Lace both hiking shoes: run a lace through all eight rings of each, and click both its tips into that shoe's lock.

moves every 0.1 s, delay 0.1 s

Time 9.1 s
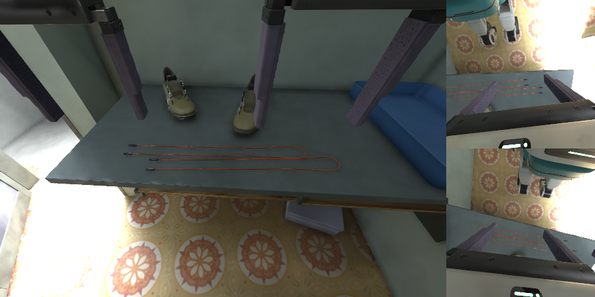C545 R531536300500600500400500495128e599482269 L450540308500600500400500495128e396486258

hold
B500500502
B500500508
B500500517
B500500526
R499500500 L499500500 B500500534
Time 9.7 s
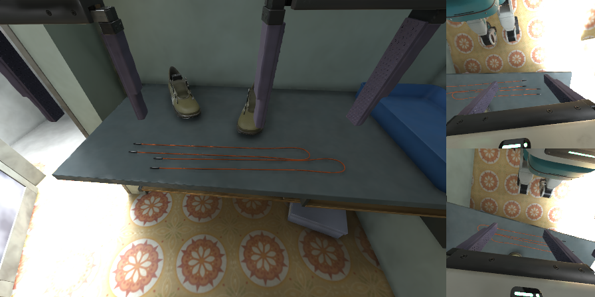C545 R531536300500600500400500495128e599482268 L450540308500600500400500495128e396486259

B500500542
B500500549
L499500499 B500500556
B500500561
R499500500 B500500567
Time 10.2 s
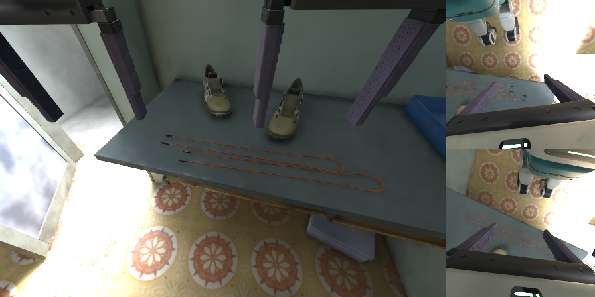C545 R531536300500600500400500495128e600482267 L450540308500600500400500495128e397486260

B500500571
B500500575
B500500578
B500500580
B500500581
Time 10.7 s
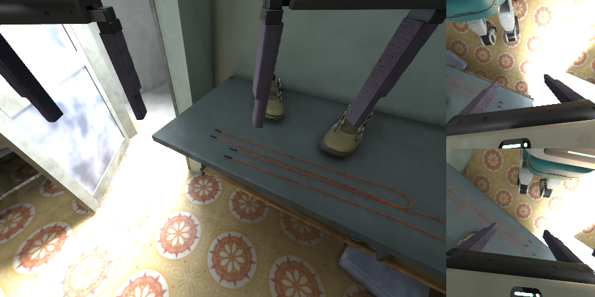C545 R531536300500600500400500495128e600482266 L450540308500600500400500495128e397486261

B500500582
B500500581
B500500579
B500500576
B500500573
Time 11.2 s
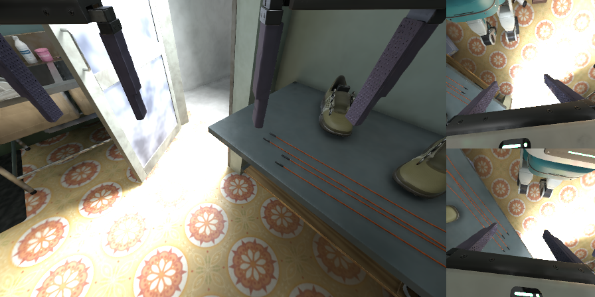C545 R531536300500600500400500495128e600482266 L450540308500600500400500495128e397486261

B500500569
B500500564
B500500559
B500500552
B500500545
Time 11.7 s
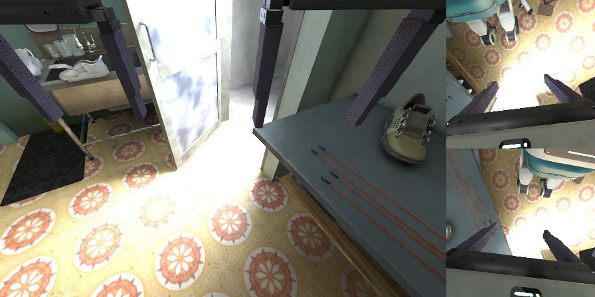C545 R531536300500600500400500495128e600482267 L450540308500600500400500495128e396486260

R501500500 B500500537
B500500529
L501500501 B500500521
B500500513
R501500500
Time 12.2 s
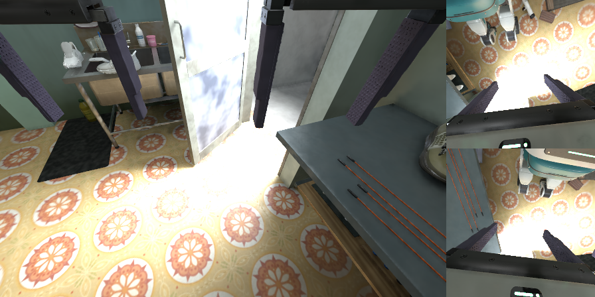C545 R531536300500600500400500495128e599482269 L450540308500600500400500495128e396486258

L501500500 B502500496
B506500486
B511500477
B516500469
B519499462
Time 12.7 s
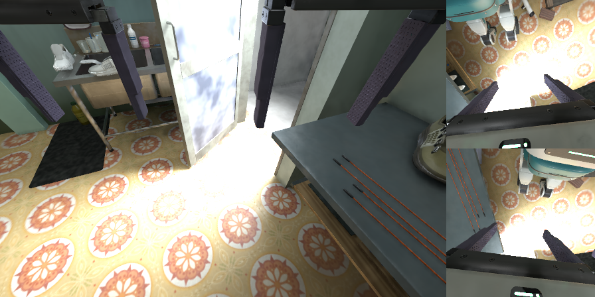C545 R531536300500600500400500495128e598482269 L451540308500600500400500495128e395486256

R501500500 B523499454
L501500500 B526499447
L501500501 B529498441
B531498435
B534498430
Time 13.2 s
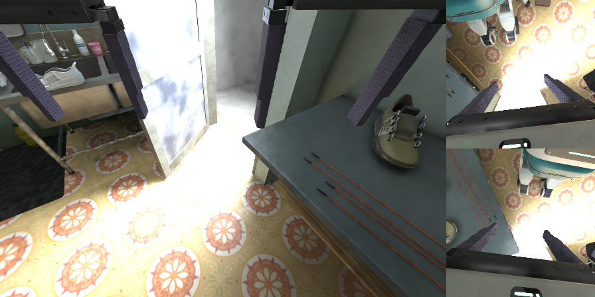C545 R532536300500600500400500495128e598482270 L451540308500600500400500495128e395486254

B536498426
B538497423
R501500500 B539497420
L501500500 B539497419
B539497419
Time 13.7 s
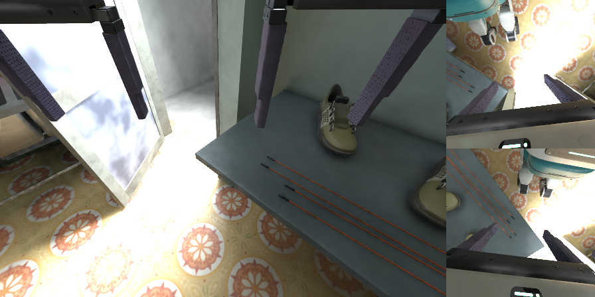C545 R532536300500600500400500495128e598482270 L451540308500600500400500495128e395486253

B539497420
B538497421
B536497424
B535497428
B533498432
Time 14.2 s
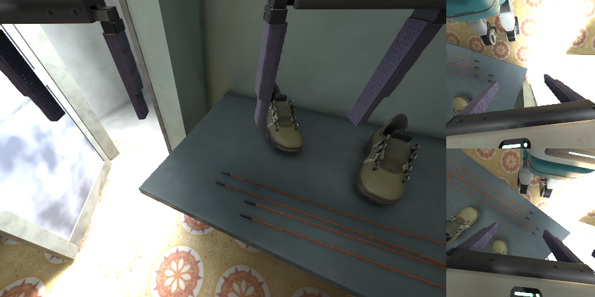C545 R532536300500600500400500495128e598482269 L451540308500600500400500495128e395486253

B531499437
B527499443
B524499450
B521499457
R499500500 B517499465
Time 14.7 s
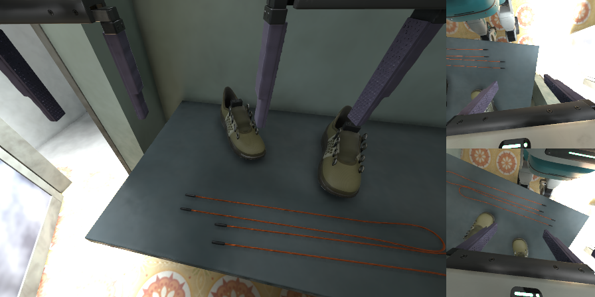C545 R532536300500600500400500495128e598482269 L451540308500600500400500495128e395486255

B513499473
L499500499 B509500482
B505500490
R499500500
hold
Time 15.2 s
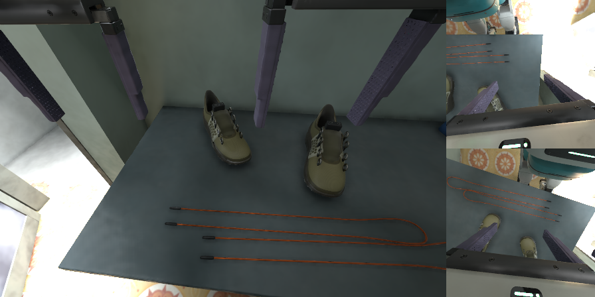C545 R532536300500600500400500495128e599482269 L451541308500600500400500495128e396486258

hold
hold
R500500500
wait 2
R498505505499508500500
R495512510497518500500
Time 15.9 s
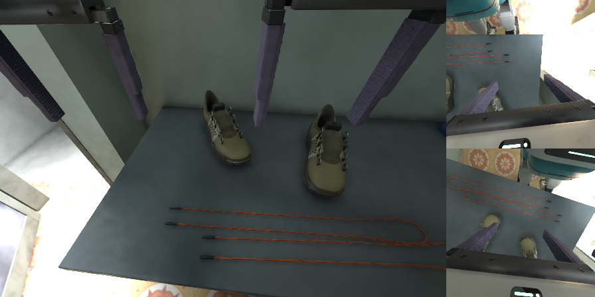C545 R531536300500600500400500495128e599482269 L451541308500600500400500495128e396486258

R492518515496527501500
R490521519495533501500e488500509
R490523521495536502500e488500509
R489523521496537503500e491502509
R488523521496536504500e493504509
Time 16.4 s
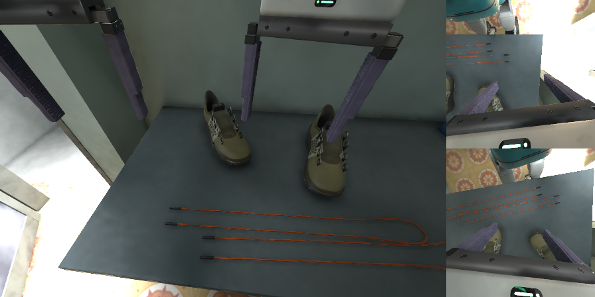C545 R527546308497600493411500545128e593482274 L451541308500600500400500495128e396486258

R488522521496536504500e494504508
R488522522497536504500e495504507
R488522522498536505500e497504505
R488522523499536505500
R489522524499536505500e502508507
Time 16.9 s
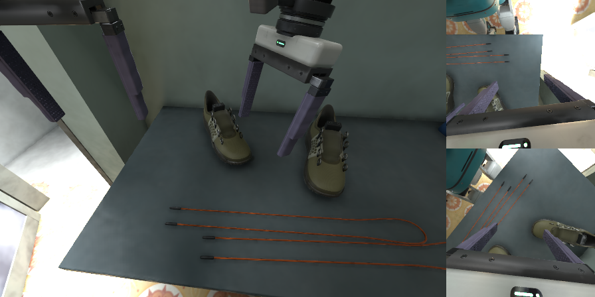C545 R520558320484598492460501592128e590484278 L451541308500600500400500495128e396486258

R489523524500536506500e503509507
R489523524501537506500e503509507
R489522524502537505500e502511508
R489521525502536505500e498508508
R491522525503536505500e493505507
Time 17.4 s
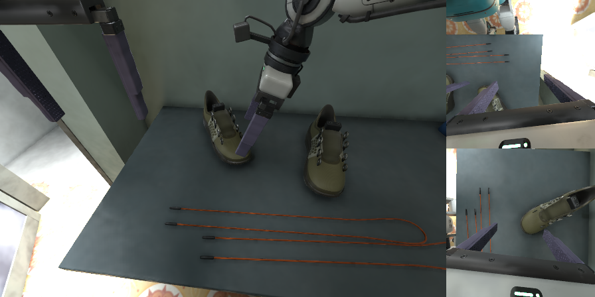C545 R514571333473596508528500596128e590489283 L451541308500600500400500495128e396486258

R491522525504537505500e490506509
R492523525504537505500e488511513
R493521525504535504500e483509513
R494516520504528503500e482506510
R496511513503520502500e486505508
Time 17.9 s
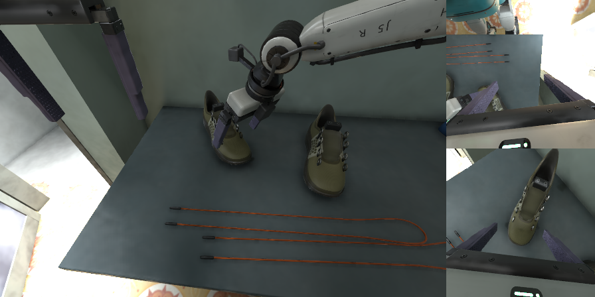C545 R509583347479593531582500557128e583494289 L451540308500600500400500495128e396486258

R498506506502510501500e493503504
R500501502501503500500
hold
hold
R500500500
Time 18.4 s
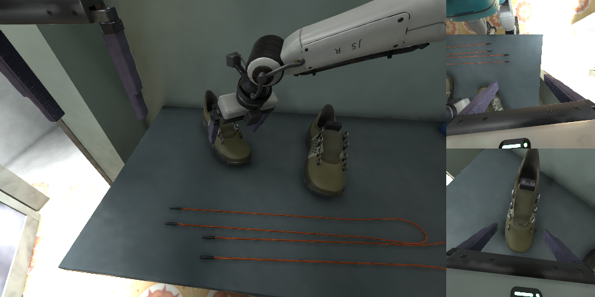C545 R508586351484591537591500541128e579495291 L451540308500600500400500495128e396486258

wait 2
R501507501500498500500
R502515502500496500500
R503522502499495500500
R503526502499496500500e508523510
R501529501e506524511
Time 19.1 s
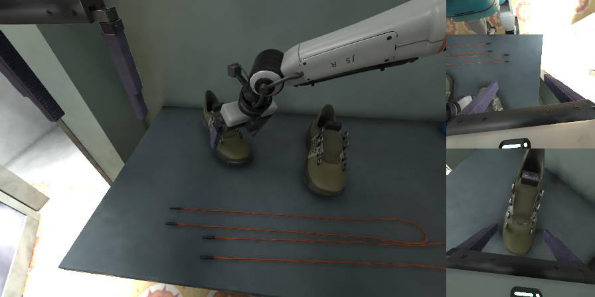C545 R509593351482592536589500546128e580499292 L451540308500600500400500495128e396486258

R500528501e503521509
R499522500e502518507
R500515500e503513504
R501507500e502506502
R500502500
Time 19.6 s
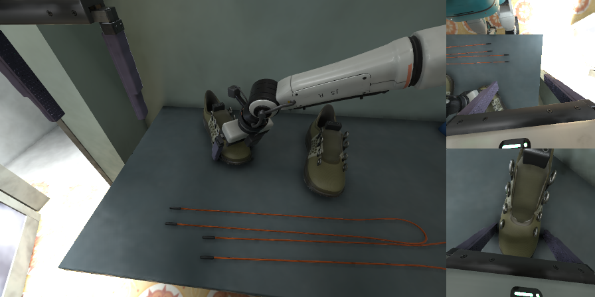C545 R509605352481592535589500546128e582510297 L451540308500600500400500495128e396486258

hold
R500501500500499500460
R500501500500499500460
R500501500500500501460
hold
R499501500500500501460
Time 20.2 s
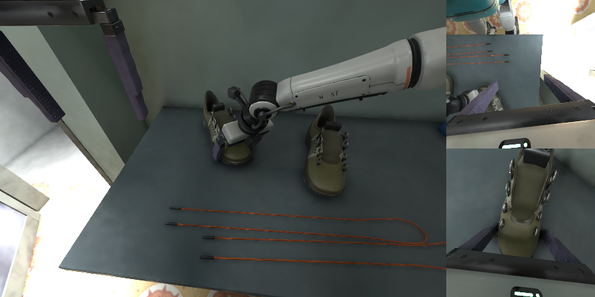C545 R509605352481591536588500547112e582510297 L451541308500600500400500495128e396486258

R499501500499500500490
R499501500499500500490
R499501500500500501490
R499501500500500501490
R499501500500500500490
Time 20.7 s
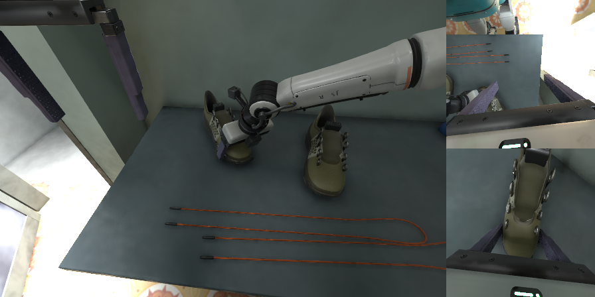C545 R509605352481591536588500547095e582510297 L451541308500600500400500495128e396486258

R499501500500500500490
hold
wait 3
R494501500500503500500
R488501499500508501500
R481501499500512501500
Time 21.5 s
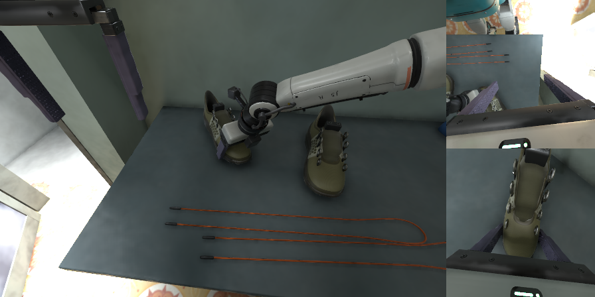C545 R509605351482591536589500545094e581510297 L451541308500600500400500495128e395486258

R476501498500515501500
R473501498500516501500
R474501498500515501500
R479501500501513501500
R485501500501509501534
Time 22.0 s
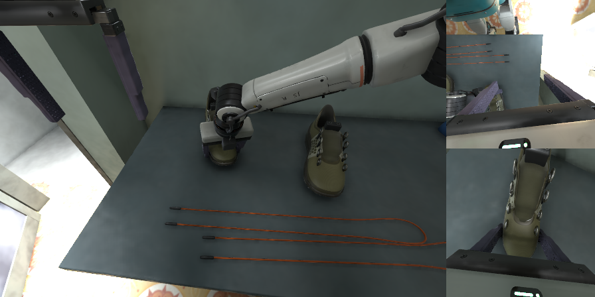C545 R498605350493592539598500519094e566509299 L451541308500600500400500495128e396486258

hold
R495501501501501501500
hold
hold
hold
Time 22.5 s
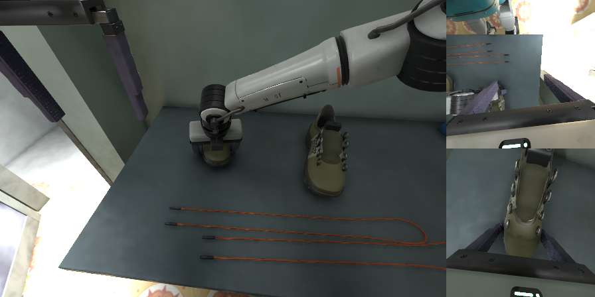C545 R494605350495592540599501511116e561510300 L451541308500600500400500495128e396486258

R503502501
hold
hold
R503490501 L503507507496493498460
R503476500 L506516515491484494460
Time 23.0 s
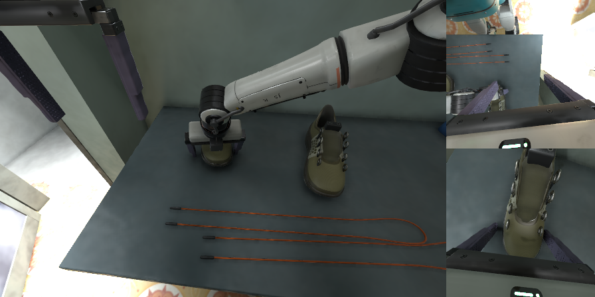C545 R494605350495591540599500511128e561510300 L451541308501600500400501494128e396486258

R499461497e505478491 L510523523487477490460
R496454492499498500500 L512527528486472487500
R491457484496485499500 L514530532487469485460
R488466475492472498460 L515530534489469483460e496525516
R484477465490466496460 L515529535492469481460e489526509
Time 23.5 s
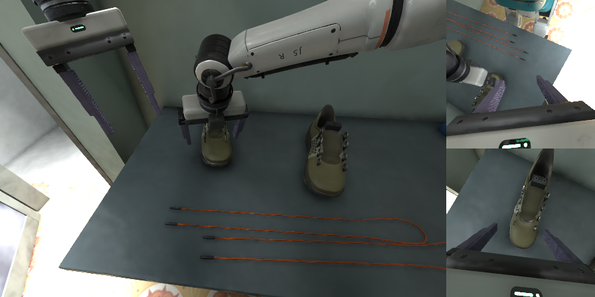C545 R492584344490593535597500526128e565500296 L457555323528594482417514446088e398495270

R481487458490465495460 L514527536495468480460e483528504
R479497453492467494460 L513527538497468479460e479529498
R480504450493469494460 L514527540500469478470e477530494
R481510451493468493460 L513526541503469478500e476530490
R482517453494466492460 L511524540506469480500
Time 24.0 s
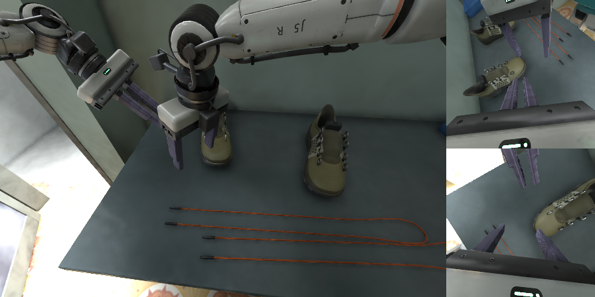C545 R482580320486598512563500578088e565501296 L464570343567574504471531410015e390510272

R484525458495466491460 L508519533506475484500
R487529464496467490460 L506512522505483489500
R492526474498473492500 L503505512504491495500
R495519484499482495500
R498510492499491498500
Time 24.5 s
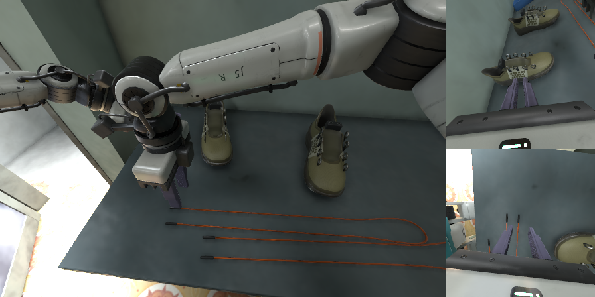C545 R475593301499600501510500599031e551509298 L467578356575558533510540409015e383521269

R499504498
hold
hold
hold
R499504500
R499509500
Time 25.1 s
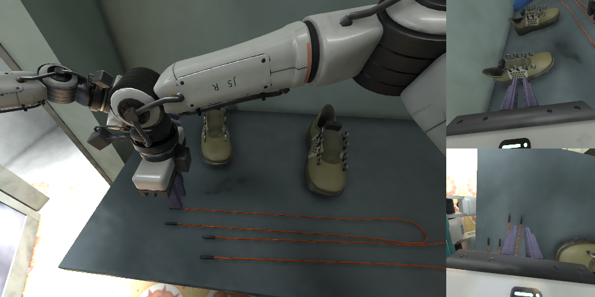C545 R475595299500600500505500600021e548510299 L467577356575558534509541409015e383521269

R499514500501501500500
R499517500
R499518500
R499518501
R499514500
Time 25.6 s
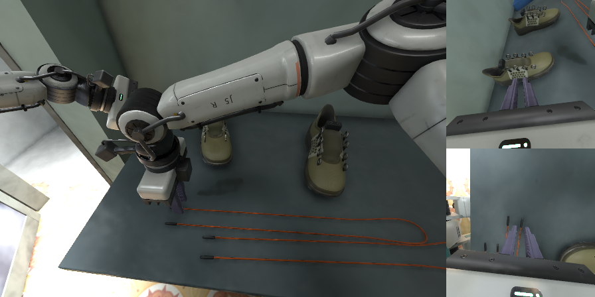C545 R474602299500600501506499600021e547514299 L467577356574558534509541409015e383521269

R500510500
hold
hold
R500502500500500500479
hold
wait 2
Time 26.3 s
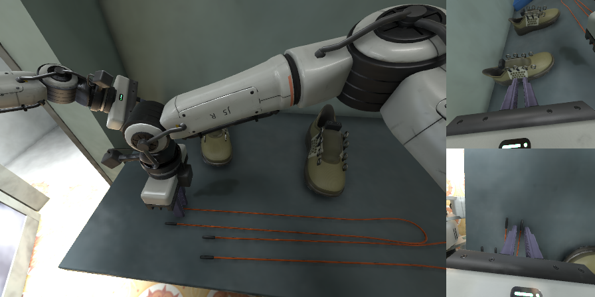C545 R474606300500600501506499600021e546516300 L467577356575558534509541409015e383521269

hold
R501502501500500500500
hold
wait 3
R503491503
R507480507e510486498
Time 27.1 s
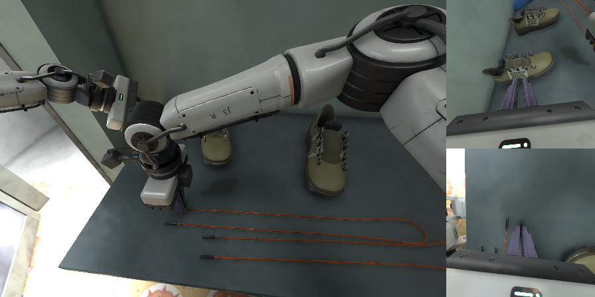C545 R474606299500600500506500600006e546516300 L467577356575558534509541409015e383521269

R515470514502499502500 L500500500
R523468522505498504500 L501500499
R529474528507497507500 L507500497500499502500
R532481531508496508500 L514498495500499504500
R534484533509496508500 L523496492499498506500
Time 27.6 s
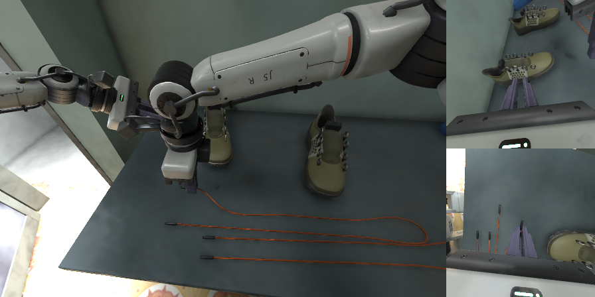C545 R484593309493600507504493600006e561508299 L469578356574558534509541409015e383520269

R534486534510496508500 L528496490499498507500
R534486534510496509500 L530496489499498508500
R533486533509496509500 L529496489499498508500e531459507
R533486533509496509500 L529495489500498508500e536457505
R533486533510496509500 L529495489500497509500e540460504
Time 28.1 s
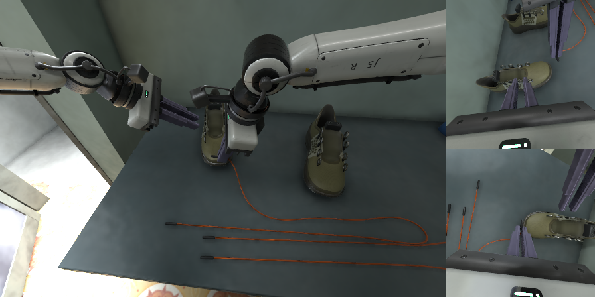C545 R502584327475594523498476597006e591509294 L483576350564568535507541409015e394503273

R532484535510496509500 L529496489499497509500e544463502
R526484534510495509500 L529496489499498508500e547465499
R508489523507497507500 L529495489499498508500e549468496
R491495511 L528497489500498508500e547474495
R488498503 L521504496e534489500
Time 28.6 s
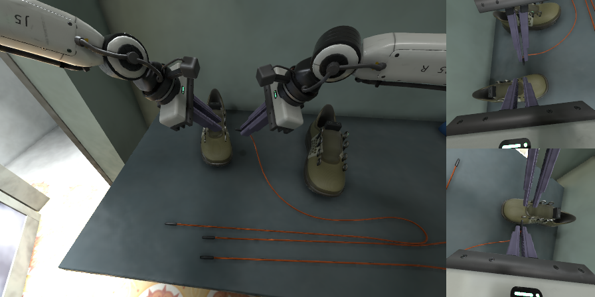C545 R515577344458584535496460591006e609516285 L499573345551578537505541409015e419483273

R495500500500500500500 L514510503e518502507
L507508504499500500500
hold
hold
R499500500 L499500500500500500485
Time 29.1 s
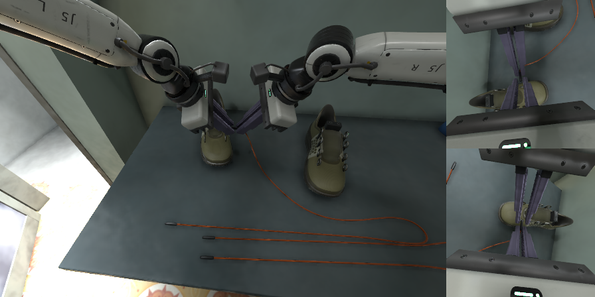C545 R513576345458583536497459591006e608515286 L506576344547580538504540409015e429481274

hold
hold
L500500500
hold
hold
R500500500500499500510
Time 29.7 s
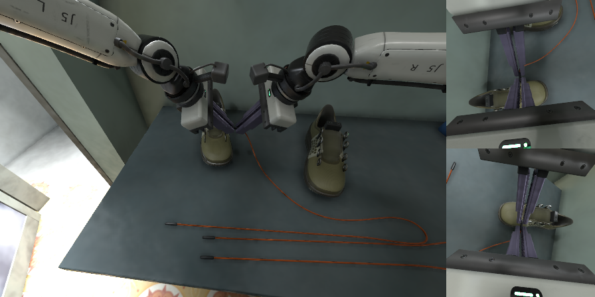C545 R512576345458583536497459591006e608515286 L506576344547580537504540409006e429481274

R500500500500499500509
hold
hold
hold
hold
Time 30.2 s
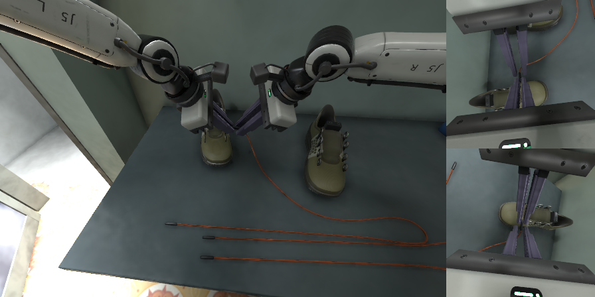C545 R512576345458583535496459591016e608515286 L506576344547580538504540409006e429481274

hold
R500500500500499504500
R500501500500497509500
R499502500499494514500
R498502500499491517500
R499502501499491518500
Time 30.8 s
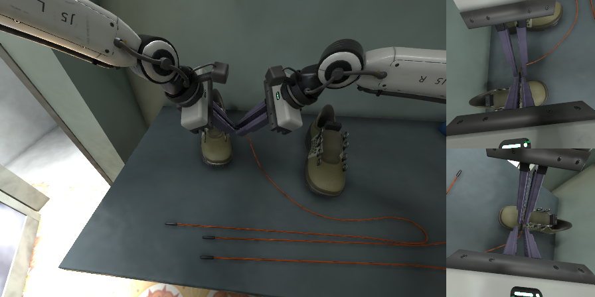C545 R512577345443576531496460591015e613521284 L506576344547580538504540409006e429481274

R500501501500492518500
R500500501500494515500
R500500500500495511485
R500500500
R500500500500499502500
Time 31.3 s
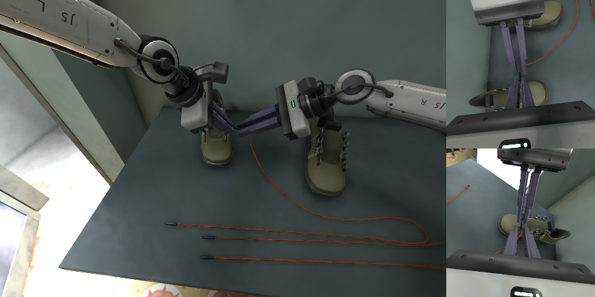C545 R512578345422558522496460591015e620536279 L506576344547580537504540409006e429481274

hold
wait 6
R499500499
R499500498
hold
hold
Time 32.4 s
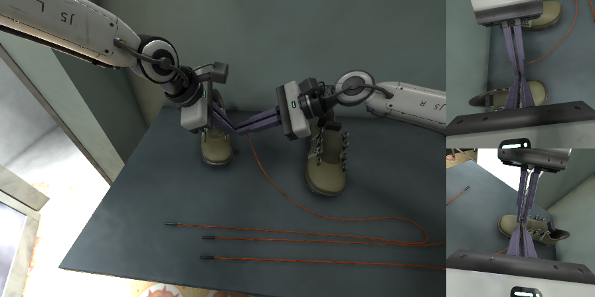C545 R512577345421557522496460591006e620537279 L506576344547580537504540408006e429481275

hold
L500500501501500499510
hold
hold
L501500501500499500500
L501500501
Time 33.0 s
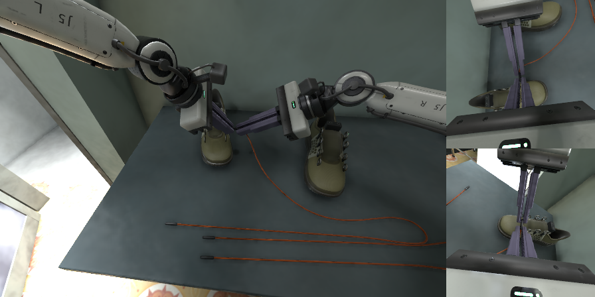C545 R512577345421557522496460591006e620536279 L506576344548580537504541409014e428482275

hold
R504502501 L496499500
R511506501 L490497500
R514513503 L483497501500499504500
R510522509 L478501505500495511500
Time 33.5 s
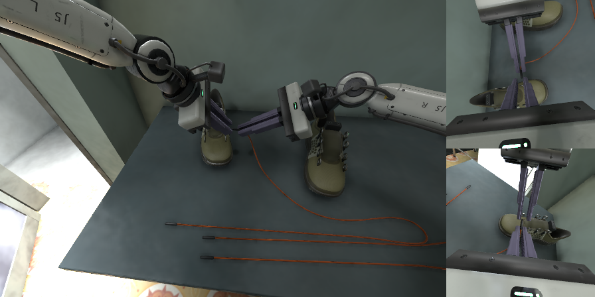C545 R514579345421557522496460591006e621537278 L504575344547580538505541409016e427481274

R503529513e493511507 L476505509500492518500
R495531516e488511512 L476508512499490523500e544491495
R489526515 L478507512499490522500e537500500
R487518509 L484506509500492517500e528503502
R490509505 L490503505501495511500e518502501
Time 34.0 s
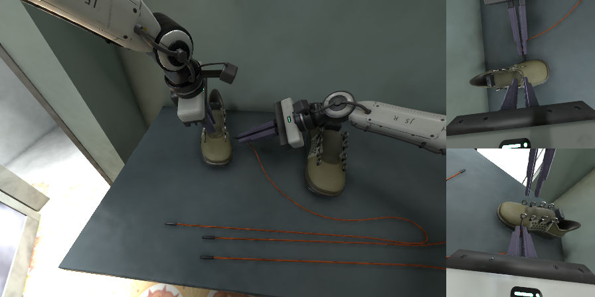C545 R514593352421557521495460592006e617544282 L492577349514590541504541409016e443477271

L496501501e508501500
Le502500500
L500500500
hold
hold
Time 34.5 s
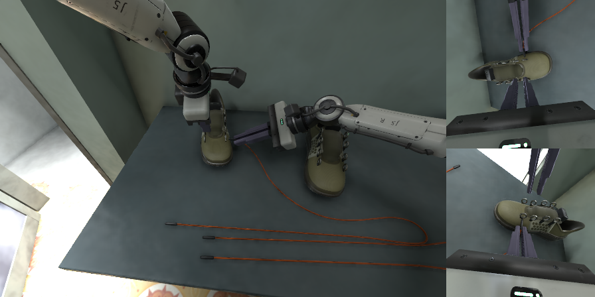C545 R511595353421557522496460591006e615545283 L489578350504591542504542409016e447477271

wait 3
R500500501
hold
hold
R498499500 L505504499499500500500
R495498500501499500500 L510508498
R493497499 L515511497e508508507
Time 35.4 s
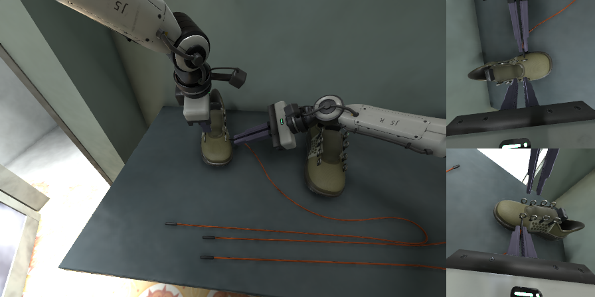C545 R511595353421557522496460591006e614545284 L490579350504591541504541409016e448478272

R492496498 L518513497e507511510
R492496498 L518517499e507514513
R492497499 L514518502499500500500e506515514
R493497499 L508515503e503513512
R495498498 L502511504e499510509
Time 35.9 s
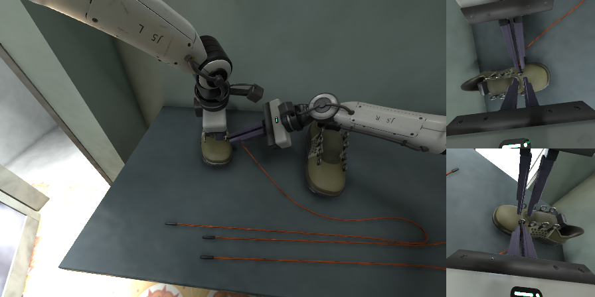C545 R507593352421557522495459591006e613543285 L498587349503591540504540408016e452484278

L500506502501500500500e498505505
R499500500 Le499502501
hold
L500500500500500500484
hold
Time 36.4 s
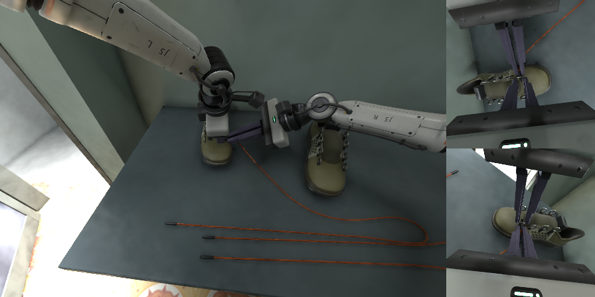C545 R505592352421557521495459591006e612543286 L499590350503591541504541409016e451486280

L500500500
hold
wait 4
R500500500500500500510
R500500500500500500509
hold
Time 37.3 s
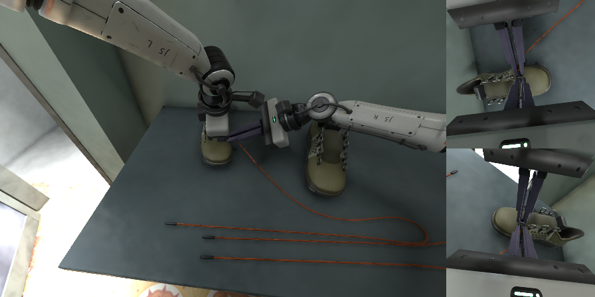C545 R505592352421557522495459591006e612543286 L499590350503591541504540409006e451486280

hold
hold
hold
R501498499500501499500 L498499500
R503493497500502496500 L495498500
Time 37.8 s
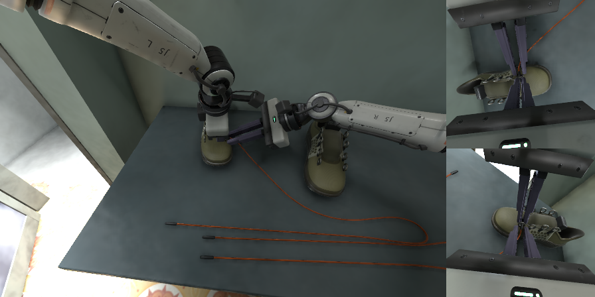C545 R505592352421557522495459591015e612543286 L499590351503591541504541409006e451486280

R504487495500503493500 L490496498e486499502
R503483494500504491500 L486495497e478499503
R500482495500505489500 L485493498500501497500e469500502
R495482496500505488500 L486489499500503492500e455503501
R489483498500505488500 L488485500500506485500e436512501
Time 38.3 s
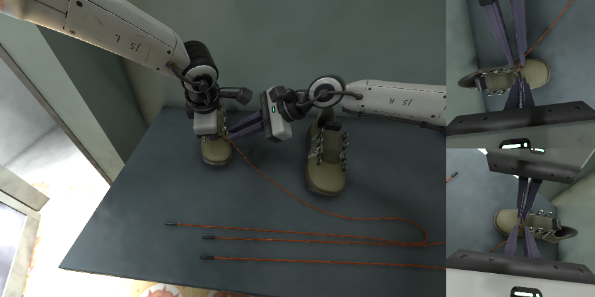C545 R506585349433569527495459591015e612530286 L493587350507591541504541409006e442486280

R486484500500505489500 L493483502500510479500e420528502
R485485501500506489500 L495484504500510478500e428535499
R486485502500506489500 L496487504501508483500e451529496
R488491503500504492500 L499491502501505490500
R490503504
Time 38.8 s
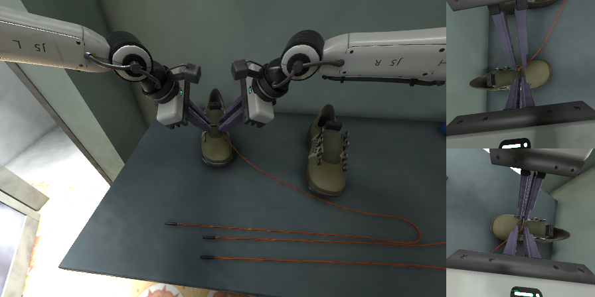C545 R499576350451581534496459591015e599513291 L489578351542582538504541409006e408498279

R493510504500500499485 L500499501500500499500
hold
hold
R500500500
hold
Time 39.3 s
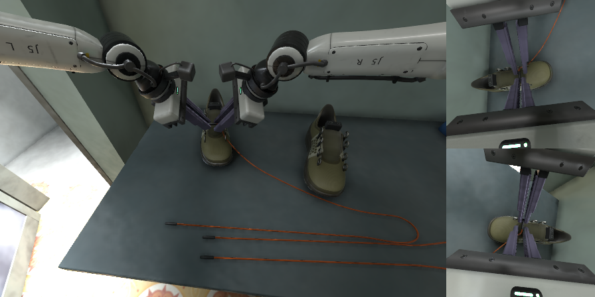C545 R496578351453581534496459591015e594512293 L489578351544582538504541409006e405500279

hold
hold
L500500501
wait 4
L500499501500499500510
hold
hold
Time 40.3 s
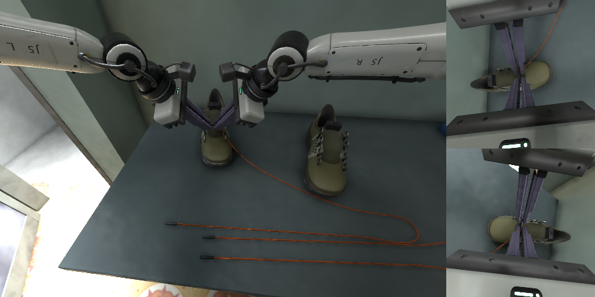C545 R497578351453581534496459591006e594513293 L489578351543582538504540408006e405500279

hold
hold
hold
R499500502500501498500 L496499500500501498500
R498502504500503494500 L488497499501503494500
R496505506500505490500 L480499501500505489500
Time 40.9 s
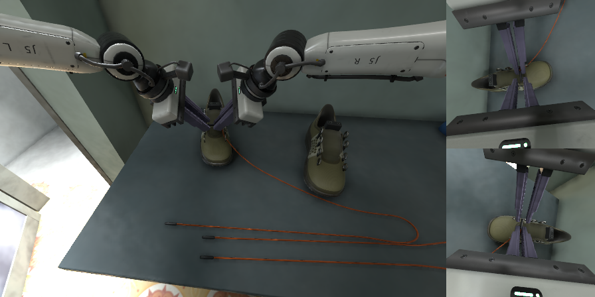C545 R496578351455582534496460591006e593512294 L488577351546581538504540409016e404501279

R495508508501506486500 L475505504500507485500
R497511509501507483500 L475514509500507483500
R500511508501508483500e456487505 L477521513501507483500
R501510506501507485500e462491503 L482521513501506485500
R502508504501505489500e472496502 L487516510501504489500
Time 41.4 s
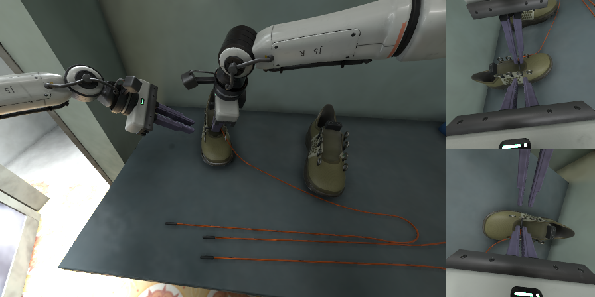C545 R495583355484590539496460591006e574506297 L476584355570564531505540408016e386525273

R502505502500503494500e483499501 L493509505501503494500
R501501501500501498500 L498504502
R500500500 L500501501501500500500
hold
hold
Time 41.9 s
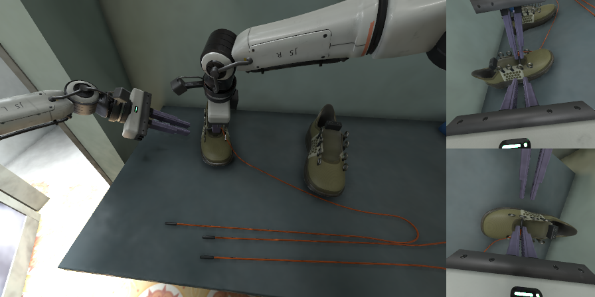C545 R495585356493591540496459591006e566505298 L473587357576557530505541409016e385535273

hold
R498501501 L504501500
R496502501500500499500 L508503501
R494503501 L512505502500501500500
R493503502 L514505502
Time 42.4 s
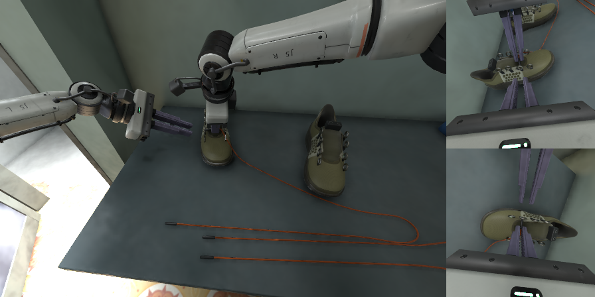C545 R494586357493591540496460591006e565505298 L475588357576557529505541409016e385536274

R493503502 L516504502500501500500
R493503501 L515504501
R494502501 L513502501
R495501500 L509500500
R497501500
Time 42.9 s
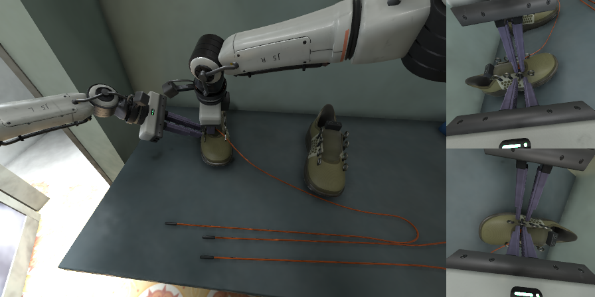C545 R491587357494591540496459591006e561507298 L483590358577557528503541409016e389536278

hold
L500500500
L500500500500500500484
hold
hold
hold
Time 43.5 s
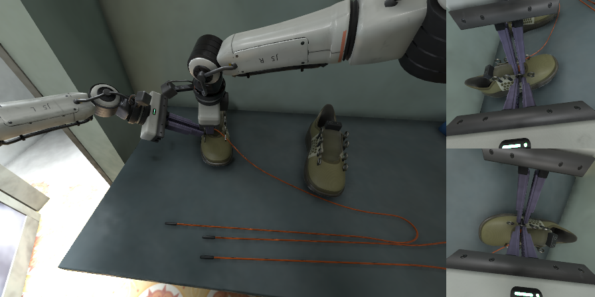C545 R490587357494591540496459591006e560507299 L484590358577558528503541409006e390536278

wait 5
R500501500500500500510
R500501500500500500507
hold
hold
hold
R501497499500499502500 L497501501
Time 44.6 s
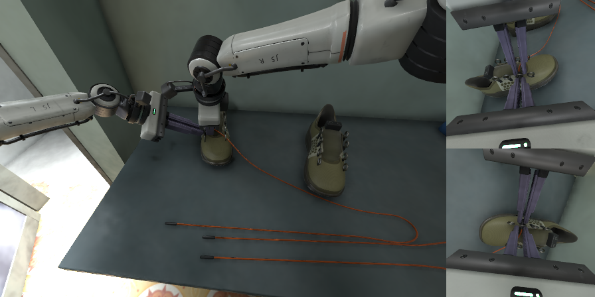C545 R490587357493591541496459591013e560507299 L483590358577557529504541409006e390536278

R503493497500499504500 L493503502
R504489496500498505500 L489505502
R504487494499497507500 L486505501
R504485494499497508503 L485501502500499502500
R505485495500497508503 L485496502500498504500
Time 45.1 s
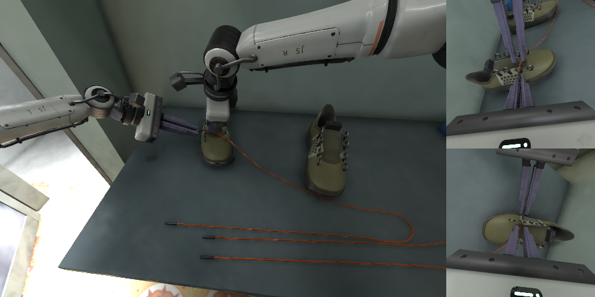C545 R492582355483590540497459591013e568505298 L478591359577558529504541409006e389538277

R503485496500496508503 L490484499499497508500e498472497
R501484497500496508503 L496471497499496511500e502457498
R500483499499497508500 L499464497500495513500
R498483500499497508500 L501465497500495513500
R496483502500497507500 L506467496499494514500
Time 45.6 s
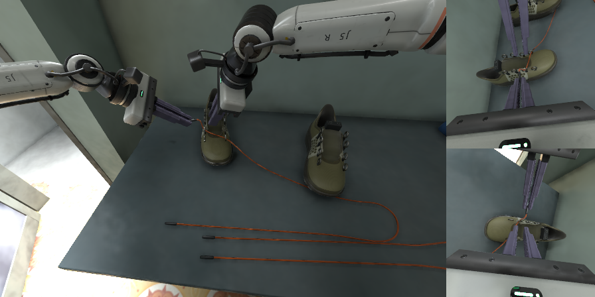C545 R493573354468587537497459591016e581505295 L474578358563570534503541409006e388522275

R495484503500496507500 L512471496499494514500
R495483504500496508500 L515480496500495511500
R495485504500497508500 L514490498500496507500
R493495505 L508496499500498504500
R492507505
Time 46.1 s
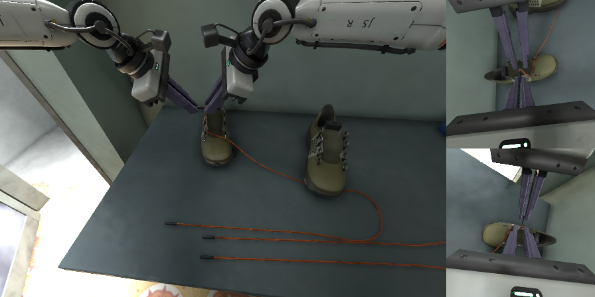C545 R490565355454581535497459591016e587508295 L481567357544581538503541409006e399503276

R493509503 L500500500
hold
hold
R501500500500500501484
R500500501
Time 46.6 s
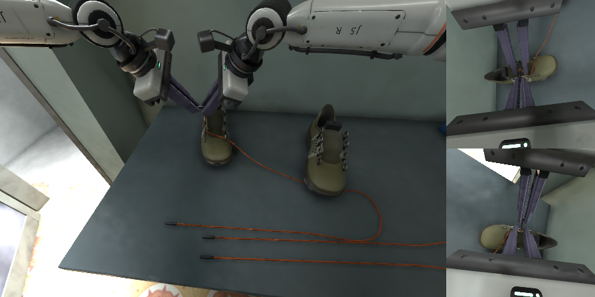C545 R488567356454581535497459591016e585509296 L481567357544581538503541409006e400502277

hold
hold
hold
hold
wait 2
L500500501500499499510
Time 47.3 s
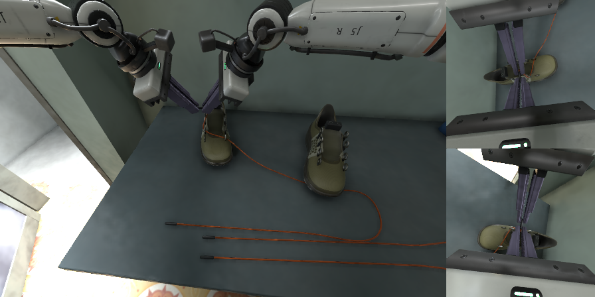C545 R488567357453581535498459591006e585510296 L481567356544582538503541409006e400502277

hold
L500499501500500500500
L500499501
hold
hold
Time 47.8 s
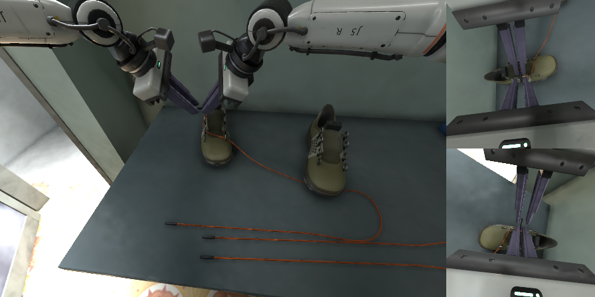C545 R488567356453581535497459591006e585510296 L481567357544581538503541409016e400502277

R505498500 L495500500
R516494501 L485500500
R527486504502499500500e522496490 L476500501
R535476508506498501500e530496485 L474500503500499499500
R537467511510496503500e535499482 L479500503
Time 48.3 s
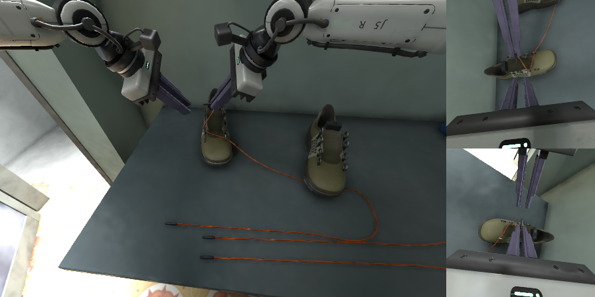C545 R496563358452580537496457590006e591509294 L474567357544581538503541409016e397504275

R535462512512495504500
R533459514514495504500 L498500501
R531458514515495504500
R531458514516494505500
R531459514516494505500
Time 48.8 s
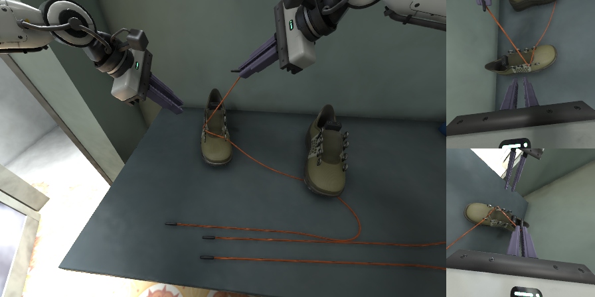C545 R515542365443565550493435576006e608511284 L469567358545581538504541409016e393505273

R532459514515495505500
R531458513515495505500
R531458513516494505500e514509488
R532458513516494504500
R532458513516495504500
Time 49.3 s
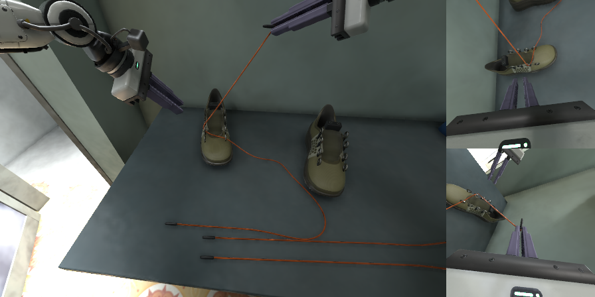C545 R532519372431542559493415553006e619517276 L469567358544581538504541409016e393505273

R531459513515495505500
R531458512515494505500
R532457512516494505500
R528462510515495504500
R521472508511497503500
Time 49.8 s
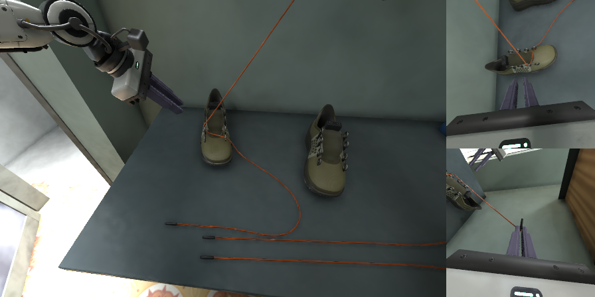C545 R550496379422519560497403526006e620521276 L470567358544581538504541409016e394505273

R512483505507498502500
R505492502
hold
hold
hold
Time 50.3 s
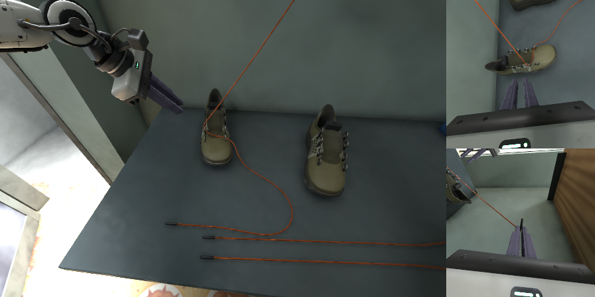C545 R554489381420511559499402517006e619522278 L470567358544581538504541409016e394505273

hold
hold
hold
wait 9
R497514499495500500500
R494529497490500500500
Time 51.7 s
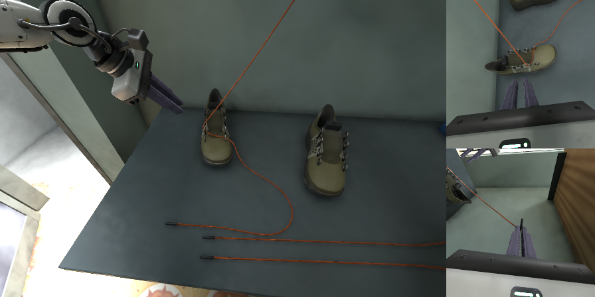C545 R554489381420511559499402518006e619522278 L470567358544581538504541409016e394505273

R491544496485500500500e506504495
R489553495481500499500
R488557494480500499500
R488558493479500499500
R488557493479500499500
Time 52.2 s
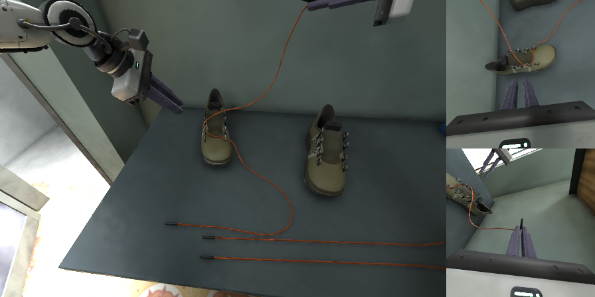C545 R549513378420529553498411545006e621525276 L470567358544581538504541409016e394505273

R488557493480500499500 L501500500500500501500
R488557493480500500500e496506506 L505501502500499503500
R488556493480500500500e494504507 L510502504500497506500
R488556492480500499500e492507510 L515503506500496509500
R486556492480500499500 L519504507500495512500
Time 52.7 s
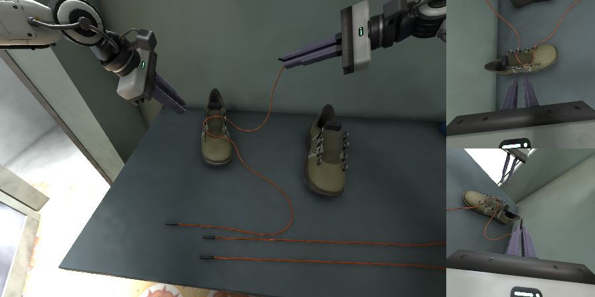C545 R543544375421547539498434575006e620529279 L472568358540583539504541409016e397503275

R482553492482500499500 L522505508500495513500
R476551492485500500500 L522504508499495513500
R469545493491500500500 L520504508499494513500
R464540494 L520504507500495512500
R460536495e489509509 L516503505500496510500
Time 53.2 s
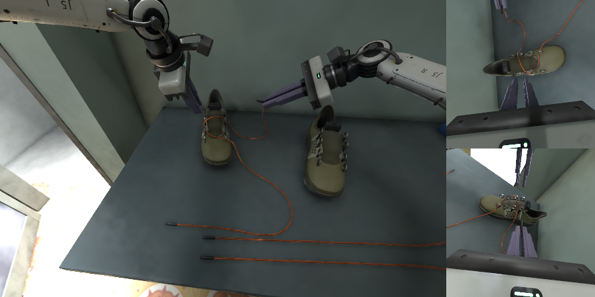C545 R531574370421557522497460591006e613537285 L483571363515590540503540408016e421495283

R458532496e486509510 L511502503500497507500e529498502
R465522497 L505501502
R475512498
R487505499
L500500500
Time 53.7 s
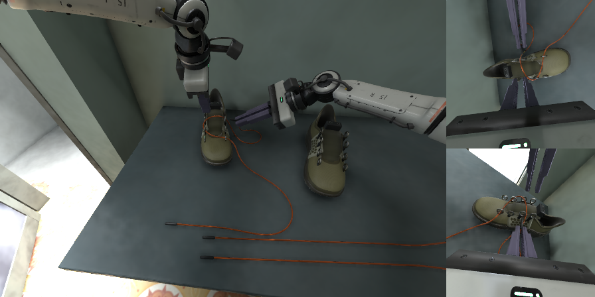C545 R511587368421557523497460591006e606541290 L488571365504591540503540409016e434493285

hold
hold
hold
R498499501 L505503499
R496498501500499500500 L511507498
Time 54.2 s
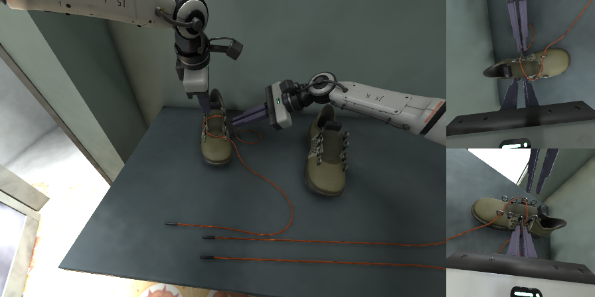C545 R510588368421558523497460591006e606541291 L488571365504591540503540409016e434493285

R494497499 L516510498500499500500
R493496498 L519513498
R491496498 L518516499
R491497499 L514517501501500500500
R493498499 L508516503
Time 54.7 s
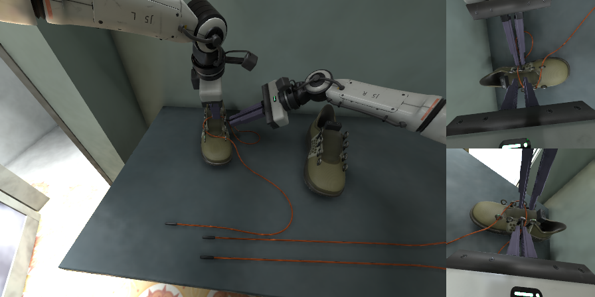C545 R507586367421558522496460591006e604540292 L496577364503591540504540409016e440496287

R496498499 L503512504
R498499499 L500506503500500500500
hold
hold
L500499500500500500484
hold
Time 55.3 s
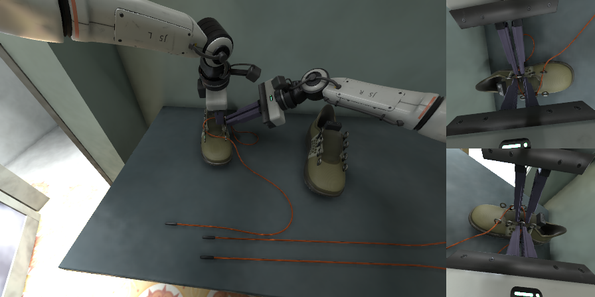C545 R505585367421558522496460591006e603540292 L498582365503591541504541409016e443499289

hold
hold
L500500500
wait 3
R500500500500500500510
R500500500500500500509
hold
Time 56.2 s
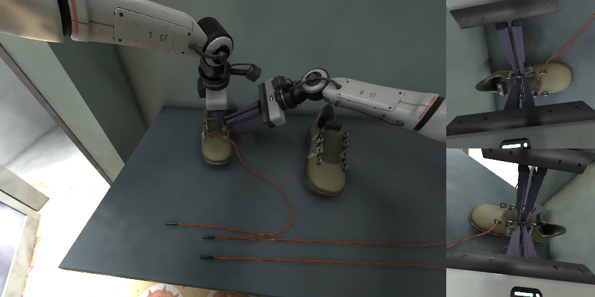C545 R505585367421557522496459591006e603540292 L498582365503591541504541409006e443499289

hold
hold
hold
R501497499500500499500 L498499500
R503493497501501496500 L495498499
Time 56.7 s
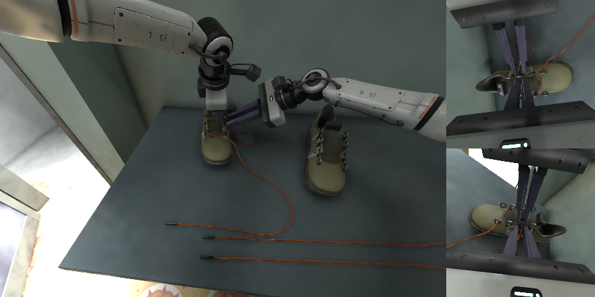C545 R505585367421558522496460591015e603540292 L498582365503591541504541409006e443499289

R504487495501503493500 L491496498
R504482493500504491500 L487495497
R500481494500505489500 L485492497500501497500
R494482497500505488500 L485489499500503492500
R488482499500505488500e480463505 L488485501500506485500
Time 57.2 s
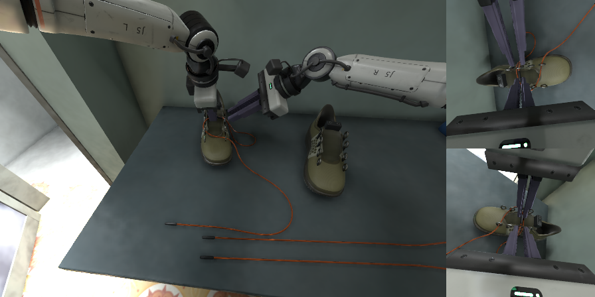C545 R506577364433569528496459591015e604528291 L492579364507591541504541409006e436497287

R486483500500505489500e476464505 L492483502500510479500
R486484500501505489500 L495483503500510479500
R486484501501505489500 L497486503500507483500
R487491502500504492500 L499492502500504489500
R489504504 L500497501
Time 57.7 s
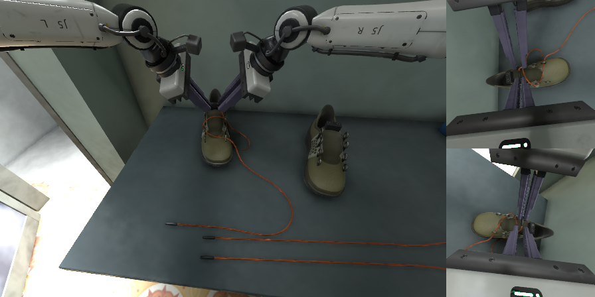C545 R498568364451580534496459591015e591510294 L489571365541583538504540409006e412504284

R493510504500500499485
hold
hold
hold
L500500501501500500500
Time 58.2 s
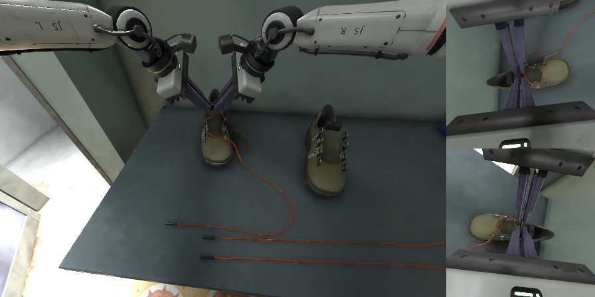C545 R496571366453581535496459591006e586509295 L489571365543582538504540408006e410505284

hold
hold
hold
L500500501500500500510
hold
hold
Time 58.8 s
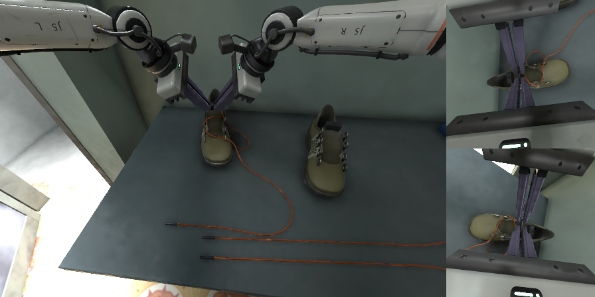C545 R496571366453581535496459591006e586509295 L489571365543582538504540409006e409505284

hold
R500500500 L500500500
hold
R499501502500501498500 L495499500500501498500
R497503505500503494500 L488496499501502494500
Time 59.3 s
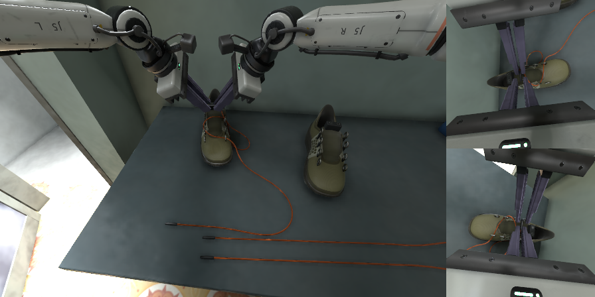C545 R496571366453581534496459591006e586509295 L488571365544581538504541409016e409506284

R495505508500505490500 L480499501501505489500
R495508509500506486500 L475506505500507485500
R497511510501507483500 L475514510500508483500
R499512509501508483500 L478520514501508483500
R501510506501507485500 L483521514501506486500
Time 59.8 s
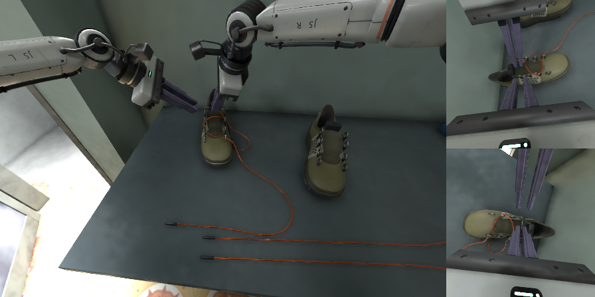C545 R494575370477590538496460591006e570505297 L477574368566568533504540409016e396521281

R502508504500505489500 L488517510501505490500
R502504502500503494500 L494509506501503494500
L498504502
R500500500
L500500500500500500500
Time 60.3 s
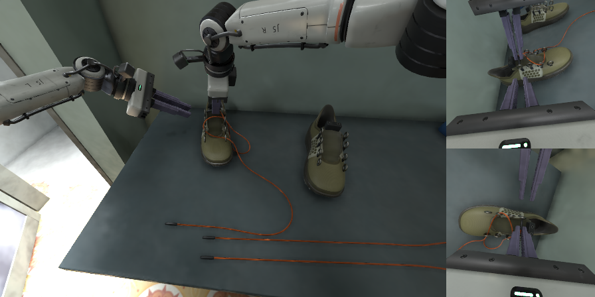C545 R494578371492591540496460592006e557505298 L473580372577557529504541409016e395536282

hold
R500500500500500499500
hold
R500500500
hold
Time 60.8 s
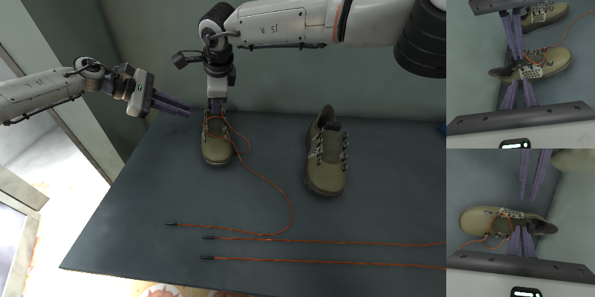C545 R494578371493591540496460592006e557505298 L473580372577557529504541409016e395536282

R499501500 L502501500
R498501500501501501500 L506502501
R496502501 L510504502
R494502502 L513506502
R492503501 L515506502
R493503501 L516504502500501500500
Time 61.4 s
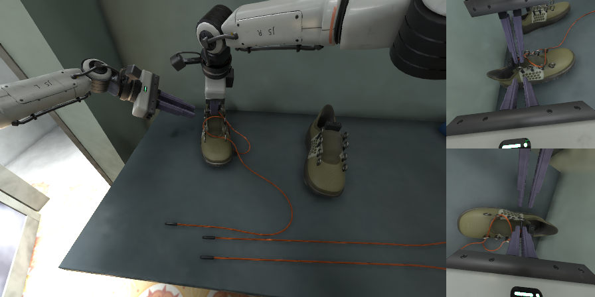C545 R493579372493591541497459591006e555506298 L476581373577557529504541409016e397537283

R494503501 L515502501e508497506
R495502501 L511500500
R497501500 L506499500
hold
hold
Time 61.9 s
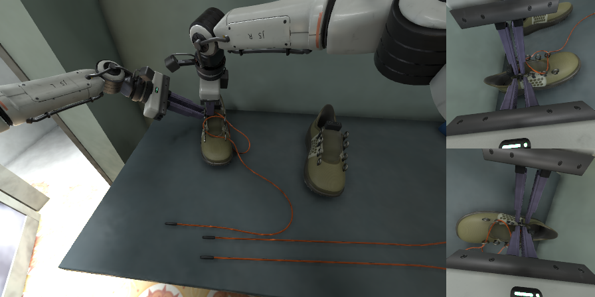C545 R490579372493591541497459591006e553507298 L483582373577557528503541409016e400536286

L500500500499500500484
hold
L500500500500500500500
hold
hold
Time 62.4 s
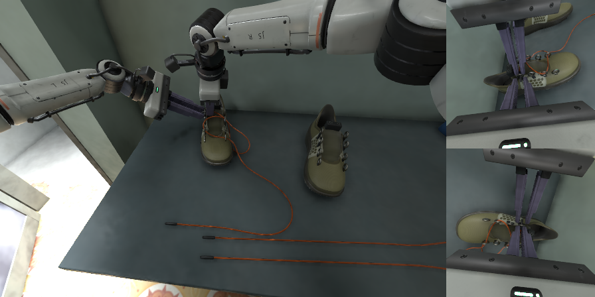C545 R490580372493591541497459591006e553507298 L483582373577558528503540409010e400536286

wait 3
R500500500500500500510
R500500500500500500507
hold
R500500500
R502497499 L498501500
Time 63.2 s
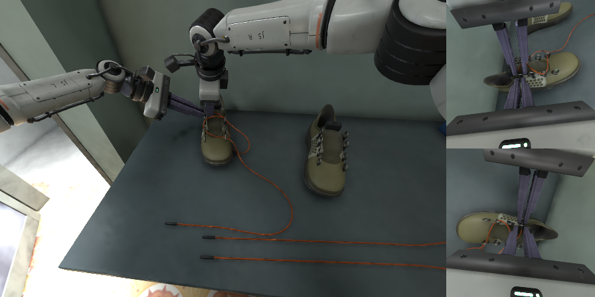C545 R490580372493591541497459591013e553507298 L483582373577558528503541409006e400536286

R506491496 L495502501
R509485491499500500500 L491503502
R510482484 L487505502
R507486477498500499507 L482505500
R502493471496501499500e506484492 L478503499500499501500
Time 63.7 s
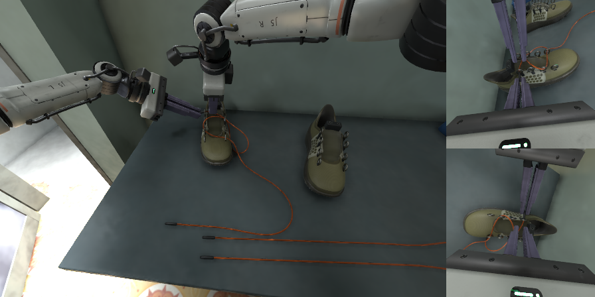C545 R493574368493591540497460591013e558502296 L479584374577558528503540409006e400537285

R497500469494502499500 L472498493500498504500
R494505468495501499500 L465489483500497507500
R492508468495501499500 L461482477500497508500
R491508469495501499500 L460480475500497509500
R491509470495501500500 L461481475499496509500e475478470
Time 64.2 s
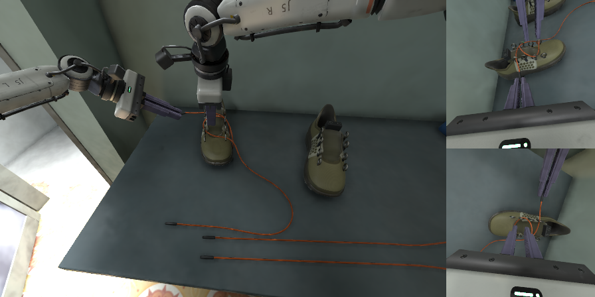C545 R492574351495594533498467594020e559496293 L463580367570564532504541409006e388531276

R492510470495502500500 L461481475499496509500e478478469
R492509470495502499500 L461481475499497509500
R491509469495501499500 L460481475499497508500
R491509469495501500500 L460481476499496508500
R491508470495501500500 L460481476499496509500
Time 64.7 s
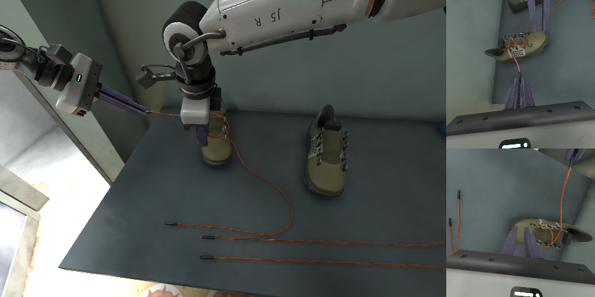C545 R487579335497597525501475597020e557495292 L441570353556574536504541409006e376522259

R491508470495501499500 L465484479499497508500
R491509470494501499500e491498497 L474488484500498506500
R491510469494501500500 L487499491497496506500
R492509469495502500500 L501513497492493507500
R492509470495502500500 L512528501487490510500e514484523
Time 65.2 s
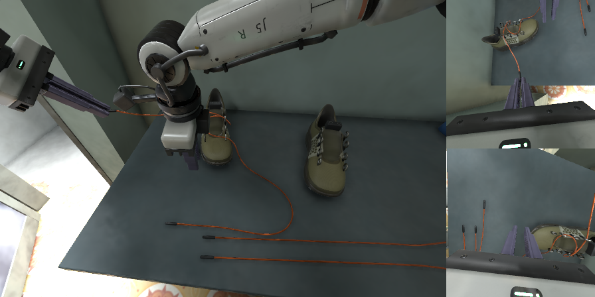C545 R482584318498599515502485599020e553493291 L425563343543582538505540408006e371520248

R491509470495501499500 L518540501483486514500e524479536
R492509470495501499500 L520545500481484515500e534481546
R492509470495501500500 L520547500480483515500e542487550
R491509470495501500500 L519547500482484514500
R491508470495501500500 L516547499485486513500
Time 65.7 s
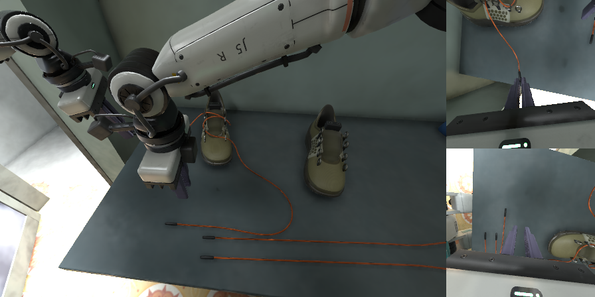C545 R478589301500600507505493600020e548494290 L434584344514598516523512404006e386512269

R492507473496501500500 L511543499490491509500
R494506480497501500500 L505533500496496503500
R496503488498501500500 L501520500499499500514
R498501495 L500508500
hold
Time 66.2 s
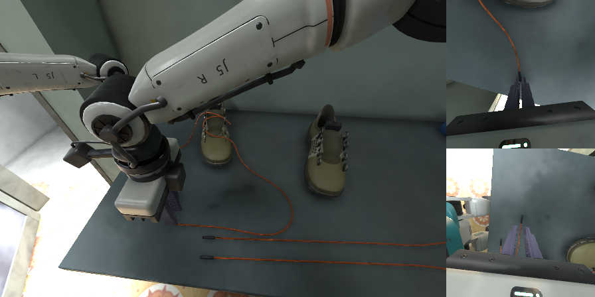C545 R474593289500600500507500600020e543495290 L439604343500600500537500407006e399517283

L500500500
hold
hold
L500493500
L501482500
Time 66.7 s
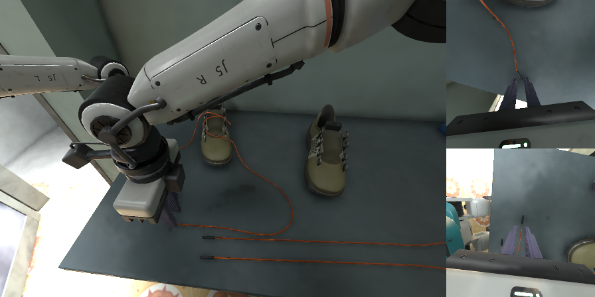C545 R474593288500600500507500600020e543495290 L439604343500600500536500407020e399517283

L506472503503502497500
L513468508508506492500e489488488
L520471512513510486500
L526475515517514480500
L529479516519517476495
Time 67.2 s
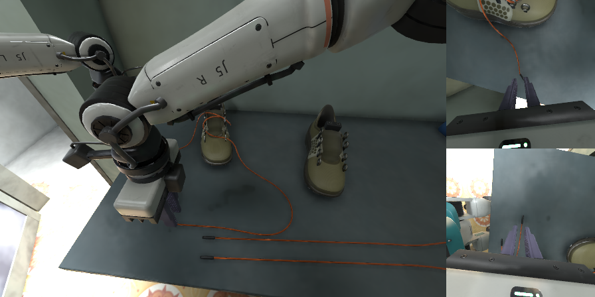C545 R474593289500600500507500600020e543495290 L444591346512599511529507404020e394513278

R500500500 L532481517519517474500
L534482516517517473500
L534482515516517473500
L528484513514514476500
L520488510511510482500
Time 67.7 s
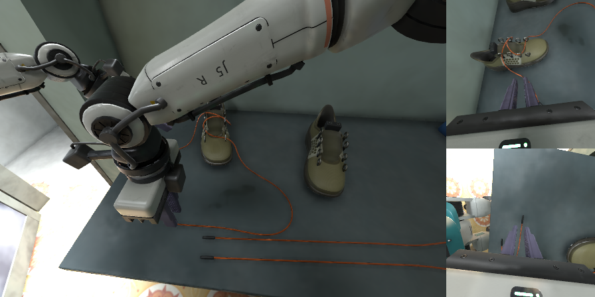C545 R474593288500600500507500600020e543495290 L462580355561574529507532405015e383527270

L512492505507507488500
hold
L501499500
L501500500
hold
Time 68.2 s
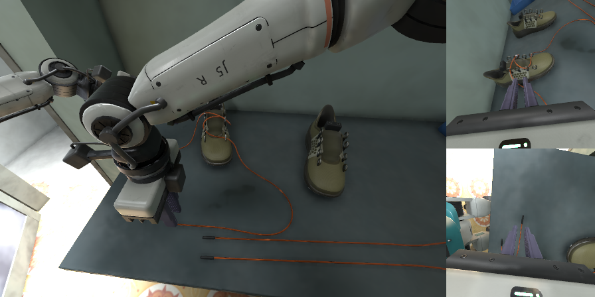C545 R474593289500600500507500600020e543495290 L467576358577557529504541409015e383536271

hold
hold
R500505500500499500500
R500510501
R499516502500499500500
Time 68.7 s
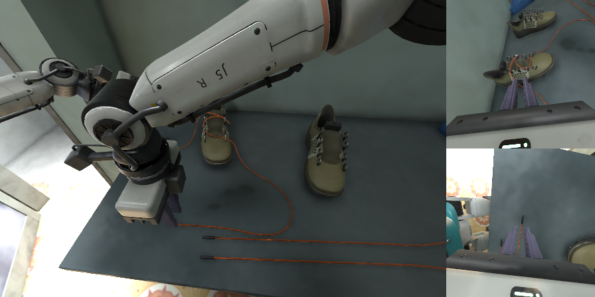C545 R474594289500600500506500600020e543496290 L468576358577557529504541409015e383535271

R499519502
R500521502500499500500
R500520502
R500516501
R500510500
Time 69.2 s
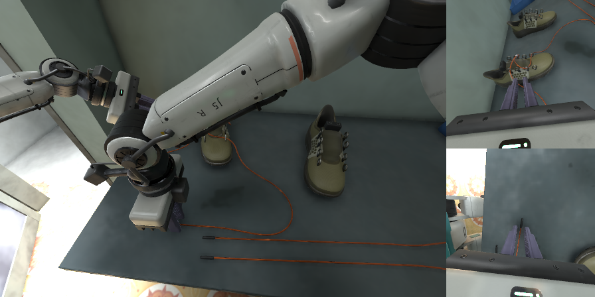C545 R474605290500600500505500600020e540501292 L468576358576557529504541409015e383535271

R500505500
hold
R500500500
R500500500500500500480
hold
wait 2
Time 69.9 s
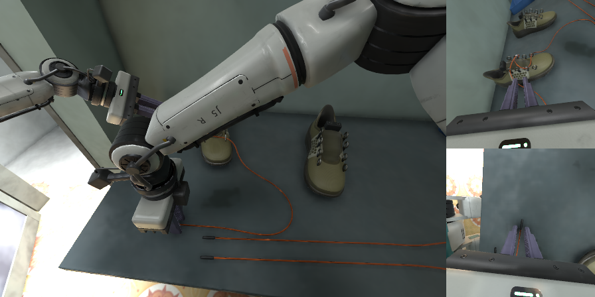C545 R474607290500600500505500600020e539502293 L468576358577557529504541409015e383535271

hold
hold
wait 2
R503488503
R507476507
R514469516502500500500
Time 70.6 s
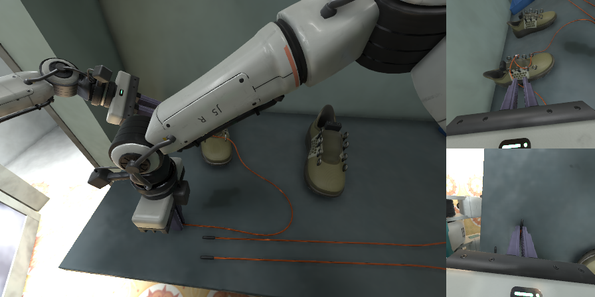C545 R474605290500600500505500600006e541501292 L468576358577557529504541409015e383535271

R522468525504499499500
R529474533506499498500e527482494
R532480537508498498500 L501502499
R533484539509498498500 L505513492500501499500
R534485540510499498500 L510525484500501497500e494509493
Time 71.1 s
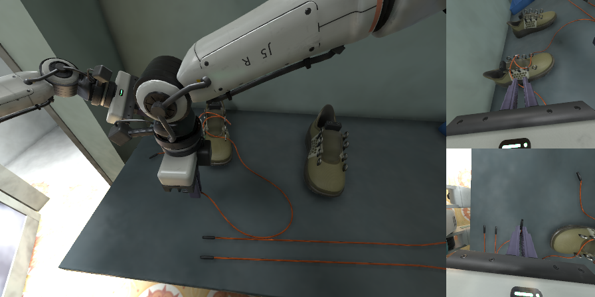C545 R487590305501600509503491600006e555492290 L468576358577557529504541409015e383535271

R534486540509499498500 L511530481499501497500
R533485539509498499500 L510528482500502497500
R533484539509498499500e525492493 L507517488
R533484539510498498500 L502506496
R532485541511498498500
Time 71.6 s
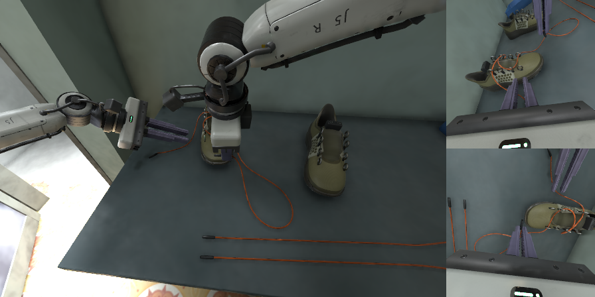C545 R505581326502597526499474597006e570488287 L473589349580554527504541409015e381541267

R525488541510499499500 L500500501499500500500
R500498535507499499500
R475510528504499499500
R460520519
R459525512
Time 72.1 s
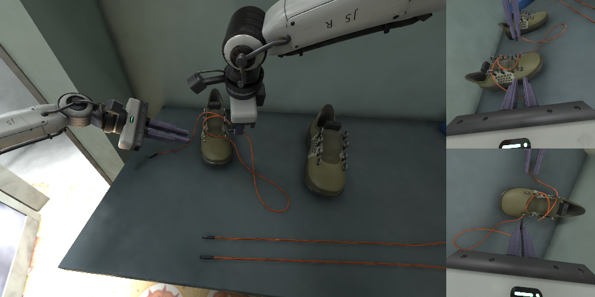C545 R510578346504592539496461592006e571490289 L473589350580554527504540409015e381541268

R470524507e468514509
R482520505501500501500
R491511502
R497504500
hold
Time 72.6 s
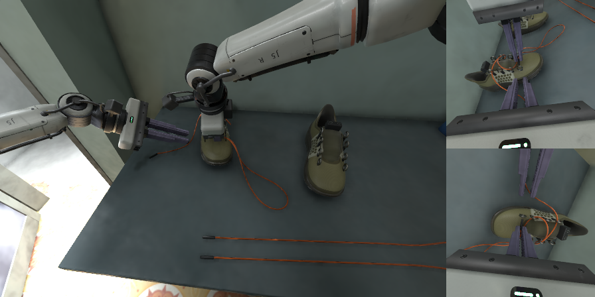C545 R496589350504591540496460592006e556498294 L473589350580554527504540409015e381541268

hold
hold
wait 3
R500501501 L503501500
R500502501501501499500 L506502500
R498502501 L509503501
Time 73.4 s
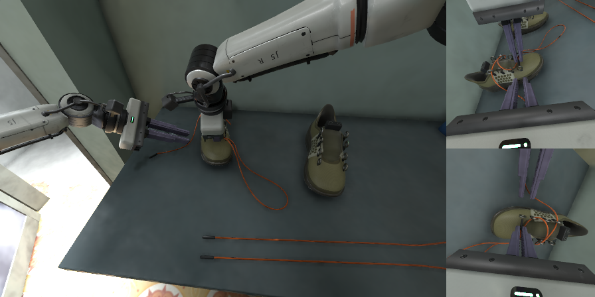C545 R496589351504591540497460591006e556498294 L474589350580554527504540409015e381541268

R495501500 L511503502
R493501500 L512503502
R492501500 L511503502
R491500500 L512503501501500500500
R492500500 L511503501
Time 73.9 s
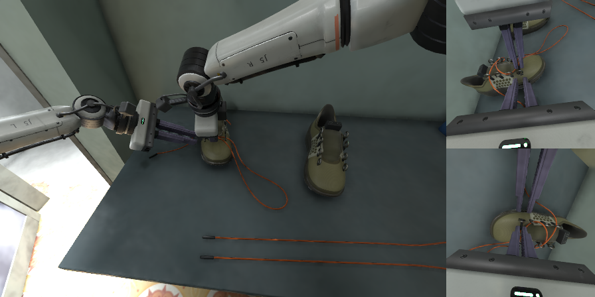C545 R493590351505591541497459591006e553499294 L480591351580554527504540409015e383542271

R494501500 L509502501
R496501500 L506501501
R497500499 L503500501
L501500500
hold
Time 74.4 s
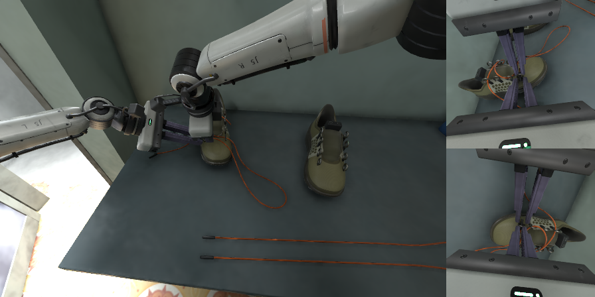C545 R490590351505591541497459591006e550500294 L483592351580554527504541409015e385542273

L500500500500500500485
hold
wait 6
R500500500500500500510
R500500500500500500507
hold
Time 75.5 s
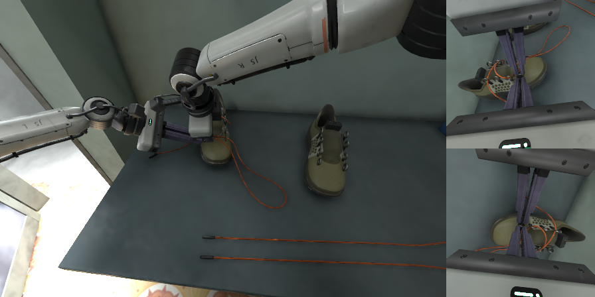C545 R490590351505591541497459591006e550499294 L483592351580554527503541409006e385542273

hold
hold
hold
R501498499500499502500 L498500500
R502494498500498504500 L494500500
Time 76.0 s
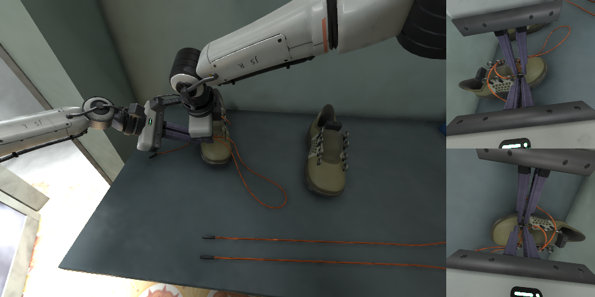C545 R490590351505591541497459591013e550499294 L483592351580553527504541409006e385542273

R504490496499497507500 L490500500
R505486494499496509500 L486501500
R505483494500495511503 L484498500
R504482494500495512500 L483493500
R502482495499495512500 L487482500500500501500
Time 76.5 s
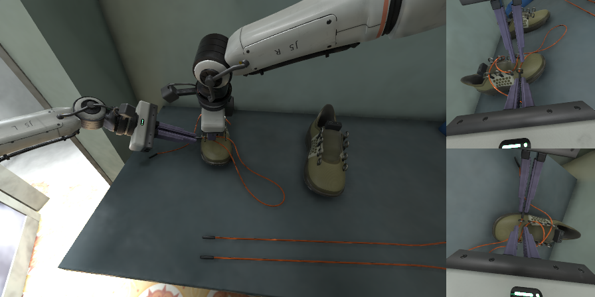C545 R492584348489591541497459591013e564496293 L477591351580553527504541409006e383543270

R500480498499494512500 L495468500499500502500
R498480500499494512503 L504461499499499503500
R496481502499495511500 L512462498500499503500e503473503
R495480504500495511500 L517470497500499502500e505477505
R495479504500495511500 L518482497
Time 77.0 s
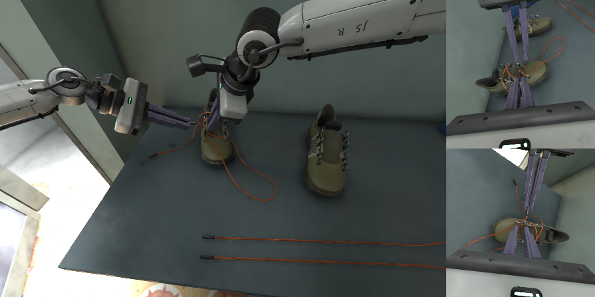C545 R492573347465586537496460591016e582497291 L476575351578557528503541409006e382533270

R494488504499496509500 L514492498500500501500
R492502506
R493509505500500501500
R496506502
hold
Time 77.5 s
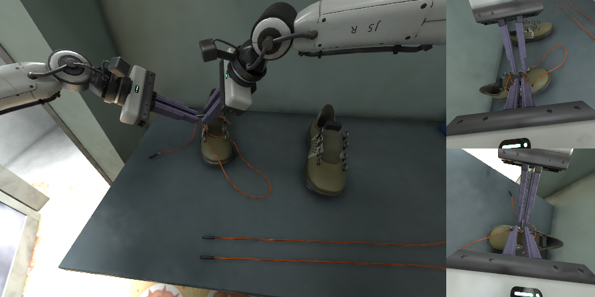C545 R489570350453581534496460591016e586502292 L482570350576558528503541409006e384529272

R500500500
R500500500500500500484 L500500500
hold
hold
hold
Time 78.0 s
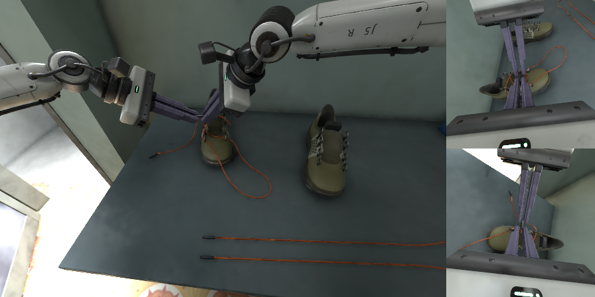C545 R488570350453581534497459591006e586502293 L482571350577558528503540409006e384529272

hold
hold
hold
hold
L500500501500499500510
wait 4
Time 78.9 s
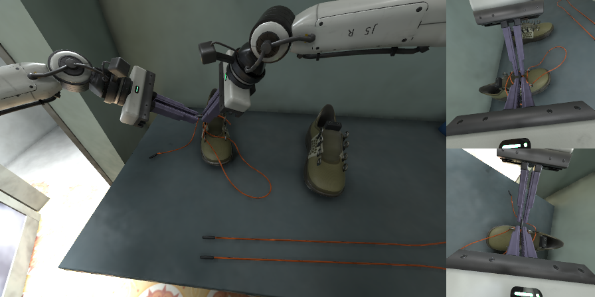C545 R488570350453581534497459591006e586502293 L482571350576558528503540409007e384529272

hold
R506497501 L497500499
R516493502 L490500499
R527486504502499501500e524498489 L485500500500499503500
R536478508506498502500 L483500501499496510500
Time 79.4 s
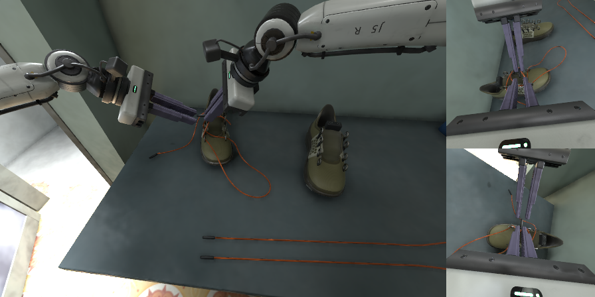C545 R492569350453581534497459591006e589502292 L480570350576558529503541409016e383529270

R539470512509497502500 L484499501499493516500
R537466514511496503500 L486499502500491521500
R534464516513495504500 L487499502500491520500
R534464517514495504500 L490498502500493516500
R534464517514495504500 L493499502500496510500
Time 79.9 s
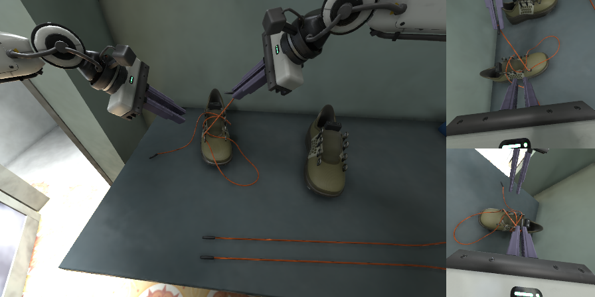C545 R511553357446571545494444582006e608505282 L471570351553577536503541409016e386516270

R533463516514495504500 L497500501500498504500
R533463516514495504500
R534463516514496504500e518512484
R534463516514496505500e515511486
R534462515514495505500
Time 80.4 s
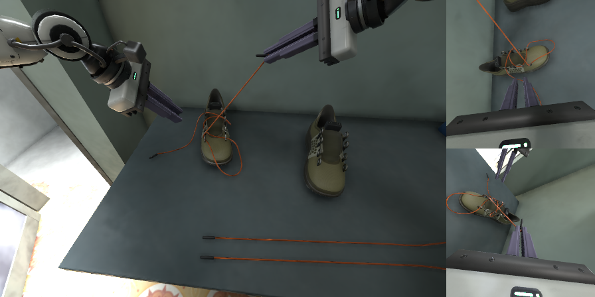C545 R530533366436554556492424564006e621512272 L470570351544581538503541409016e388513271

R534463515514495504500
R534463515514495504500
R534463515514495504500 L500500500
R534462515514496504500
R534462514515496504500
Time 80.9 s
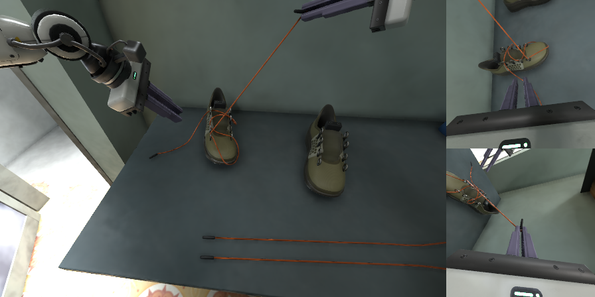C545 R548512374427532560494409542006e625519270 L470570351544581538503541409016e388513271

R534462514515496504500
R530467513513496504500
R522476509509497503500
R512486505506499502500
R505494502
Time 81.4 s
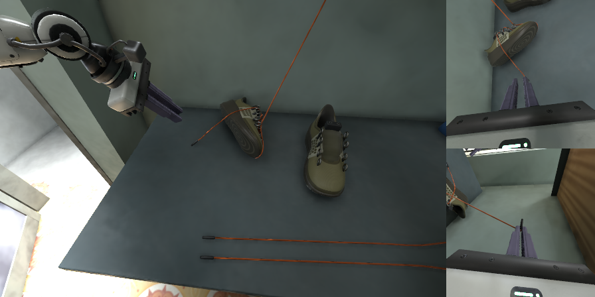C545 R565494381420513559499402519006e622521275 L470570351544581538503541409016e388513271

hold
hold
hold
hold
hold
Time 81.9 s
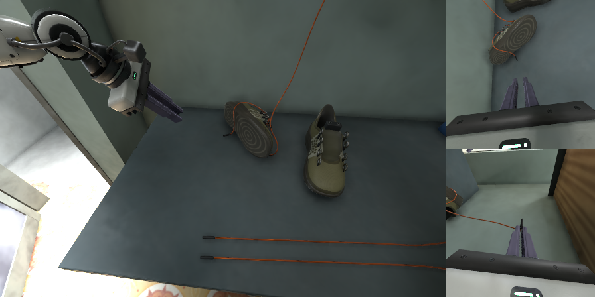C545 R566492381420510560500401517006e622521275 L470570351544581538503541409016e388513271

hold
R500500500500499500500
hold
hold
hold
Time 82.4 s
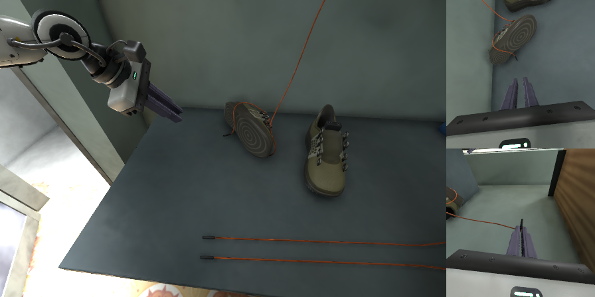C545 R566492381420511559499401517006e621521275 L470570351544581538503541409016e388513271

hold
hold
hold
hold
hold
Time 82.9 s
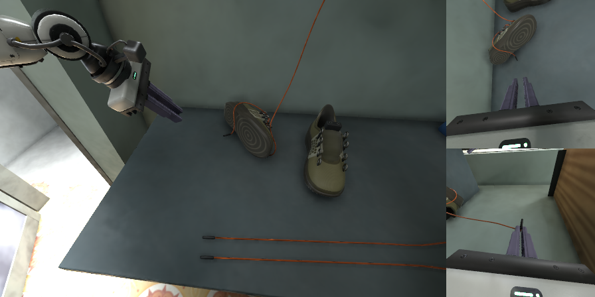C545 R566492381420511559499401517006e621521275 L470570351544581538503541409016e388513271

hold
hold
hold
hold
hold
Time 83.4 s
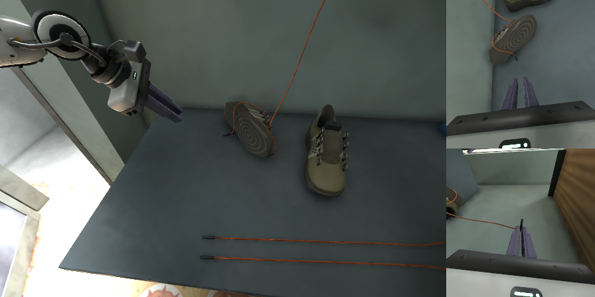C545 R566492381420510559499401517006e621521275 L470570351544581538503541409016e388513271

hold
hold
hold
hold
hold
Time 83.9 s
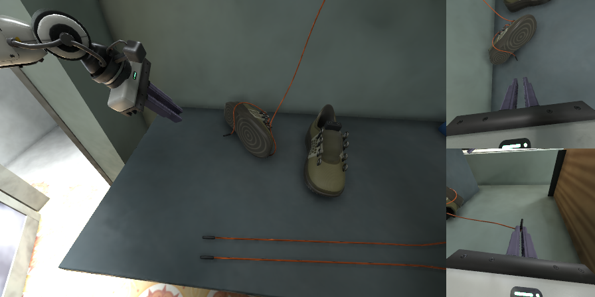C545 R566492381420510559499401517006e621521275 L470570351544581538503541409016e388513271

hold
hold
hold
hold
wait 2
L509507505496497503504
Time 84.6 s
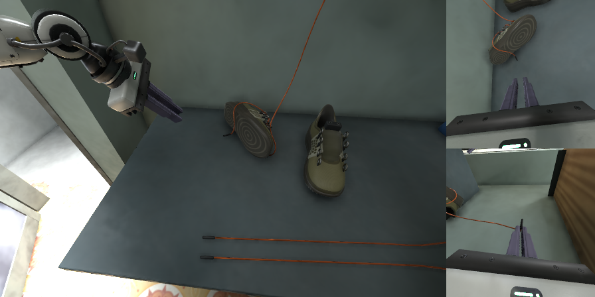C545 R566492381420510559499401517006e621521275 L470570351544581538503541409016e388513271

L518514512493493507500
R501501501 L527521519489489511500
L531524522486487513500e571489539
L531524521486487512500
L529522519487488511500
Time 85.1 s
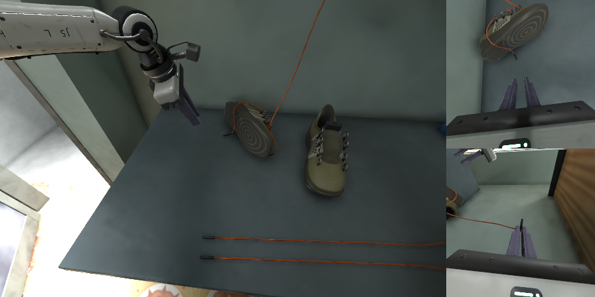C545 R566492381420511559499401517006e621521275 L482579360524593527514524404020e410508286

L525518514489490509500
L519514508492492507500
L513511505494493505500
L511511504494494504500
L512511504494495504500
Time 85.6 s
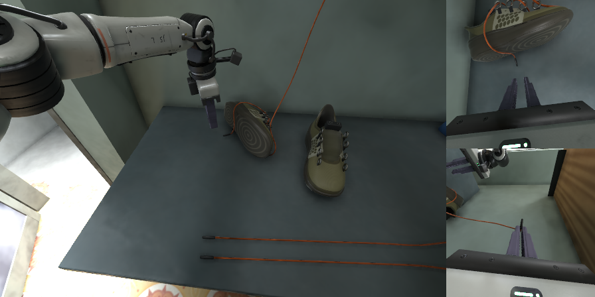C545 R566492381420511559499401517006e621521275 L493588365508599511528509404020e443516296

L511511499493494504500
L508511490493494505500
L504509489495495504500
L501504495
hold
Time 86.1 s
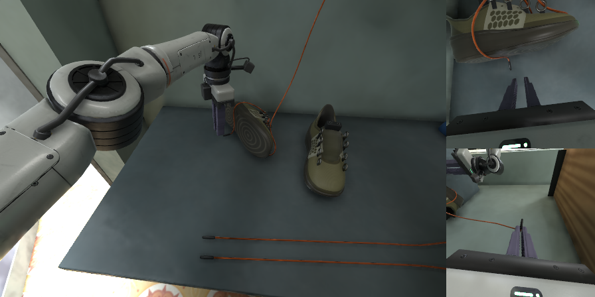C545 R566492381420510559499401517006e621521275 L497593362500600500536500407020e465528294

hold
L500500500
hold
hold
hold
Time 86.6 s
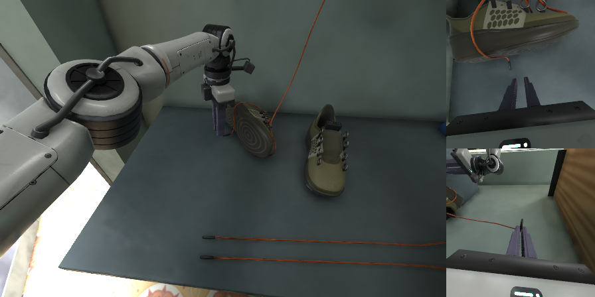C545 R566492381420511559499401517006e621521275 L497593362500600500536500407020e465527294

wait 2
L502504506502500495500
L504510511504499489500
L506515516506499483500
L509517519507499480500
L508519516506499483500
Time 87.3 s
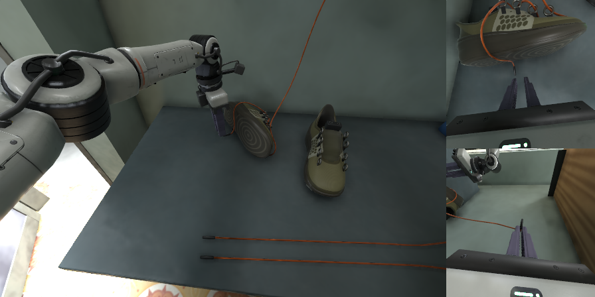C545 R566492381420510559499401517006e621521275 L499598367518598507537500407020e453527297

L506522511505500489500
L505519507503500495500
L503514503501500498480
L502508501
hold
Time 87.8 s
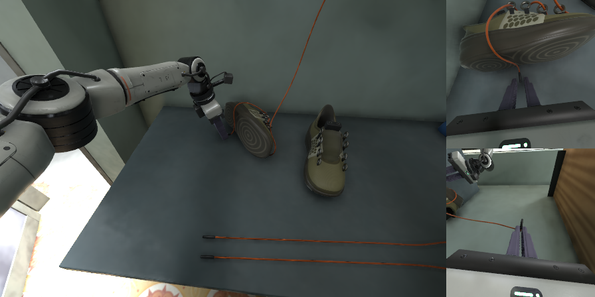C545 R566492381420510559499401517006e621521276 L502606372532594513538500407020e444533299

hold
hold
hold
hold
hold
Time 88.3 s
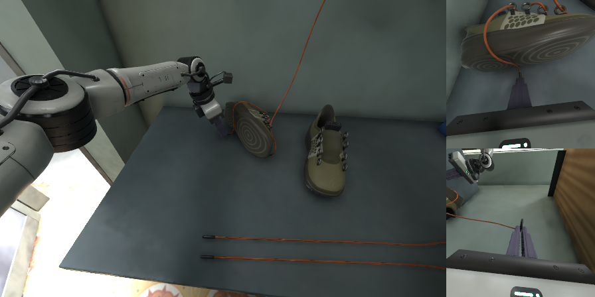C545 R566492381420510559499401517006e621521276 L502605372532594514538500407000e444533299

hold
hold
hold
hold
hold
hold
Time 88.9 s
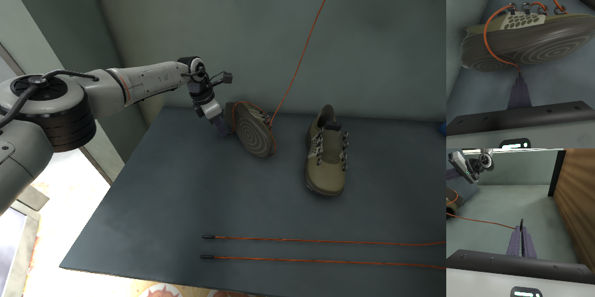C545 R566492381420510559499401517006e621521276 L502605372532594514538500407000e443533299

L501503500499500501520
L500497500
L500496500
hold
L505499501
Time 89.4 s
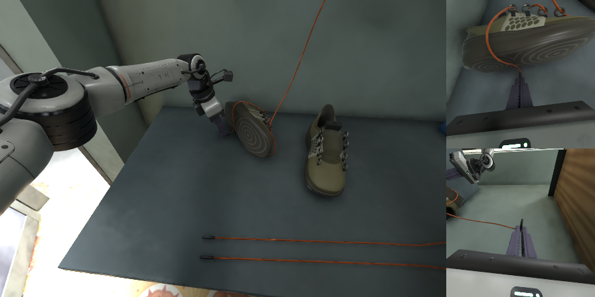C545 R566492381420510559499401517006e621521275 L502604372532594513538500407012e444532298

L510500503
L511503503
L508505502
L504504501
hold
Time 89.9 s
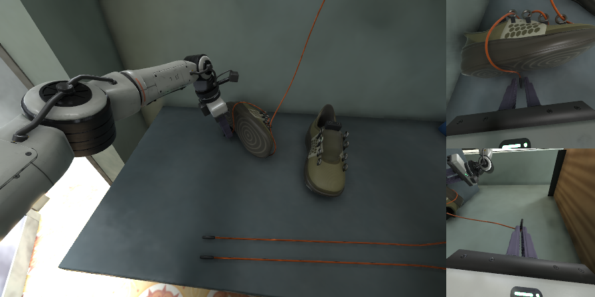C545 R566492381420511559499401517006e621521275 L506605373532594513538500407020e451534298

hold
L500500500500500500480
hold
hold
hold
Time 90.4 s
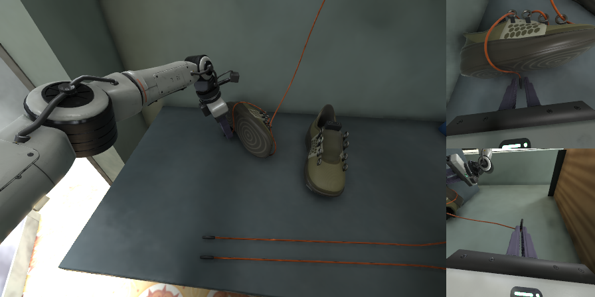C545 R566492381420511559499401517006e621521275 L506605373532594513538500407019e451535298

hold
hold
hold
hold
L496489499
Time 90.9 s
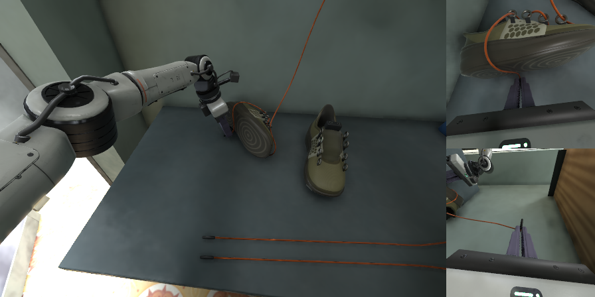C545 R566492381420511559499401517006e621521275 L506605373532594513538500407006e451535298

L493477498501500501500
L489465496505502505500
L487458495510503510500
L486452495514504515500e485448490
L486452494516504517500
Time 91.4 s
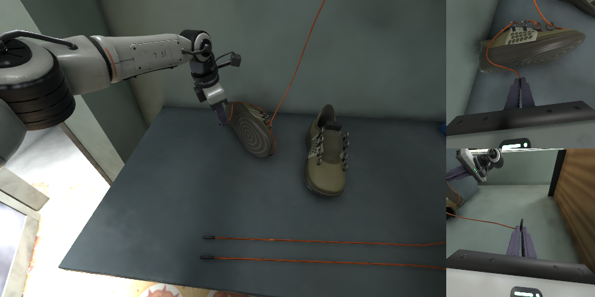C545 R566492381420510559499401517006e621521275 L501589372522595523534514407006e442522297

L487452494517504518500
L487452494517505519500
L487451495517505519500
L487453495515504517500
L482465493509502511500
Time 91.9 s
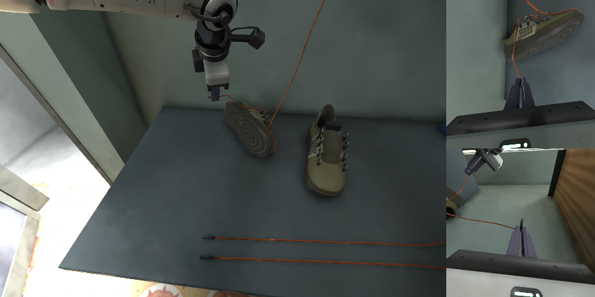C545 R566492381420510559500401517006e621521275 L493562369494585552515552416006e441495287

L477478491503501504500
L474485491
L474485491
L475485491e478489487
L475485491
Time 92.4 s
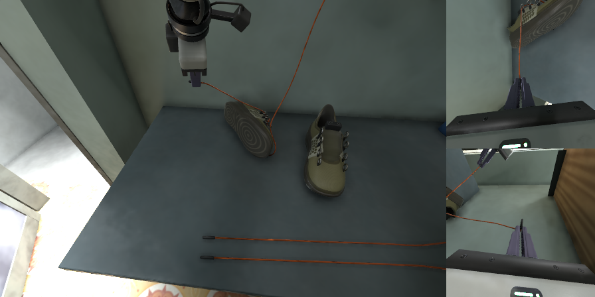C545 R566492381420510559499401517006e621521275 L481550364489582557510558419006e432486279

L474484491
L474484491
L475485491
L475485491
L474484491
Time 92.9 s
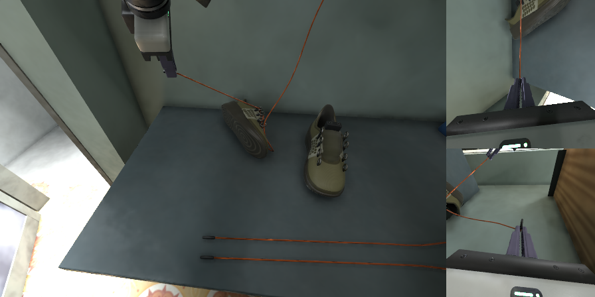C545 R566493381420510559499401517006e621521275 L467542359489582557510558419006e419482272

L474484491
L474485490
L476485491
L481488493e488498487
L487492495
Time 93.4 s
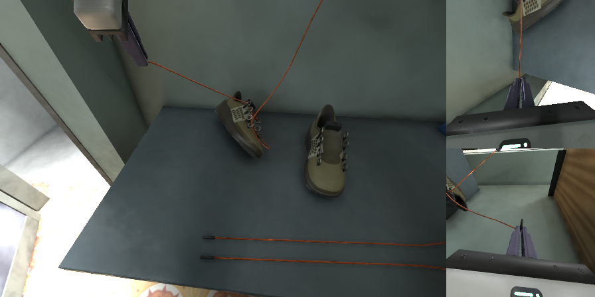C545 R566493381420510559499401517006e621521275 L453533354489582557510558419006e408481264

L493496498
hold
hold
hold
hold
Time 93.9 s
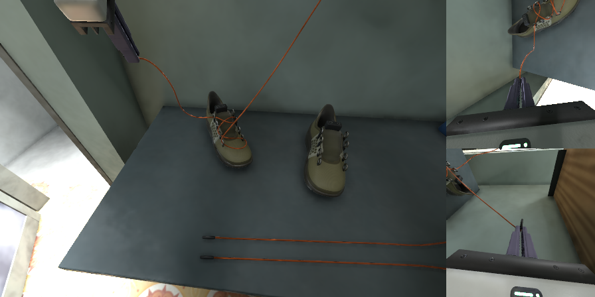C545 R566492381420511559499401517006e621521275 L451532353489582556510557419006e405481261

hold
hold
hold
hold
hold
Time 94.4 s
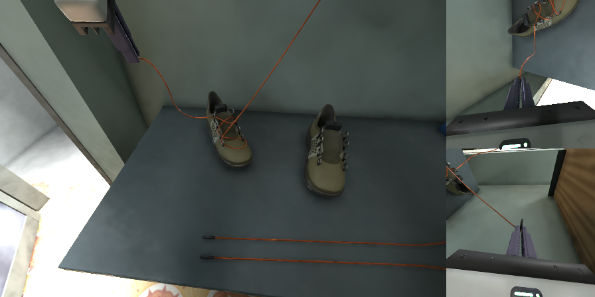C545 R566492381420511559499401517006e621521275 L451532353489582556510557419006e406481261

hold
hold
hold
hold
hold
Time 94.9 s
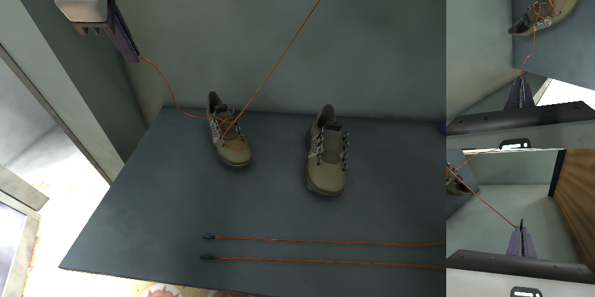C545 R566492381420511559499401517006e621521275 L451532353489582556510557419006e406481261

hold
hold
hold
hold
hold
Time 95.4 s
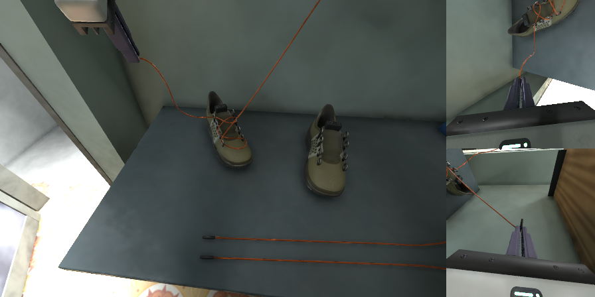C545 R566492381420511559499401517006e621521275 L451532353489582556510557419006e406481261

hold
hold
hold
hold
hold
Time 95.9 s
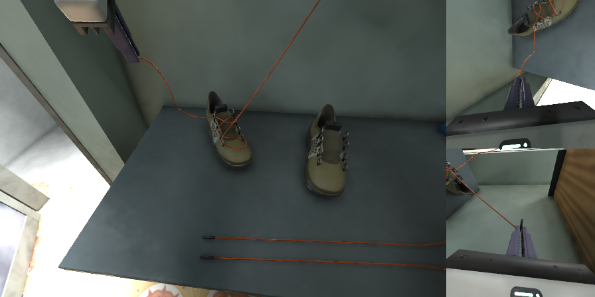C545 R566492381420511559499401517006e621521275 L451532353489582556510557419006e406481261

hold
hold
hold
L498511497498499497500
L495524494495498494500
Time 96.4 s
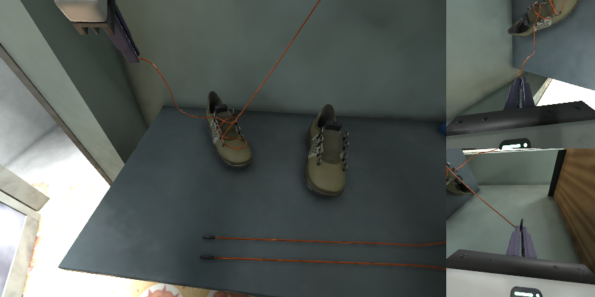C545 R566492381420510559499401517006e621521275 L451532353489582556510557419006e405481261

L492536492492497491500
L491544490490497489500
L490547488489496489500e479520502
L490547488489496489500e481520501
L491546488489496488500e480523502
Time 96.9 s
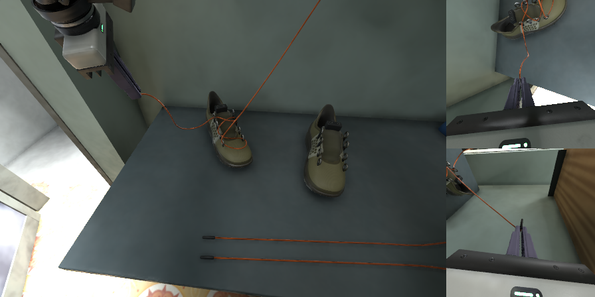C545 R566492381420511559499401517006e621521275 L446554347502591542525540412006e396489263

L491547488489496488500e480526502
L490547489490496489500e482527501
Re500498499 L490546489490497489500
L491545489490497488500e482535502
L492546490490496489500e484535502
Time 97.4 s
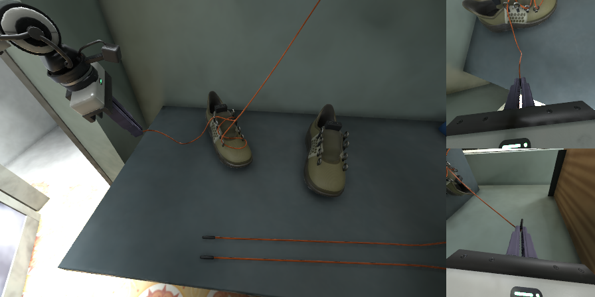C545 R566492381420510559500401517006e621521275 L441579341521595524537515408006e386503263

L495547492492497492500
L499544496495498495500
L501535499498499497500
L502525500499500499514
L502512501500500500500
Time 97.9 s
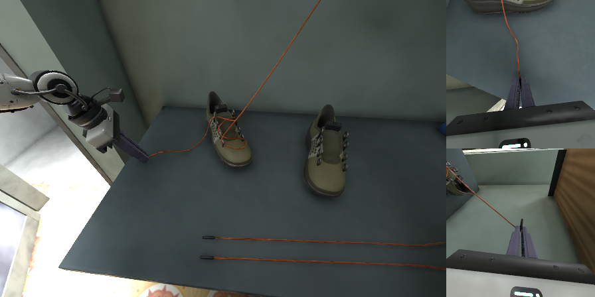C545 R566493381420511559499401517006e621521275 L440602338531594514542500409006e382518266

L501503501
hold
hold
L500500500
L500498500
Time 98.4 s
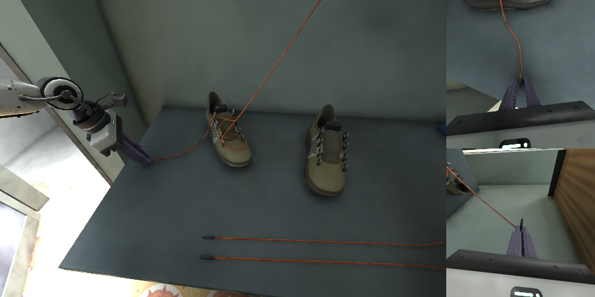C545 R566493381420511559499401517006e621521275 L440604338531594514542500409020e382519267

L500487500
L503475500500499500500
L514467499500493500500e504481497
L526465497500487500540
L539473496500480499540
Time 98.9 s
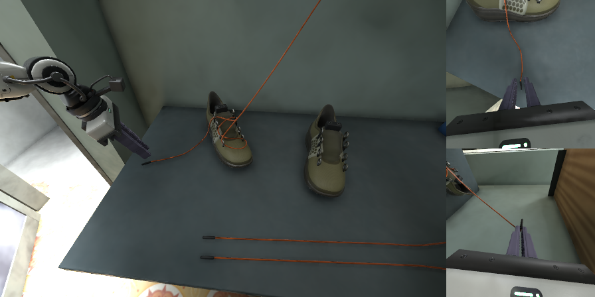C545 R566492381420511559499401517006e621521275 L444593338530594517548500412020e382515266

L547485495501476499540
L550492494501474499540e531469515
L551493494501473499540e540466517
L551493494501473498540e548467517
L550494494501473498540e555470515
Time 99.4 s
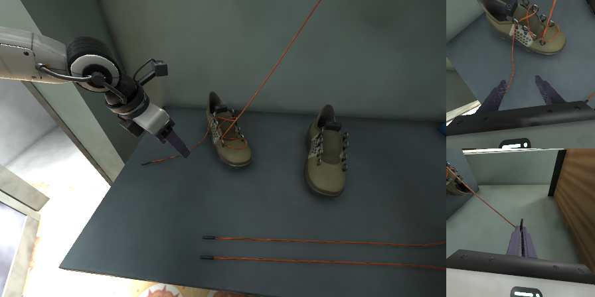C545 R566493381420511559499401517006e621521275 L470586335520593531582501443091e397499272

L550494494501473499528e561473513
L550494494501473499500e565478510
L550493497501472499500e568484507
L548496501501471499500e569493505
L541501515502470499500e567506507
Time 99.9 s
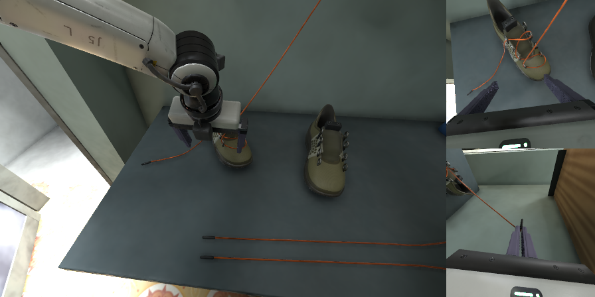C545 R566492381420511559499401517006e621521275 L497582333502592539600501492128e431486279

L532506528502469499500
L520507529501476499500e541526513
L509506523501485500500e520525513
L502503514501493500500
hold
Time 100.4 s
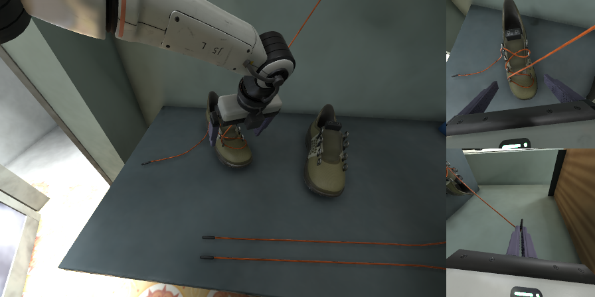C545 R566492381420511559499401517006e621521275 L510585345485592538594501534128e458495285

hold
hold
hold
hold
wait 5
L499507501e496507505
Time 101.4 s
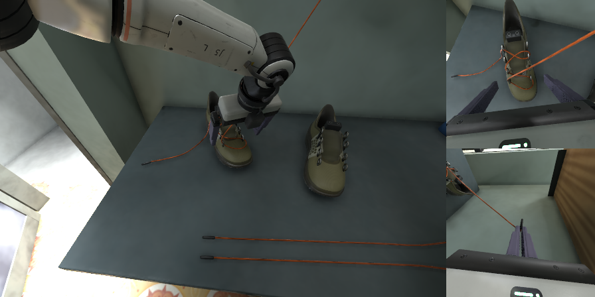C545 R566492381420511559499401517006e621521275 L510585346486591538594500534128e458496285

L498515502e494514509
L498522503e497515509
L499526502e497518510
L500528501e497521510
L500528500e499519508
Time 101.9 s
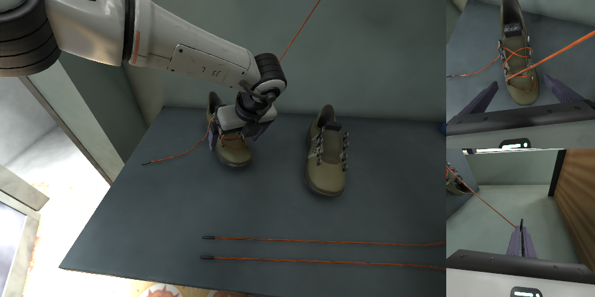C545 R566493381420510559499401517006e621521275 L509593347486591538594500534128e457503289

L500522500e500515506
L500515500e499511504
L500508500
hold
hold
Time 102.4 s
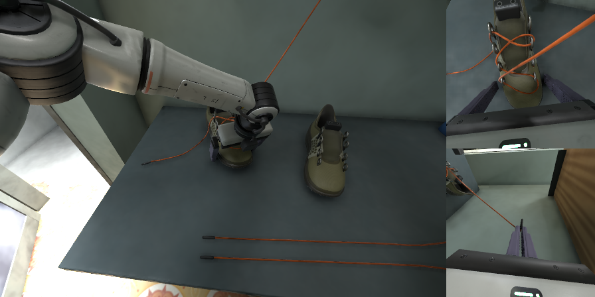C545 R566492381420511559499401517006e621521275 L509604347486591538594500534128e456510292

L500500500500500500460
L500500500500500500460
L500500500500500500460
hold
L500500500500500500460
L499500500500500500460
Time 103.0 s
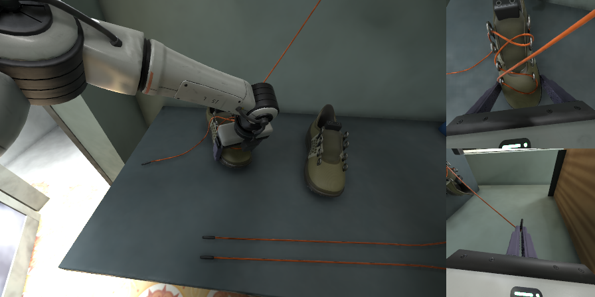C545 R566492381420511559499401517006e621521275 L509604347486591538594500534105e457510293

L499499500500500500490
L500499501500500500490
L500499501500500500490
L500499500500500500490
L500499500500500500490
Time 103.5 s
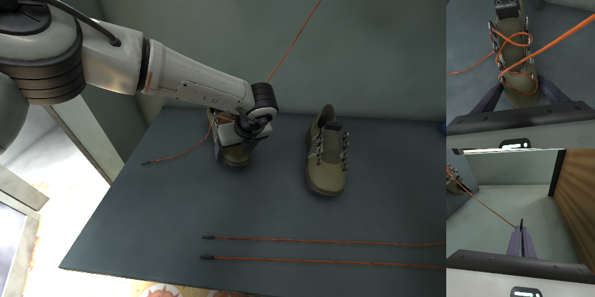C545 R566492381420511559499401517006e621521275 L509604347486591538594500534096e456510293

hold
hold
L500500500500500500490
L500500500500500500490
L500500500500500500490
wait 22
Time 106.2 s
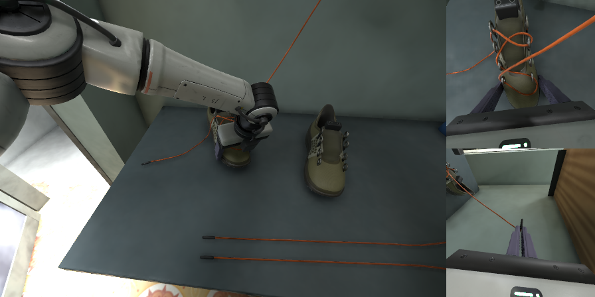C545 R566492381420510559499401517006e621521275 L509604347486592538594500534095e456510293

hold
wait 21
R499500500 L494499501501503500500
R499501500 L487499502501507500500
R497503499 L479499504501510500500
R497503499 L476499504501512500500
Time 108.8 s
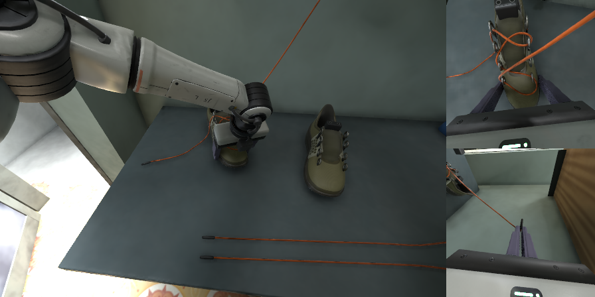C545 R566493381420510559499401517006e621521275 L506604347488592538596500529095e452509293

R497503499 L475499504501513500500
R497503499 L476499504501513500500
R498503499 L481499502501510501500
R499502499 L486499501501506501534
hold
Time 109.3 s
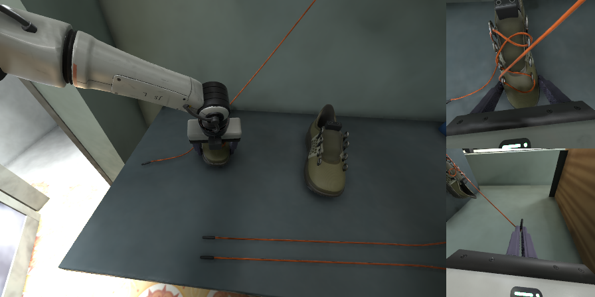C545 R564494381420511559499401517006e622522274 L494604349498592540600500505095e436507292

L498498501501500500500
R500500500
hold
hold
L500499500
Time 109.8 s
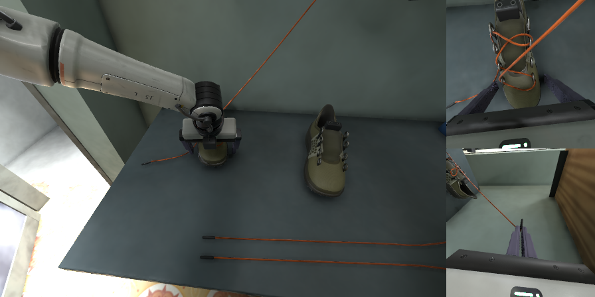C545 R564495381420511559499401517006e622522274 L492603349499591541600500503128e434506292

L500489500
L500477500
L499465500
L498458499500502500500
L493461497500509502500
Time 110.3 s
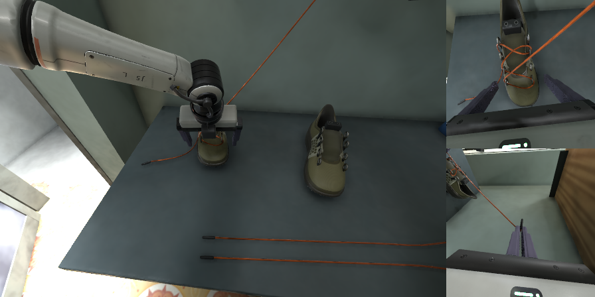C545 R564495381420510559499401517006e622522274 L492591349499591541600500503128e432502290

L489469495500517505460
L486477495502525507460e475489487
L484482494503531508460
L483485493504534508500
L481486494505534508500
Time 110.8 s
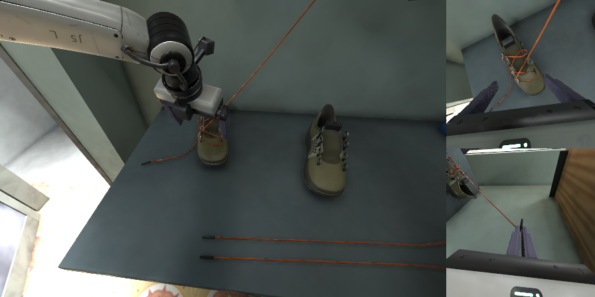C545 R564495381420510559500401517006e622522274 L485577346507590543591511461120e419495283

L481488496506534507460
L482490498507534506460
L482492502507535505460e464515484
L482494505508535504460e467518485
L482496509509534503460
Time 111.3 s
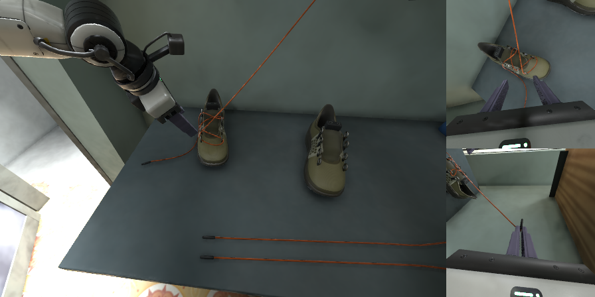C545 R564495381420510559499401517006e622522274 L475571345526586544547528417059e398501274

L483497511509533502467
L486499510507527501500
L490499507505519501500
L495499503503510501500
L499500501
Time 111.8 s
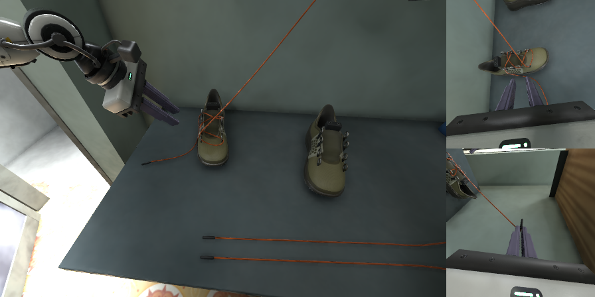C545 R564495381420511559499401517006e622522274 L467570349544581538504540409017e386513269

hold
hold
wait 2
R496512498495500500500
R490525495490500500500
R486538492486501500500
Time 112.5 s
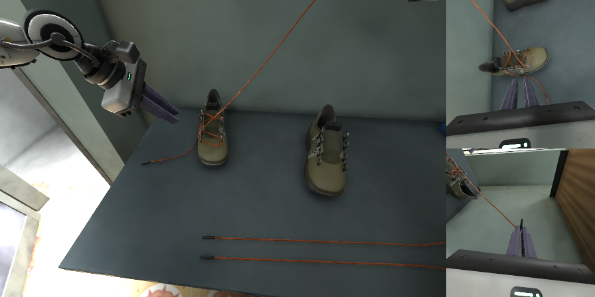C545 R563497380420512559499402520006e623522274 L467570350544581538503541409016e386513269

R482546490483501499500
R481550490482500500500
R481551490481500500500e502503498
R481551489481500500500e501500499
R481549488481500499500
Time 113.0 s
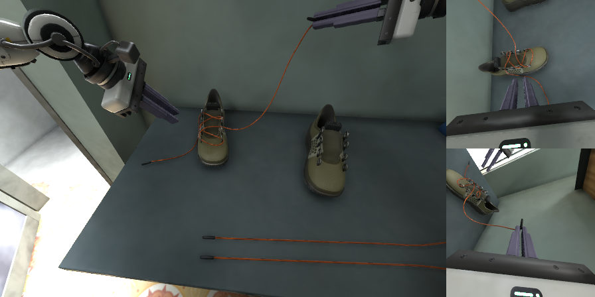C545 R554521375421530553499413549006e625525271 L467570350544581538502541409016e386513269

R481549488481500499500
R481550489481500500500 L501501500
R481550489481500500500 L505502502500499503500
R481549488482500500500 L510503504500497506500
R479548488482500499500e491501511 L515505506500496509500
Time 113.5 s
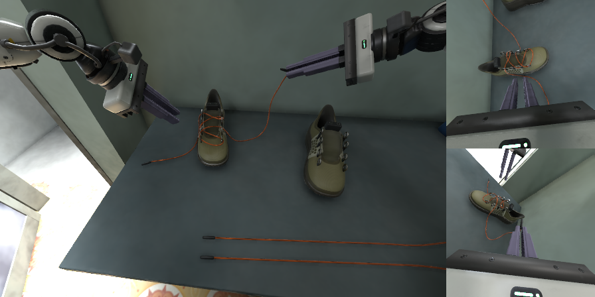C545 R544549369421547539499436576006e624528273 L468571350543582538502541409016e387513271

R477547488482500500500 L519506507500496511500
R475544490486501500500 L520507508500495512500
R472542490492501500500 L521506508500495513500e542480519
R468539491497500500500 L520506508500495513500e545482518
R465537492 L519506508500495512500
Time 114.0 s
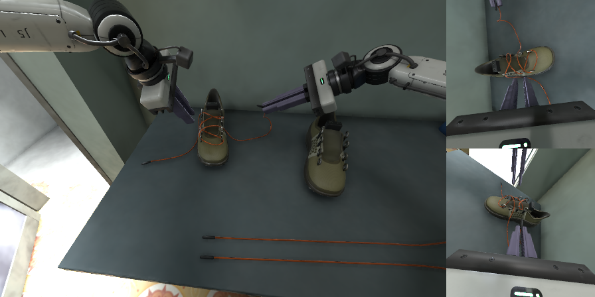C545 R530573363422557525500459591006e619530280 L478573354522589540501540409016e405504281

R463535494 L515506506500496509500
R463531494 L511503503501497506500
R468521496500500499500 L505501501501499503500
R476512498 L501500501500500501500
R488505500
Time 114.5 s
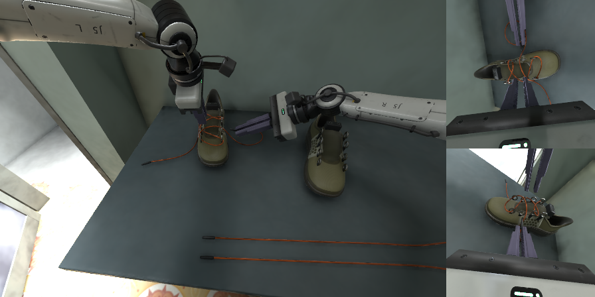C545 R511591359422557525499460591006e611536287 L485576356505591541501541409016e421500286

hold
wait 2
R500500500
hold
hold
R498499500500500501500 L505503499
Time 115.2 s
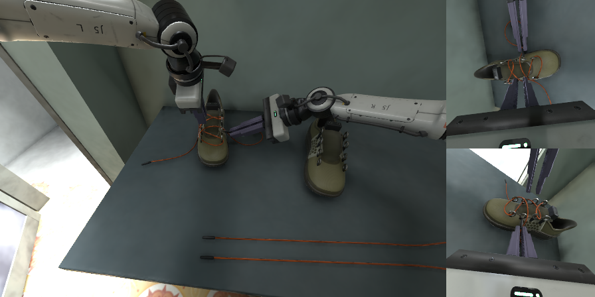C545 R508592359422558525499460591006e610536288 L485576357505591541501541409016e422500287

R496498500500499501500 L511507498
R494498500 L516511498
R492497499 L519514498
R491497498 L518516499
R492497498 L515517501500499500500
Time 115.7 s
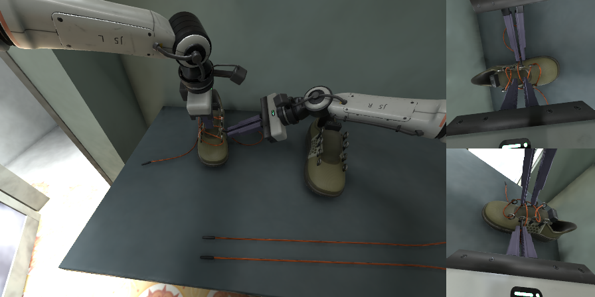C545 R505591359421557524499460591006e608536289 L492580356505591540501540409016e427502289

R494497499 L508516503
R496498500 L503511504
R497499500 L500506503
L500502501
hold
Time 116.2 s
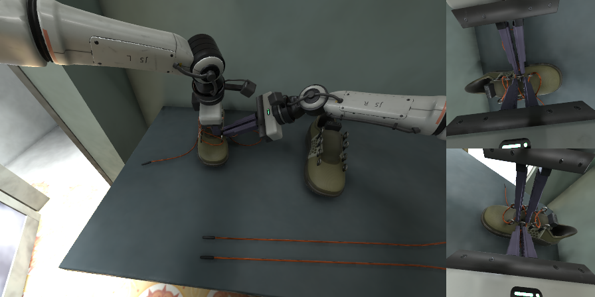C545 R502590358421557524499460591006e607535290 L496587357504591541502540409015e431505291

L500502501500500500492
L500502501500501500492
L500501501500501500492
hold
hold
R500500499
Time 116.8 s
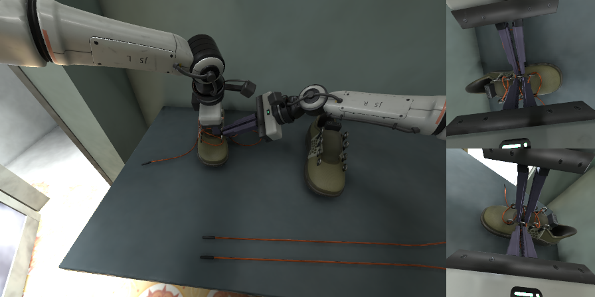C545 R502590359421557524499459591006e607535290 L496587357505591541501541409007e431505291

L500501500
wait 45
R500500500500500500510
R500500500500500500509
hold
hold
R500500500
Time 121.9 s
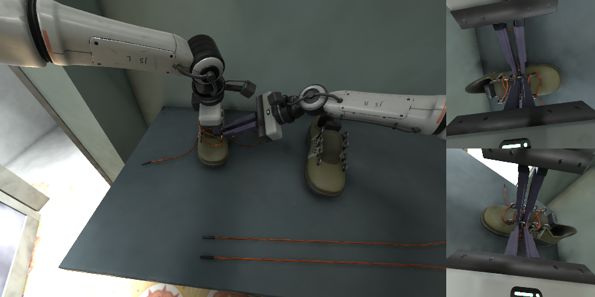C545 R502590359422557524499459591016e607535290 L496587357505591541501541409007e431505291

hold
R501498499500501499500 L498500500
R503493497500502496500 L495499500
R504487495500503493500 L490497499
R503481494500504490500e494458498 L486494498
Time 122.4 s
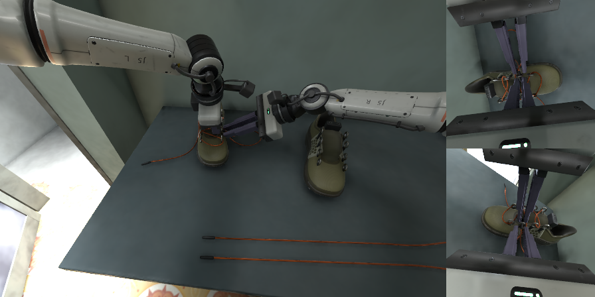C545 R503589358423559525499459591015e607532290 L495587357505591541501541409007e430505291

R499479494500505489500e486451499 L485491498500501497500
R494479497500505488500e478451500 L485487499500503492500
R489481499500505488500e471455501 L488482501499506485500
R487482500500505489500e467459500 L492478503499509479500
R486482501500505489500 L495479503500510478500
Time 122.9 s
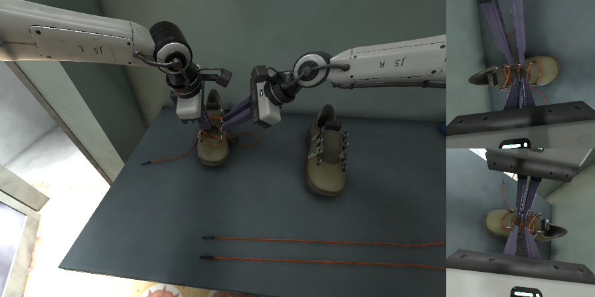C545 R501578356439573532499459591015e599508289 L488581356518590540501540409007e415505287

R486481502500505489500 L497484503500508483500
R488489503500504491500 L499490502500504490500
R490503505 L500496501
R493509505500500500485 L501500500500501499500
R497506503
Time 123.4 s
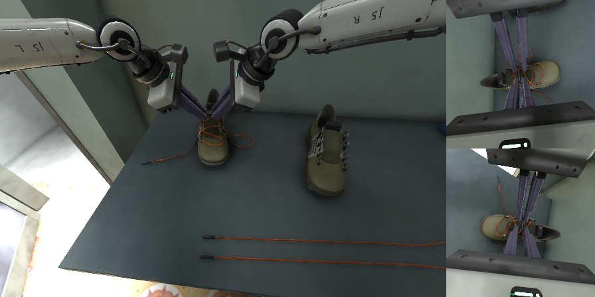C545 R494572357454581536499459591015e582494289 L486573358545582537502540409007e401513282

R499501500500500500500
hold
hold
hold
hold
hold
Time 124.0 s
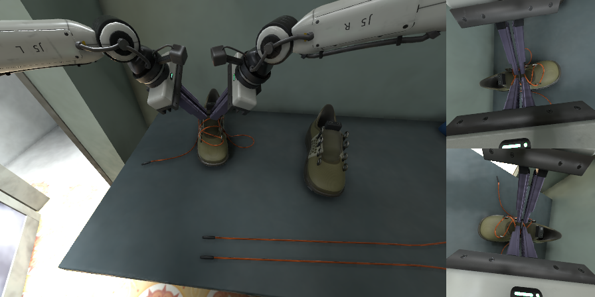C545 R493573358454581536499459591006e581495290 L486573357545582536501540408007e400514282

L500500501500499500508
hold
hold
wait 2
L500500499
R499501502500501498500 L496499499500501498500
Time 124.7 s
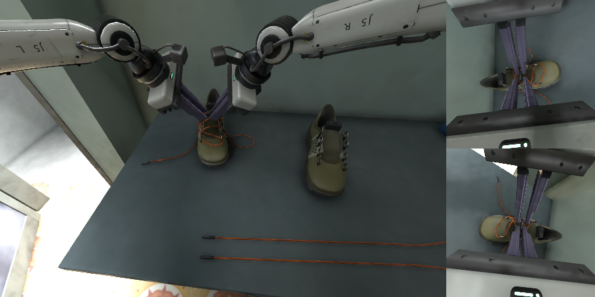C545 R493573357454581536499459591006e581495290 L486573358545582537502540408015e401514282

R497502504500503494500 L488496500501503494500
R496504507500504490500 L480499502500505490500
R496507509500506486500 L475504506500507485500
R497510510500508484500e457499504 L476513511500508483500
R499511509500508483500e459506506 L478521514500508483500
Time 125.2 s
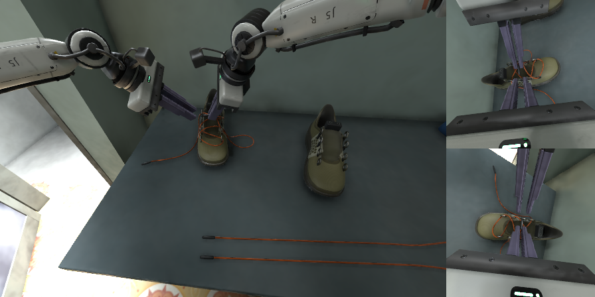C545 R492576361471588538499460592006e570493291 L477574359561572533501540408015e391523278

R501511506500506485500e467509506 L484521513501506486500
R501508504501504489500e476508504 L488516510501504489500
R501505502501503493500e485506502 L493509506501503494500
L498505503
hold
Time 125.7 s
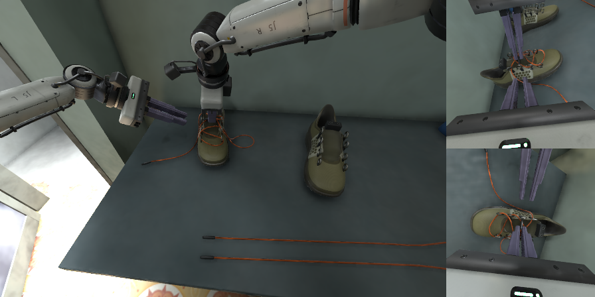C545 R492580363494591541499459591006e554496293 L470582364577557527501541409015e389540277

L500500500500500500500
hold
L500500500
hold
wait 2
R499501500 L504501500
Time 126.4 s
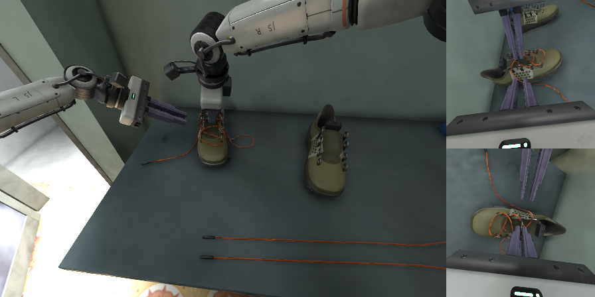C545 R492580363494591541499459591006e554497293 L470582364577557527501541409015e389540277

R497501501 L508503501
R494502502 L512506502
R492503502 L514506502
R492503501 L515505502
R493503501 L516503501
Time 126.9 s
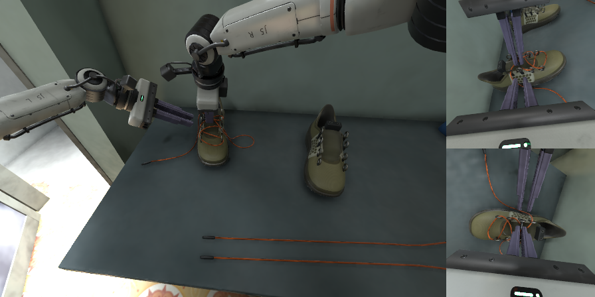C545 R489581364494591540499459591006e552498293 L476585365577557527501541409015e391541279

R494502501 L513501500
R496502501 L509500500
L504499500
hold
hold
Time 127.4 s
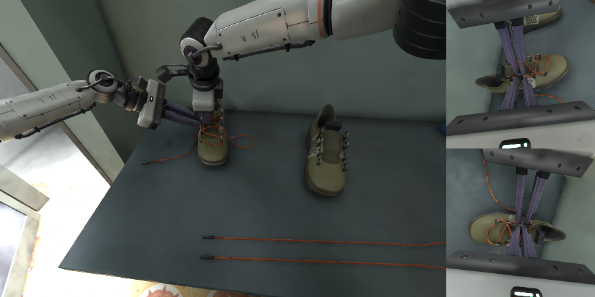C545 R487582364494591541499459591006e549500294 L481585365577557527501541409015e394541281

L500500500500500500486
hold
hold
hold
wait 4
R499501500499500500510
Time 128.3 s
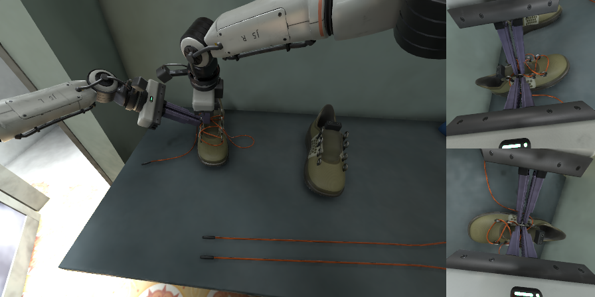C545 R487582364494591541499459591006e549499294 L481585365577558526501541409006e394541281

R499501500499500500507
hold
R500500500
R501499499500500501500 L498501501e499497499
R502496498500499503500 L494503502
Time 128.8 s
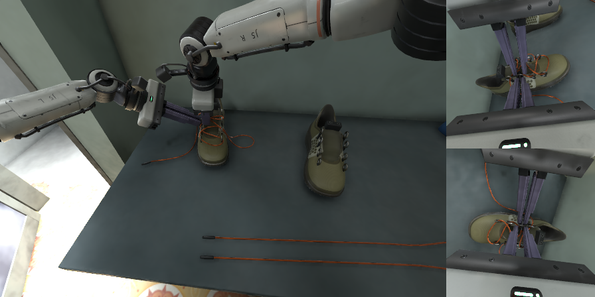C545 R487582364494591540499460592013e549500294 L481585365577557527501541409006e394541281

R503491497500498505500 L490504502
R504488495500497506500 L487505502
R504486494500497507500 L485503502499500501500
R505485494500497508500 L484499503499499503500
R504485495500497508503 L488489501500497506500
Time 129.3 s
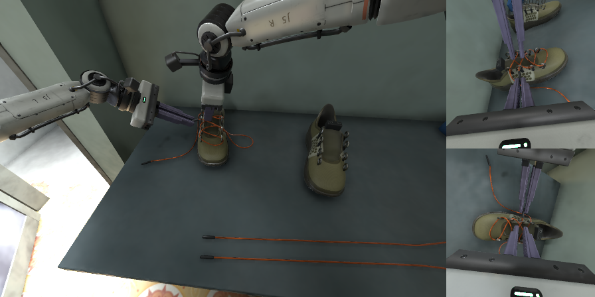C545 R489576362483590540499459591013e559496293 L474586367577558526501540408006e393541280

R503484496500496508500 L494476499500495510500
R501484498499496508500 L497466497500495512500
R499484500499497508500 L499464496500495513500
R497484502500497508500 L504466496500494513500
R495484503500496507500 L510469496500494514500e516458504
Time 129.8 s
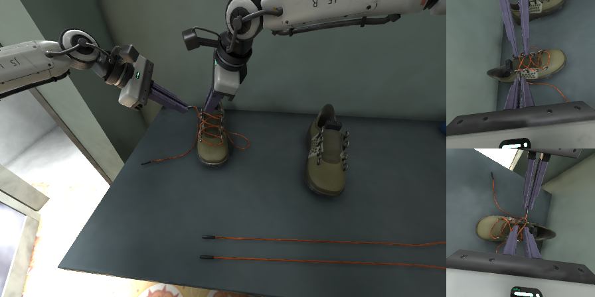C545 R490567360467586538500460592016e571495292 L472571366561572533501541409006e392527279

R495484504500496507500 L514476496500495513500
R495484505500497508500 L515486497500496509500
R494491505500498506500 L511494498500497505500
R492503505
R493509505
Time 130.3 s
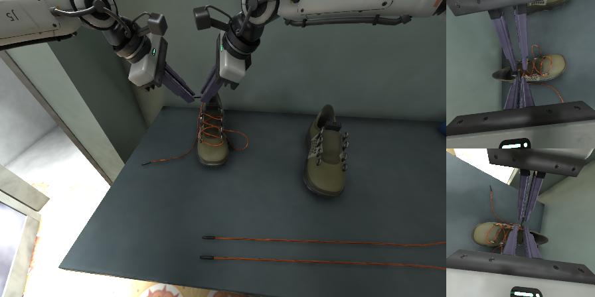C545 R487561363454582535499460592016e577498293 L478563364545581537501541409006e400512281

R496506503500500500500
hold
hold
R500500500500500500484
hold
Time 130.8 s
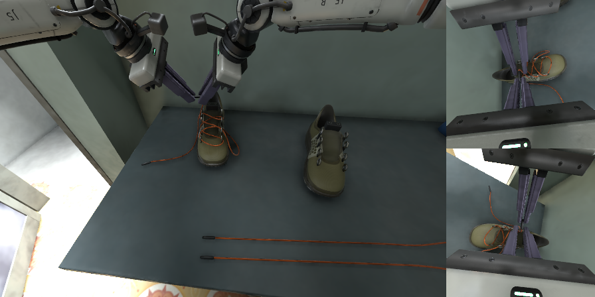C545 R485563364454582535499460592016e575500294 L478563364545581537501541409006e400511281

hold
hold
hold
L500500501500500500500
hold
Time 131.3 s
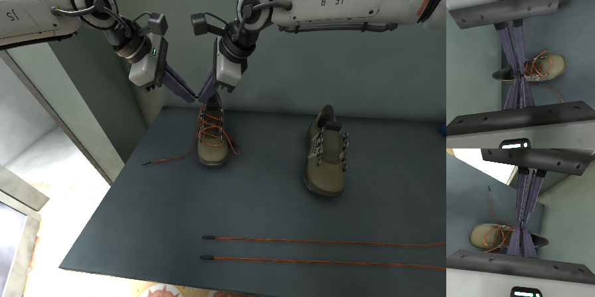C545 R485563364454582536499460592006e575500294 L478563364545581537501541409006e400511281

hold
L500500500500500500510
hold
R500500499
hold
hold
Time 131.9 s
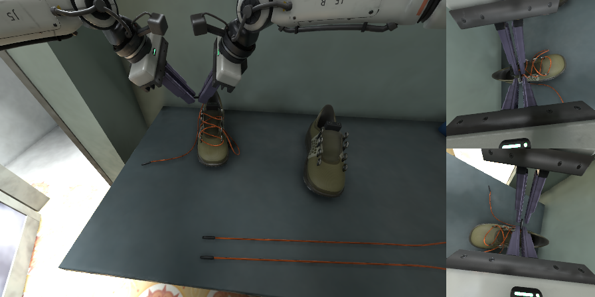C545 R485563364454582535499460592006e575500294 L478563364545581536501540409016e400512281

L500500500
R507497501 L494500500
R517493501 L484500500
R528486500500499502500 L477500501
R536477500500498505500e537501488 L474499503
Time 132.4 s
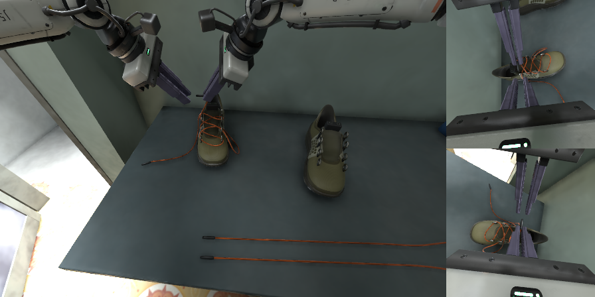C545 R490561364454581535499460592006e578500294 L473563364545581537501541409016e398512280

R539470499500496508500e542505486 L480499503
R538466498500495511500e542511486 L491500502
R536464498500495512500
R535464498500495512500
R535463498500494512500
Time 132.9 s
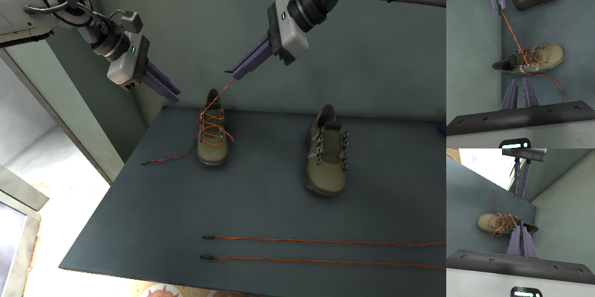C545 R511543363437571532500459591006e600503286 L467563365545581536501540409016e395514278

R536463498500494512500
R531468498500495511500
R523476499500497508500
R513486499500498504500
R505494500
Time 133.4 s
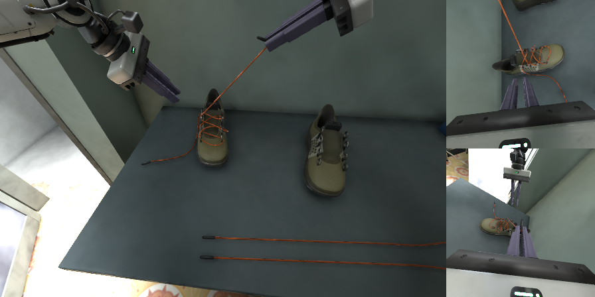C545 R527527362423558526500459591006e611510281 L467563365545581536501540409016e395514278

hold
hold
hold
R502512503
R505526507e504509500 L501500500
R509539511500500501500e506515501 L505502502500499503500
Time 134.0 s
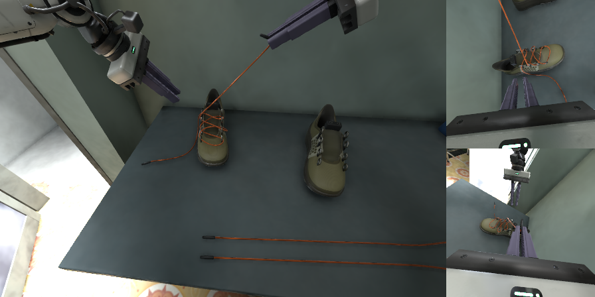C545 R528528363423558525499459591006e612511282 L467563365545581536501541409016e395514278

R511547512 L511503504500498506500
R510552513 L517505506500496509500
R507552513500501500500 L520507507500495512500
R499552512 L521506508501495513500
R490550510 L521506507501494513500
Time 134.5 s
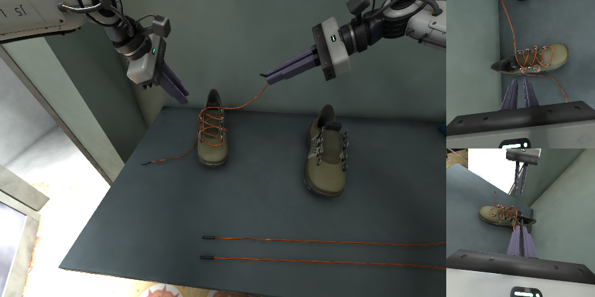C545 R532553369422557525500459591006e614523283 L473565367532587538500540408016e405509283

R478547508e488515513 L521507507500494512500
R468542506 L521506507500495512500
R462538504 L516505506500496510500
R461533503 L511503504501497506500
R466523502 L505501501501499503500
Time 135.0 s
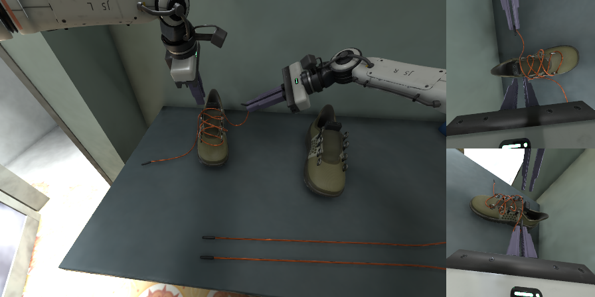C545 R519578373422557525500459591006e607532290 L484568371508591540500540408016e427504290

R475513501 L501500500
R487505500 L500500500500500500500
hold
hold
hold
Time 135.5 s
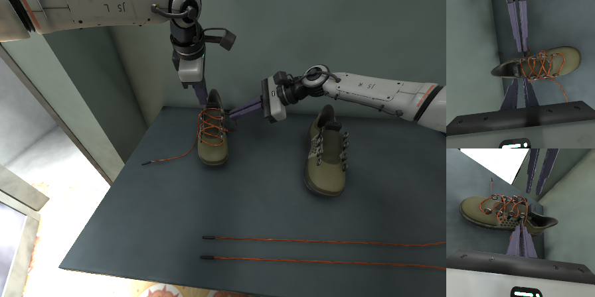C545 R508585374422557526500459591006e601535294 L486569372505591541500541409016e430504290

hold
R498499500499499500500 L505503499500500500497
R496498499 L510506498
R494497499 L516510497500499500500
R493497499 L519513497e516502503
R492497499 L518516498500499500500
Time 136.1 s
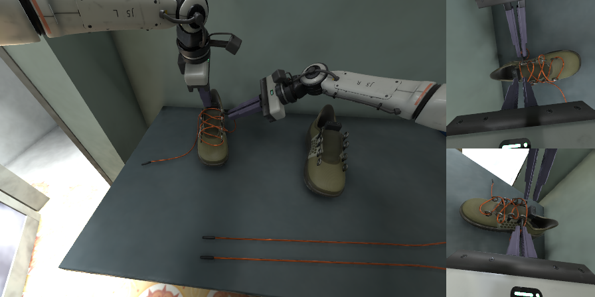C545 R506584374422557524499460592006e600535295 L490571371505591541500541409013e432505291

R492497499 L514517501
R494497499 L508516503
R496499499 L503512504
R498499499
L500501501
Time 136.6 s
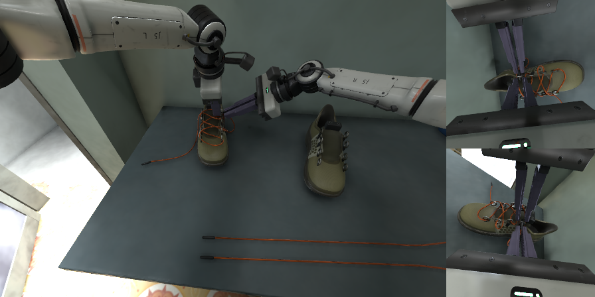C545 R503582373422558525499460592006e598534295 L496579371505591541501541409013e438508293

R500500500
L500500500500500500487
hold
hold
hold
hold
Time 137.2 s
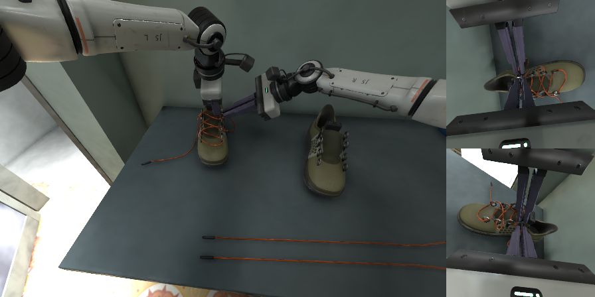C545 R502582373422557525499460592006e598534295 L496580372505591541501540409006e438508293

hold
R500500499500499500510
R500500499500499500507
hold
hold
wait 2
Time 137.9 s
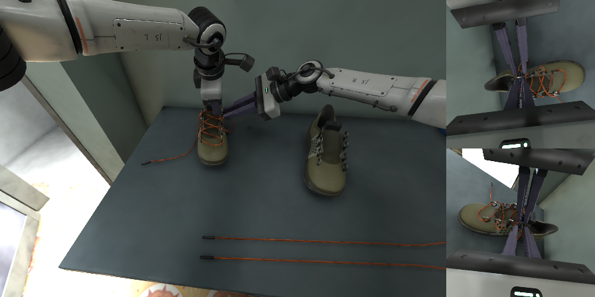C545 R502582373422557524499460592013e598534295 L496579372505591541501541409006e438508293

R502495498 L498500500
R506486494 L494499499
R507478489497504502500 L490496498
R504477487490510506500e516480488 L487494498
R499478487485515510500e514479488 L483492497500500499500
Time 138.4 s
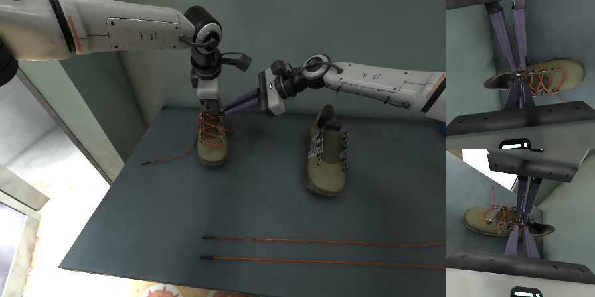C545 R504577370422557525501461592013e602530293 L493579371505591541501541409006e436507293

R497481487482518511500e512482489 L480489496500501498500
R495483487481520512503 L477482495500503493500
R494484488481520512500 L473473495499506487500
R493485488480519512500 L469467494499508482500
R493485488480520512500 L469466494500508481500
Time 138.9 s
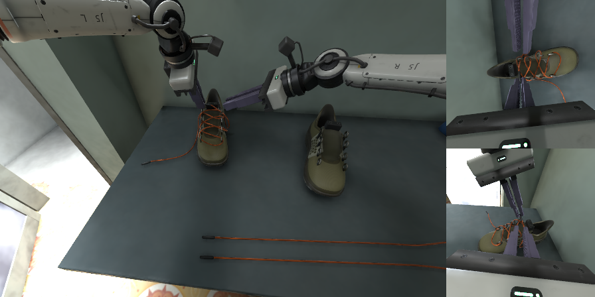C545 R503567363421550534538496592016e608519287 L482570369516590540501541409006e418505288

R494486488480520512500 L474470495500507483500
R494486488481519512500 L481477496500506487500
R494486488481519512500 L491487496498504490500
R495486488481520512500 L502497495495503490500
R495487488480520512500 L512502493492503486500
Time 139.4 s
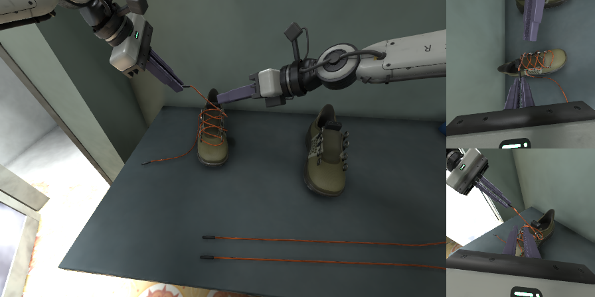C545 R499559356425547545564539566016e605500281 L470556366546581536502540408006e398511279

R495488489480520511500 L519505490489504481500
R495488489481520511500 L521505488487505478500e498523505
R495487488481520512500 L521503487487505477500e499526506
R496488489483517510500 L521502488487504477500
R496492492488512507500 L521503488487504478500
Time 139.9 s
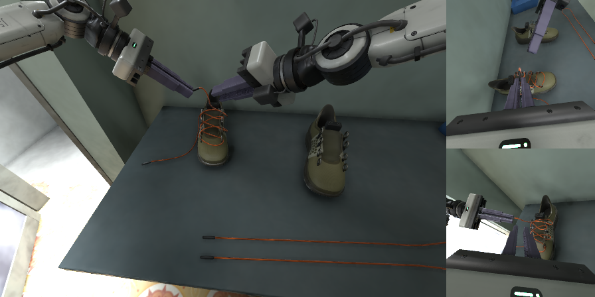C545 R497552350433550555568570519016e592480272 L479558361574565516505519402006e397523282

R493500499493507504500 L518502490489504480500
R486509511497503502500 L513501493492503485500
R485511517 L507501495495502491500
R492507516 L502500498498501496500
R498502514 L501499499
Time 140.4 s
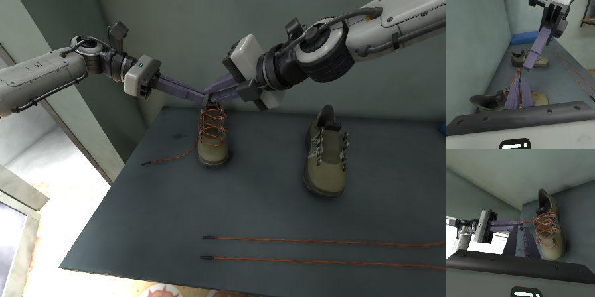C545 R492553352436552557564577501016e583477273 L487559356592540502502500400006e398536284

R500500513
R499501510500500500484
R499500505
hold
L500500500
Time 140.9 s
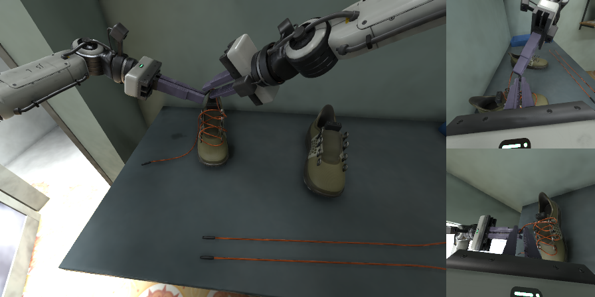C545 R491553358436552556564577501008e582479276 L488558356592539502502500400006e398537285

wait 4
L500500500500500500510
hold
hold
hold
L493501500500500500504
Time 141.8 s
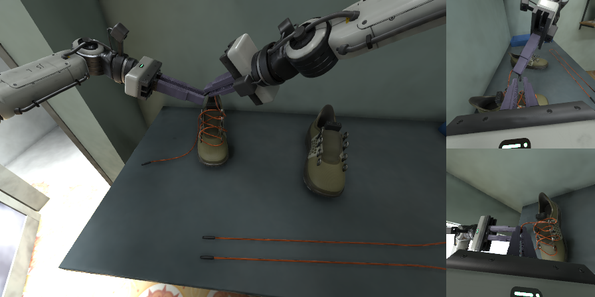C545 R491553358436552557564577501005e582479276 L488558356592539501502500400016e398537285

L481503499
L479503498
L489501499
Re503503501
hold
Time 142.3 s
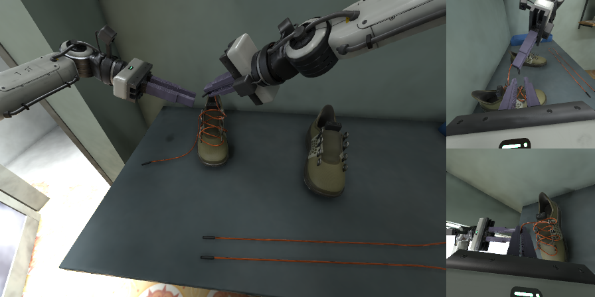C545 R491553358436552557564577501005e582479276 L481559355592539502502500400020e396538283

hold
Re504503502
R500500500
hold
Re504504502
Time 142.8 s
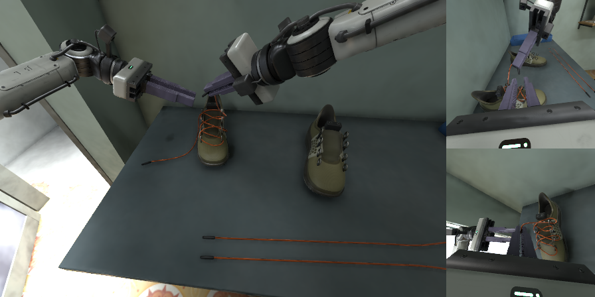C545 R491553358436552557564577501005e584481277 L481559355592539501502500400020e396537283

hold
Re506505503
Re508507504
Re509509504
Re511511505
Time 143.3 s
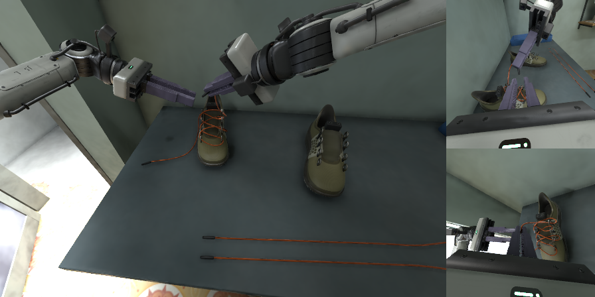C545 R491553358436552557564577501005e586483278 L481559355592539502502500400020e396537283

Re513514507
R500500500e516518508
Re518524510
Re519528511
R500500500e518531511
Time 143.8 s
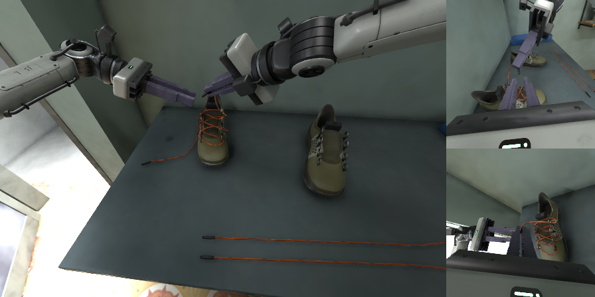C545 R491553358436552557564577501005e594492282 L481559355592539502502500400020e396537283

Re516533511
Re514534510
R500500500e512534509
Re508534509
Re506534508
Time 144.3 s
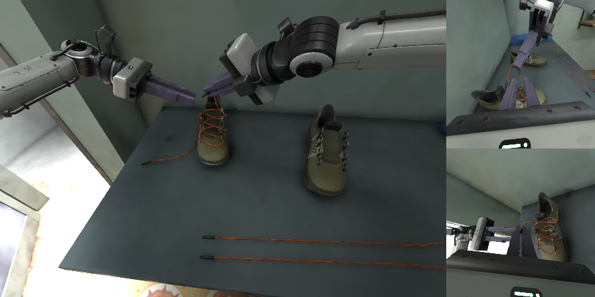C545 R491553358436552557564577501005e602509288 L481559355592539502502500400020e396537283

Re504533507
R500500502500500498500e500528507 L496503499500499503500
R501503506500500493500e491511508 L479515493499495515500
R500506511500500486500 L461528486498490527500
R501506517500500479500 L454534482497488532500e475466474
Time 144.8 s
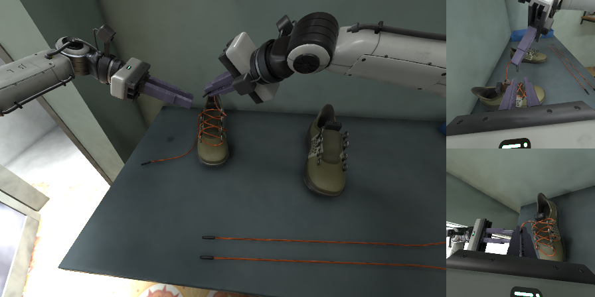C545 R491554359439555557568574501005e602524292 L477562354588548504505500400020e393535280

R503508521500500474500 L454537480495487534500
R504510523501500472500 L454537479493487535500
R504509523501500472500 L453536477491488535500
R504508523501500472500 L452534477489487535500
R504509523501501473500 L455531477489488533500
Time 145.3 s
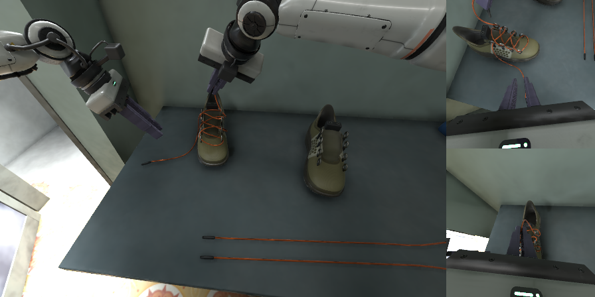C545 R492559370470577557594535502005e580513299 L452582343540591512529500404020e385519271

R504514521501501478500 L465523481490491525500
R503518517501500484500 L477515487492493517500
R502520511501500492500 L489507494496496509500
R501516505
R500509501
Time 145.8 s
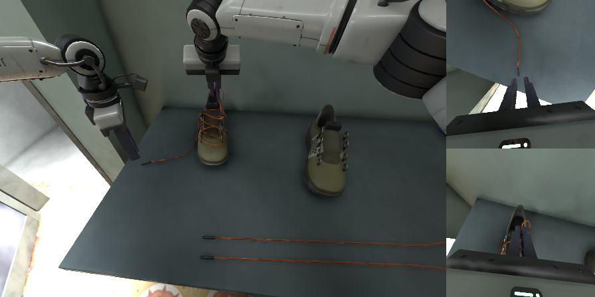C545 R494567380499582557600500502005e558513301 L436593334500600500544500410020e391513275

hold
hold
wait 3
R500503500 L500501500
R500506500
R500507500
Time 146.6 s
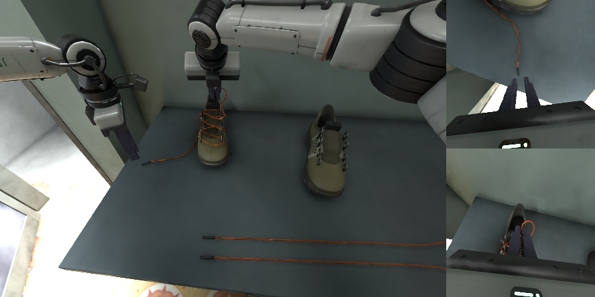C545 R494569380499582558600500502005e559514301 L436593334500600500544500410020e391513275

R500508500
R500511500
R500511500
R501512500
R501513500
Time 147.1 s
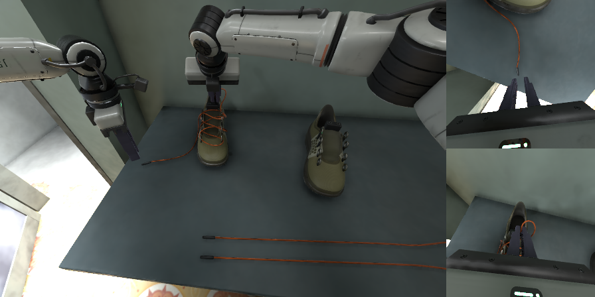C545 R494572380499581559600500502005e559516302 L436593334500600500544500410020e391513275

R501515500
R501517500
R501519500
R501520500
hold
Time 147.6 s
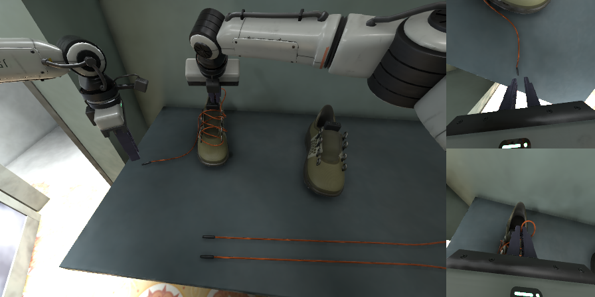C545 R494572381498580560600501502005e559516302 L436593334500600500544500410020e391514276

L500501502
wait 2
R500511500 L500506503499501500500e502498501
R500504500496500499510 L499512505499502500500
R500502499497500499507 L499517505500503500500
R500501498 L499520505500503500500
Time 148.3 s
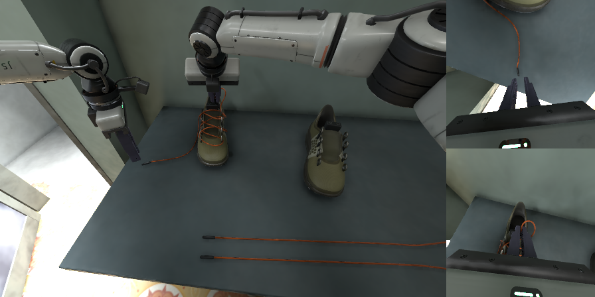C545 R494572380499581558600500502005e559516302 L436595335500600499542500409020e392513276

R500493493 L499521504
R500483487500500501500 L499521503500501500500
R497475477500500507500 L499517501
R495472468500500514500 L500512500
R493473463499500520500
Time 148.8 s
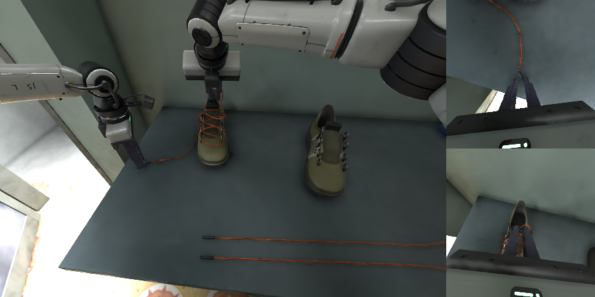C545 R493566374496582558600504502012e563512300 L436606336500600499539499408020e393518278

R491475461499500524503e547496491 L500502499500500500480
R491476460499500526500e548501489
R491477461499500526500e544507489
R493482469499499521500e533507490
R495488478499499514500e521506493
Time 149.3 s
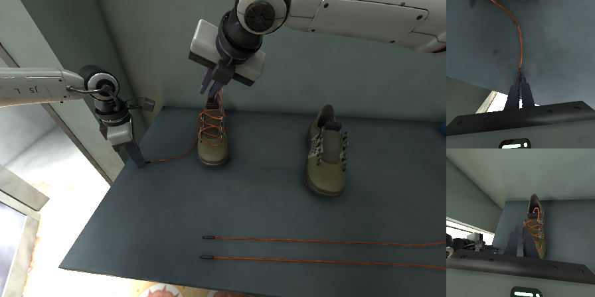C545 R489552353461572557589546502013e587511296 L435607336500600500539500408006e393519278

R496493489499500507500
hold
R500500500
R500501500
hold
hold
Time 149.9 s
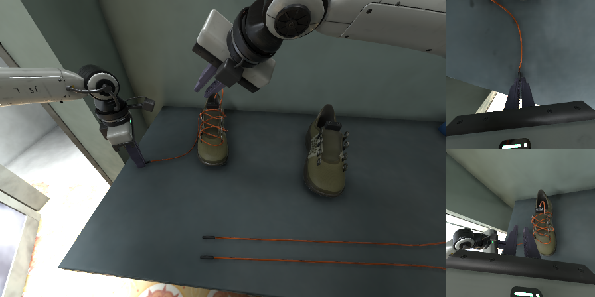C545 R488548347452567557582557502015e593513294 L435607336500600500539500408006e393519278

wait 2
L501490499
L502476500500500499500
L507461506501502495500
L513453512502504490500e500487496
L521453518503506484500e500491497
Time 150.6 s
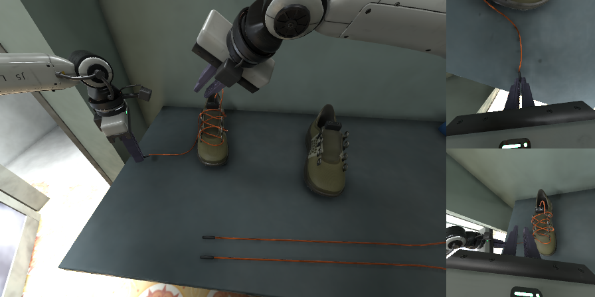C545 R488548347452567556582557502015e593513294 L437597337503600500538499408006e392516277

L528456523504508479500
L532459526505509477500
L535460526505509475500
L540463523506509474500
R500501501 L545467519506509473500
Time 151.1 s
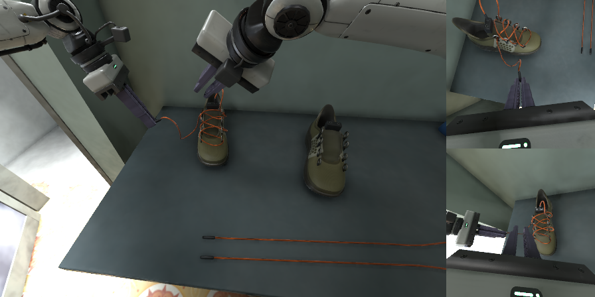C545 R488548347452567557582557502015e593513294 L452573349541591504523494403006e394516278

R497504505 L550473513506510473500
R494508509 L552479508506510474500
R492510510 L543486504504507479500
R493510510500499501500 L530492501503504486500
R496507511 L515497500502502493500
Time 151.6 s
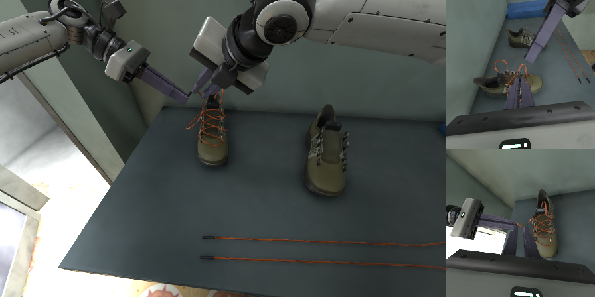C545 R485551350452567556582557502015e591514295 L477559356578563502504498400006e399527285

R499503513500500500500
R499501513
R499500512500500500485
R500500508 L500500499
R500500503
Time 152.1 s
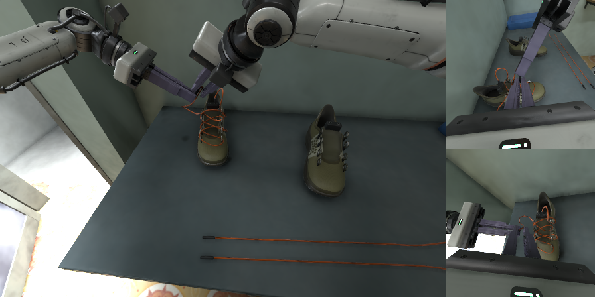C545 R484553357452567556582557502015e588516297 L481558356582557502502500400006e400529285

L500500500
hold
hold
hold
hold
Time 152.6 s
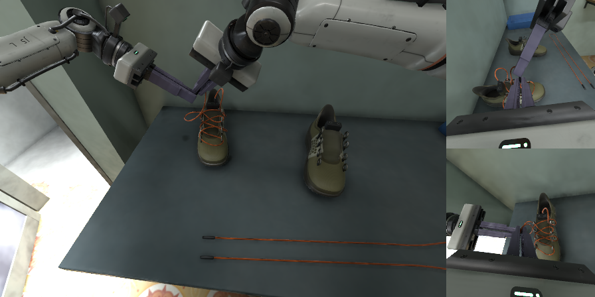C545 R484553358451567556582558502005e588517297 L482558356582558501502500400006e400529285

hold
hold
hold
hold
hold
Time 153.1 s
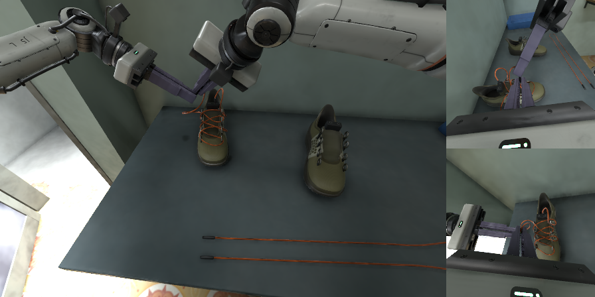C545 R484553358451567556582558502005e588517297 L482558356582558501502500400006e400529285

hold
hold
hold
hold
hold
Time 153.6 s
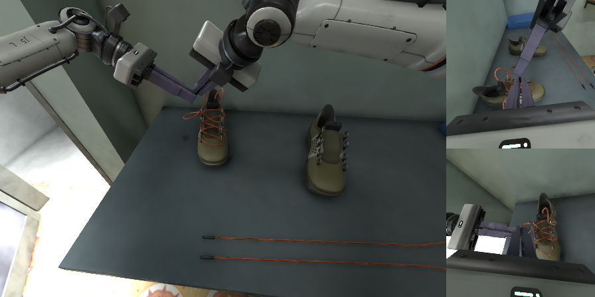C545 R484553358451567556582558502005e588517297 L482558356582558501502500400006e400529285

hold
hold
hold
hold
hold
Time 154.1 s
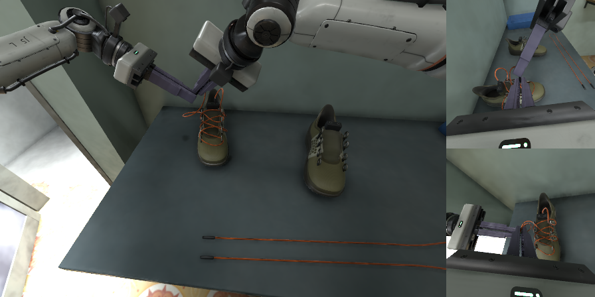C545 R484553358451567556582558502005e588517297 L482558356582558501502500400006e400529285

hold
hold
L499500500500500500510
hold
hold
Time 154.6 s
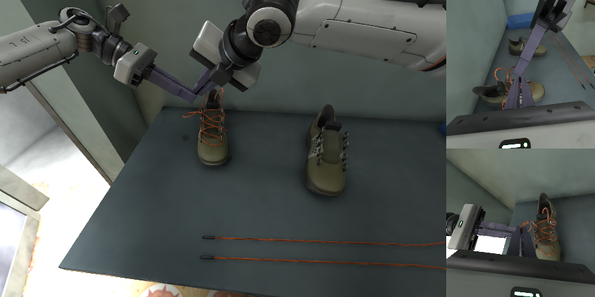C545 R484553358451567556582558502005e588517297 L482558356582558501502500400006e400529285

hold
L498500500
L490500500e497497498
R500500502500500498500 L482499499501500501500e492495494
R501503509500500493500 L479497496504499504500
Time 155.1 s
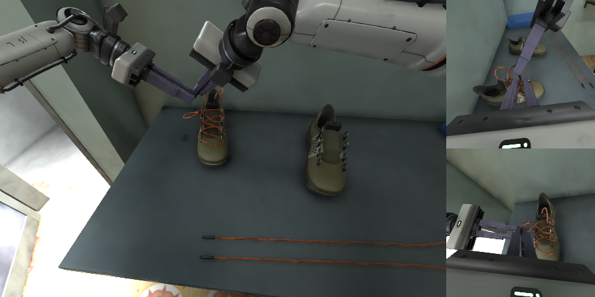C545 R484553358452567556582557502005e588517297 L479558356582558501502500400016e399528285

R503507516500500486500 L480495493507498508500
R505510524501500479500 L483494492508497511500
R506512529501499475500 L486493492509497512500
R507512531501499474500 L486493491510497512500
R507513529501500475500 L486493491510497512500
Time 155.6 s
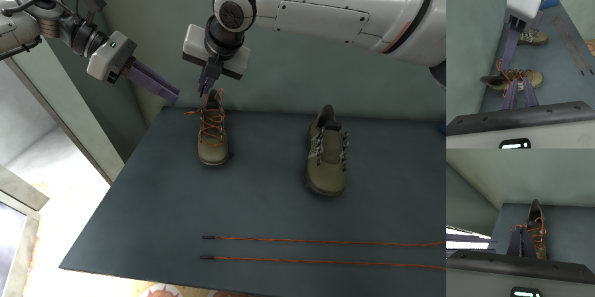C545 R486557368473578556595531503005e573512300 L470556353572569513505513401016e390522277

R506517524501500480500 L486492491510497512500
R504521518501500487500 L486492491510498513500
R502520512501500494500 L487491491510498513500
R501515505e495504501 L487492492509497511500
R500508501 L489493493506497508500
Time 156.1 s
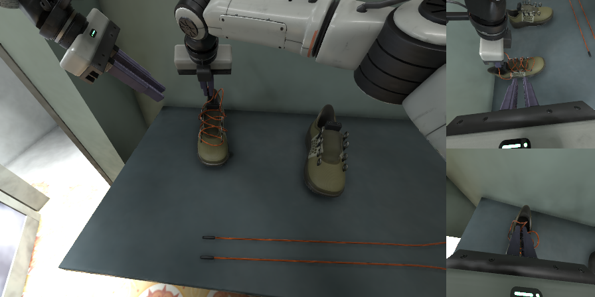C545 R489567380498582557600500504005e553515301 L462551347553579531504533406016e384514267

L493495495504499506500
hold
L500500500500500501500
hold
L500500500
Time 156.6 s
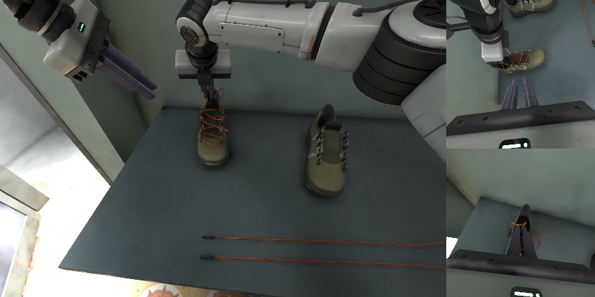C545 R488568380498582557600500504005e553515301 L459549345544581538503540409016e382512264

hold
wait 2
R500502500
R500505500
R500507501
R500507501
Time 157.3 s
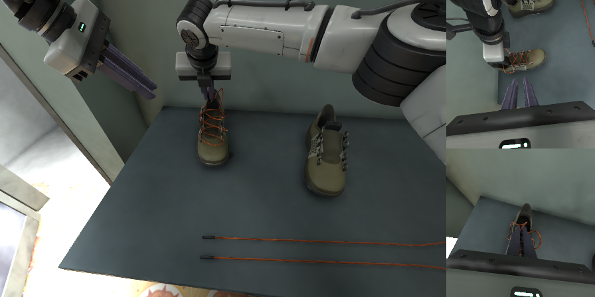C545 R488570380498582557600500504005e553515301 L459549345544581537503540409016e382512264

R500508500
R500509500
R500511500
R500511500
R500513500
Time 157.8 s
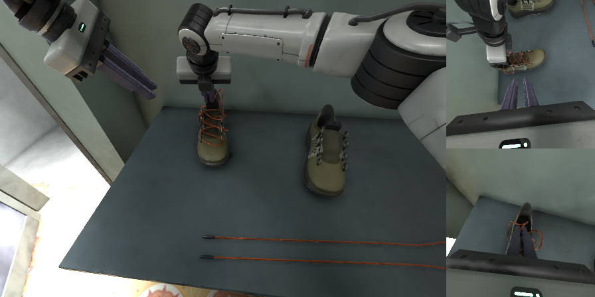C545 R488572380498582558600500503005e553516301 L459549346544581538503540409016e382512264

R500516500
R500518500
R500519500
hold
hold
R500512500
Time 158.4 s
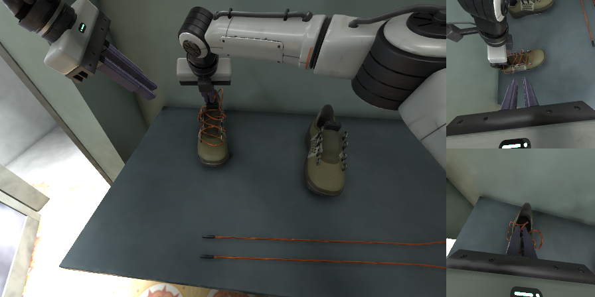C545 R488572381498581559600501504005e554517302 L459549346544581538503541409016e382512265

R500505500497500499510
R500503500497500499507
hold
R500501500500500500500
R501499499
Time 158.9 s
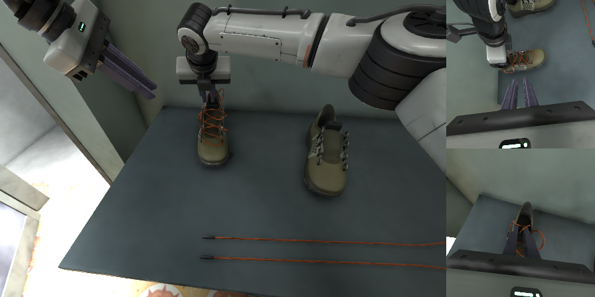C545 R488572380498582556600500504015e553517301 L459549345544581537503540409016e382512264

R501490494
R500480487
R500469481
R500462477
R501458477e507474491
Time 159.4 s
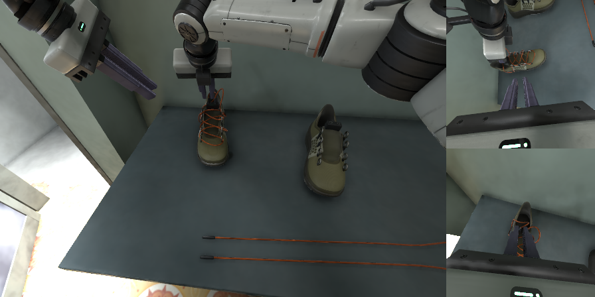C545 R489565375498582557600500504012e556512300 L459549345544581537503540409016e382512264

R501459478e504474490
R501467483
R500479489
R500490495
hold
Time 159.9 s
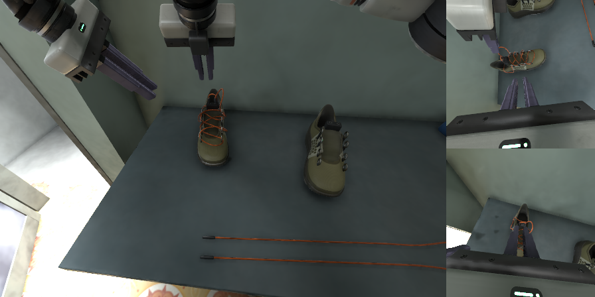C545 R489546365498582557600500504012e558501296 L459549345544581537503540409016e382512264

hold
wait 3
R500501500
hold
hold
hold
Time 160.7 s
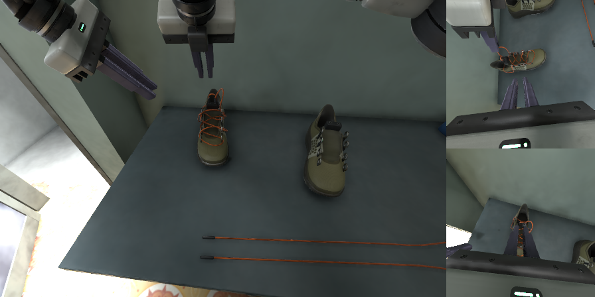C545 R489545364498582557600500504012e558501296 L459549345544581537503540409016e382512264

hold
R498501502501500502500
R494501504502501504500
R489502506503501506500
R484502508504501509500e502511505
R480502509505501513500e505515507
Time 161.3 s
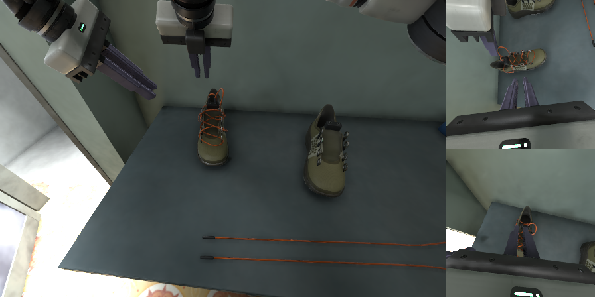C545 R486546366493580560600507503012e559502296 L459549345544581537503540409016e382512264

R476501510505501516500e507517507
R472499511506501519500e506520508
R469496511506501522500e508523508
R467492509506500526500e510526508
R465487507506500529500e512529507
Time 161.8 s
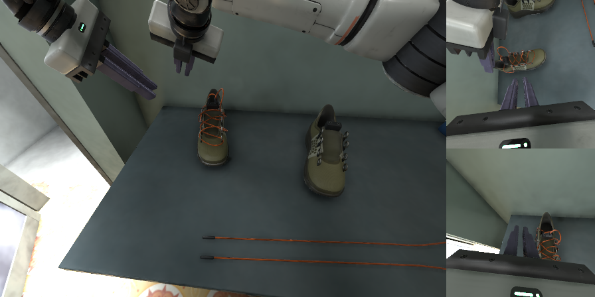C545 R471545372468567567591541503012e561512300 L459549345544581537503540409016e382512264

R466481504506499532500e511532507
R469472501506497533500e514533505
R478463501510495529500e514527503
R490452501518493520500e518515500
R499444497528490509500e522506498
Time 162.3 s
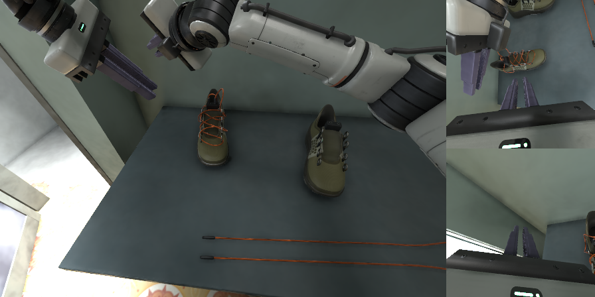C545 R455530373436529571556582516012e567528304 L459549345544581537503540409016e382512264

R503441490536489501500e522498497
R503445480539488496500e524493495
R501453468539487492500e524492494
R500464457539485489500e524491493
R499477449539484487500e525493492
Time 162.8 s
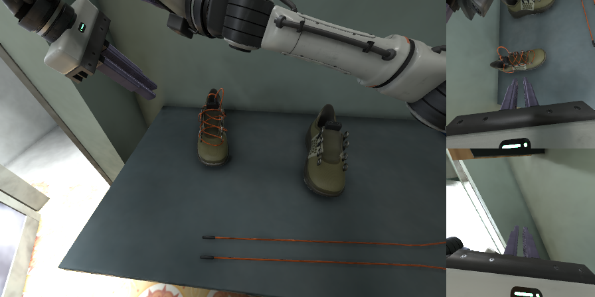C545 R456501362420487558546548575012e580526302 L459549345544581537503540409016e382512264

R500494444538484484500e525495491
R501510442537483480500e524494490
R504526444536483477500e526493488
R510540448534484475500e524492487
R518558452531484469500e525490485
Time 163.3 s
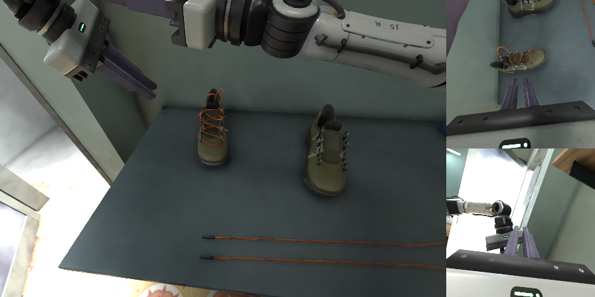C545 R458504332403490520522474594012e593522296 L459549345544581537503540409016e382512264

R527560465520485468500
R535554478507489469500
R542547485499493470500e515479483
R549542490496497470500e513482484
R555539494495500470500e512482483
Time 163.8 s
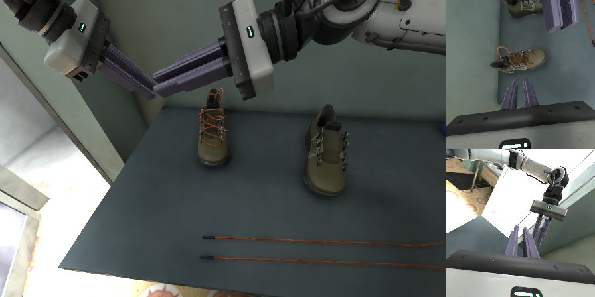C545 R477534317410543501479453586012e606514287 L459549345544581537503540409016e382512264

R560534497495503471500e511483483
R563528498495505472500
R565523498495507473500
R566517498495508475500
R565512497495509476500
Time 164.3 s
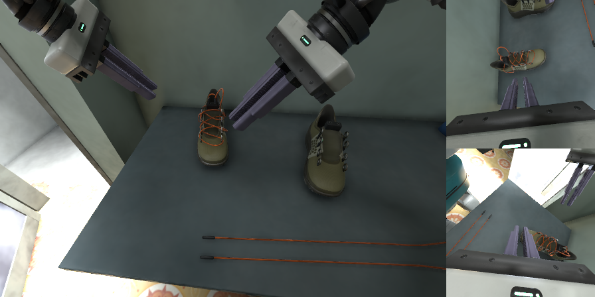C545 R511550316443582502468475591012e613506277 L459549345544581537503540409016e382512264

R562508496495510478500
R558504495495510480500
R554501494496510482500
R549498494497510484500
R543497493497509486500
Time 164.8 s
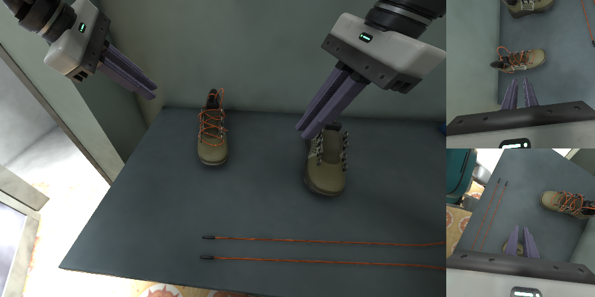C545 R543553314477597503480493598012e618503269 L459549345544581537503540409016e382512264

R537496493497508487500
R531496493497507489500
R525496494498506492500
R519497495499504494500e501496494
R513498497499503495500
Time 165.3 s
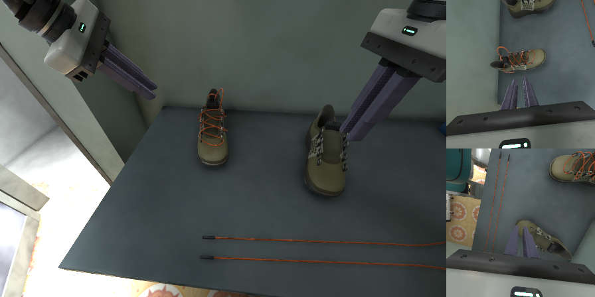C545 R561551310496600500493499600012e621502265 L459549345544581537503540409016e382512264

R506498498
R502499500
hold
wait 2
B498500503
B495500509
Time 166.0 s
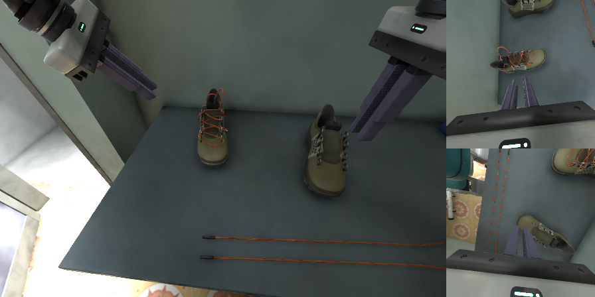C545 R564551310500600500495500600012e621500264 L459549345544581537503540409016e382512264

B490500519
B485500528
L499500499 B480499537
L499500499 B476499545
R499500500 B472499553
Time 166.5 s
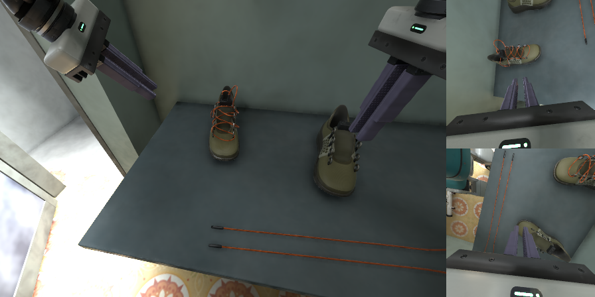C545 R564551310500600500495500600012e621500263 L459549345544582537503540408016e382512264

L499499500 B468498560
B465498566
L500499499 B462497571
B460497575
B459497578
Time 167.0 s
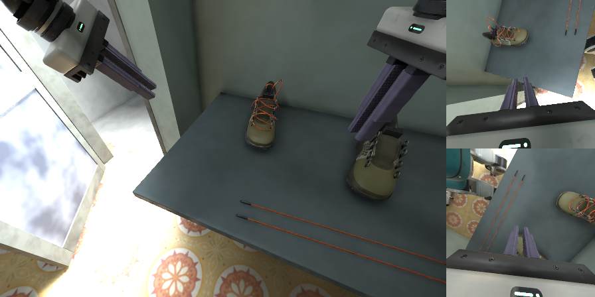C545 R564551310500600500495500600012e621500264 L458549345544581537503540409016e382512263

L500500499 B458497579
B457497580
R500500500 B457497580
B458497579
R500500500 B460497576
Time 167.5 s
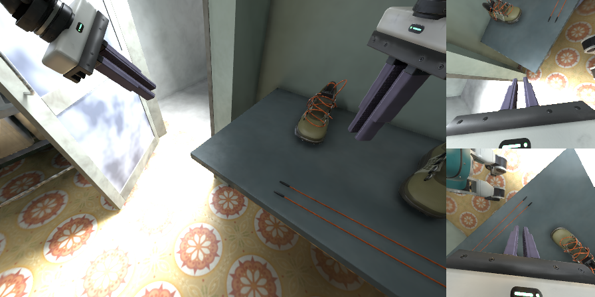C545 R564551310500600500495500600012e621500264 L458549345544581538503540409016e382512263

B462497572
B465498567
B467498562
B471498555
R501500500 L501500501 B474499548
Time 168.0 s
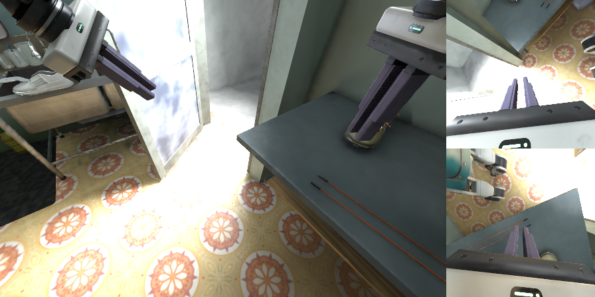C545 R564551310500600500495500600012e621500264 L458549345544581538503540409016e382512263

B479499540
B483500532
B488500523
R501501500 L501501501 B493500513
L502500501 B498500503
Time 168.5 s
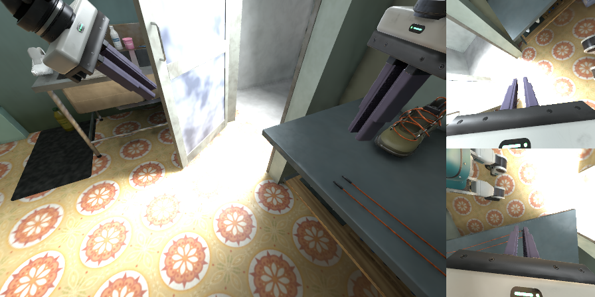C545 R564550310500600500495500600012e621500264 L458549345544581538503540409016e382512264

B500500494
B501500485
B500500476
R501500499 B500500467
L501500500 B500500458
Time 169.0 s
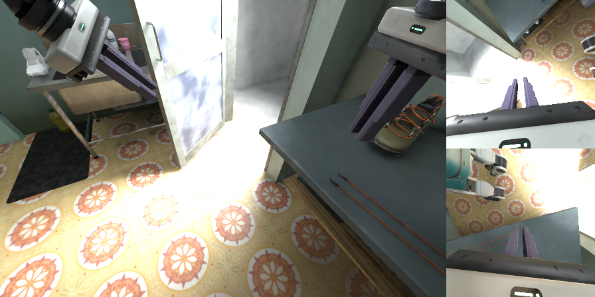C545 R564551310500600500495500600012e621500264 L459549346544581537503540409016e382512264

R501499500 B500500450
B499500443
R501500500 L501500500 B499500437
B500500432
B500500428
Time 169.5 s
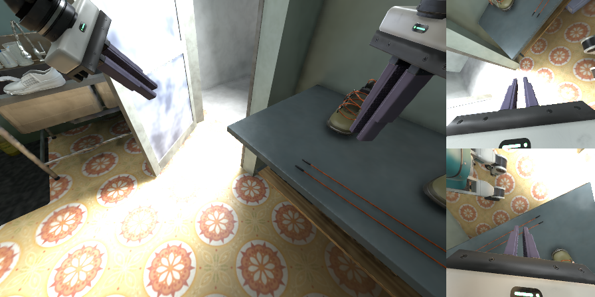C545 R564550310500600500495500600012e621501263 L459549346544582537503540408016e383512264

R500500500 B500500424
B500500421
B500500420
B500500419
L500500500 B500500420
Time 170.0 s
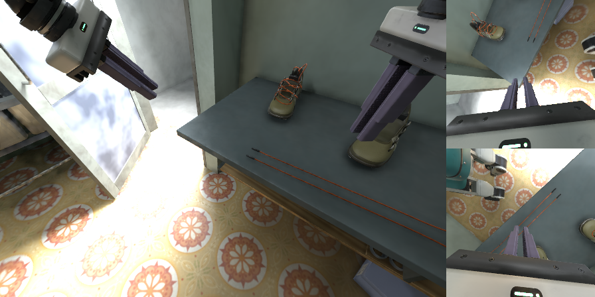C545 R564551309500600500495500600012e621501263 L459549346544582537503540408016e383512264

B500500422
B500500425
B500500429
B500500434
B500500440
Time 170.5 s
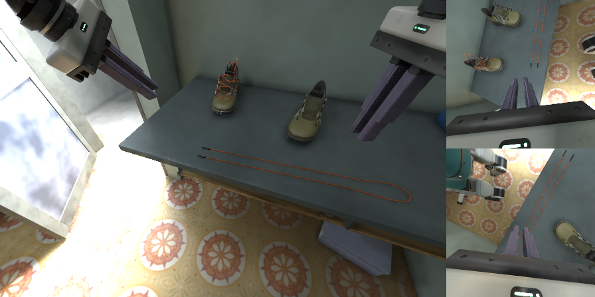C545 R564551309500600500495500600012e621501263 L459549346544582537503540408016e383512264

B500500447
B500500454
R499500500 L499500500 B500500462
B500500471
B500500480
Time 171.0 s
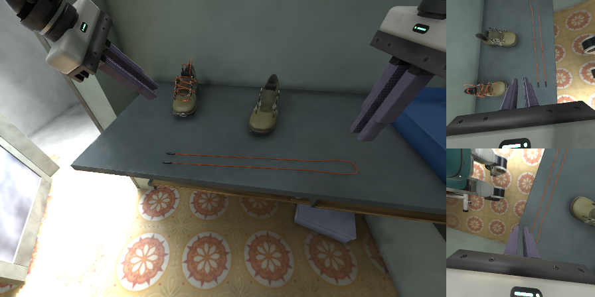C545 R564551309500600500495500600012e621501263 L459549346544582537503540408016e382512264

L499500499 B500500489
R499500501 L498500499 B503500496
B512500496
B525500492
B539500488
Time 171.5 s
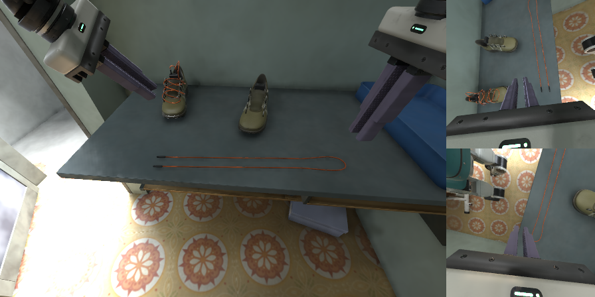C545 R564550310500600500495500600012e621501264 L458549346544581538503541409016e382512264

B550499484
B557499482
B560499480
B560499480
B556499482
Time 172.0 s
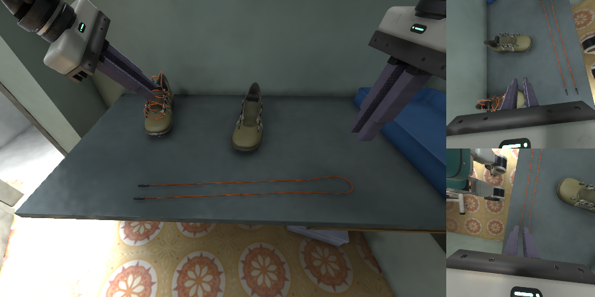C545 R564551310500600500495500600012e621501264 L459549345544581537503540409016e382512264

B549499485
B539499487
B527500491
B513500496
hold
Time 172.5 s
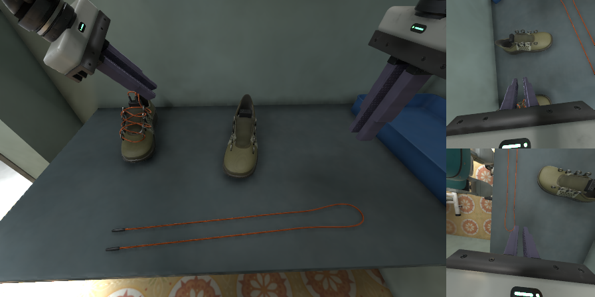C545 R564551310500600500495500600012e621500263 L459549345544582537503540408016e382512263

hold
hold
hold
hold
hold
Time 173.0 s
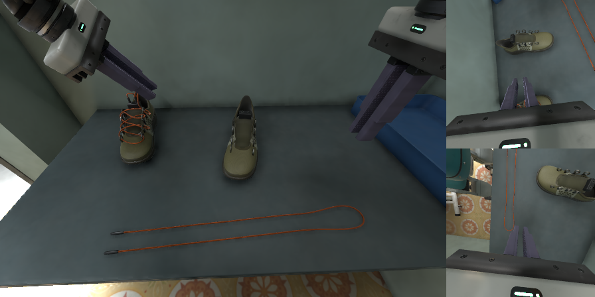C545 R564551310500600500495500600012e621500264 L459549345544582537503540409016e382512264

R504507497500508500518 L507506501500502498500
R509516495500516500500 L514512502500504495500
R514524492500524500500 L522519502500506492500
R517529490500530500500 L526522502500508491500
R518532490500532500500 L528524502500509490500
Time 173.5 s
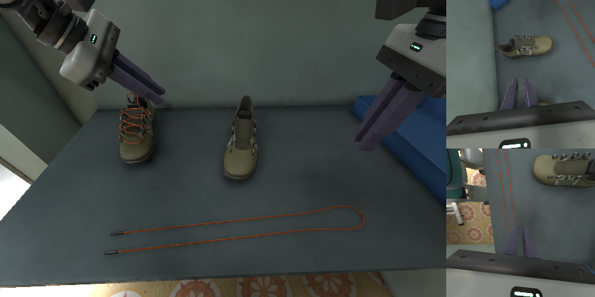C545 R567557308500600500517500598020e625504261 L464554346552578535501540408016e382516266

R519532489500532500500e515519483 L529524503500509490500
R518531489500532500500e514518482 L529525503500508490500
R518531489500533500500 L528524502500508490500
R519532489499533500500 L527524502499508490500
R519532490499532500500 L526523502499508490500
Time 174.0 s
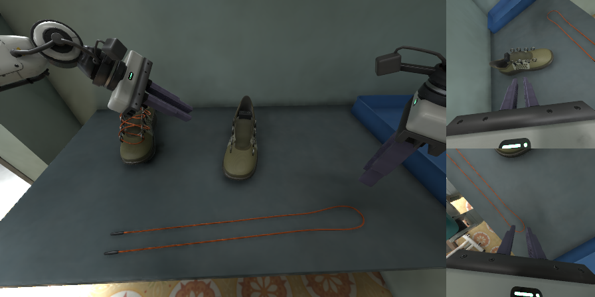C545 R578574302500600501571500570030e633516251 L480568348570567525493540409016e385527273

R518531490500532500500 L521518502500507492500
R517530490500531499500 L514512501500504494500
R514523492500525499500 L508506500500502497500
R510516494500517500500 L502502500
R505508497500509500500
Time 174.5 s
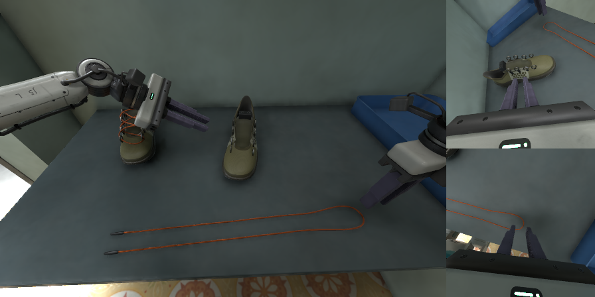C545 R587591297500600500598500520030e638529242 L489576349580557516489541409016e390538278

hold
R500500500
hold
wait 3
R500499500
hold
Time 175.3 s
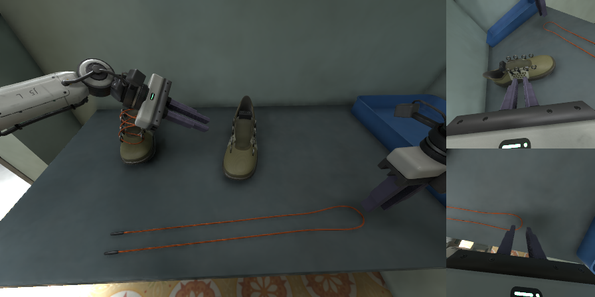C545 R588593296500600500599500513030e639531240 L489576348580558516489541409016e390538278

hold
hold
R500505500
R501511500
R501516500
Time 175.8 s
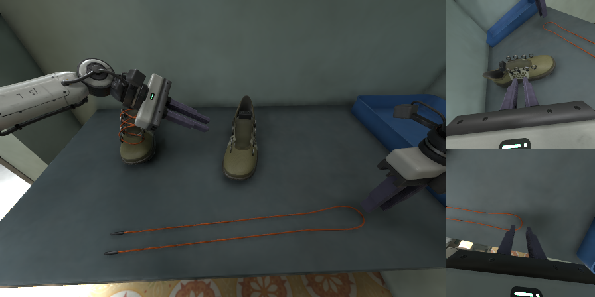C545 R589594296500600500599500513030e639531240 L489576348580558516489541409016e390538278

R501520501
R501521501
R501520500
R501516500
R500511500
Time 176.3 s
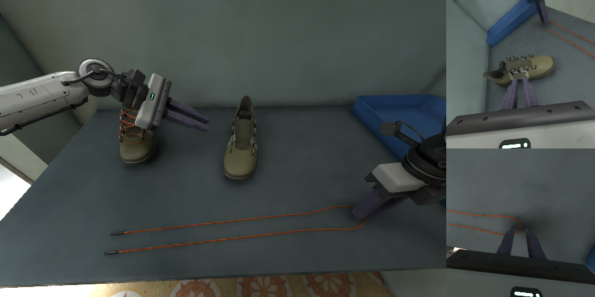C545 R589604296500600500599500513030e639532240 L489576348580558516489541409016e390538278

R500506500e501503501
Re500504501
hold
R500501500500500500470
hold
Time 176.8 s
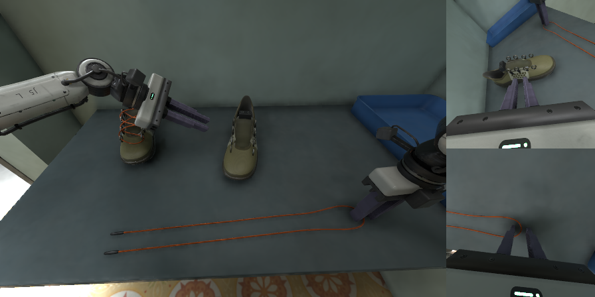C545 R589606296500600500599500513030e639533240 L489576348580558516489541409016e390537278

hold
hold
hold
hold
hold
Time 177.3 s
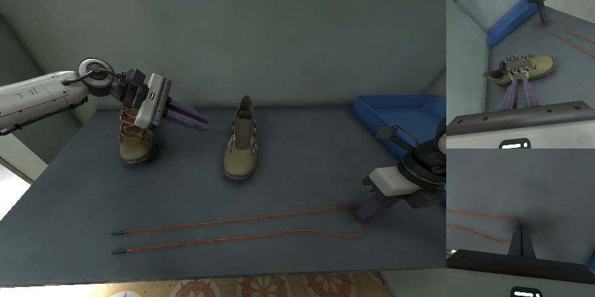C545 R589606296500600500599500513002e639533240 L489576348580558516489541409016e390537278

hold
R504495507500499500500
R509490515500498500500
R515490526500496500500
R519493534500495500500
R521497538500494500500
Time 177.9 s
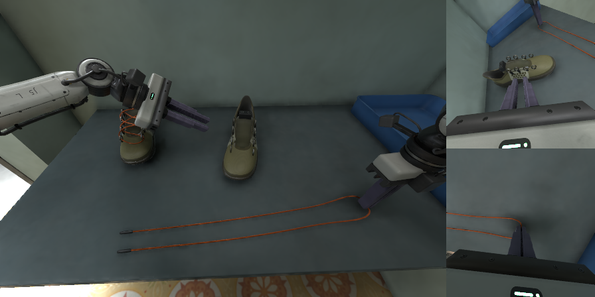C545 R594603305500600500599500517002e638531243 L489576348580558516489541409016e390537278

R522498538501493499500
R522499538501492499500
R522500538501493500500
R522500538501493500500
R523499539501493499500
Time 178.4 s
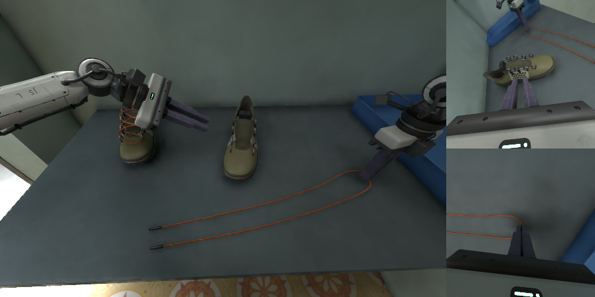C545 R606602325500600499595501530002e634527255 L489576348580558516489541409016e390537278

R522499538501493499500
R523500537501493500500
R525503536501493500500
R526505533501494499500
R522507523
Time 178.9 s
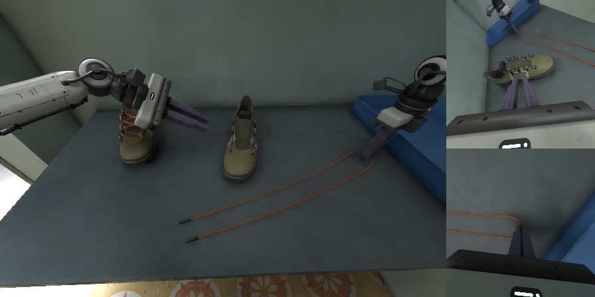C545 R618603346499600500591501542002e626525270 L489576348580558516489541409016e390537278

R517508513501499499518
R510505505
hold
R500500500
hold
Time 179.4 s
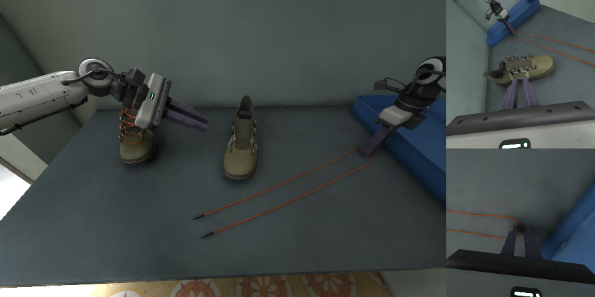C545 R624605351500600500590500544020e622527276 L489576348580558516489541409016e390537278

hold
R500498500
R500487500
R497476499e500488498
R484471493500496500500e503483493
R468474486499491500500
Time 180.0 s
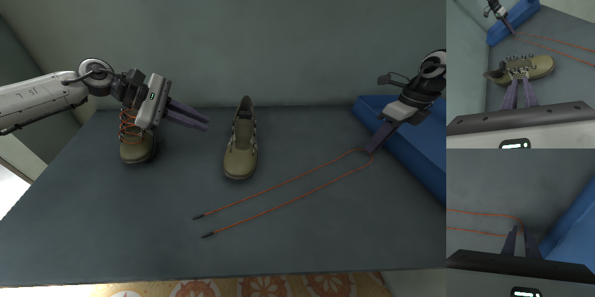C545 R624600351500600501590499544020e622525275 L489576348580558516489541409016e390537278

R458485481500488500500
R452495479500487500500
R450500478499487501500
R449500478499487501500
R450500478499487501500
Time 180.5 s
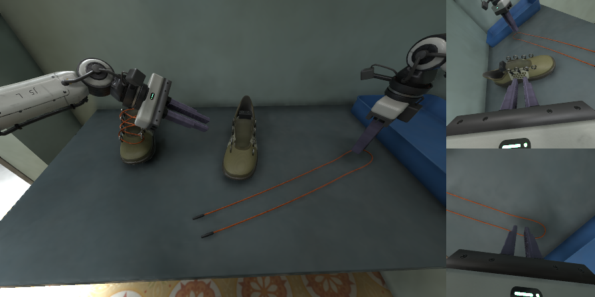C545 R601593341501600501578499562020e625520269 L489576348580558516489541409016e390537278

R449500478500486501500e496494504
R449500479500486501500e493492507
R449500478499486500500
R449500478499487501500
R449500478499487501500
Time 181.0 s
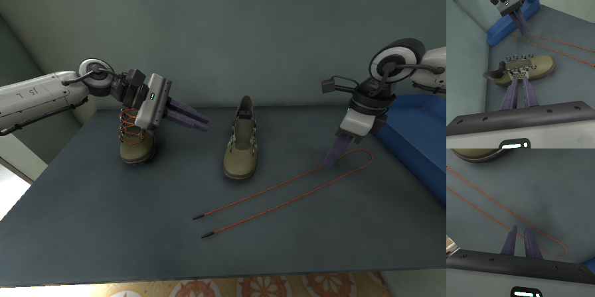C545 R574592328501600501560499580020e623517272 L489576348580558516489541409016e390537278

R450500478499486501500
R450500478500486501500e478490519
R450500478500487501500
R450500478500487500500
R449500478499486501500
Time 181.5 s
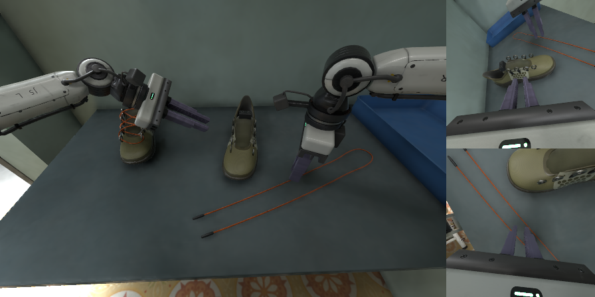C545 R546592316501600501537499593020e612513282 L489576348580558516489541409016e390537278

R450500478499486501500
R450500478500487501500e461491520
R450500478500487501500
R450499479500486500500
R450500479500486501500
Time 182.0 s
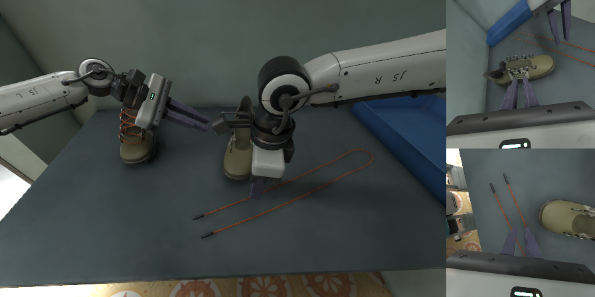C545 R518593304500600500512499599020e591509294 L489576348580558516489541409016e390537278

R450500478500487501500
R452500479500487501500
R461500484500489501500e461497503
R473500489500493501500e474498501
R487499494
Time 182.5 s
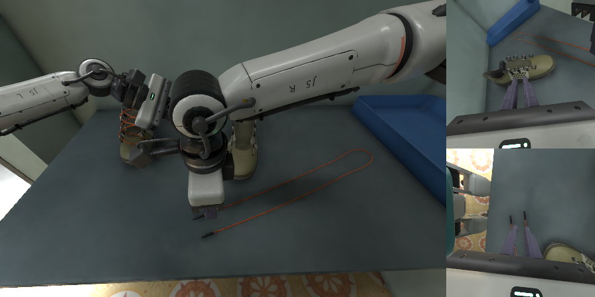C545 R493593292500600500488500599020e566508299 L489576348580558516489541409016e390537278

hold
hold
hold
hold
R500505503500496500500
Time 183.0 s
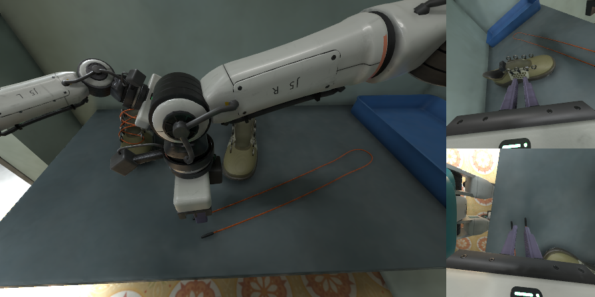C545 R489592291500600501485499599020e562508299 L489576348580558516489541409016e390538278

R501510507500491500500
R501515510499487500500
R501518511500485500500
R501521508500489500500
R501521505500493500500
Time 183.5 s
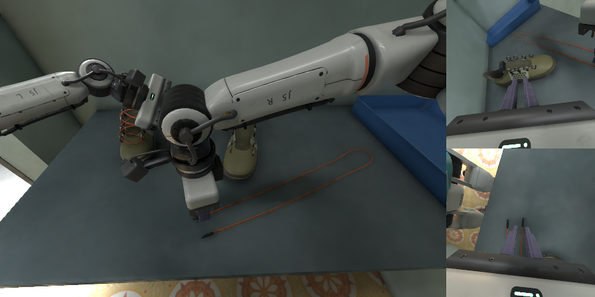C545 R490599294500600500468500595020e563513301 L489576348580558516489541409016e390538278

R500517503
R500512501
R500506500
hold
hold
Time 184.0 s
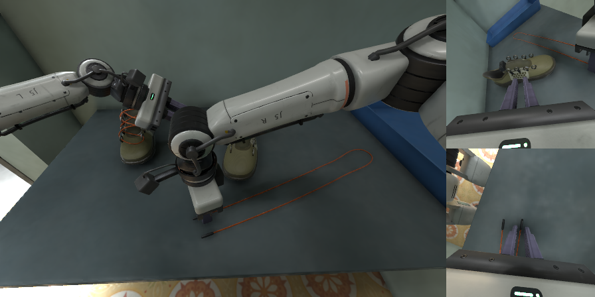C545 R490607296500600500462500592020e562518302 L489576348580558516489541409016e390538278

R500500500500500500480
hold
hold
hold
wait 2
R503488502
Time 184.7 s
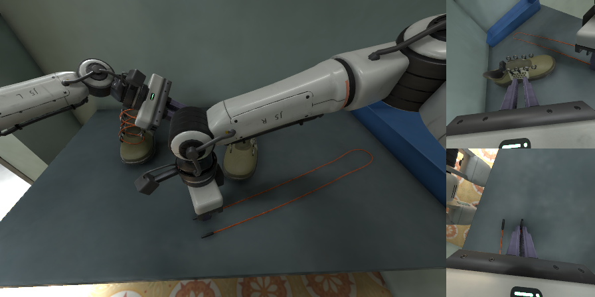C545 R490606296500600500462500592006e562518302 L489576348580558516489541409016e390538278

R508476505 L501500499
R519468511502503504500 L507499496500499502500
R529467517504506508500 L513499492500498504500
R537473523505509511500 L521497488501497506500e504480503
R541481526506511512500 L525497485501496507500e509473506
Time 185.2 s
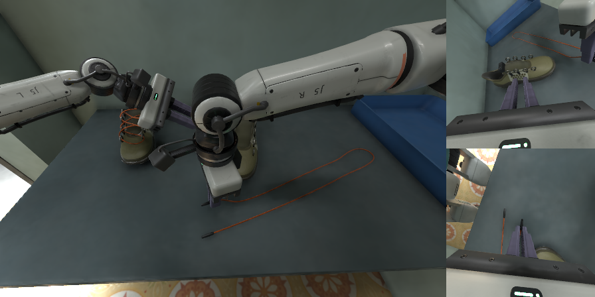C545 R498594301494600504466495594006e576512299 L492576347578560517489540409016e390535278

R543484528508511512500 L527497483501496508500
R543484528509511512500e562506465 L527497483501497509500
R543483528510511511500 L526496483501497508500
R543484528510511511500 L527497483501496508500
R543483530511512511500 L527497483500496508500
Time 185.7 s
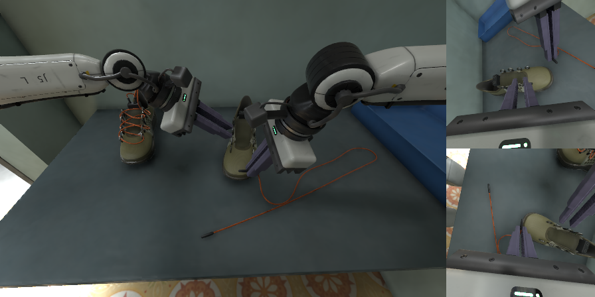C545 R521584316473594522490475596006e612514283 L507574338567570524489541409016e398520282

R538483530511512510500 L527496483500496508500
R516488522508508507500 L526496483501496508500
R494494513504504503500 L525498485501496508500
R490498506 L520505493
R495500502501500500500 L514510501500499501484
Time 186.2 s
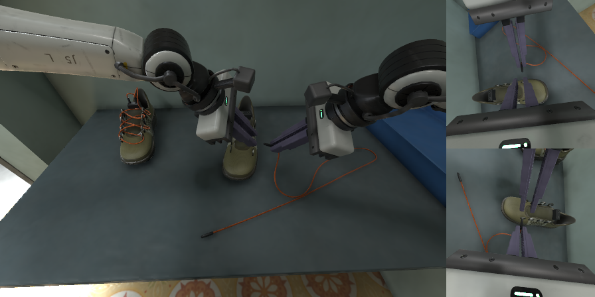C545 R533577329464584541510460591006e625521269 L521572329553579529489541409016e415504286

L507508502
L502503501
Le501498499
hold
hold
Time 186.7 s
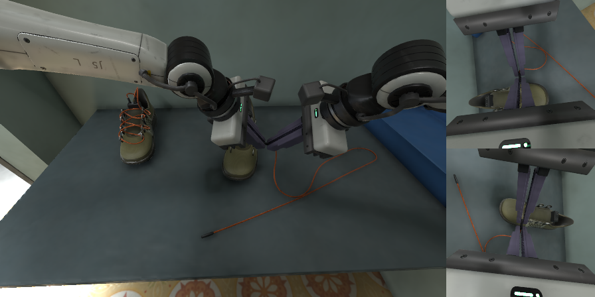C545 R532577329464583542510459591006e625520270 L525576329553580529490540409006e420503288

hold
hold
R500500499500500500510
R500500499500500500509
hold
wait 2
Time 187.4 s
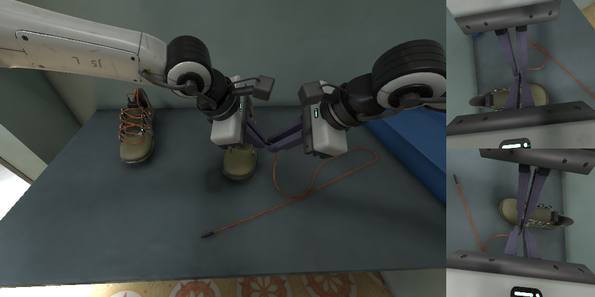C545 R532577329464583542511459591016e625520270 L525575329552580530490540409006e420503287

hold
R500500501500499502500
R500500501501497507500
R499501500501495512500
R498502499501493516500
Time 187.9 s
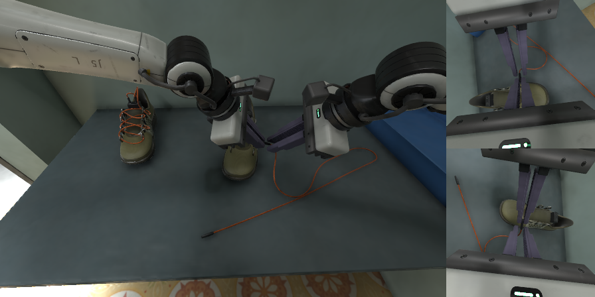C545 R532577329460582541511459591015e627522268 L525575329553580530490540409006e420503287

R498502500502492518500
R499501500503492519500
R499500500502493516500
R500500501502494512500
R500500501502496508485
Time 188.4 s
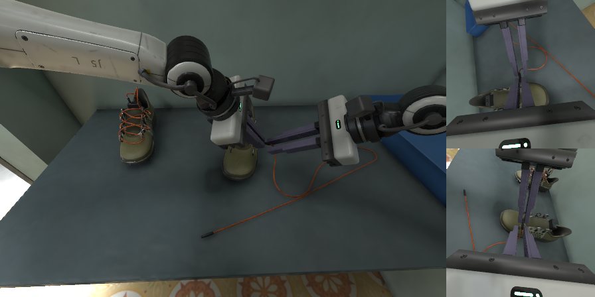C545 R531577329431563536511460591015e634532256 L525575329552580530490540409006e420503288

R500500500
hold
hold
hold
hold
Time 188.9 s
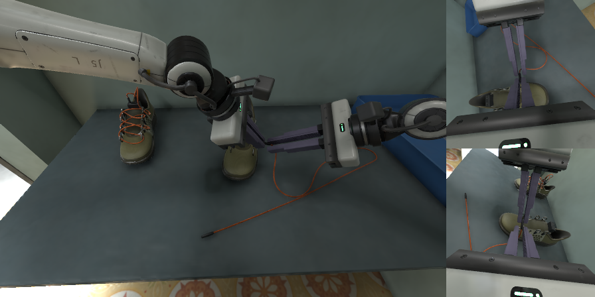C545 R531577330426557535511459591006e635534254 L525575329552580529490540409006e420503287

hold
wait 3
L500499501500500500510
hold
hold
hold
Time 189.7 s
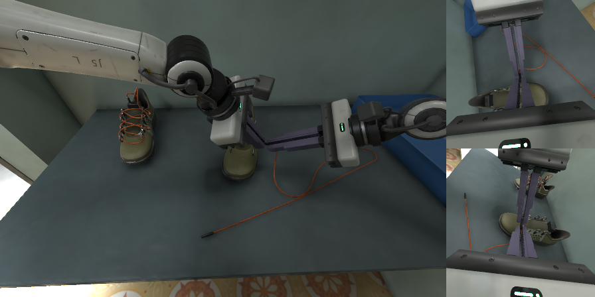C545 R531577329426557535511459591006e635534254 L525575329552580529489540409006e420503288

hold
hold
R504502500 L496499501
R511506499 L490497502
R514513502 L483497505501498504500
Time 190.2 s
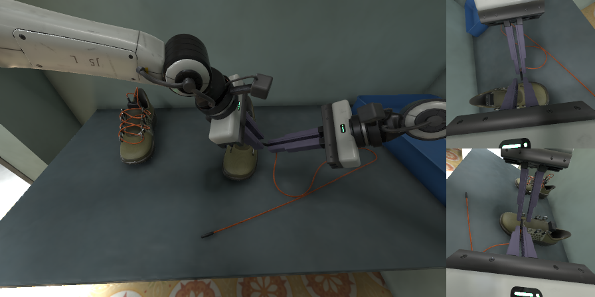C545 R532578329426557534510459591006e635534253 L524575330552580529490540409016e420503287

R512522508 L479500509502494512500
R506528513e497503511 L478506513502491519500
R498530517e493502520 L479509516503490523500
R492525516 L481508514503491521500
R490517511 L485505510502492516500
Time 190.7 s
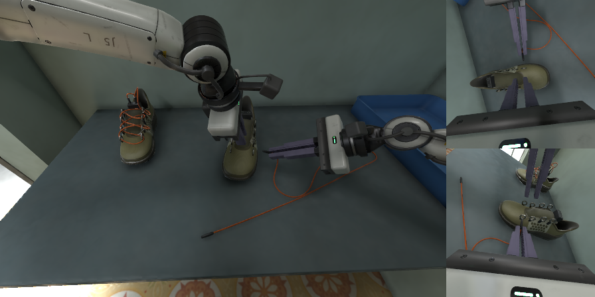C545 R535591335425557534510460591006e634536256 L513577336523590538490541409016e427496286

R492508506500500500500 L491502506502495510500
R496503502 L497501503
L500500501500500501500
L500500500
hold
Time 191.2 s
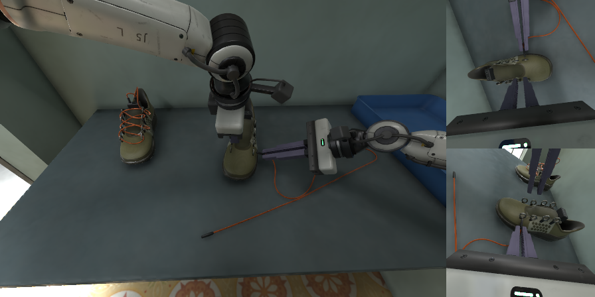C545 R532595337425557534510460591006e632538261 L509578338510591540490541409016e436494285

hold
hold
hold
L500501499
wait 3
R498498500 L505503498
R496497500 L510507496
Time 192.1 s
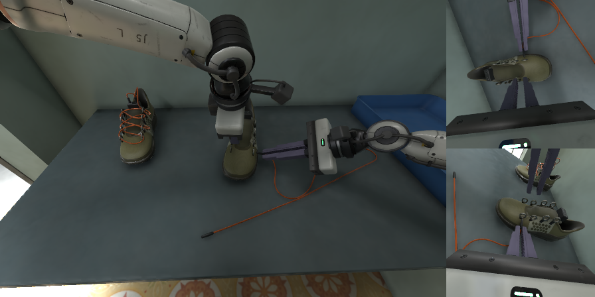C545 R532595337425557534510460591006e632538261 L509578338510591540490541409016e436494286

R493497499 L515511495
R491497499 L518513495
R491496499 L517516496
R492496500 L514518498
R493497500 L508516501e512506503
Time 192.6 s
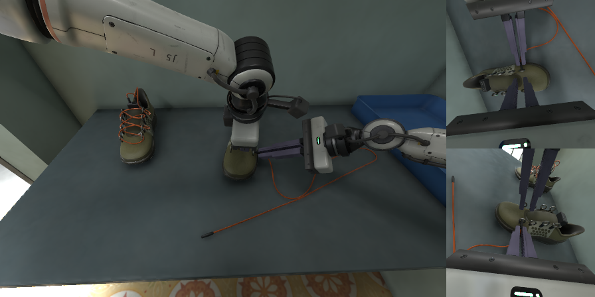C545 R528593337425557534510460591006e631536263 L517584336509591540490541409016e444496287

R495498500 L503512503
L501506502
hold
hold
L500499500500500500484
hold
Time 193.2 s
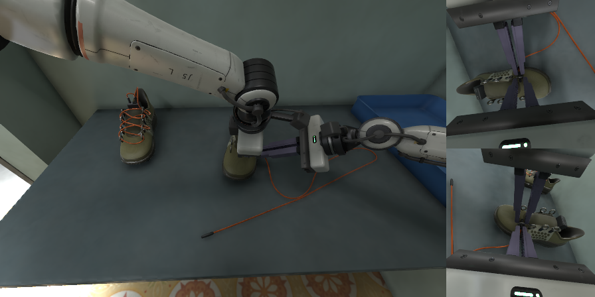C545 R526592337425557534510460591006e630536264 L519590336510591540490541409016e447499289

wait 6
R500500500500500500510
R500500500500500500509
hold
hold
hold
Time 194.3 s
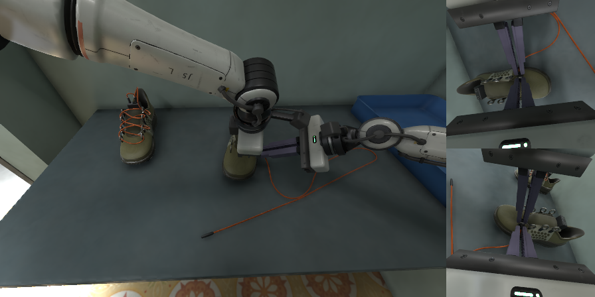C545 R526592337425557534510460591006e630536264 L520590336510591540490541409006e447499289

hold
R500498498500501498500 L498500500
R502493496500502496500 L494498500
R503487494499503493500 L490496500
R503483493499504491500 L486495500
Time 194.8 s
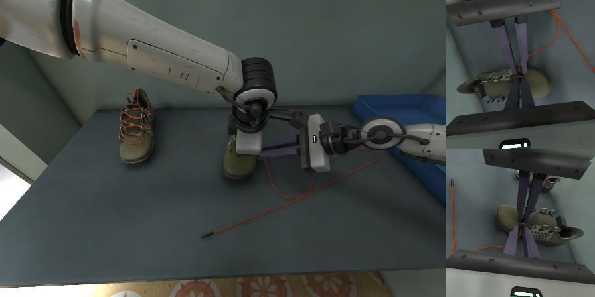C545 R527591336427559535510459591015e631534264 L518589336510591540490541409006e446498288

R499482495499505489500 L485493500499501498500
R494483498498505488500 L485489501499504492500
R489484501498506488500 L488485503498507485500
R486484503498506489500e477473525 L493483504497510479500
R485484504499505489500e475471524 L497483504497510479500
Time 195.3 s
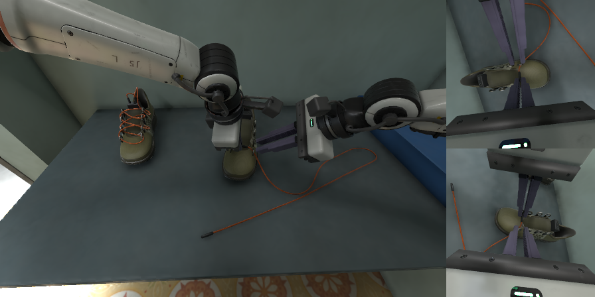C545 R525581334445573539510459591015e626524269 L511584337523590538490541409006e429498287

R486485504499505489500 L498487503498508483500
R487492504499504492500 L499492502499505490500
R489504506 L499496501499502496500
R493510505500500500485
L501500500500499500500
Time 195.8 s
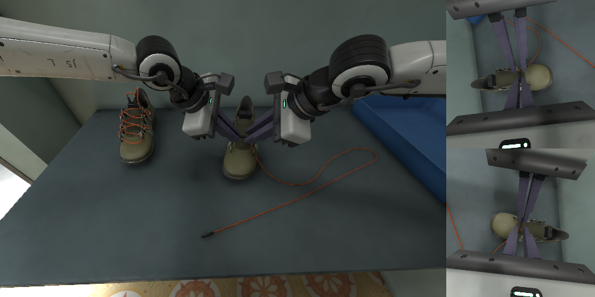C545 R518576337460582542511459591015e614512280 L510578338549582530489541409006e411507285

hold
R500500500500500500500 L500500500
hold
hold
hold
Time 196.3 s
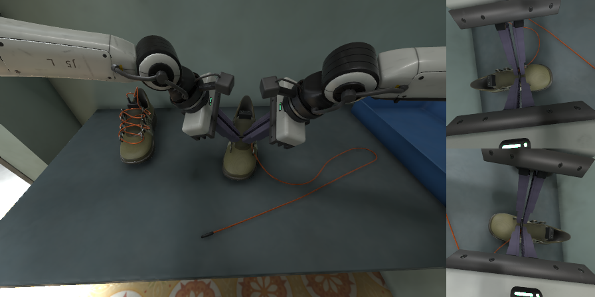C545 R517578337460581542511459590006e613513281 L510578338549582530489540409006e411507285

hold
L500500501501500500510
hold
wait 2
R500500502500501498500 L496499500499501498500
R499502505499503494500 L488496501499502494500
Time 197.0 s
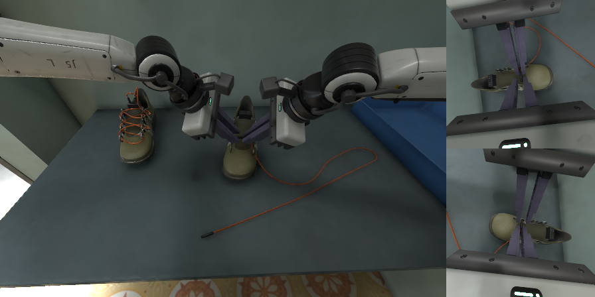C545 R517578337460581542511459591006e613513281 L510578338549581531489541409016e410507285

R497505508498504490500 L480499504499504489500
R497508510498506486500 L476506509498507485500
R499510510498507483500 L477513514498508483500
R501511508498507483500 L480520517498507483500
R502510506498507485500 L485522516499506486500
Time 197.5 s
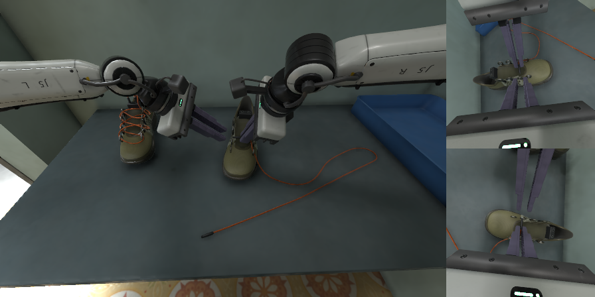C545 R516581341481589542510460591006e599507289 L500580342568569523490541409016e395524281

R502508504499505489500 L490517512499505490500
R502505502499503494500 L495509507500503494500
R501502501500501498500e493496501 L499504502
hold
R500500499 L500500500500500500500
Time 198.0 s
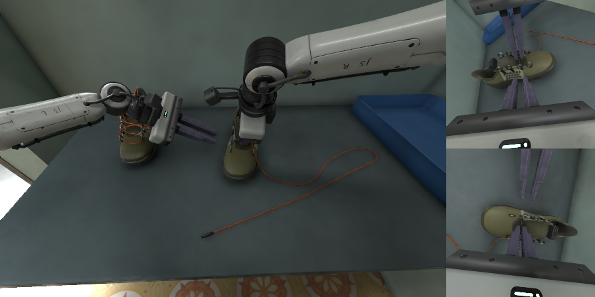C545 R517585343500591540511460591006e586504293 L495587347580557517490541409016e392541279

hold
hold
hold
R498500501500501500500 L504501500
R496500502 L508503500
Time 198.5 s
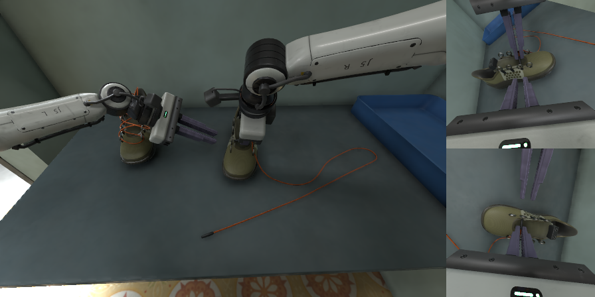C545 R517585343500591541511460591006e586504293 L495587347580557517490541409016e392541279

R494502502 L511505500
R493503503 L514506501500501500500
R492503503 L516505500
R492503503 L515503500
R494502502 L512501499
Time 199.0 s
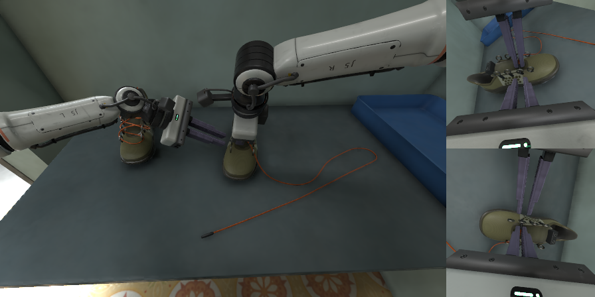C545 R513586344500591540511460591006e582504295 L502590347580557516489541409016e396542282

R496501501 L508499499
hold
R499500500
L500500500
L500500500500500500484
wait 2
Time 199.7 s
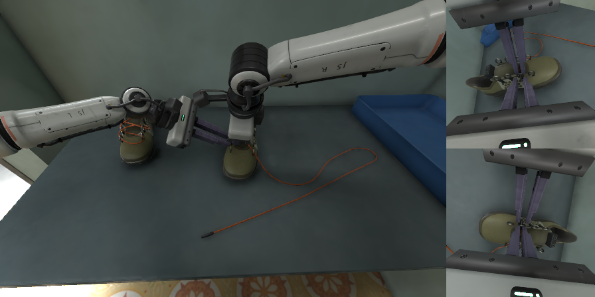C545 R511587345500591541511460591006e580505295 L505590347580557516489541409016e398542284

hold
hold
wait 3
R500501499500500499510
R500501499500500499507
hold
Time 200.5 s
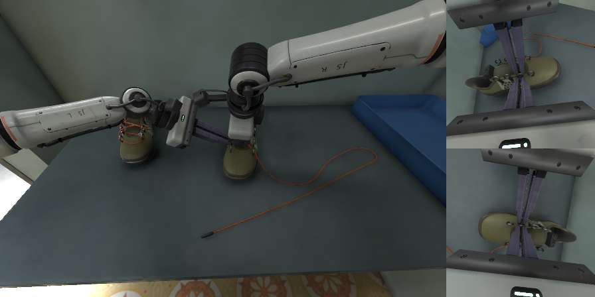C545 R512587345501591541511459591006e580505296 L505590347580557516488541410006e398542284

hold
R501498499500499501500 L499501500
R501495498500499503500 L496503502e499499499
R502491496500498505500 L491504504e497499498
R503488495501497506500 L487506504
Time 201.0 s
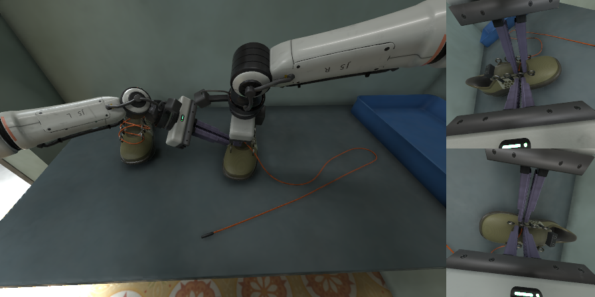C545 R512587344499591541511459591013e582505295 L504591347580557516489541410006e397542284

R504486494501497507500 L485504504500500501500
R504485493501497508503 L485498504500499503500
R503486494501496508500 L488488503501497506500
R502484496501496508500 L493476499501495510500
R501483498501497508500 L497467497501494512500
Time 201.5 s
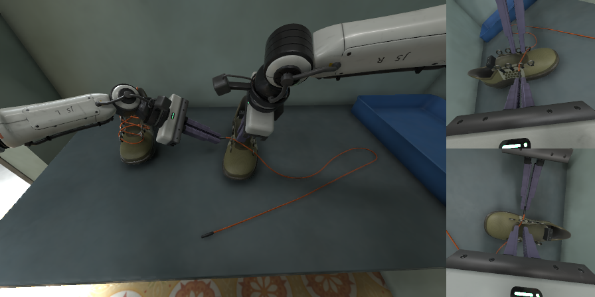C545 R514579341484589542511459591013e595505290 L497589349578561518489541409006e395539282

R499483500501497508503 L499464497502495513500
R497484502501496508500 L503466496502495513500
R496484504501496507500 L509469494501494514500
R495484504501497507500e510501494 L513476494501494512500
R495483504501497508500e509501494 L515486495501496509500
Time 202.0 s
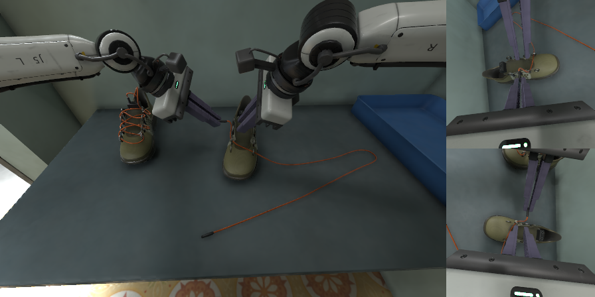C545 R513569341468585542511459591016e604507285 L498571347558577527489541409006e400515282

R494490505501497506500 L511494496501498505500
R493504507
R494510506
hold
hold
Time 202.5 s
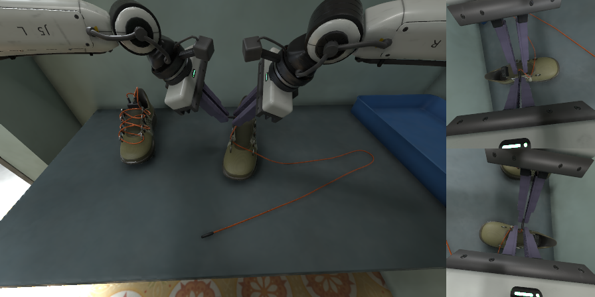C545 R510567344460582542511459591016e605508285 L502567346550581531489541410006e406507283

hold
R500500500500500500484
hold
hold
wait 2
L500499502500499500500
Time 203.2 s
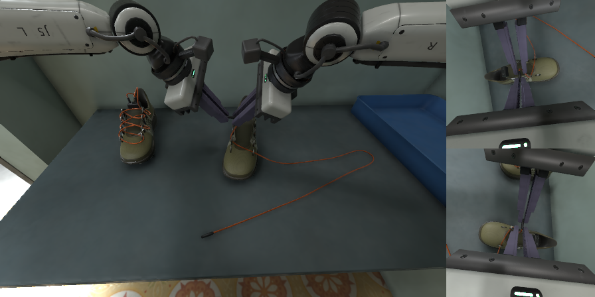C545 R510567345460582542511459590006e605509285 L502568345550581530489541409006e406507283

hold
hold
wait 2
L500499502500499500510
hold
hold
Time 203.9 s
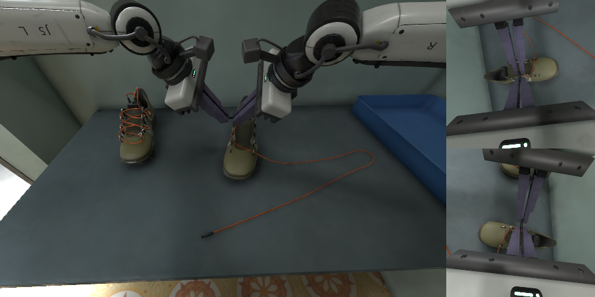C545 R510567345460582542511459590006e605509285 L502568345550582530489540409006e407507283

hold
hold
hold
R506497500 L494500501
R516493499 L484500503
R527485499502499501500 L477499505500501500500
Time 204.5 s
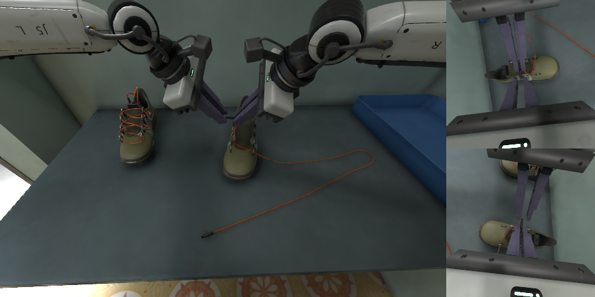C545 R511567344460582542511459591006e606509285 L500567346549581531489541409016e406507283

R536476501505498502500 L475499507
R539467504508497502500 L481499506e489503494
R536462506510496502500 L492499503e496499497
R534460507511496503500 L498499501501500500500e499499499
R533459508512496503500 L500501500e500499499
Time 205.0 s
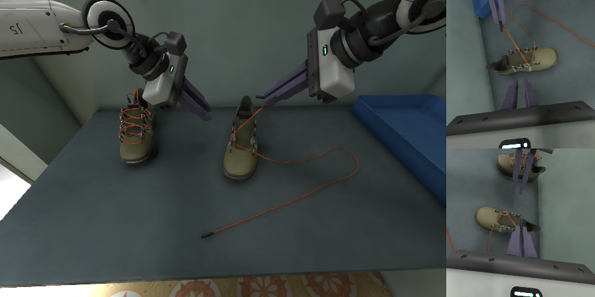C545 R530551346454574550508448585006e621512272 L491567349550581530489541409016e400510280

R533459508512495503500
R533459508512495503500
R533459508512496503500
R533459508512496503500e510506482
R533459507512495503500e509506483
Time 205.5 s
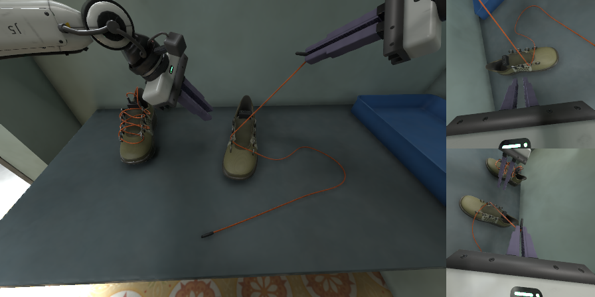C545 R549528350445558561505430571006e631518259 L491567349550581531489541410016e400509280

R533458507512495504500e507506486
R533458507512496503500
R533458507513496503500
R533459507513495503500
R533459507512495503500
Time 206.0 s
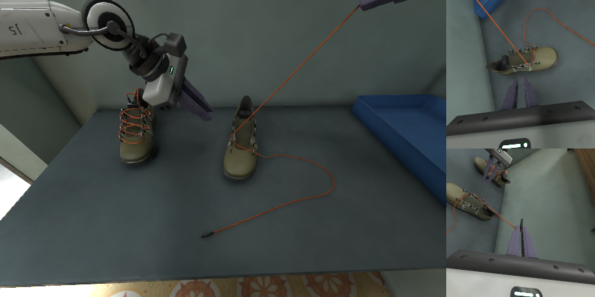C545 R567505354436539566504416554006e634521252 L491567349550581531489541410016e400509280

R528464506511496503500
R521473504508498502500
R513484502505499501500
R505493501
hold
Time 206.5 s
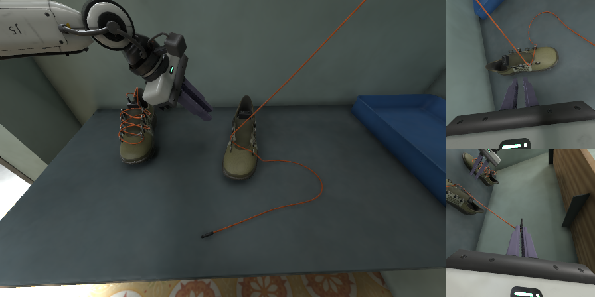C545 R579490356431527567505409541006e634520254 L491567349550581531489541410016e400509280

hold
hold
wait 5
R497513499497500501500
R494528498493500502500
R491543497489500502500
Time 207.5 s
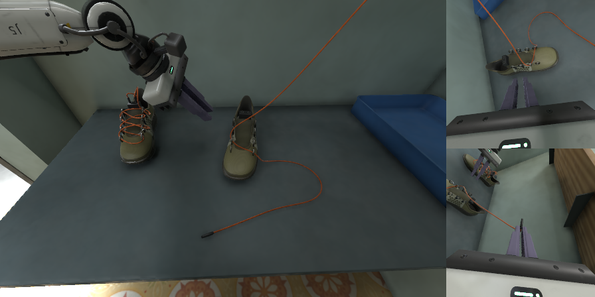C545 R578494356431528567506410544006e634521253 L491567349550581531489541410016e400509280

R488552497486499502500e504508492
R487556496485500502500
R487556495485500502500
R488557495484500502500
R487556496485500502500 L501500500500500501500
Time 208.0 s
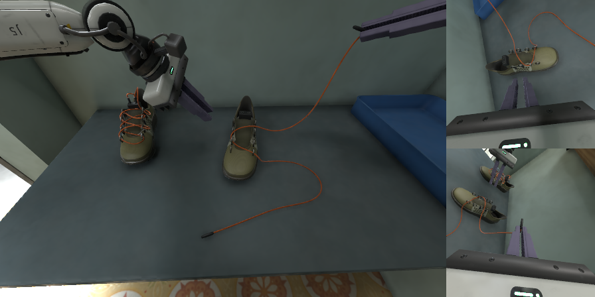C545 R571523354430542557509425566006e636526250 L491567349550581531489541410016e400509280

R487555496485500502500 L505501501500499503500
R487556495485500502500 L511502502501497506500
R487556495485500502500 L517503503501496509500
R486555495485500502500e497501508 L521504504501495511500
R481553496486500502500 L522504504502495513500
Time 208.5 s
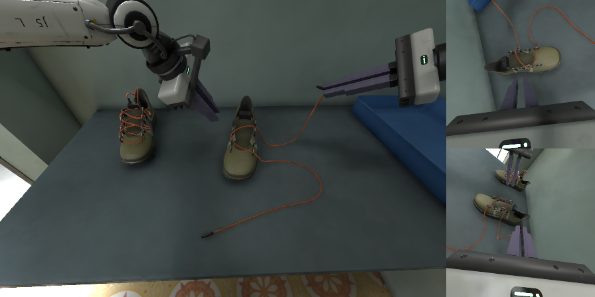C545 R564554351428554544512447584006e636530251 L497568350540586533488541409016e407505283

R475548498489500502500 L522505504502495513500
R469545499494500501500 L522504504502494512500
R464541500 L521504504502494512500
R459537501 L517503502501496510500
R458532502 L511502501501497507500
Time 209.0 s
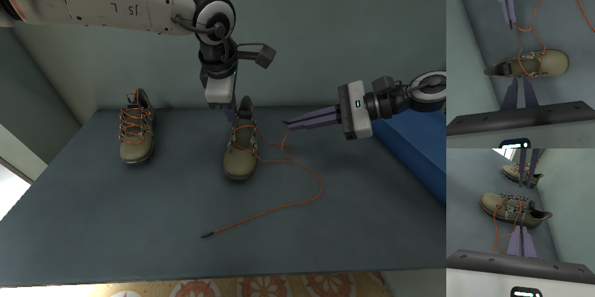C545 R547579351427558536513459591006e633532259 L509571352515591539488540409016e433497287

R465523503 L505501501
R475512502
R488504501
R496502500
hold
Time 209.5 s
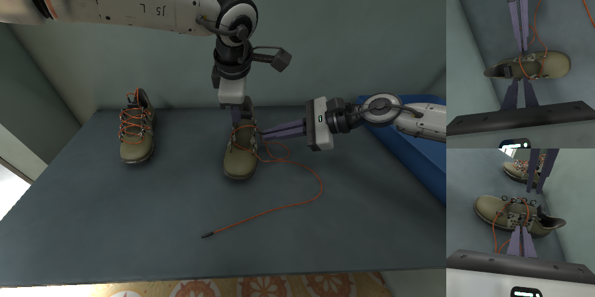C545 R534588351427558536513459590006e628534268 L511571352510591540488541409016e440497288

hold
hold
R499498500500499499500 L504503499
R497497501499498499500 L510507497
R494496501 L515511495
R492496500500499500500e497494504 L518514494500499500500
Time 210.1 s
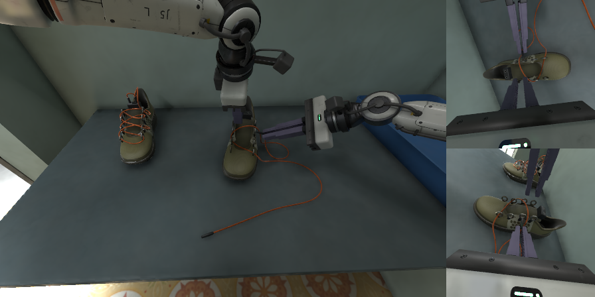C545 R533587352427558535511460591006e627534269 L513572352510591539488541409016e442497288

R491496499 L518516496
R492497500 L515517499
R493498500 L508515502
R495498500 L503512503
L500506503
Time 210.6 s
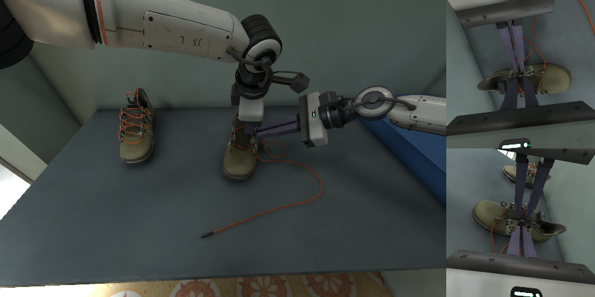C545 R529585351426558534510460591006e626531272 L521581350510591539489540409016e449501290

R499499500
hold
L500500500500500500484
hold
hold
hold
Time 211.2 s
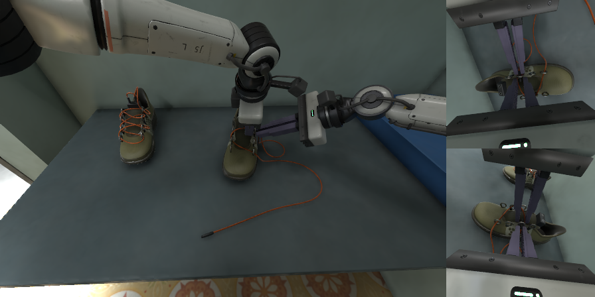C545 R528585352426558534510459591006e625531272 L521582351510591540489541409016e449502290

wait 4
R500500500500500500510
R500500500500500500509
hold
hold
R501498498500500499500 L498499500
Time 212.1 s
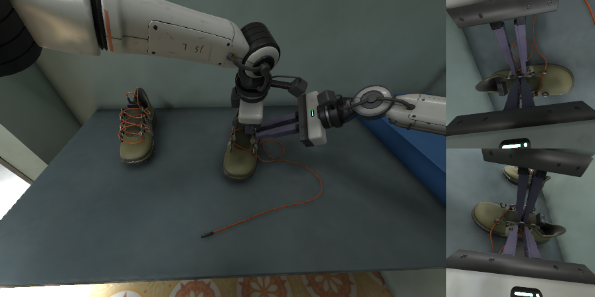C545 R528585352426558534510459591015e625531272 L521582351510591540489541409006e449502290

R502493496499501496500 L494498500
R503488494499503493500 L490497499
R502483493499504491500 L486495499
R499481494499504489500 L485492500500501497500e480492497
R494482498498505489500 L485488501499503492500
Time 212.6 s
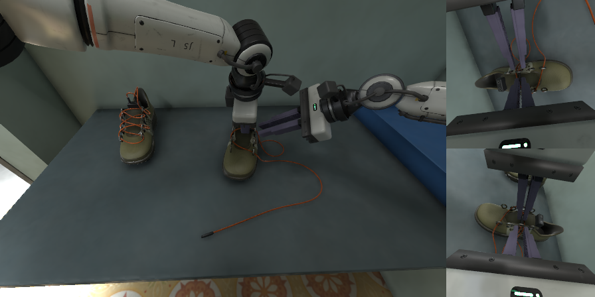C545 R529580349433565536510459591015e625524271 L517581351510591540489541409006e445501290

R489483501498505489500 L488485502498506486500
R486484502499505489500 L493483504496509479500
R485485503499505489500 L497484504496509478500
R486485503499505490500e471469513 L498487504498507483500
R488491505499504492500 L499492502499504490500
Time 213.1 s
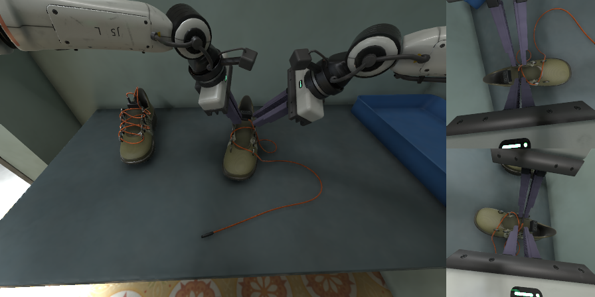C545 R523570349452578540510459591015e615508277 L512573352540585533490540409006e422505289

R490503506 L500496500500502496500
R493510505500500499485
R497506503
hold
hold
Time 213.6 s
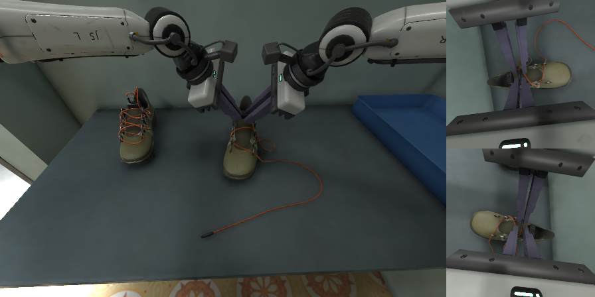C545 R519571352460582541510459591012e607503281 L511571352549581531490541409006e417509289

L500500501
hold
hold
hold
L500500501500499500510
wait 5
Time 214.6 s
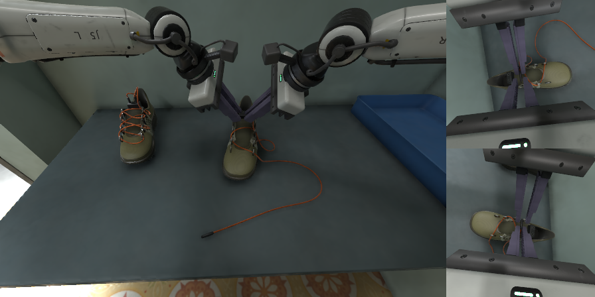C545 R519571352459582541510459591006e607503281 L511571353549582531490541409016e417509289

R500501502499501498500 L496499500500501498500
R499503505499503495500 L488496501499503494500
R497506508499504490500 L481499504498505489500
R497508510498506486500 L477505509498507485500
R498510510498508484500 L477513514498508483500
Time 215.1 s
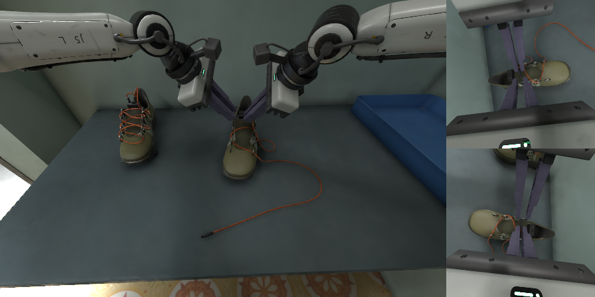C545 R518572354467585541510460591006e601500284 L507570353557577528490540409016e409514288

R501511508498508483500 L480520517498508483500
R503510506498507485500 L485521516499506486500
R502508504499505489500 L490517512499504489500
R502505502500503493500 L495509506500503493500
L498504502
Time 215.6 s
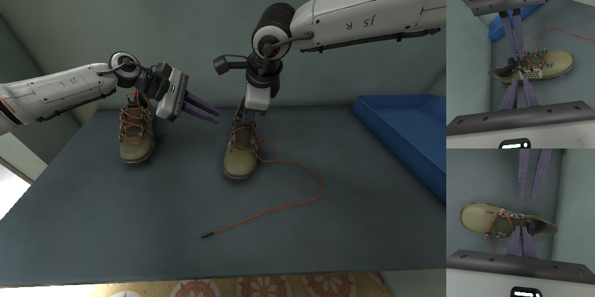C545 R518577357497591540511460591006e581495290 L497579361579559518490540409016e402538287

R500500500
hold
hold
hold
hold
R499501501 L504501500
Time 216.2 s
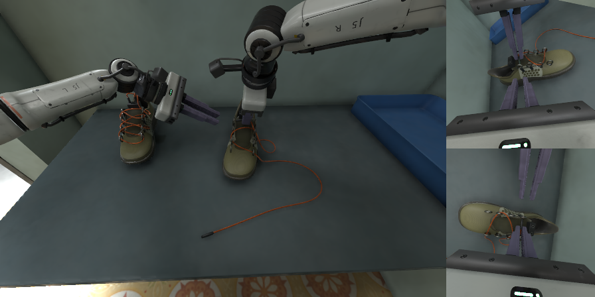C545 R518578358500591541511460591006e579495291 L496580361580557517490541409016e402540287

R497502501 L508503500
R494502502 L512505501
R493503503500501500500 L514505501500501501500
R493503503 L516504500
R493503502500500500500 L516503499
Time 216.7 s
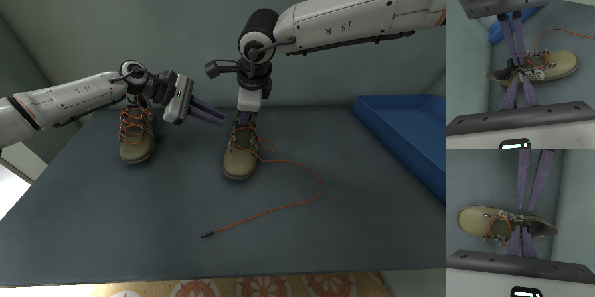C545 R516579359500591540512460591006e577496292 L502582362580558516489541409016e405541289

R494502501 L513501499
R496501501 L509500499
R498501501
L501500499
hold
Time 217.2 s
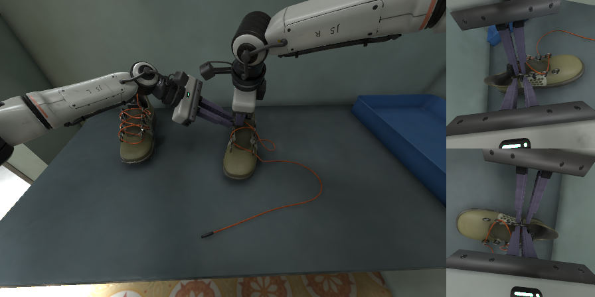C545 R514580359500591540511460591006e574497293 L507582361580558516489541409016e408540290

R500500500 L500500500500500500484
hold
hold
hold
hold
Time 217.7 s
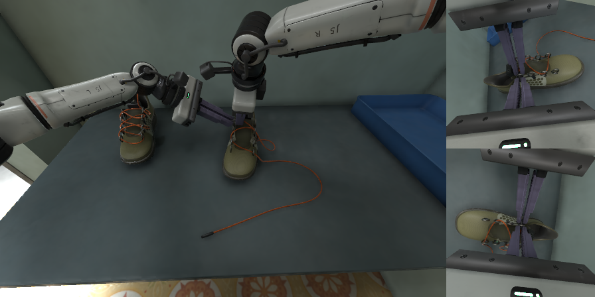C545 R514580359500591541512460591006e574497293 L507582361580558516488541409006e408540290

hold
R500500499500500500510
R500500499500500500507
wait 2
L500500500
hold
R501497499 L498500500
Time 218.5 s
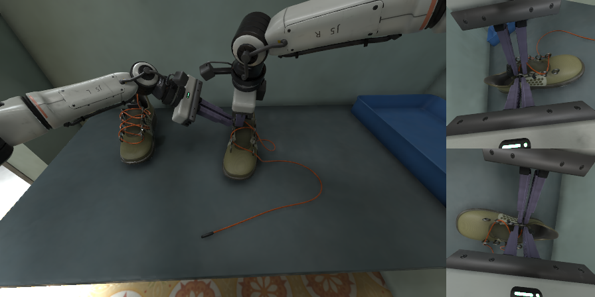C545 R514580359500591541511460591013e574497293 L507582361580558516489541409006e408540290

R504493497 L494502501
R507488492 L490503503
R508484487e510487489 L488505504
R506485481498499500507e510487489 L484505503e494499497
R502491476496496500500 L478504501500500501500e489498494
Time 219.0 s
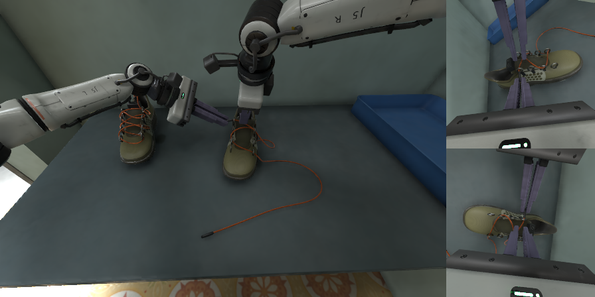C545 R516574355500591541511460591013e578493290 L503584363580558516489541409006e407541290

R498497474495495500500 L471498495500498504500
R495502473495495499500 L465489483500497507500
R493504473496495499500 L461482477501496508500
R492507474496495500500 L460481474501497509500
R491509475495496500500 L460481474500497509500
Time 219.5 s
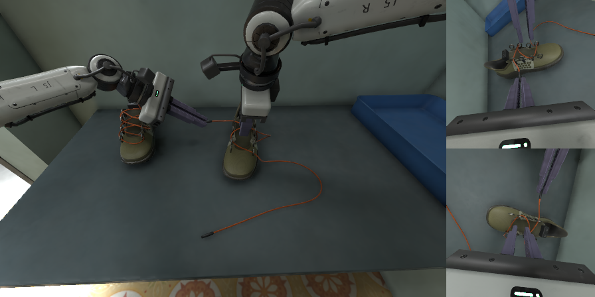C545 R515574340497594533503467594020e582491287 L485579355573565521490541409006e394535281

R491509475495496499500 L460481475500497509500
R491508475495495499500 L459482474501497509500e476480470
R491508474495495500500 L460481474501496509500
R491508474496495500500e496498500 L460480475500496509500
R491509475496495499500e494498500 L460481475500497509500
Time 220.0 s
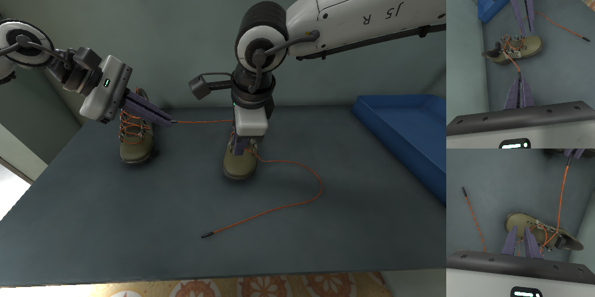C545 R510579326495597525494475597020e581491287 L463568341559576527490541409006e379524264

R492509475495496499500e494500501 L464484478500497508500
R492508475495496499500 L473488483500498506500
R492508475496495499500 L486497490498497506500
R491509475495495499500 L499510497495494506500
R492508475495495499500 L509522500491490509500
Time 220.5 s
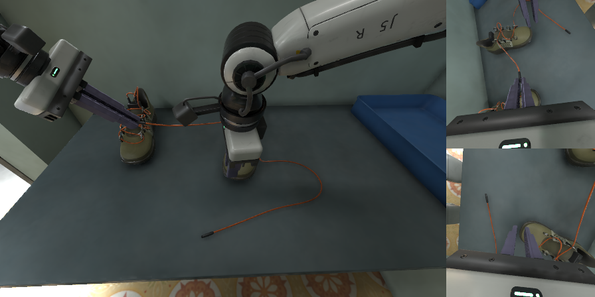C545 R505583312496599517485483597020e578490288 L449563332547583530490538408006e373522252

R492508475496495499500 L514531500488486512500
R492508475496495499500 L516535500486483514500
R492508475495495499500 L516536499486483514500e534485539
R492509475495496499500 L516537499486483513500e538487538
R492508475496496499500 L516537498486483513500
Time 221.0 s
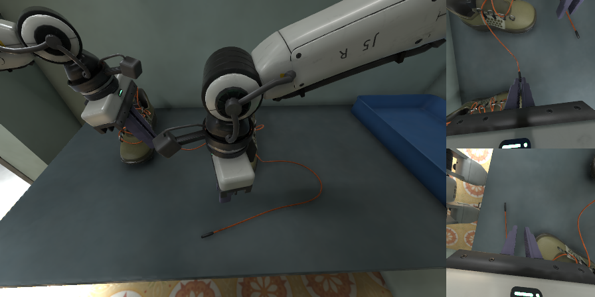C545 R501588299497600508475492597020e573492289 L457581332519597516511515402006e385515269

R492508475496495498500 L515538498487485512500
R492508475496495498500 L512539498490488510500
R492507478496496499500e487501502 L507535499494492506500
R494505483497497499500 L503528500
R497503490498498499500 L501517500500499500514
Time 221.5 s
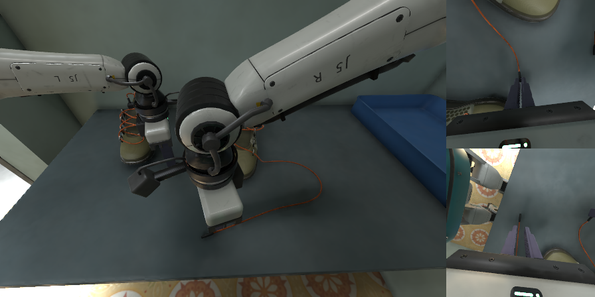C545 R497592286500600501468499595020e565493291 L463601331500600500532500405006e404517286

R499501496499499500500
L501501500
hold
hold
hold
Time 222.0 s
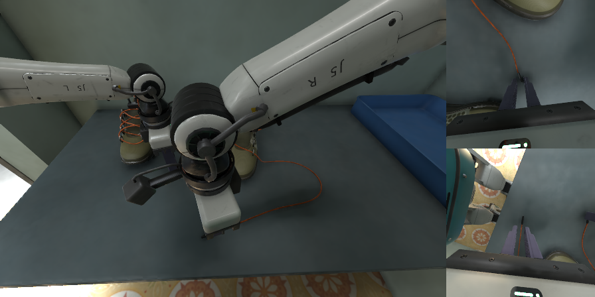C545 R496593284500600500466500594020e564493291 L463604331500600500532500405020e405519287

L500493500
L500481500
L504471504503503497500
L512468510508508491500
L519470516512513484500
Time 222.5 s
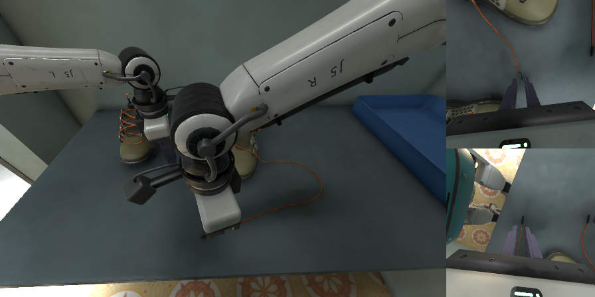C545 R496593284500600500466500594020e564493291 L464595332504600503529502404020e404516285

L524476518515518478500e472508483
L528480519516520475495
L531481520516520473500
L531482520514520472500
L530482519513520471500
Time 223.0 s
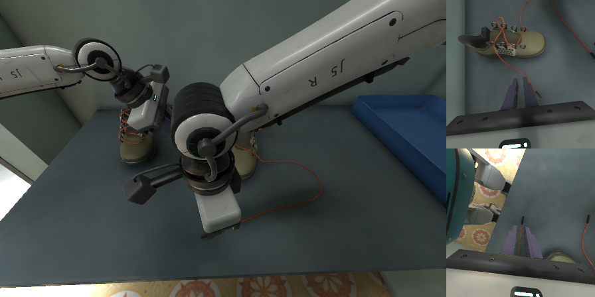C545 R496593284500600500466500594020e564493291 L479582342550584521501524403015e391522278

L525484516511518474500
L518488512508513481500
L511493507505508488500
L505497502
hold
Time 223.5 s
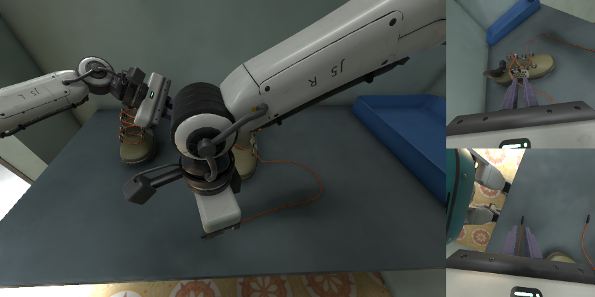C545 R496593284500600500466500594020e564493291 L489576349580558516489540409015e390539278

L500500500500500500500
L500501500
hold
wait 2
R500505501
R500511501
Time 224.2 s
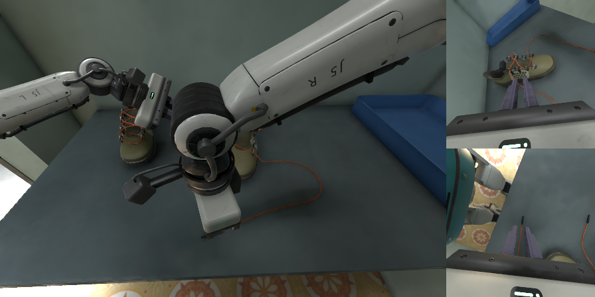C545 R496593284500600500466500594020e564493291 L489576349580558516489540409015e390540278

R500516502500499500500
R499519503
R500520502500499501500
R500520501
R500516500
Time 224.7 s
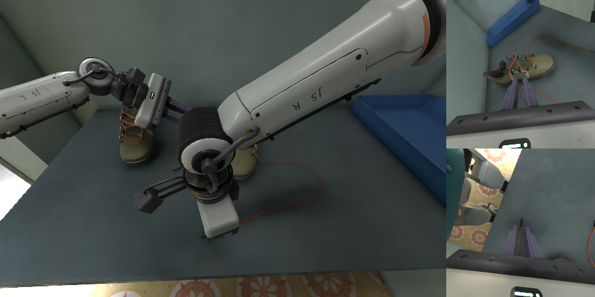C545 R496601285500600500465500594020e562497294 L489576349580558516489540409015e390540278

R500511500
R500505500
hold
hold
R500500500500500500480
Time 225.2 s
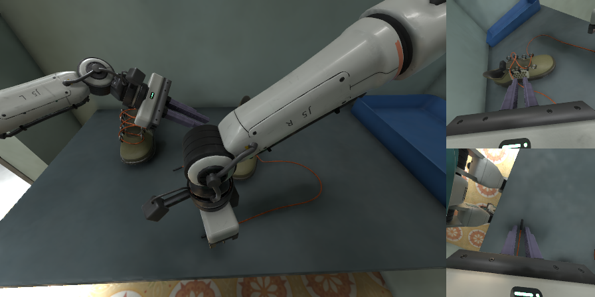C545 R496606285500600500465500594020e560500295 L489576349580558516489540409015e390540278

hold
hold
hold
hold
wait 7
R503488503
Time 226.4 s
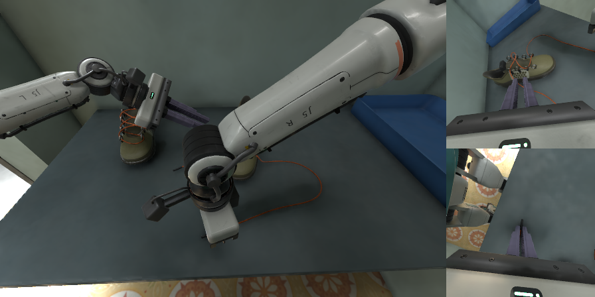C545 R496606285500600500465500594006e560500295 L489576349580558516489540409015e390540278

R508476507
R517468514503503500500e526481488
R526467522505507500500e534478483
R533472529508509501500
R539479533509510501500 L501502499
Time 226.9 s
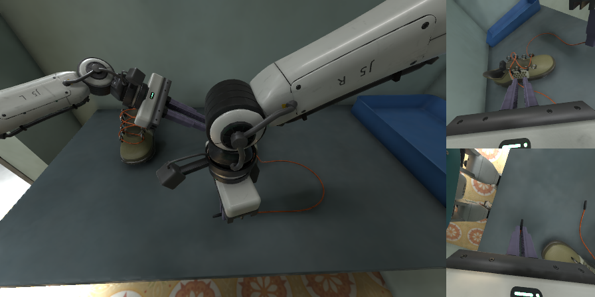C545 R505592293498600505471494596006e571493291 L489576349580558516489540409015e390540278

R540482535510511500500 L504512491500501499500
R540483535510512500500 L507525482500501497500
R541483534510512499500e530493479 L509530479500501496500
R541483535510512499500e527494479 L509528480500501497500
R541483535510512498500 L506517488499501498500
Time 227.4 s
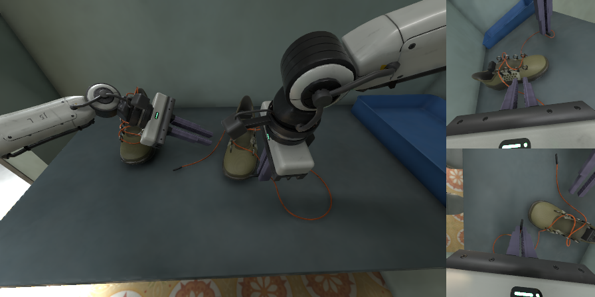C545 R527582312500597524492476597006e593488280 L492586342583554514489541409015e388545275

R539484535510512498500 L502506496
R524488536510511498500
R504494535509510497500e487500510
R478504525506506498500e470505525 L499500500
R458513515e459505529
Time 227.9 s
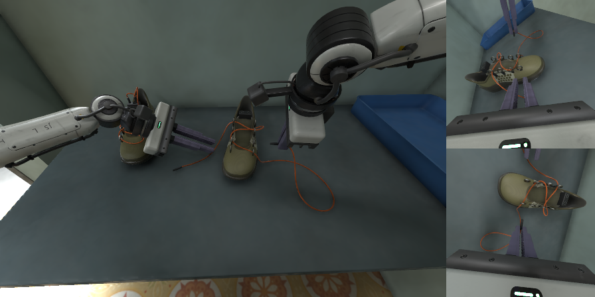C545 R538576331510592539511460591006e598488276 L493589340583553514489540409015e387548274

R452520510501500500500
R455523510
R468523509
R482520507
R493512503
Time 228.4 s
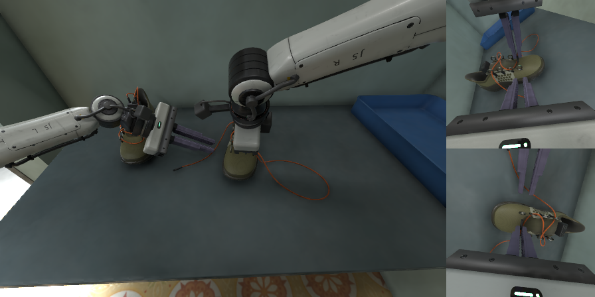C545 R517587336511591540511459591006e576493290 L493589339583553513489540409015e387548274

hold
hold
hold
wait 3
R498501502 L504501500
R497501503 L508503500
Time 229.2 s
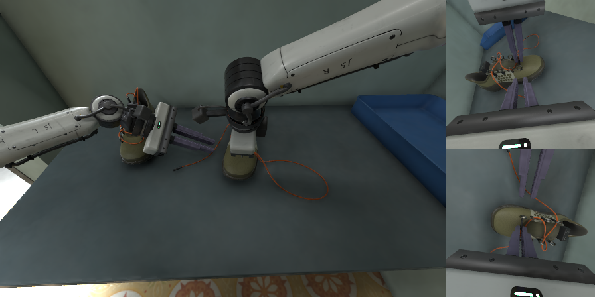C545 R516589337510591540511459591006e574494291 L493589340583553513489540409015e387548274

R494501502 L512504501
R492501501 L515504501501500501500
R492501501 L516504500e508497508
R492501501 L516503500e508496508
R493500501 L512503499
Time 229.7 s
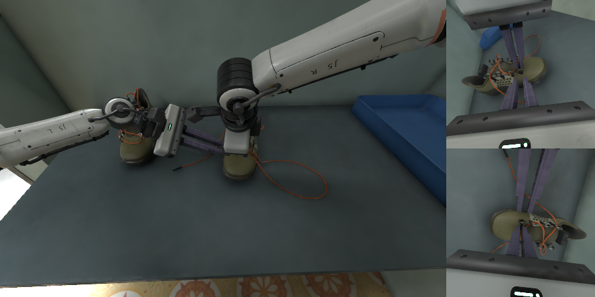C545 R513590338510591540511459591006e571495292 L500591340583554514489541409015e391548278

R495500501 L508502500
L504501500
hold
hold
L500499500500500500485
hold
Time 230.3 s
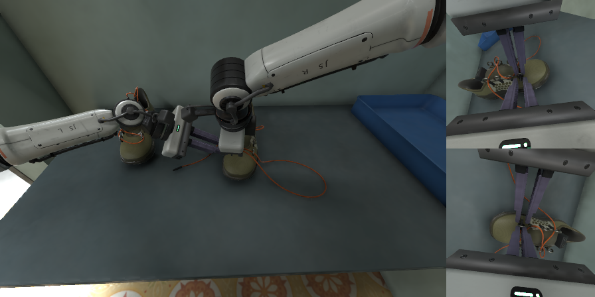C545 R511590338510591540511459591006e569496293 L504592340583554514489541409015e393547280

L500500500
hold
hold
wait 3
R500500499499500500510
R500500499499500500507
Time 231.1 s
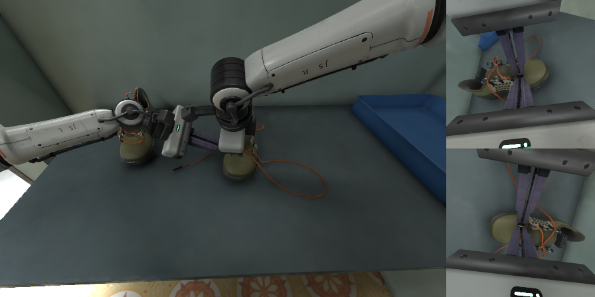C545 R511590338510591540511459590006e569496293 L504592340583554514488541409006e393547280

hold
hold
R500497500500499502500 L498500500
R501494498501498504500 L494500500
R503490496501497507500 L490500501
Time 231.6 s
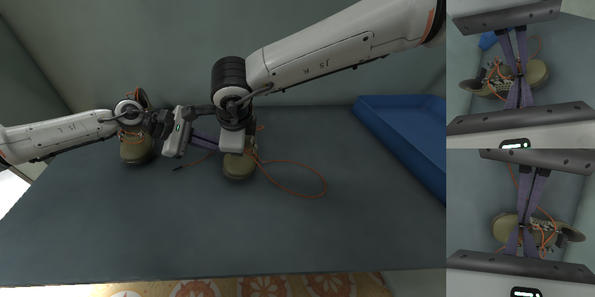C545 R511589338509592539511460591013e570496292 L504591340583554514489541409006e393547279

R504486493501496509500e529493489 L486501502
R504484492501496510500 L484498502
R503482493501495511503 L484493502
R502481495501495512500 L487482502500500501500
R500481498502495512500 L494469501500499502500
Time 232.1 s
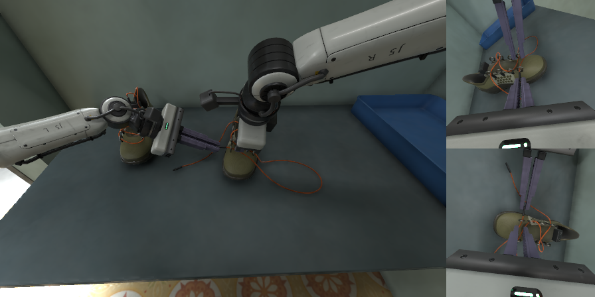C545 R513582334490591541511460591013e586493287 L496590341583554514489541409006e389547276

R498480500502495511500 L503461498500499502500
R497480502501495511500 L512461496501499502500
R495480504501495511500 L516470495501499502500
R495480504501495511500 L517482495
R494487505501496508500 L513492496
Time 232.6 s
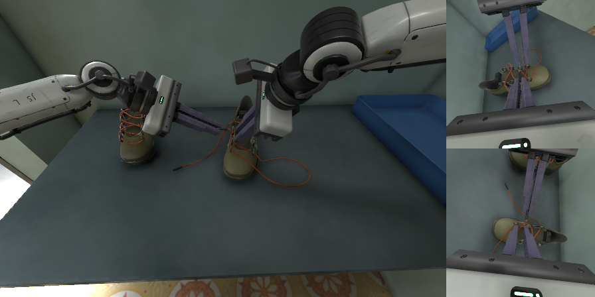C545 R511571335467585542511459591016e602497281 L499572340580557516489541410006e389537278

R493502507500498504500e500503503 L507498497500500500500
R493509506
hold
hold
hold
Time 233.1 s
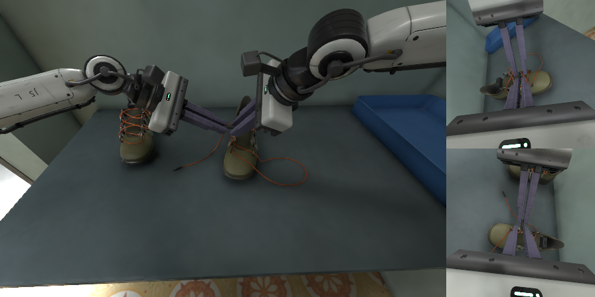C545 R509570337459582541511460591016e604500281 L502571338580557516489541410006e391535279

R500500500500500500484
hold
hold
hold
hold
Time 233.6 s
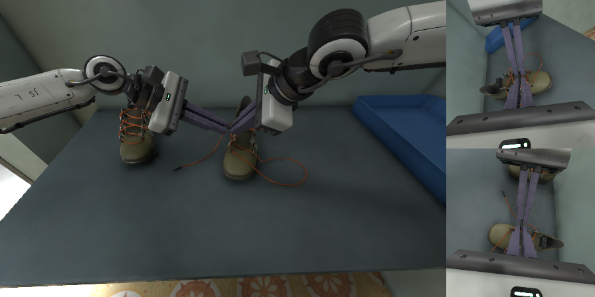C545 R509570337459582541511460591006e604500281 L502571338580557516489541410006e391535279

L500499501
hold
hold
L500499501500499500510
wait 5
R506498500 L496501500
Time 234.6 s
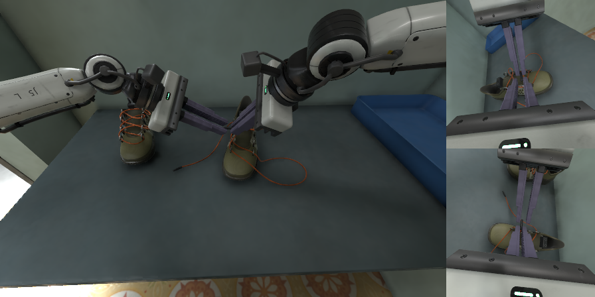C545 R509570337459582541511460591006e604500281 L502570339580557517489541410016e391535279

R516494499 L490501501
R527485500502500500500 L486500502500499504500
R535476502505499501500 L484499503501496510500e498479497
R537468505507497502500 L484499504502493516500
R535464507509496503500 L485499504502491521500
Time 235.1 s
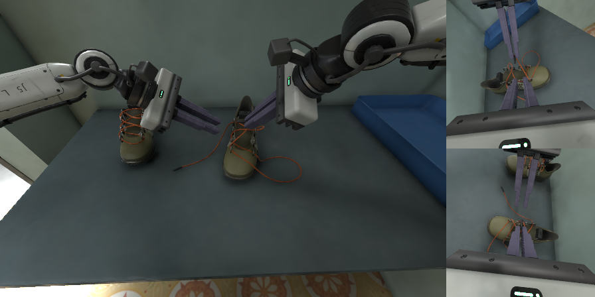C545 R519564337458580543510457590006e614502274 L497570339576563519489541409016e389531277

R532461509511496503500 L487499504502491520500
R531461510511496503500e522512473 L490499503502492516500
R531460510511496503500e518511475 L494499502502495510500
R531460509511496502500
R531461509511496502500
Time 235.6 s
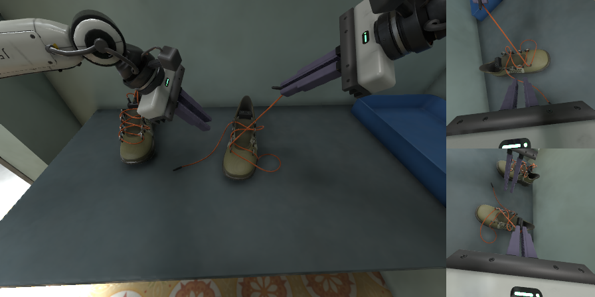C545 R537543342450567554507441580006e628510259 L490570341550581531490541409016e394516279

R531460509511496503500
R531460509511496503500
R531460509511496503500
R531460509511496503500
R532460509511496503500
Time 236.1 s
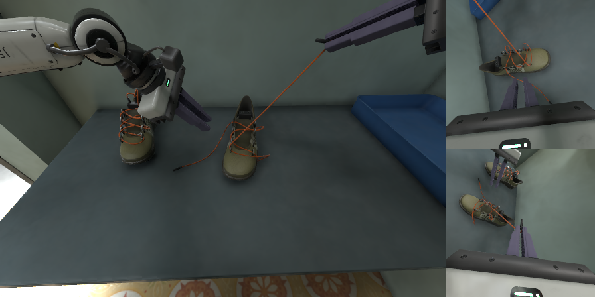C545 R554521347442552562504426567006e634517250 L490570341549581531489541409016e395516279

R531460509511495503500
R531460508511496503500
R531460508512496503500e500497497
R532460508512496503500
R528464507510497503500
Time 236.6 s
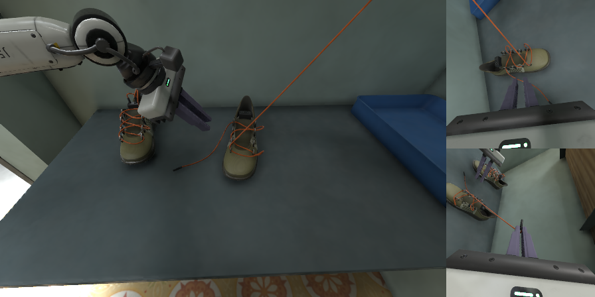C545 R572499351433535566504414550006e635518249 L490570341549581531489541409016e395516279

R520475506507498502500
R511485504504499501500
R505493501
R501498500501500500500
R500500500
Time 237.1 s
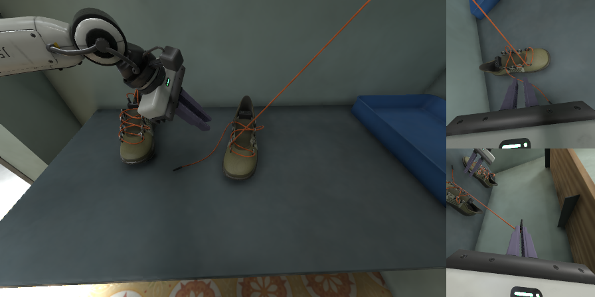C545 R581486354430526566505409541006e634516251 L490570341549581531489541409016e395516279

hold
hold
hold
hold
hold
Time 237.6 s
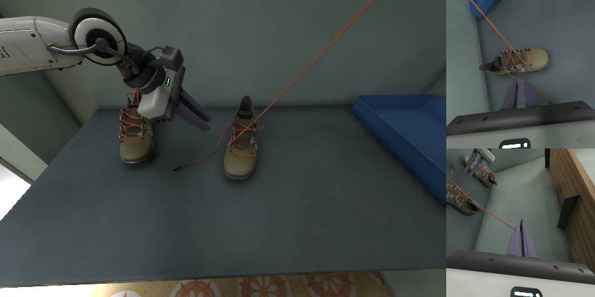C545 R581486354430525567505409540006e634517251 L490570341549581531489541409016e395516279

hold
hold
hold
hold
hold
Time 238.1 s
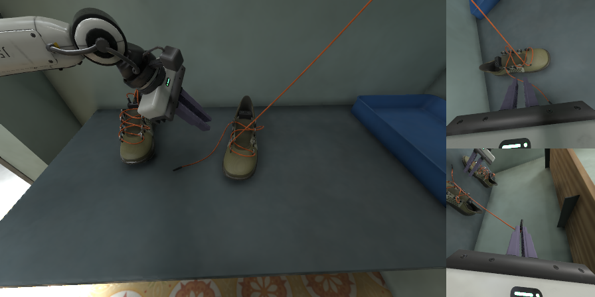C545 R581486354430525567505409540006e634517251 L490570341549581531489541409016e395516279

hold
hold
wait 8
R497513499497500501500
R493527498493500501500
R490541497490500501500
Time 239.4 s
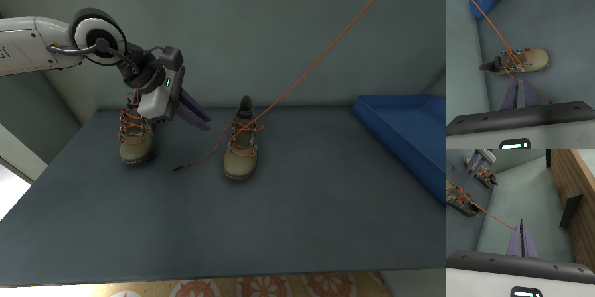C545 R580490354430527566506410543006e634517250 L490570341549581531489541409016e395516279

R487550495487499502500
R487554494486500502500
R486554494486500502500
R486554495487499502500
R486554495487499501500
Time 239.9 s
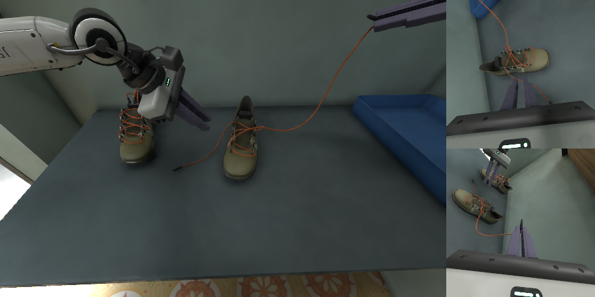C545 R573518351428539558509423563006e637524247 L490570341549581531489541409016e395516279

R486554494486500501500e501504497
R487553494486500502500 L501500500
R487552494487500502500 L505502501500499503500
R486555494486500501500 L511504502500497506500
R485553494486500502500 L518506503501496509500
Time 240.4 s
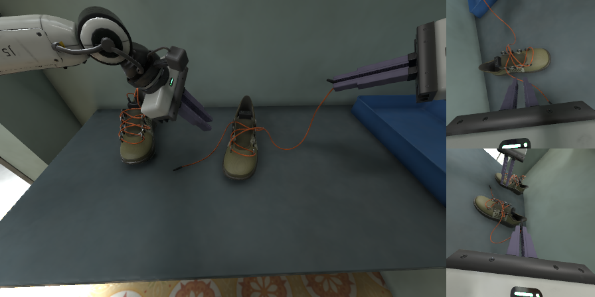C545 R566547348427550546511442581006e637528246 L492570342546583531489541409016e396515279

R483552494487500502500 L521506504502495511500
R479550495490500501500 L522507504502495513500
R474546496493500501500e495500515 L523507505502495513500
R469543496496500500500e494500517 L523507505501495512500
R465539497e493499518 L522507504501495512500
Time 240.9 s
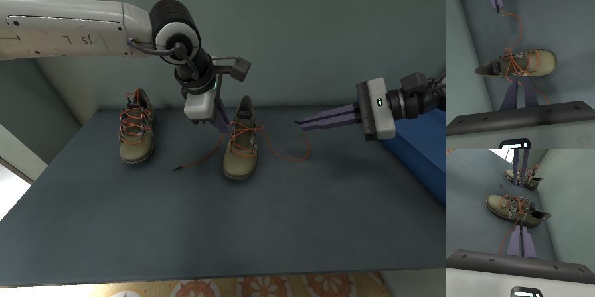C545 R554575345425556535512459590006e636530252 L504574344524590537488540409016e416507288

R461536498500500500500 L517505502502496509500
R461532499 L511503501502497506500
R467523500 L505501501501498503500
R476513501
R488505501
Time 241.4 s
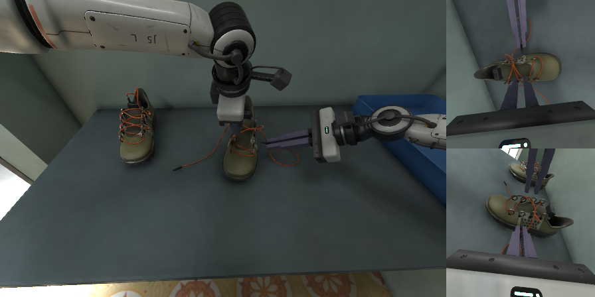C545 R534591344425557535511459591006e630530264 L510576345510591539489540409016e434503291

hold
R500500500
hold
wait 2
R498498500500499500500 L505504499
R496497500 L510507497
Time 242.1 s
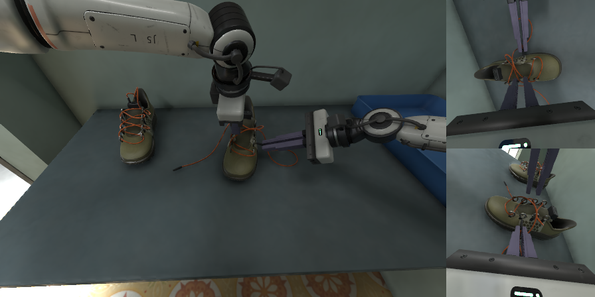C545 R532592344425557535511459591006e629530266 L510576345510591540489541409016e434503291

R495497500499499500500 L515511495
R493496500 L519513494500499500500e519502502
R492496500 L518516496e520504502
R492497499 L514517499
R493497500 L508516501
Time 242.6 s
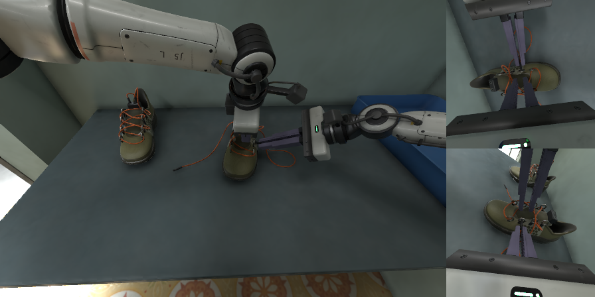C545 R529590344425557533510460591006e627529268 L518582343510591540490540409016e442505292

R495498500 L503512503
L500506503
hold
hold
L500502501499500500485
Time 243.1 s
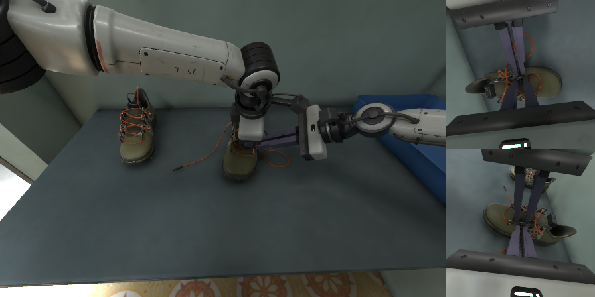C545 R527589344425557534510460591006e627528270 L521587344510591540490541409016e445508293

hold
hold
L500502501500500500500
hold
hold
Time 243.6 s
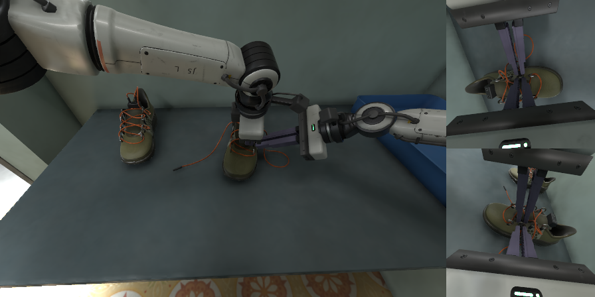C545 R527589345425557534510460591006e627528270 L521587344510591540490541409006e445508293

hold
hold
R500500499500499500510
R500500499500499500509
hold
hold
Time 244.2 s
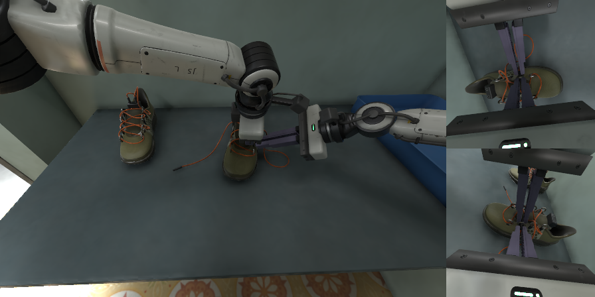C545 R527589344425557534510460591006e627528269 L521587344510591540490541409006e445508293

R500500500
hold
R501497500500501498500 L498502500
R502493497500502496500 L494501499
R502487494499503493500 L489499499
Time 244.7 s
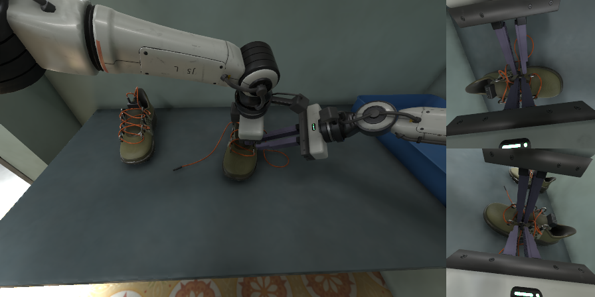C545 R527588344426558534510459591015e627527269 L520586344510591540490541409006e445508293

R502482493498504490500 L485496499
R498479495498504489500e490465500 L484492500499501497500
R494480498499505488500e485469505 L484487501499503492500
R489482501499505488500e480470510 L487482503498507486500
R486482502498505489500e477473513 L492478504497510479500
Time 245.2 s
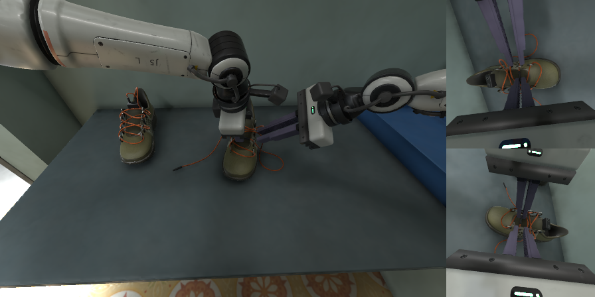C545 R526578341442572538509459591015e622510269 L512582344519590538490540409006e433506292

R486483503498505489500e476477513 L496479504497510478500
R487483503499505489500e475480513 L497484503498507483500
R488490504499504492500e478486513 L498490502499504490500
R490502506e484495512 L500495501
R493510505500500499485e491501509
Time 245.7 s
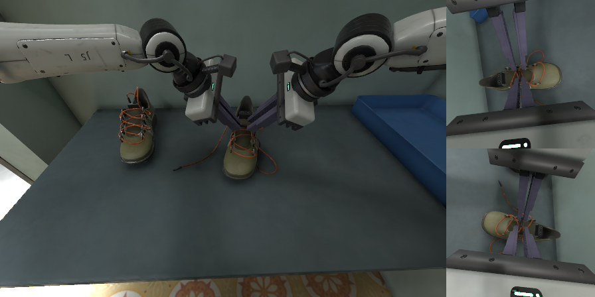C545 R519571343459582541510460591015e610498276 L510574345549582531490540409006e412515289

L501500500500500500500
R499501500
hold
hold
hold
L500500501
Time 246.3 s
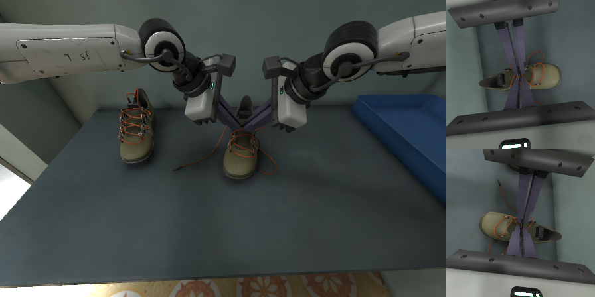C545 R518573344459581541509459591006e607499278 L511574345549582530490540409006e411515289

hold
hold
L500500501500500500510
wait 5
R499501502500501498500 L496499500500501498500
R498502505499503495500 L488497501500502494500
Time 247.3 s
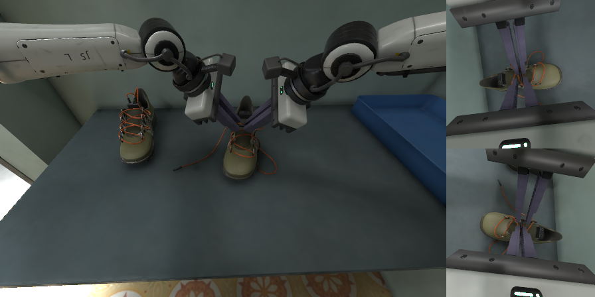C545 R518573344459582541509459591006e607499278 L511574345549582530490540409016e411515289

R497504508498505490500 L480499504499504490500
R497507510498507486500 L476505509498507485500
R498510510498508484500 L477513514498508483500
R500511509498508483500 L481520517498507483500
R502510506499507485500 L486520515499506486500
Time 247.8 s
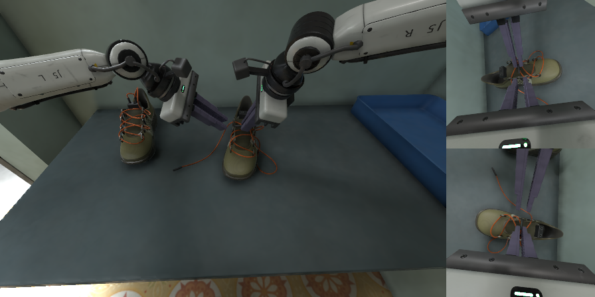C545 R517577348480589541510460591006e591492284 L501575349568570523490540409016e398530284

R502508504499505489500 L490517512499504490500
R502505502500503494500 L494510507500503494500
R501502500500501498500
L500500500500500499500
L501499500
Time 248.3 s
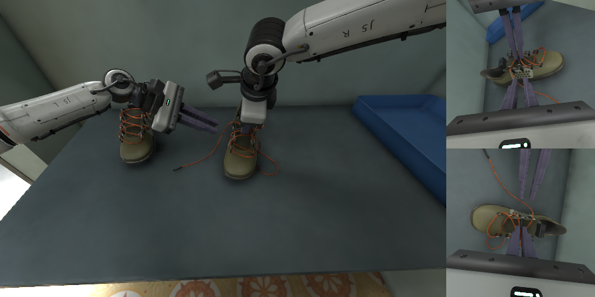C545 R517580350499591541511460591006e578490288 L496583354580557517490541409016e396544283

hold
hold
hold
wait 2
R499500501500500499500 L504501500
R497501502500501499500 L508503501500501501500
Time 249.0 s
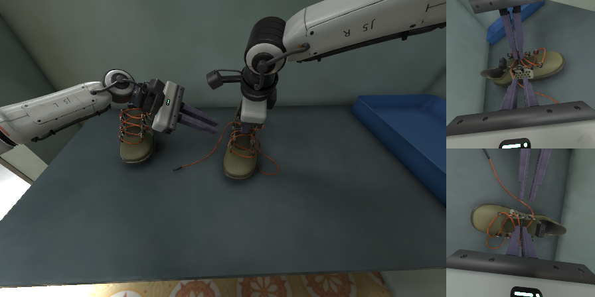C545 R517580350499591541511460591006e578490288 L496583354580557517490541409016e396544283

R495502503 L512505501
R493503503 L515505501
R492503502 L516505500
R493503502 L515503499500501500500
R495502502 L512501499
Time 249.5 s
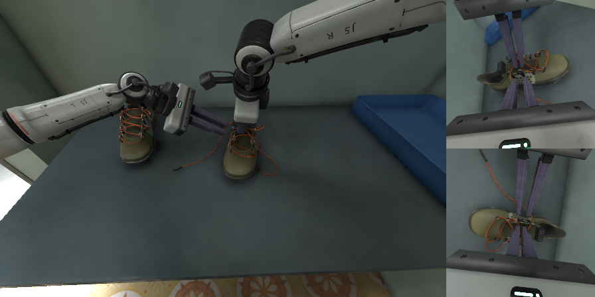C545 R514581351500591541511460591006e575491289 L503585354580558516489541409016e401545286

R496501501 L509500499
L504500499
R499500500
hold
L500500500500500500484
hold
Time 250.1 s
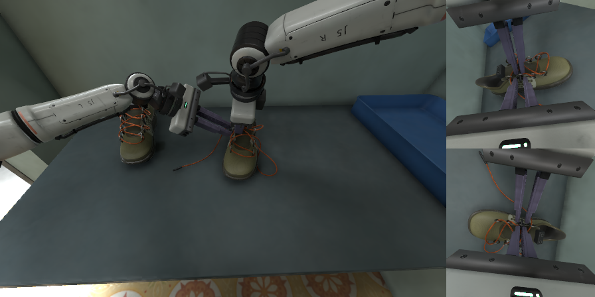C545 R513582352500591541511460591006e573492290 L506585354580558516488541409016e403545287

hold
hold
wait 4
R499501500500500500510
R499501500500500500507
hold
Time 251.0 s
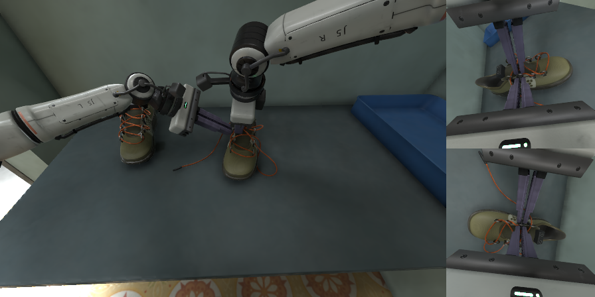C545 R513582352501591541511459591006e573492290 L506585354580558516488541409006e403545287

hold
hold
R500500500
hold
R500500500500500500496
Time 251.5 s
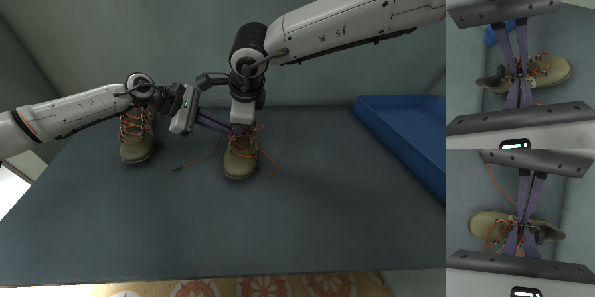C545 R512582352501591541511460591014e573492290 L506585354580558516489541409006e403545287

hold
hold
R501498500501499501500 L499500501
R502495498501499503500 L495501502
R503491496501498505503 L491503503
R503489494501497506500 L487506505
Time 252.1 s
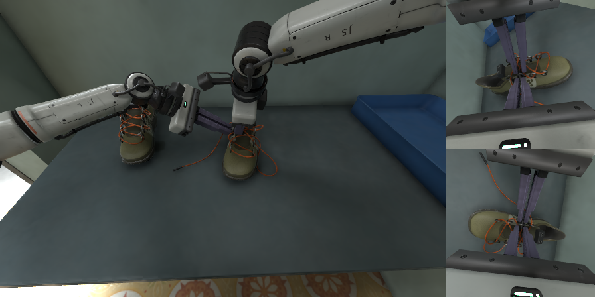C545 R513581351498591541511459591012e575491289 L506585354580558516488541409006e403545287

R503487494501497507500e522495490 L485504505500499501500
R503486494501497507500e523496489 L485499504500499503500
R504485494501497507500e525500490 L488488502501497506500
R503485496501496508500e525502490 L492476500502495510500
R500484498501496509500 L496466498502495513500e500457501
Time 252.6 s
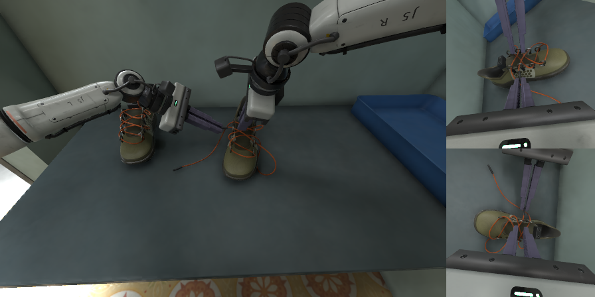C545 R515574348484589543511458590015e587490284 L498585356577561518489541409006e400543285

R498483500501496508500 L498464497501495513500e506454502
R497483502500497508500 L502466496501494513500
R496484504500497508500 L509469494502494514500
R495484505501497507500 L514475494502495512500
R496484505501497507500 L514486494501496509500
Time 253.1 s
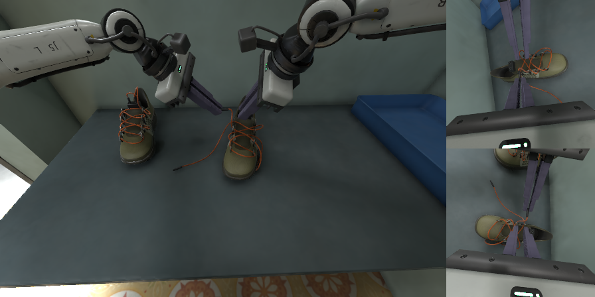C545 R514564349468585542511459591015e598493280 L499566354557577527489541409006e404519286

R494491506501497506500 L510494496500497505500
R493504507 L505498499500499502500
R493509506 L501500500
R496506503
hold
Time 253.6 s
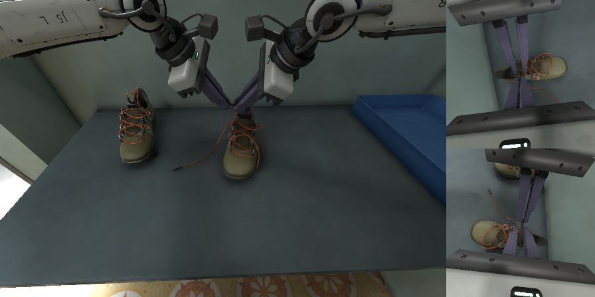C545 R510562352460581542511459591015e599496282 L503562353549582530489540409006e410512287

hold
R500500500500500500485
R500500500
hold
hold
hold
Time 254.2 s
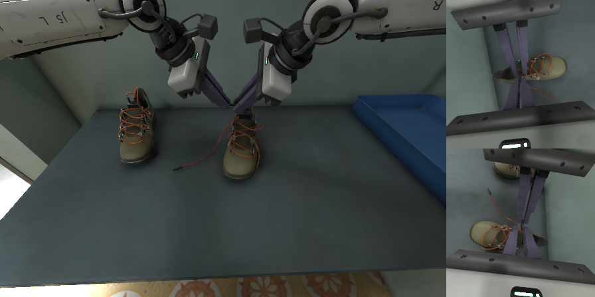C545 R510563352460581542511459590007e599496282 L503562353549582530488540409006e410513287

hold
hold
hold
L500500501501500500510
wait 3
R506497500 L494500501
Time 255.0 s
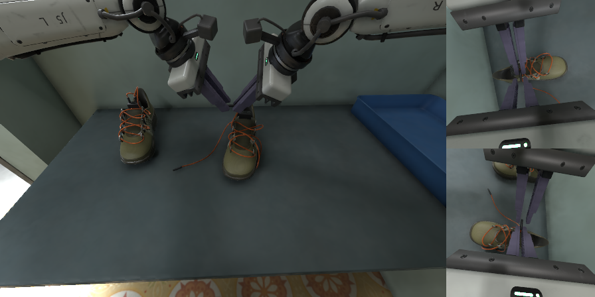C545 R510563352460581542511459591006e599496282 L503562353549582531488541410016e410513287

R517493499 L484500503
R528485497501499502500 L477500505
R536477495501498505500 L476500507500500499500
R539471494500497508500e539516473 L482500506
R537467494501495511500e536518472 L491501503
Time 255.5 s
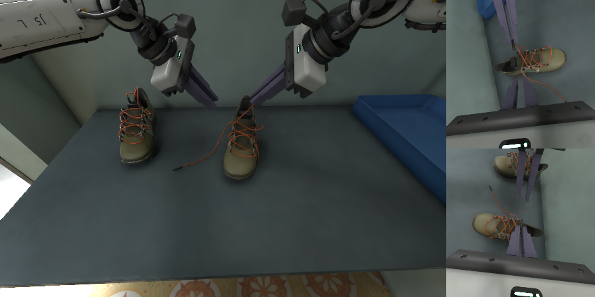C545 R524555350455579542511458590006e610499276 L493562355550581531489541410016e405515285

R535464494501495512500e532521474
R534463493501495512500
R534464493501494511500
R534463493502494511500
R530467494501495510500
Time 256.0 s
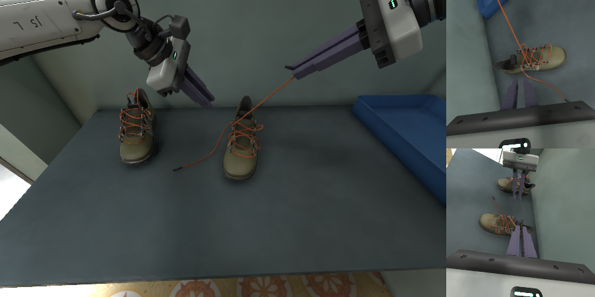C545 R543535347435565538511459590006e627511262 L492563356550581531489541410016e403515285

R523476496501497508500
R513486498500498505500
R505494499
R500499500500500500500
hold
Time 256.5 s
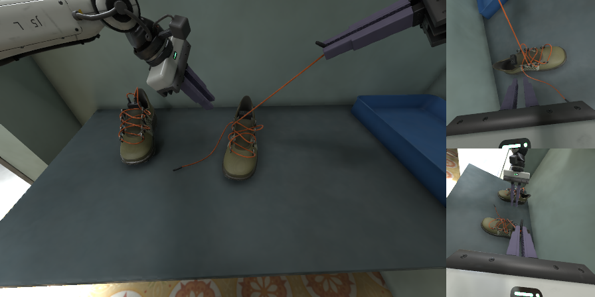C545 R552526345426558535511460591006e630515258 L492563356550581531489541410016e403515285

hold
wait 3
R503512503
R507526506 L501500500
R510539509e505512496 L506502501500499503500
R512547511e505513495 L511503502501497506500
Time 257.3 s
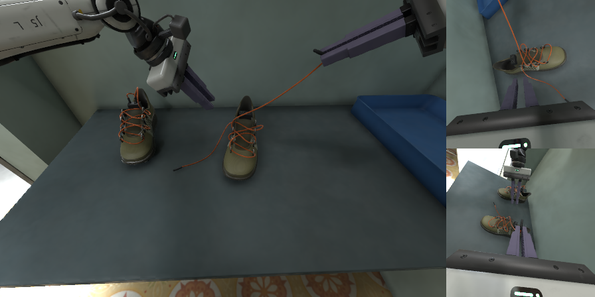C545 R553531346427558535512459591006e631517258 L492563356550581531489541410016e403515285

R512551512 L517505503501496509500
R510553512500501500500 L521506504501495511500
R501552512 L523506505502494512500
R491550511 L523507504502494513500
R479546511 L523507504502495513500
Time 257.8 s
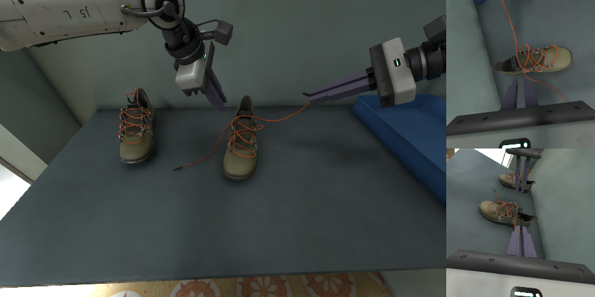C545 R557559353426557536512459591006e633525258 L502565357532588535489541409016e419508289

R470542510e490504521 L522506504502495512500
R464538509e487502524 L517504503501496509500
R461533508e485502525 L511503502501497506500
R466524506 L505502501
R476513504
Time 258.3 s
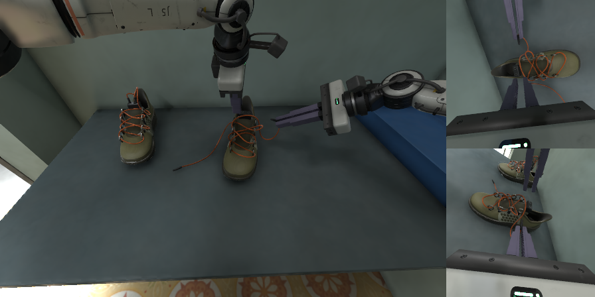C545 R540581358426558536512459591006e626528270 L512568359512591539488540409016e441505292

R488505502 L500499500500500500500
hold
hold
hold
hold
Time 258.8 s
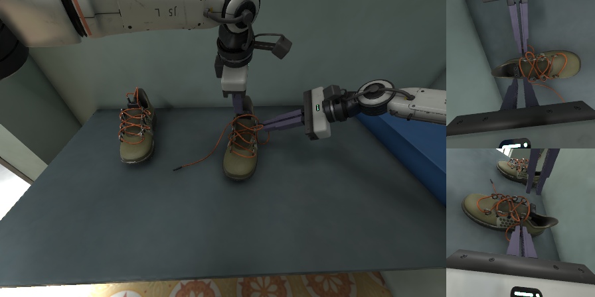C545 R534585359427558536512459590006e624528274 L512568359511591539488540409016e442505292

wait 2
R498499500 L504504499500500500497
R496498500500499499500 L509508497
R494497500 L515511495
R492496500 L518513494500499500500
R491496499 L517516496
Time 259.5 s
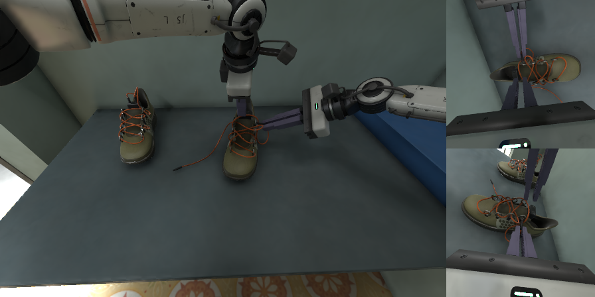C545 R533584359427558535511459591006e623527275 L516571358511591539488540409013e445506292

R492497499 L514518499501500500500
R493497500 L508516502
R495498500 L503512504
hold
L500502502500500500500
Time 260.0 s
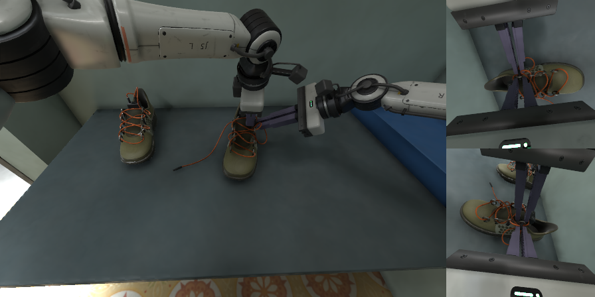C545 R529582359427559535511459591006e622526276 L522579358510591540489541409012e450510293

L500501501
L500501501500500500488
hold
hold
hold
hold
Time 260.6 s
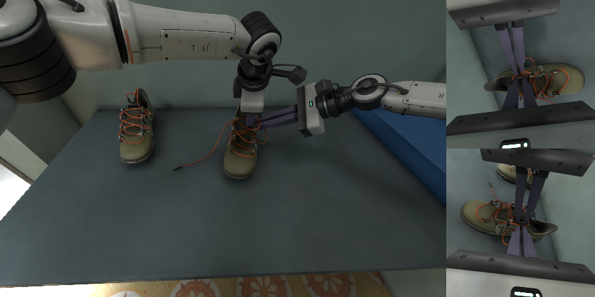C545 R529582359427558536511459591006e621526276 L522580358510591540489541409006e451510293

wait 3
R498500500500499500510
R498500500500499500507
hold
R499500500
R501495498 L498500500
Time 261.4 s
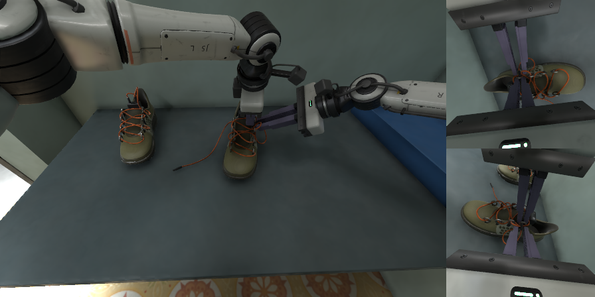C545 R528582359427559535511459591013e621526276 L522580358510591540489541409006e451510293

R504486492 L494498501
R504478488497504503500 L490496501
R501477487491511508500 L487495500
R496479488486515512500 L483492499500500499500
R493481488483518513500 L479489498499501498500e476489497
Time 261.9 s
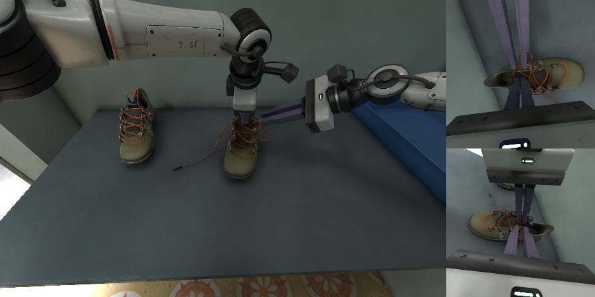C545 R529573354426556538523469592013e625522271 L517578358511591540489541409006e447509293

R491483488483519514503 L475482498499503494500
R490484489483520514500 L472473498498505487500
R489485489482520514500e498481492 L469466498497507483500
R488485489482520515500e496480493 L468465498497508481500
R490488491484517513500e493477495 L475472498498506485500
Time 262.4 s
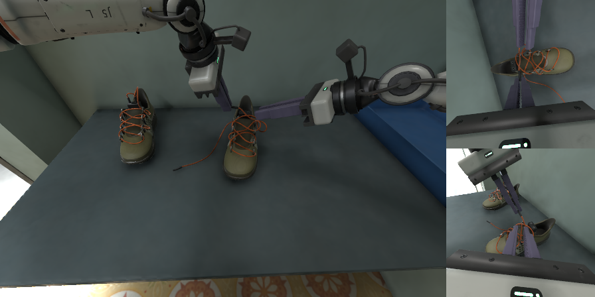C545 R524564347428551548559508580016e626512265 L502564357532588536490541409006e423506290

R493491494489512509500e492476496 L485483499498503491500
R496495495492508507500 L493492499499502496500
R496495496493507506500e491481497 L495494500499501497500
R496495496493508505500e492484497 L495494500500501497500
R496495495492508505500e494489498 L496495499499501497500
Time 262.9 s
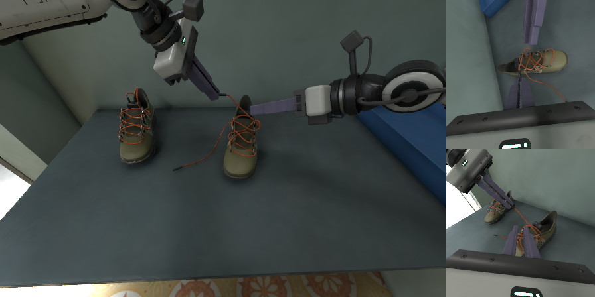C545 R521560344431549553570532564016e621500263 L495557357547583532491540409006e408510286

R495495495491509507500e500497499 L500498498497501496500
R495494495492509507500e506510500 L503501497496501495500
R495494495492510507500e510520502 L504502496496502494500
R495493495490511508500e510522503 L504502496495502493500
R493490493487514510500e508520505 L508504491491503487500
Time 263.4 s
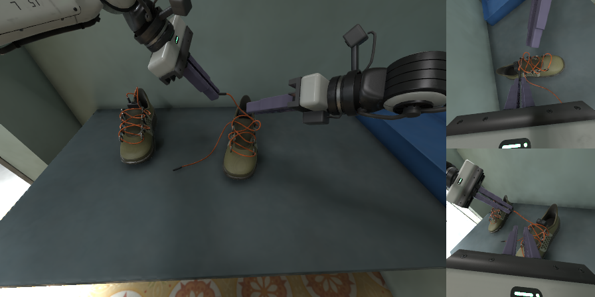C545 R518557341434549557575549544016e622502263 L496556355555579526492536407006e406514286

R492488490484518513500 L512505487486504481500
R490487489483520514500 L512504486484505479500
R490488490484519514500 L512503486484505479500
R492490492487515511500 L512502486485505479500
R494496496491510508500 L511502487486504480500
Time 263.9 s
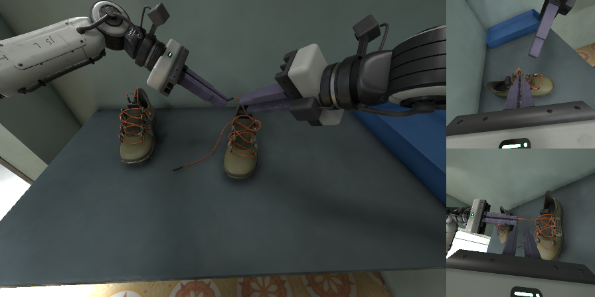C545 R514550336442552563568573502016e623506266 L502558348581559502493513401006e403529287

R489505508495504504500e488494513 L508501490488503484500
R486512517498501501500e484496519 L505501494492503489500
R491510518e489499514 L503501497496502495500
R498504515 L502500499
R502500514
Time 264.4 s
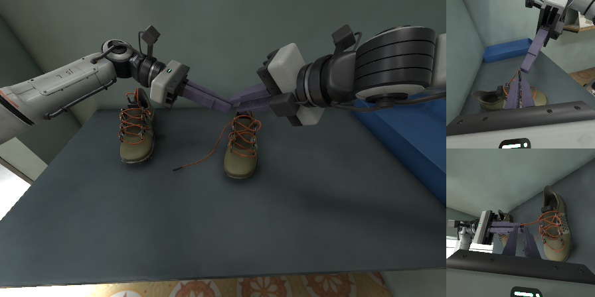C545 R509553342444553563565576493016e617504272 L506559344591539490489500401006e404541288

R501500512500500500484
R500500507
hold
R501500500
hold
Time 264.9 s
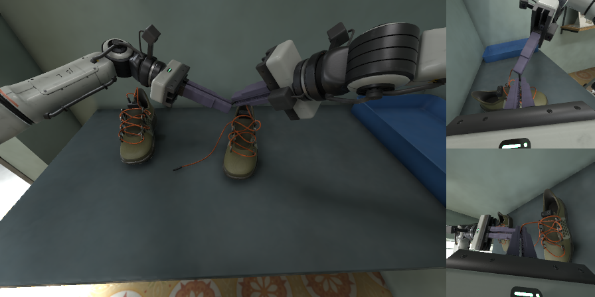C545 R509553346444553563565576493005e615505274 L506559344591540490489500401006e404541288

hold
hold
hold
L500500500500500500510
hold
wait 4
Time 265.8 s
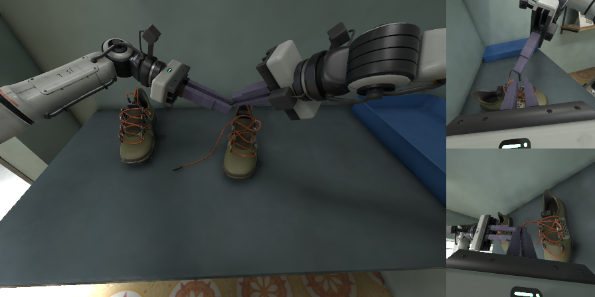C545 R509553346444553563564576493005e615505274 L506559344591540490489500401016e404541288

L497500500500500500504
L488502501
R500501501500500499500 L478505500500498502500
R502503506500500493500 L471514498501493511500
R506505511499500486500e481478504 L468522495501489520500
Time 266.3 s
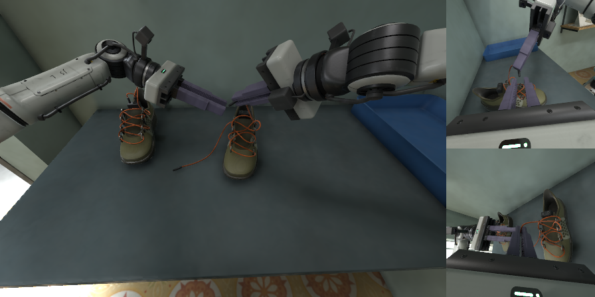C545 R509553346444554563565576493005e615504274 L500560344591541491491500400020e401541286

R509507517497500479500 L468526491500486526500
R512508521497500474500 L470530489499484528500
R513509522497500472500 L470530488497483529500e493464490
R514508522497500472500 L470530487494483529500e502464495
R514508522497500473500 L469528486493484528500e510468501
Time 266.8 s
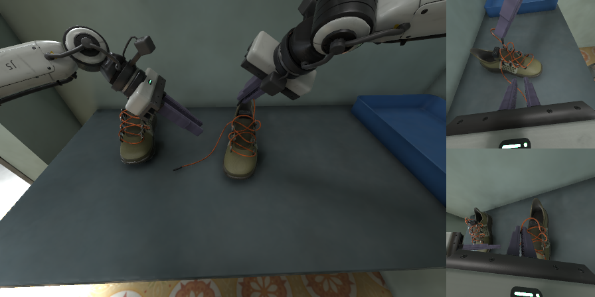C545 R514557356470574560589544491005e599492279 L484574339562578511518500402020e390526277

R513510521498500474500 L468528485491484528500
R511514519499500478500 L468527484489483528500
R509519516499500484500 L471525484489484526500
R505519511 L477518487491487519500
R501516505500500498500 L485511490493491513500
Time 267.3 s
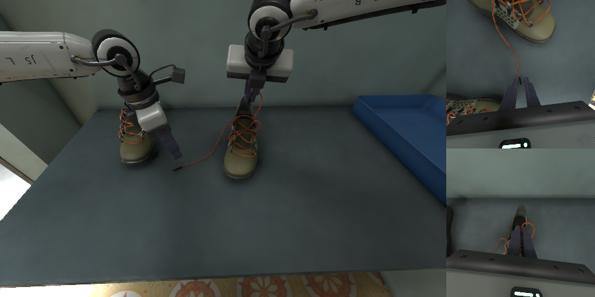C545 R521564366504582557599502490005e578490287 L467589331512599507547500412020e399513281

R500508501 L493506495496496507500
R500503500 L498502498
hold
hold
hold
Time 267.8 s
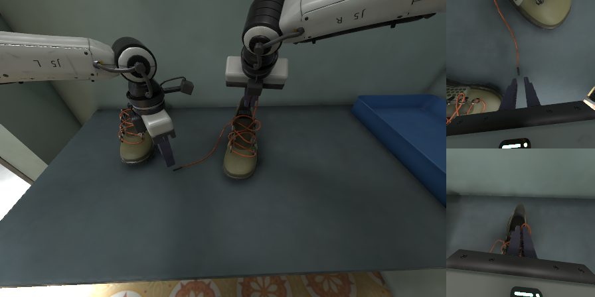C545 R521568368506582557600500490005e577492289 L462593328500600501554501416020e404512283

hold
R500503500
R500506500
R500507500
R500508500
R500511500
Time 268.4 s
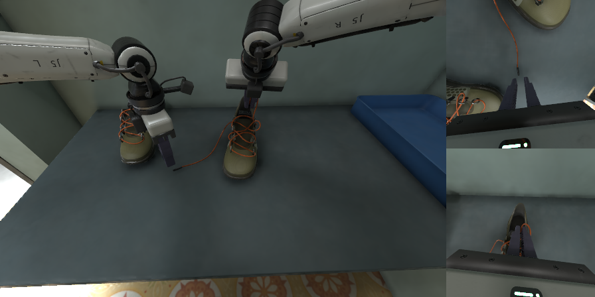C545 R521570368506582557599500490005e577492289 L463592328500600501554501416020e403512284

R500513501
R500511501
R500512501
R500514501
R500517501
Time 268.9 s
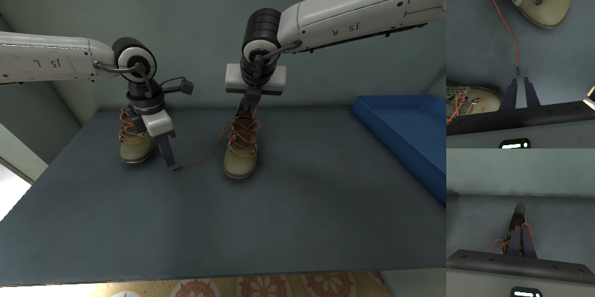C545 R521572368506581558599500490005e577493290 L463592328500600501554501416020e403512284

R500518501
R500519501
hold
hold
R500511500 L500506504499500500500
R500503499497500500510 L499512505499501500500
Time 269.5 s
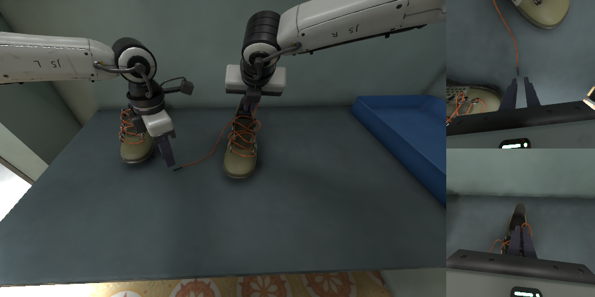C545 R521572368506581559599500490005e577493291 L463592329500600501554501416020e403512284

R500502499497500500507 L499517505499502500500
R500500498 L499519504
R499492493 L499521503499501500500
R498483487500500502500 L499521502
R494475477501500508500 L500517501
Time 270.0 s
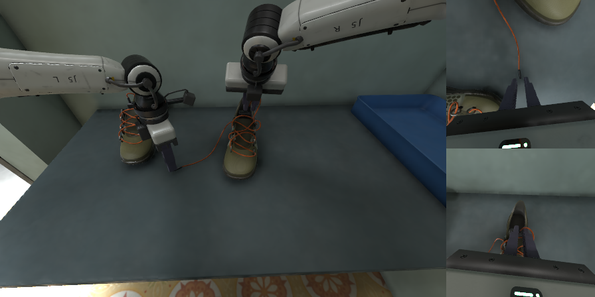C545 R521570366506582556599500490012e577492289 L462601330500600499552499415020e405516286

R492472469502500514500 L500511500e501502501
R489473465502500519500 L500505500e501499500
R487476463502500523503 L500501500501500500480
R485477462502500526500e543502474
R486477463502500526500
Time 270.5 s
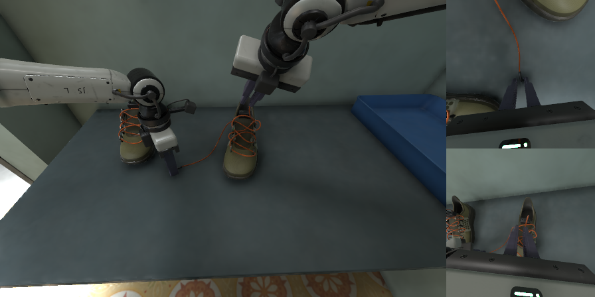C545 R516556349483579559596528490012e594487278 L462606330500600499552500414020e405518286

R489482470502500520500
R492488479501500513500
R495494490500500507500
hold
hold
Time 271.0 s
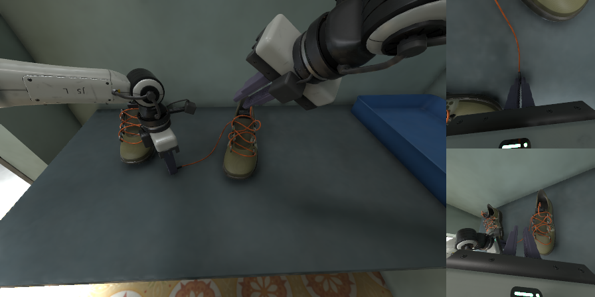C545 R511548335459567562581557492015e609490269 L462606330500600500552500415006e405518286

hold
hold
hold
hold
L501489500
L502474501499501499500
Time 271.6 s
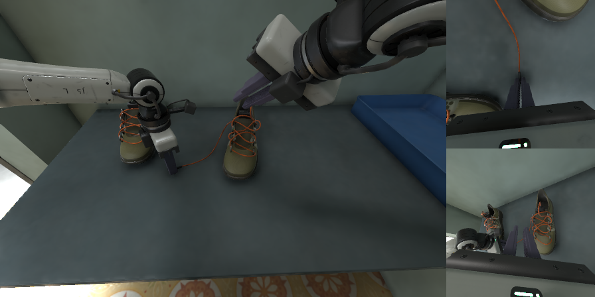C545 R511548335459567562581557491015e609491269 L462606330500600499552500415006e405518286

L506460506501503495500
L512454511502506490500
L520453516503510484500
L528455521505514478500
L532457523506515475500
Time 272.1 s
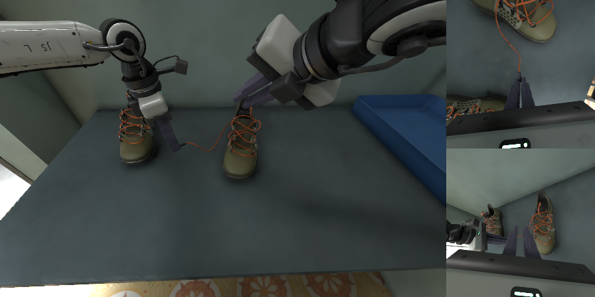C545 R511548335459567562581557491015e609491270 L469583336519598502540494409006e402513283

L534459522505516474500
L538463518506516474500e503514506
L542469513506516473500e506517508
R498504505 L547475506506516473500
R495508510 L549481500506515475500
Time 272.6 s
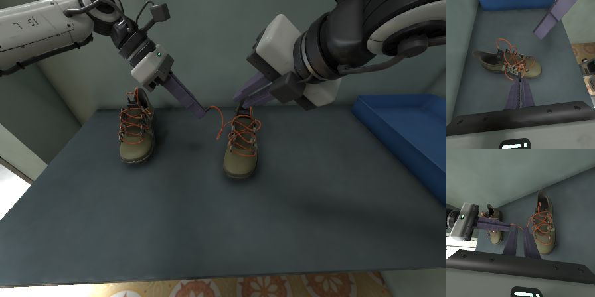C545 R511548336459567562581557491015e609491270 L490563346564577499507493401006e402520286

R494511512 L541488497505512480500
R495510511 L529493497503508486500
R497506512501500500500e494500506 L515496498501504492500
R500503512
R501500513 L500500499
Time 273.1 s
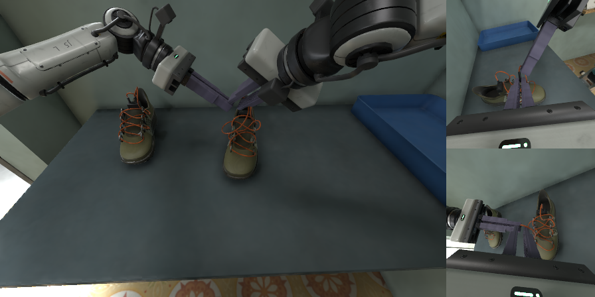C545 R509552342459567562582557492015e605492274 L506558345582557491490500401006e408531290

R501501513500500500485
hold
R500500502
hold
hold
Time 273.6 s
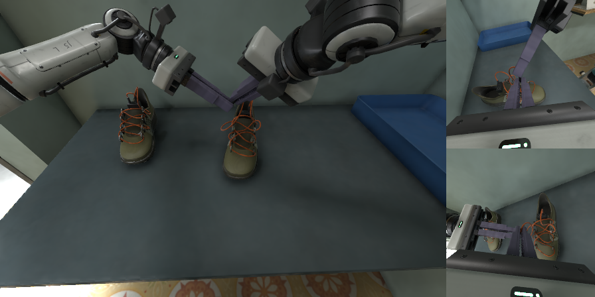C545 R509552346459567562582557492005e604493276 L506558344582557491490500401006e408531290

hold
hold
hold
hold
hold
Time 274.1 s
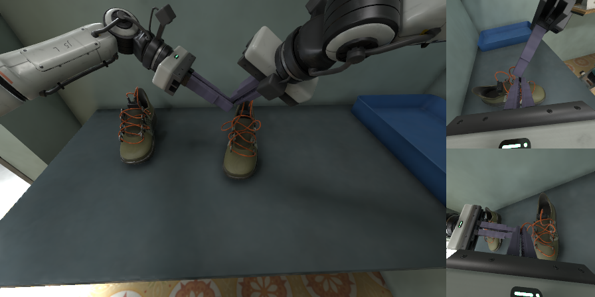C545 R509552346459567562581557492005e604493276 L506558344582557491490500401006e408531290

hold
L499500500500500500510
hold
hold
hold
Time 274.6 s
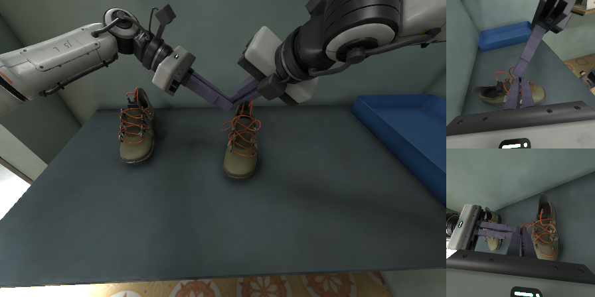C545 R509552346459567562581557492005e604493276 L506558344582557491490500401009e408531290

hold
L493500501
R500501501 L484500501501500501500
R501503507499500494500 L479498500504500503500
R504506514499500488500 L479496498507499506500
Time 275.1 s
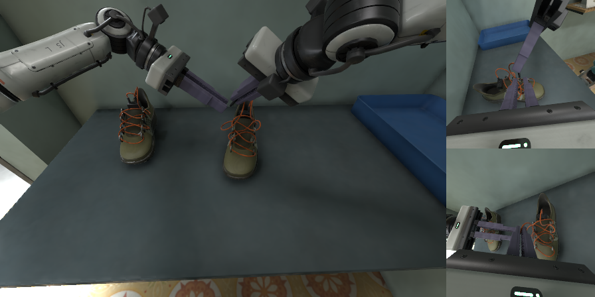C545 R509553347460568562582556492005e604493276 L501558345581558492490501401016e406531289

R507509522498500481500 L481495495510498509500
R510511528498500476500e459488516 L484494494511497511500
R511512530497500474500e453491517 L485493494511497511500
R511512529498500475500e453497518 L484492493511498511500
R509516525498500479500e460504516 L484492494511498511500
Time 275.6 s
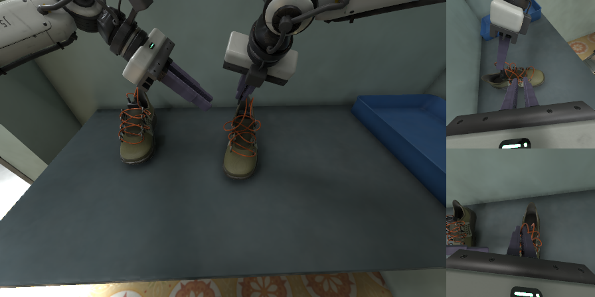C545 R514558361490581558598519490005e586488283 L492555342569572508492518402016e397524282

R507521520499500485500e469508514 L485491494512498511500
R504521513500500492500 L485492494512497511500
R501517507 L486492494511497511500
R500509502 L488493494509498509500
R500503500 L491495496506499506500
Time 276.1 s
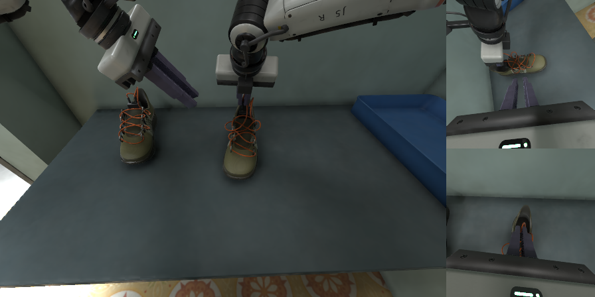C545 R516568368506582557600500490005e572492290 L484550338552581528492538408016e391514275

R500500500
L499500500500500501500
L500500500500500501500
hold
hold
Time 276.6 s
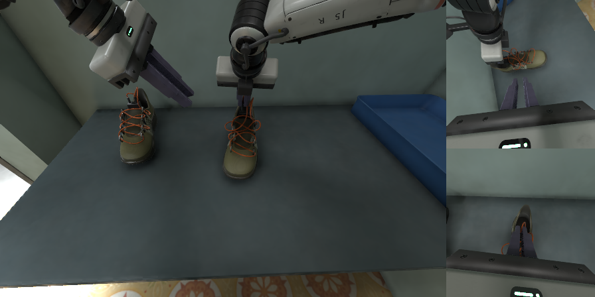C545 R516569368506582557600500490005e572492290 L482549338548582532491541409016e390512273

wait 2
R500502500
R500505500
R500507500
R500507500
R500510500
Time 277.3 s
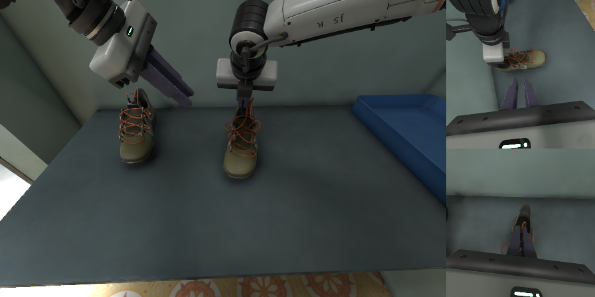C545 R516570368506582557600500490005e572492290 L482549338548582532490541409016e390512273

R500513500
R500515500
R500517500
R501516501
R501513501
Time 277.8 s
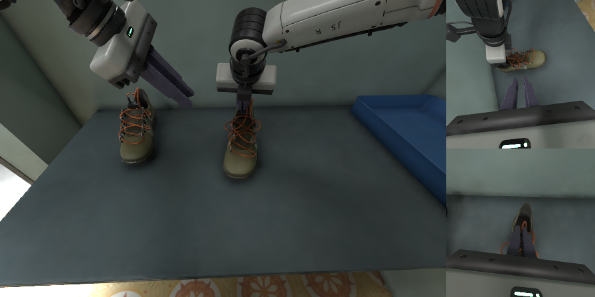C545 R516572368506581558599500490005e572493291 L482549338548582532490541409016e390512273

R501515501
R500517501
R500518501
hold
hold
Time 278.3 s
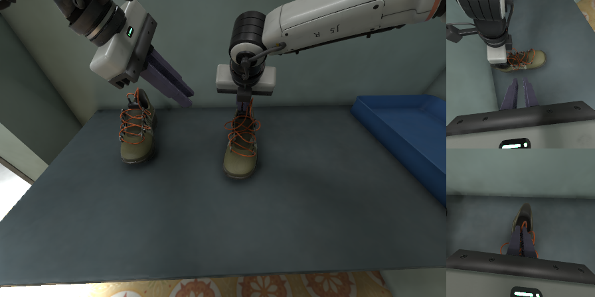C545 R516572369506581559599500490005e572493292 L482549338548582532490541409016e390512274

R500510500
R500504500498500500510
R500502500498500500507
hold
hold
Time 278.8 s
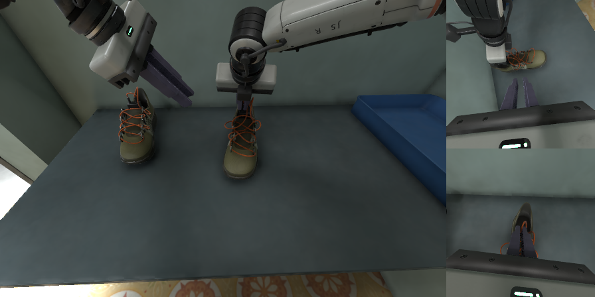C545 R516572368506582557599500490014e572493291 L482549338548582532490541409016e390512273

R500499499
R499491493
R499481487
R498470481
R498462478
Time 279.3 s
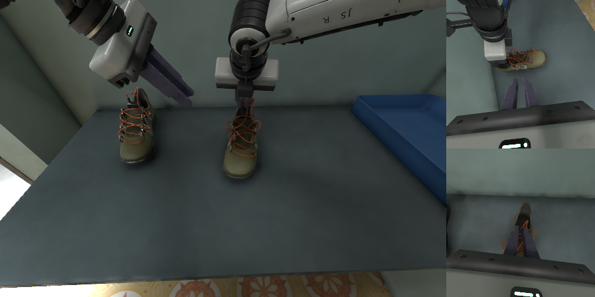C545 R515566364506582557600500490012e573491289 L482549338548582532490541409016e390512273

R497458477
R498459478e504480481
R499468483
R499478489
R499490495
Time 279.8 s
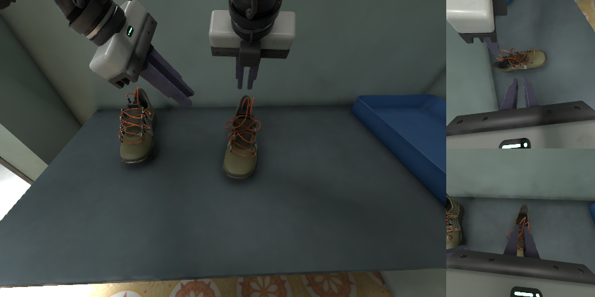C545 R514546353506582557600500490012e576481280 L482549338548582532490541409016e390512273

hold
hold
hold
R500500500
hold
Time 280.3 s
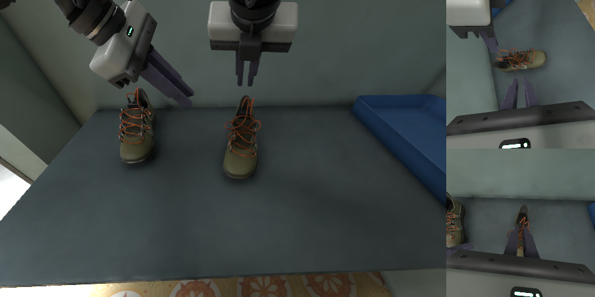C545 R514545352506582557599500490012e576480279 L482549338548582532490541409016e390512273

hold
hold
hold
hold
hold
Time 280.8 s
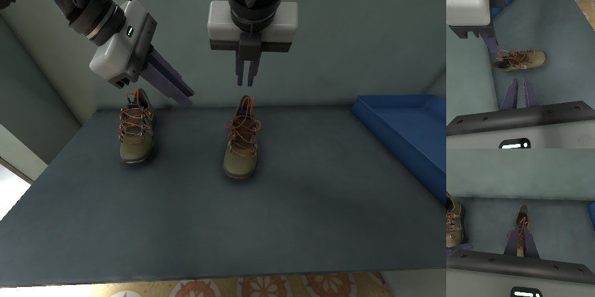C545 R514545352506582557599500490012e576480279 L482549338548582532490541409016e390512273

done
